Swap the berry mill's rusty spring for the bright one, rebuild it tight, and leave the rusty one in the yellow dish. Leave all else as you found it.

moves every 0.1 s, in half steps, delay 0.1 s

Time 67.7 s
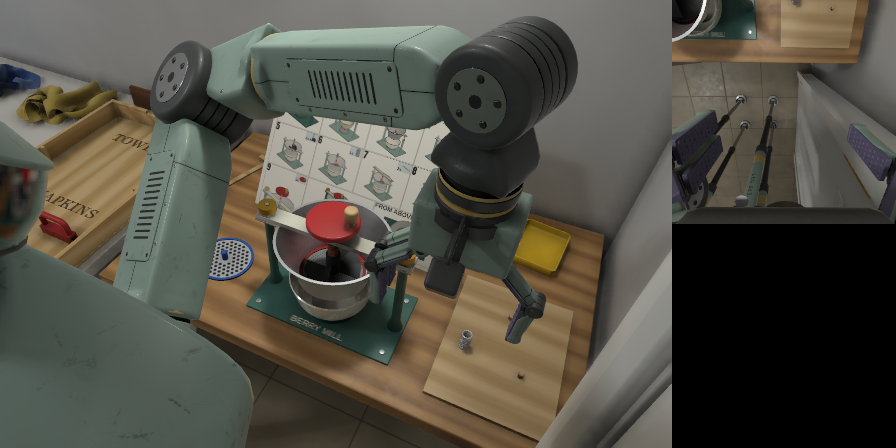C543 R526599325500600500590500457120e461571379

hold
R495502507
R488504519
R471508541
R453512565
R443516583
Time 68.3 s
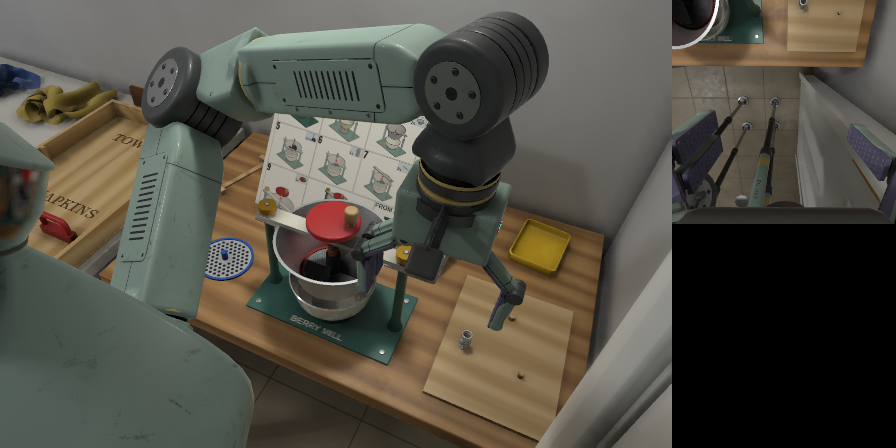C543 R521600331500600500590500457120e457574381

R433520596e393538516
R431520600e372512491
R429518600e368500475
R431518598e383504471
R436518592e400502465
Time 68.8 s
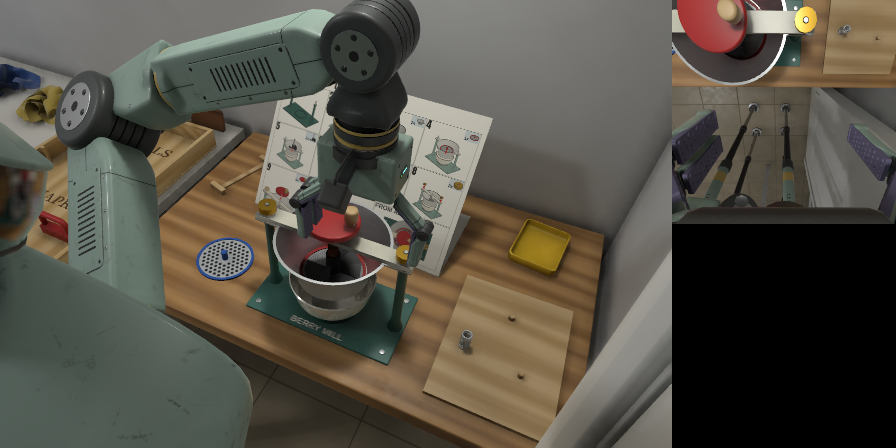C543 R504605356501600499590499457120e429582383

R448514578e420496463
R458510561e440490466
R470508543e462496479
R480506530e479504491
R490504515
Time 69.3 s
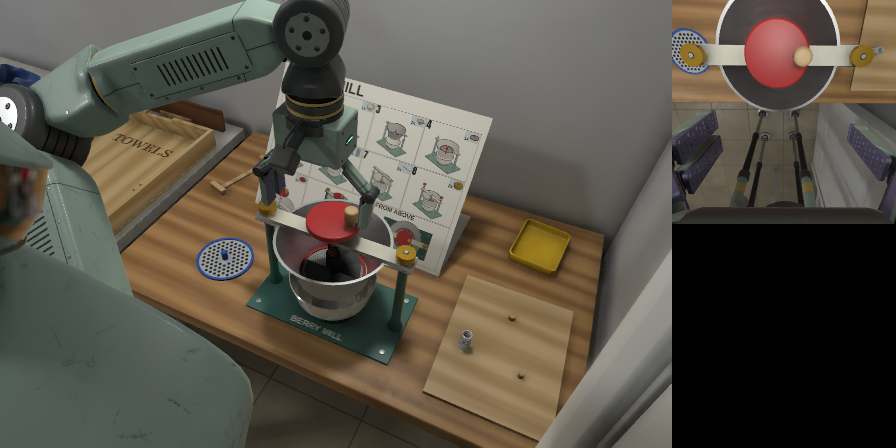C543 R492609373500600499590499457120e409582375

hold
R500500500
hold
R500500500500502500488
R505504511
R515510528500500500500
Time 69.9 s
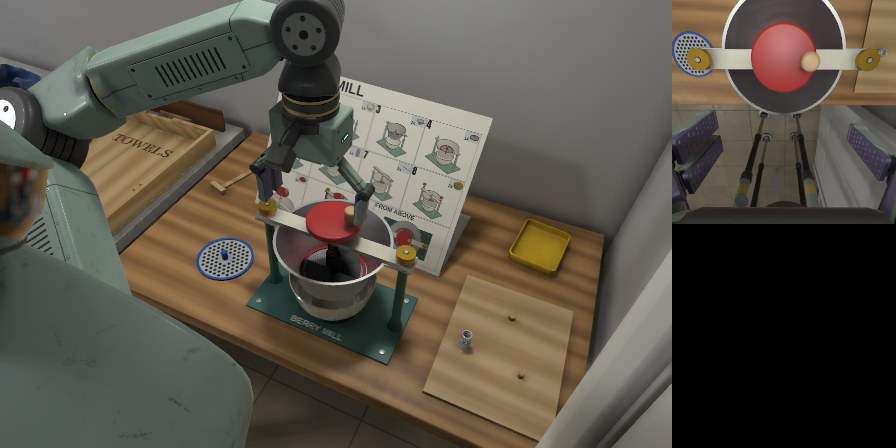C543 R491609375500600500590500456118e408583375

R524532547500492500500
R530562562500484500500
R525576556502484500500
R516574534502488500500
R506554513e494518503
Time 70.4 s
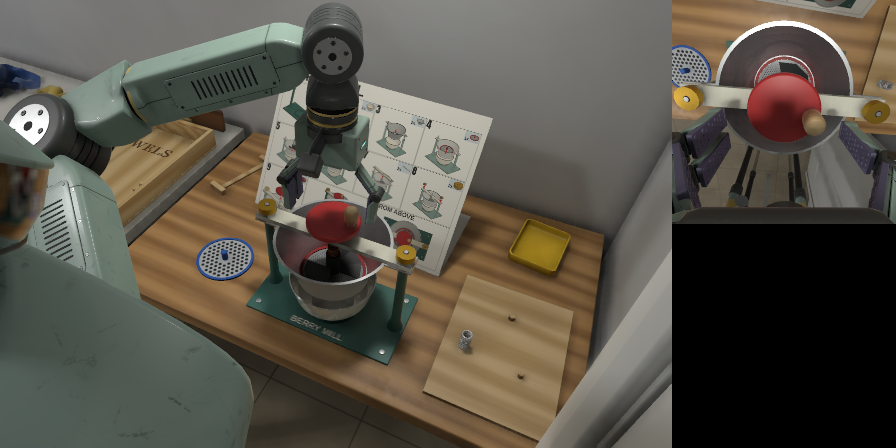C543 R497622387499600500594500465108e412588379

R501534504502498498466
R500518502
R500508500
R500504500
hold
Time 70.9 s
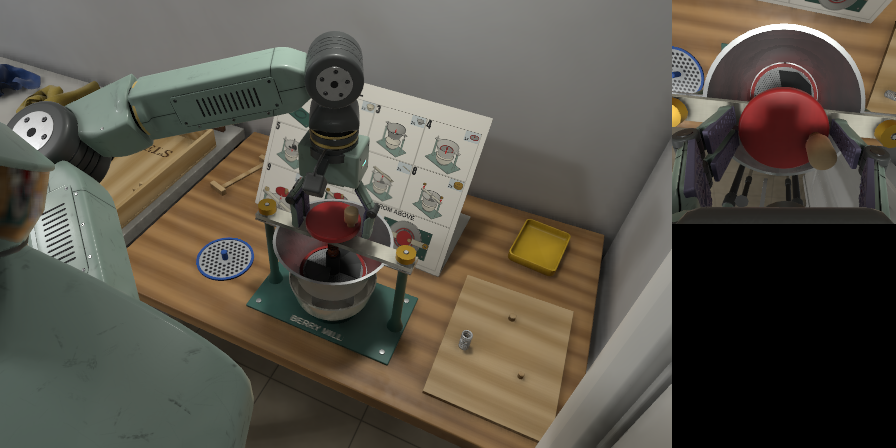C543 R498628388500600500594500466089e411591380

hold
R500498500
R500484500
R500466500500500500492
R492438501
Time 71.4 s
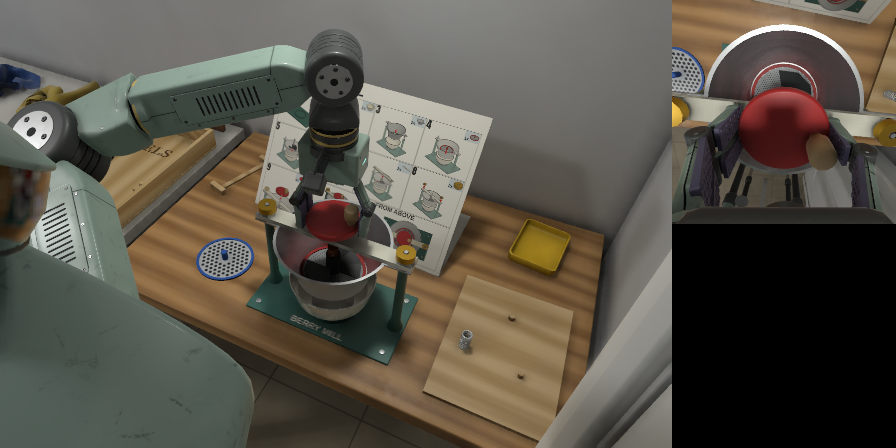C543 R498627388500600500594500466082e411591380

R479426503500498502500
R452440512500488500500
R423464520500478500500e443486460
R398486527498466500500e416476433
R383498529498456502500e409480422
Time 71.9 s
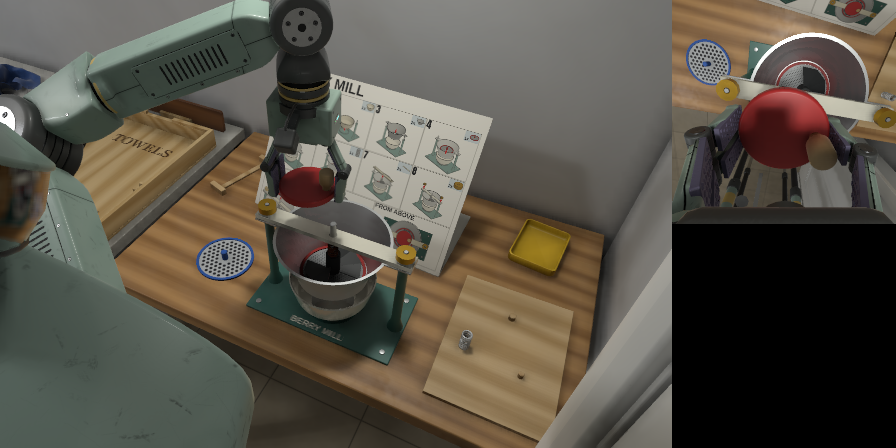C543 R486613391500600500597500477082e405586374

R377516530500448502500e409504424
R381534531500446502500e420522433
R385560529500446502500
R392580526500450500500e432538435
R400592525500454500500e443516426
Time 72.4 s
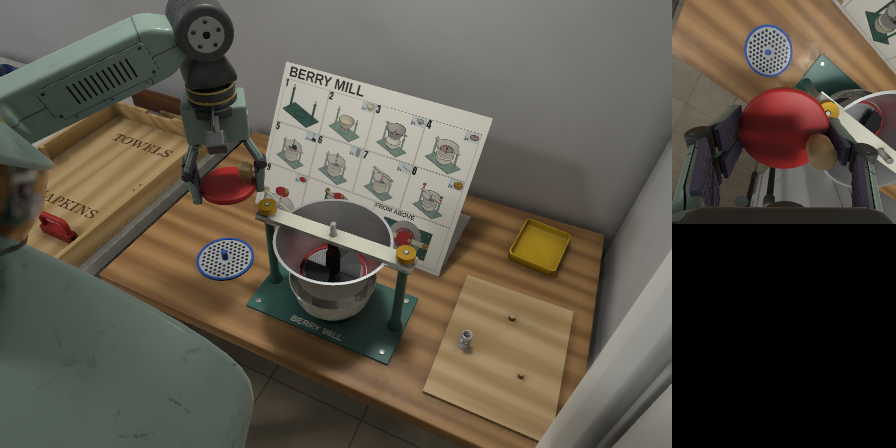C543 R455622399500600500597500523082e383588356

R404596526500454502500e450516431
R404596524502456502500e457534444
R404598524502456500500e460546450
R408598522502456500500
R410600523500456502500
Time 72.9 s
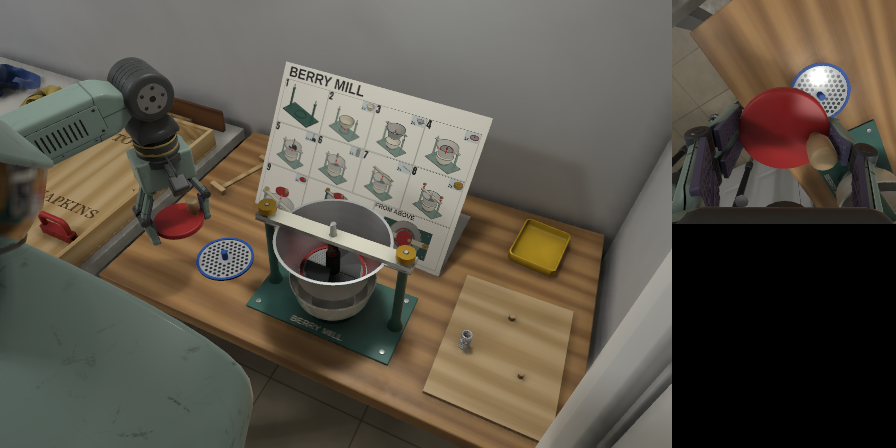C543 R429648405500600499580500560082e370596340

R423596520500462502500
R439588516502470500500
R466570510502484500500
R485556504502492500500
R500536502
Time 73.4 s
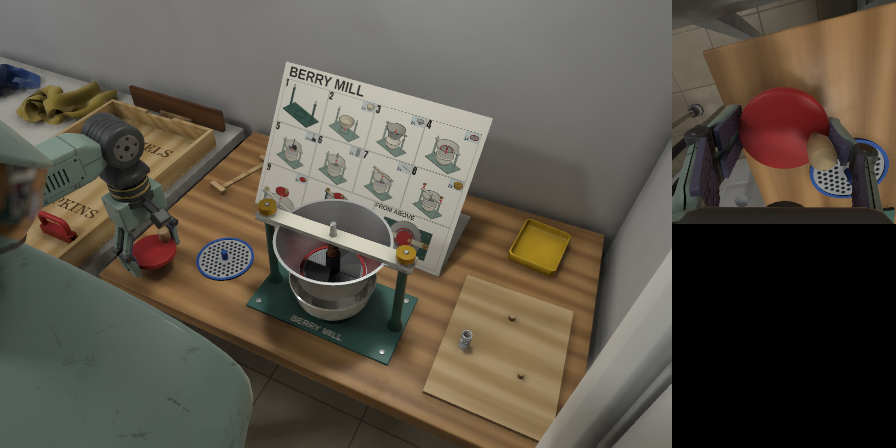C543 R414670409500600499562500579082e365608333

R502522500
R502510500
R500502500500500500526
R500500500
R500498500
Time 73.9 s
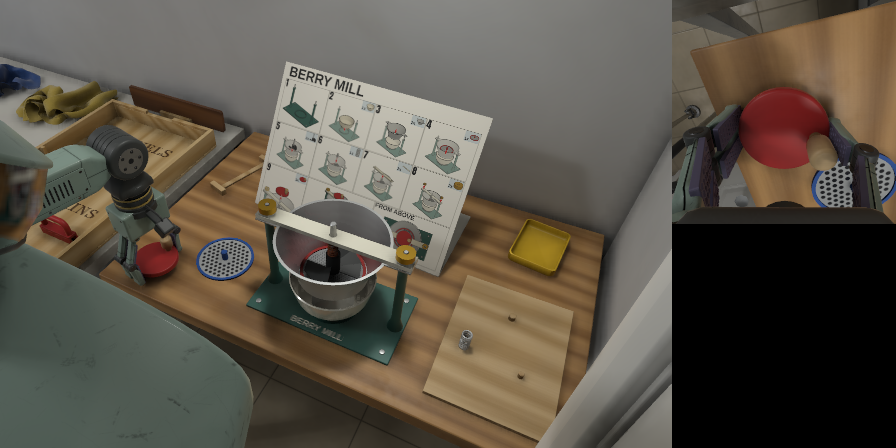C543 R414674409500600500561500579085e365610333

hold
hold
hold
hold
R500482500
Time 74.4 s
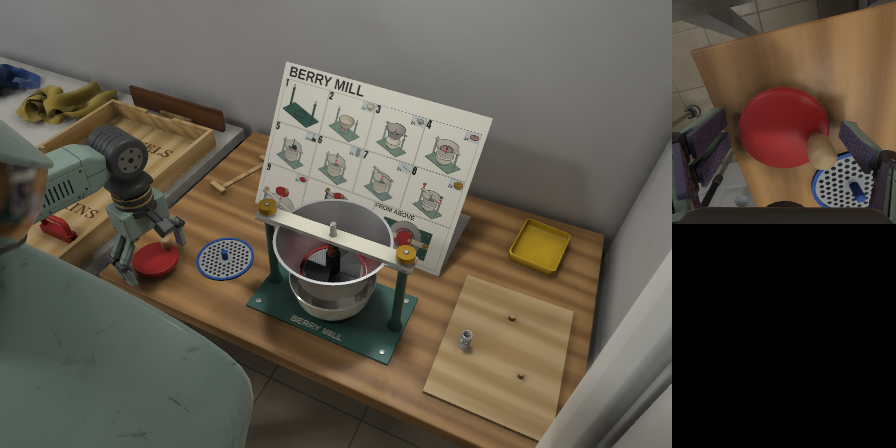C543 R414674409500600500561500579108e365610333

R502460500500502500460
R512426498500506500460
R531398496500516500460
R558386491500540500460
R580388488498564500460
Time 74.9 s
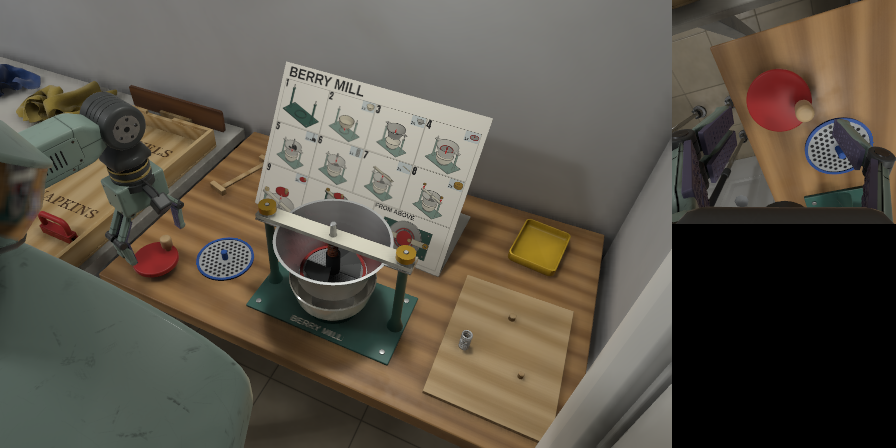C543 R418657408500600501568500574094e366603333

R595396486498578502461
R603396485500586500500
R607400484498590500500
R611408484498594500500
R619430483498602500500
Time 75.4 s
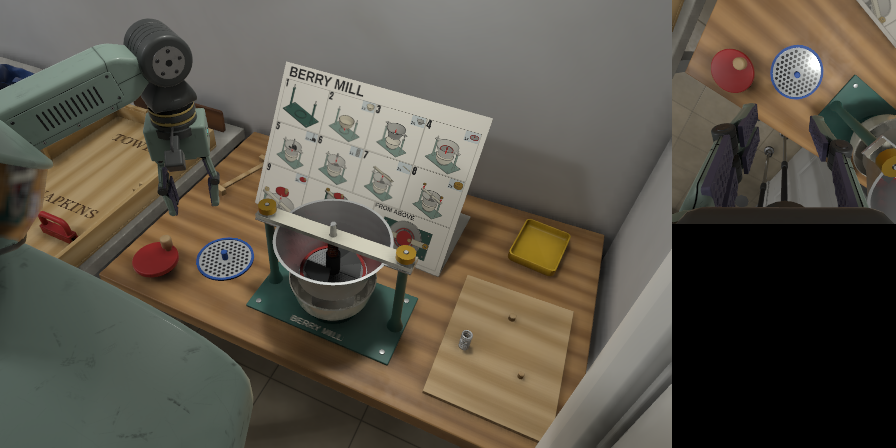C543 R443629405500600500600500510050e375592346

R619458483498606500500
R607484484500608500500e561502570
R582508488500600498500e545492542
R549530492498570498500e523502523
R523542495500536500500
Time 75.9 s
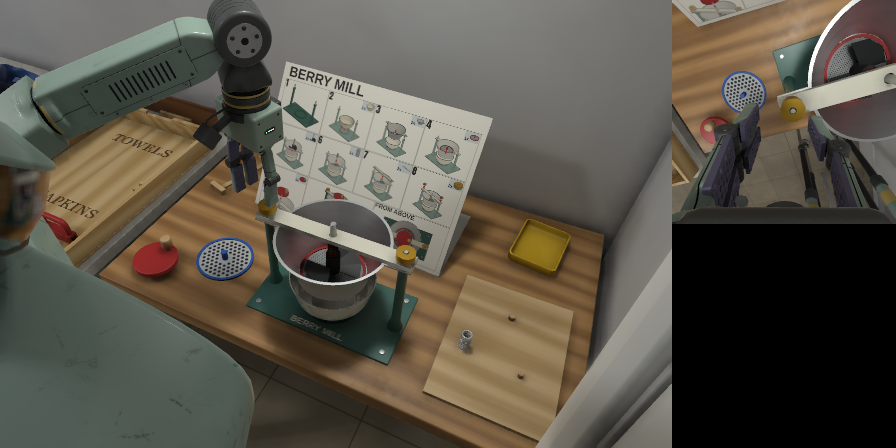C543 R469623401500600500568501427050e390589364

R508538499500514500500
R502522500500504498466
R500512500
hold
R500504502
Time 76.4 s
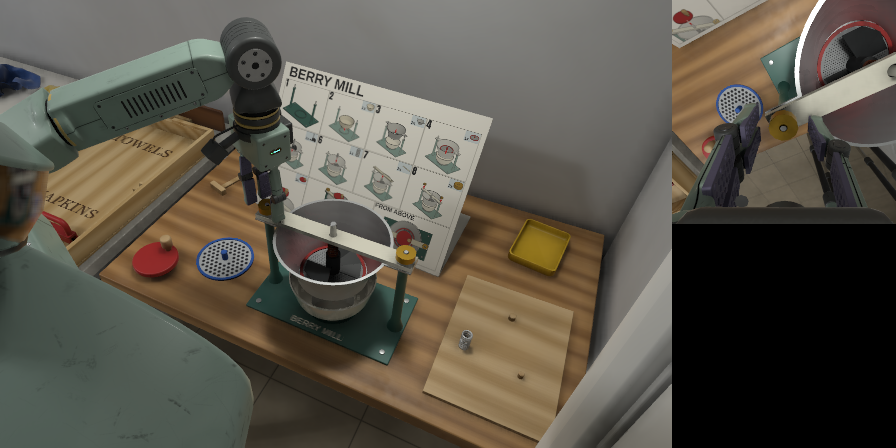C543 R471630400500600500561500421050e391593366

hold
R500500500
hold
hold
hold
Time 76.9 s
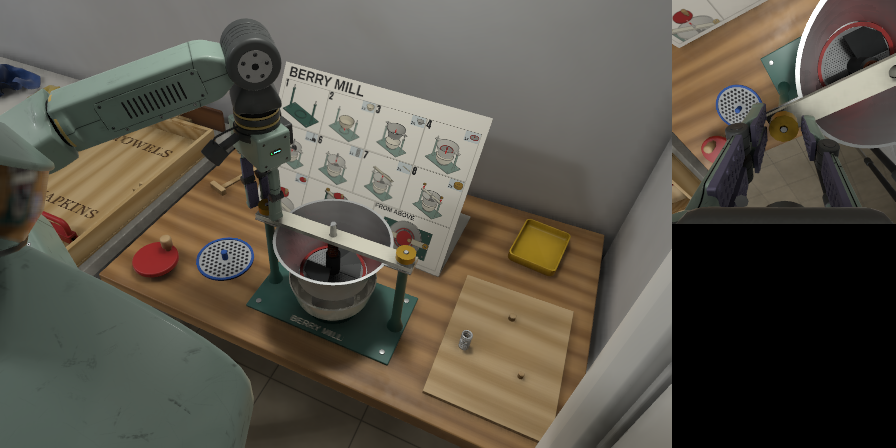C543 R471630401500600500561500421032e391593366

hold
R498500500500452502500
R498500500500402502500
R498500500500378500500e502444472
R498500498500378500500e501452474
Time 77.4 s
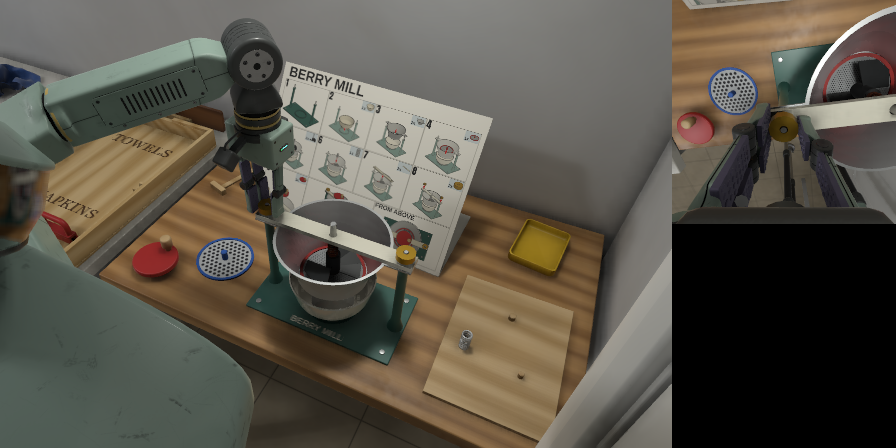C543 R471630401500600500589500455027e391589365

R498500498500378500500e500476486
R498500498500378500500e501494496
R500500498500378500500e501492496
R500500498500378500500e500498498
R500500498500378500500e498502500
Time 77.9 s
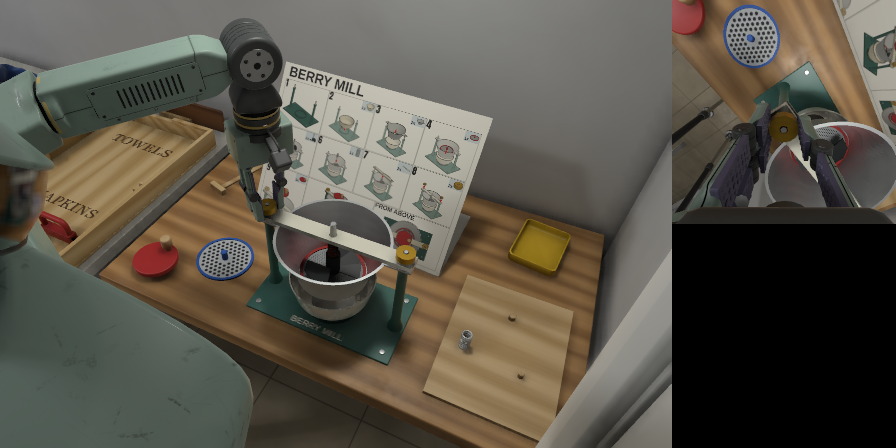C543 R471630401500600500581500559027e391583361

R500500498500380500500e498500500
R500500498500380500500e498506502
R502500498500378500500e500500500
R502500498500378500500e500498498
R502500498500378498500e498504502
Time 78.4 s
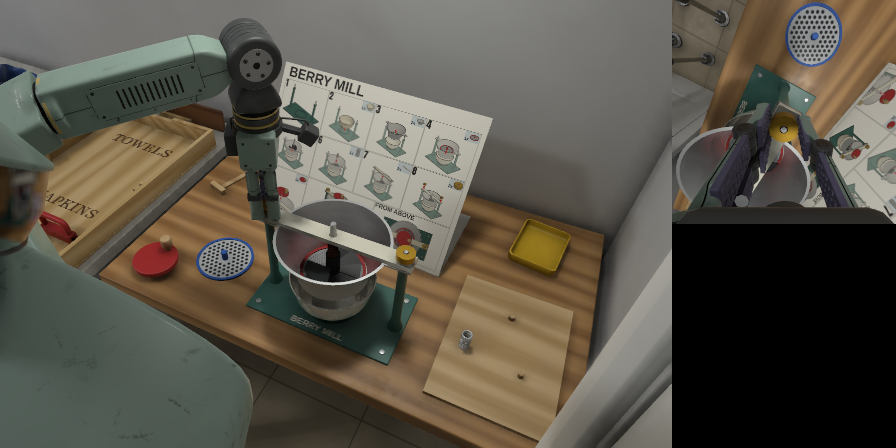C543 R471630401500600500484500599027e391583361

R502500500500378500500e498498498
R502500500500378500500e500498500
R502500500500378500500e499506504
R502500500500378500500e500498498
R502500502502380500500e500498498
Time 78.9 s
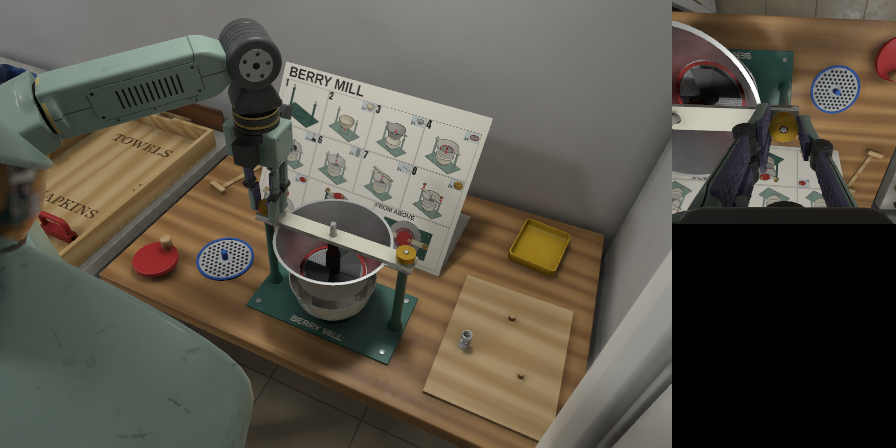C543 R471630400500600500405500530027e391583361

R502500502502380500500e500504502
R502500502500380500500e500496500
R500500502500376500500e500498500
R500500502502378500500e500504502
R500500502500380500500e502500500
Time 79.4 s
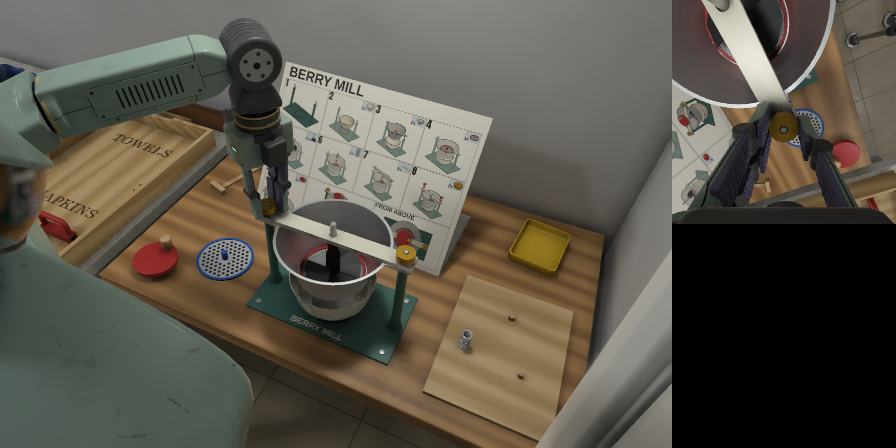C543 R471630400500600500429500429027e391582361

R500500502500376500500
R498500502500386500500e503482490
R498500502500428502500e500504502
R498500500500472502500
hold
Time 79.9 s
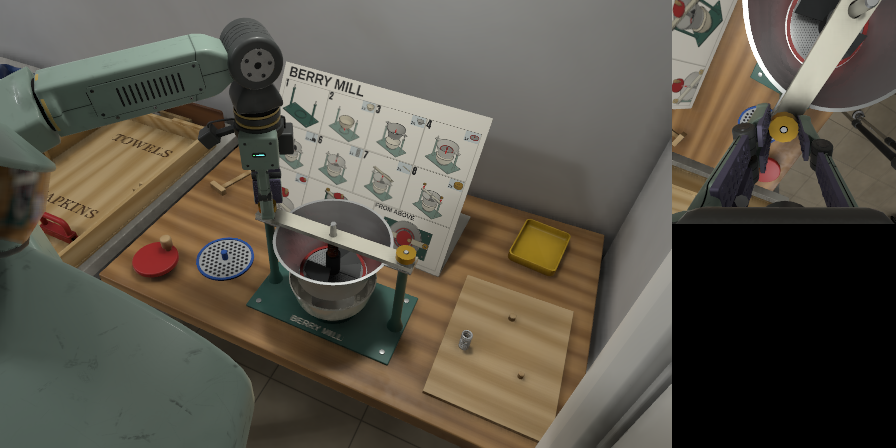C543 R471630401500600500509500400027e391581360

hold
R498500500500504500513
R498500500500516500500
R498500500500556500500
R500500500500598500500
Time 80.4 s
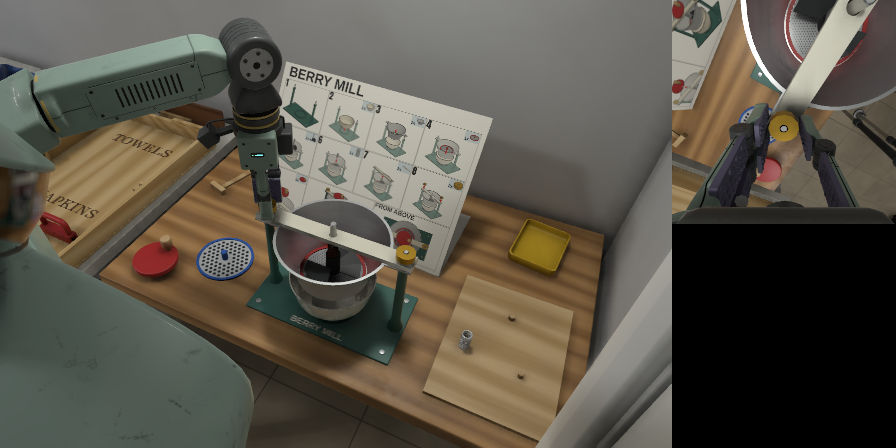C543 R471630400500600500501500400035e391582360

R500502500500620502500e500556532
R500500500502620502500e501536520
R500500500500622500500e501520510
R500500500500624500500e500498500
R500500500500624500500e500502502
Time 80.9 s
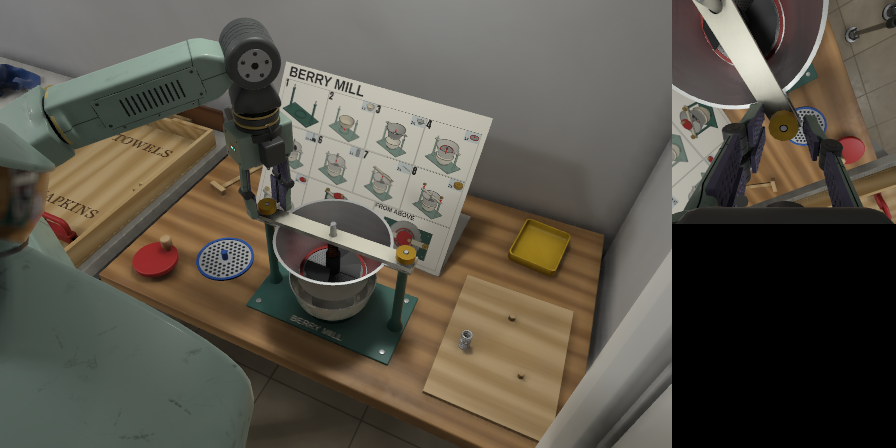C543 R471630401500600500413500450040e390591365

R500500500500622500500e500500500
R500500500500620500500e500502500
R500500500500622500500e500500500
R500500500500622500500e500496498
R500500500500622500500e502504502
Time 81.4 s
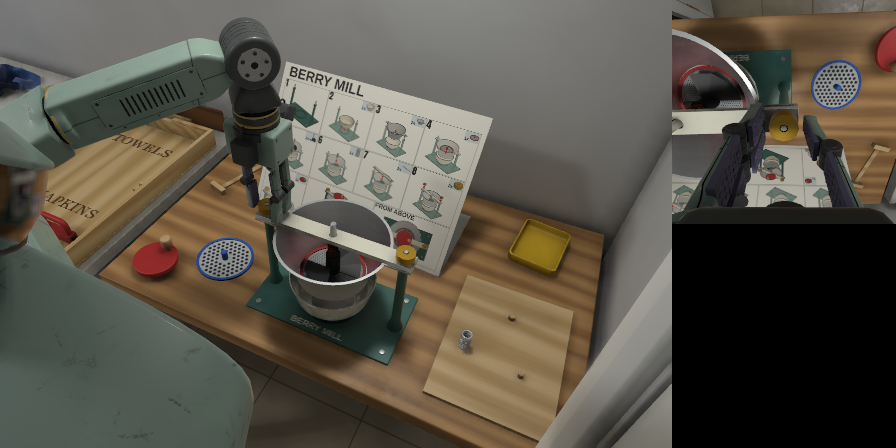C543 R471630401500600500418500557040e390591366

R500500500500620500500e500500500
R500500500500622500500e500502502
R500500500500622500500e500498500
R500500500500624500500e501490496
R500500500500624500500e500498498
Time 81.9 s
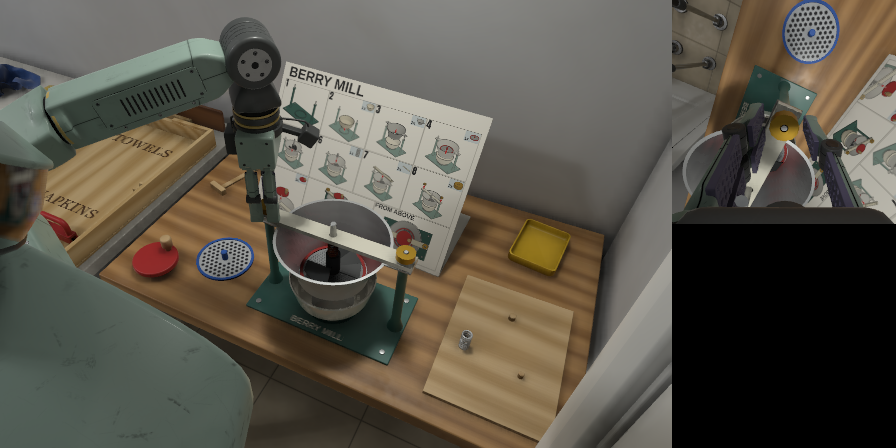C543 R471630401500600500514500599040e391591366

R500500500500620500500e500500500
R500500500500624500500e500500500
R500500500500624500500e500500500
R500500500500622500500e500496498
R500500500500612500476e502502502
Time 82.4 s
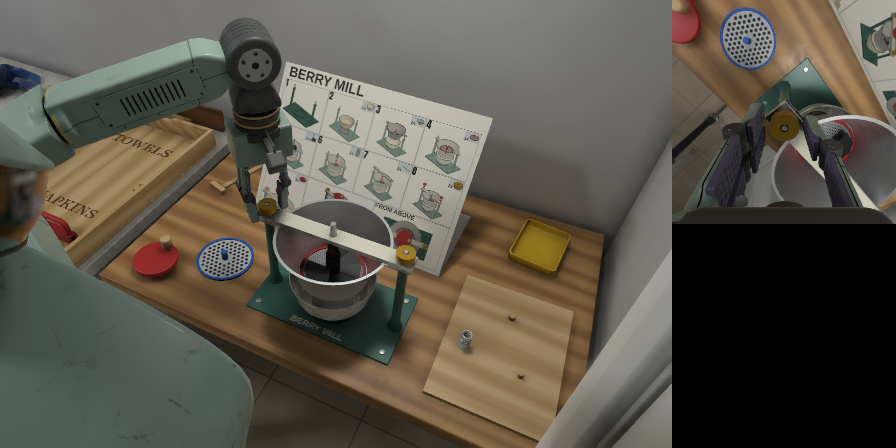C543 R471630400500600500595500531040e391591365

R500500500500570500500
R500500500500518500500
R500500500500454500500
R500500500500406500500
R500500500500382500500e502444470
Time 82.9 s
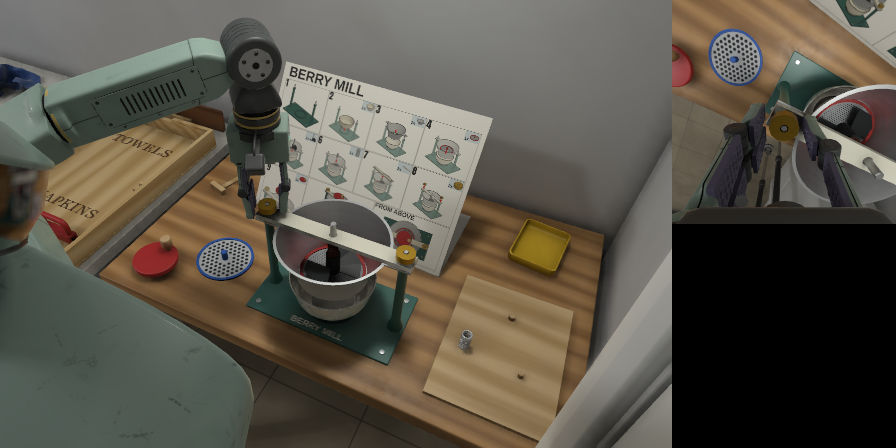C543 R471630400500600500599500513036e391590365

R500500500500376500500e501460478
R498500500500376500500e500480488
R498500500500376500500e498498498
R498500500500378500500e498510504
R498500500500376500500e498498498
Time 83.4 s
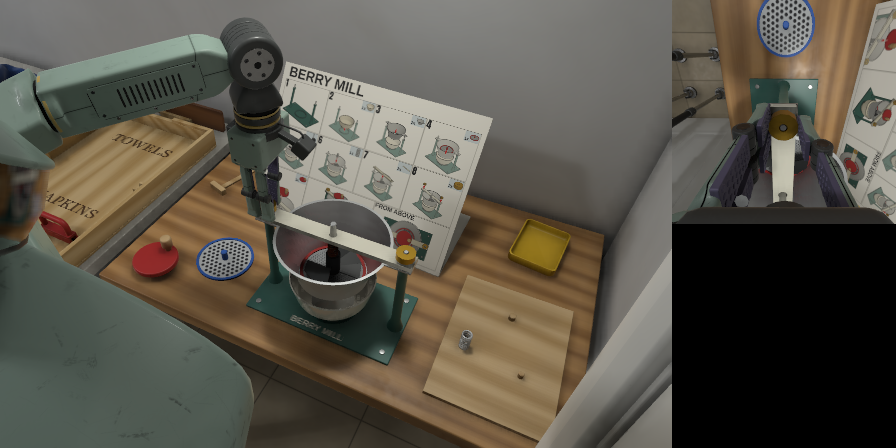C543 R471630401500600500532500595027e391582361

R498500500500378500500e498498498
R498500498500376500500e498504500
R498500498500376500500e500504500
R500500498500378500500e500504502
R500500498500378500500e500500500
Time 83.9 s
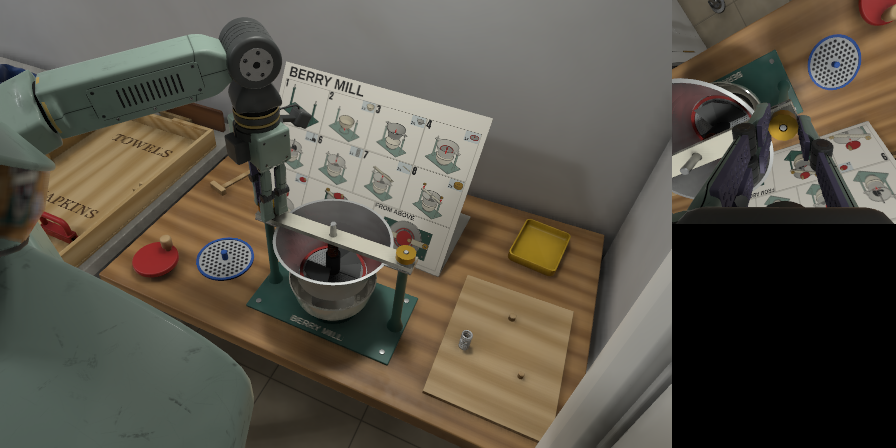C543 R471630401500600500429500570027e391583361

R500500498500378500500e500496498
R500500498500378500500e500502502
R500500498500376500500e500496498
R500500498500376500500e500496498
R502500498500376500500e500504502
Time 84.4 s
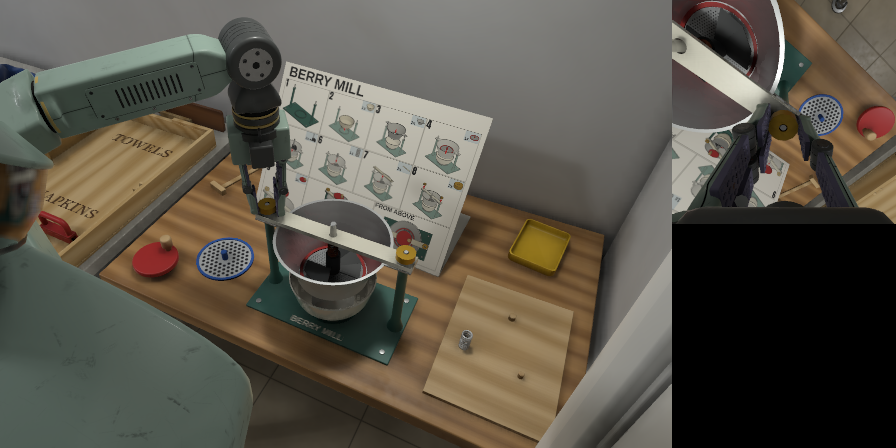C543 R471630401500600500405500467027e391582361

R502500498500378500500e499510506
R502500500500376500500e502498500
R502500500500376500500
R502500500500384500500e503484492
R502500500500428500500e499506504
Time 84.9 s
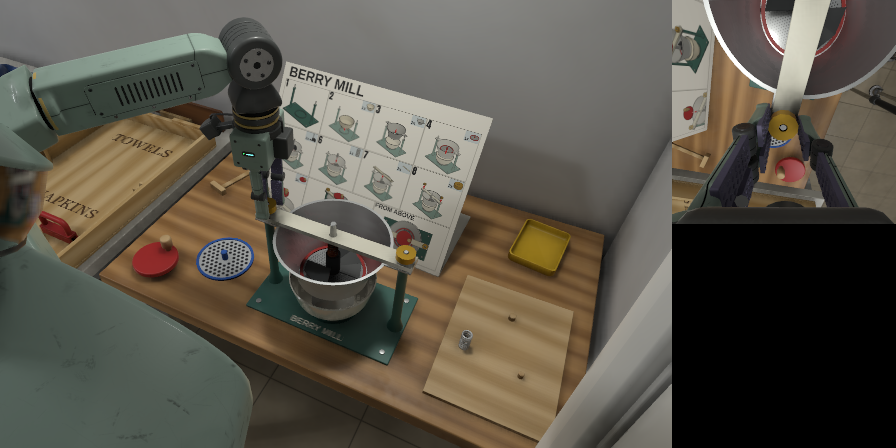C543 R471630400500600500487500401027e391580360

R502500500500472500500
hold
hold
R502500502500504500513
R502500502500516500500
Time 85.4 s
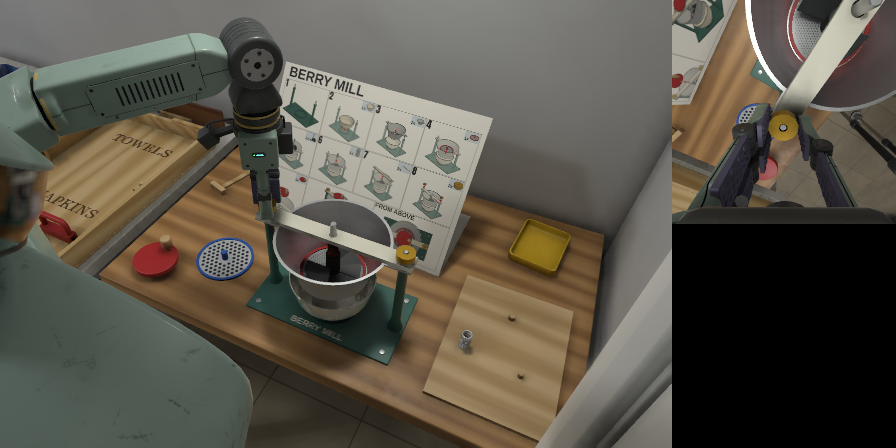C543 R471630400499600500510500400027e391581360

R500500500500556500500
R500500500500596500500
R500500500500620500500e496560530
R500500500500622500500e499540520
R500500500500624500500e500522512
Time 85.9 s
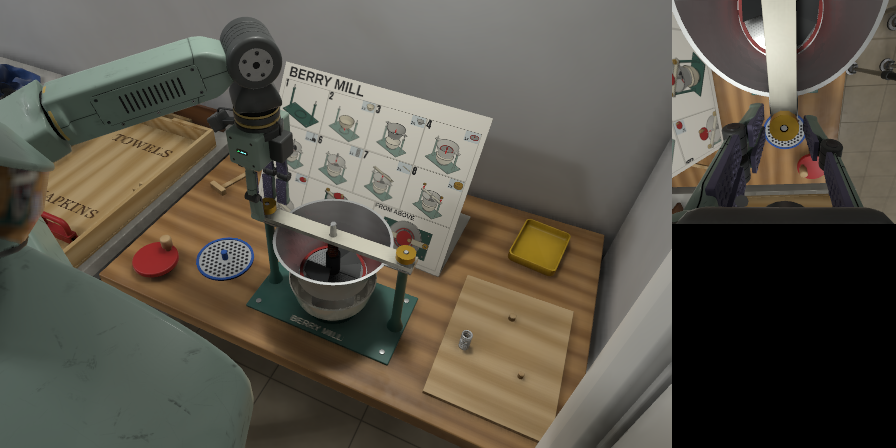C543 R471630400500600500442500418040e391588364

R500500500500622500500e500498500
R500500500500622500500e500504502
R500500500500622500500e500500500
R500500500500624500500e500500500
R500500500500622500500e500502500
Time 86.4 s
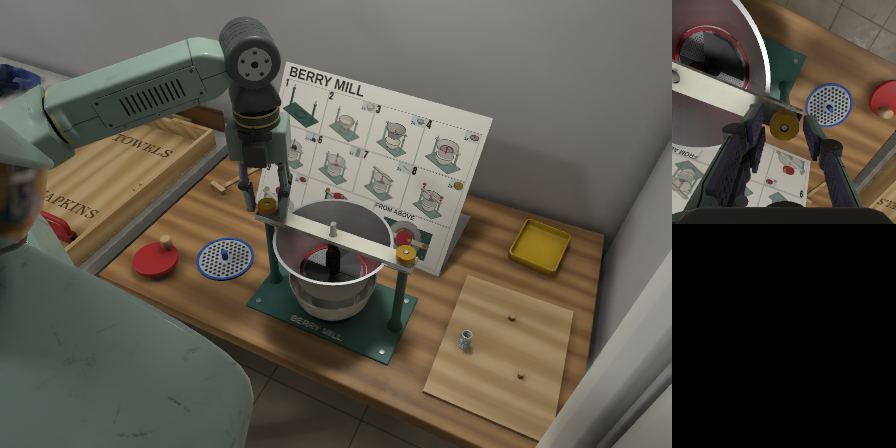C543 R471629401500600500401500515040e391591366

R500500500500622500500e500498498
R500500500500622500500e502502502
R500500500500622500500e500498500
R500500500500624500500e499492496
R500500500500624500500e500498500
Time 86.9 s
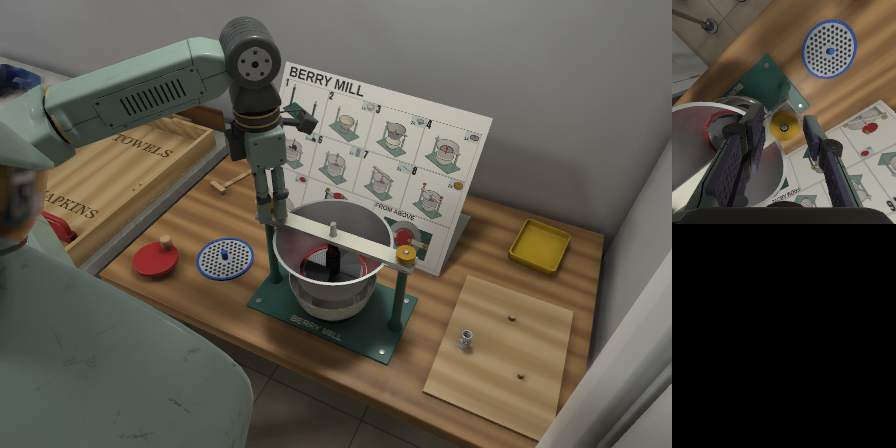C543 R471630401500600500470500595040e391591366

R500500500500622500500e498498498
R500500500500622500500e500504502
R500500500500622500500e500500500
R500500500500624500500e500500500
R500500500500624500500e500502500
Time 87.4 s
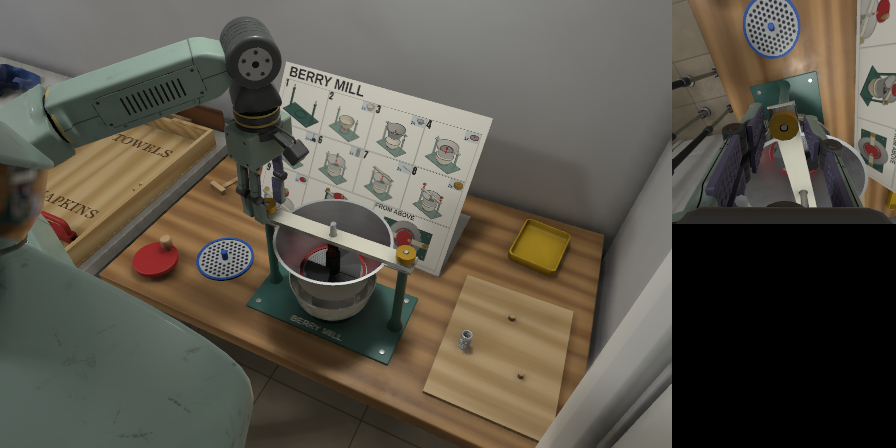C543 R471630400500600500572500569040e391591366

R500500500500622500500e500500500
R500500500500614500476e500502502
R500500500500574500500
R500500500500518500500
R500500500500454500500
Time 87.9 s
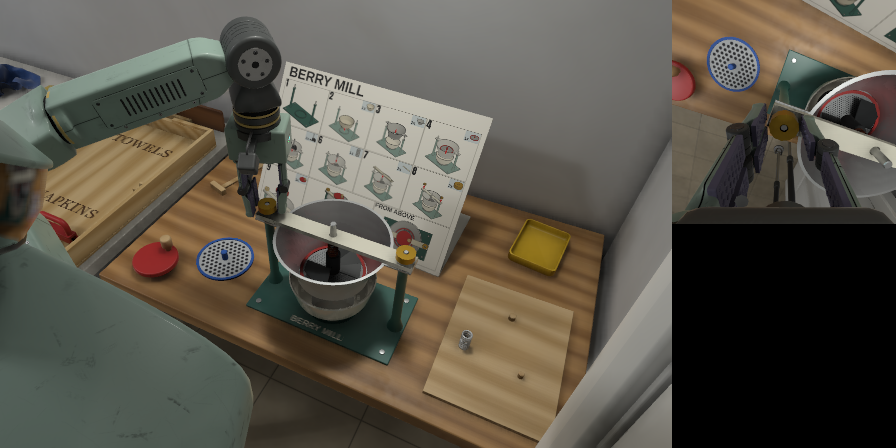C543 R471629400500600500599500490032e391591366

R500500500500404500500
R500500500500382500500e502444470
R500500500500376500500e503458478
R500500500500376500500e502480488
R500500500500378500500e500498498
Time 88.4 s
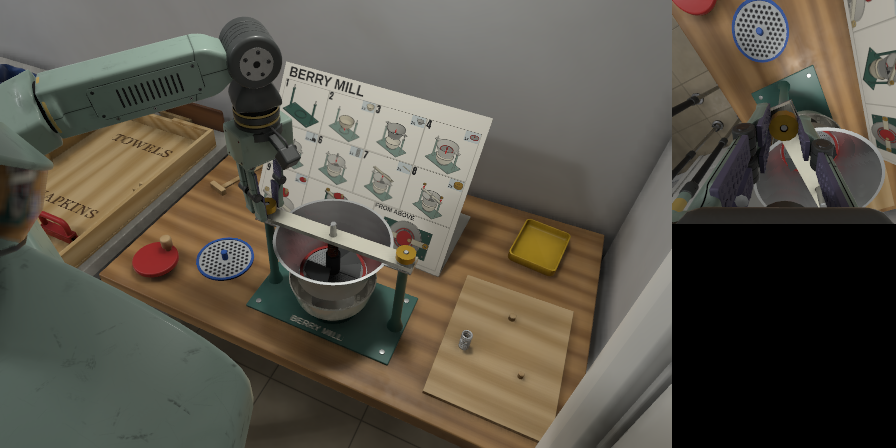C543 R471629401500600500570500572027e391583361

R500500500500378500500e499508504
R500500500500376500500e500498500
R500500500500376500500e500498500
R500500500500378500500e500504502
R500500500500376500500e500498498
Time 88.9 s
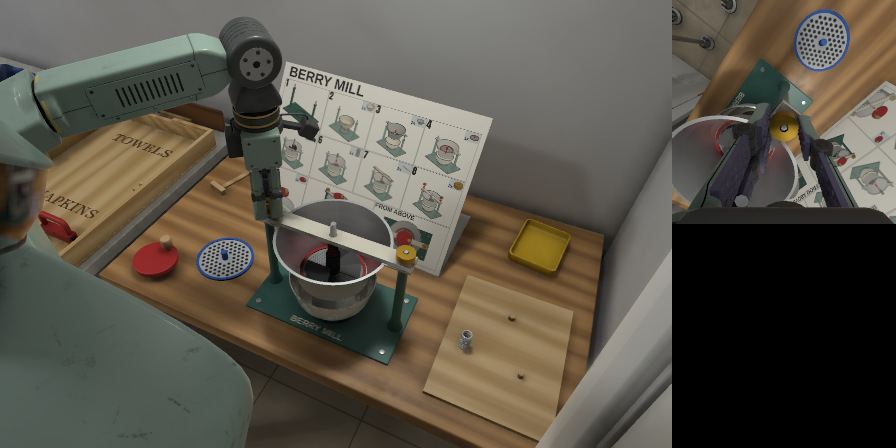C543 R471629401500600500467500594027e391582361

R500500500500376500500e500498498
R500500500500376500500e500502500
R500500500500376500500e500500500
R500500500500378500500e500504502
R500500500500378500500e500498500
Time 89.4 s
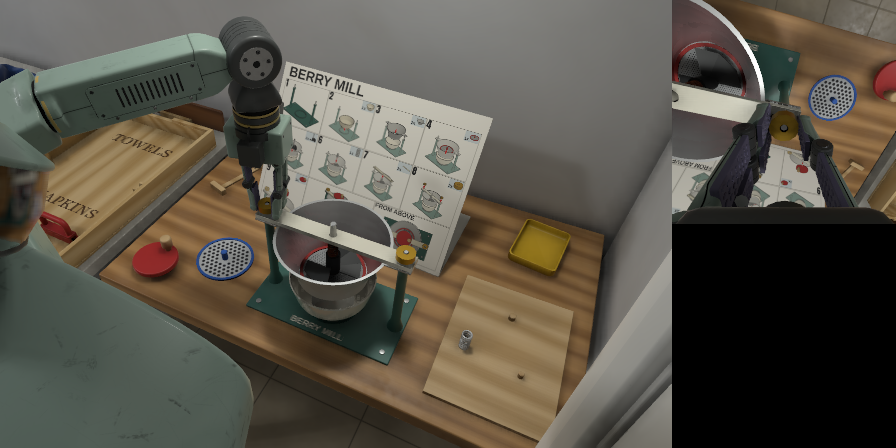C543 R471629401500600500401500511027e391582361

R500500500500378500500e500496498
R500500500500378500500e500502502
R500500500500376500500e499506504
R500500500500376500500e500498500
R500500500500376500500
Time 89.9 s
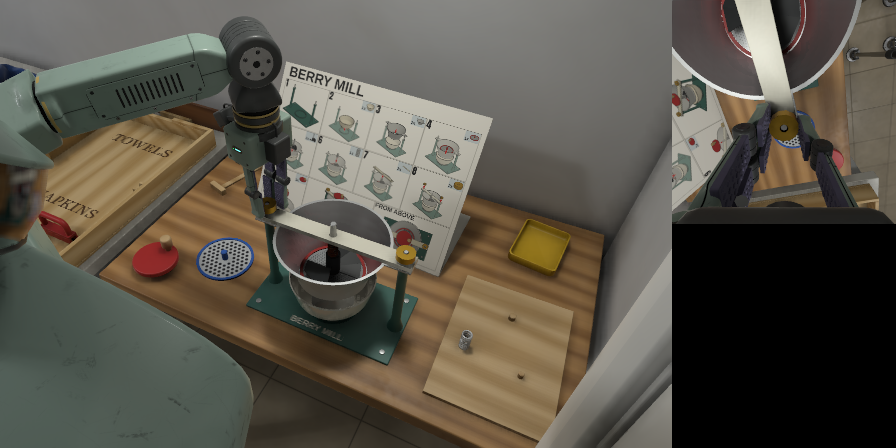C543 R471629401500600500446500416027e391583361

R500500500500384500500e503482490
R500500500500424500500e500502500
hold
hold
hold
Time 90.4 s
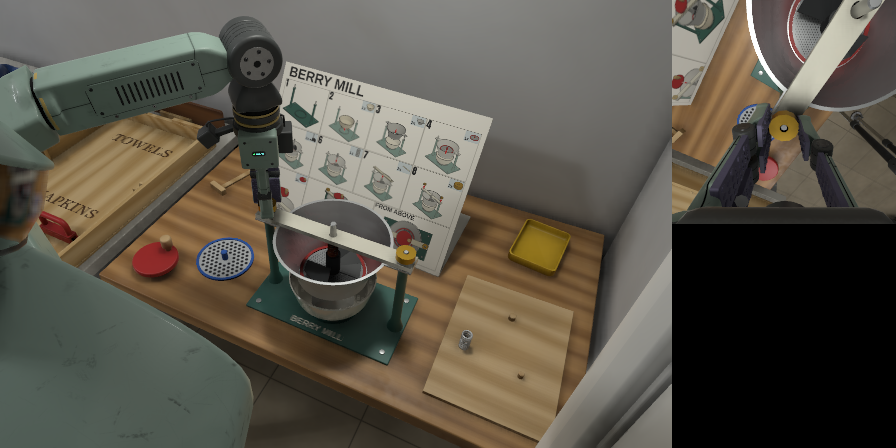C543 R471629401500600500509500400027e391580360

R500500500500504500513
R500500500500514500500
R500500500500554500500
R500500500500596500500
R500500500500620500500e500558532
R500500500500622500500e501538520
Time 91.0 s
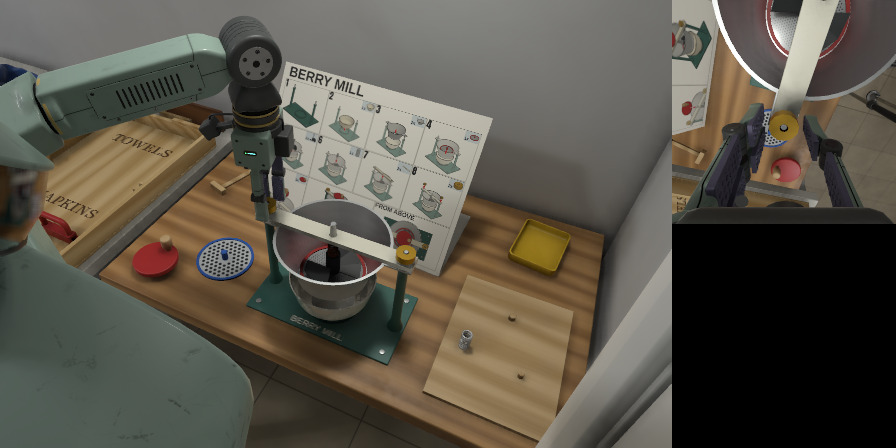C543 R471629401500600500472500404040e391585362

R500502500500624500500e502522512
R500500500502622500500e500500500
R500500500500622500500e502502502
R500500500500620500500e502498500
R500500500500622500500e500500500
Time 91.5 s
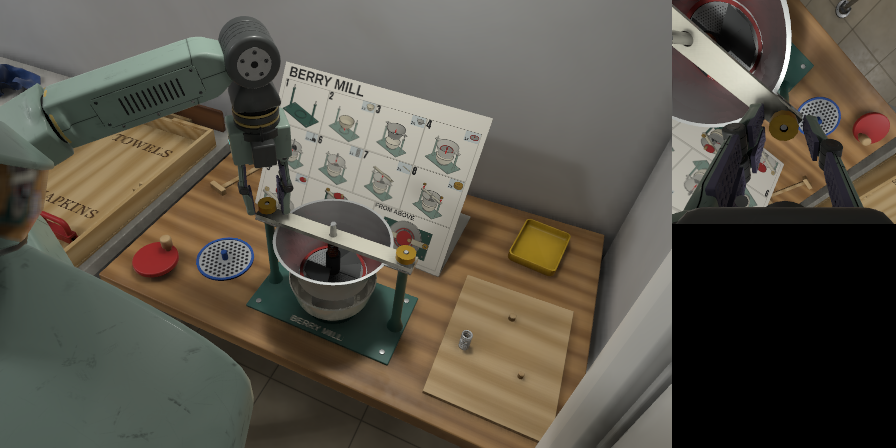C543 R471629400500600500402500482040e390591365

R500500500500622500500e500504502
R500500500500624500500e500500500
R500500500500624500500e502502502
R500500500500622500500e498498498
R500500500500624500500e501492496
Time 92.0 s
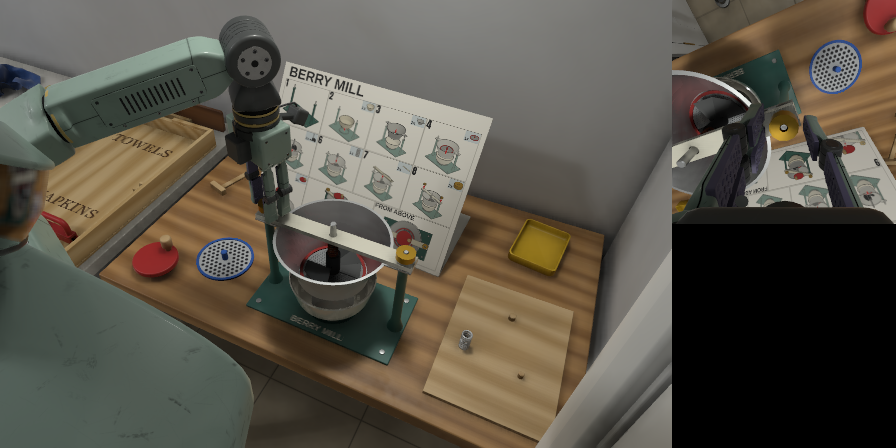C543 R471629401500600500440500580040e391591366

R500500500500622500500e500498500
R500500500500622500500e500498500
R500500500500620500500e500504502
R500500500500624500500e500500500
R500500500500622500500e500500500
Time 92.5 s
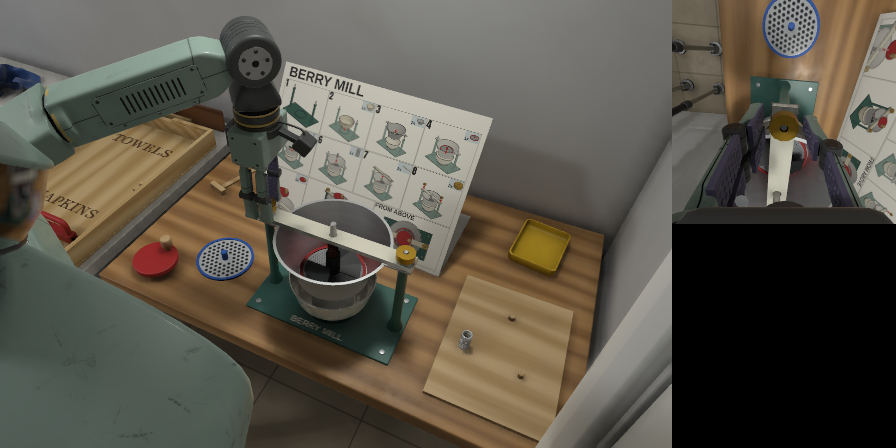C543 R471629401500600500546500589040e391591366

R500500500500622500500e500500500
R500500500500622500500e500496498
R500500500500616500476e500504502
R500500500500574500500
R500500500500518500500
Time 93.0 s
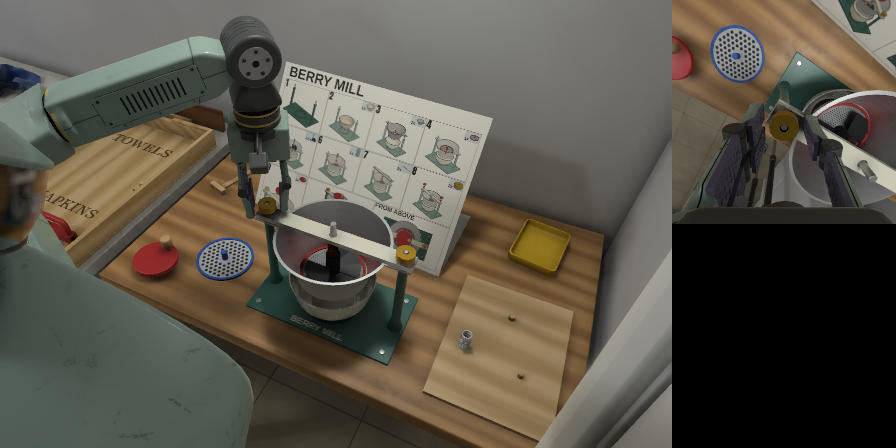C543 R471629401500600500600500501040e391591366

R500500500500454500500
R500500500500402500500e499454476
R500500500500378500500
R500500500500376500500e501462478
R500500500500376500500e501482490
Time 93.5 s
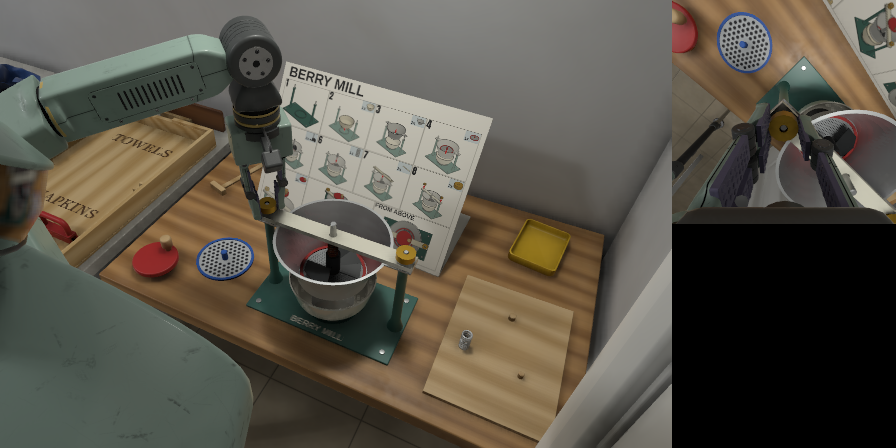C543 R471629401500600500590500545028e391585362

R500500500500378500500e500496498
R500500498500376500500e499506504
R500500498500380500500e500498498
R500500500500376500500e500498498
R500500500500378500500e500504502
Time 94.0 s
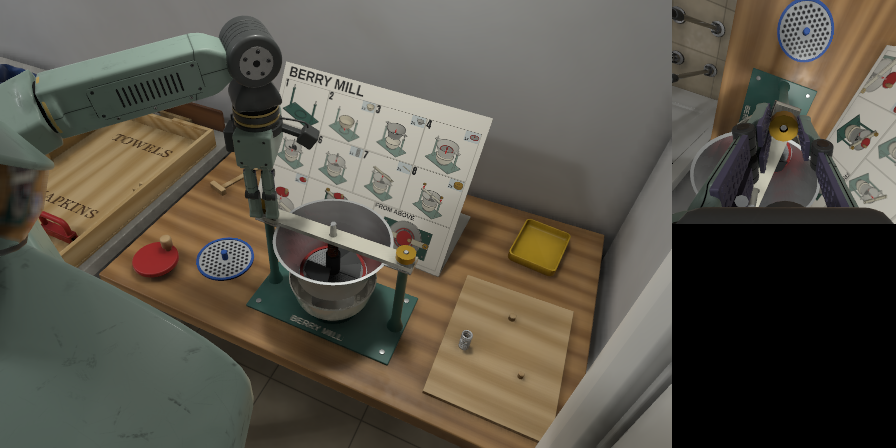C543 R471629401500600500499500600027e391582361

R500500500500374500500e498498498
R502500500500376500500e498498500
R502500500500378500500e500502502
R502500500500376500500e498500500
R500500500500378500500e498504500
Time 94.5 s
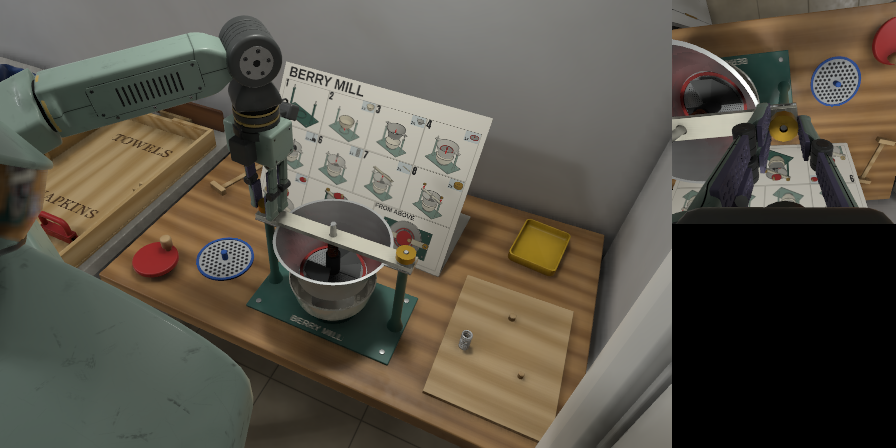C543 R471629400500600500410500543027e391582361

R500500500502376500500e498498498
R500500500500376500500e500496498
R500500502500376500500e500502502
R500500502500378500500e499508504
R500498502500376500500e500498498
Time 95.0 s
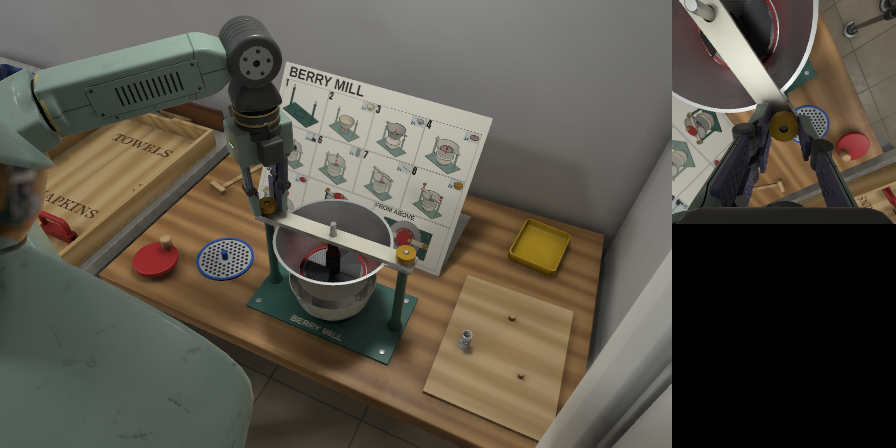C543 R471629400500600500421500438027e391582361

R500498500500374500500e504478488
R500498500500384500500e503484492
R500498500502426500500e500498498
R500500500500474500500
hold
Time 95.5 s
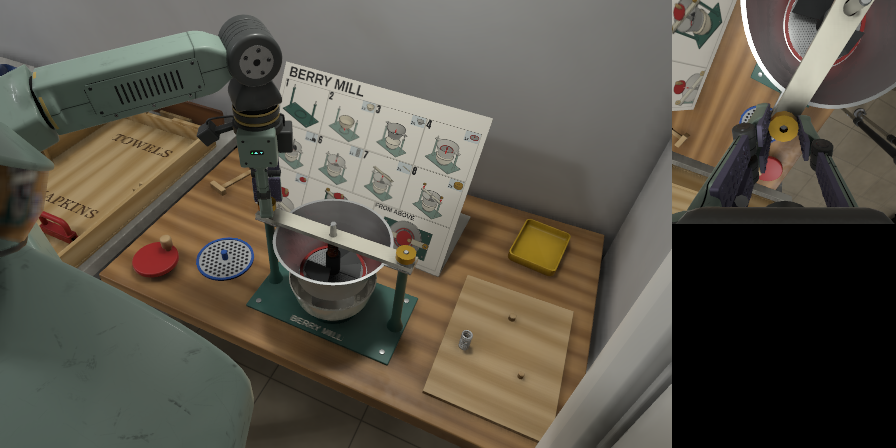C543 R471629401500600500507500400027e391580360

hold
R500484500
R498470500
R494468497500502500500
R485478492500510500500
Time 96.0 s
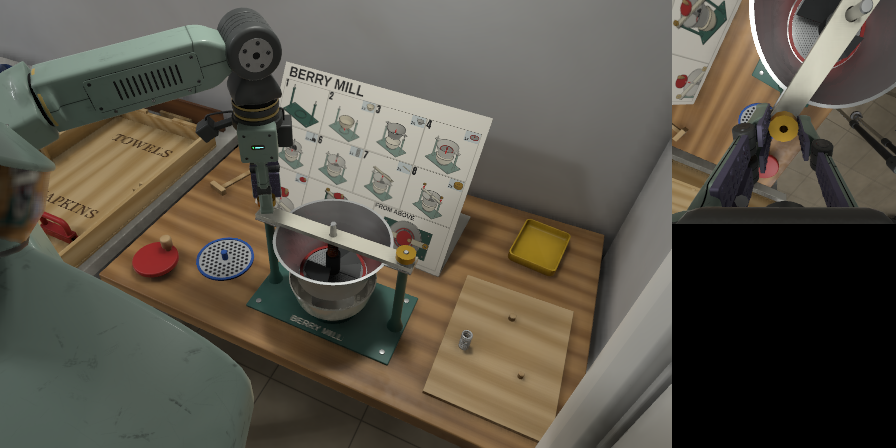C543 R471626401500600500509500400027e391579360

R468488482500538500500
R449496471500570500500
R430500461500592502500
R419502455500604502500e438540446
R427502458500606502500e447510429
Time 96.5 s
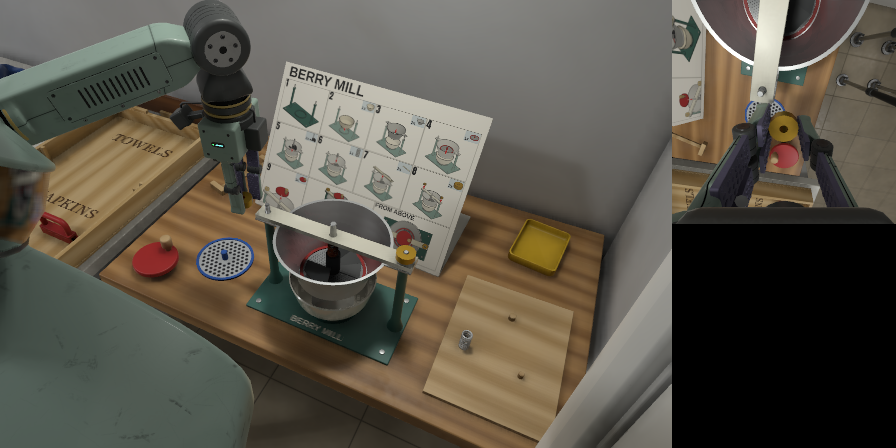C543 R460623395500600501465501406027e383586354

R438500462498606502500e458502434
R455502472498608502500e472500450
R468510482498610502500e481498461
R485534492500610502500e487504476
R494562497500608500500e487522490
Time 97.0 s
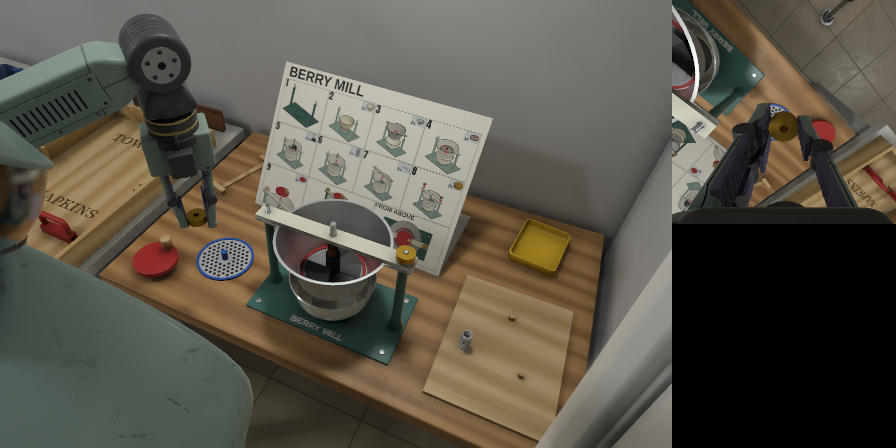C543 R446624386500600500403500476027e373588340

R500594500500608500500e484540498
R500612502500606500500e481568508
R500620500500608500500e482594516
R500616500500606498500e488602515
R500606498500608498500
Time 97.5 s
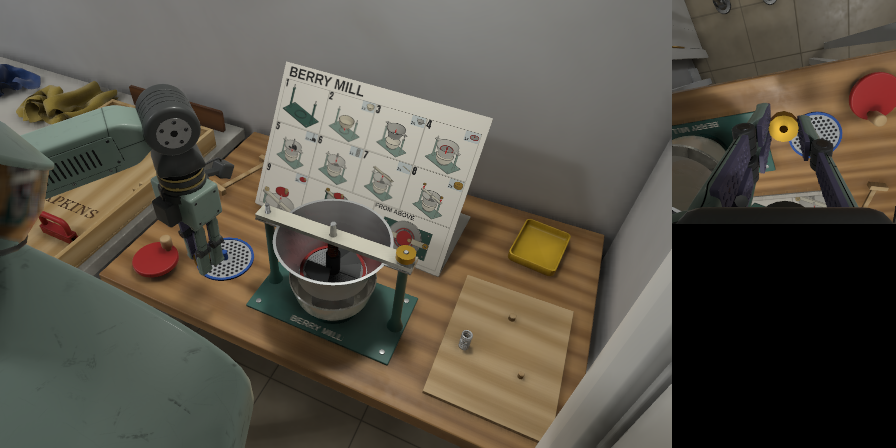C543 R445648386500600500425500567027e369602340

R500590498500602500500
R502572500502578500500
R502556500502550500500
R500536500500524500500
R498520500
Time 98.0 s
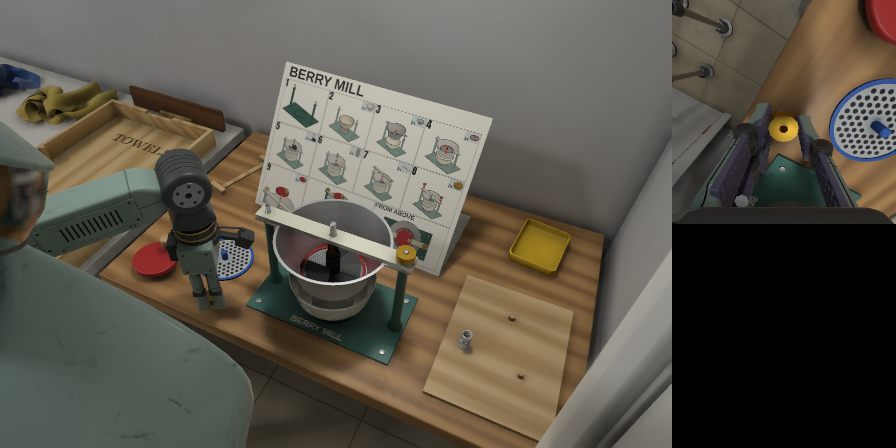C543 R445671386500600500493500600027e368620341

R500510500
R500504500500500500523
R500500500
R500498500
hold
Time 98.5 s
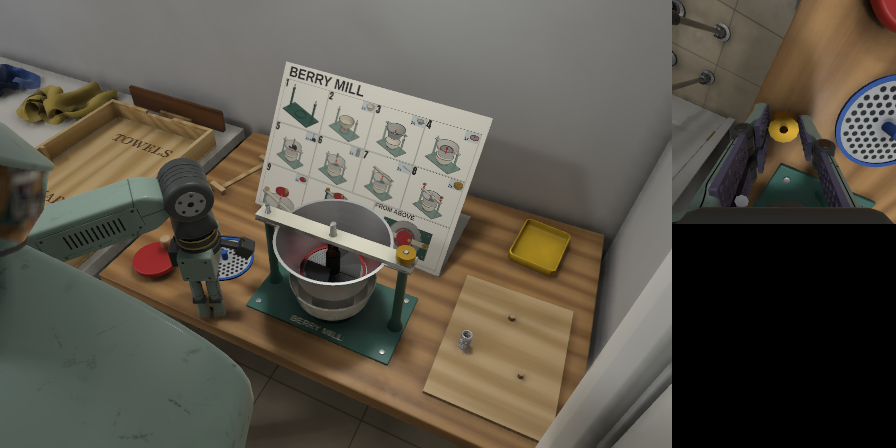C543 R445673386500600500497500600034e367622341

hold
hold
R500484500
R500462500
R500428500500504500500e502442500
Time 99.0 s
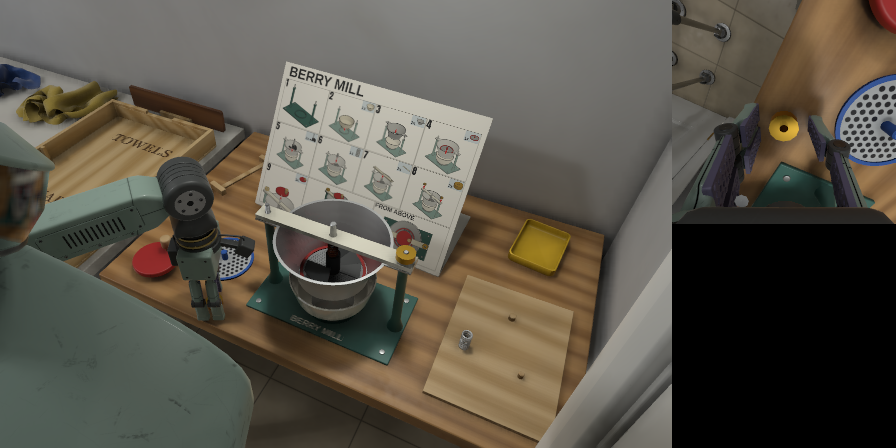C543 R445672386500600500496500600050e367621341

R502400500500514500500e508412501
R516382498500544500500e517406510
R537378495500574500500e527412524
R560380492500590500500e542402534
R580388490500594500500e556414552
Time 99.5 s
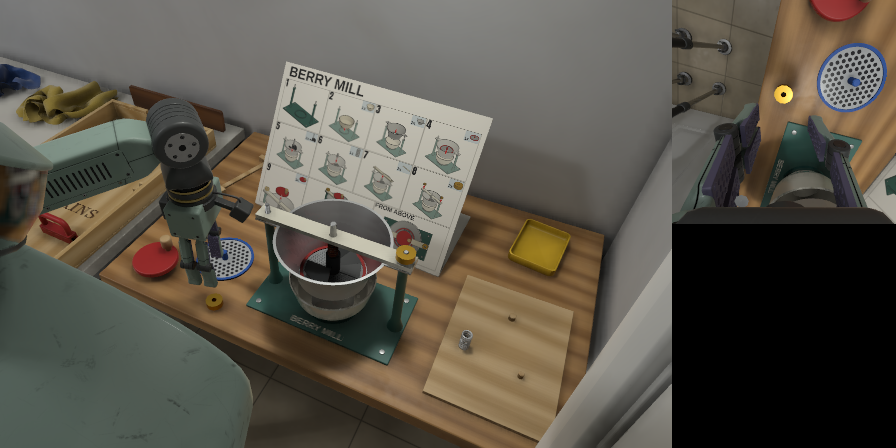C543 R449646385500600500525500597050e370601343

R597400486498598500500e571442576
R607414486498604500500
R611444486500606500500
R617470485500610500500
R617490483498608500500e601486578
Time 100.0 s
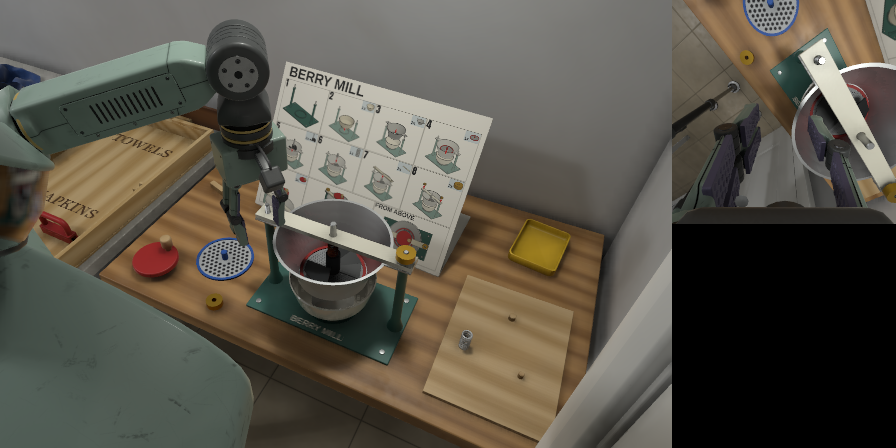C543 R473622382500600500592500540050e389588363

R619498483498610500500e604482566
R615500483500610498500e611500565
R615502485500608498500e617520564
R611502486500608498500e609500542
R605502485500610498500e603498531
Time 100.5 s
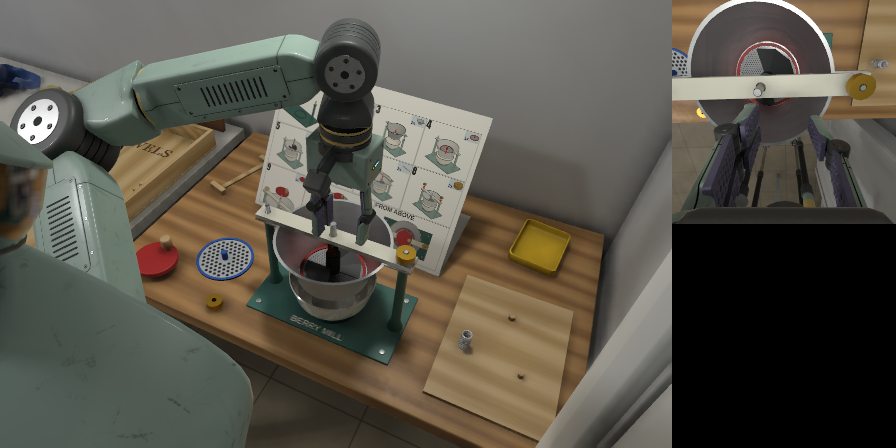C543 R504621378499600500584500445050e418588382

R584504487500606498500e589514528
R562516492500594498500e569534525
R537532497500566498500
R516542498502534498500
R504536499
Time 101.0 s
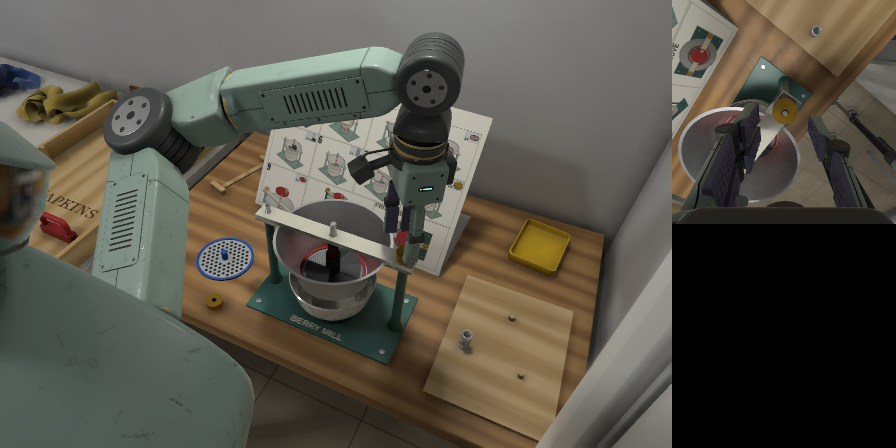C543 R523624375499600499514500401050e439592389

R500520500500502498466
R500510502
R500506500
hold
hold
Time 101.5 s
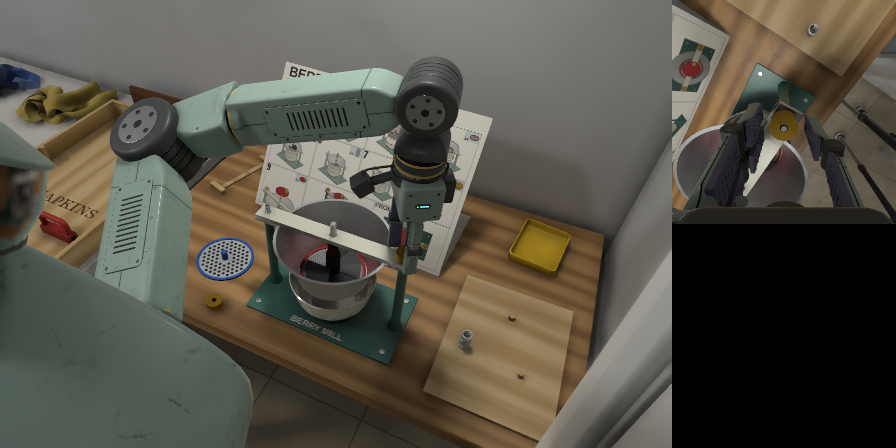C543 R524630375500600500508500400039e439596390

hold
R500500500
hold
hold
R500500500500452500500
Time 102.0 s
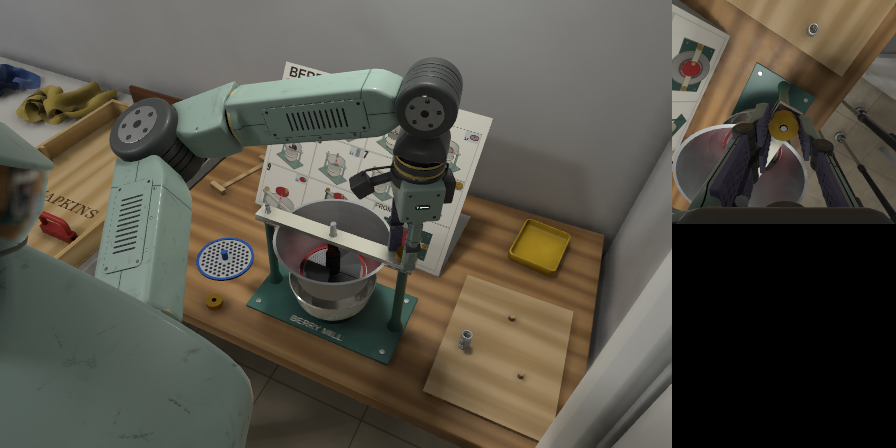C543 R524630375500600500508500400028e439596390

R500500500500402502500
R500500500500378502500
R500500500500378500500e485446478
R500500500500378500500
R500500500500378500500e494472487
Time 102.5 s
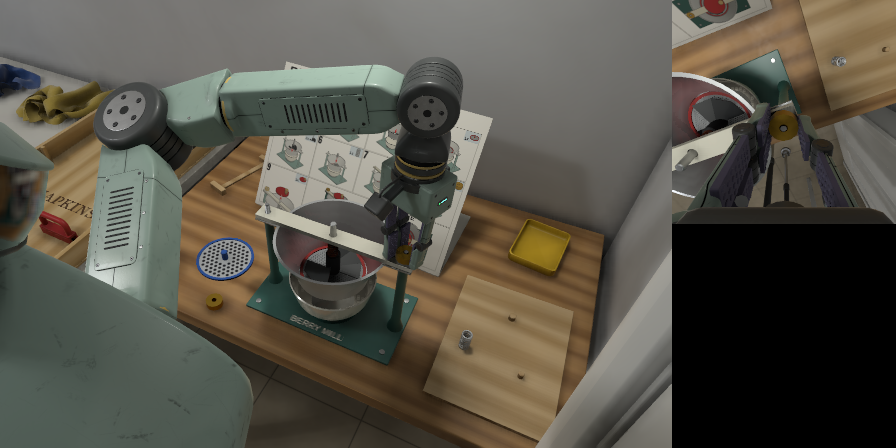C543 R524630375500600500575500434027e436587387

R500500500500378500500e497486494
R500500500500378500500e500500500
R500500500500378500500e500500500
R500500500500378500500e498500500
R500500500500376500500e500504502
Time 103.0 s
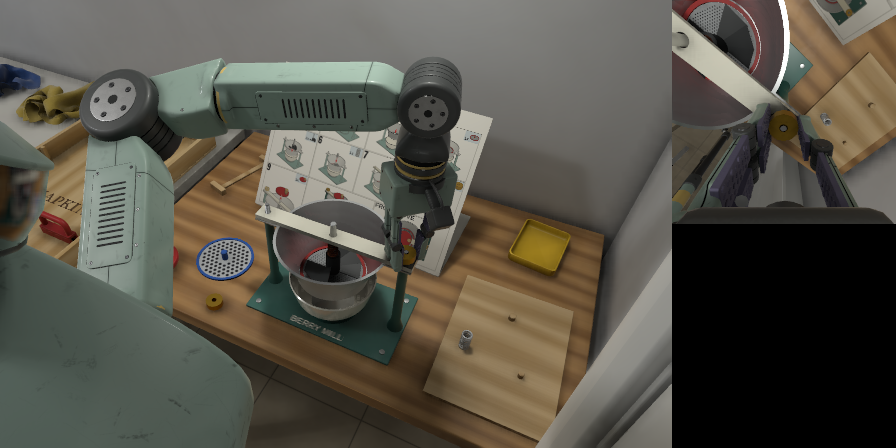C543 R524630375500600500593500537027e435583385

R498500500500378500500e500502500
R498500500500378500500e500500500
R498500500500380500500e500500500
R498500500500378500500e498494498
R498500500500380500500e500500500
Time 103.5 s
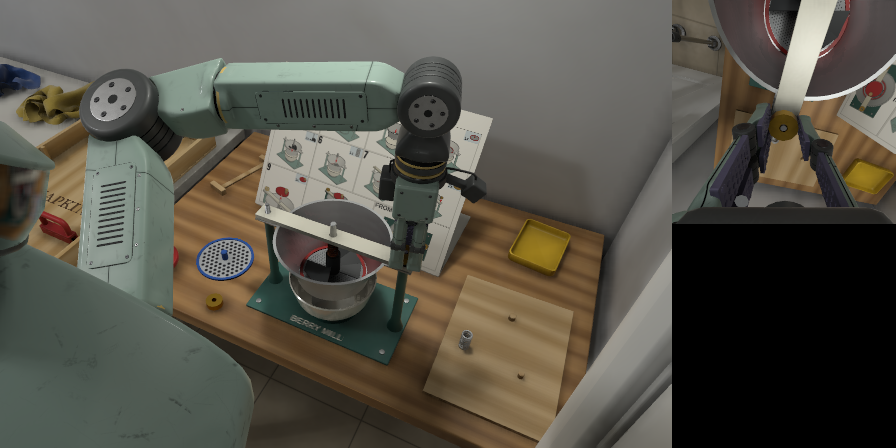C543 R524630375500600500508500600027e435583385

R498500498500378500500e500504502
R500500498500380500500e500502500
R500500498500378500500e500502500
R500500498500378500500e498494498
R500500498500378500500e500498500
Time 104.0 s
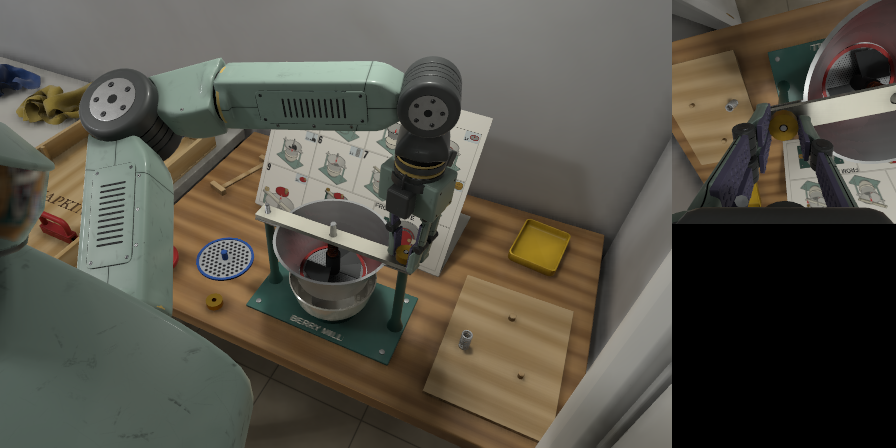C543 R524630375500600500415500553027e435583385

R500500498500376500500e498496498
R500500498500380500500e500500500
R500500498500380500500e502500500
R500500498500376500500e498494498
R500500500500386500500
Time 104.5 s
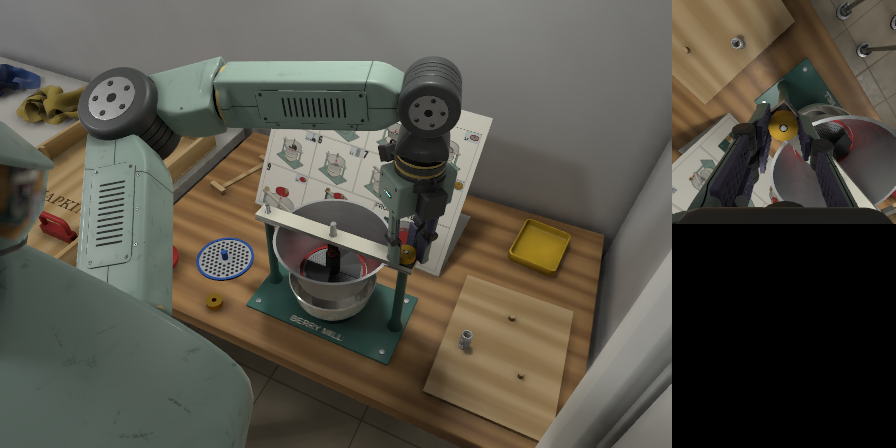C543 R524630375500600500415500448027e435582384

R500500500500428500500
hold
R500500500500496500500
hold
R500500500500500500513
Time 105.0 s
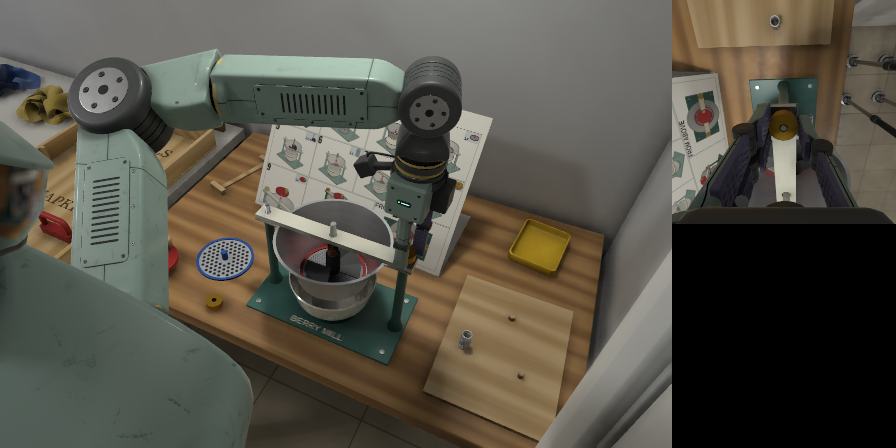C543 R524630375500600500454500411027e435578382

R500500500500504500500
R500500500500516500500
R502500500500556500500e506530515
R502500500500596500500
R500502500500616500500
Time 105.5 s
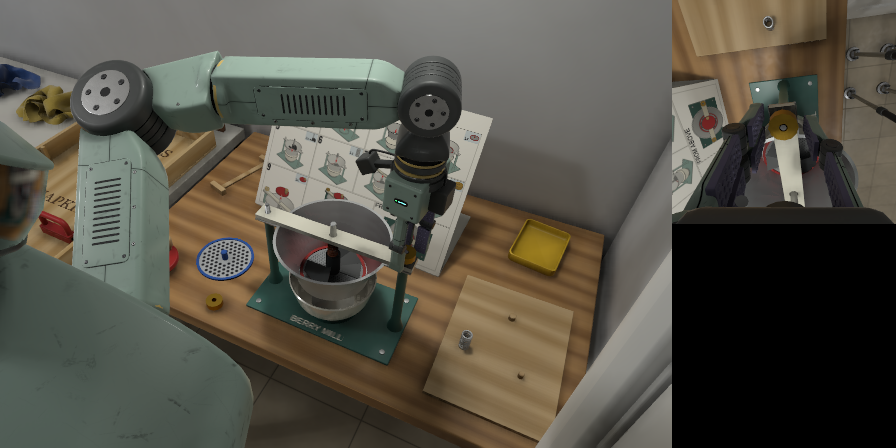C543 R524630375500600500439500421040e435581384

R500500500500624500500
R500500500500622500500
R500500500500622500500e507520509
R500502500500624500500e498496500
R500500500502622500500e498498500
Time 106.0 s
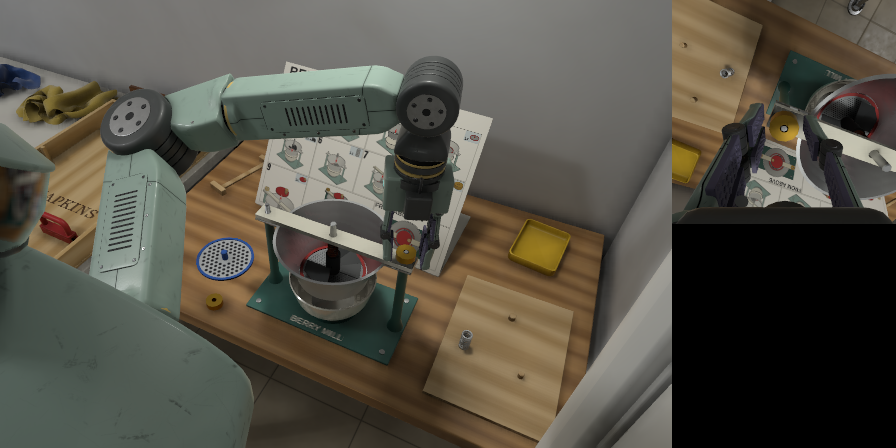C543 R524630375500600500401500517040e438592388

R500500500500622500500e498496498
R500500500500622500500
R500500500500624500500e498500500
R500500500500624500500e498498500
R500500500500622500500e498494498
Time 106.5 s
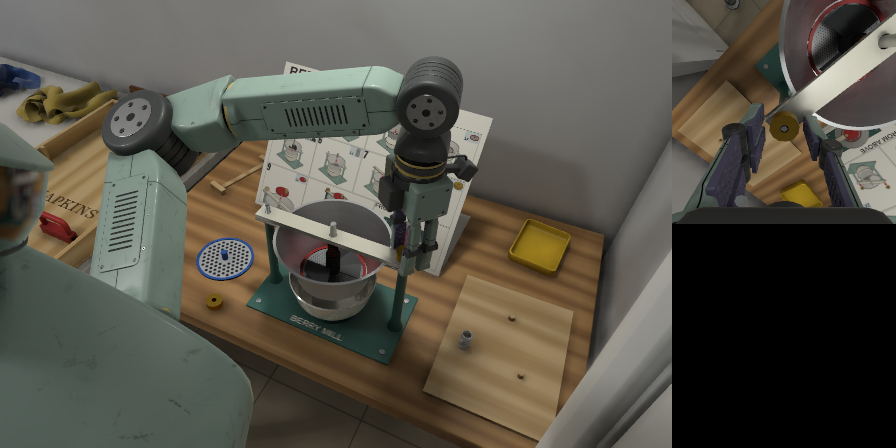C543 R524630375500600500472500596040e438592388

R500500500500624500500e498494498
R500500500500622500500e500500500
R500500500500624500500e496498499
R500500500500620500500e502506502
R500500500500624500500e500500500
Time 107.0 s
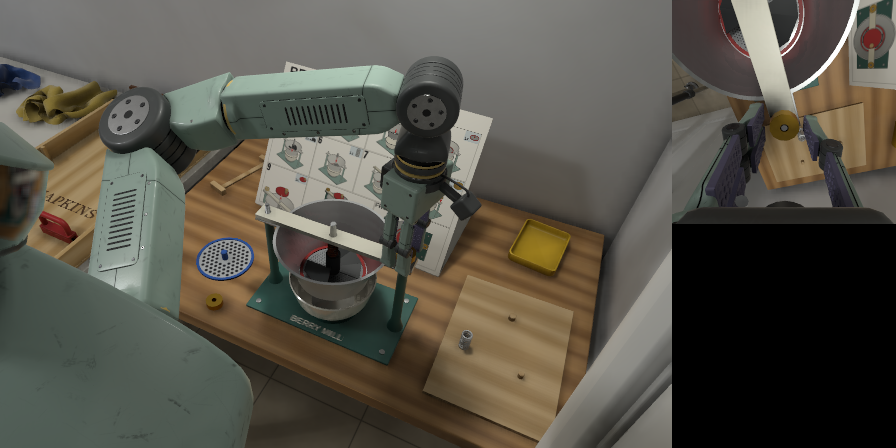C543 R524630375500600500573500568040e437591388

R500500500500624500500e502506502
R500500500500620500500e500500500
R500500500500624500500e500496498
R500500500500614500476e498494498
R500500500500572500500
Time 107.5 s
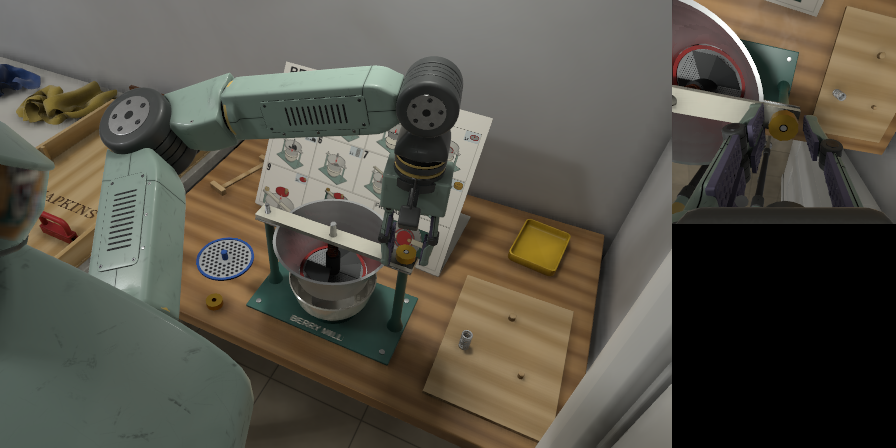C543 R524630375500600500594500465040e438591388

R500500500500518500500
R500500500500454500500
R500500500500404500500
R500500500500378500500e487446476
R500500500500376500500e492468485
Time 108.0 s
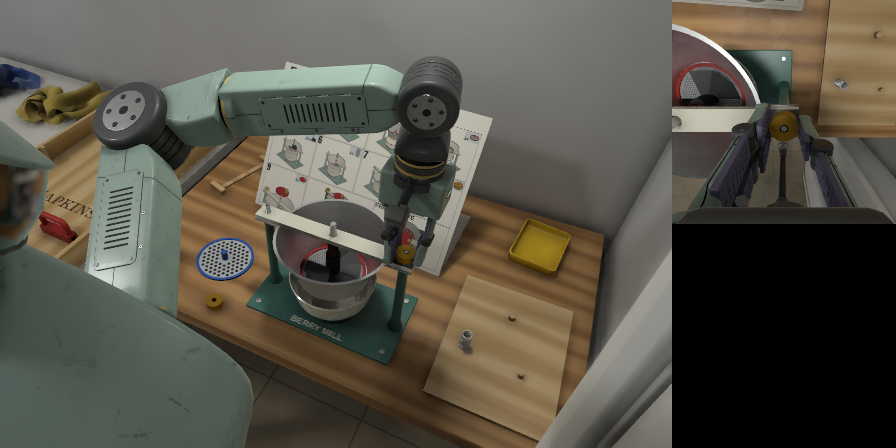C543 R524630375500600500594500467028e436587387

R500500500500378500500e497484492
R500500500500380500500e500496498
R500500500500376500500e501506504
R500500500500378500500e500498500
R500500500500376500500e500500500
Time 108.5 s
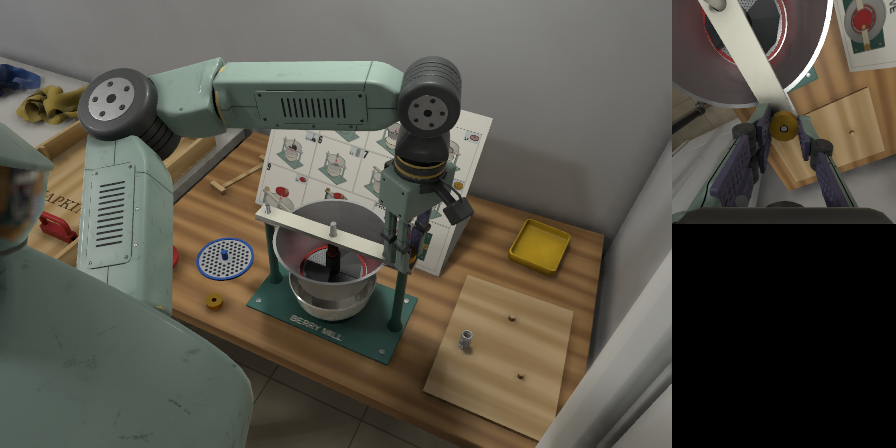C543 R524630375500600500572500570027e435583385

R500500500500376500500e498496498
R500500500500378500500e500498498
R500500500500378500500e502506502
R500500500500374500500e500500500
R500500500500376500500e500498500
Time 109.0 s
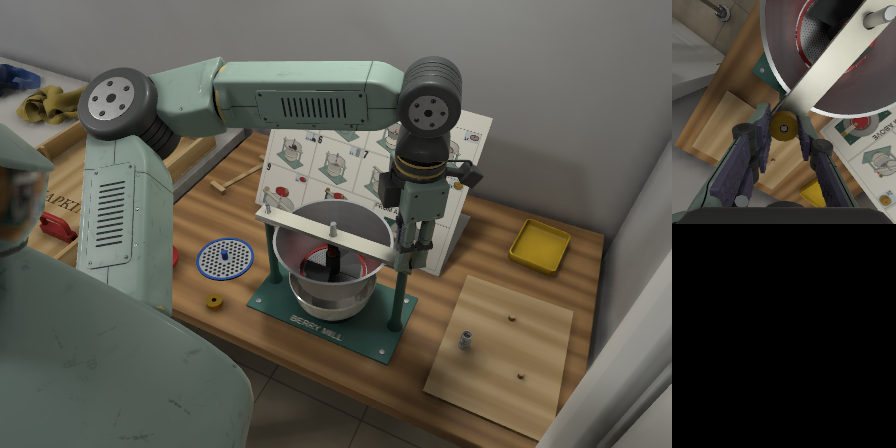C543 R524630375500600500468500595027e435583385

R500500500500374500500e498498500
R500500500500376500500e498498500
R500500500500376500500e500504502
R500500500500378500500e500500500
R500500500500378500500e498498498
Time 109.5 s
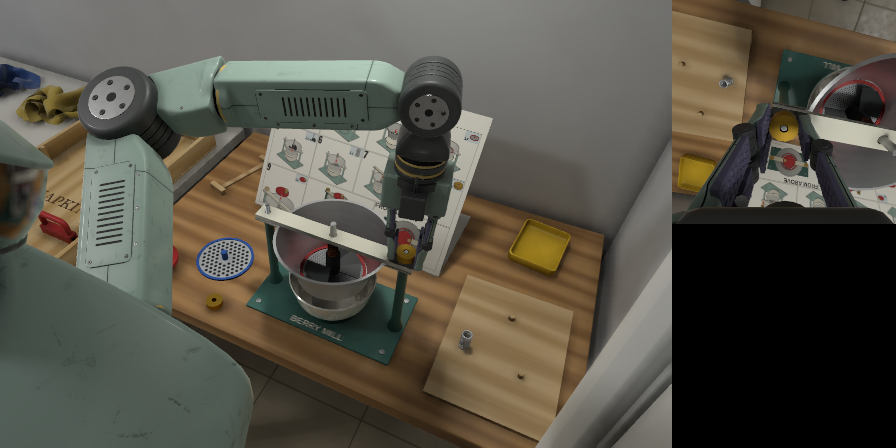C543 R524630375500600500401500513027e435582385

R500500500500378500500e500500500
R500500500500376500500e498494498
R500500500500384500500
R500500500500426500500
R500500500500472500500
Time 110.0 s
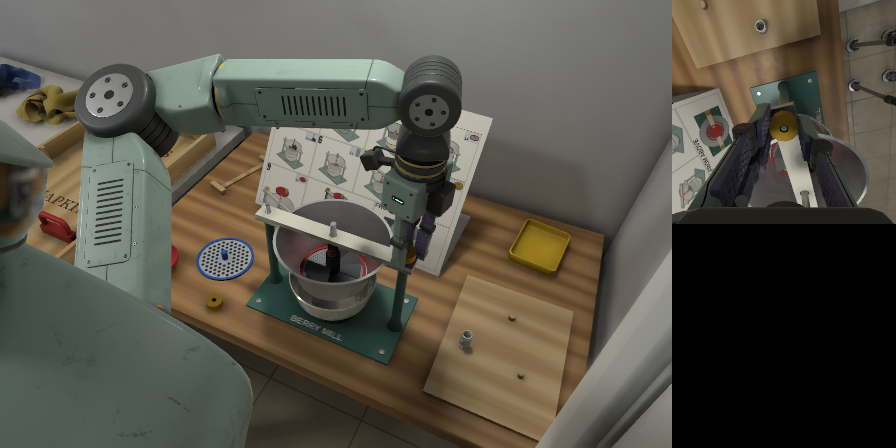C543 R524630375500600500444500417027e435580383

hold
hold
R500500500500504500513
R500500500500516500500
R500500500500556500500e506530515
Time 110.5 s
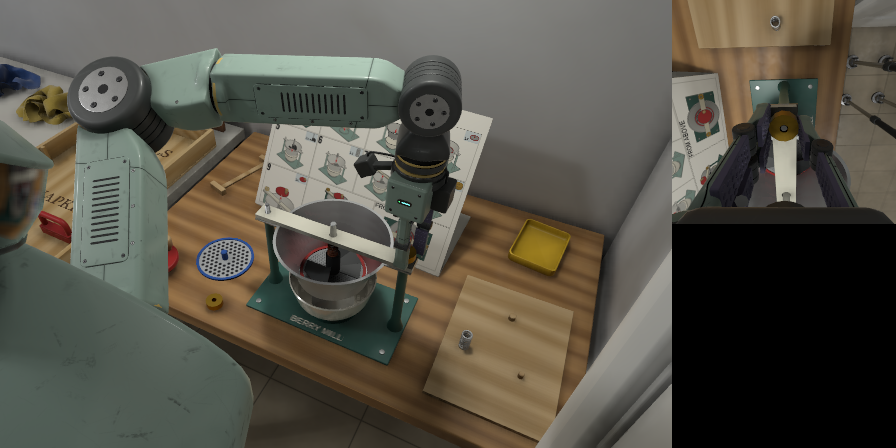C543 R524630375500600500453500411029e435578382

R500500500500596500500
R500500500500618500500
R500500500502620500500e515554524
R500500500502622500500e512538516
R500502500500622500500e505516507
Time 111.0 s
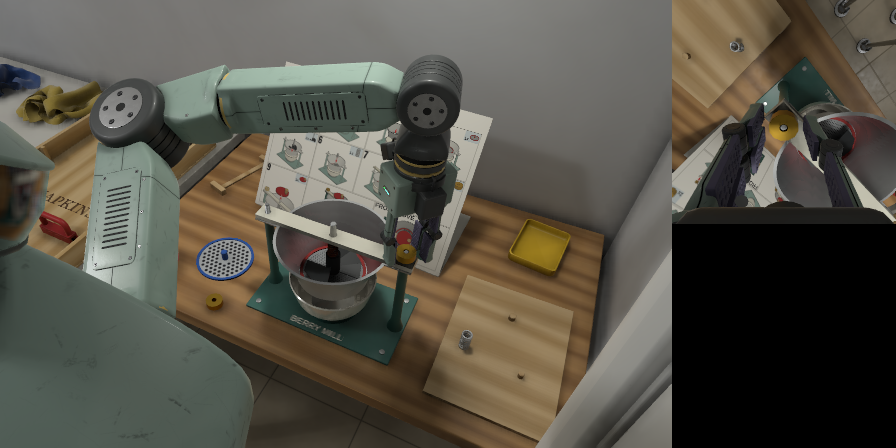C543 R524629375500600500404500473040e437589387

R500500500500624500500e498494498
R500500500500622500500e500500500
R500500500500624500500e500496498
R500500500500624500500
R500500500500622500500e502500500
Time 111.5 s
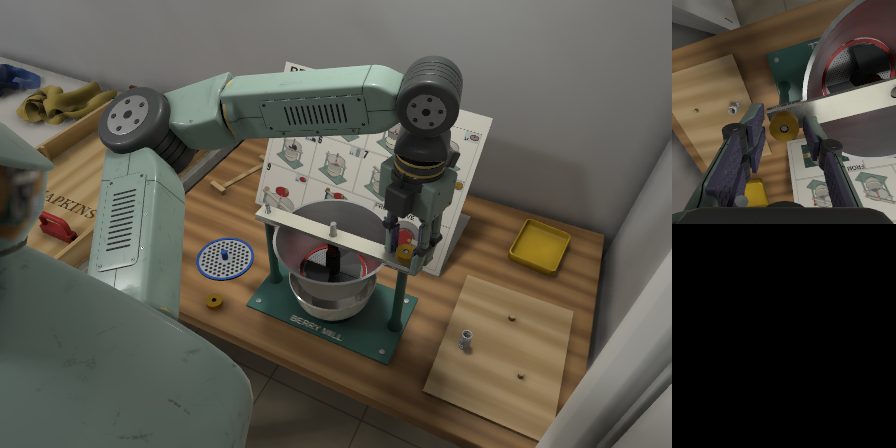C543 R524630375500600500433500575040e437591388

R500500500500622500500e500500500
R500500500500620500500e498494498
R500500500500622500500e498496498
R500500500500622500500e500500500
R500500500500622500500e498498500
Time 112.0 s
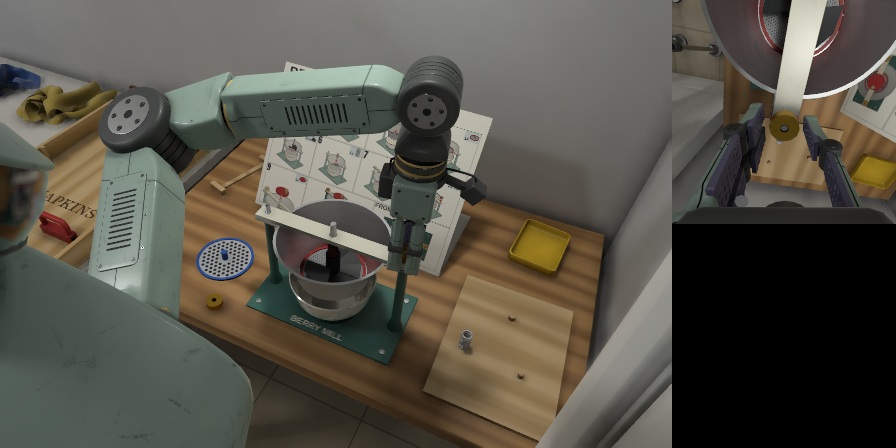C543 R524630375500600500537500593040e437591388

R500500500500624500500e502506502
R500500500500624500500e500500500
R500500500500620500500e502504502
R500500500500622500500e498496500
R500500500500622500500e498496498
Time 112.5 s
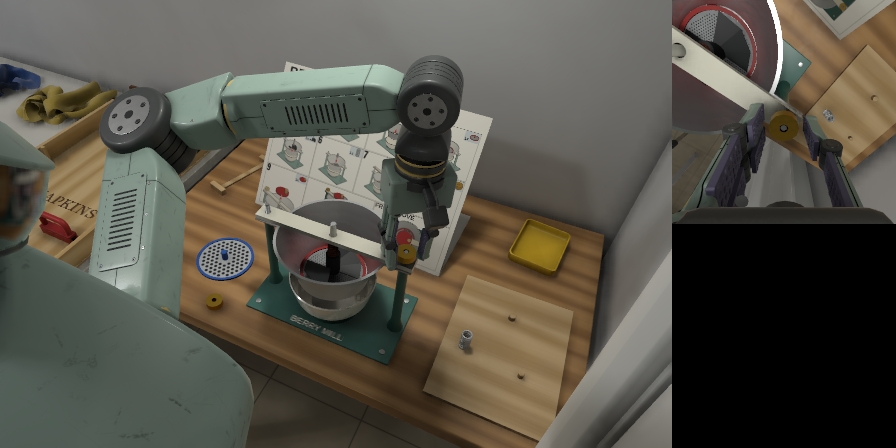C543 R524629375500600500600500508040e438591388

R500500500500616500476e498496498
R500500500500572500500
R500500500500516500500
R500500500500454500500
R500500500500404500500
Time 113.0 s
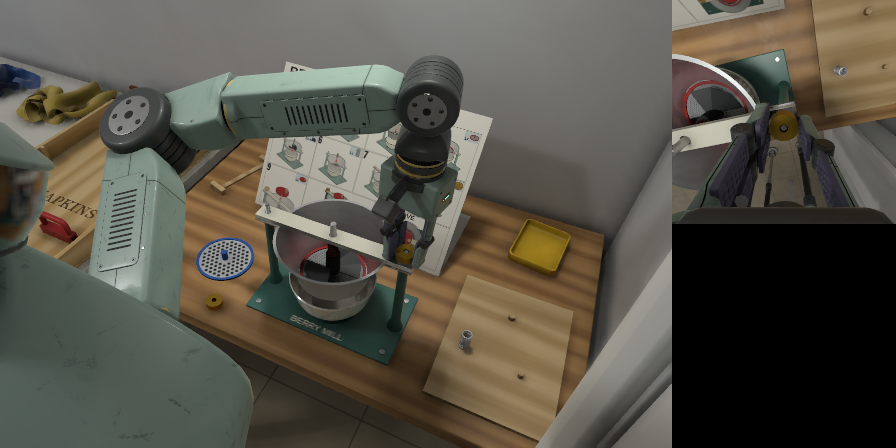C543 R524630375500600500579500439029e438591388

R500500500500380500500e485446476
R500500500500376500500e492468485
R498500500500378500500e495484491
R498500500500376500500e500496498
R500500500500378500500e501506504
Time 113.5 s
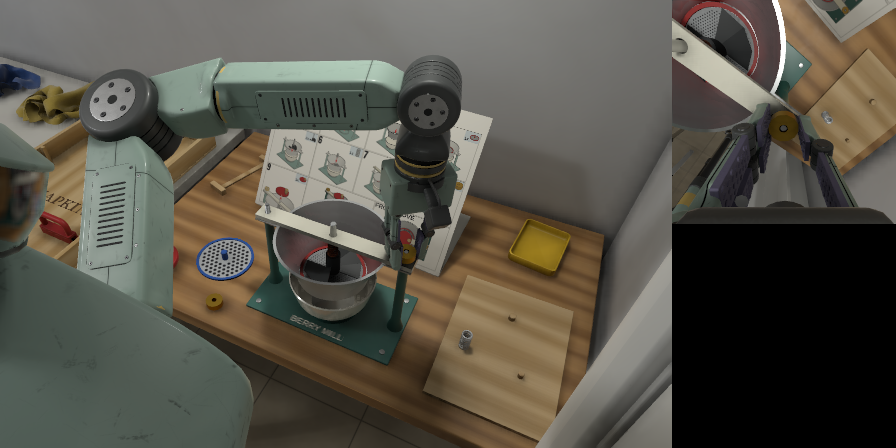C543 R524630375500600500594500533028e435583384

R500500500500378500500e500500500
R500500500500376500500e500500500
R500500498500374500500e498496498
R500500498500378500500e498498500
R500500498500378500500e499506504
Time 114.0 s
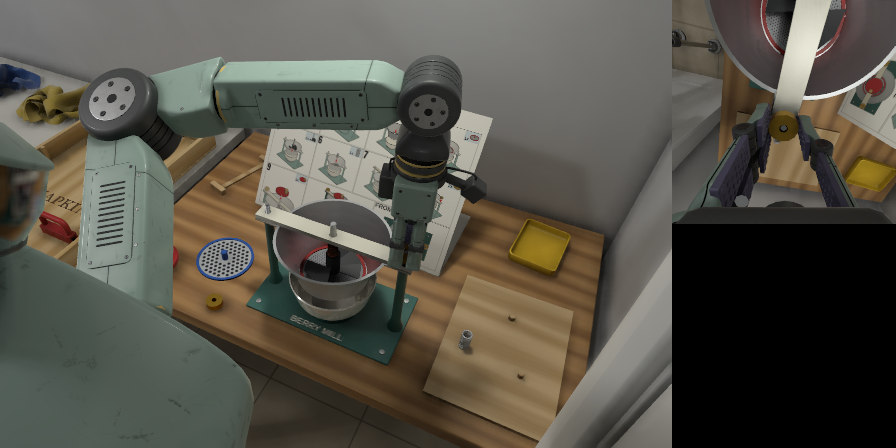C543 R524629375500600500511500599027e435582384

R500500500500376500500e498500500
R500500500500378500500e498500500
R500500500500378500500e498500500
R500500498500376500500e498498500
R500500498500376500500e500504502
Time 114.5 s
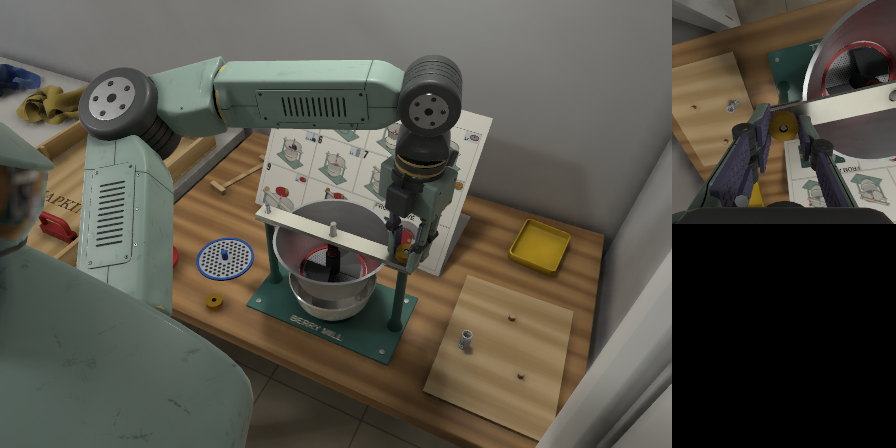C543 R524629375500600500416500555027e435582384

R500500500500376500500e500500500
R500500500500378500500e500498498
R500500500500376500500e498500500
R500500500500378500500e501492496
R500500500500384500500
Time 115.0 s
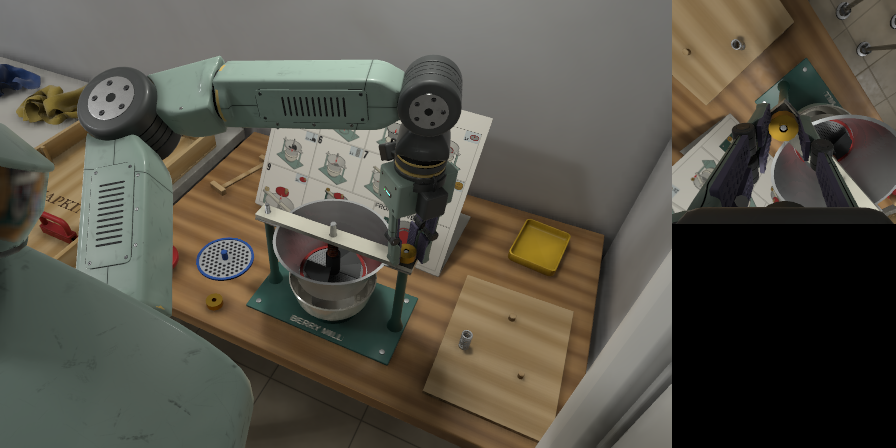C543 R524629375500600500414500449027e435582384

R500500500500428500500
R500500500502472500500
hold
R500500500500500500500
R500500500500500500513
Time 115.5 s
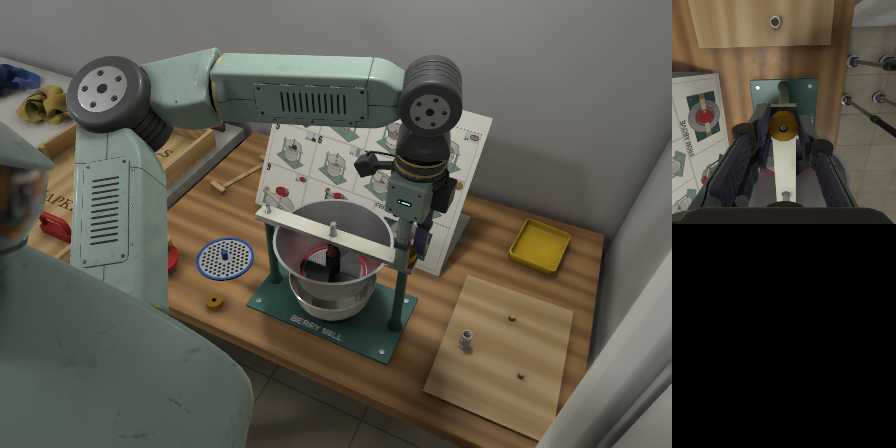C543 R524629375500600500454500411027e435578382

R500500500500504500500
R500500500500516500500e503514508
R500500500500556500500
R500500500500596500500
R500500500500616500500
R500500500500620500500e515556524
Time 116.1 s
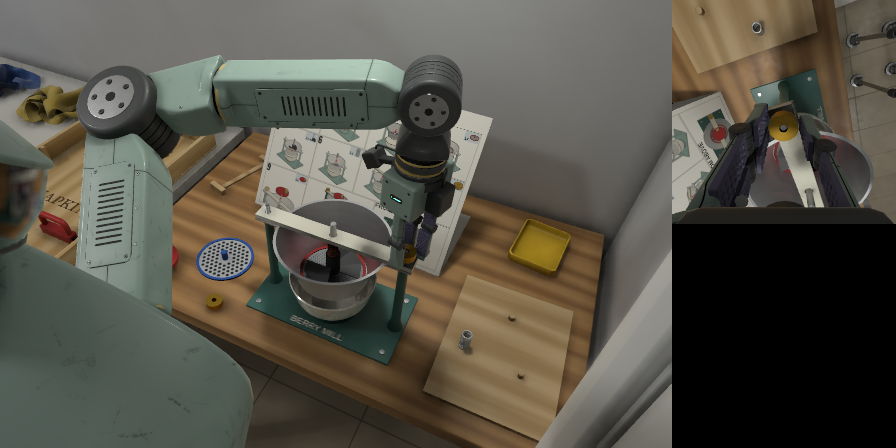C543 R524629375500600500424500435036e436583385

R500500500500620500500e512540516
R500502502500624500500e507518507
R500500500502622500500e500494498
R500500500502624500500e502500500
R500500500500622500500e498496498
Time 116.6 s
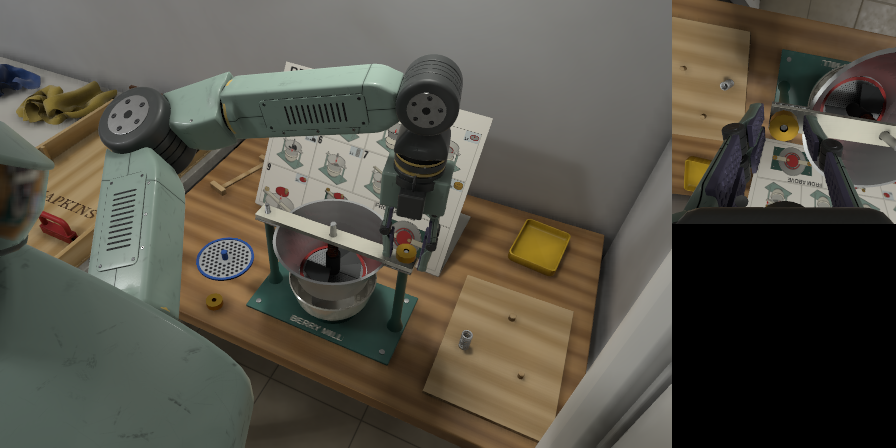C543 R524629375500600500408500538041e437590388

R500500500500624500500
R500500500500622500500e500500500
R500500500500622500500e500498500
R500500500500622500500e498494498
R500500500500624500500e498496498
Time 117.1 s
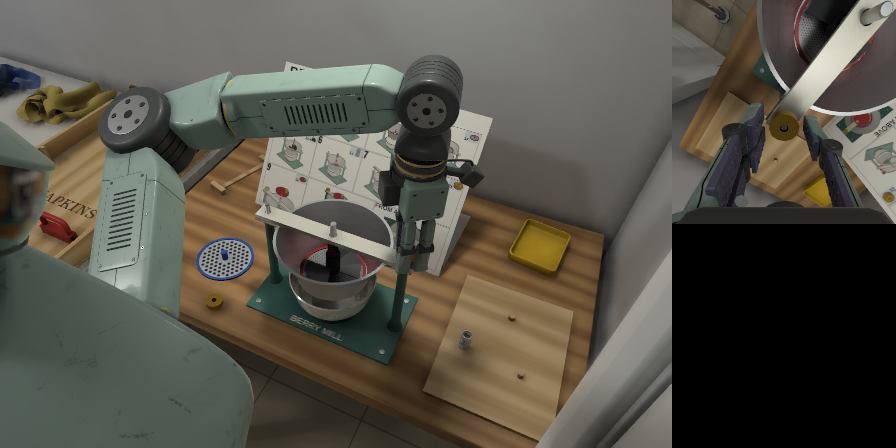C543 R524629375500600500493500600041e437591388

R500500500500622500500e502502500
R500500500500620500500e498498500
R500500500500624500500e502504502
R500500500500624500500e500494498
R500500500500620500500e502506502
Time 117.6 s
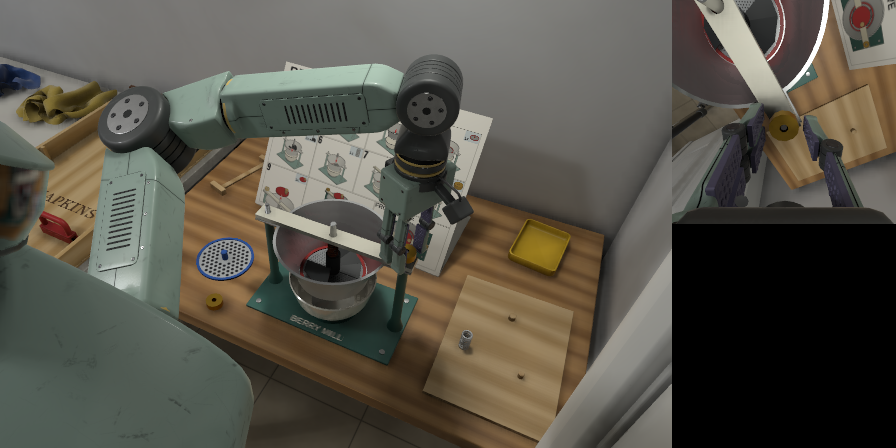C543 R524629375500600500587500550041e438591388

R500500500500622500500e500500500
R500500500500624500500e500500500
R500500500500614500476e500494498
R500500500500574500500
R500500500500516500500
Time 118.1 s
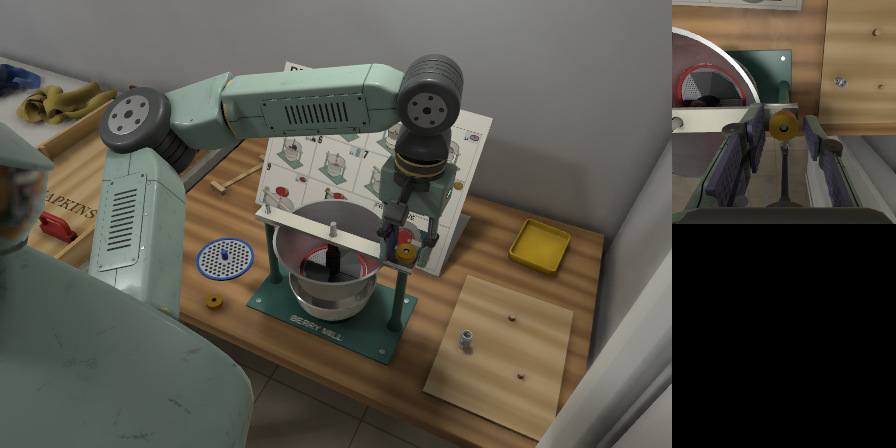C543 R524629375500600500584500446040e438591388

R500500500500452500500
R500500500500404500500
R500500500500382500500
R498500500500378500500e492468485
R498500500500378500500e495480489
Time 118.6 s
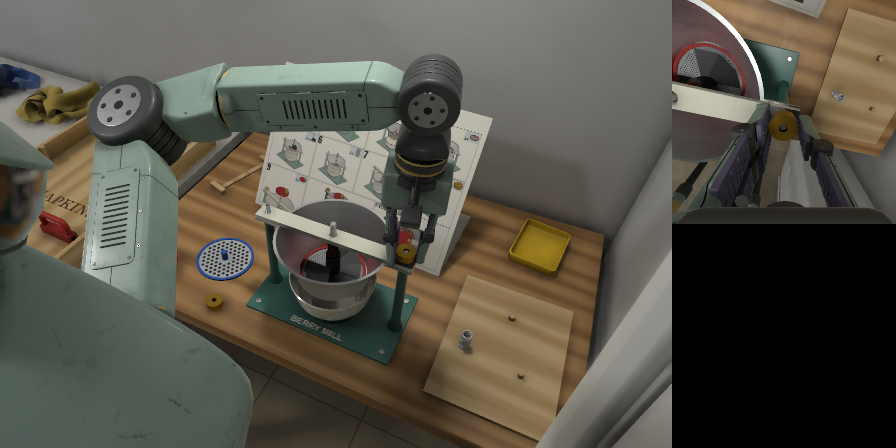C543 R524629375500600500599500489028e436585386

R498500500500378500500e498496498
R498500500500374500500e500500500
R498500500500378500500e500496498
R498500500500378500500e504502501
R498500498500376500500e500500500
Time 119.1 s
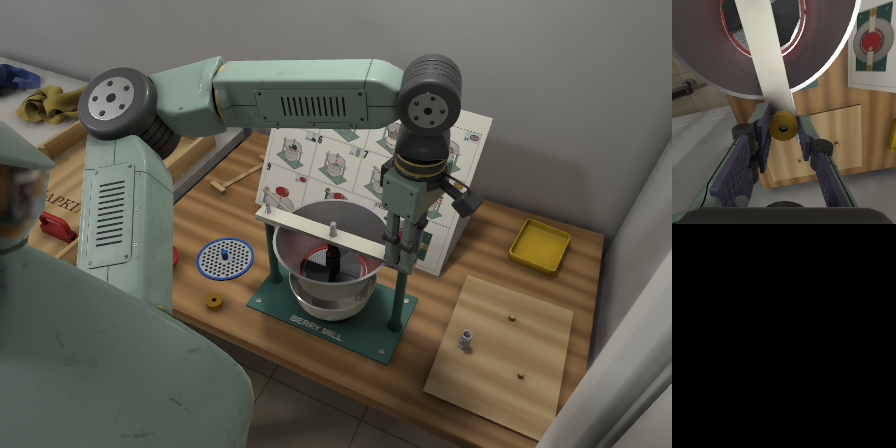C543 R524629375500600500554500584028e435582384

R498500498500378500500e500498500
R498500498500376500500e502506502
R500500498500376500500e500500500
R500500498500378500500e500500500
R500500498500378500500e500498500
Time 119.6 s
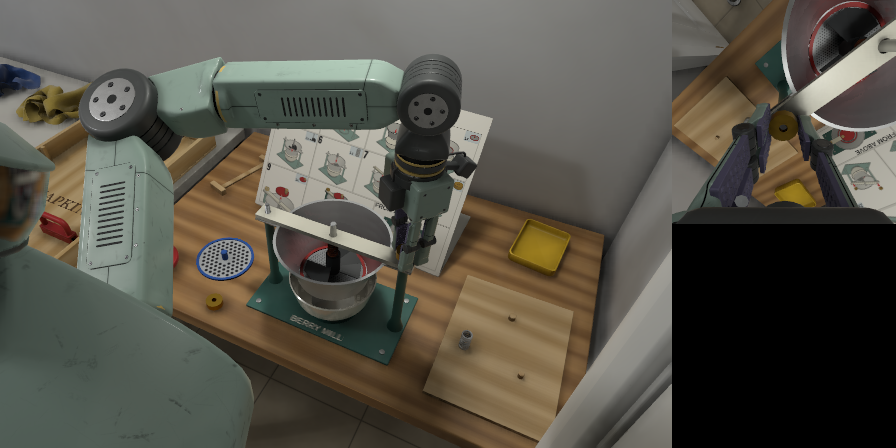C543 R524629375500600500447500585027e435582384

R500500498500378500500e502496498
R500500498500376500500e500504502
R500500498500380500500e500500500
R500500500500378500500e500498500
R500498500500376500500e500500500
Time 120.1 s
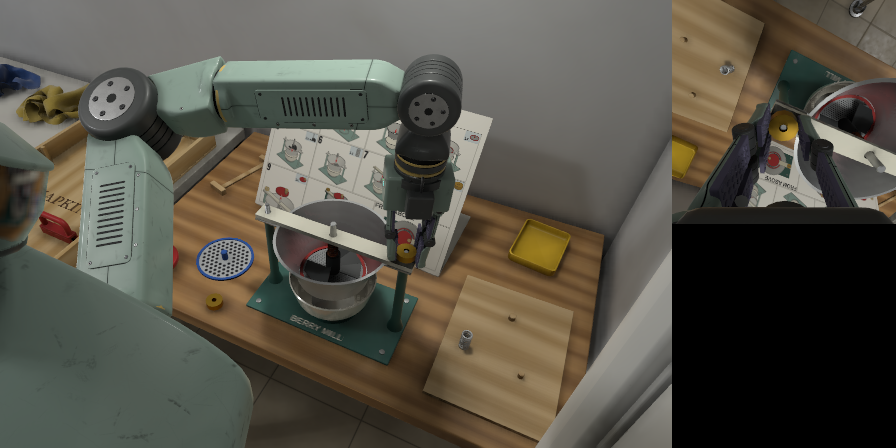C543 R524629375500600500400500491027e435582384

R500498500500378500500e499492496
R500498500500384500500
R500498500500424500500
R500498500500472498500e497494496
hold
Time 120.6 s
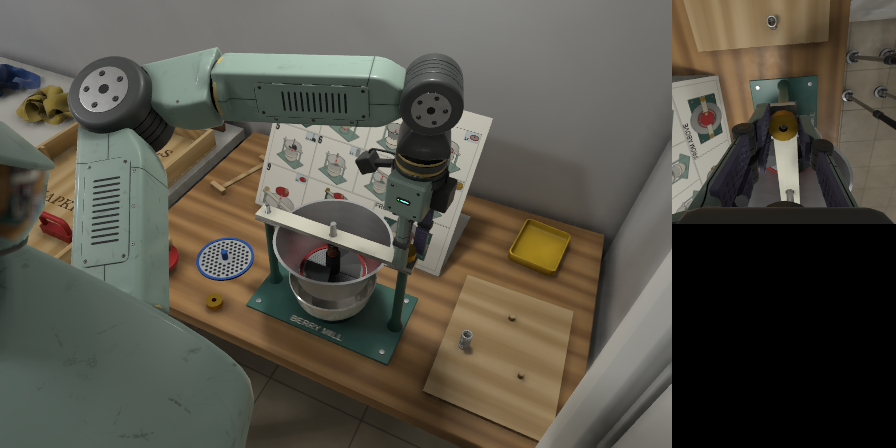C543 R524629375499600500452500412027e435577382

hold
R500480500
R500462500
R489448507
R474446515
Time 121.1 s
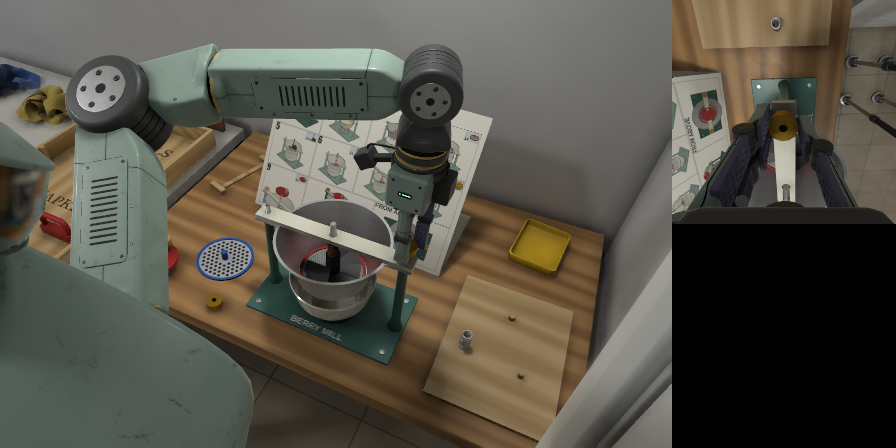C543 R524625375500600500454500411027e435577381

R443462533500496500500
R415484547500494502500e425514488
R393498561500490502500e407528484
R385500566500486500500e404528475
R383502565500484502500e407526468
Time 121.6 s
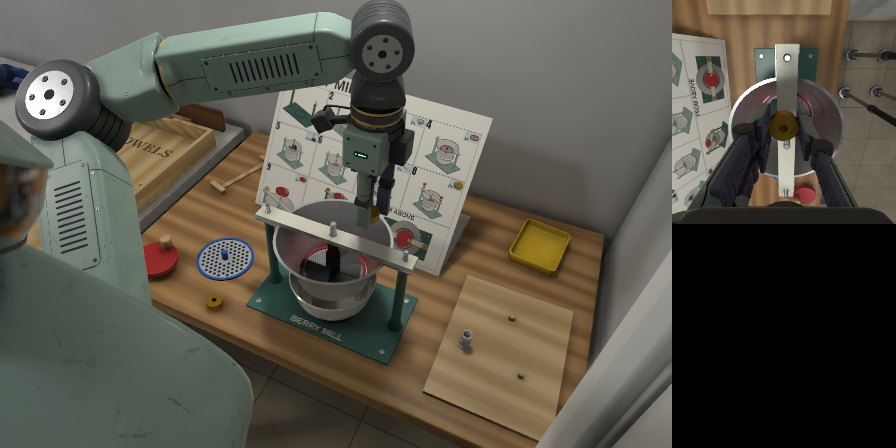C543 R507617385500600500458500409027e420578378

R385500564500480502500e416522465
R382502567500476502500e422522462
R384504568500474502500e430520461
R385524566500474502500e434528461
R387548564502472502500e437530460
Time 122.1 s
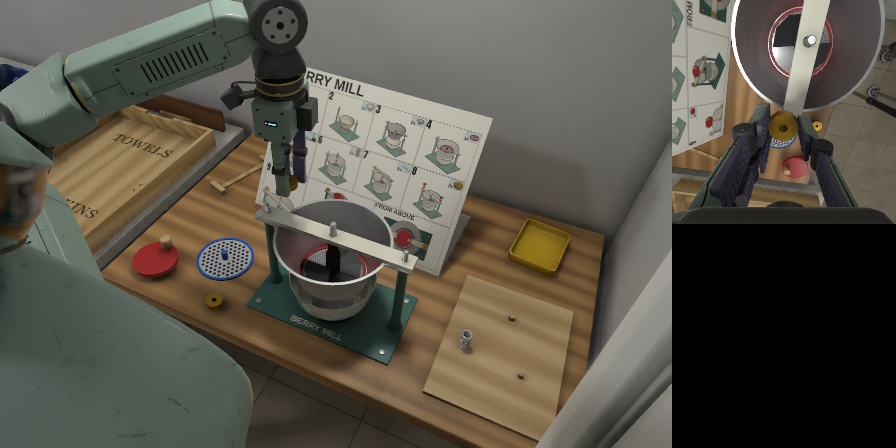C543 R477618402500600500476500403027e397584368

R396574559502474502500e443518454
R402590558502478500500e449522457
R406600554500480500500
R408606553500482500500
R411604551502484500500
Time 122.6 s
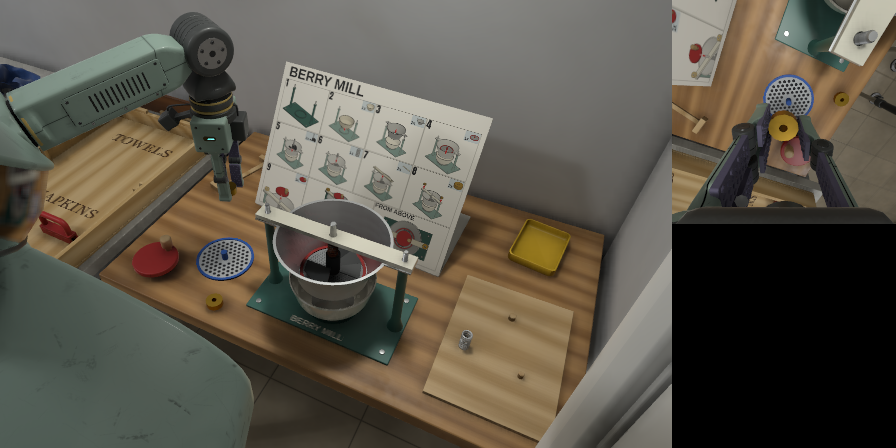C543 R449637417500600499497499400027e383592358

R411600551502488500500
R413600551502488500500
R424594545502490502500
R445582533502494502500
R469564520502496500500
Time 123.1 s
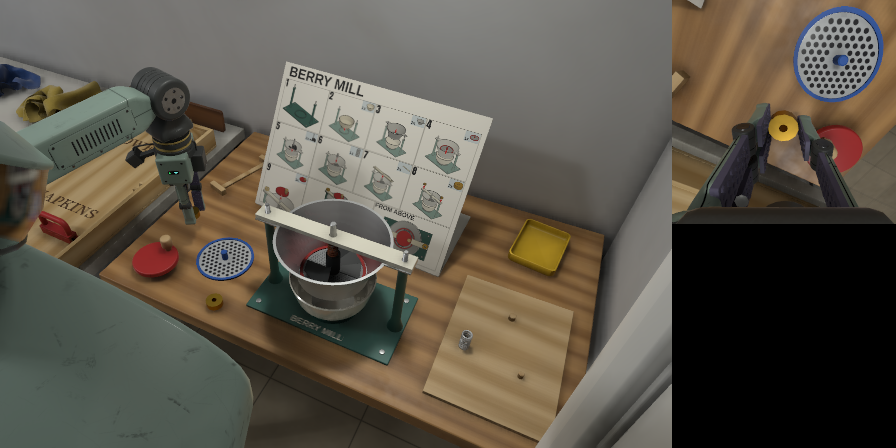C543 R427663430500600499509499400027e377606355

R487544508
R496528503
R500512500
R502504500500500500522
R502500500
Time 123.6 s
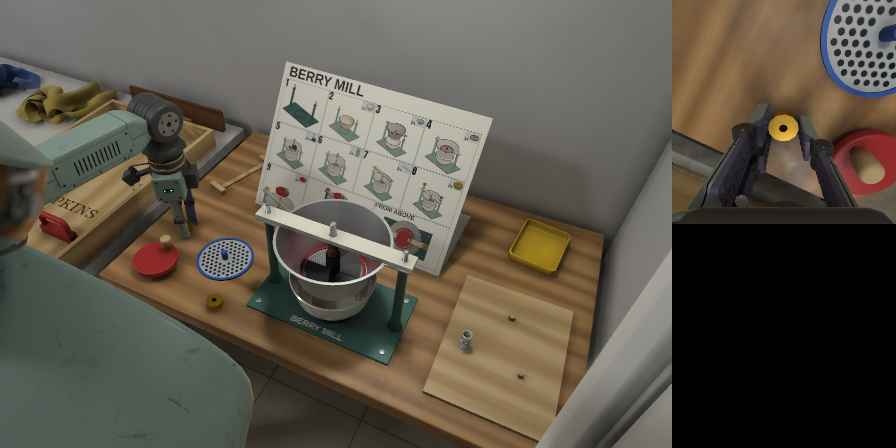C543 R422673433500600500511500401027e376611355

R500498500
hold
R500498500
hold
hold
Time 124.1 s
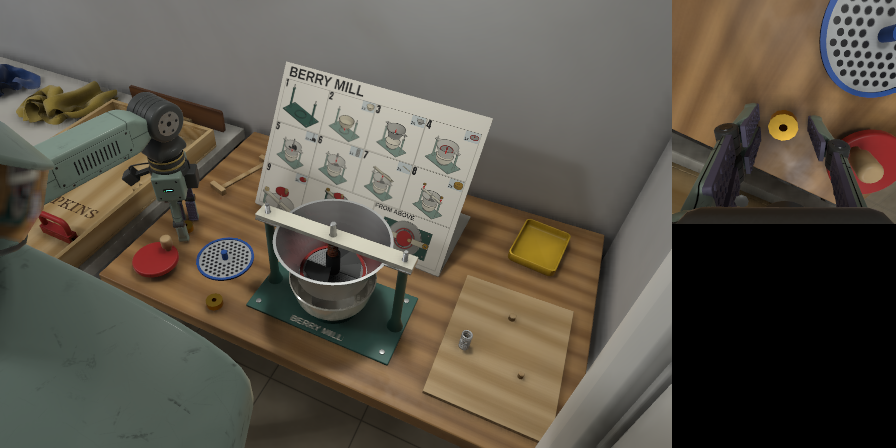C543 R422673433500600500511500401050e376611355

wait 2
R500484500e500500500
R504462499
R520432488
R542406475500502502500
R561392464500504502500
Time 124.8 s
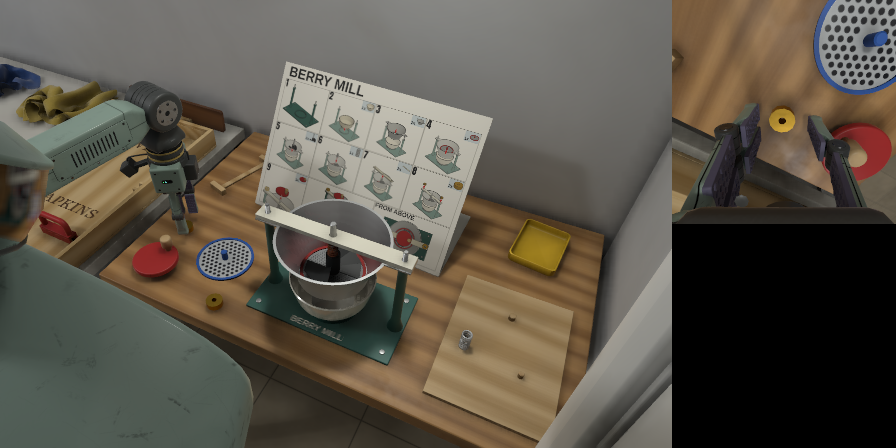C543 R424666432500600500511500401050e376608355

R576396455500506500500
R585398451500510500500
R587400449498514500500
R590402447498518500500
R592410445498520498500e538456521
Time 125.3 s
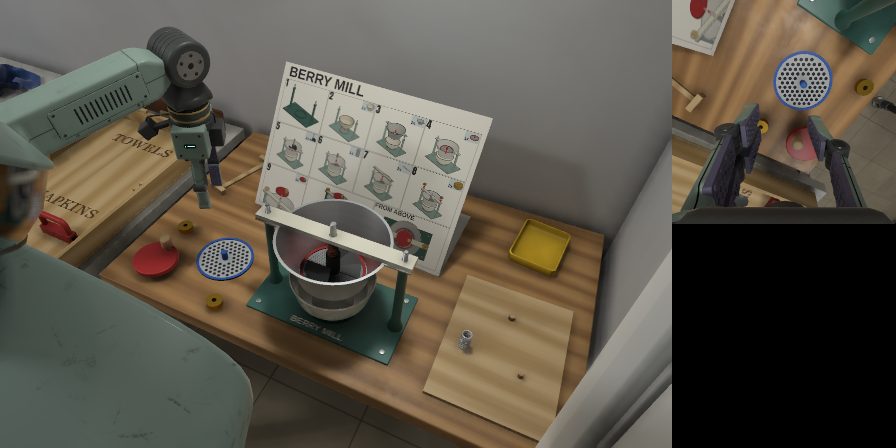C543 R443638420499600501504501400050e381592356

R598428442498526498500e539466525
R605450439498530500500e546470532
R611474436498534500500e550478537
R614490432498534500500e553484541
R609500434498530500500
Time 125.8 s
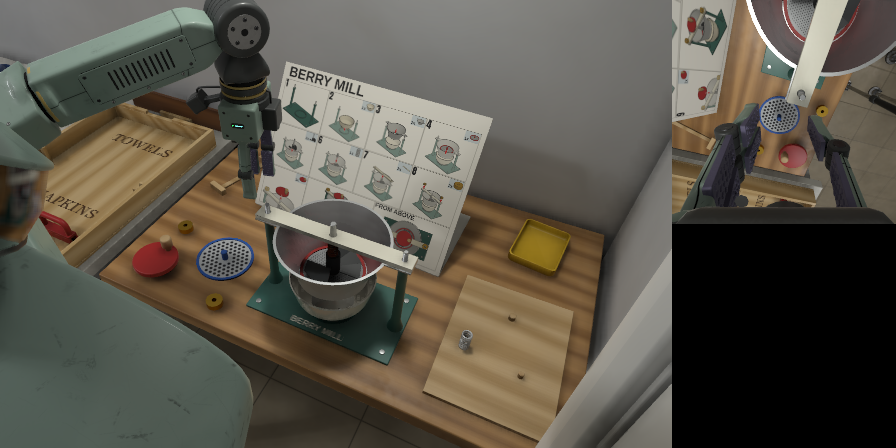C543 R469622405499600501480501402050e393583363

R607502435500526500500
R590514447498520498500
R572528457498516498500
R544542473498510498500
R524548485500506498500e512522520
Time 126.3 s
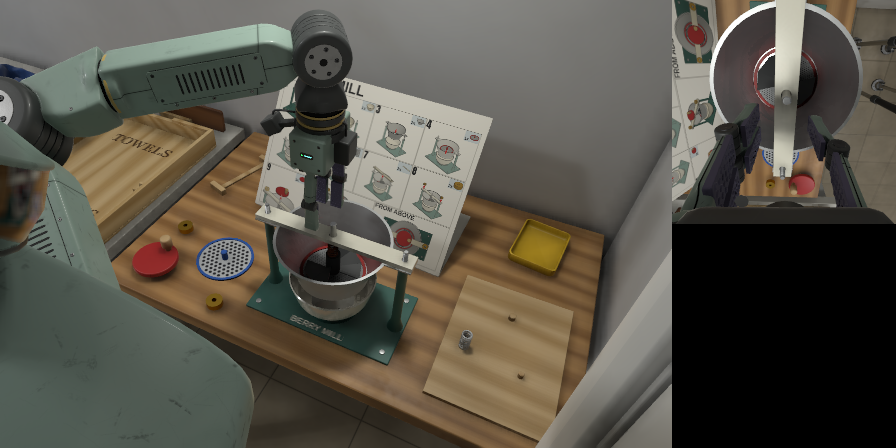C543 R494624390499600500459500409050e407579372

R508536497
R502522500500500498468
R500510500
R500504500
hold
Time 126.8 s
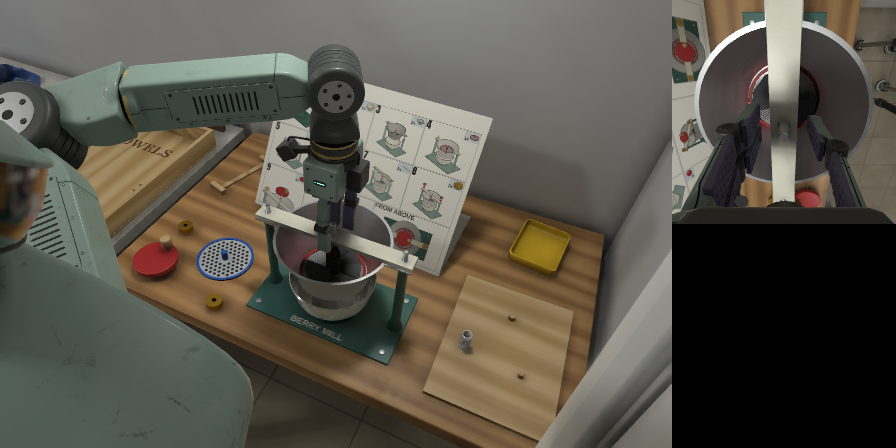C543 R497632388500600501457500410046e409582375

R500502500
hold
hold
hold
hold
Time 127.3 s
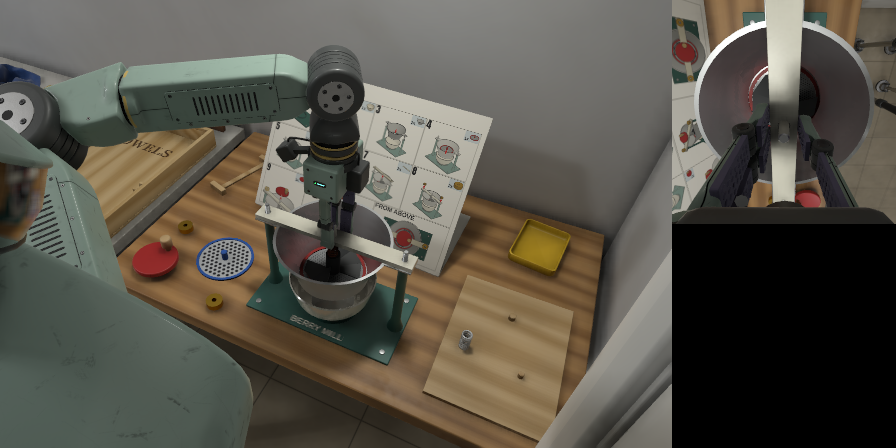C543 R498633388500600501457501410028e409582375

R500484500
R500462500
R498428502
R493408505
R479418523
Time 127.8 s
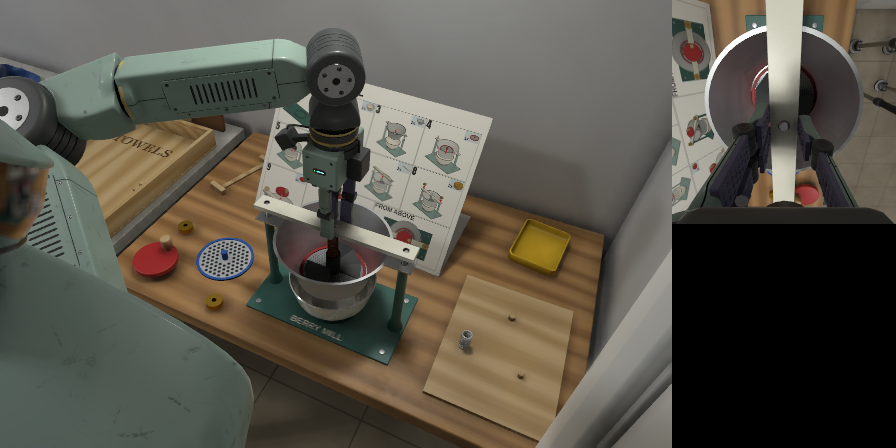C543 R497625388500600501457501410028e409579373

R460446543
R437476568e473518492
R418492586e464530495
R407502597
R407510597
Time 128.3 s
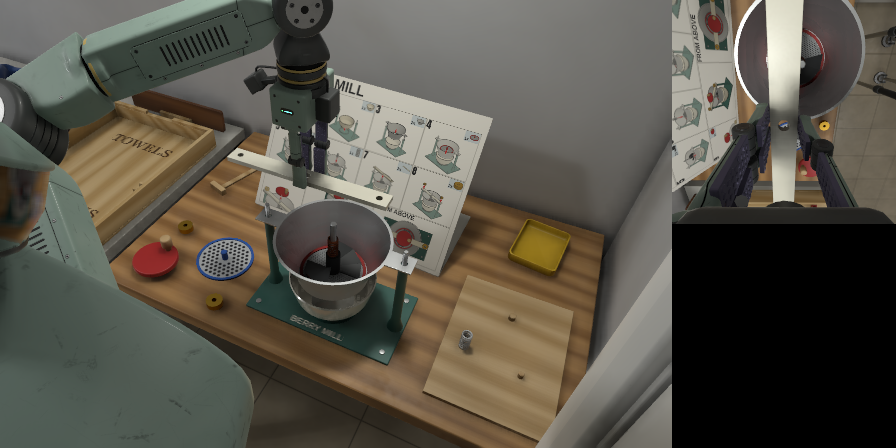C543 R485612401500600500457500410028e404579370

R411532593
R413556592
R416582588
R423598581e474544499
R430604572e480534497
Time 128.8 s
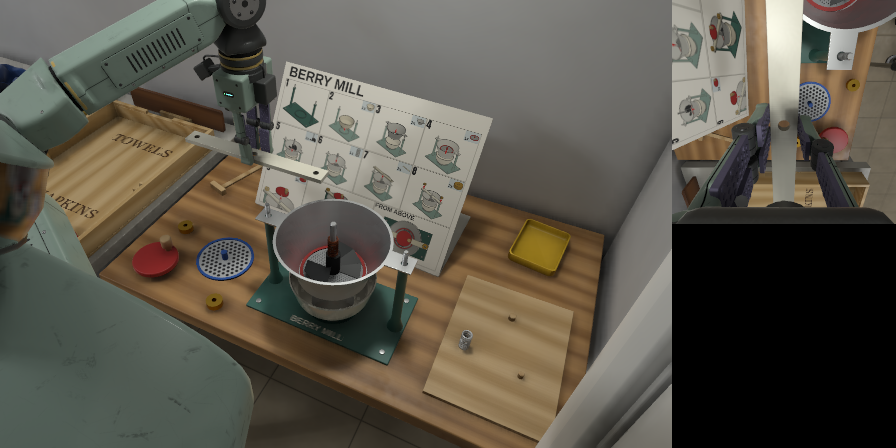C543 R461623426501600500457500410028e396589369

R437608566502500502500e484540502
R448616556
R460624543
R477618523
R491604509
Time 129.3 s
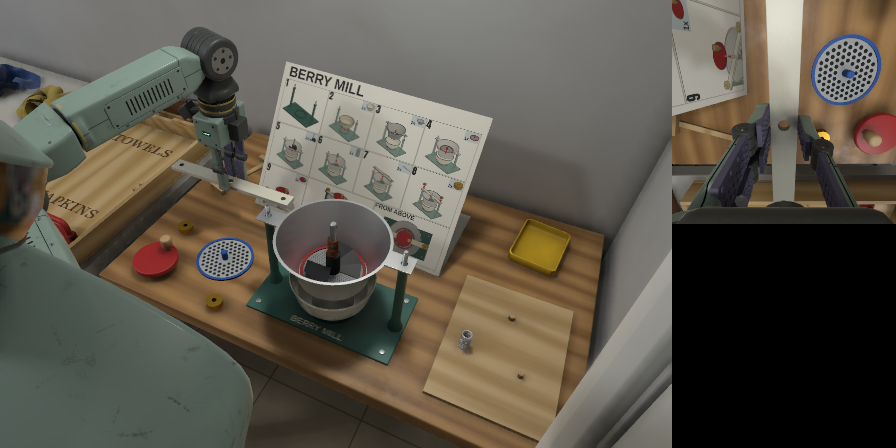C543 R446652441500600499457499410028e392601370

R500580502
R502564500
R502544498
R502526498
R500510500
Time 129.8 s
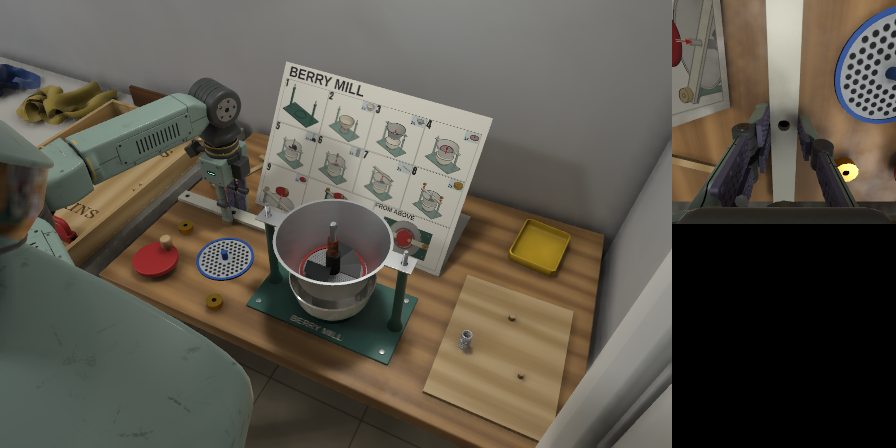C543 R445673443499600500457500410028e390611371

R500502500500500500522
R500500500
R500498500
hold
hold
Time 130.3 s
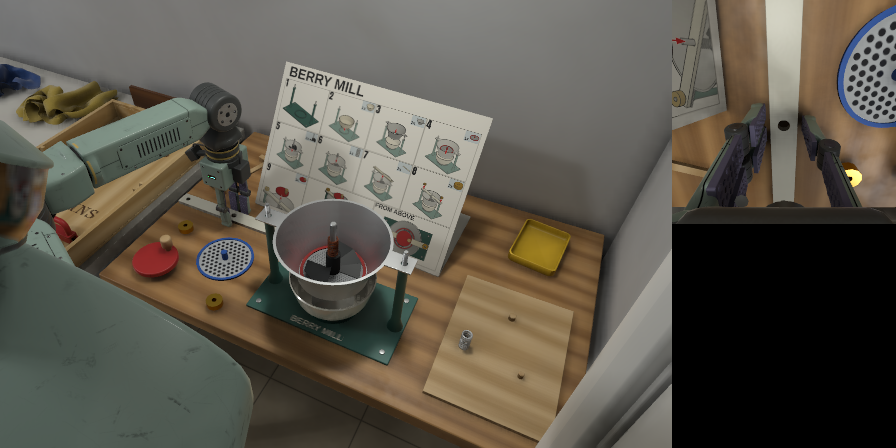C543 R445674443499600500457500410042e390612371

hold
hold
hold
R502482498
R505460495500500500490
R516428482
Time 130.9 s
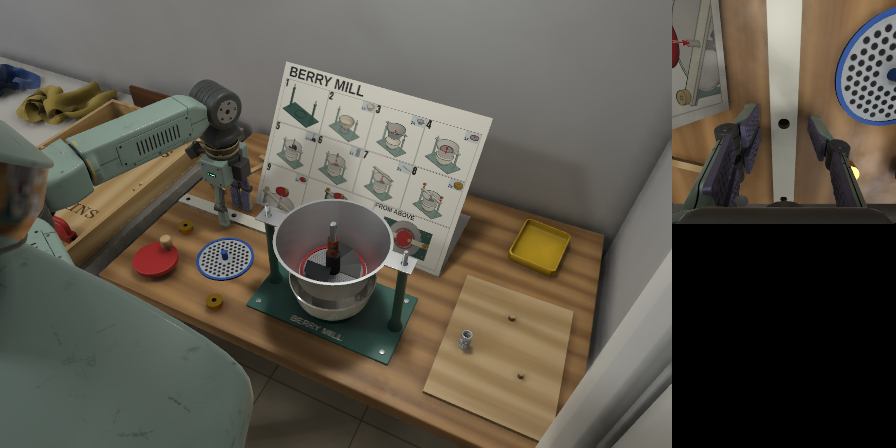C543 R446671442499600500457500410050e390611371

R533402464500502500500
R551392446500508500500
R565394436498514500500
R572394429498522500500e516452498
R572398427498528500500
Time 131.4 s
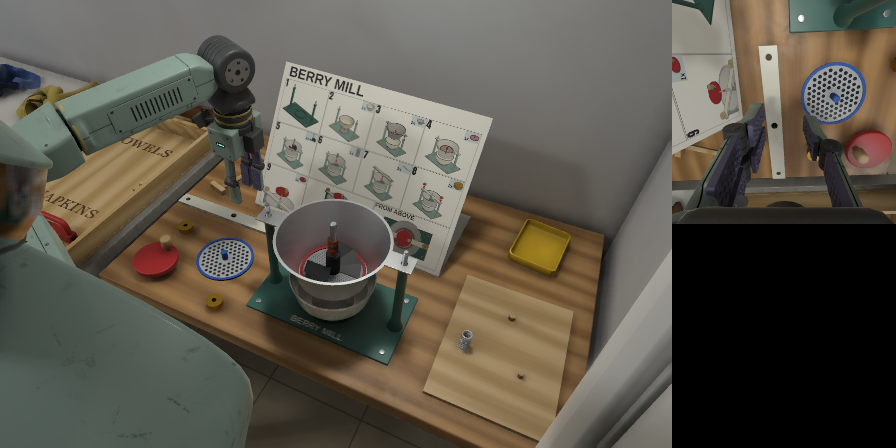C543 R457646430499600501451500413040e391598369

R573402423498534500500
R575408421498540500500
R582426416498544500500
R591446407498548500500
R591474405498550500500e545488526
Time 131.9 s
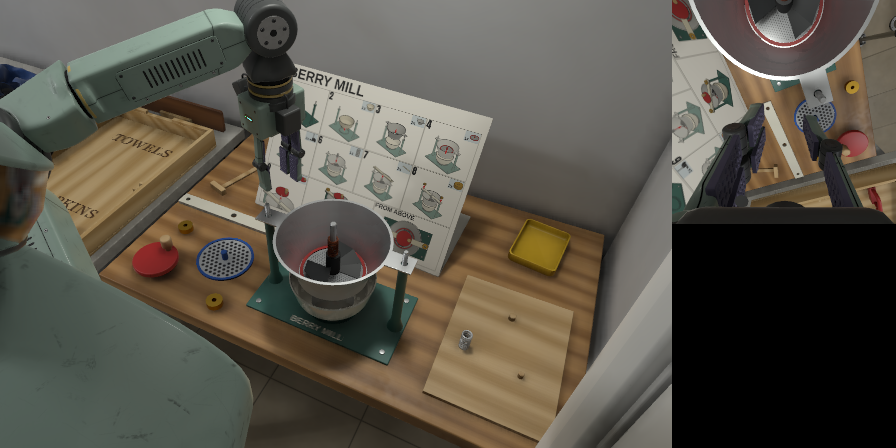C543 R477623409500600501424500435040e398586370

R588494409498548500500e546498530
R577506423498540500500
R560514439498530498500
R537536462498520498500
R516560482
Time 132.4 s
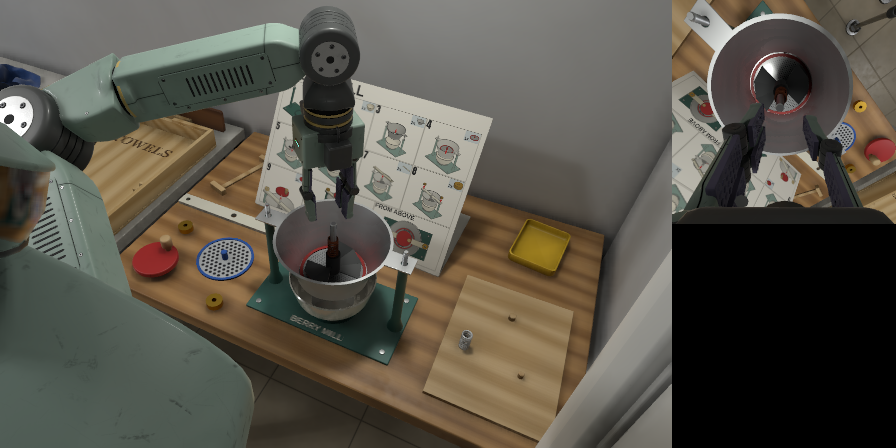C543 R496623389500600501406500465040e409584376

R507566495498504500500
R502560498
R500540500
R498522500500500498471
R500510500
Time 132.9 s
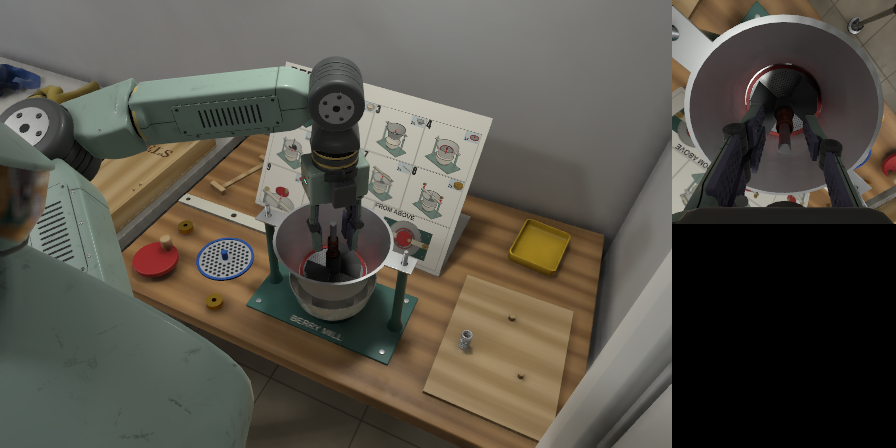C543 R498637388500600500405500468040e409589378

R500506500
hold
hold
R500500500
hold
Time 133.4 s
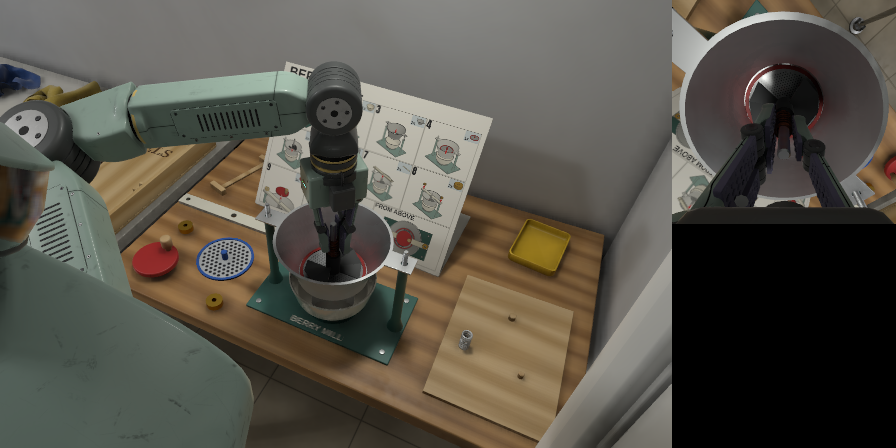C543 R497638388500600500405500468016e409590378

hold
hold
R500482500
R500462500
R500432500e511476495
R500414500
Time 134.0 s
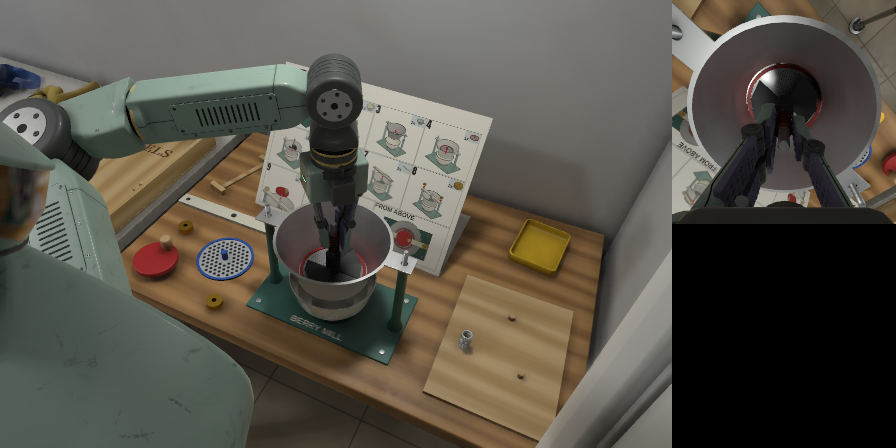C543 R497634388500600500405500468016e409588378

R500424500
R504448501
R521476507
R545492514500498498500
R578500524502498496500
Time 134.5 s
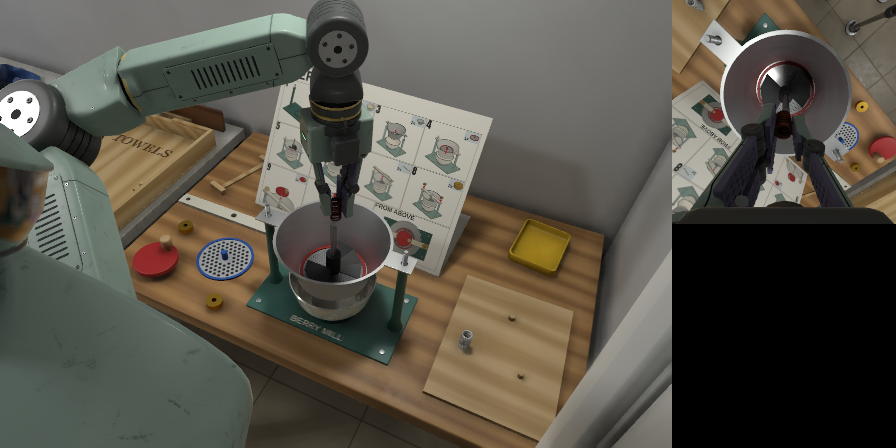C543 R499618388500600500405500468016e413582377

R603500533505496495500
R618500538507496493500
R628500541509496489500e604500526
R628500541510494487500
R630502541510494485500
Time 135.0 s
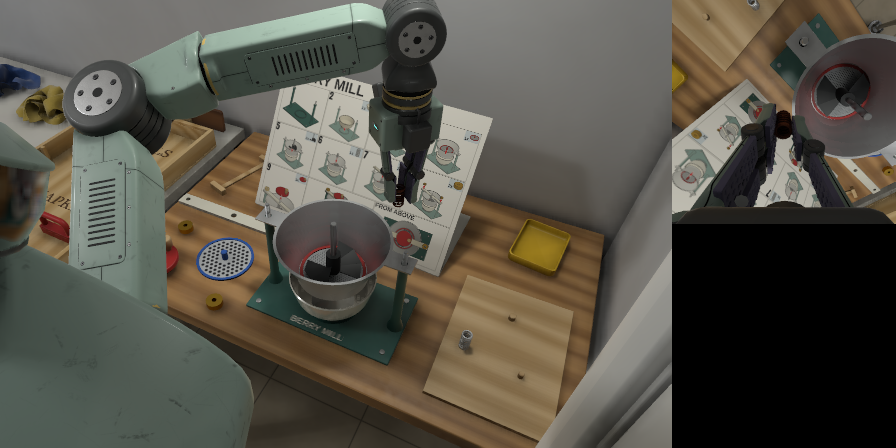C543 R525618397504600504406505465016e436579383

R630500541512492483500e601528515
R626502541514492482500e595534512
R612516537512492483500
R597526533510494485500
R572526523507496489500
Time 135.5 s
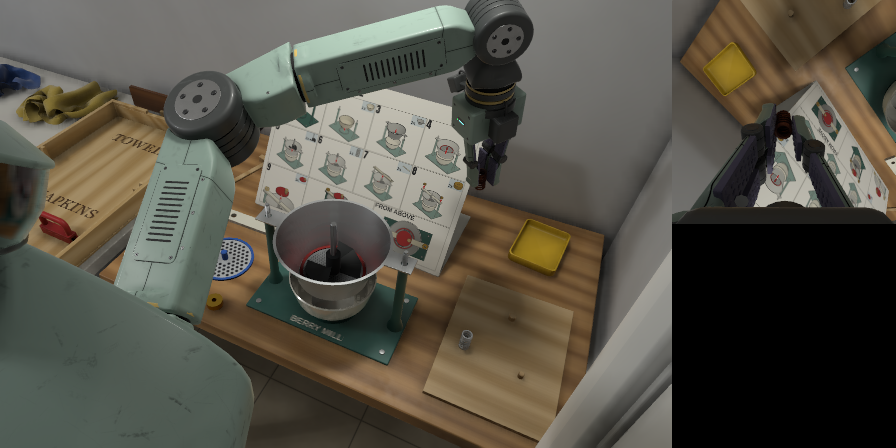C543 R557619407516598513410520460016e462584386

R544518516
R519508507
hold
hold
R500500502
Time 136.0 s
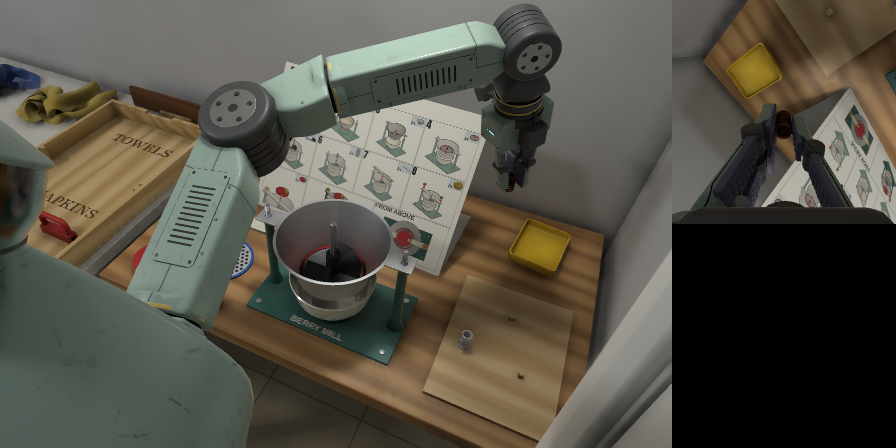C543 R568623410521596516412526459016e469587385

hold
R504506501
R514520498e508500497
R529540496500502498500e515500496
R541558493502502498500e521494491
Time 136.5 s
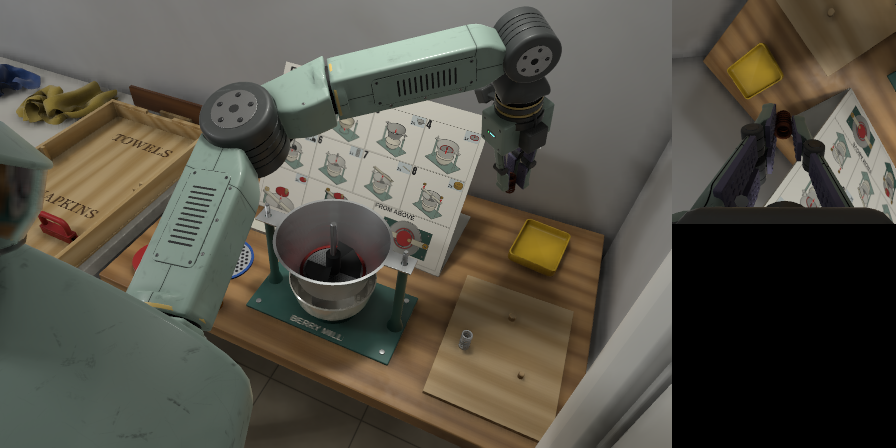C543 R569625410521596516412526459016e470587385

R551572495502502496500e530492488
R555580499e536492485
R554582505503500494500e543488481
R555580511503498494500e547492478
R552570519503496494500e552494474
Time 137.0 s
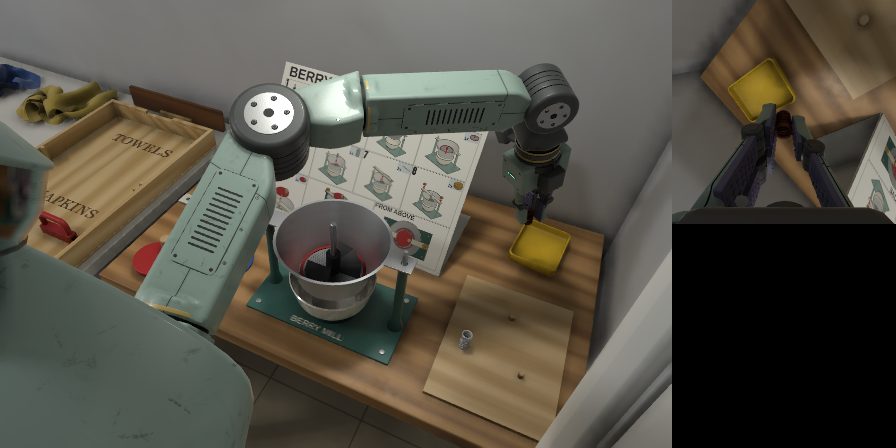C543 R582643410523596517412528461016e479585382

R547558526503496494500e554498473
R540544531503496494500e550500474
R534530533503496494500e547506478
R528520530502496496500e539508479
R519510523e528508485
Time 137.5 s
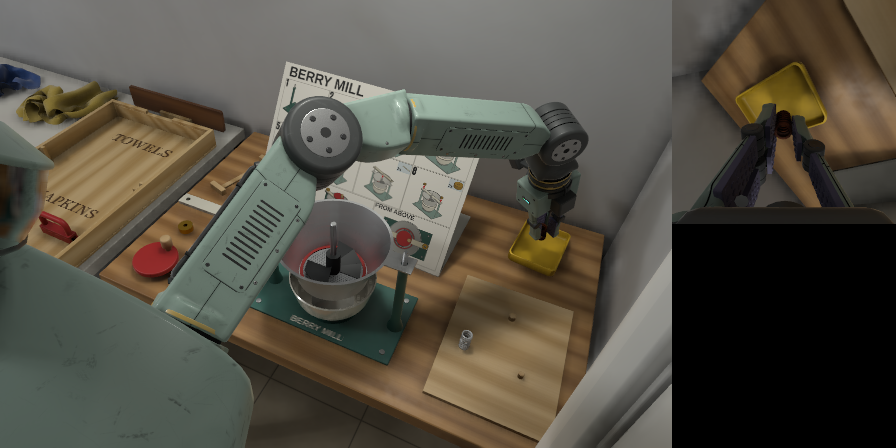C543 R594658416526595520415532458016e493586375

R511502511e513502492
R503500504502500498500
hold
hold
hold
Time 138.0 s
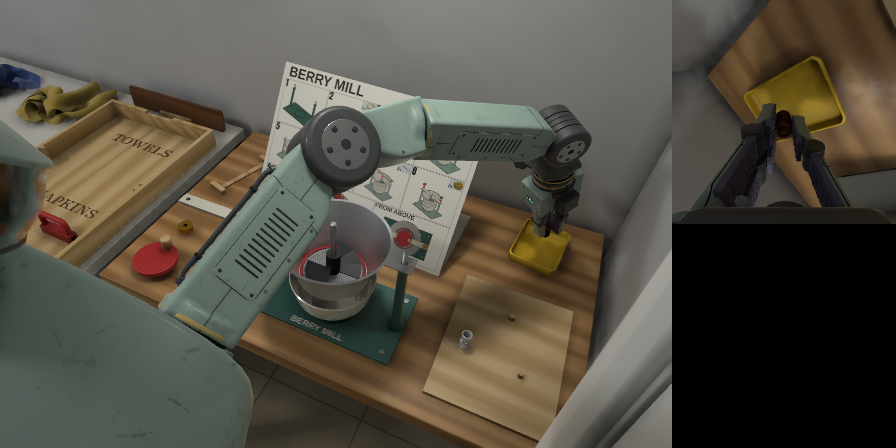C543 R596659419527594521416534458016e497587373

R500512500e499514508
R502526502e498526512
R501540504e498536516
R501542504e498536516
R500536502
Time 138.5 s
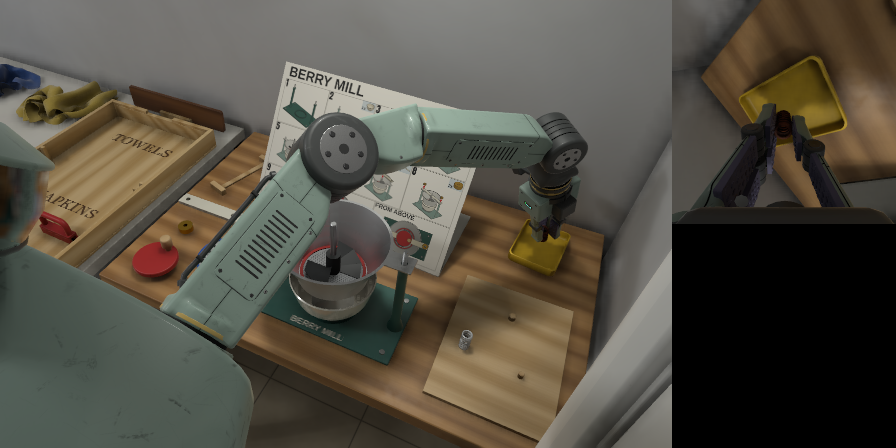C543 R596664420527594521416534458016e497591375

R500522502
R500510500
R500502500500500500516
R500498500
R500496500
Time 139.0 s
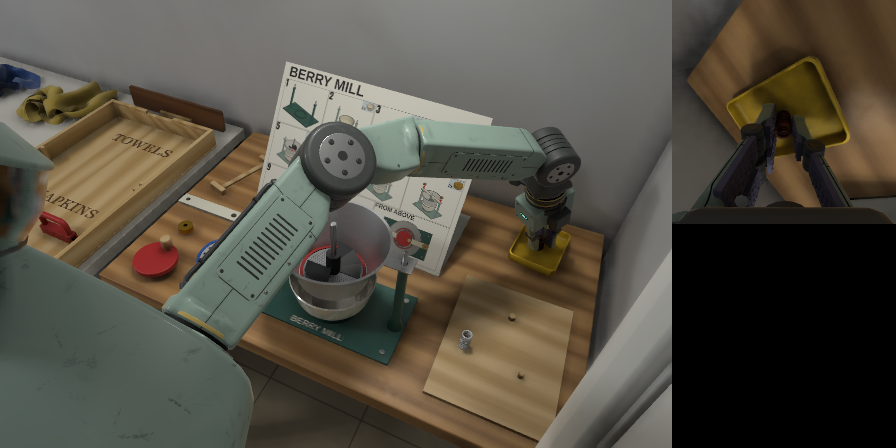C543 R597669420527594521416534458017e496595377

hold
hold
hold
R500484500
R498468500
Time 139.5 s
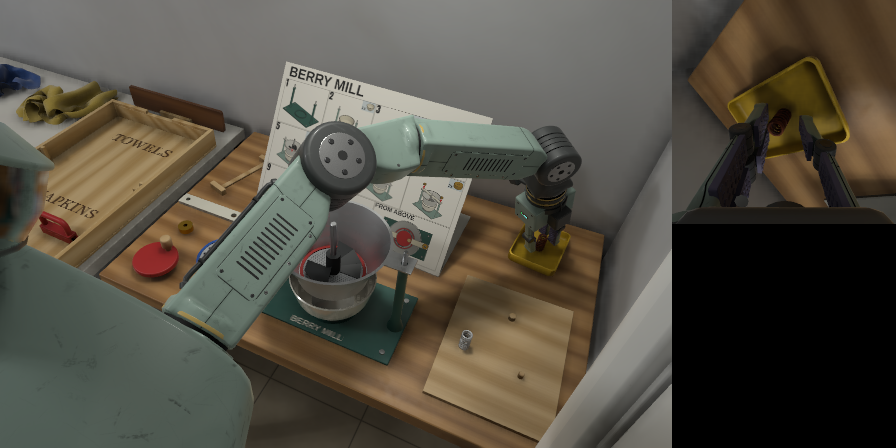C543 R597669420527594521416534458032e496595377

R491450491e485480504
R481446475500500502508e468476510
R462460453499504504500e447474519
R443482430497508506500e432482529
R428498414496514512500e423500534
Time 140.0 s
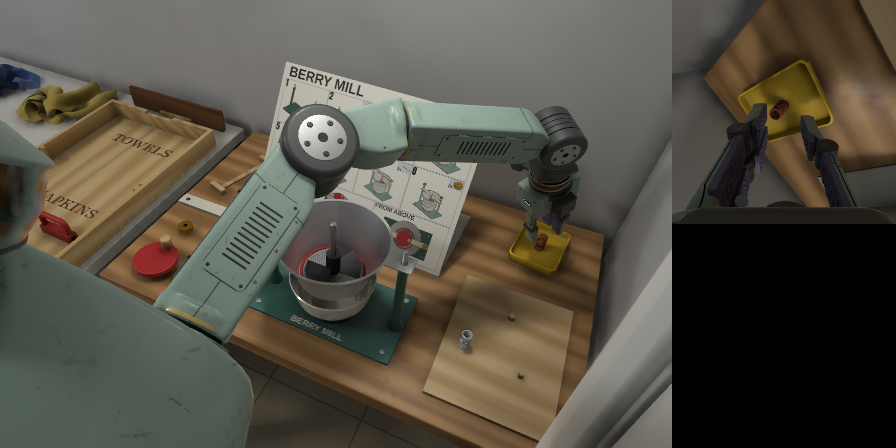C543 R592658415526594521415533459038e490589378

R424498405496520516500e431510531
R422502403493528519500e443506523
R420504399491532523500e453514520
R420502401489534525500e464514515
R420502401487536524500
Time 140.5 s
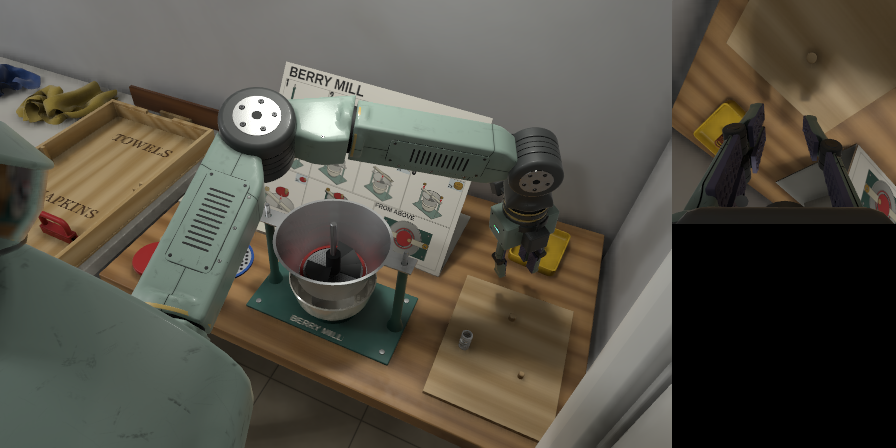C543 R573657391517598514405520476040e472589386

R423502407487534523500
R429502412489530519500
R445502430490524515500
R460504450491516511500
R478506471493508507500
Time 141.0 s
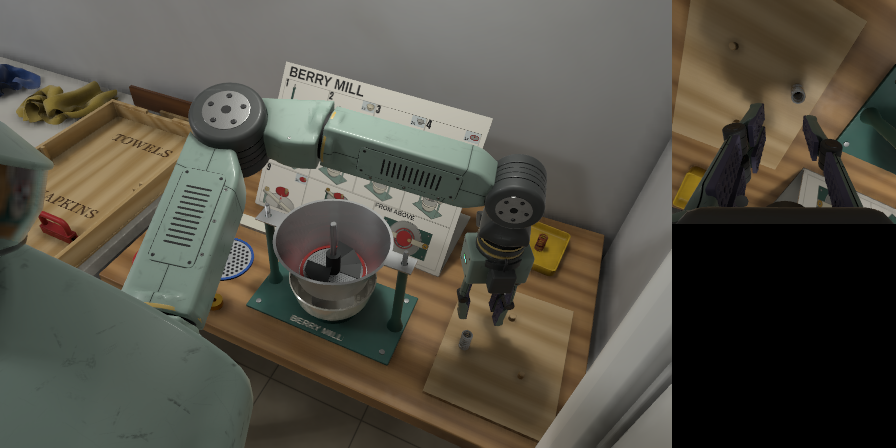C543 R554657369503600503400503502040e465588387

R490508487498504504500
R497506496
hold
hold
R502512502
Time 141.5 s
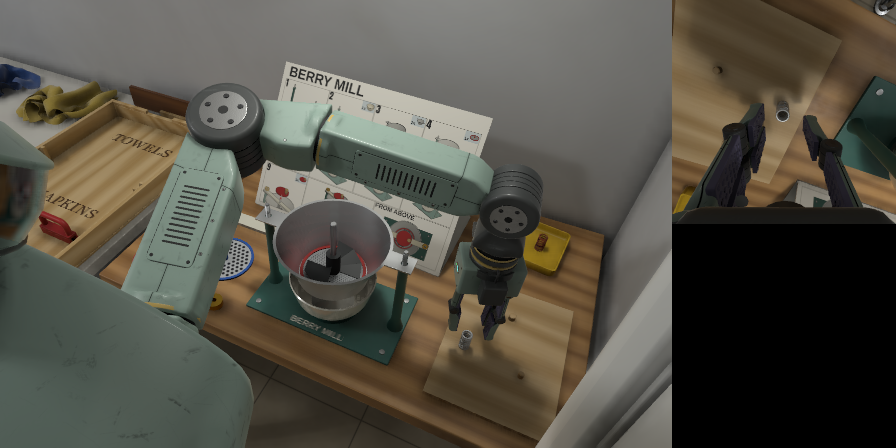C543 R551658365500600500400500506040e464589387

R502526502
R502538502
R502542502
R502534500
R500520500500500500471
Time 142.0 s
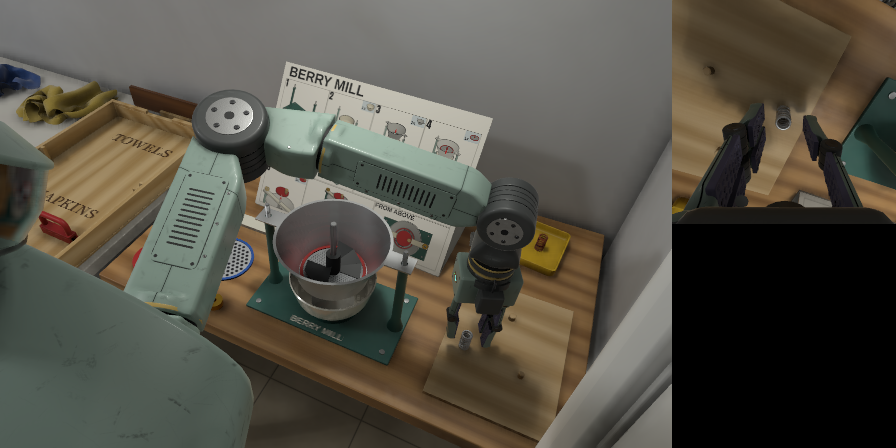C543 R552665365500600500400500506040e465592388

R500510500
R500506500
hold
hold
hold
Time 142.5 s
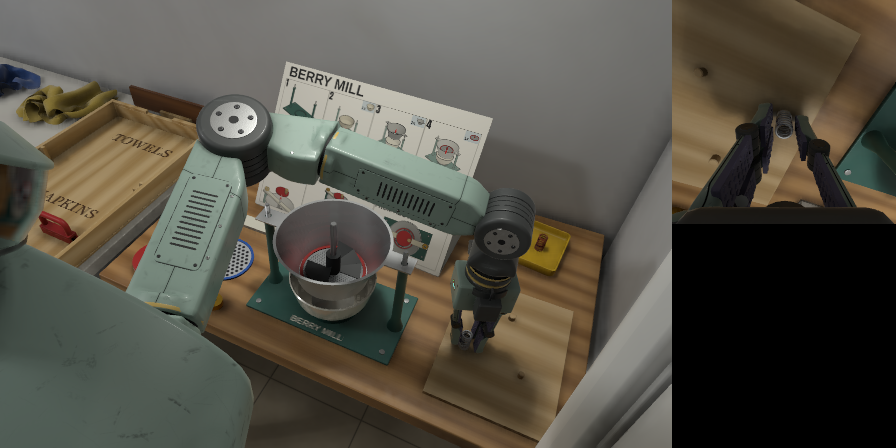C543 R552668365500600500400500506019e465593388

hold
hold
hold
R500484500
R500462500
R500428500e495478493
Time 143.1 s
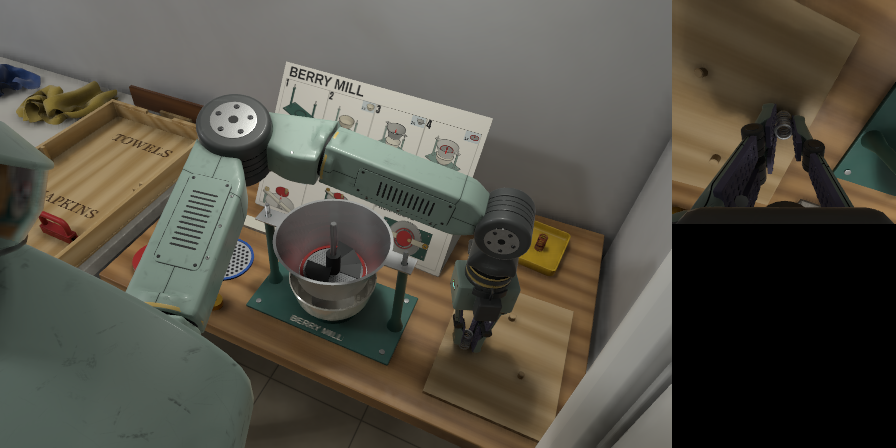C543 R552667365500600500400500506015e465593388

R496402501e490490499
R483384508500498500500e478482497
R466378514500494500500
R445382523500490502500
R425388533500488502500
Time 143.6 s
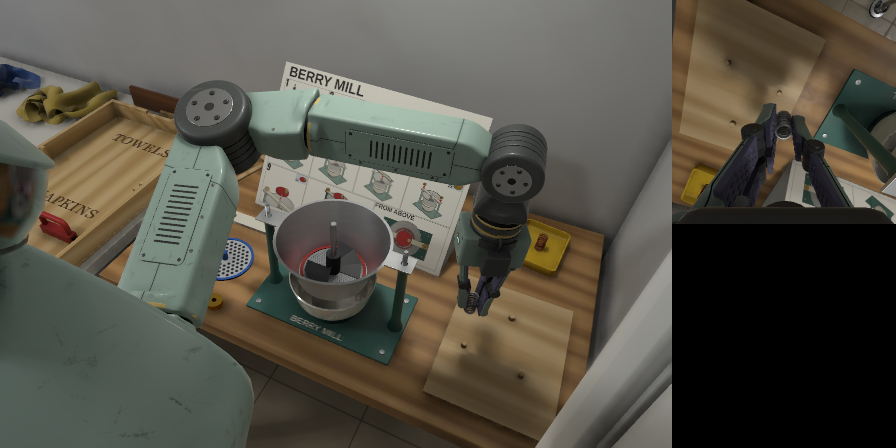C543 R548642366501600500400501505015e460586387

R408400541498484502500
R400412541498480502500
R393434545500474502500e402482479
R387456548500470502500e398494479
R385480548500472502500e396506476
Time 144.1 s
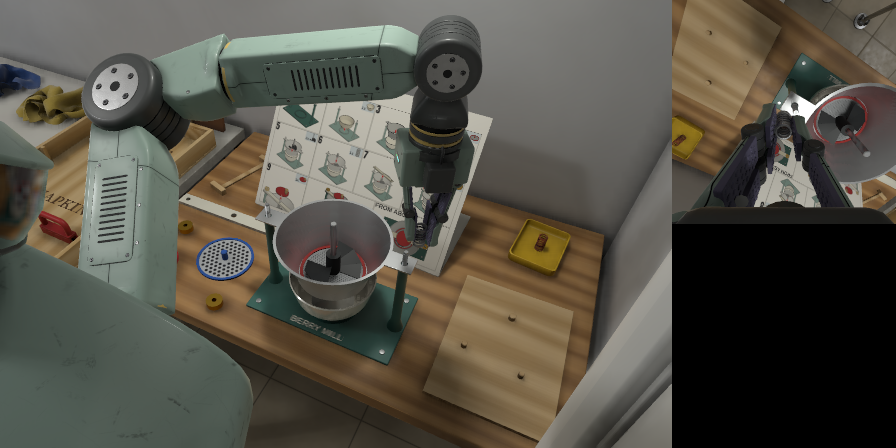C543 R525617376501600500401501488015e436577382

R391494546500476502500
R411508537500480502500
R432518527500486502500
R461526517500492502500
R483528510
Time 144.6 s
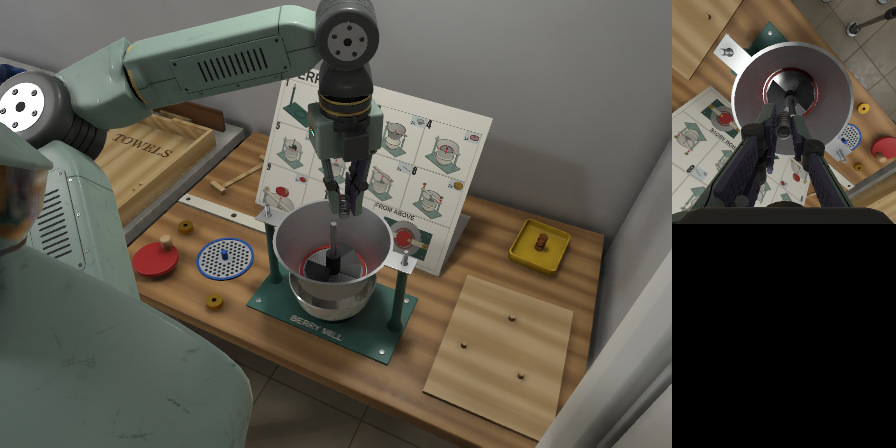C543 R500616387501600500405501469015e413580376

R496520503
hold
hold
hold
R498502500
R498506500
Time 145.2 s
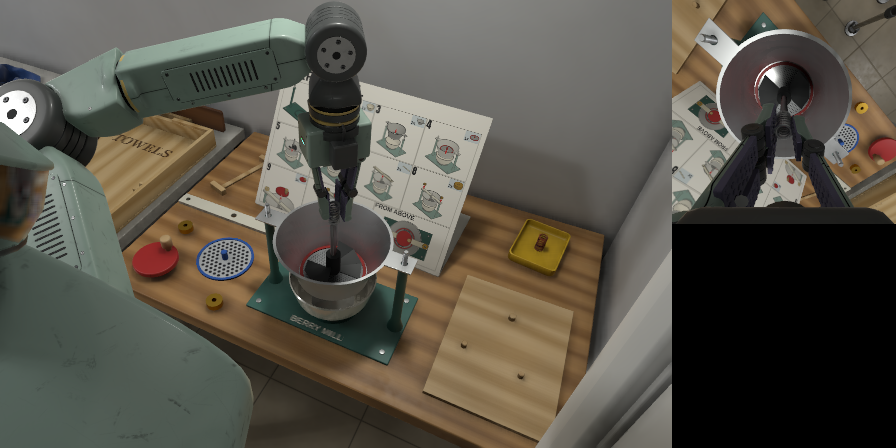C543 R498620388500600500405500468015e411582376

R498508500
R500508502
R500508500
R500508500
R500508500
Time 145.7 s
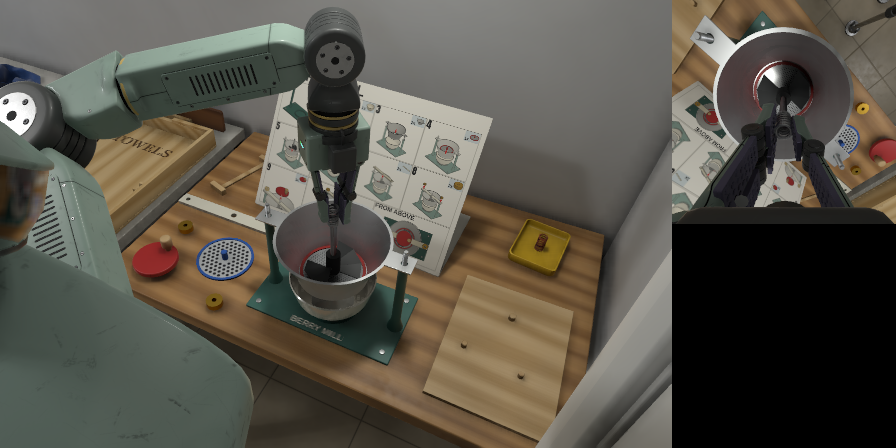C543 R497622388500600500405500468015e410583376

hold
hold
hold
R500512500
R500528500
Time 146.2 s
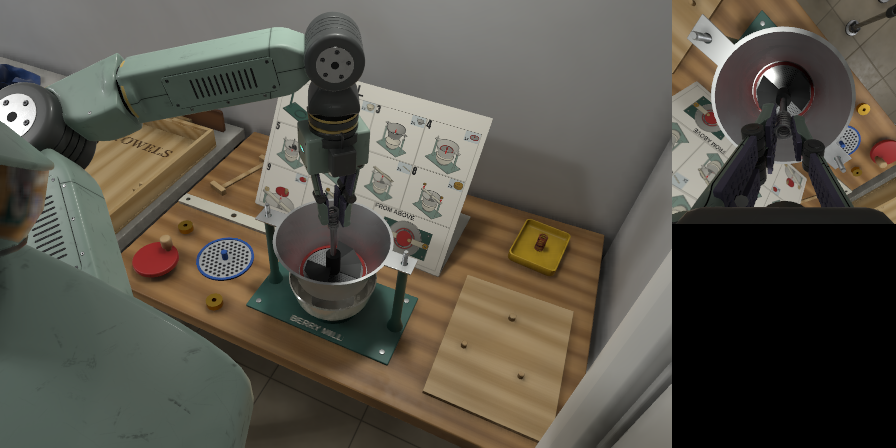C543 R497623388500600500405500468015e410583376

R500546500
R500556500
R500550500e495528509
R500536500
R500524500
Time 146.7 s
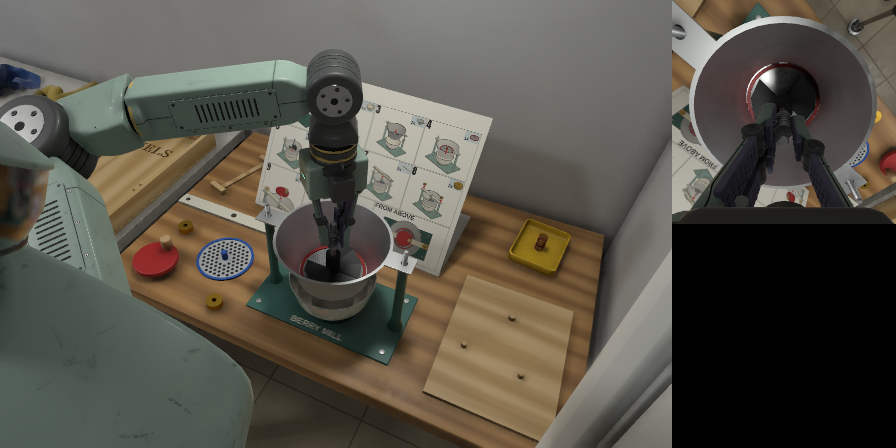C543 R497635388500600500405500468015e409588378

R500516500
R500508500
R500502500500498500525
R500498500
R500496500500500500500
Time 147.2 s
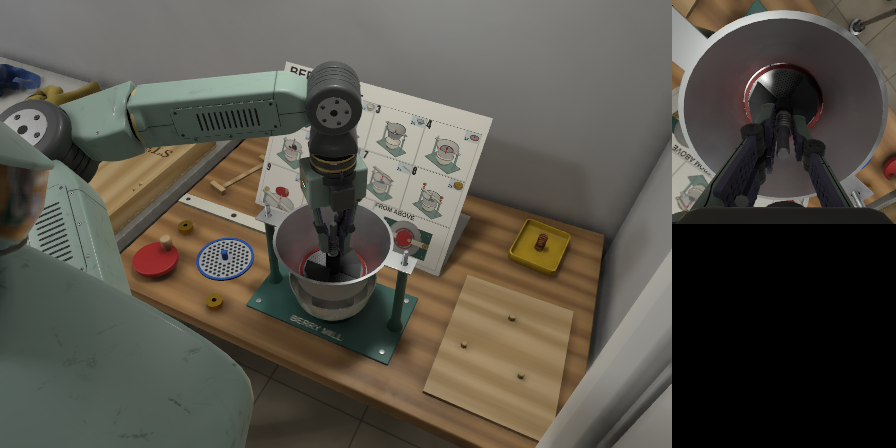C543 R497638388500600500406500467019e408590378

hold
hold
hold
hold
R500484500
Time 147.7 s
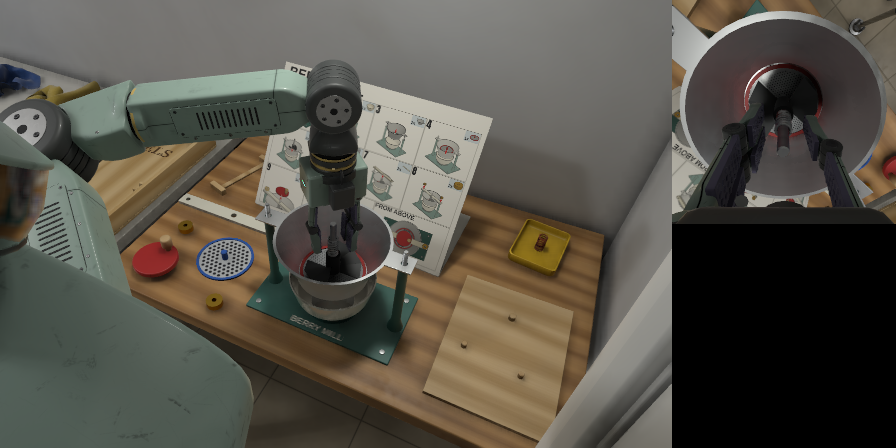C543 R497637388500600500406500467040e408590378

R500462500
R500432500
R495414505500500500510
R479422521500498500500
R460446541500496500500
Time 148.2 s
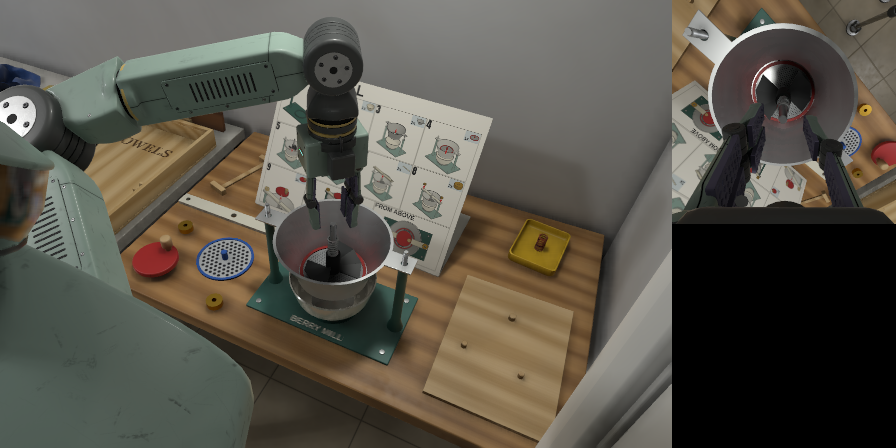C543 R497622389500600500406500467042e410584376

R437474566500488500500
R420494584500480502500e460518485
R413508592500468502500
R411518593500460500500
R412542591502456500500
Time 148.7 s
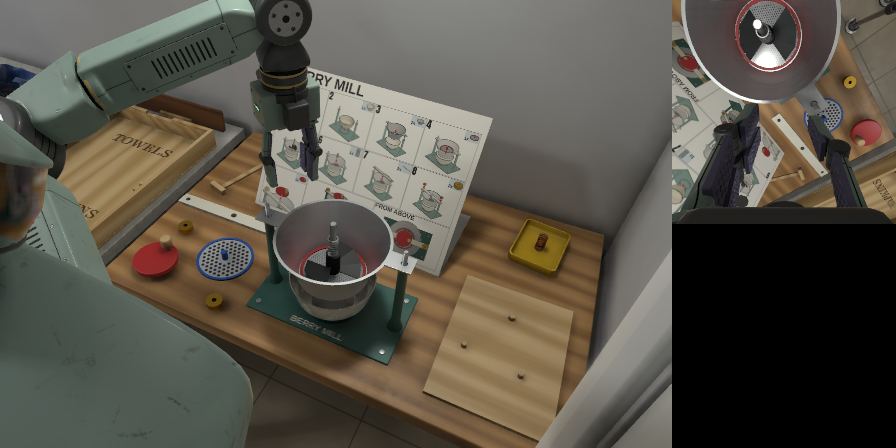C543 R478618408500600500413500450050e402585372

R418568586502456500500
R423590581502458502500
R427600577502460502500
R432602572502462500500e479556503
R432608570502464500500
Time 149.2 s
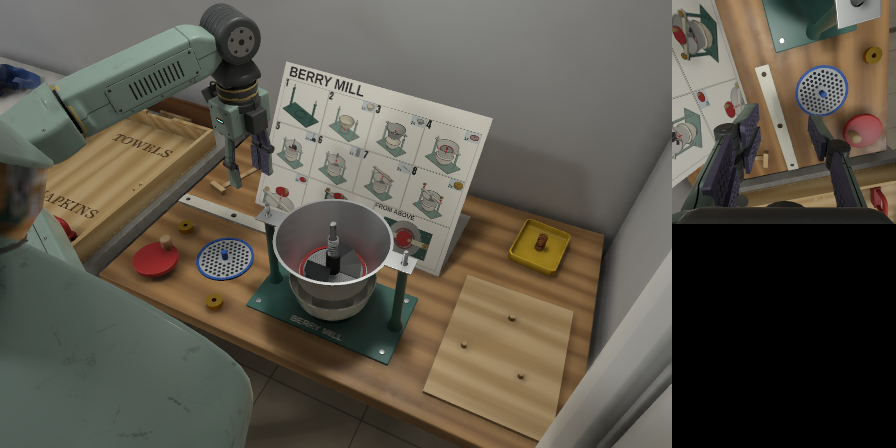C543 R458638430500600500438500422050e394593369

R441610563502468500500
R453600548502476500500
R472578531502484500500
R486550514
R497526506
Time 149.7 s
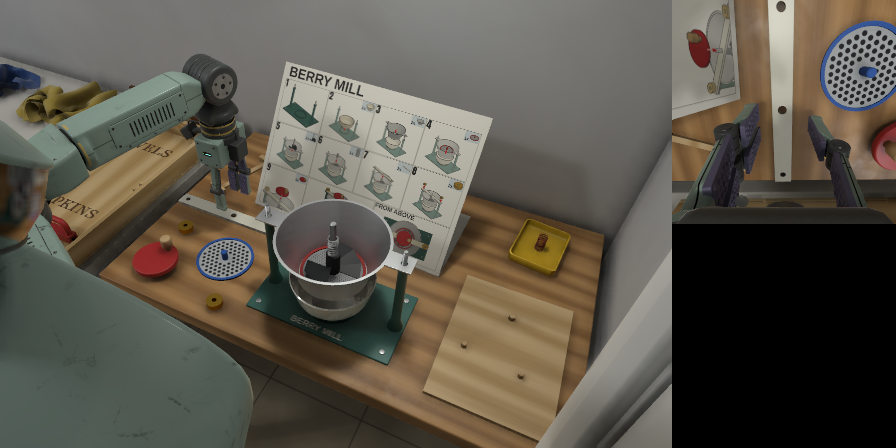C543 R445662442500600499457500410050e391606371

hold
hold
R500500500
R500502500
R500512502
R500524502
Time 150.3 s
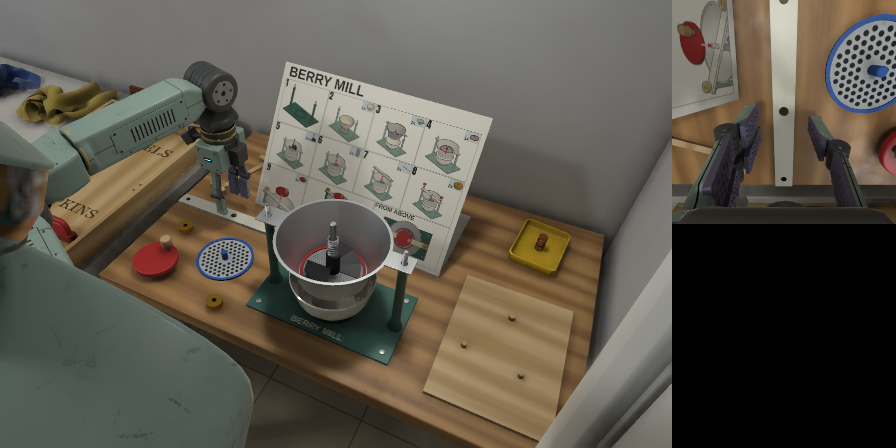C543 R445664442500600500456500410051e390608371

R500538500
R500542500
R498532500
R500518500500498500468
R500510500
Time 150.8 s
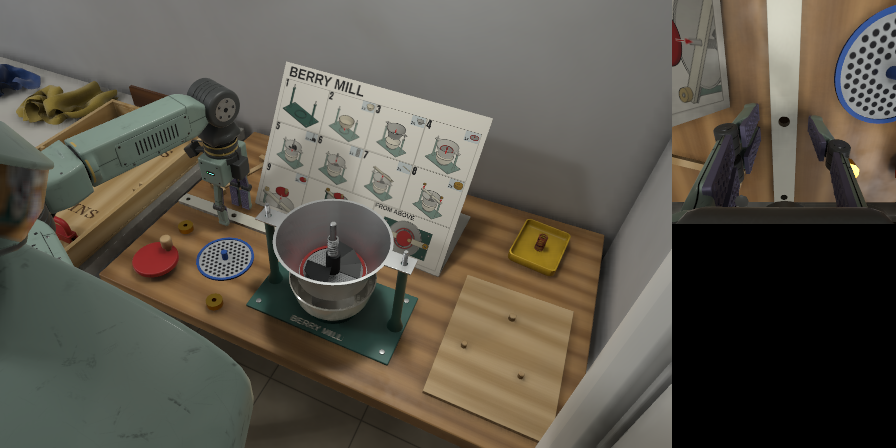C543 R445672443500600500456500410051e390612371

R500506500
hold
hold
hold
R500482500
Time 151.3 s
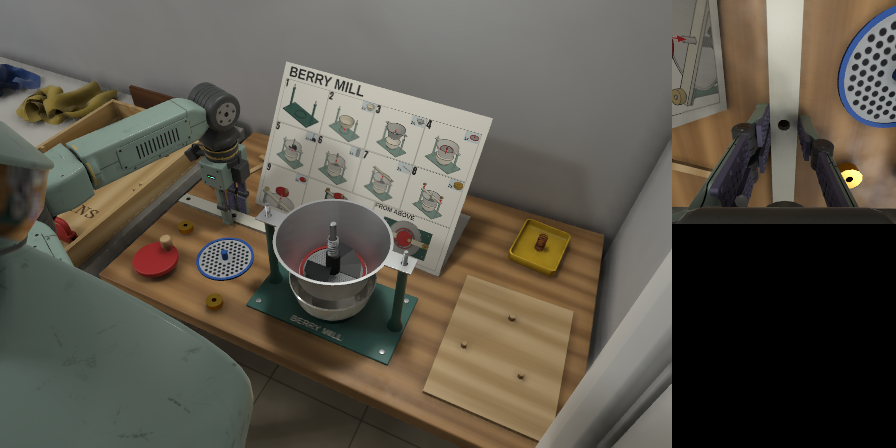C543 R445674443500600500457500410028e390613371

R500460498
R500424500
R504396499
R516376486
R528372469
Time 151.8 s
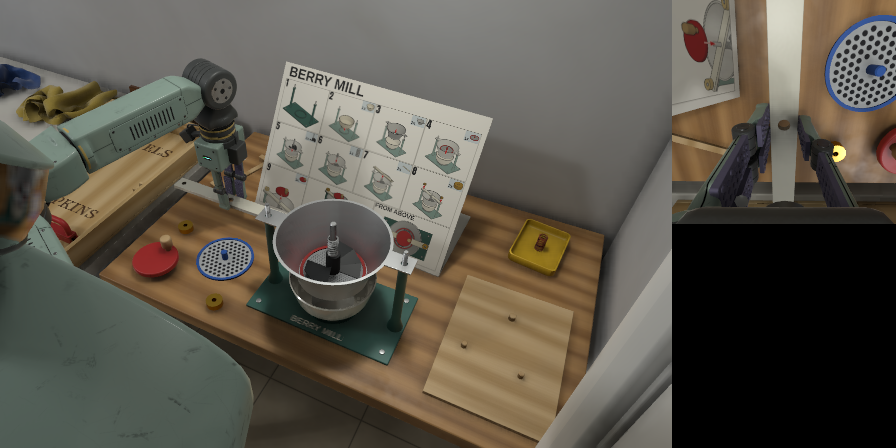C543 R445660443500600500457500410028e391605370

R547378450e515442494
R561390437
R570398426
R575406421
R582430414
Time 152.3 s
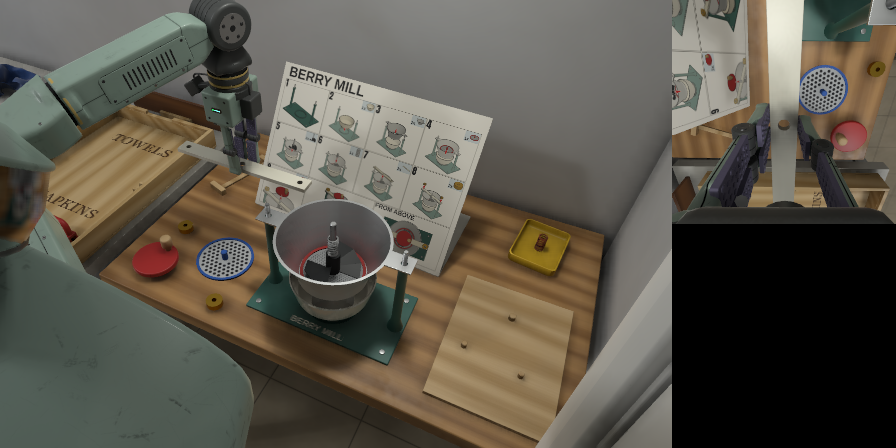C543 R458629429500600501457501410028e394590368

R588454409
R593478405
R593492403498502500500e533476512
R589500407e536480515
R584502412e541478513
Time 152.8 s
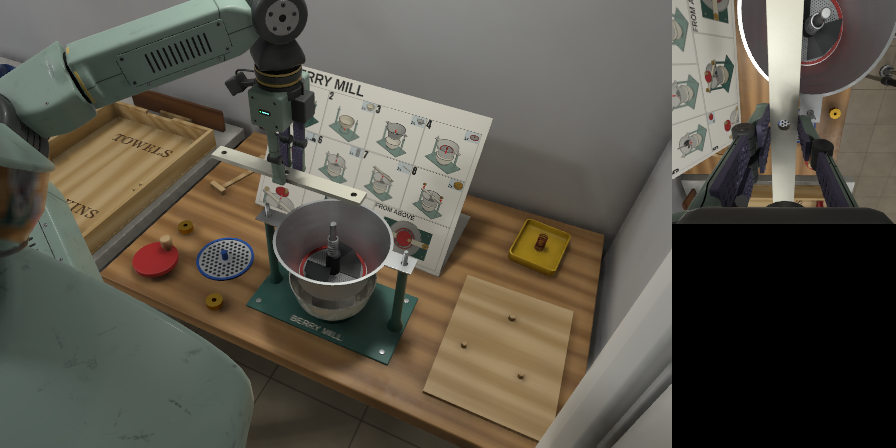C543 R481618405499600501457500410028e402579368

R572508427e537482513
R556516443e530492514
R533526466e517518522
R514530486e507538527
R504518497e502530518
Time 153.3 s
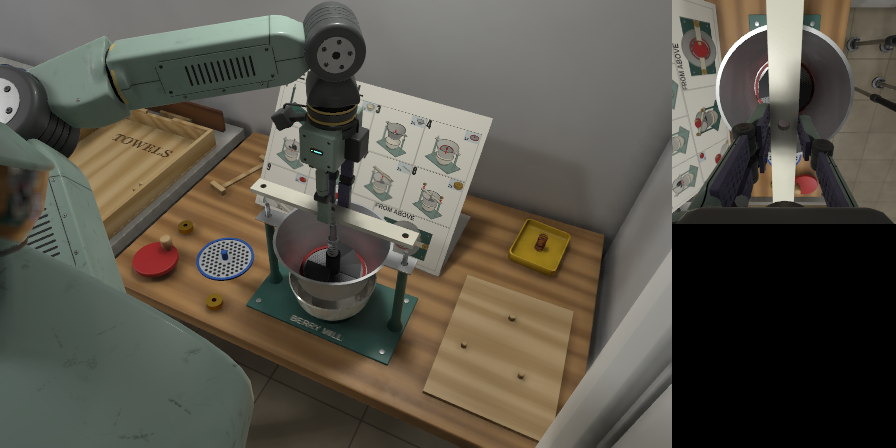C543 R497621388499600500457500410028e410576372

R502506498e501512506
hold
hold
R500500502
R498504502500498500500
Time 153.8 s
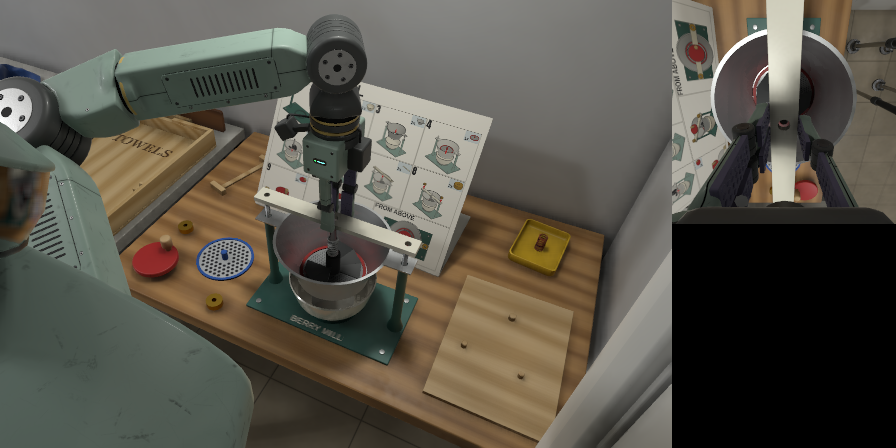C543 R498624388500600500457500410028e410580374

R498506500
R500508500
R500510500
R500510500
R500510500
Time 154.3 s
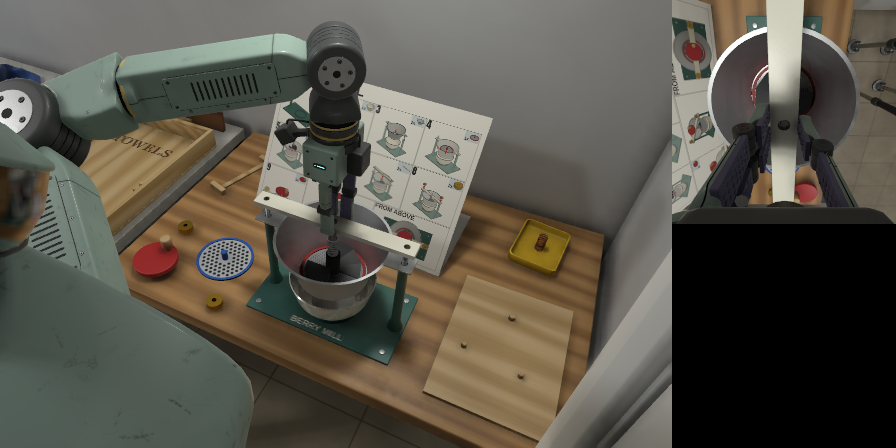C543 R497626388500600500457500410028e410581375

R500510500
R500512500
R500510500
R500510500
R500510500
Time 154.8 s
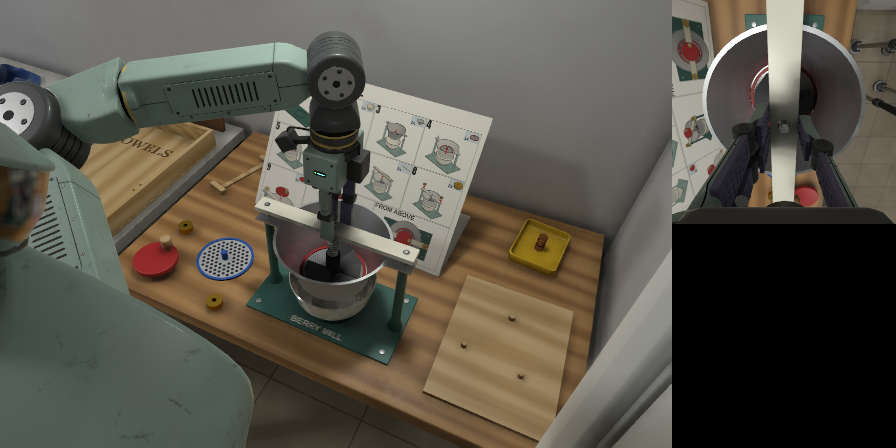C543 R497629388500600500457500410028e409582375

R500510500
R500510500
R500510500
R500510500
R500510500
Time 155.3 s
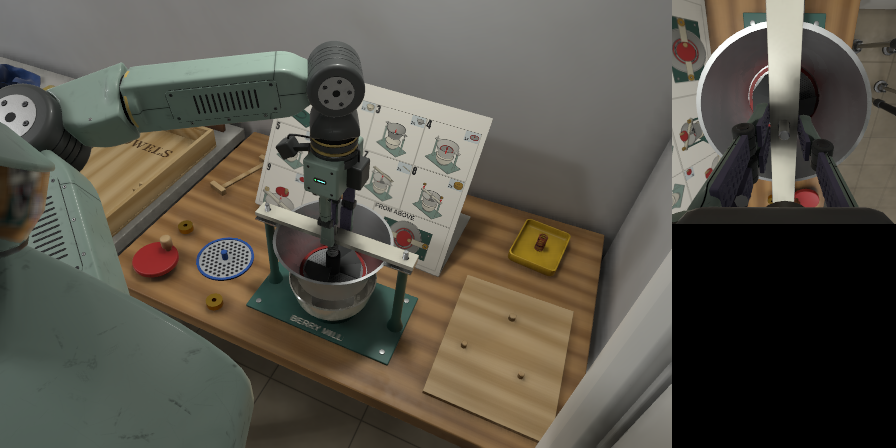C543 R497632388500600500457500410028e409583375

hold
R500502500500500500522
R500500500
R500498500
hold
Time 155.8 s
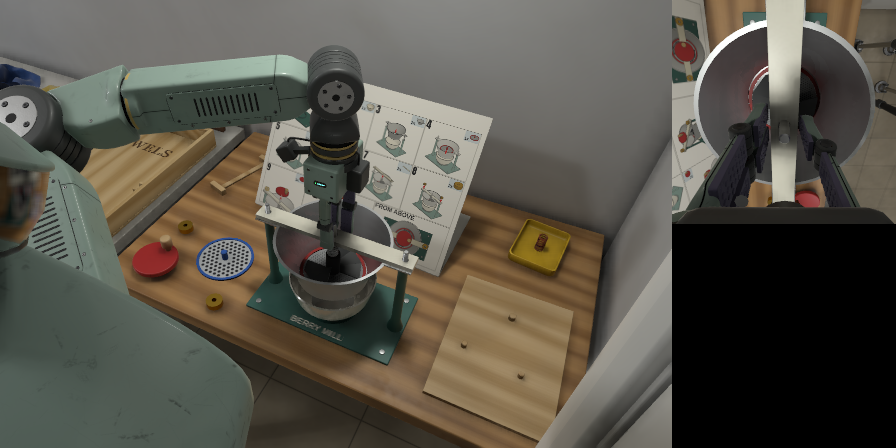C543 R498633388500600500457500410036e409584375

hold
hold
hold
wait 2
R498484500
R496466503
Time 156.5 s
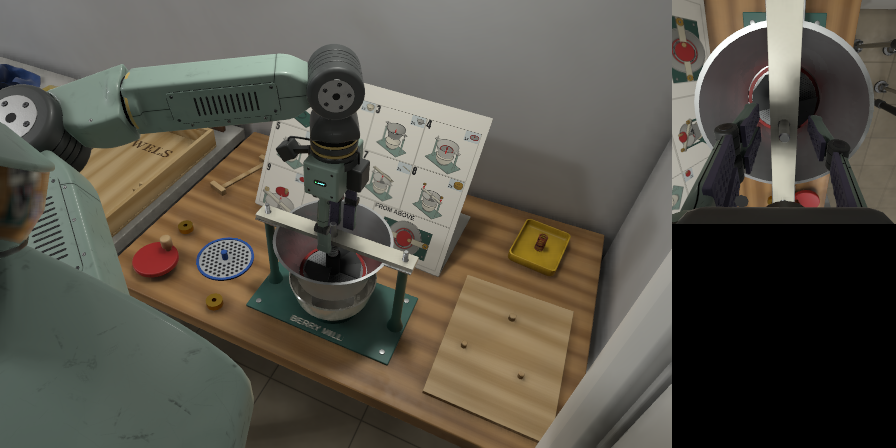C543 R497632388500600500457500410050e409583375

R478450513
R456446527500496500500e474494483
R428464543500490500500e455508476
R408486557500484500500
R393498565500474500500
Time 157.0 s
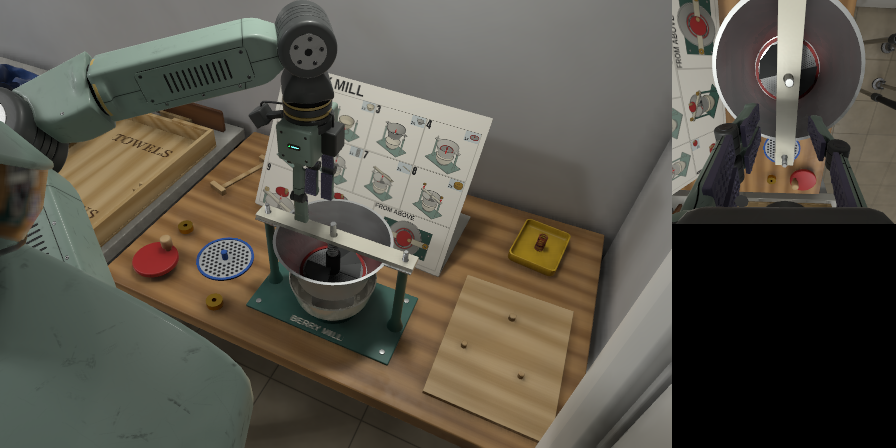C543 R486622395500600500461500408050e404582371

R389500566500466500500
R387502566500460502500e449512459
R389506566500456502500e456512464
R393526565500454502500e460518469
R395548563502454502500e461526471
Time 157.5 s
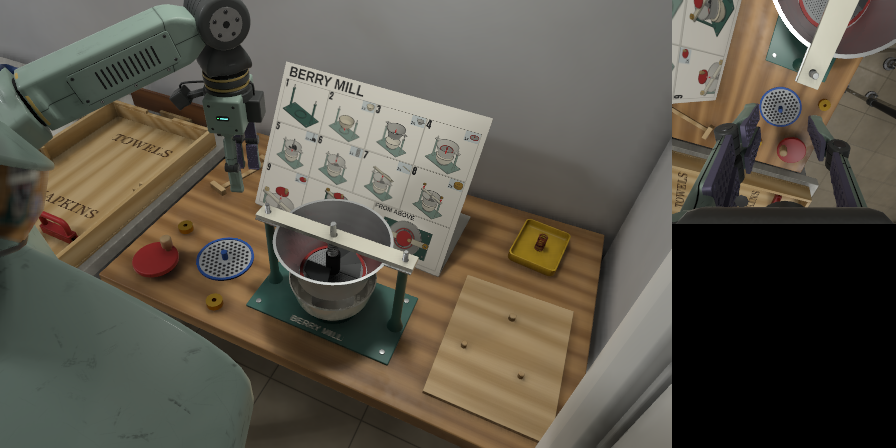C543 R457622412501600499494500400050e389586361

R402574558502458502500
R408590557502462502500
R414602553500466500500
R419606548502470500500
R430606541502474502500
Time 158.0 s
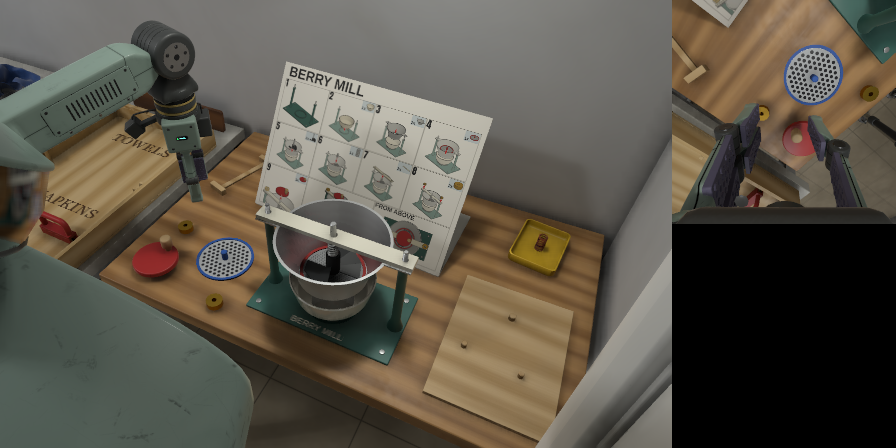C543 R433644427501600499529499404050e380595356

R447598533502480502500
R469576522502488500500
R484552512502494500500
R498522504
hold
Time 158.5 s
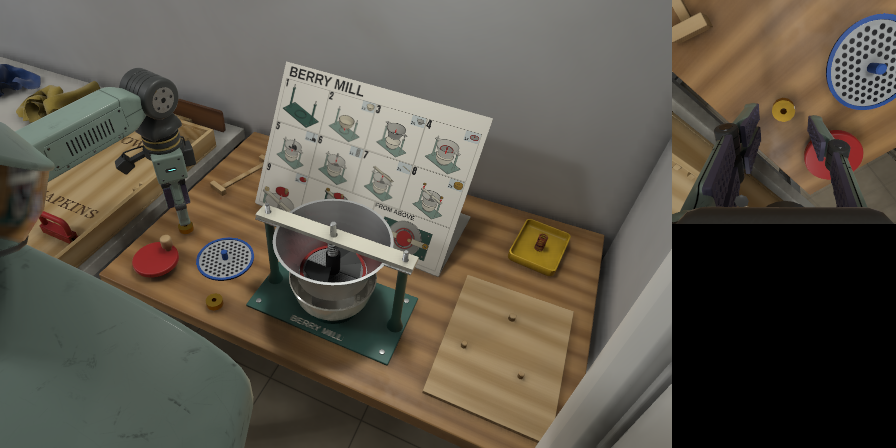C543 R422663433500600499541499409050e377606355

hold
R500500500
R500502500
R500512500
R500524500
R500538500
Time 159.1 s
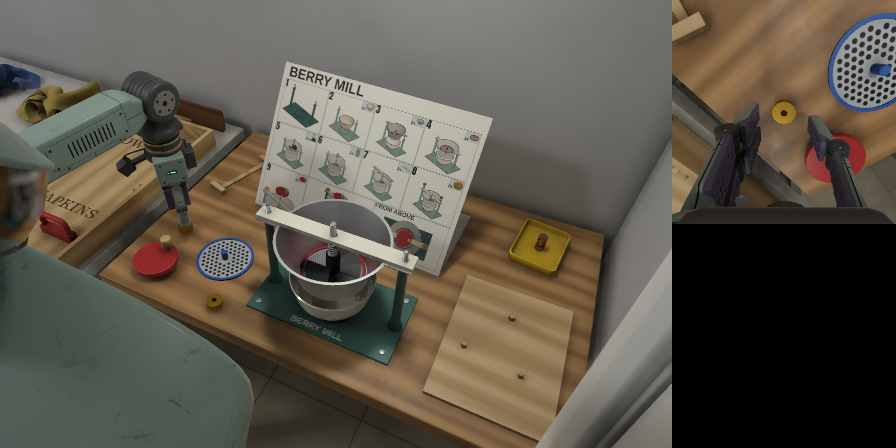C543 R422664433500600500541500409050e377606355

R500542500e496526499
R500534500e496526499
R500520500500500500466
R500510500
R500506500
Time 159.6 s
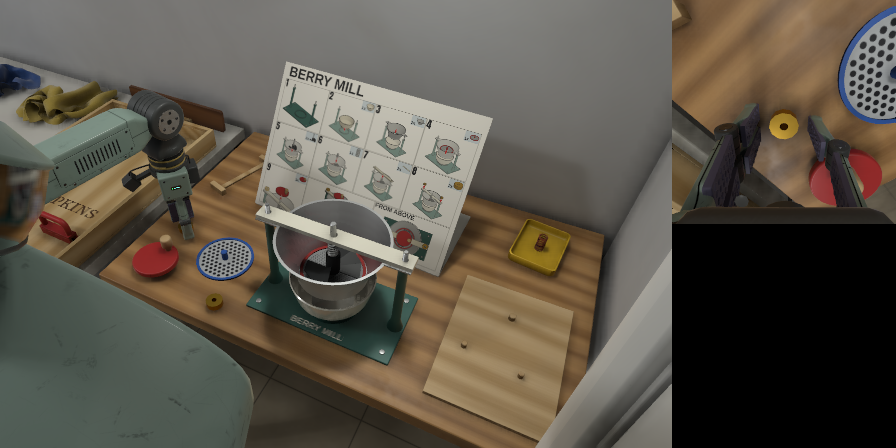C543 R422673433500600500541500409050e376611355

hold
hold
hold
hold
hold
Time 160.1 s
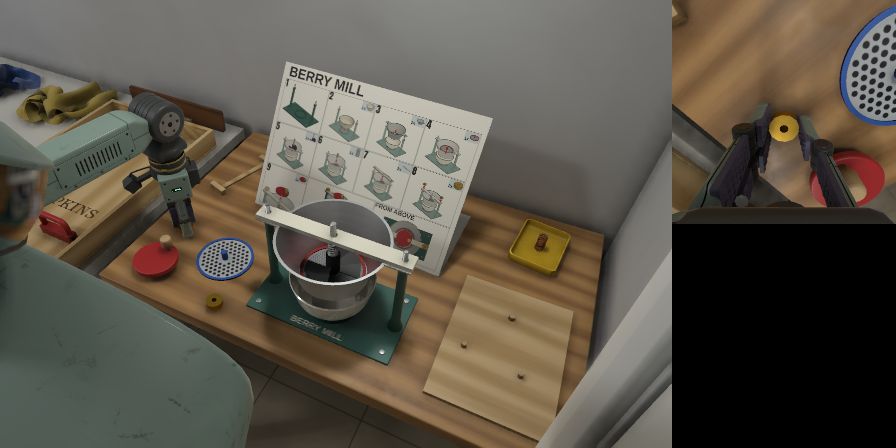C543 R422673433500600500541500409028e376612355

hold
R500482500
R504460499
R520424488
R539398477500502500500
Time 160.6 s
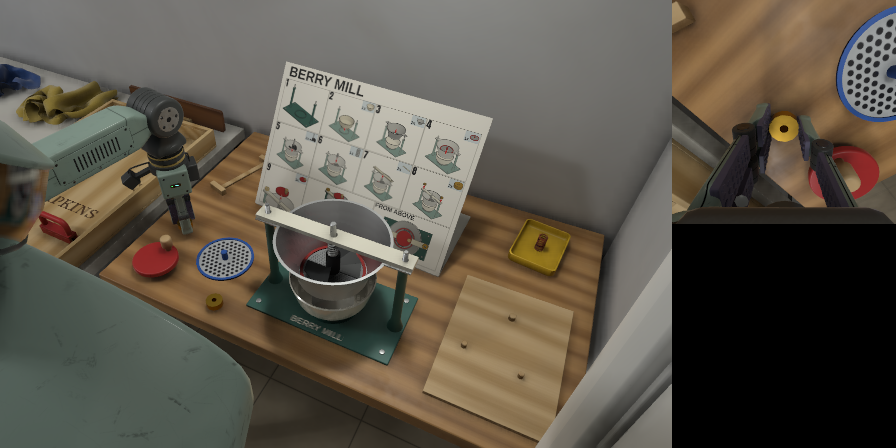C543 R423670433500600500541500409027e376610355

R563386464500508500500
R578392456498510500500
R589396451498514500500
R591398449498518500500
R592400447498524500500e536452519
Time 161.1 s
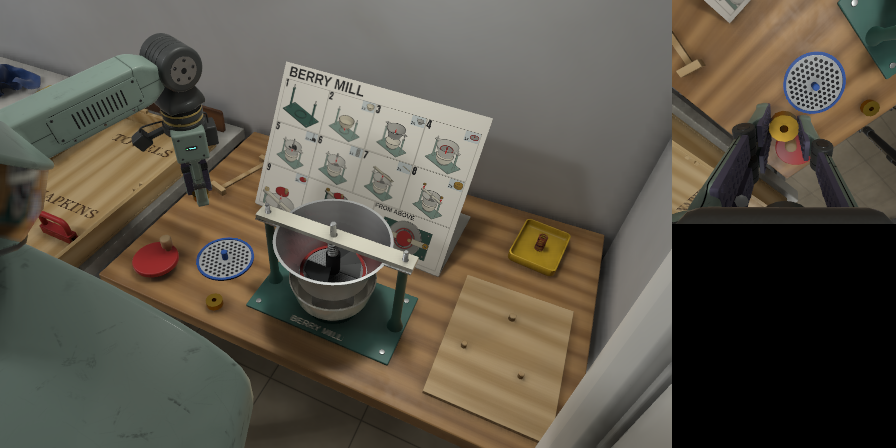C543 R439642423500600500535501406027e380594356

R598404446498528498500e541456524
R604426443498532498500e545462528
R613446436498536500500e552466535
R618474433500538500500e555476539
R617492437500536500500e559484542
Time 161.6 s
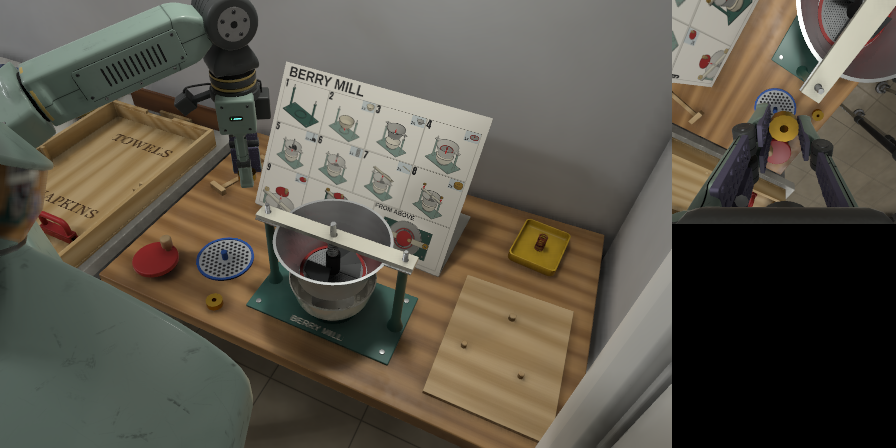C543 R466620408500600500509500400027e392583362

R617500437498536498500e565488545
R617500435498538498500e573488546
R618500433500538498500e581488545
R618500433500538500500
R615502436498532500500
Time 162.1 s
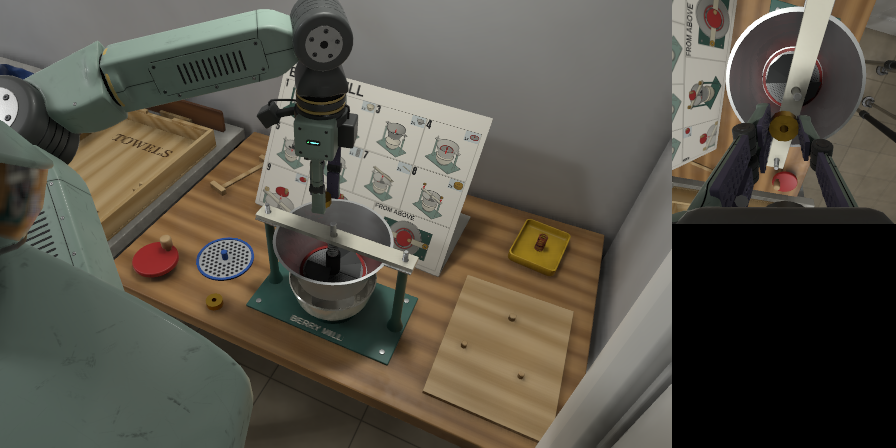C543 R496619391500600500475500403027e410578374

R611502438498528498500
R591508449500520498500e580494520
R565514462500514498500e560502516
R539524479500508498500
R519528490500504498500
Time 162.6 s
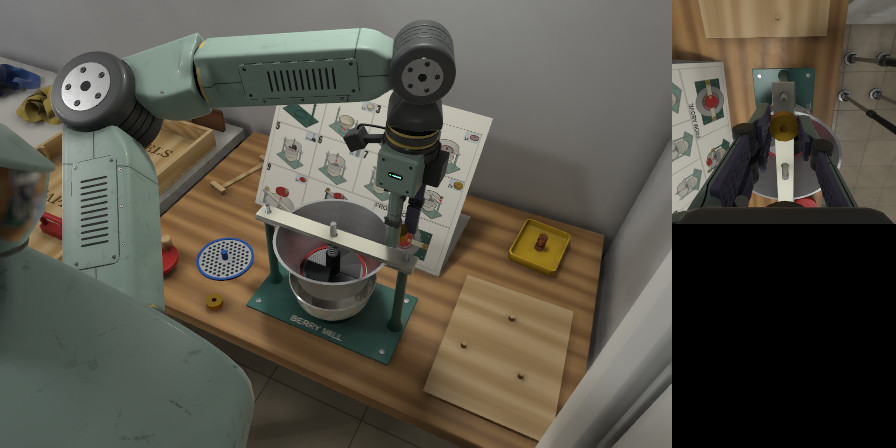C543 R522621376499600500454500411027e433575380

R506520497
hold
hold
hold
R500502502
R500506502
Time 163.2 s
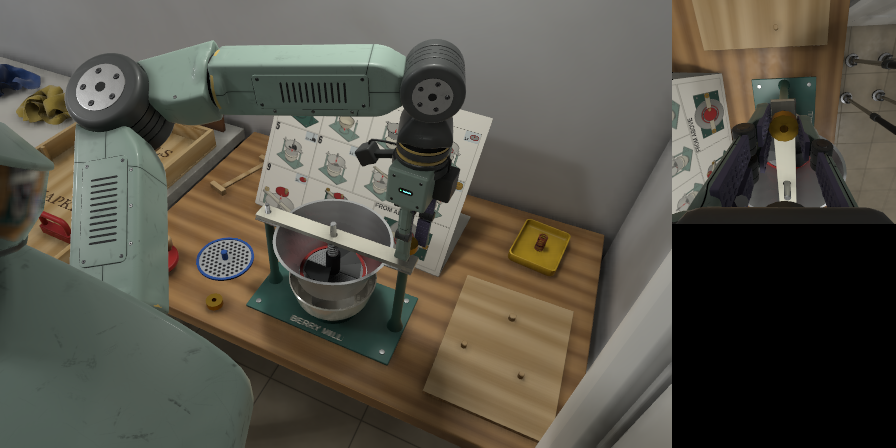C543 R524625375500600500452500412027e435576381

R500508500
R500510500
R500510500
R500512500
R500512500
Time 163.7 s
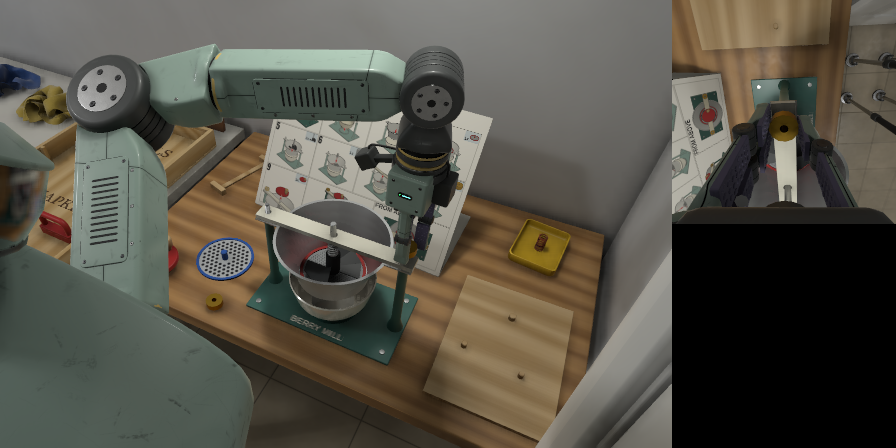C543 R524627375500600500452500412027e435577382

R500510500
R500508500
hold
hold
R500502500500548500500
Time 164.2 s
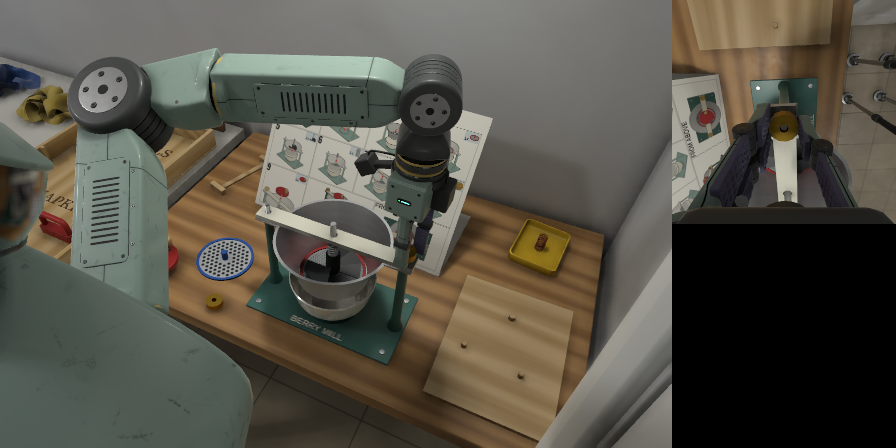C543 R524629375500600500452500412027e435578382

R500502500500596500500e507548525
R500502500500616500500
R500502500500620500500
R500502500500618500500
R500502500500618500500e505522509
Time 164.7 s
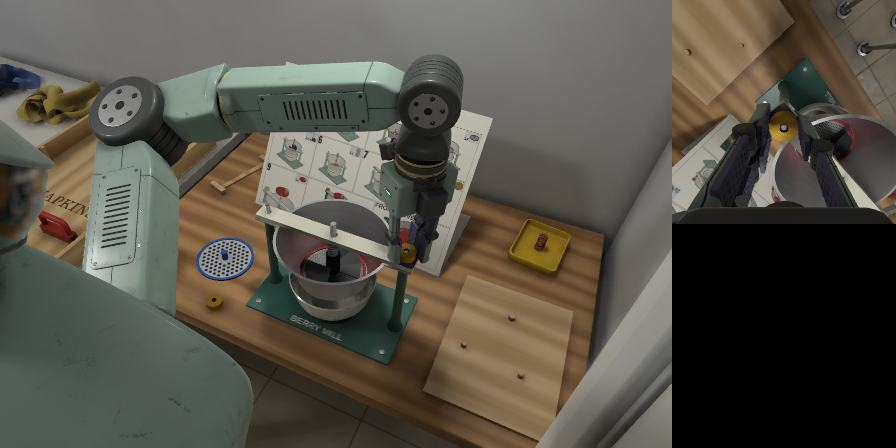C543 R524629375500600500405500469027e437588387

R500502500500618500500e503514504
R500502500500616500500e500502500
R500502500500618500500e498500500
R500502500500620500500e498498500
R500502500500620500500e498494498
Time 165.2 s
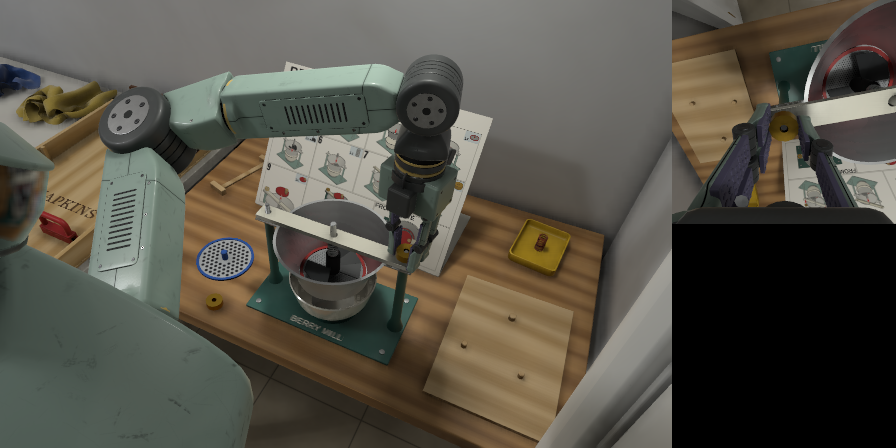C543 R524629375500600500427500568027e437591388

R500502500500618500500e500502500
R500502500500618500500e500500500
R500502500500618500500e502506502
R500502500500618500500e498494498
R500502500500618500500
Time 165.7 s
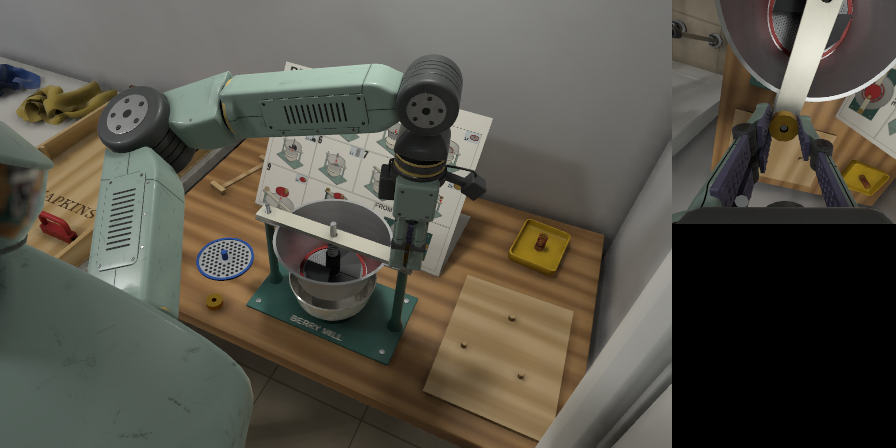C543 R524629375500600500526500597027e437591388

R500502500500620500500e500500500
R500502500500620500500e498498500
R500502500502616500500e498494498
R500502500500618500500e500506502
R500502500500616500500e500502500
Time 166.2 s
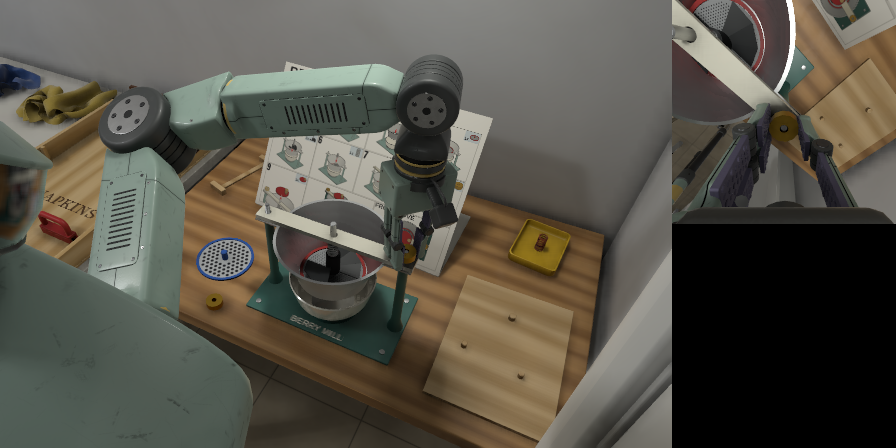C543 R524629375500600500597500523027e437591388

R500502500500620500500e498496498
R500502500500622500500e500500500
R500502500500618500500e500504502
R500502500500618500500e500506502
R500502500500612500500
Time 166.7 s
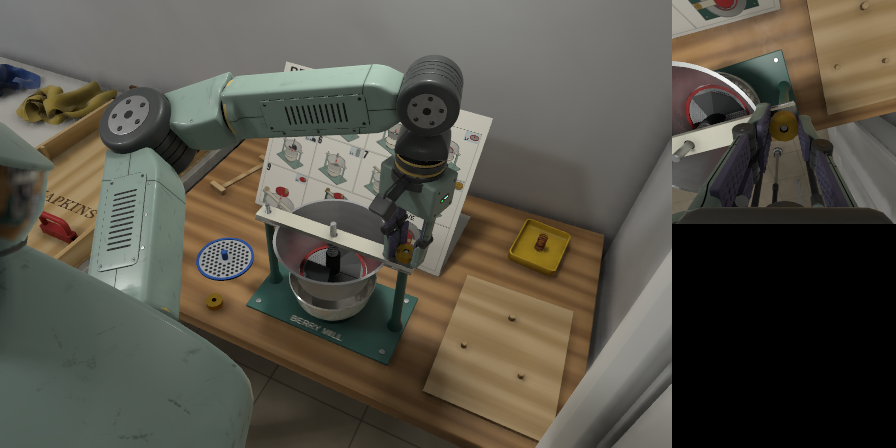C543 R524629375500600500567500426027e438591388

R500502500500570500500
hold
R500502500500504500500
hold
R500502500500498500513
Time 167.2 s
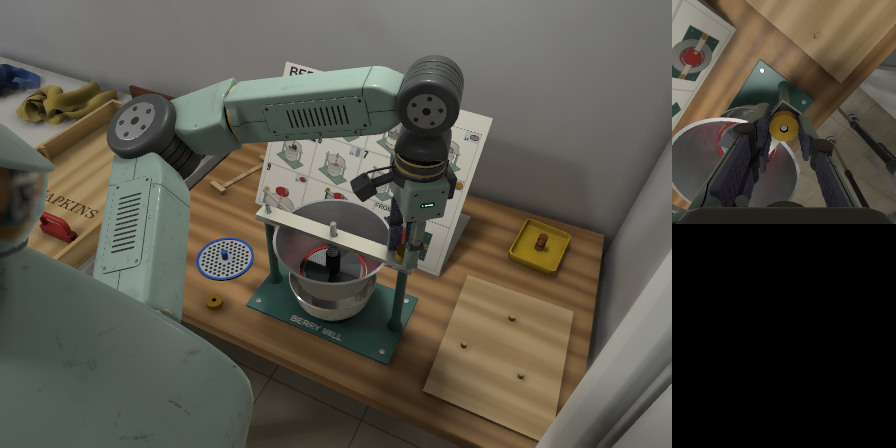C543 R524629375500600500520500402027e439594389

R500502500500496500500
R500502500500486500500
R500500500500446500500
R498500500500406500500
R500498500500386500500e482448480
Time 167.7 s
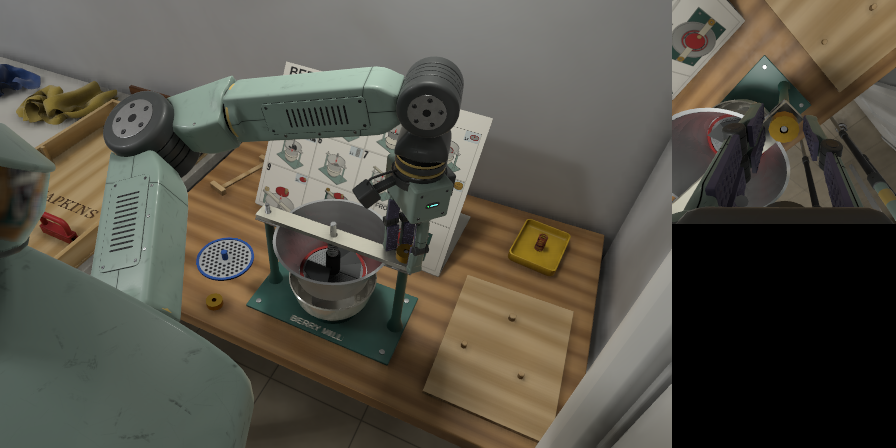C543 R524630375500600500544500410040e438593389

R500500500500384500500
R500498500500382500500e490462483
R500500500500380500500e493482491
R500500502500384500500e498500500
R500500500500382500500e496496498
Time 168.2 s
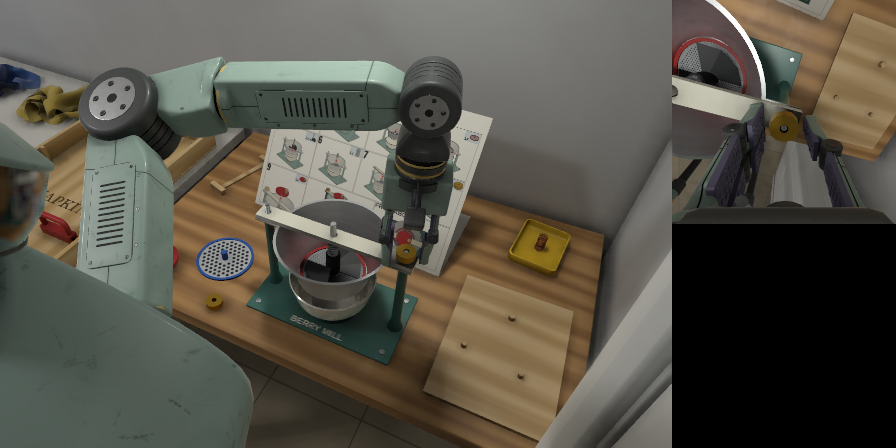C543 R524630375500600500600500495040e435582384

R500500500500382500500e498502502
R500500500500382500500e498498500
R500500500500384500500e500500500
R500500500502382500500e501510504
R500500500500382500500e500504502
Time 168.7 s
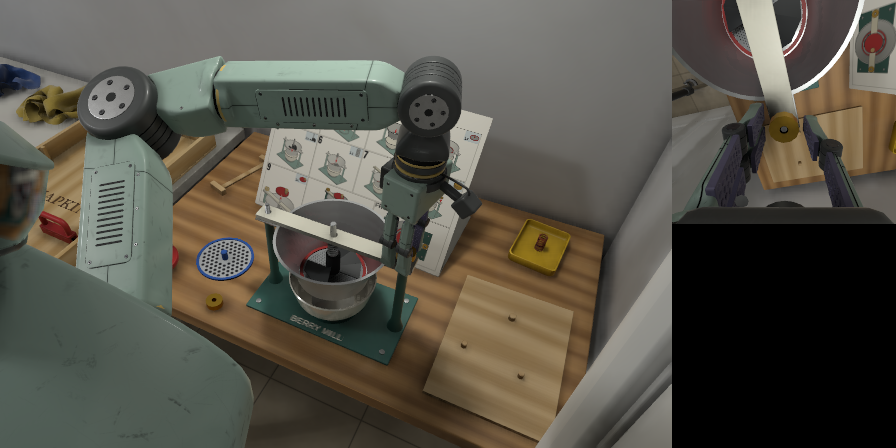C543 R524630375500600500554500584040e435582384

R500500500500382500500e500504502
R500500500500384500500e500500500
R500500500500384500500e498500500
R500500500500382500500e500504502
R500500500500382500500e498496498
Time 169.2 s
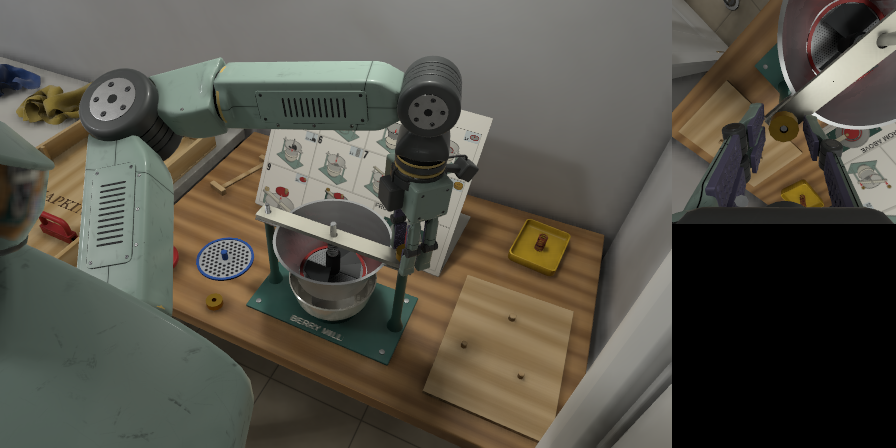C543 R524630375500600500453500588040e435583385

R500500500500380500500e500500500
R498500500500380500500e500498498
R500500500500384500500e500500500
R500500500500390500476e500496498
R500500500500432500500e502500500
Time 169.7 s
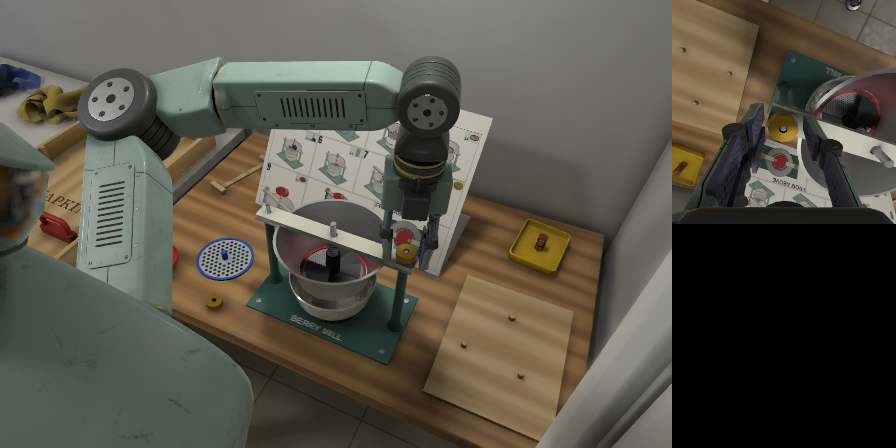C543 R524630375500600500400500501040e435583385

R500500500500484500500
R500500500500546500500
R500500500500592500500
R500500500500612500500
R500500500500618500500e510532513
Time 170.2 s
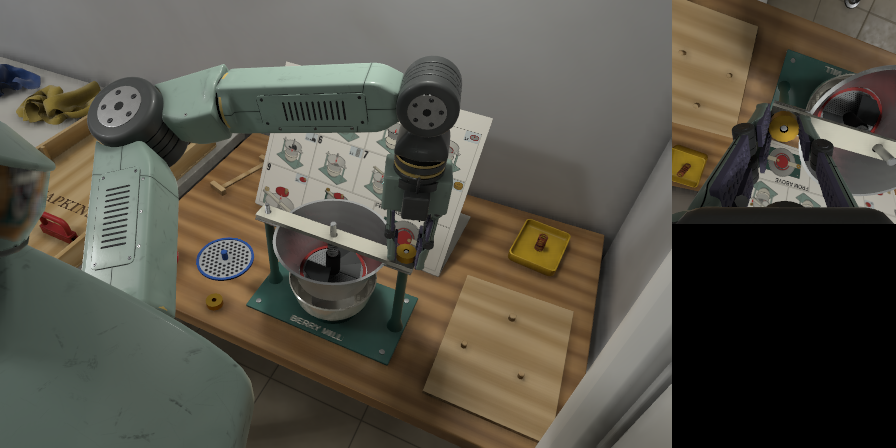C543 R524630375500600500403500524027e436586386

R500500500500620500500e507518507
R498500500500616500500e500500500
R498500500500618500500e502504502
R498500500500620500500e500494498
R498500500500620500500e502502500
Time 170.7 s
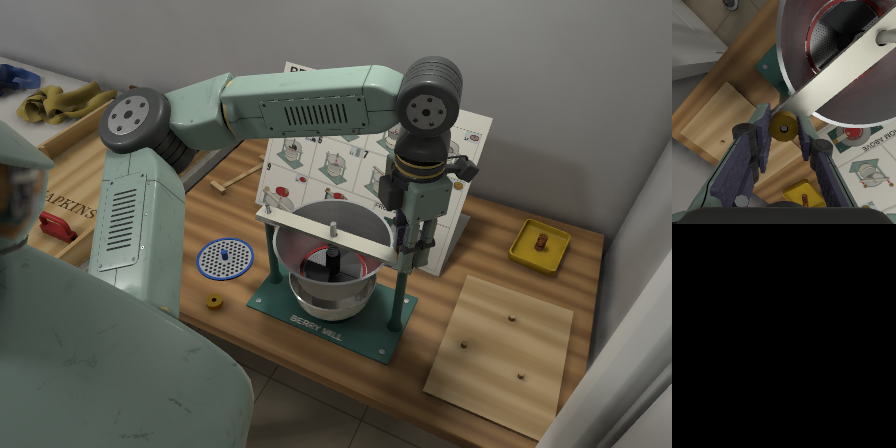C543 R524630375500600500474500597027e437591388

R498500500502620500500e500496498
R498500500500618500500e500506502
R498500500500616500500e498500500
R500500500500618500500e502506502
R500500500500620500500e500498500
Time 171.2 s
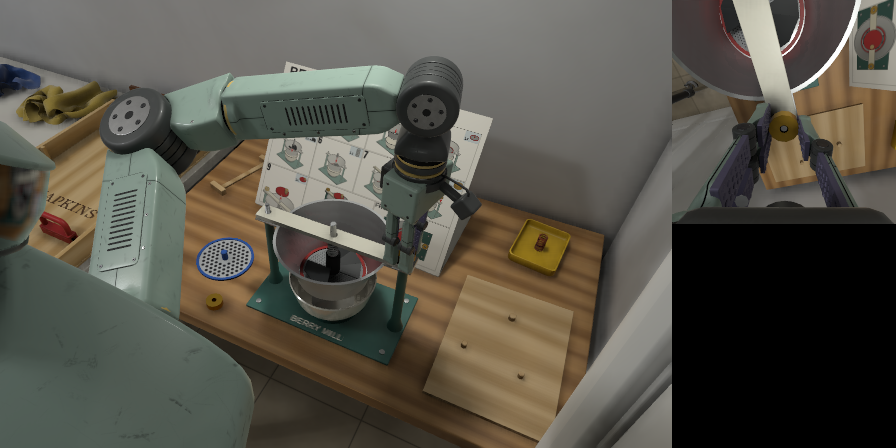C543 R524630375500600500572500569027e438591388

R500500500500620500500e498494498
R498500500500616500500e500496498
R498500500500616500500e502502500
R500500500500620500500e500504502
R500500500500618500500e498494498
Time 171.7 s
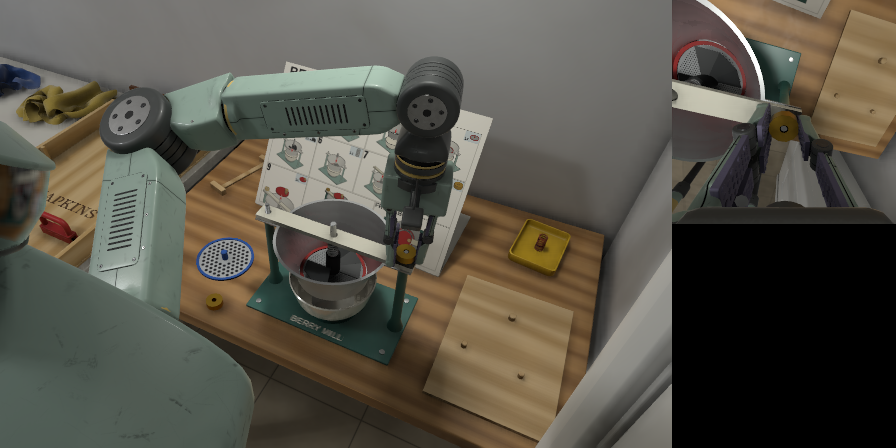C543 R524630375500600500595500469027e438591388

R500500500500616500500e498500500
R500500500500620500500e500506502
R500500500500612500500e499510504
R500500500500568500500
R500500500500528500500
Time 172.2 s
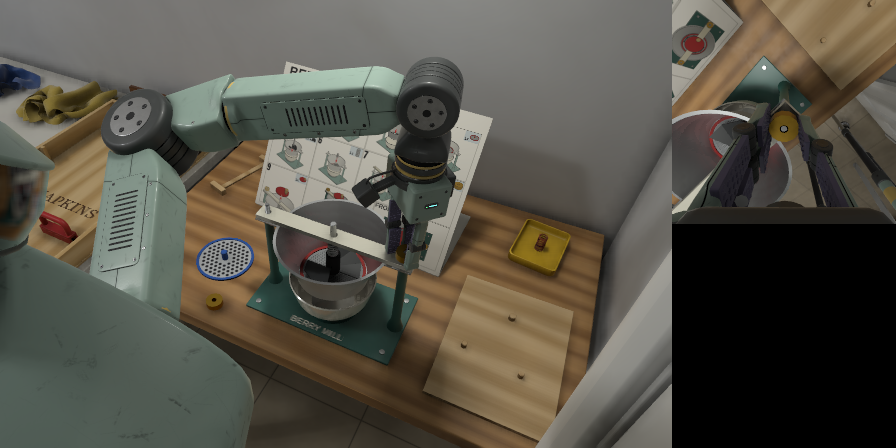C543 R524630375500600500525500403027e438592389

hold
hold
R500500500500496500513
R500500500500486500500e495488495
R500500500500448500500
R500500500500408500500
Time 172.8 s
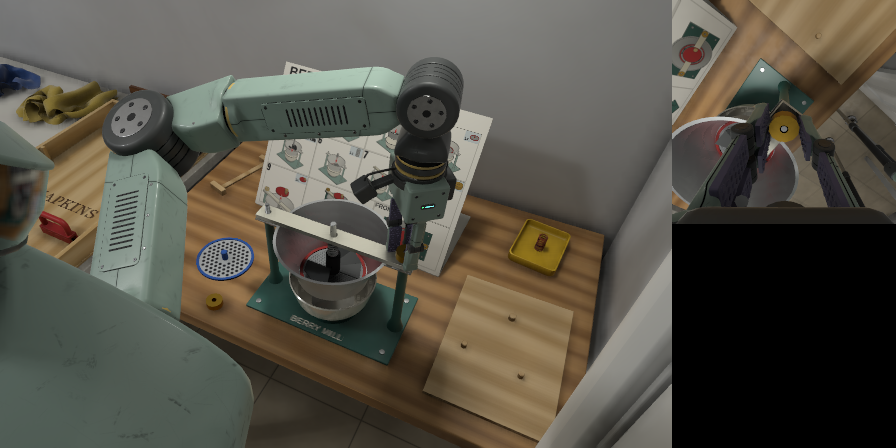C543 R524630375500600500524500403033e438592388

R500500500500386500500
R498500500500382500500
R500500500500382498500e491478489
R500500500500382498500e496500499
R500500500500384500500e500504502
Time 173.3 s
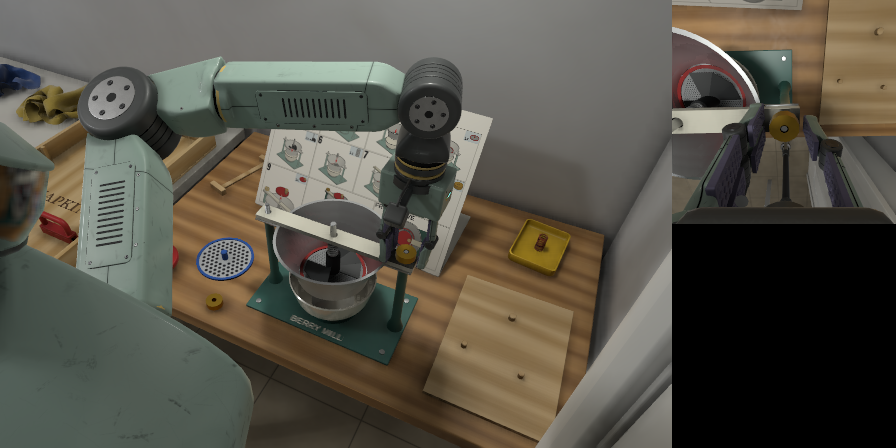C543 R524630375500600500593500464040e435582384

R500500502500384500500e502504502
R500500500500384500500e502504502
R500500500500382500500e500500500
R500500500500380500500e500504502
R500500500500384500500e500496498
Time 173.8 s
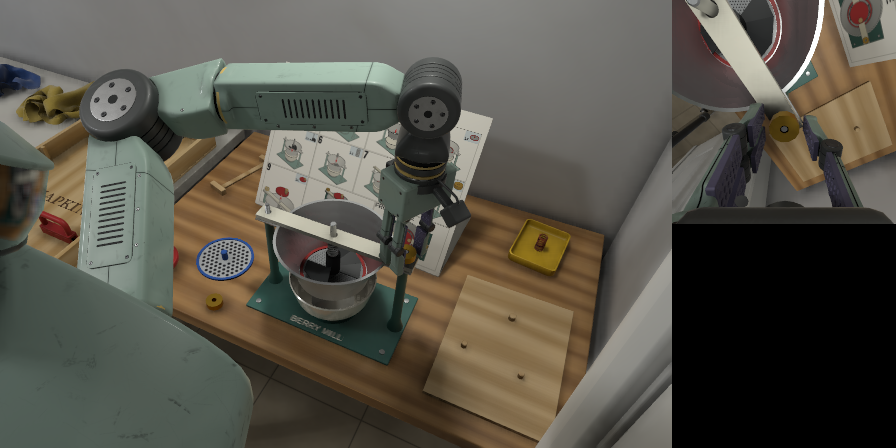C543 R524630375500600500577500564040e435583385

R500500500500384500500e500502502
R500500500500384500500e498500500
R500500500500384500500e500502500
R500500500500382500500e500502500
R500498500500382500500e498498500
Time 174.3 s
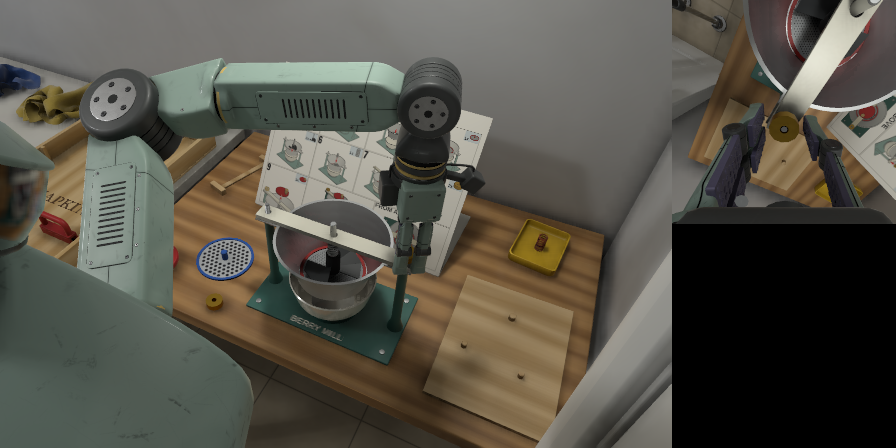C543 R524630375500600500482500598040e435583385

R500500500500382500500e500502502
R500500500500382500500e500496498
R500500500500384500500e500502500
R498500500500382500500e500502500
R500500500500390500476e500502502
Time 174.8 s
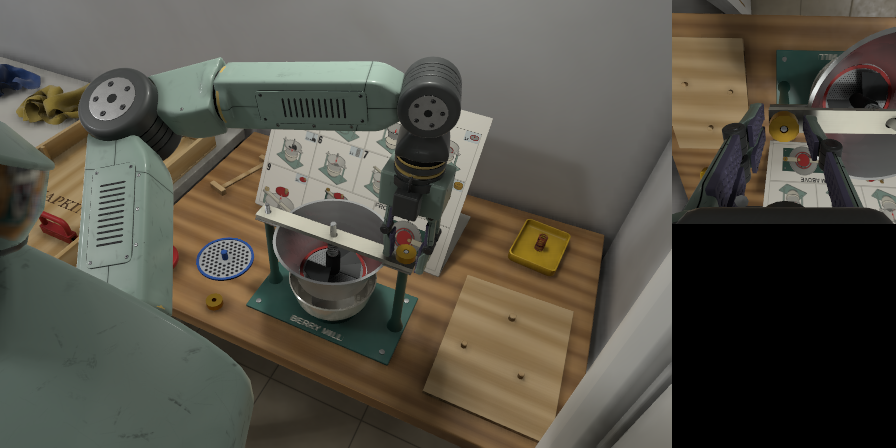C543 R524630375500600500405500532040e435583385

R500500500500434500500
R500500500500484500500
R500500500500544500500
R500500500500592500500e512544520
R500500500500616500500
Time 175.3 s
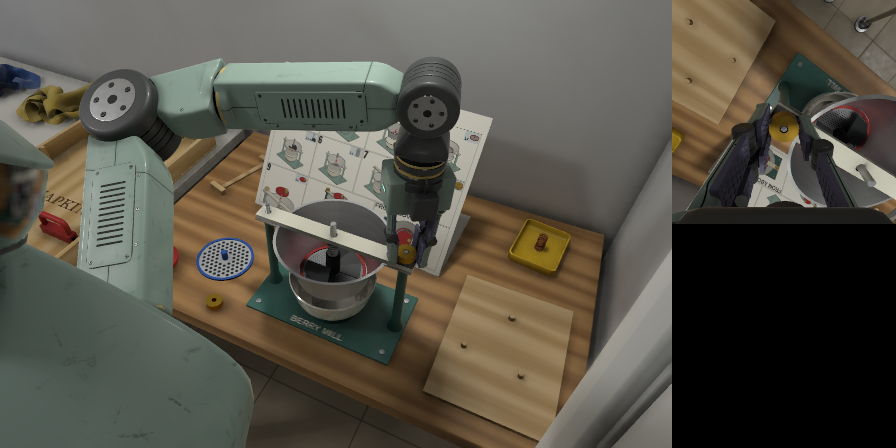C543 R524630375500600500400500493028e435584385

R500500500500618500500e511530511
R500500500500620500500e505514505
R500500500500618500500e500496498
R500500500500616500500e502504502
R500500500500618500500e500498500
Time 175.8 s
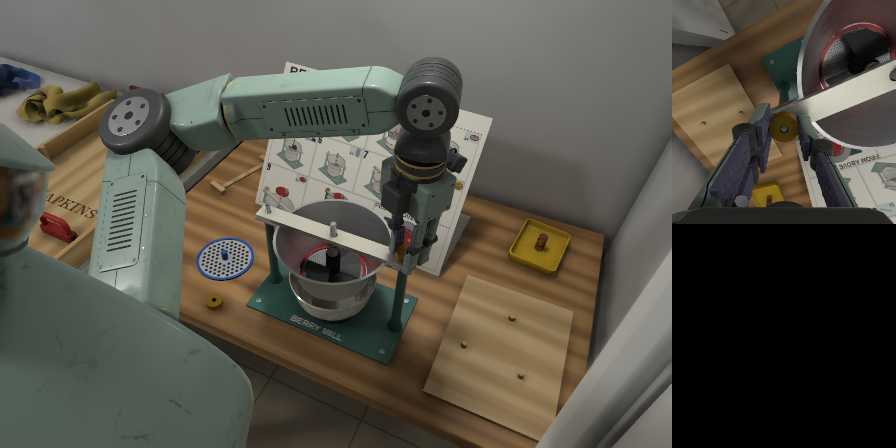C543 R524630375500600500445500584027e437591388

R500500500500620500500e500500500
R500500500500620500500e498494498
R500500500500618500500e502506502
R500500500500618500500e498500500
R500500500500618500500e498496498
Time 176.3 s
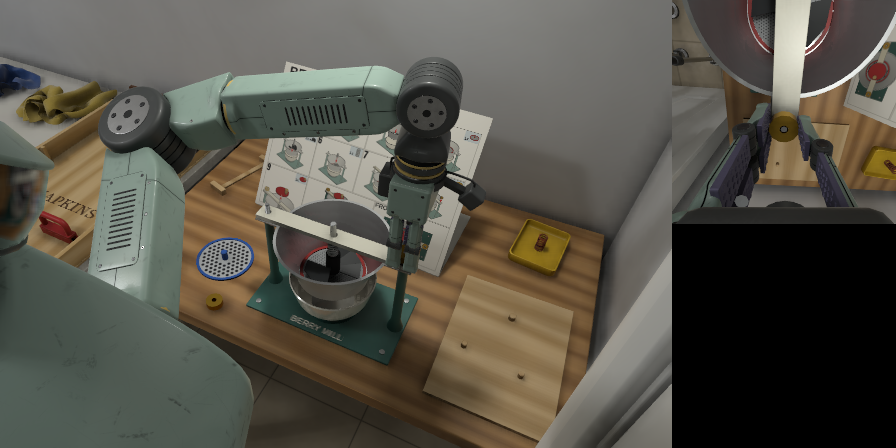C543 R524630375500600500547500588027e438591388

R500500500500620500500e496498499
R500500500500616500500e500502502
R500500500500620500500e500504502
R500500500500620500500e500506502
R500500500500620500500e498506502
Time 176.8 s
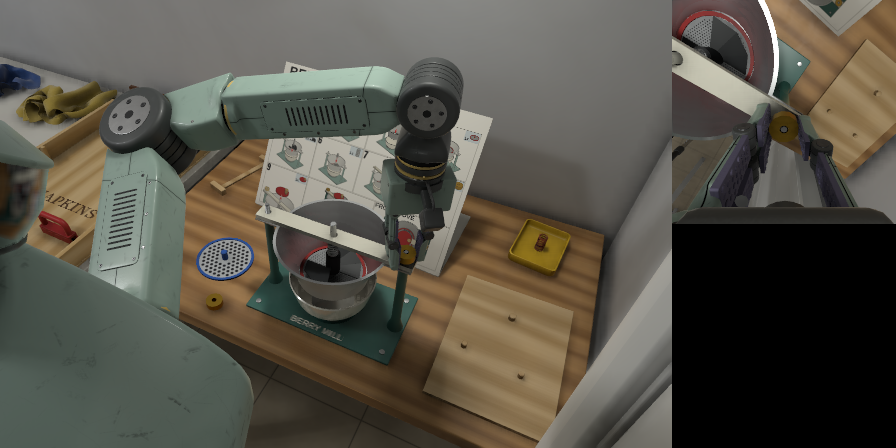C543 R524630375500600500600500502027e438591388

R500500500500618500500e496494498
R500500500500620500500e498500500
R498500500500616500500e500506502
R498500500500610500500e500504502
R498500500500568500500
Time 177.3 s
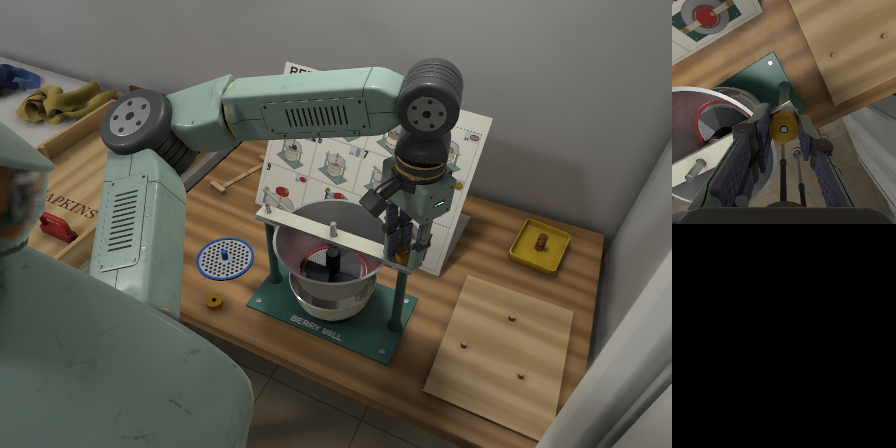C543 R524630375500600500549500413027e438592388

R500500500500526500500
hold
hold
R498500500500496500513
R498500500500486500500
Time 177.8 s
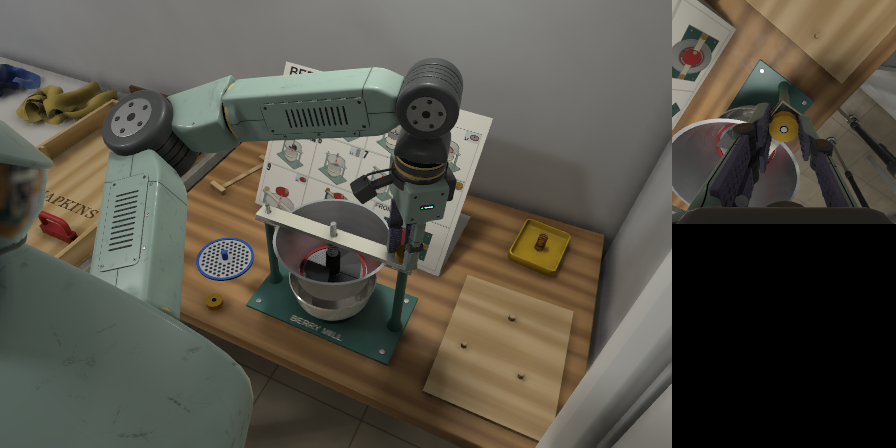C543 R524630375500600500520500402027e438592389

R500500500500448500500
R500500500500408500500e488458482
R500500500500386500500
R500498500500382500500
R500498500500384500500e495482491
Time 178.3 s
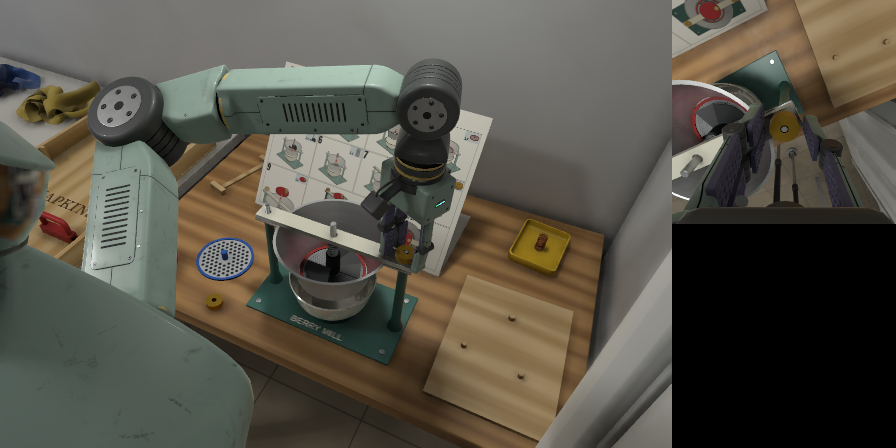C543 R524630375500600500570500429040e436585386

R500500502500384500500e498502502
R500502500500386498500e498500500
R500500500500382498500e496504501
R500500500500382500500e498498498
R500500500500382500500e502500500
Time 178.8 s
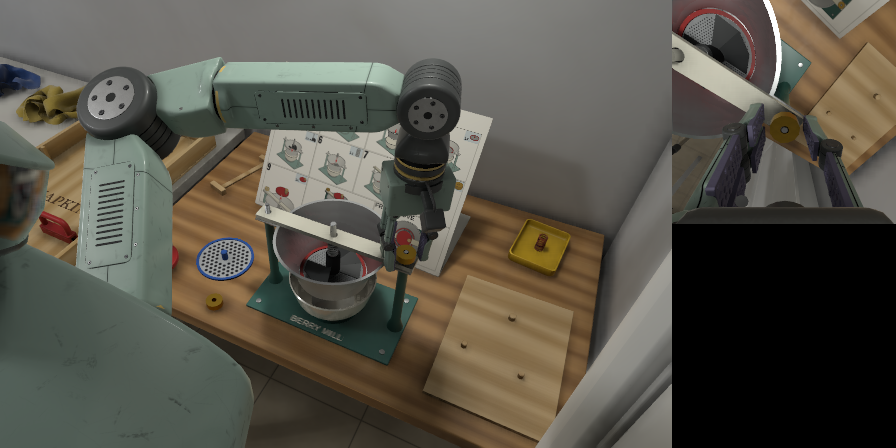C543 R524630375500600500597500526040e435583385

R500500500500382500500e503510504
R500500498500382500500e500504502
R500500500500384500500e502504502
R500500500500382500500e500498500
R500500500500384500500e500500500
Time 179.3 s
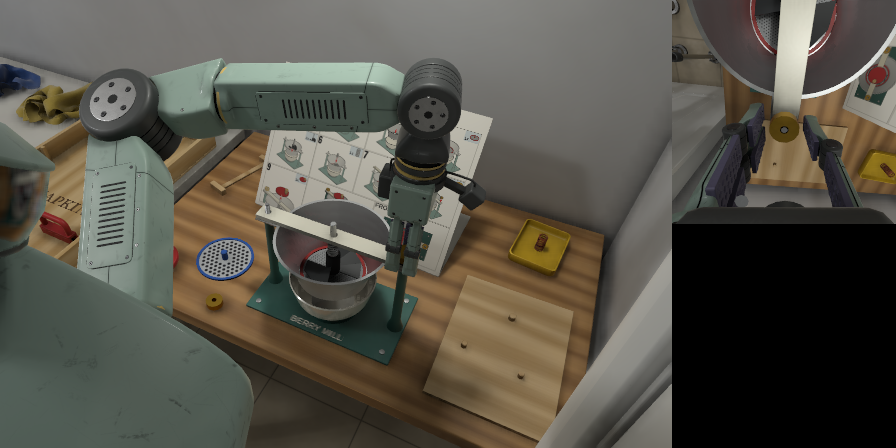C543 R524630375500600500524500597040e435583385

R500500502500384500500e498504502
R500500500500382500500e498498500
R500500500500382500500e500502502
R500500500500382500500e498496498
R500500500500384500500e500502500
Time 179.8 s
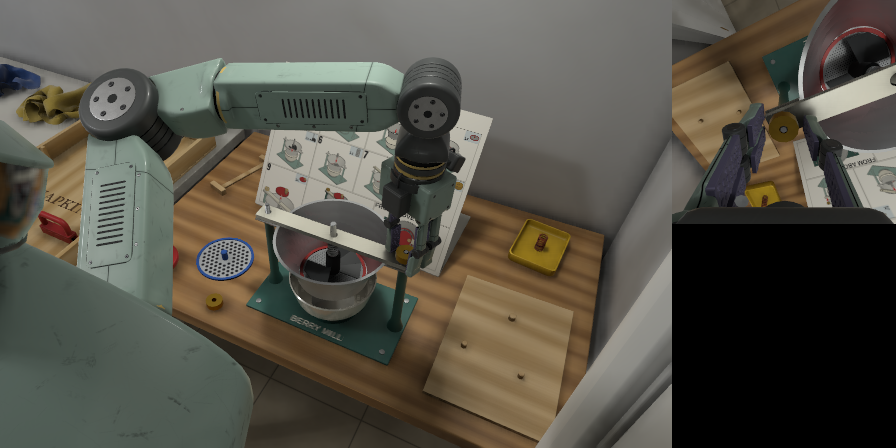C543 R524630375500600500426500568040e435583385

R500500500500384500500e500502500
R500500500500392500476e500504502
R500500500500432500500
R500500500500482500500
R500500500500544500500
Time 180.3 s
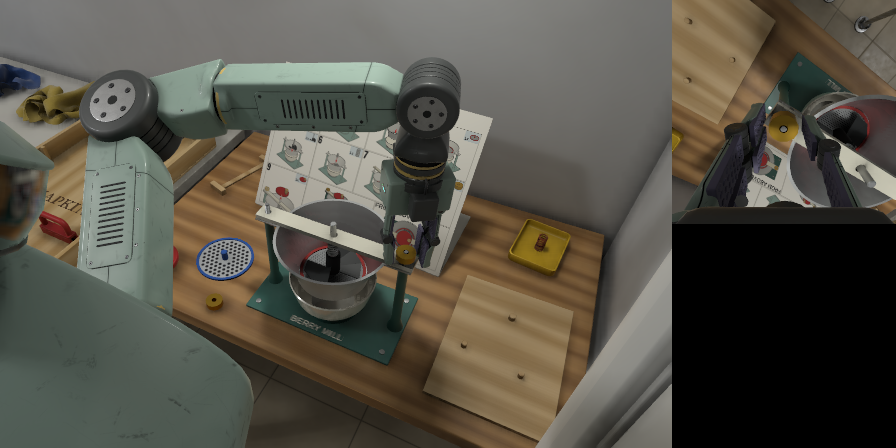C543 R524630375500600500402500483034e435583385

R500500500500592500500
R500500500500614500500e515552522
R500500500500618500500e510534513
R500500500500618500500e505516507
R500500500500616500500e498494498
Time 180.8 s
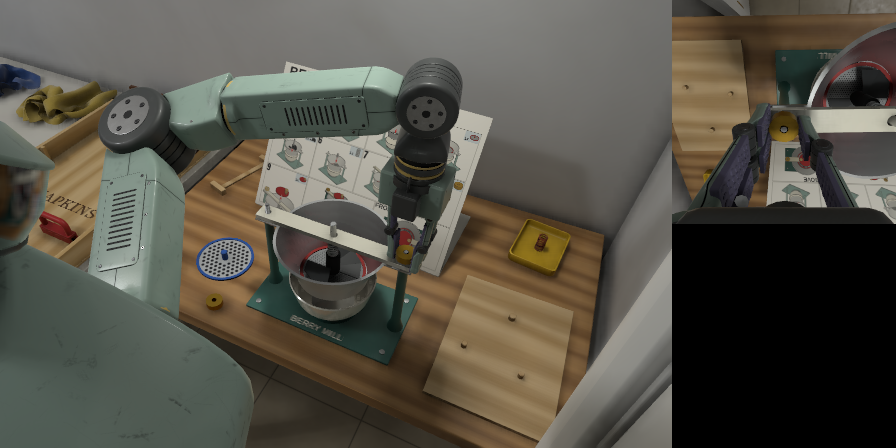C543 R524630375500600500416500554027e437591388

R500500500500618500500
R498500500500618500500e496500499
R500500500500616500500e498498500
R500500500500620500500e497488496
R500500500500620500500
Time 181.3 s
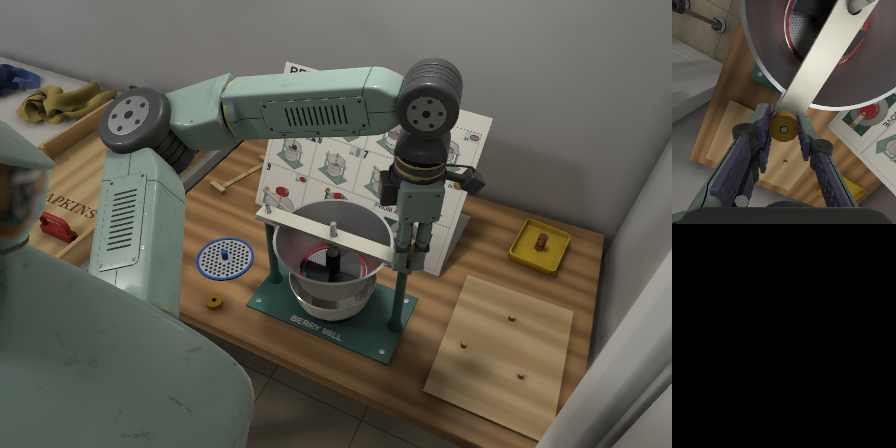C543 R524630375500600500506500600027e437591388

R500500500500618500500e500500500
R500500500500616500500e502500500
R500500500500616500500e498494498
R500500500500620500500e498498500
R500500500500620500500e498498500
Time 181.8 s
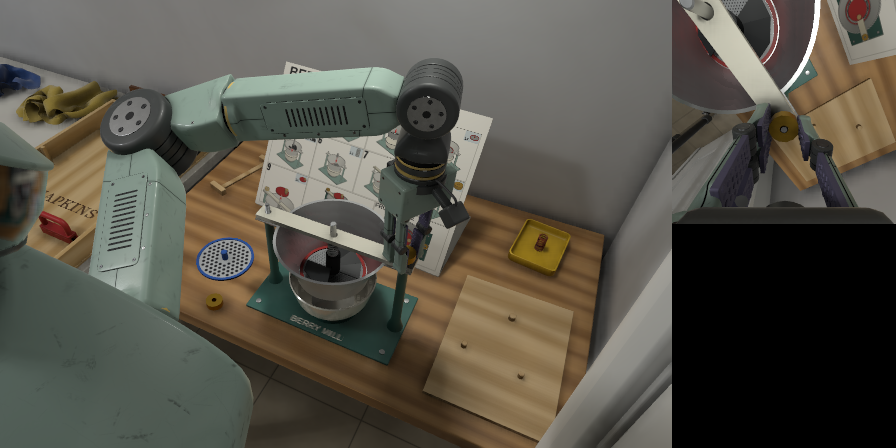C543 R524630375500600500590500543027e438591388

R500500500500620500500e500502500
R500500500500616500500e500502500
R500500500500618500500e496494498
R500500500500620500500e500504502
R500500500500618500500e501510504
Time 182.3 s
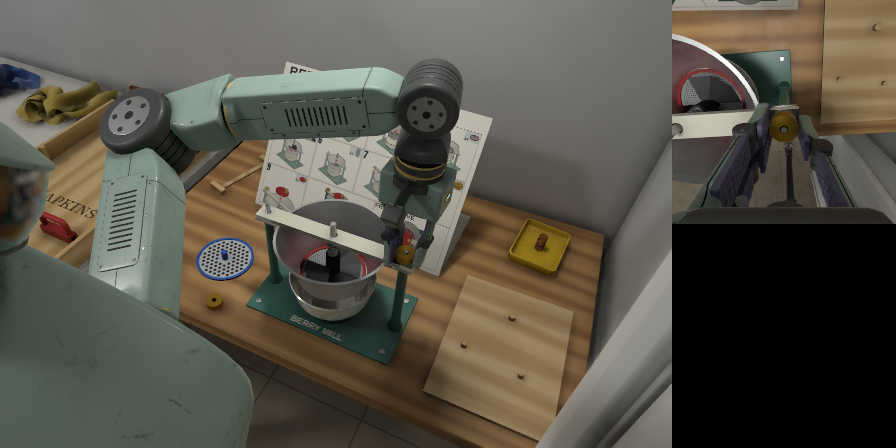C543 R524630375500600500581500442027e437591388

R500500500500610500500e500504502
R500500500500572500500
R500500500500532500500
R500500500500498500500
R500500500500494500500
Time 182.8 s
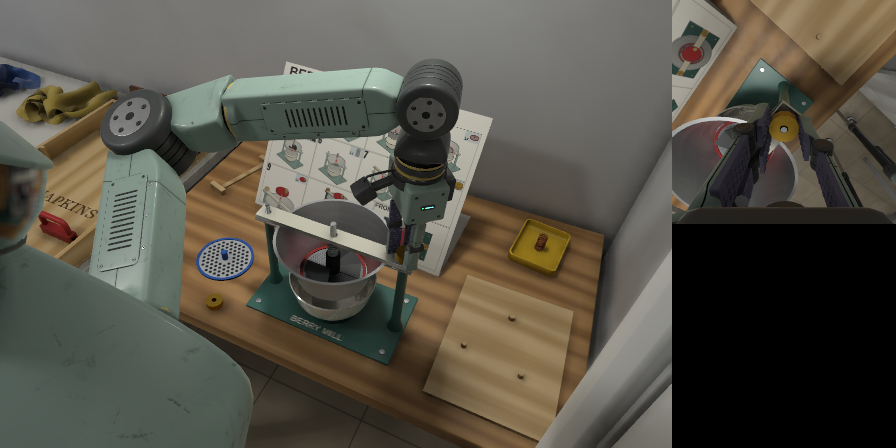C543 R524630375500600500522500403028e438592389

hold
hold
hold
R500500500500500500519
hold
hold
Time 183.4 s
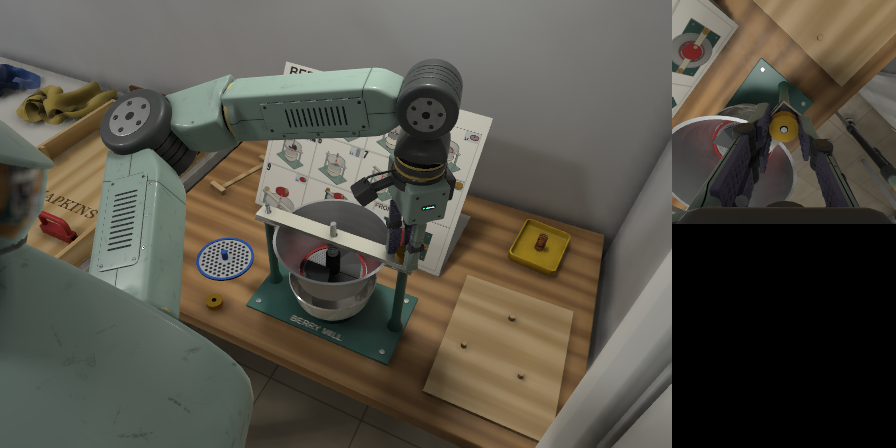C543 R524631375500600500525500403028e438592389

hold
hold
hold
hold
R500488500
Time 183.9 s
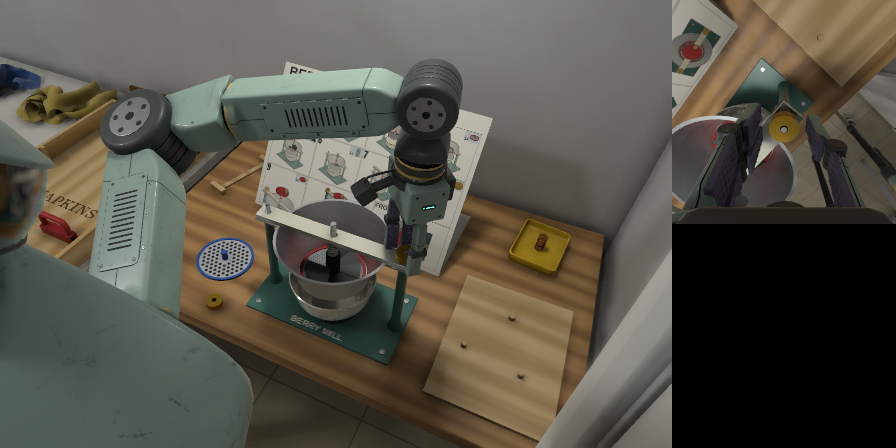C543 R524631375500600500525500403046e438592389

R500472500500500500504
R490454501
R475444503500496500500
R449454507500474500500
R424476510500446500500
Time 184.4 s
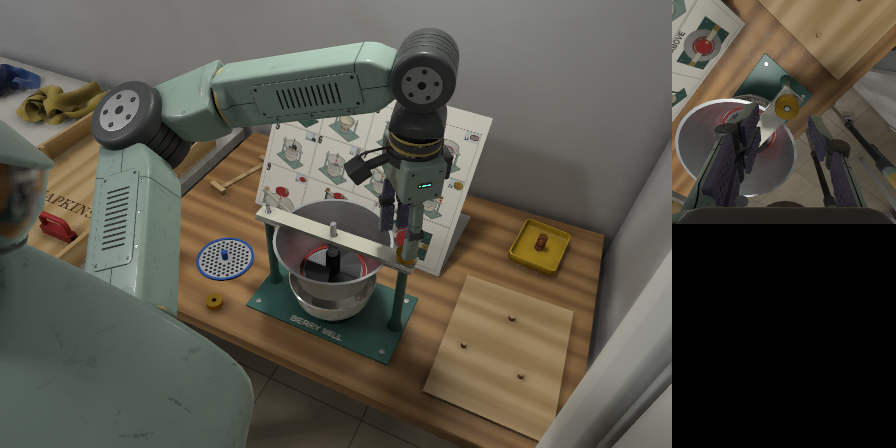C543 R521621376500600500528500404050e436588387

R405492514500420500500e396476460
R397498515500404500500e388472447
R391500514498396500500e385472435
R389500514498394502500
R389502516498392502500
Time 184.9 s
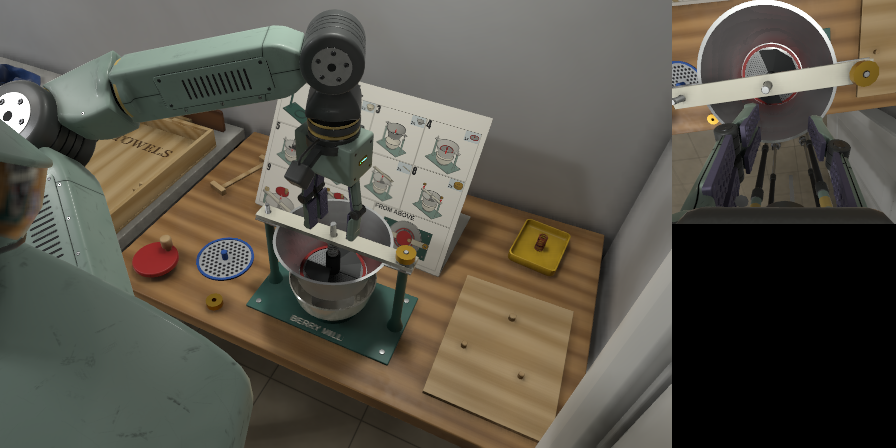C543 R495619379501600500588499452050e410582376

R389504516500392502500
R391522514500396500500e412506418
R391546514500396500500e415528422
R397572515498400500500
R407588514498406502500
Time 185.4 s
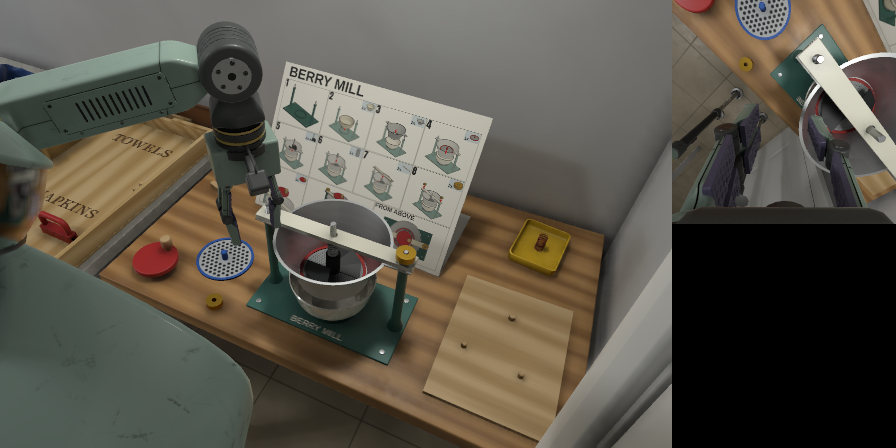C543 R466626383501600500589499545050e385582354

R416604511500406502500
R428610511502406502500
R443610507500404502500e466538463
R463600505500408500500e476544483
R481578504502432500500e487530494
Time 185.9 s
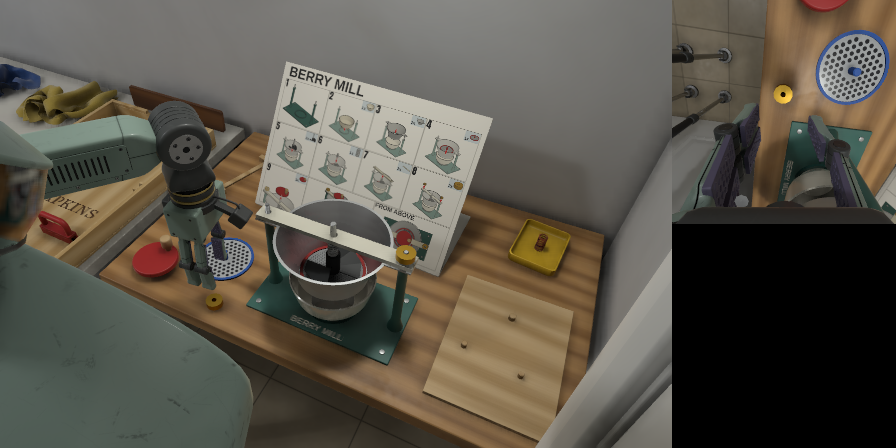C543 R447653386500600499522501597050e371590338

R494552501502464500500
R498526500
R500510500500496500500
R500500500
hold
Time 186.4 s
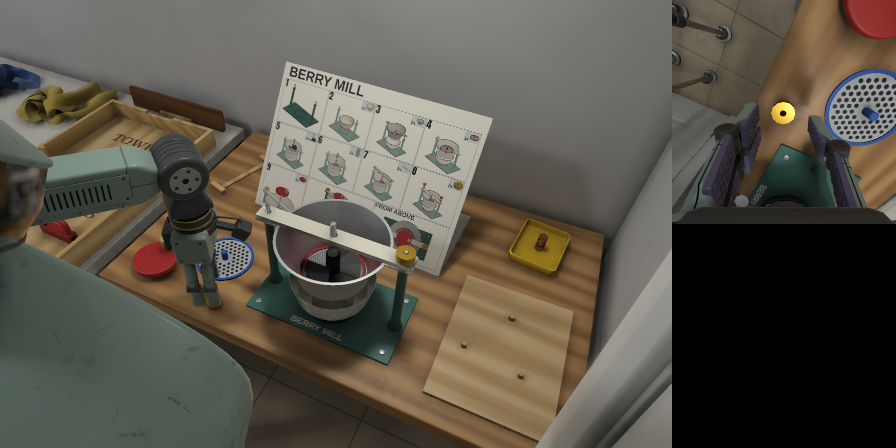C543 R445663386500600500497500600050e369595337

hold
R500508500
R502520498
R502534498
R502542500
R500536500
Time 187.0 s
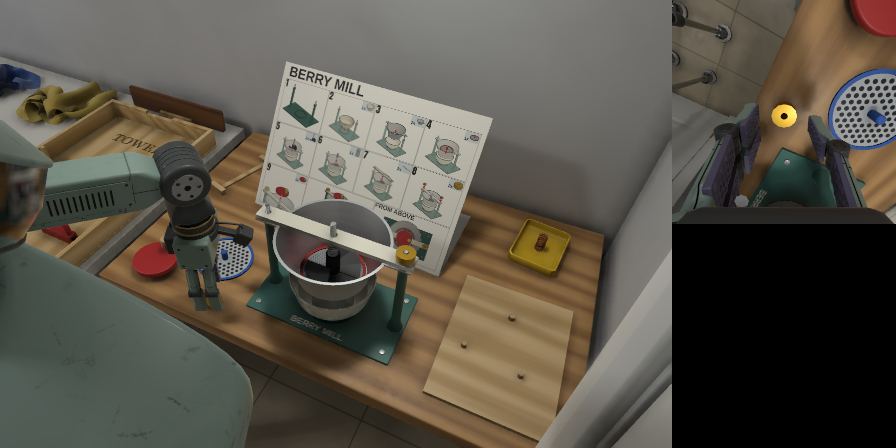C543 R446667386500600500497500600050e369596338

R500522500500502500466
R500512500
hold
R500502500
hold
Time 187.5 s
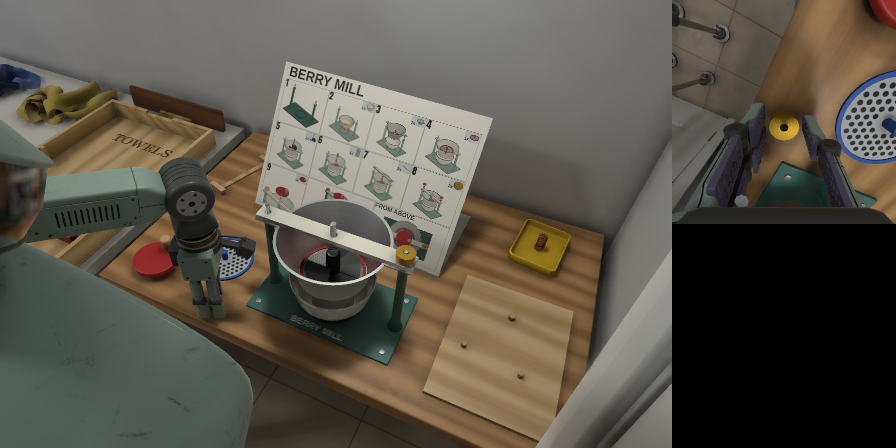C543 R446673386500600500498500600034e369599339

hold
R500486500
R500464500500498500500
R504432502500490500500
R509404507500476500500
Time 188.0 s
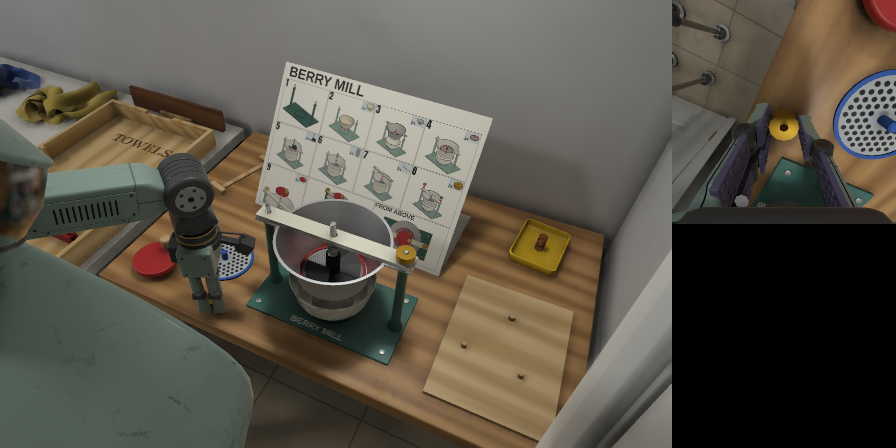C543 R446670386500600500498500600028e369597338

R517386510500446502500e518448502
R523378511500416500500e522470519
R528376516498400500500e525470527
R532376520498392500500e532468536
R538394521498392500500e538474547
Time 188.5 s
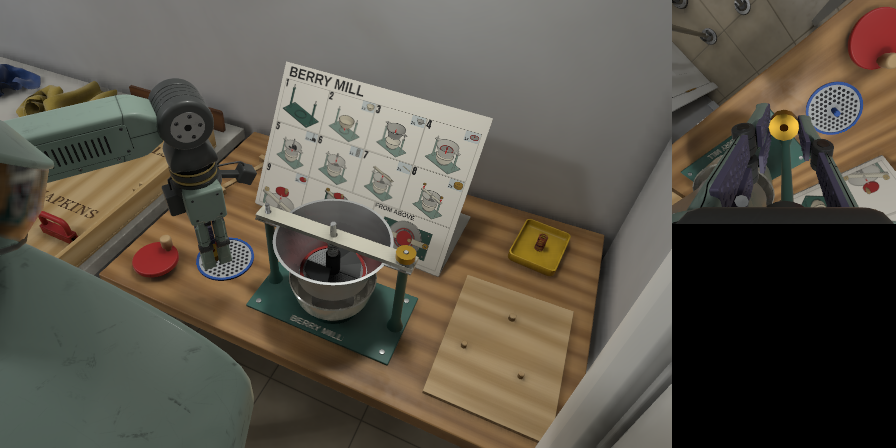C543 R450640389500600500445500584028e374586340

R541418524500392500500e539484554
R543450526500390502500e540488552
R545476526500390500500e538496549
R541494524500392500500e531500542
R538498521500392500500e528490530
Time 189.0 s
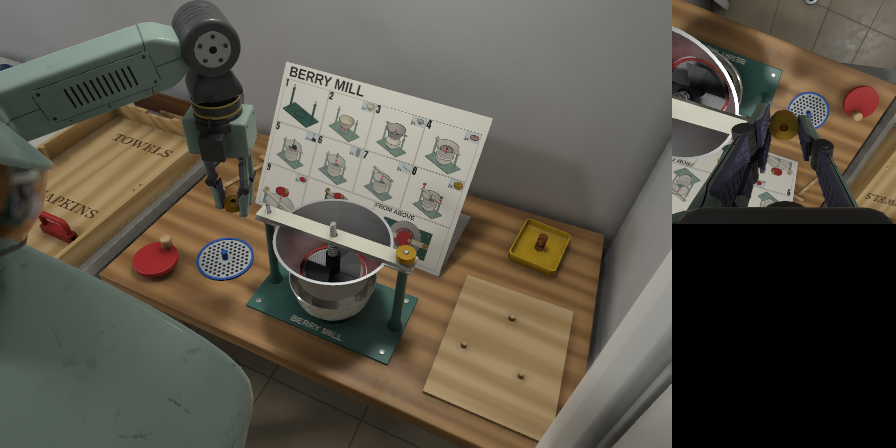C543 R460622395500600499400500501028e384582352

R532500518500390500500e525494525
R526500516502392500500e520492517
R523500513502392500500e516494514
R519500511500394500500e515486506
R515502508500398498500e511494507
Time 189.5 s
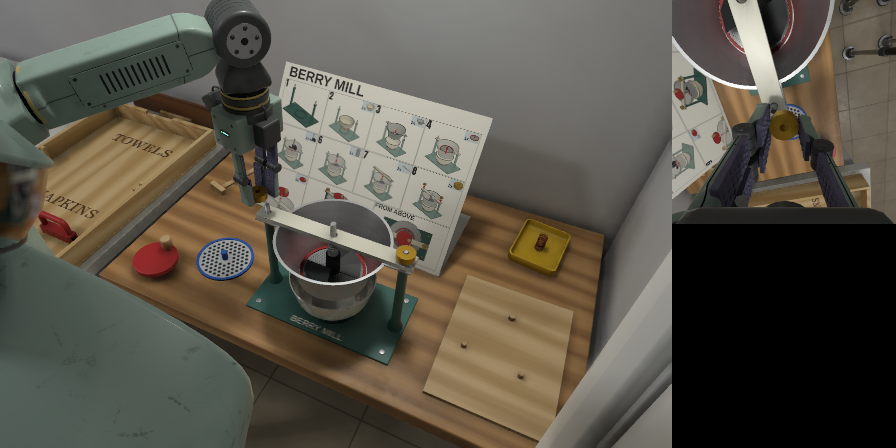C543 R468622399500600500444500417028e390580359

R509504505500410500500e506488499
R504512502500440500500e503490494
R502518502500472500500e499494494
R502514500500490500500e498500498
R500504500e498500500
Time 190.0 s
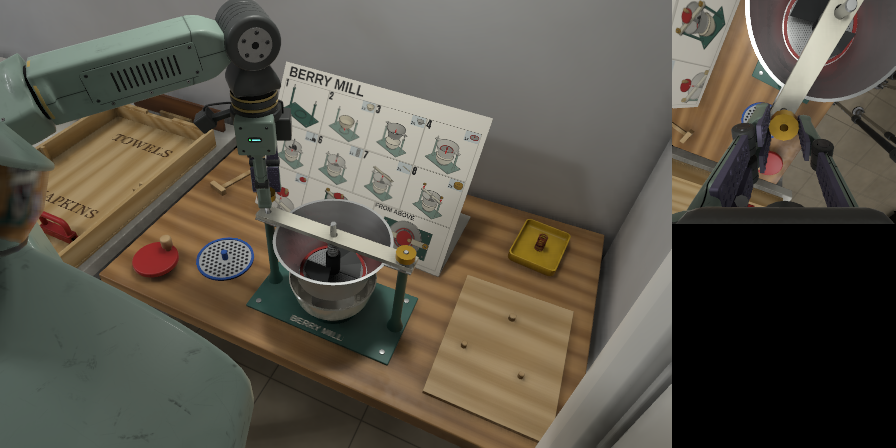C543 R471624400500600500505500400028e392577359

hold
hold
hold
R500504500
R500508500500498500500
R500510500
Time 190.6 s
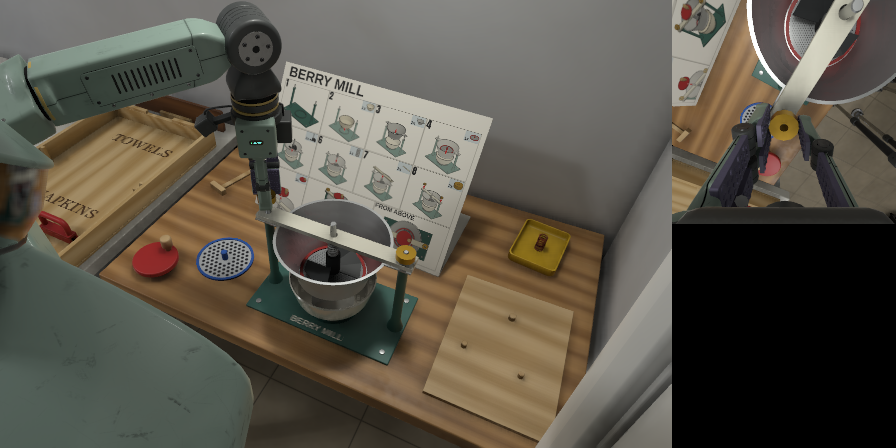C543 R471625400500600500506500400028e392577359

R500510500
R500510500
R500512500
R500512500
R500510500
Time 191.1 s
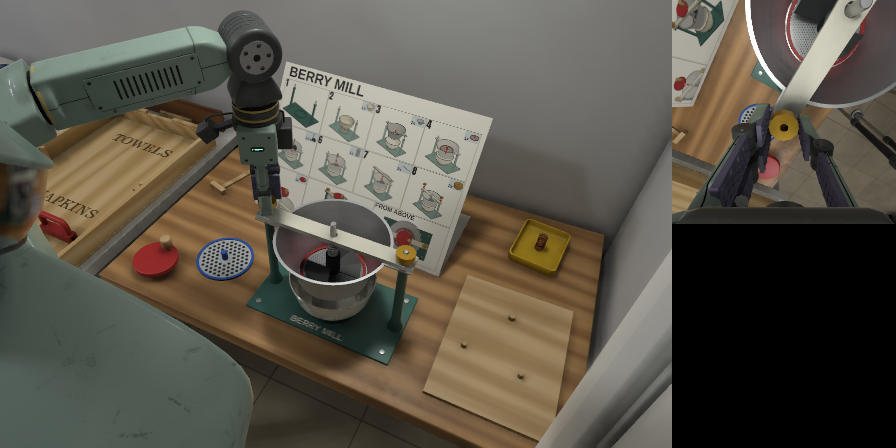C543 R471628401500600500507500400028e391578359

R500506500
hold
hold
R500504500500548500500
R500504500500596500500
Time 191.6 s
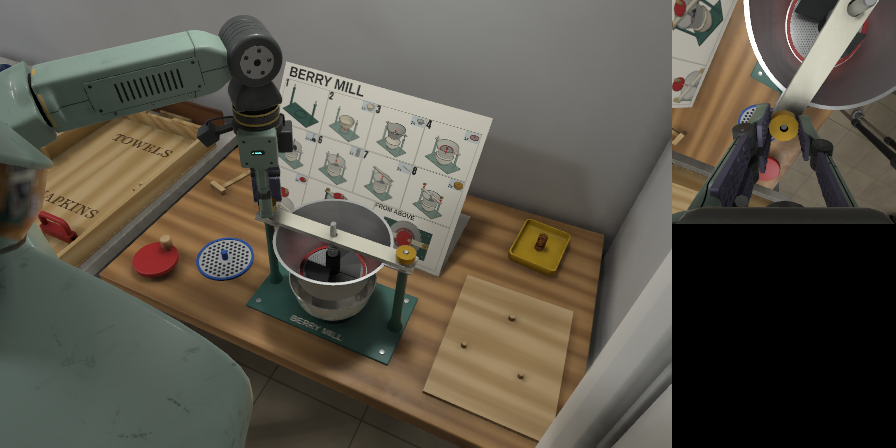C543 R471629401500600500504500400027e391579359

R500504500500618500500e496560532
R500504500500618500500
R500504500500622500500e498534516
R500504500500620500500e499518508
R500504500500620500500e498502500
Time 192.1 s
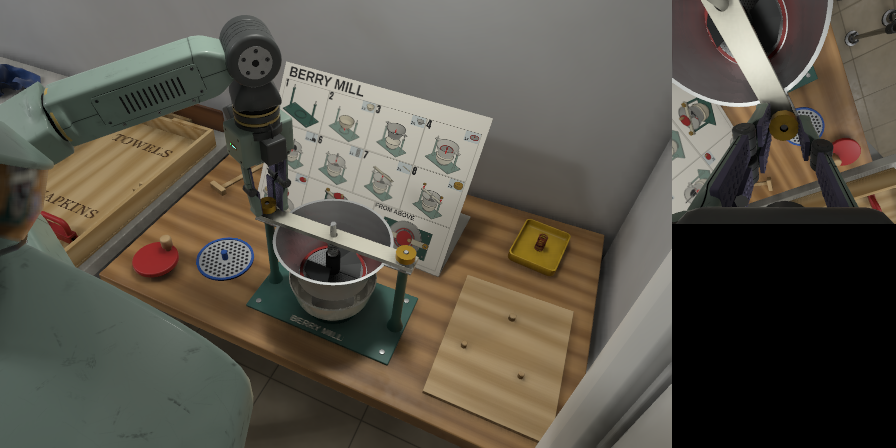C543 R471629401500600500416500446027e391590365

R500504500500622500500e498502500
R500504500500620500500e500500500
R500504500500620500500e498500498
R500504500500620500500e500506502
R500504500500620500500e502498500
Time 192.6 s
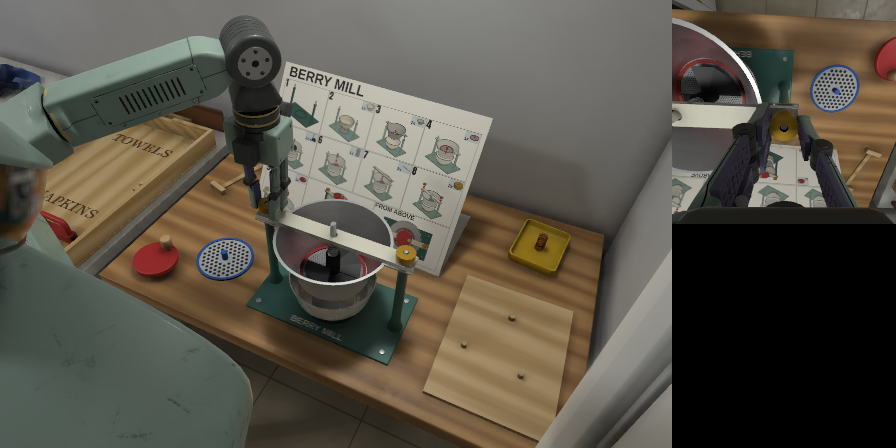C543 R471629401500600500412500548027e391590365

R500504500500622500500e499508504
R500504500500620500500e500502500
R500504500500618500500e502506502
R500504500500620500500e500500500
R500504500500620502500e500498500
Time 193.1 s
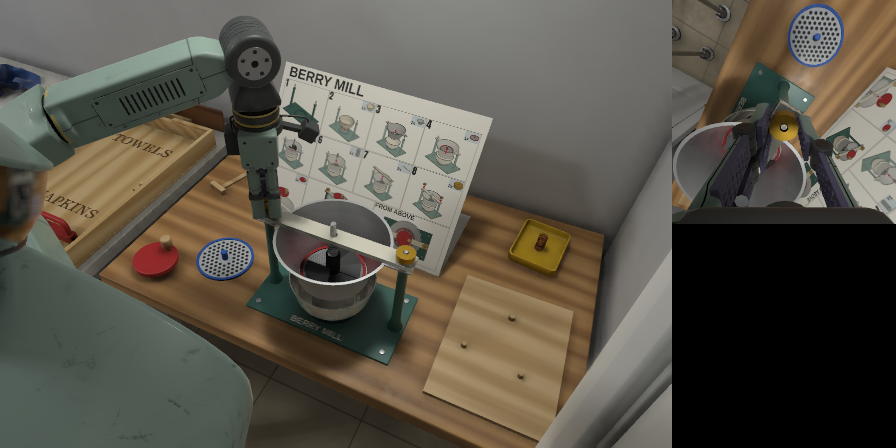C543 R471629401500600500501500600027e391591365

R500504500500620500500e500500500
R500504500500620500500e500498498
R500504500500620500500e500504502
R500504500500620500500e502498500
R500504500500622500500e500502500
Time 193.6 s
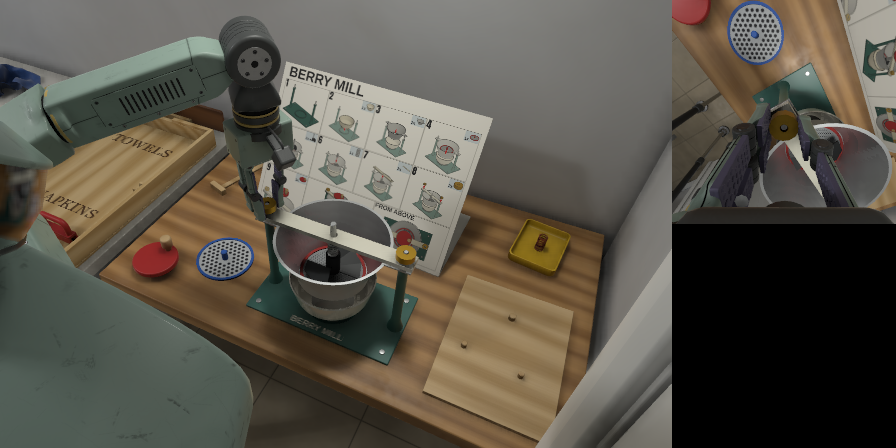C543 R471629401500600500589500546027e391591365

R500504500500618500500e500500500
R500504500500620500500e500496498
R500504500500620500500e500504502
R500504500500614500500
R500504500500574500500
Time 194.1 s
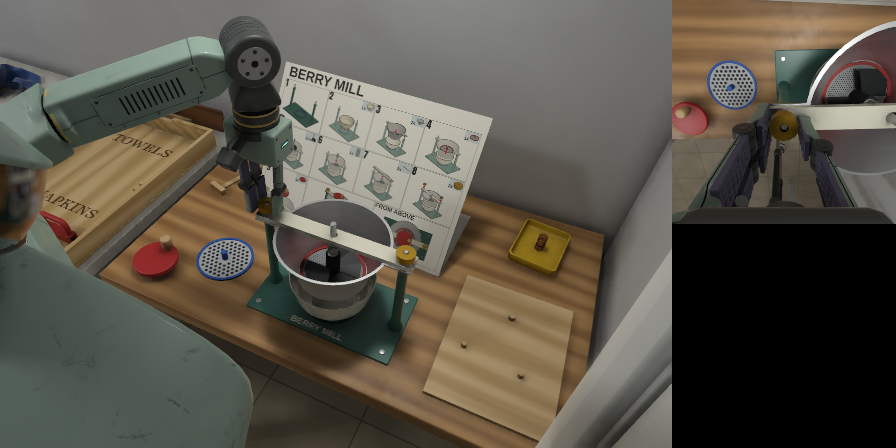C543 R471629401500600500583500445027e391590365

R500504500500528500500
hold
hold
R500500500
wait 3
R500502500500496500513
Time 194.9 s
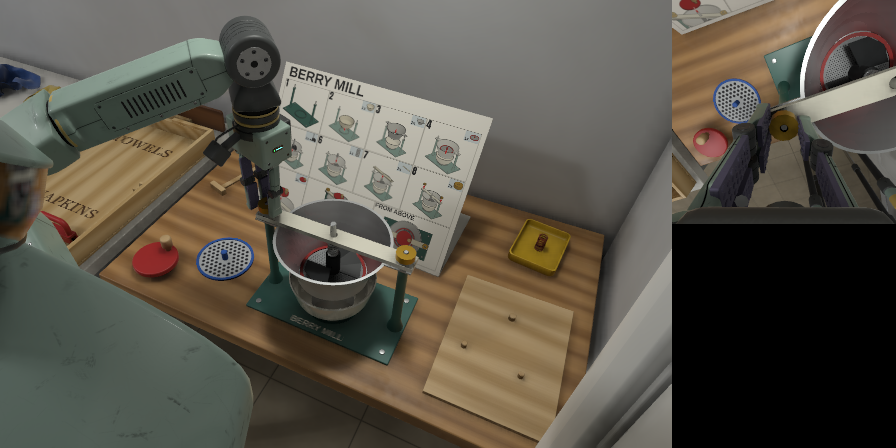C543 R471629401500600500569500428027e391594367

R500502500500486500500
R500502500500448500500
R500500500500408500500
R500500500500386500500e497450473
R500500500500384500500
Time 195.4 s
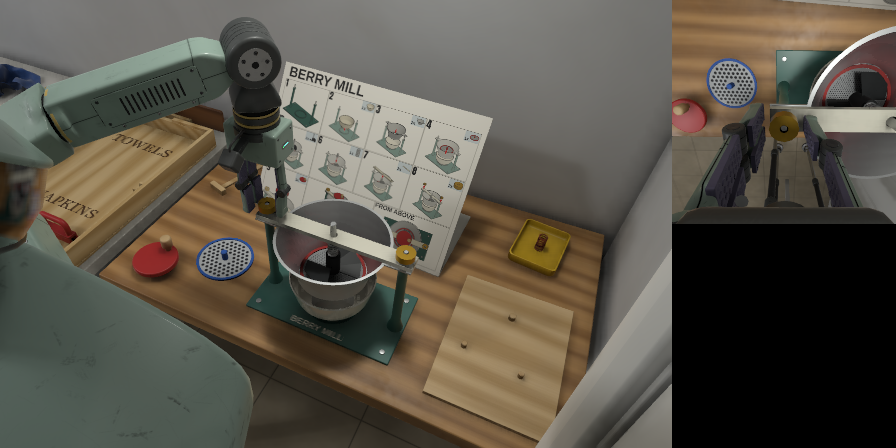C543 R471630401500600500594500467040e391590365

R498500500500384500500e500468482
R500500500500384500500e502480488
R500500500500382500500e500498498
R500500500500382500500e500496498
R500500500500384500500e498500500
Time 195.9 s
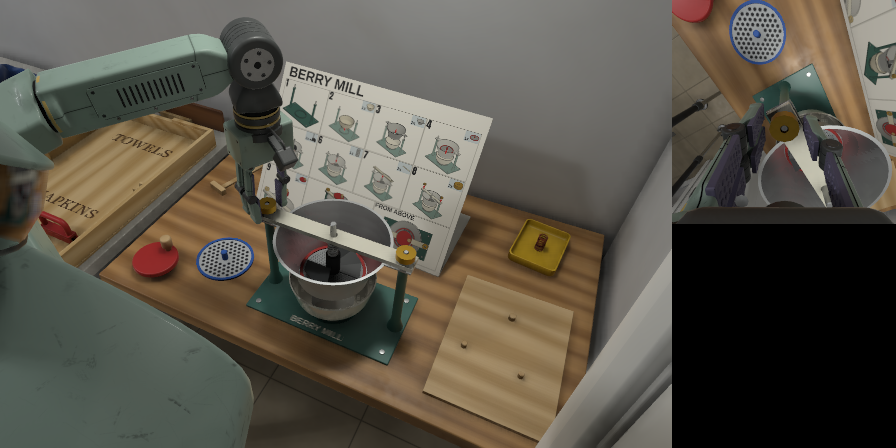C543 R471630401500600500574500567040e391582361

R500500500500384500500e499506504
R500500500502384500500e500502500
R500500500500382500500e500502500
R500500500500384500500e500500500
R500500500500382500500e500496498
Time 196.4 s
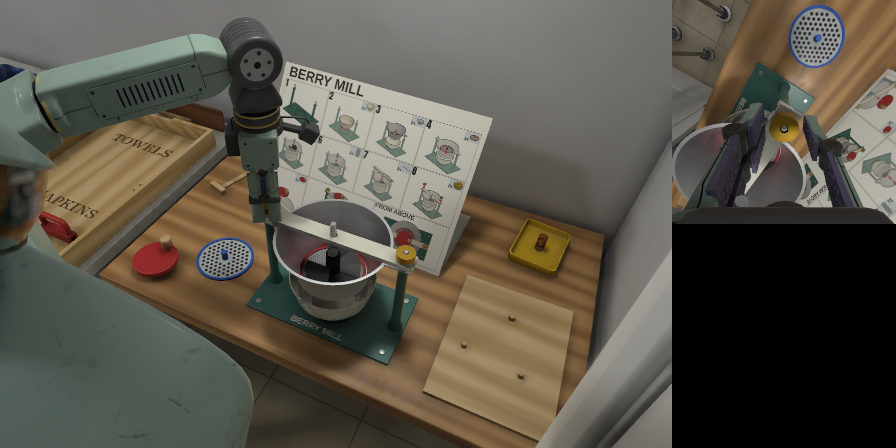C543 R471630400500600500479500598040e391582361

R500500500500382500500e500498500
R500500500500384500500e500502502
R500500500500384500500e500504502
R500500500500382500500e500504502
R500500500500384500500e501494496
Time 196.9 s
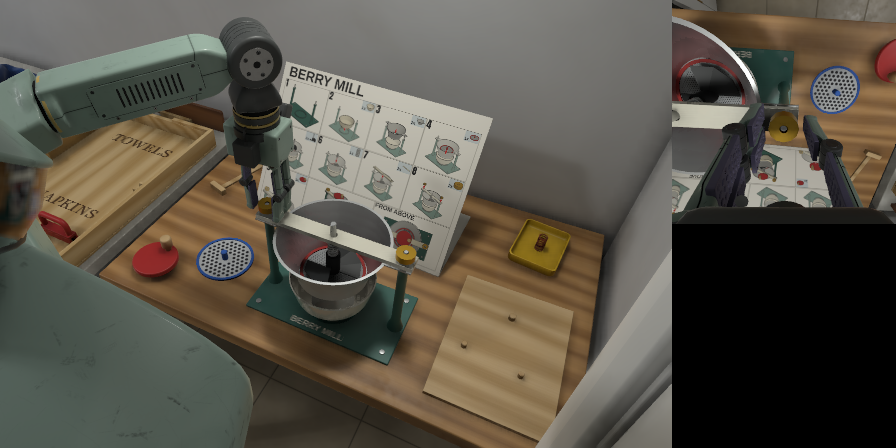C543 R471630400500600500404500528040e391582361

R500500500500382500500e500500500
R500500500500382500500e500504502
R500500500500392500476e500504502
R500500500500432500500
R500500500500482500500
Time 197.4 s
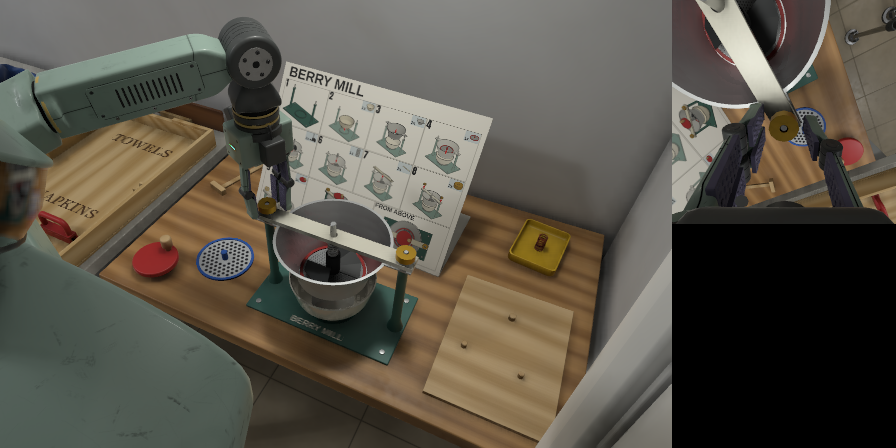C543 R471630401500600500424500435039e391583361

R500500500500544500500
R500500500500592500500
R500500500500614500500e500556530
R500500500500618500500e502528516
R500500500500616500500e501512506
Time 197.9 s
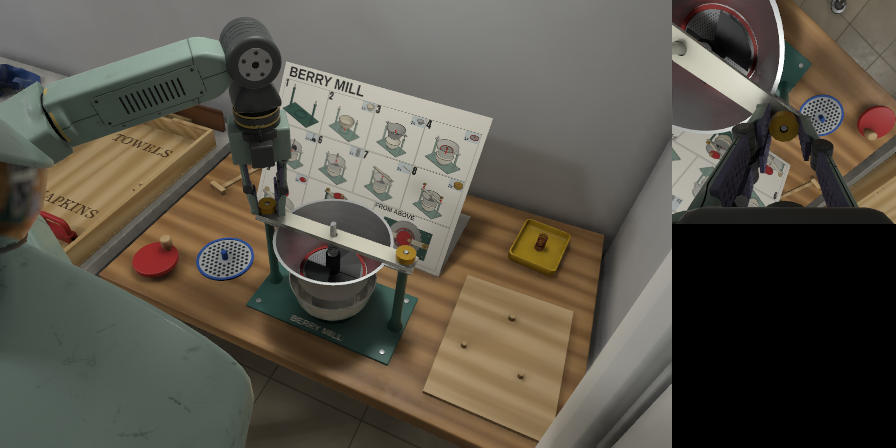C543 R471630401500600500401500489027e391589365

R500500500500618500500e500498500
R500500500500618500500e500498500
R500500500500618500500e500500500
R500500500500618500500e502504502
R500500500500616500500e500504502
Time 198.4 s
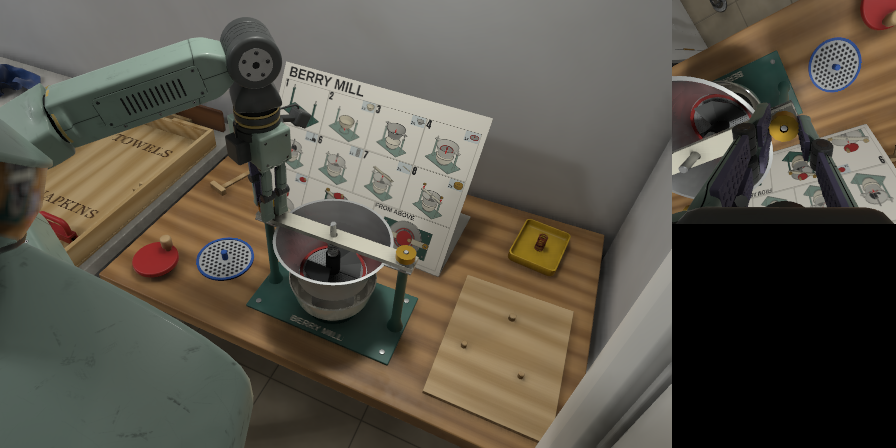C543 R471630401500600500442500582027e391590366

R500500500500620500500e500496498
R500500500500620500500e500502500
R500500500500618500500e498498498
R500500500500620500500e500500500
R500500500500618500500e498498498
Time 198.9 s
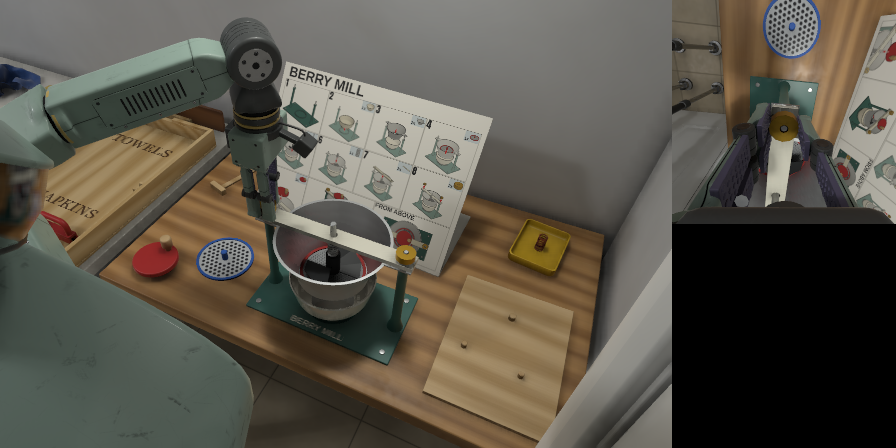C543 R471630401500600500544500590027e391591366

R500500500500618500500e498498498
R500500500500618500500e500504502
R500500500500620500500e498502500
R500500500500620500500e500506502
R500500500500620500500e498496498
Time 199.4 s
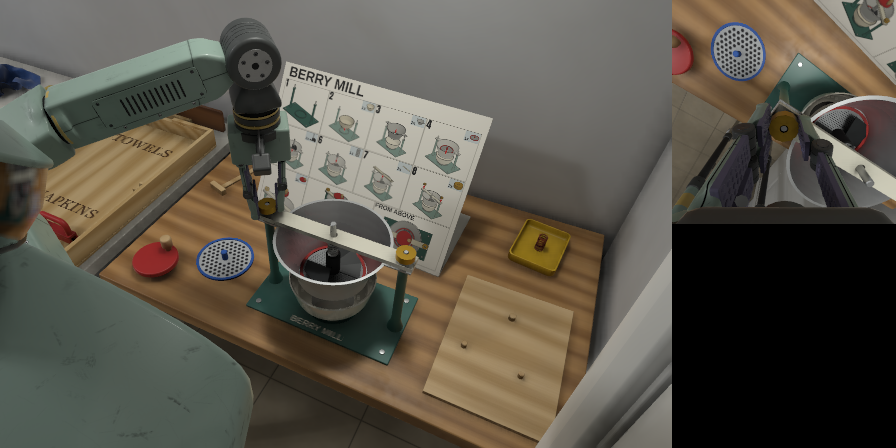C543 R471630401500600500600500505027e391591366

R500500500500618500500e499508504
R500500500500610500500
R500500500500570500500
R500500500500526500500
hold
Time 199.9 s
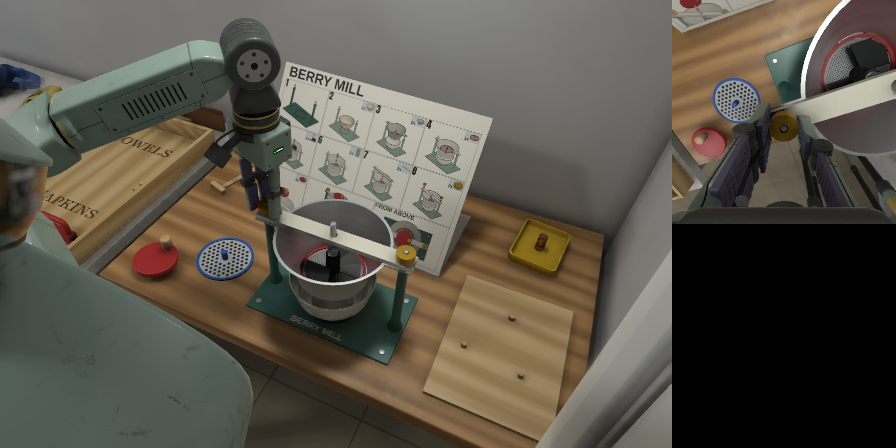C543 R471630401500600500570500428027e391595367

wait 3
R500502500
hold
hold
R500502500500496500513
R500502500500484500500
R500502500500446500500
R500500500500408500500e497456477
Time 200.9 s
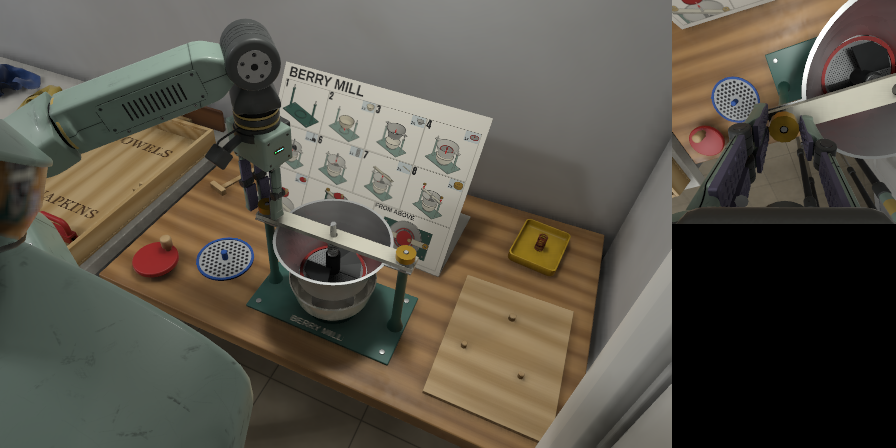C543 R471630401500600500575500434036e391595367

R498500500500388500500
R500500500500382500500
R500500500500384500500e501462480
R500498500500384500500e502478488
R500500500500384500500e498498498
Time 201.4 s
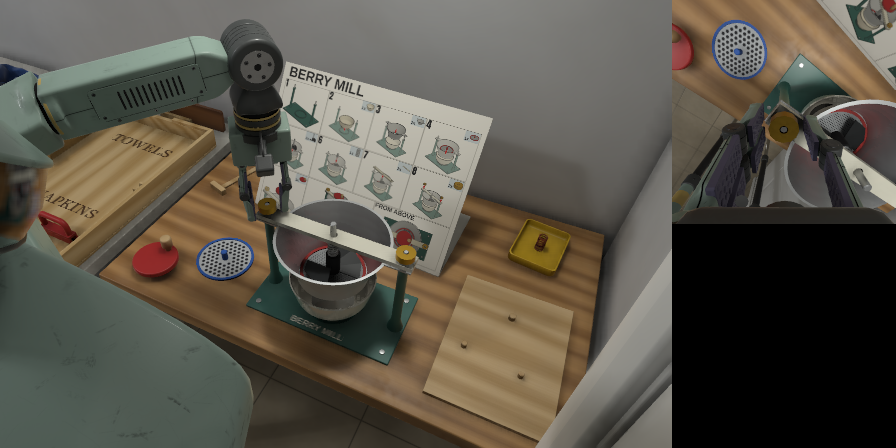C543 R471630401500600500596500529040e391583362

R500500500500380500500e500496498
R500500500500382500500e498500500
R500500500500384500500e498506502
R500500500502382500500e498502500
R500500500502384500500e500502500
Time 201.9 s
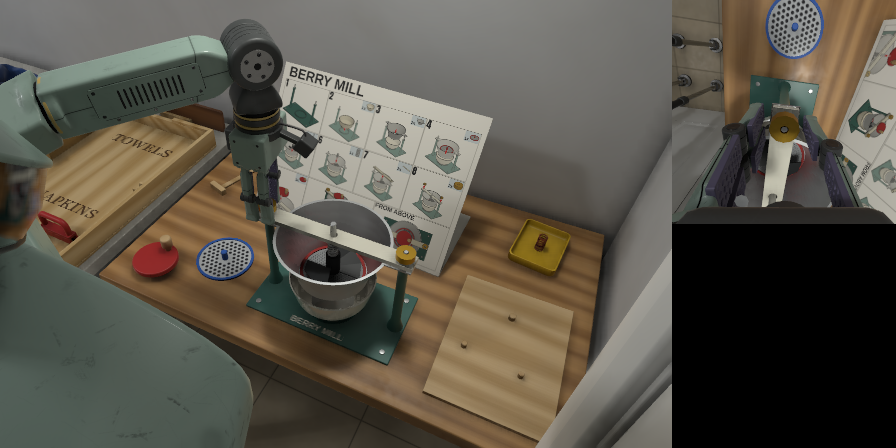C543 R471630401500600500521500598040e391583361

R500500500500382500500e501494496
R500500500500380498500e500500500
R500500500500380500500e500500500
R500500500500384500500e500500500
R500500500500382500500e500504502
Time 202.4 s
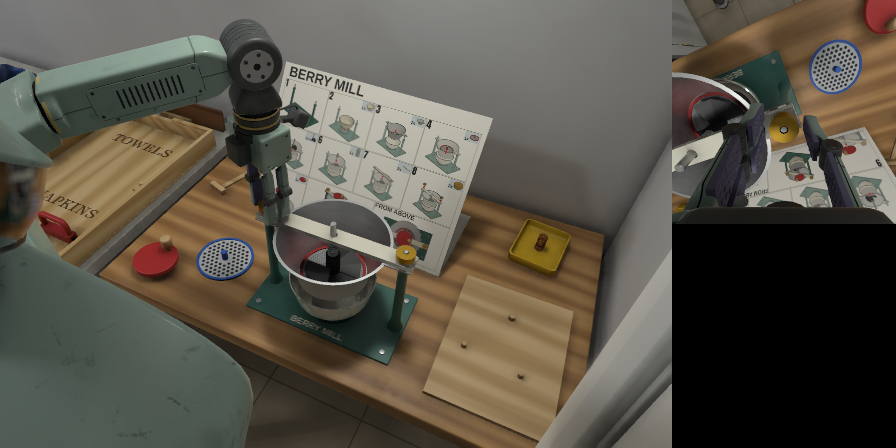C543 R471630400500600500425500566040e391582361

R500498500500382500500e500500500
R500500500500384500500e500500500
R500500500500384500500e500500500
R500500500500384500500e500500500
R500500500500392500476e499508504
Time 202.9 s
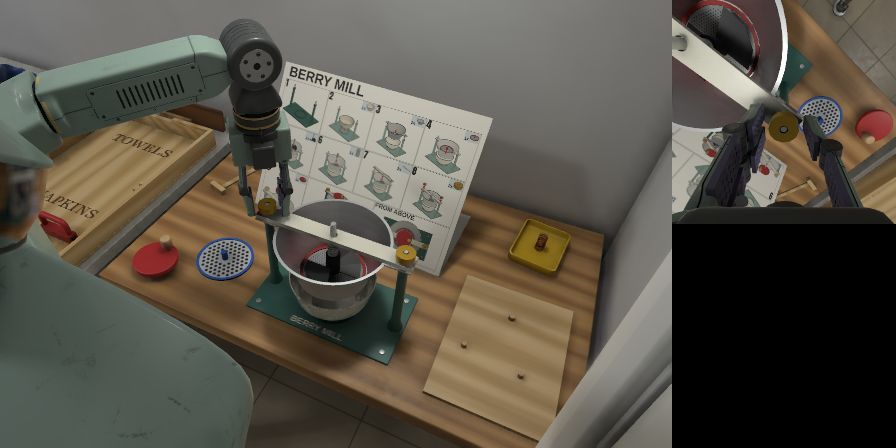C543 R471630400500600500406500466040e391582361

R500500500500432500500
R500500500500484500500
R500500500500544500500
R500500500500592500500e499548526
R500500500500616500500
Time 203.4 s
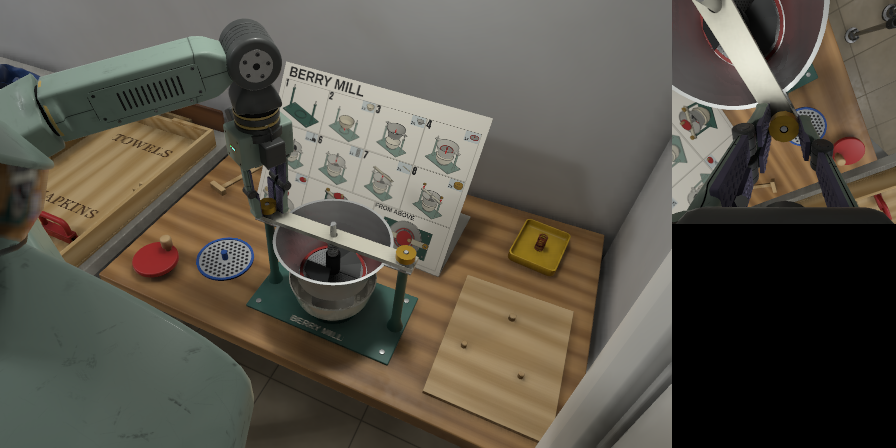C543 R471630401500600500414500449027e390585362

R500500500500616500500e502520512
R500500500500620500500e500500500
R500500500500618500500e498498498
R500500500500618500500e500496498
R500500500500618500500e500504502
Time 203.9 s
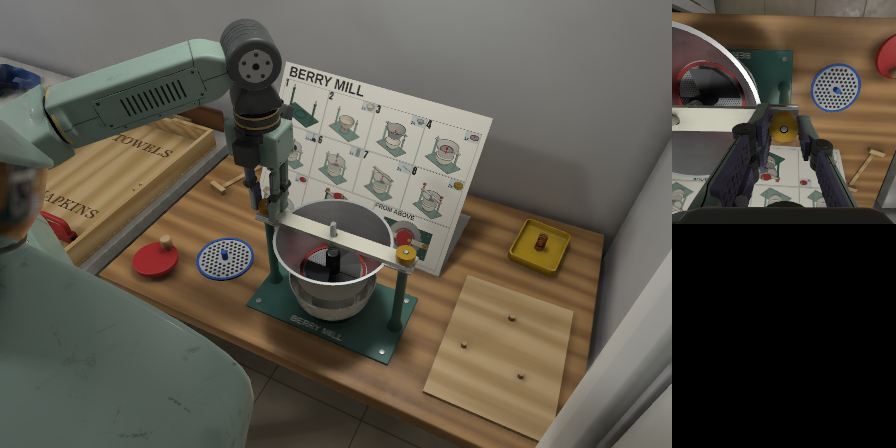C543 R471630401500600500414500551027e391591365

R500500500500616500500e500500500
R500500500500616500500e500506502
R500500500500620500500e500496498
R500500500500618500500e500500500
R500500500500618500500e498496498
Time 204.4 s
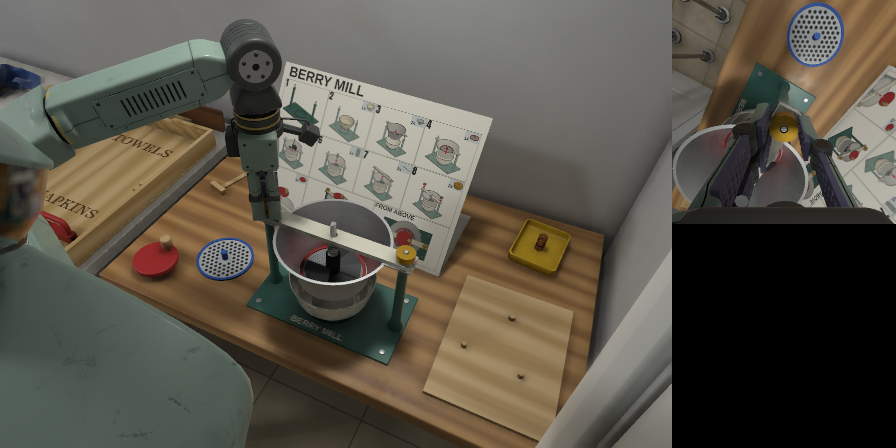C543 R471630401500600500503500600027e391591366

R500500500500618500500e500496498
R500500500500618500500e500502500
R500500500500618500500e500504502
R500500500500616500500e501506504
R500500500500618500500e498496498
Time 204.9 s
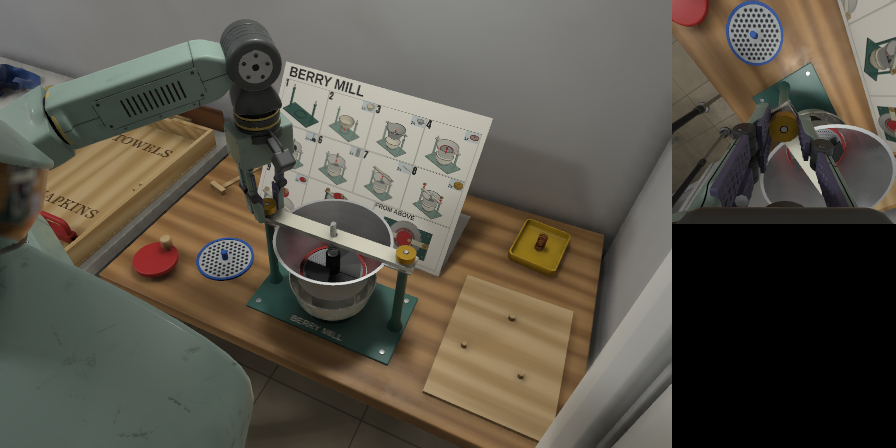C543 R471630401500600500589500545027e390591366

R500500500500618500500e500500500
R500500500500620500500e500496498
R500500500500620500500
R500500500500608500500e502530514
R500500500500570500500
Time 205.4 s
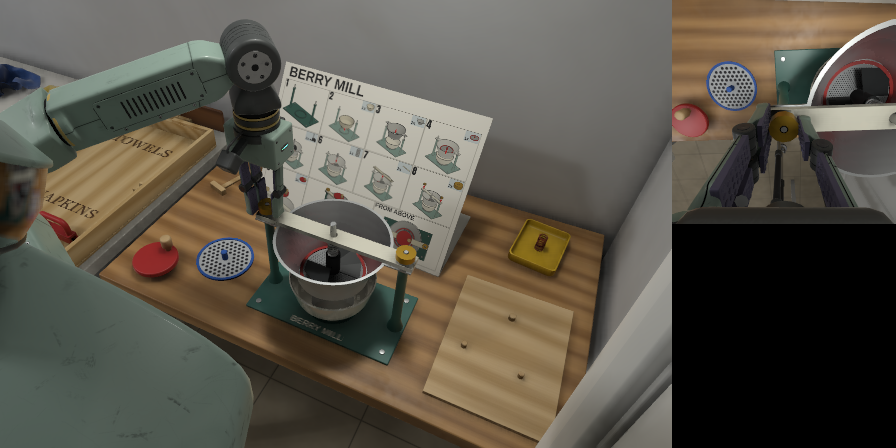C543 R471630401500600500583500444027e390592366

R500500500500526500500
hold
hold
R500500500500496500513
R500500500500486500500
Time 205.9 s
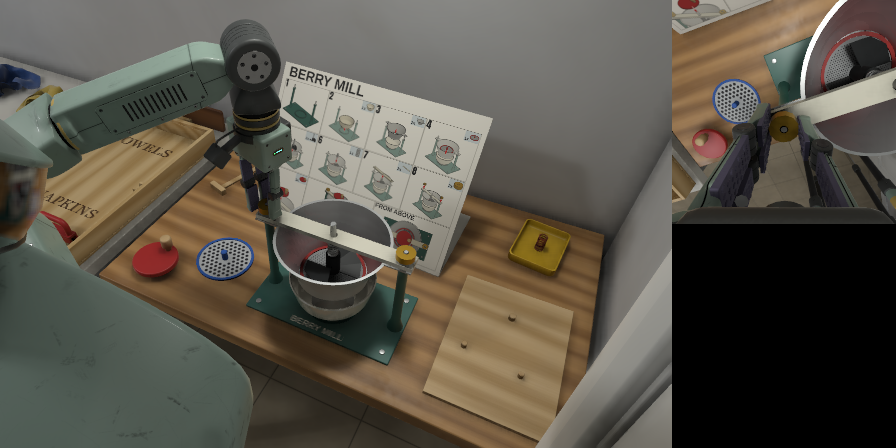C543 R471630401500600500570500428027e391595368

R500500500500448500500
R500500500500406500500
R500500500500386500500
R500500500500384500500e500444472
R498500500500384500500
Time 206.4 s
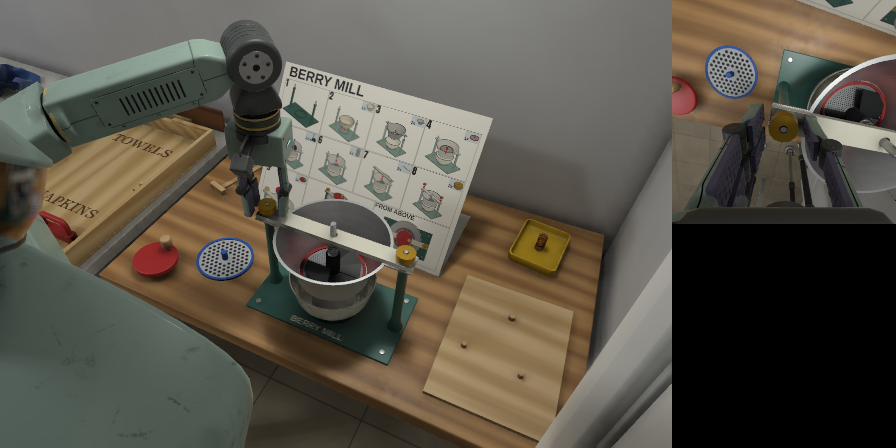C543 R471630400500600500599500488040e390589365

R498500500500382500500e500476486
R500500500500384500500e500498498
R502500502500382500500e500502500
R500498500500384500500e499506504
R500498500500384500500e498504502
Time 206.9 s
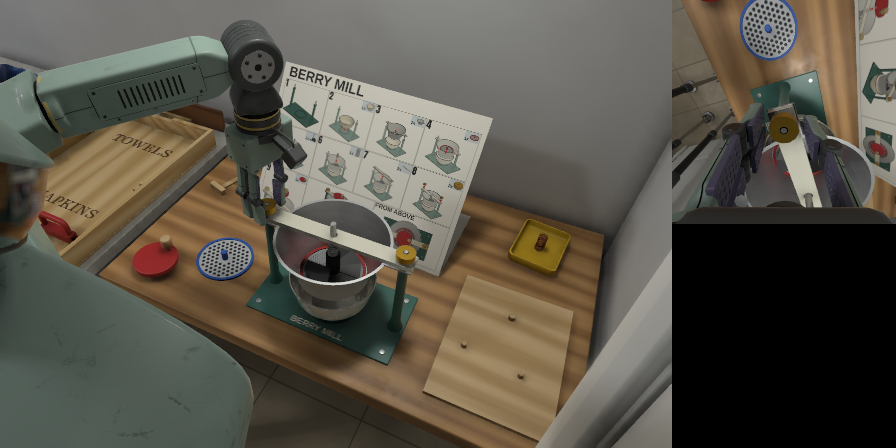C543 R471630401499600500558501581040e391582361

R500500500502386500500e498500500
R500502500502384500500e500502500
R500500500500382500500e501494496
R500500500500384500500e500500500
R500500500500384500500e498506502
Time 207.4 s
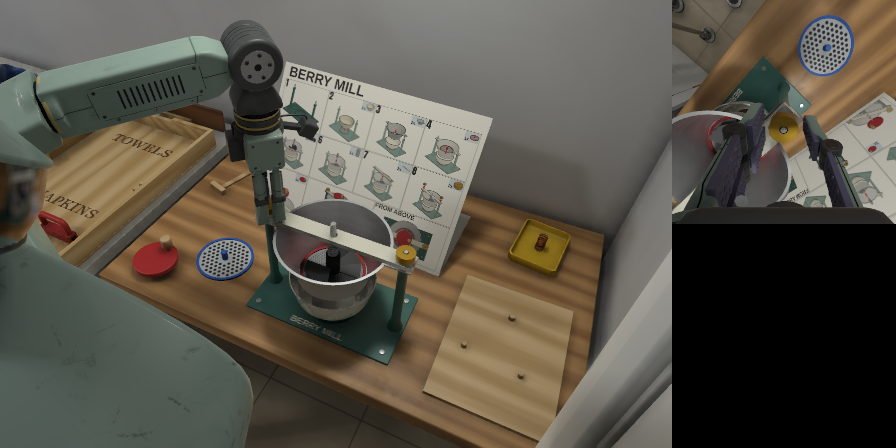C543 R471630401499600500458500591040e391582361

R500500500500382500500e498502500
R500500500500384500500e498502500
R500500500500384500500e499494496
R500500500500384500500e498502500
R500500500500384500500e499508504
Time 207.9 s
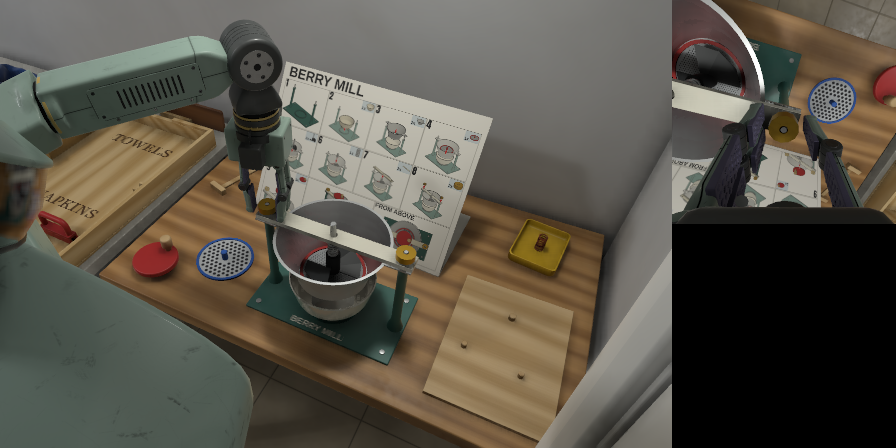C543 R471630401500600499400500507040e391582361

R500500500500384500500e500500500
R500500500500392500476e500504502
R500500500500432500500e499512506
R502500500500482500500
R500500500500544500500
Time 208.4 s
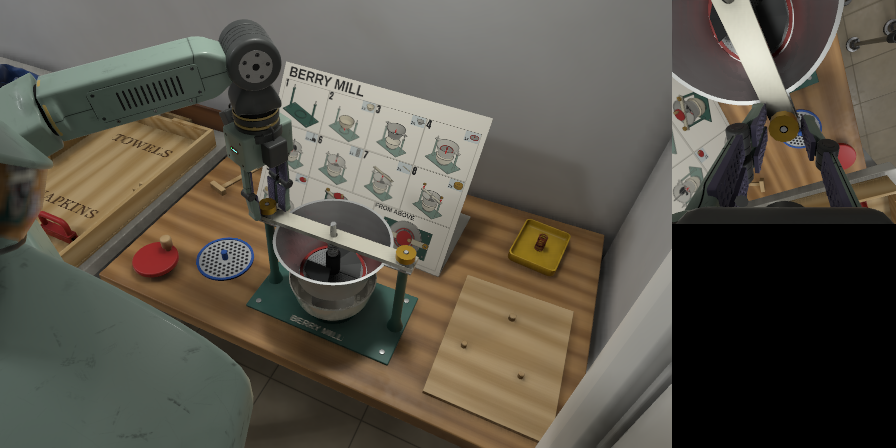C543 R471630401500600500427500431032e390584362

R500500500500592500500
R500500500500614500500e501536520
R500500500500620500500e500522512
R500500500500620500500e499508504
R500500500500620500500e500504502
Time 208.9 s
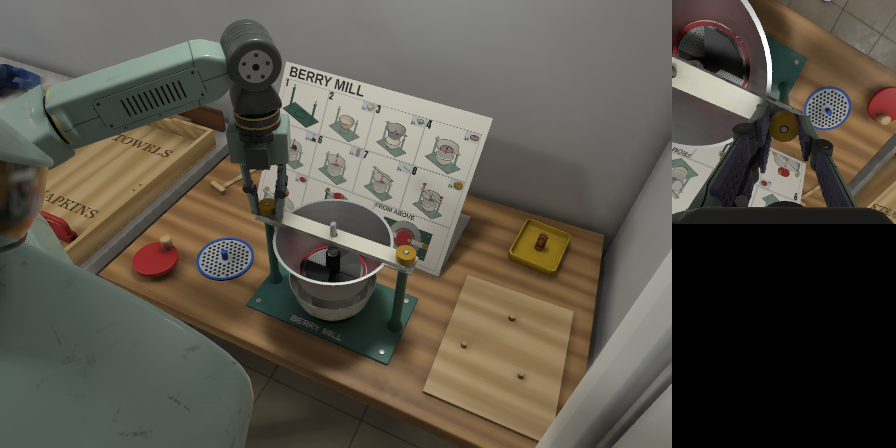C543 R471630401500600500401500510027e390591365

R500500500500618500500e500496498
R500500500500616500500e500500500
R498500500500616500500e500496498
R498500500500618500500e500500500
R498500500500620500500e498498498
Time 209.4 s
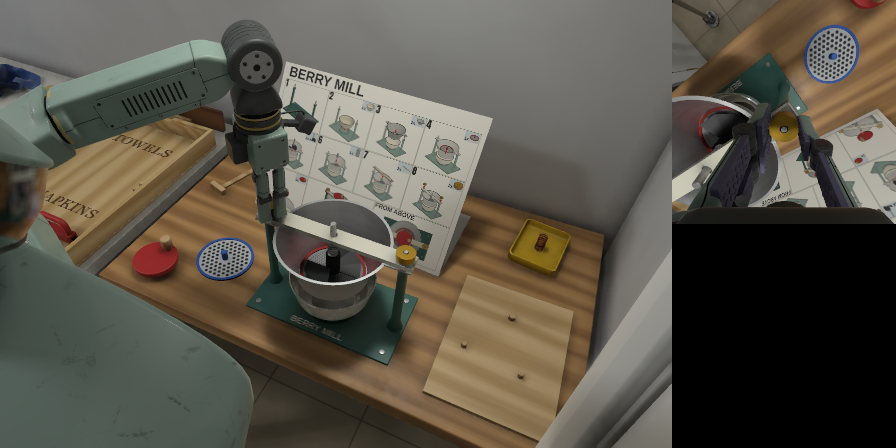C543 R471630401500600500461500592027e391591366

R498500500500618500500e500506502
R498500500500618500500e498504500
R498500500500616500500e498498498
R498500500500618500500e500500500
R498500500500618500500e499496496
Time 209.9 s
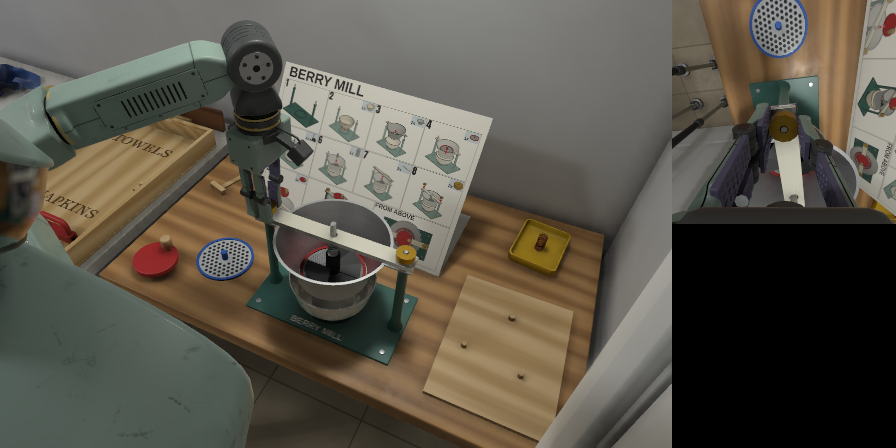C543 R471631400500600500562500578027e391591366

R500500502500616500500e500500500
R500500502500618500500e500496498
R500500502500618500500e500504502
R500500502500620500500e500502500
R500500502500618500500
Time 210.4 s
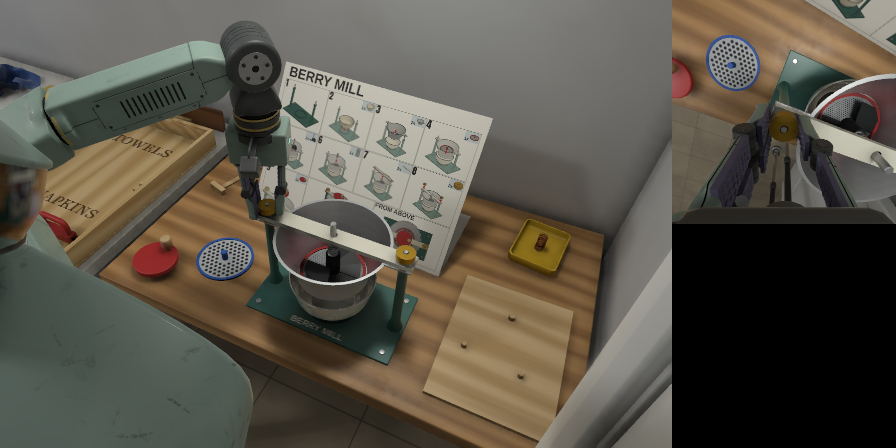C543 R471631400500600500599500484027e390591365

R500500502500612500500e500504502
R500500502500574500500e501488496
hold
R500500500
hold
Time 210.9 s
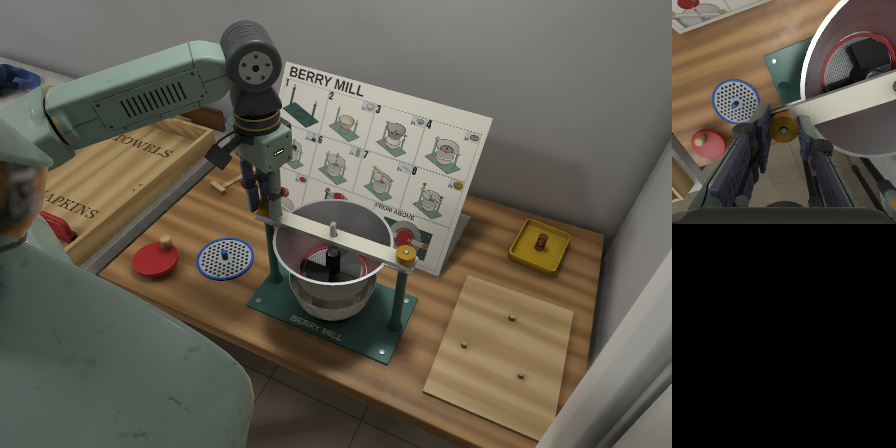C543 R471631401500600500570500428027e390591366

R498500500500500500513
R498500500500498500500
R500500500500486500500
R502500500500452500500
R500500500500416500500
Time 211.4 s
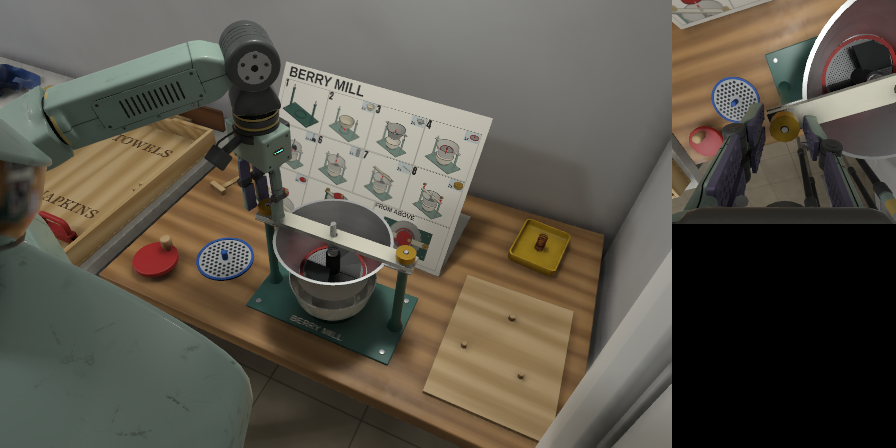C543 R471631401500600500575500434040e390591365

R498500500500398500500e501450474
R500500500500392500500e502466482
R500500500500396500500e503484492
R500500500500394500500e500498498
R500498500500394500500e500496498
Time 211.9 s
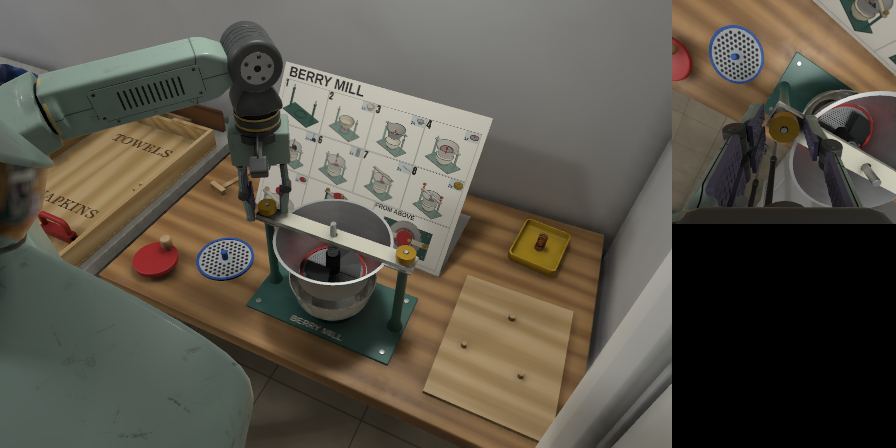C543 R471631401500600500598500519040e391583361

R500498500500402500476e499510506
R500500500500438500500
R500502500500482500500e497514506
R500500500500534500500
R500500500500566500500
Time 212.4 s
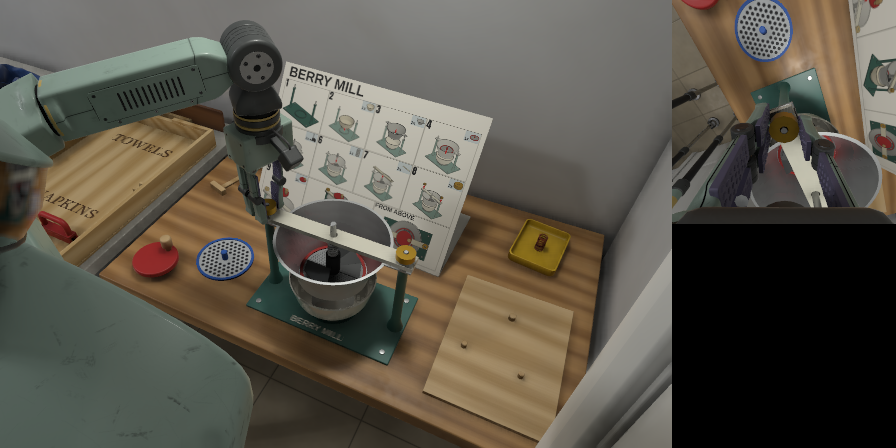C543 R471631401500600500575500566028e391584362

R500500498500552500500
R498500500
hold
hold
R498500500500500500519
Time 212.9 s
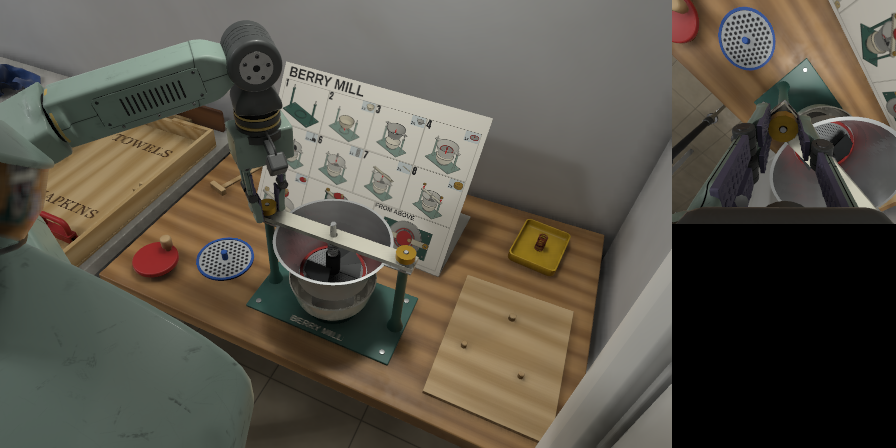C543 R471631401500600500591500542027e390589364

hold
hold
hold
hold
hold
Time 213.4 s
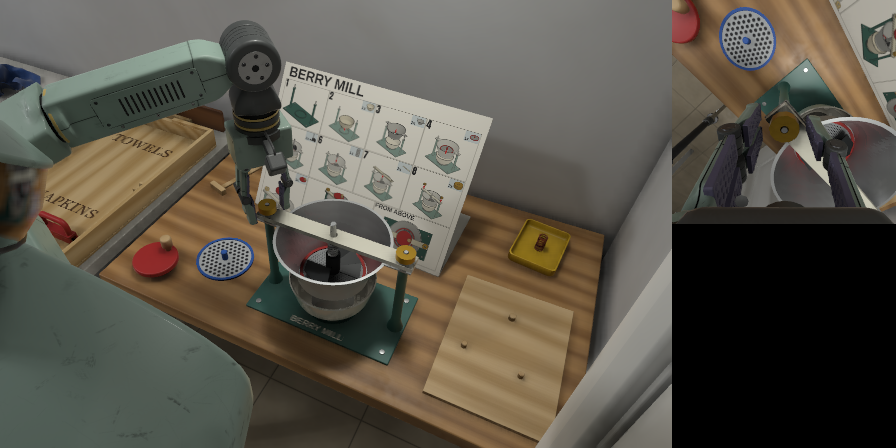C543 R471631401500600500591500542046e390589364

R500492500
R500476500
R490464501500500500540
R471458504500500500540
R442468509500496500540
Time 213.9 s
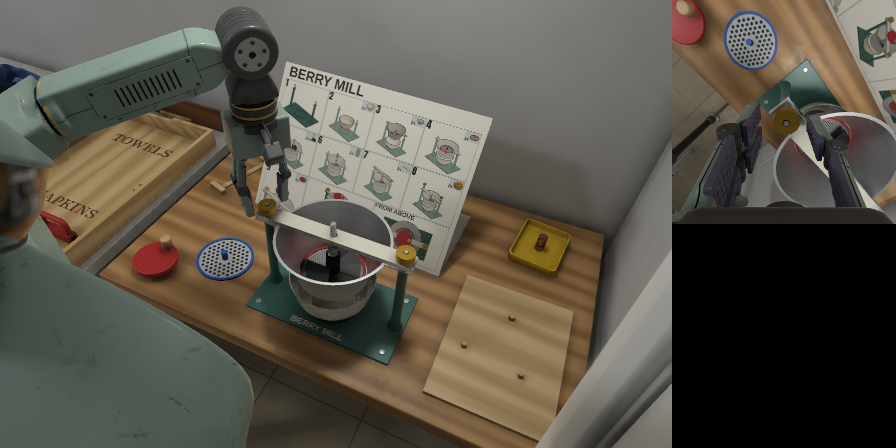C543 R469625401500600500591500542050e390587364

R411484515500490500540
R389506518500482500540e443516440
R381526519500476500538e442498420
R385548515500470502500e448500421
R391570514500466502500e454520434
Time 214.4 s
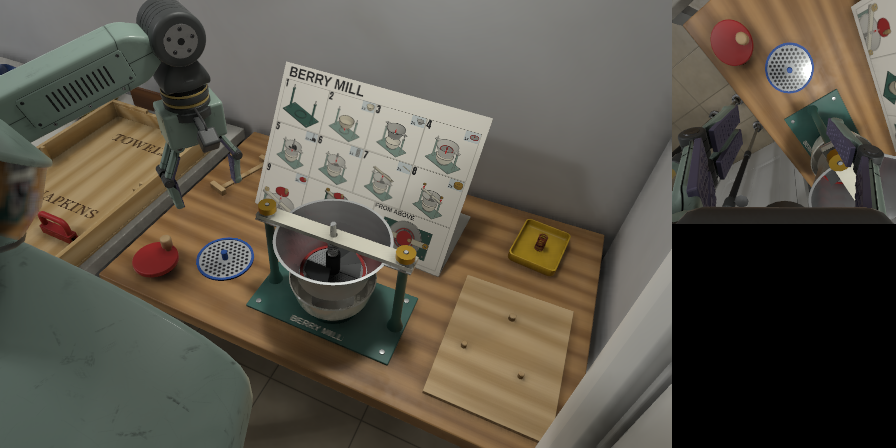C543 R444626405501600500584499554092e379589350

R395590515500464502500e457544446
R405596516500468500500e462552455
R416600513500474500500
R430600509500478502500
R449588507502484502500
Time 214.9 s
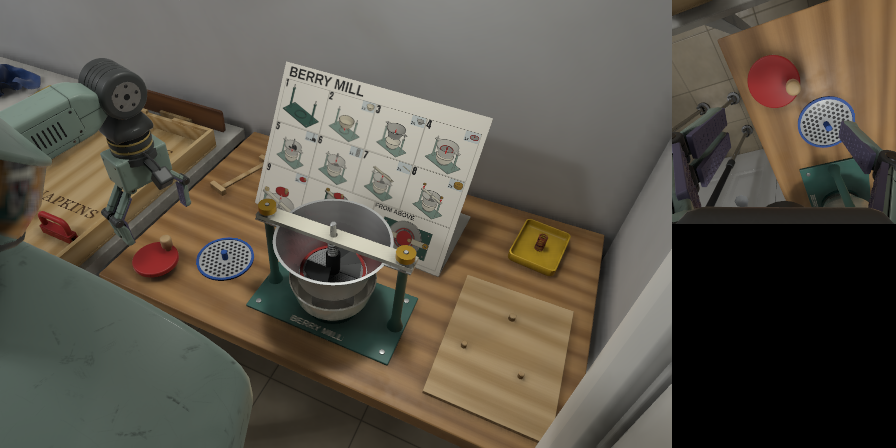C543 R419650408501600499566500576108e368599336

R473558505502492500500
R490532503
hold
R502502500
hold
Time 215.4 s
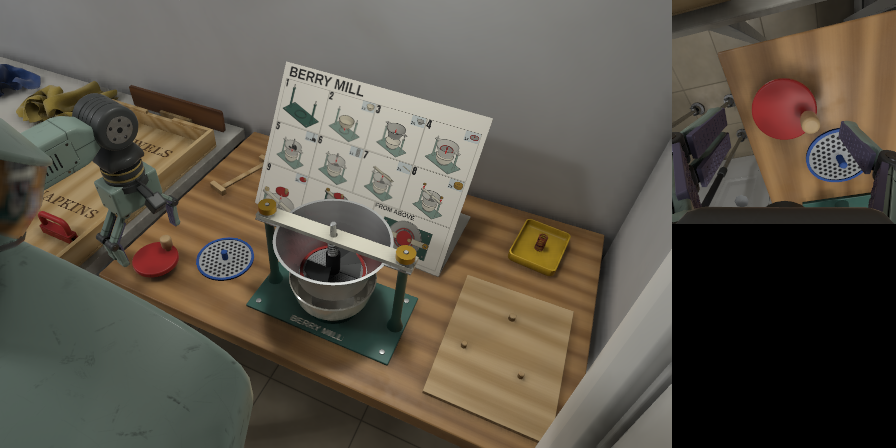C543 R414661409500600500561500579108e365606333

hold
R500516500
R500534500
R502552500
R502558500
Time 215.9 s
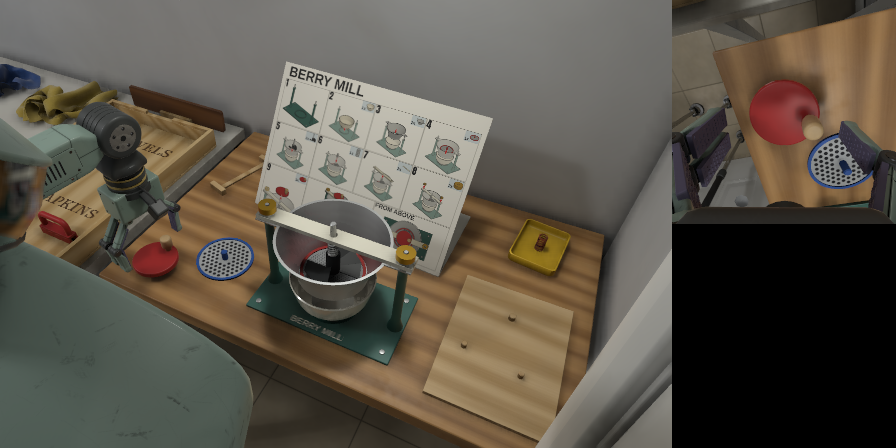C543 R414666409500600500561500579108e365608333

R500546498
R500528500500498500466
R500512500
R500506500
hold
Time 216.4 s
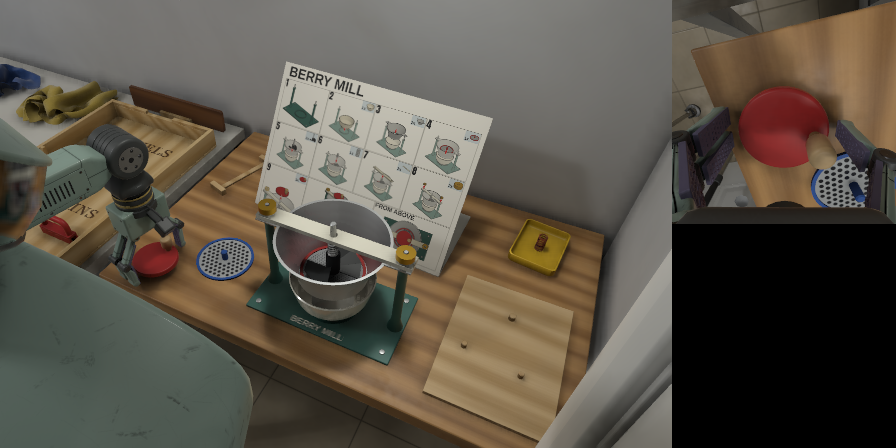C543 R414674409500600500561500579099e365612333

hold
R500500500
hold
hold
hold
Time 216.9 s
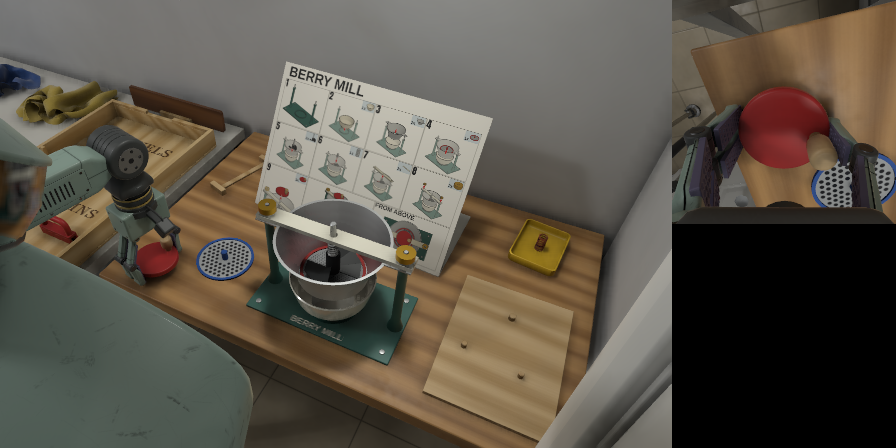C543 R414674409500600500561500580082e365612333

R500484500
R504462499
R521426495500504502500
R544398490500510502500
R569390483500518500500
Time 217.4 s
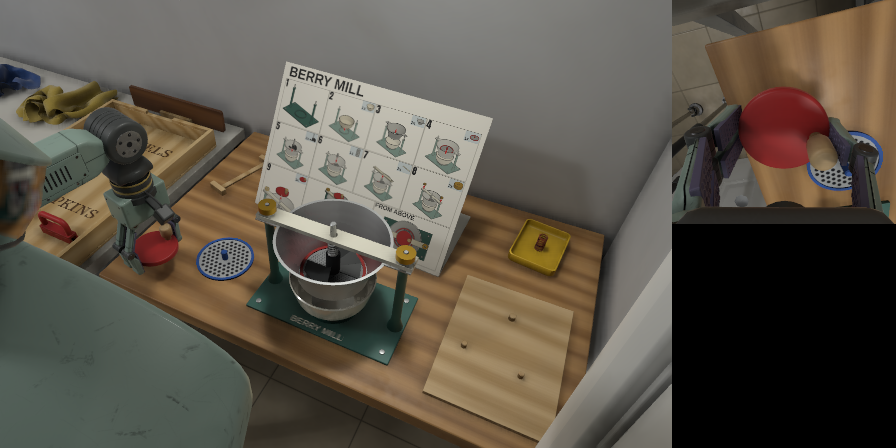C543 R417663408499600500562500578082e365608333

R585392479500526498500
R596396476500534500500
R600398475498542500500
R602400475498546500500
R604402475498548498500
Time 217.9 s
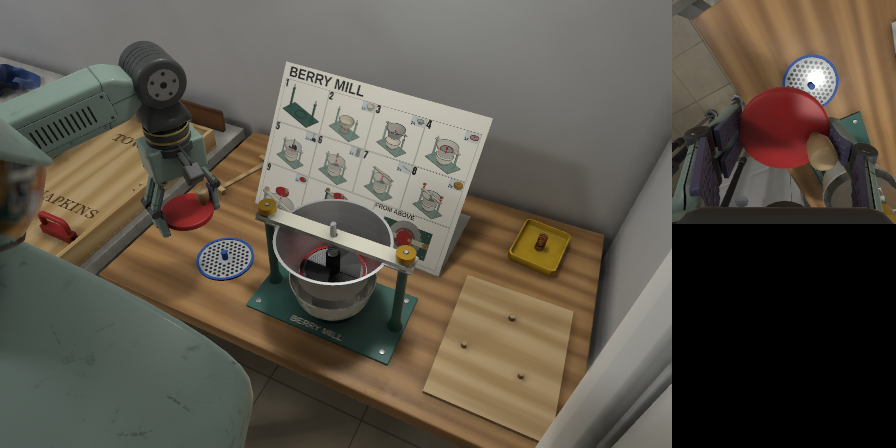C543 R440636402499600501582500558082e372593342

R613416472498552498500
R621434469500556500500
R625464468500558500500e574472570
R625486468498558500500e578482571
R627498468498560498500e585492574
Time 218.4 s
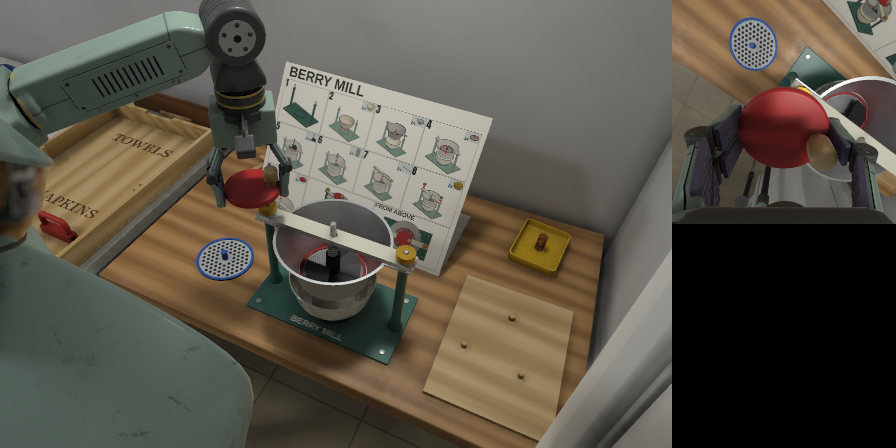C543 R470619395499600501599501513082e388583359

R623502470500558498500e588496568
R598508476500548498500
R573516481500536498500
R544524490500522498500
R519528496500510498500
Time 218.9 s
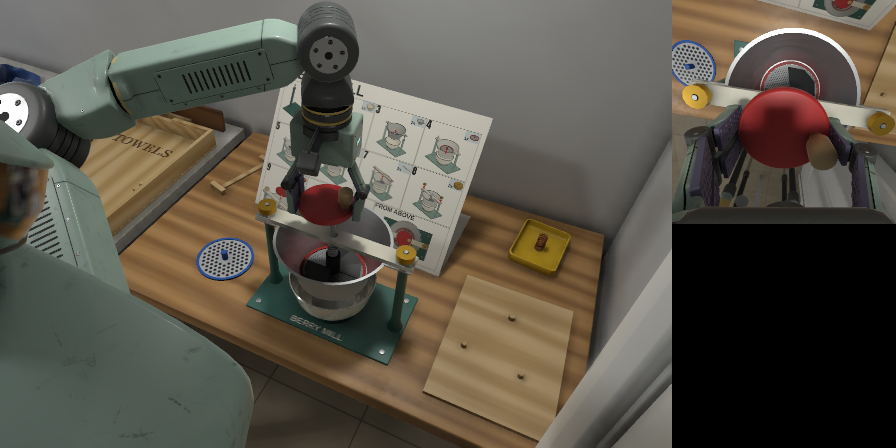C543 R496621388500600500595501469082e409582375

R504520499
hold
hold
hold
R500500502
R500504502
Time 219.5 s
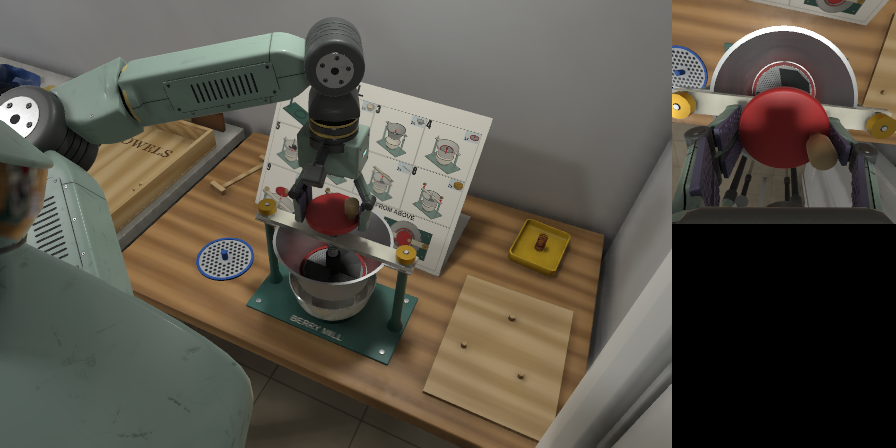C543 R497624388500600500594500467082e410584377

R500508502
R500508500
R500508500
R500508500
R500510500
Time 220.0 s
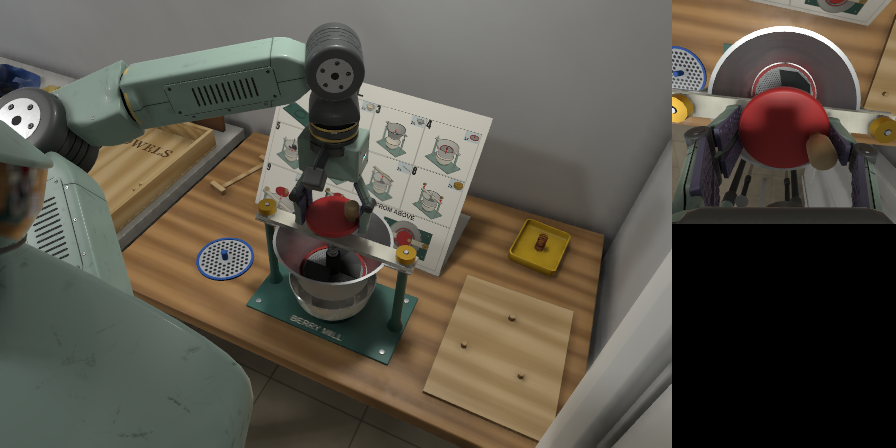C543 R498626388500600501594500467082e410585377

R500510500
R500508500
hold
hold
hold
R500506500
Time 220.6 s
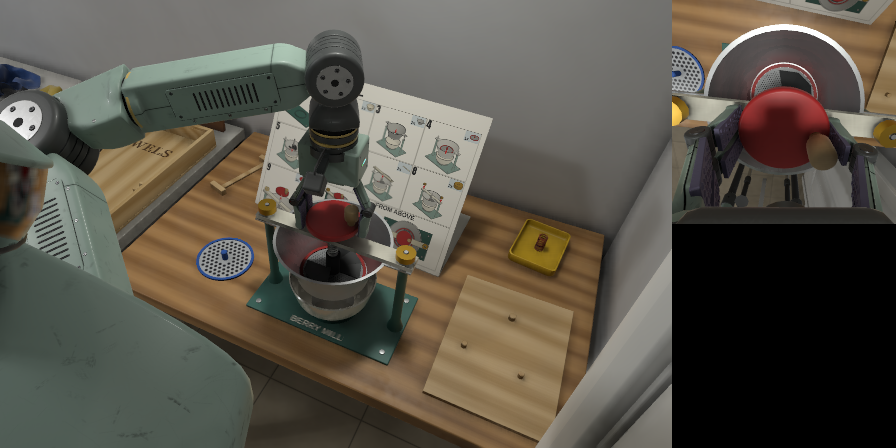C543 R498628388500600500594500467082e410586377

R500514500
R500518500
R500524500
hold
hold
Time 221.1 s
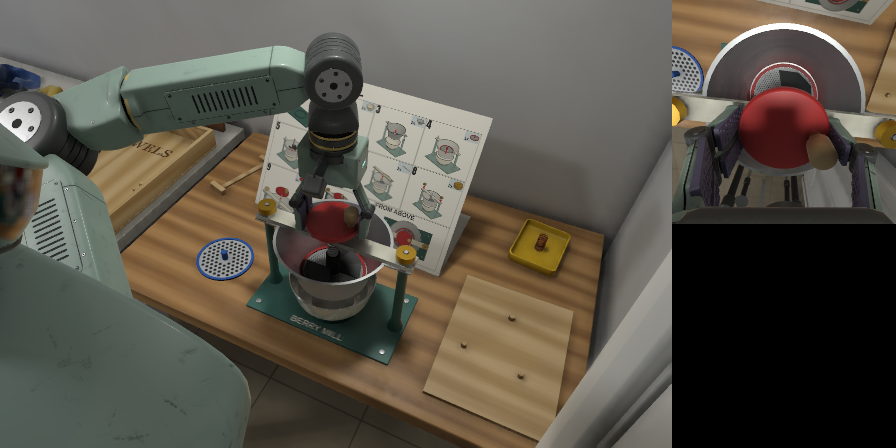C543 R497629388501600501594500467082e409587377

hold
R500514502
R500506502
R500500500
R500498500
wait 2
R500498500500500500528
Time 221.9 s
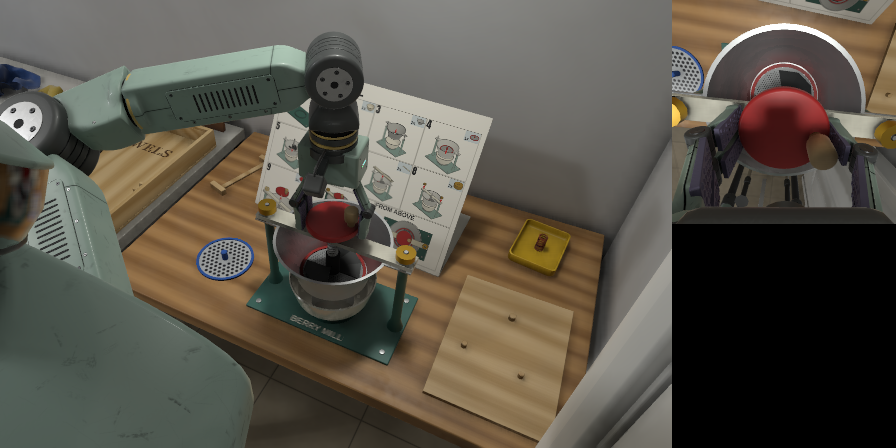C543 R497629388500600500594500467082e410587377

hold
hold
hold
hold
hold
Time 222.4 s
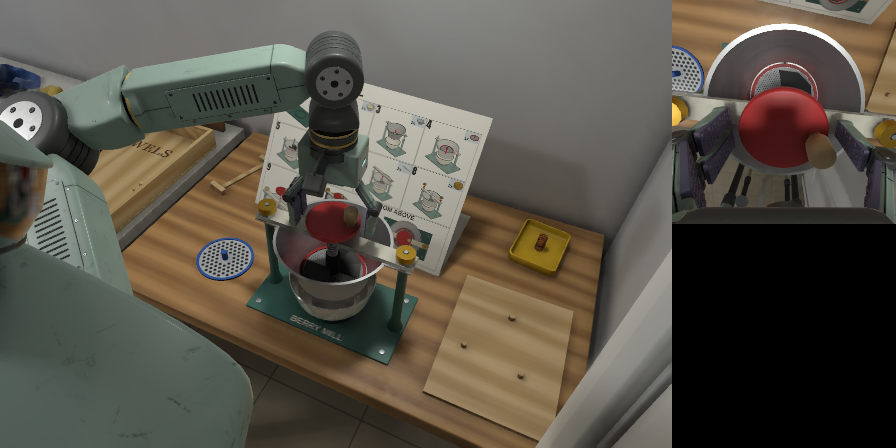C543 R497628388500600500594500467106e410586377

R500496500
R500482500
R500460498
R495428489e508462485
R489410476500500502510e503452476
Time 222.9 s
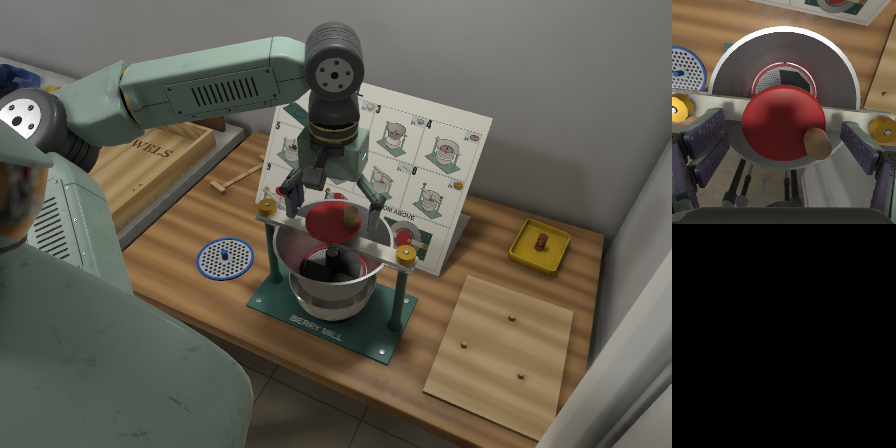C543 R497624388500600500594500467110e410585377

R473420446e486460470
R462446418e468474466
R456474408e456488466
R457492412e457496470
R470502438e470502480
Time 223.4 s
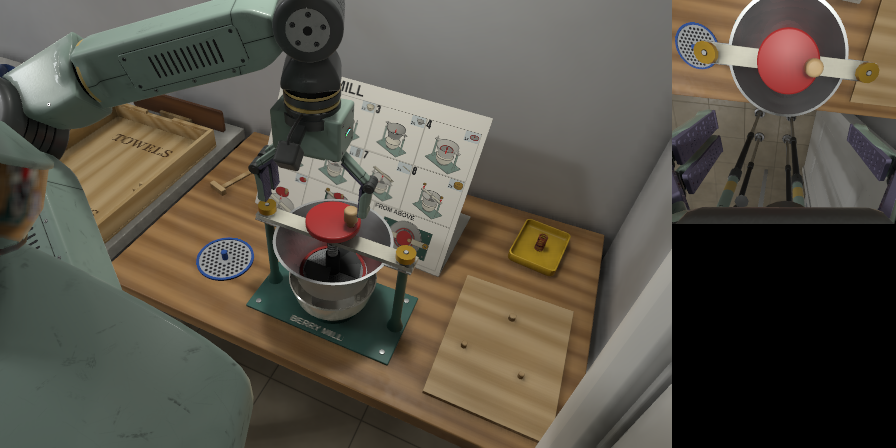C543 R490607372500600501594500467120e405576369

R481504461e481502488
R492502481
R497502494
hold
hold
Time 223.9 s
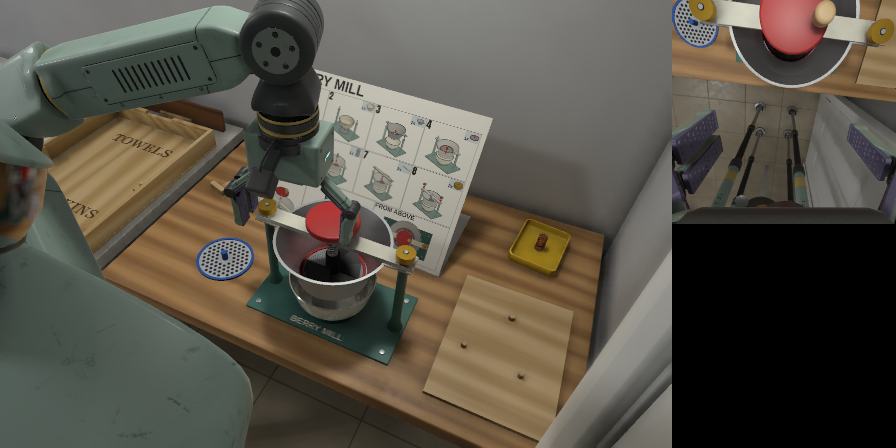C543 R486607363500600501594501467120e401576366

R494500517500500500460
R485500538500494500460
R473500571498468500460
R463502598500438498460e471494472
R455518615500412500460e468486464
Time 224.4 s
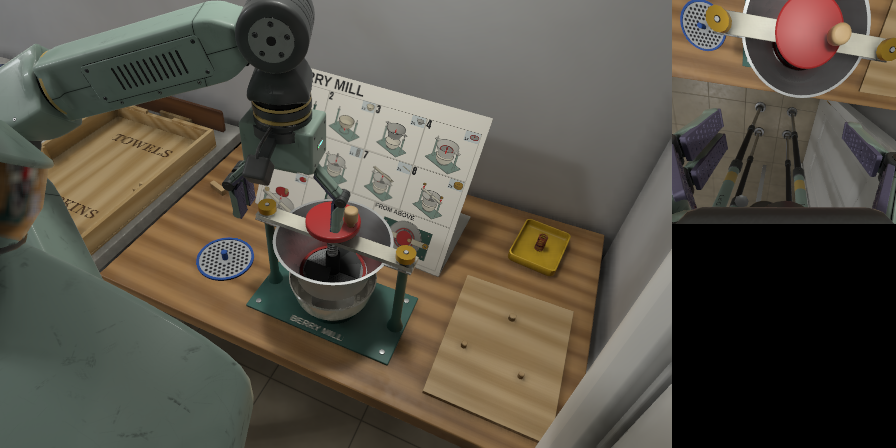C543 R483608371500600500597500476109e398578365

R453538615502402500460e475494473
R459564602502398500460e480522495
R470580577502406500467e484528502
R482580548502432500500
R491562523504464501500
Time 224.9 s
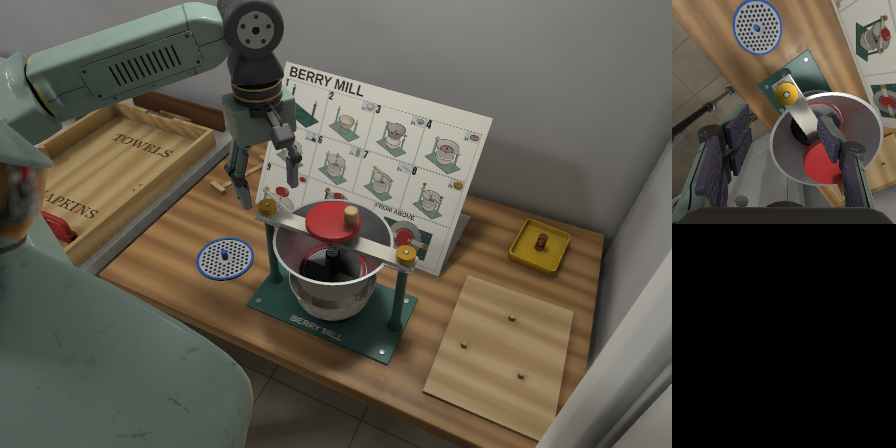C543 R472620398500600499582501557064e392580361

R497542508
R500524502502496500466
R500512500
R500506500
hold
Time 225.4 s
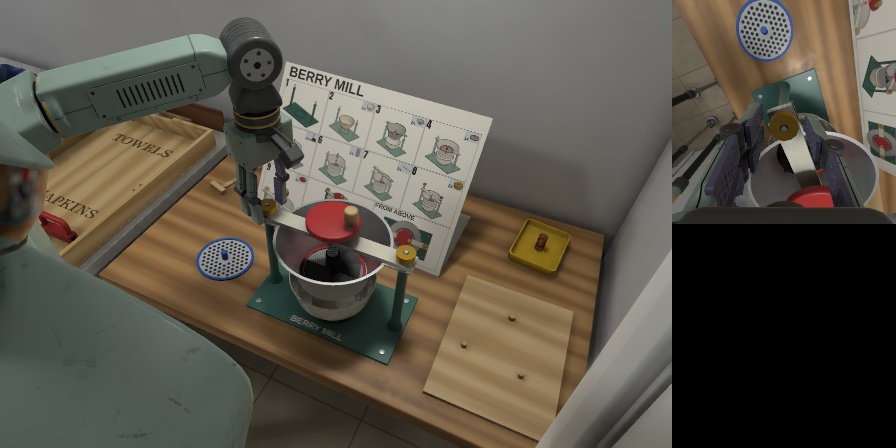C543 R471630401500600500572500569039e391583361

hold
hold
R500500500500502500500
R500500500500506500500
R500500498500518500500
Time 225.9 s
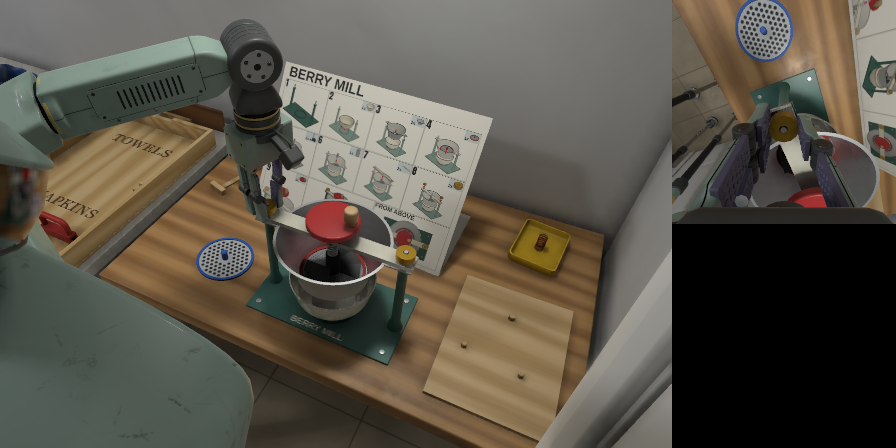C543 R471630401500600500572500569027e391583361

R500500498500530500500
R500500498498538500500
R500500498498538500500
R498500500500530500500
R498498500500520500500
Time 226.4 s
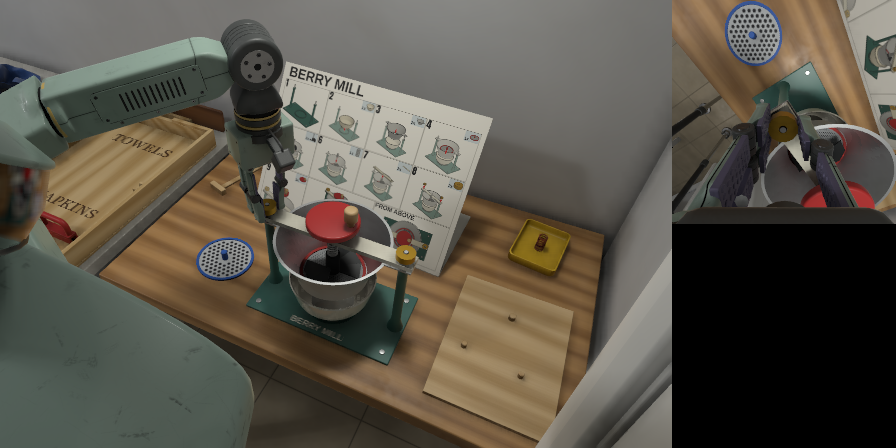C543 R471630401500600500586500551027e391586363

R498498500500514500500
R498498500500514500500
R498498500500514500500
R498498500500516500500
R498498502502524500500
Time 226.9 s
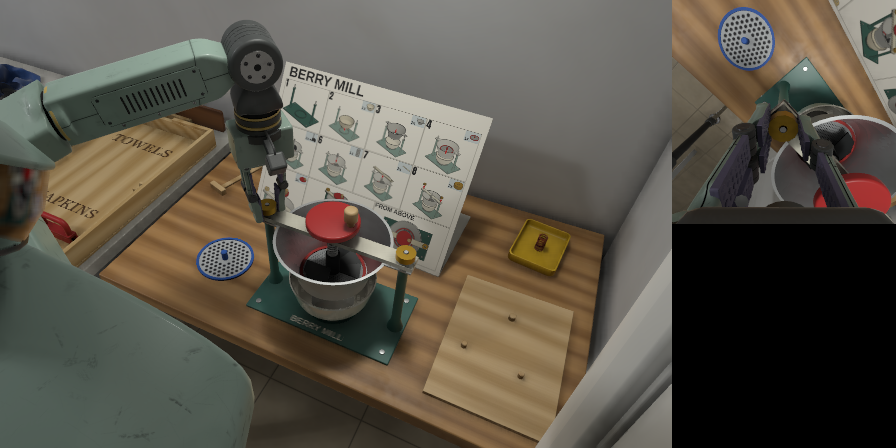C543 R471631401500600499592500539027e391588364

R498498502502534500500
R498498502500538500500
R498498502500536500500
R499498504502538500500e499506504
R499498504502538500500e500492498
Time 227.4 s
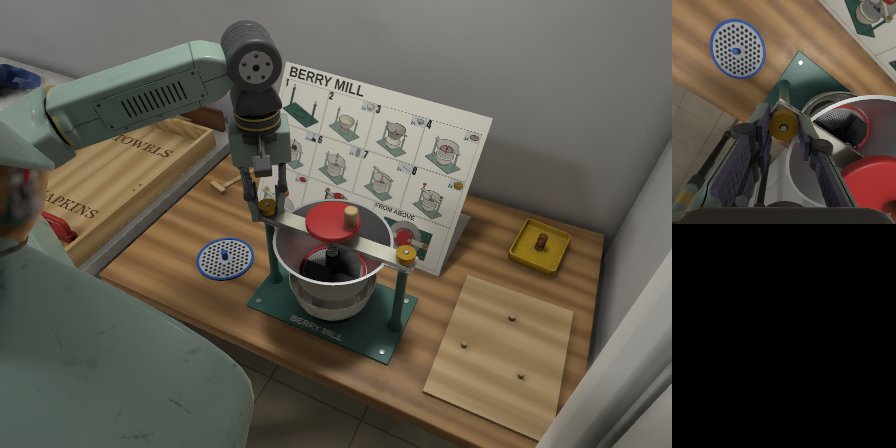C543 R471631400500600499599500514027e390592366

R500500500500494500500e500502500
hold
hold
hold
hold
R500500500500498500519
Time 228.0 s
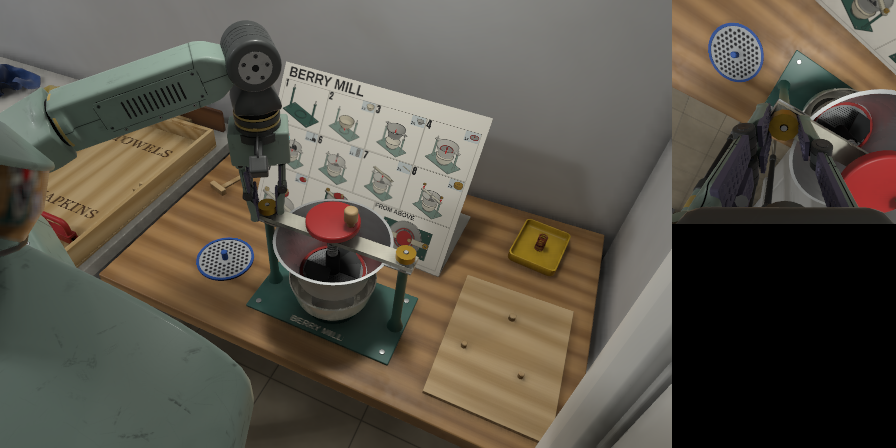C543 R471631400500600499599500510027e390592366

hold
hold
hold
hold
hold
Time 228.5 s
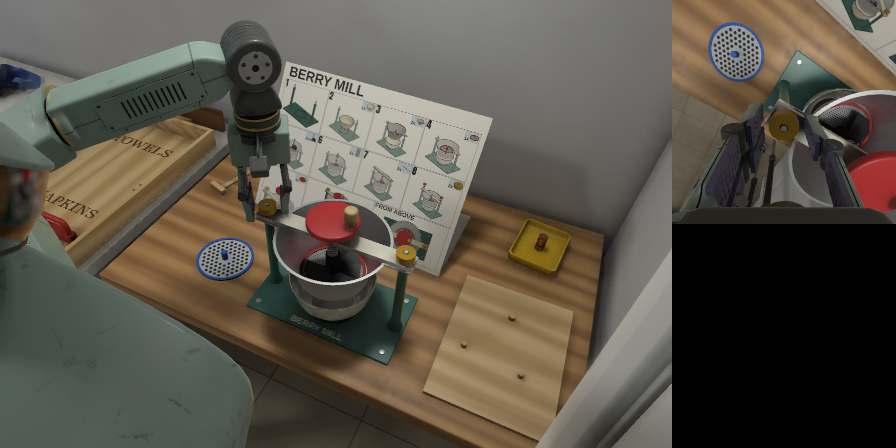C543 R471631400500600499599500511046e391592366

R500496500
R500484500
R500466500
R500436500
R499414494500500500540
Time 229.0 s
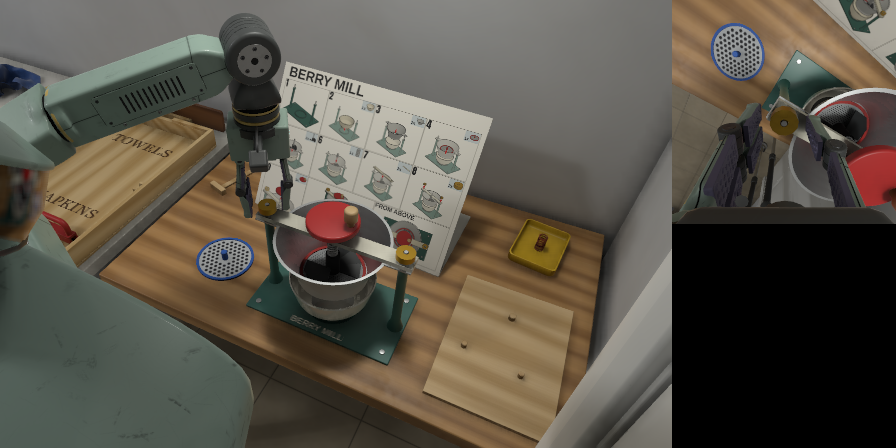C543 R471627400500600499599500511046e391590366

R497412475500500500540
R494428453500500500540
R492454424500500500540e482472465
R488480404500500500540e471482458
R488494404500500500540e469490460
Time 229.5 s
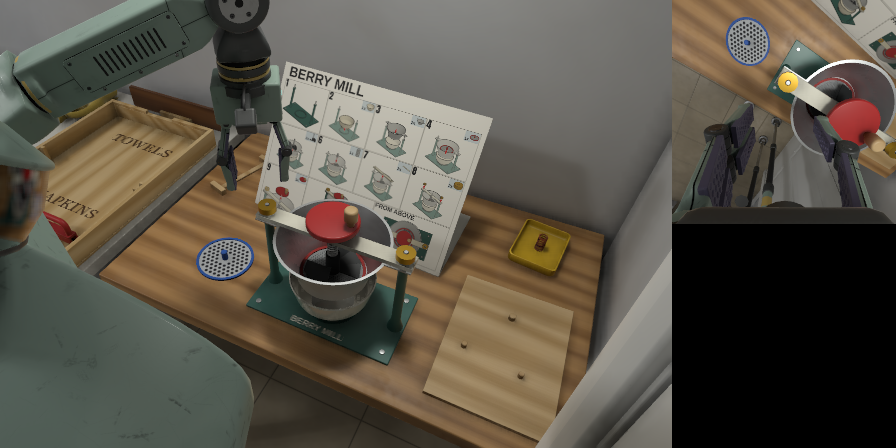C543 R470608391501600500599499511066e391581361

R490500418498500500540
R493502443498500502537
R494502465
R498502484
hold
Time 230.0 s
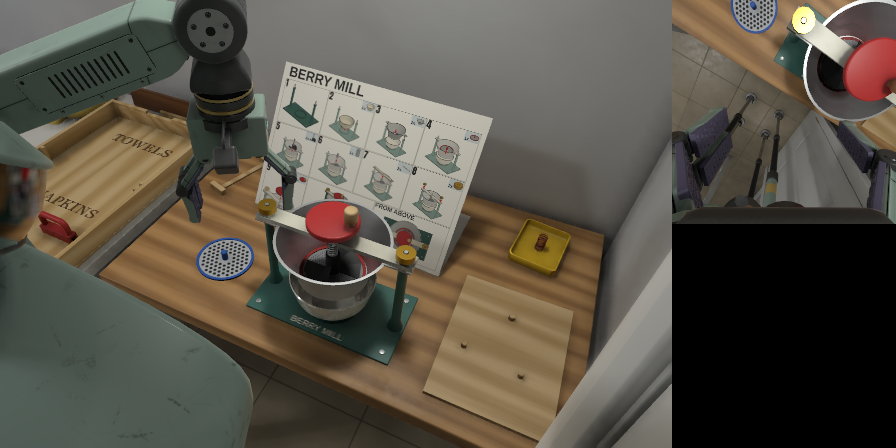C543 R468607372500600501599500511110e386580354

hold
R500500500
hold
hold
R500498500
hold
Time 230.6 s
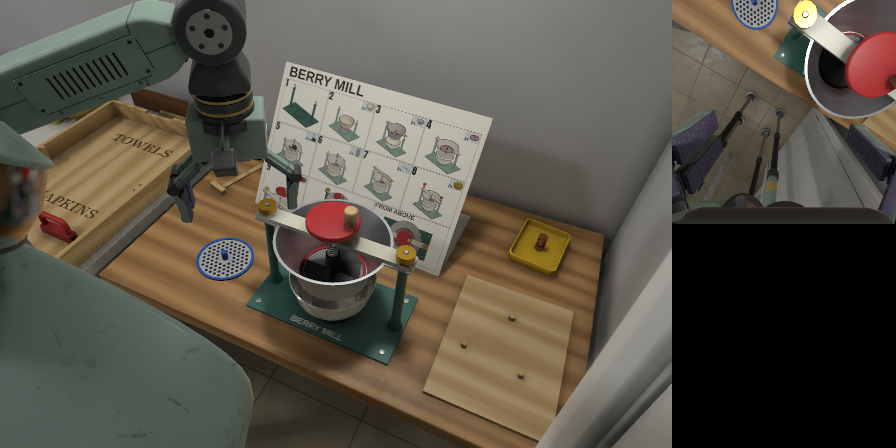C543 R468608372500600500599500511120e386580354

hold
hold
hold
hold
hold
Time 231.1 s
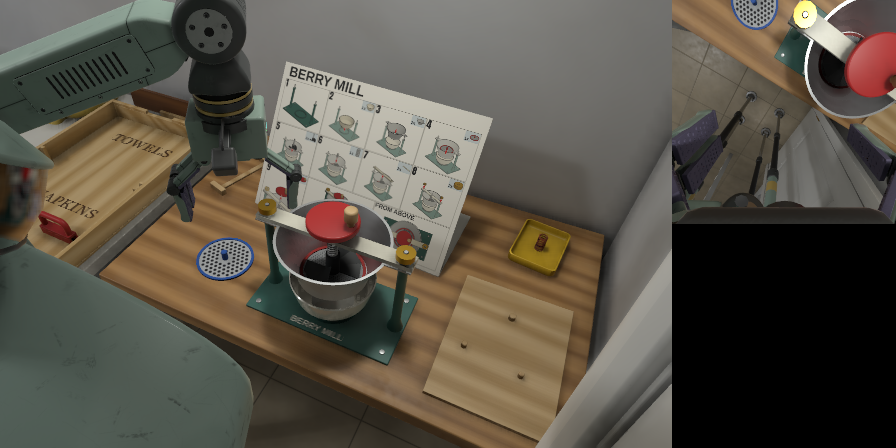C543 R468607372500600500599500511120e386580354

hold
hold
hold
hold
hold
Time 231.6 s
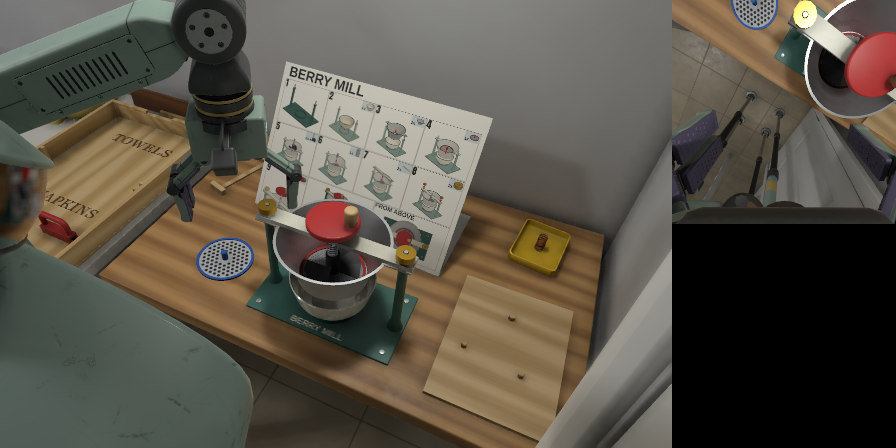C543 R468607372500600500599500511120e386580354

done
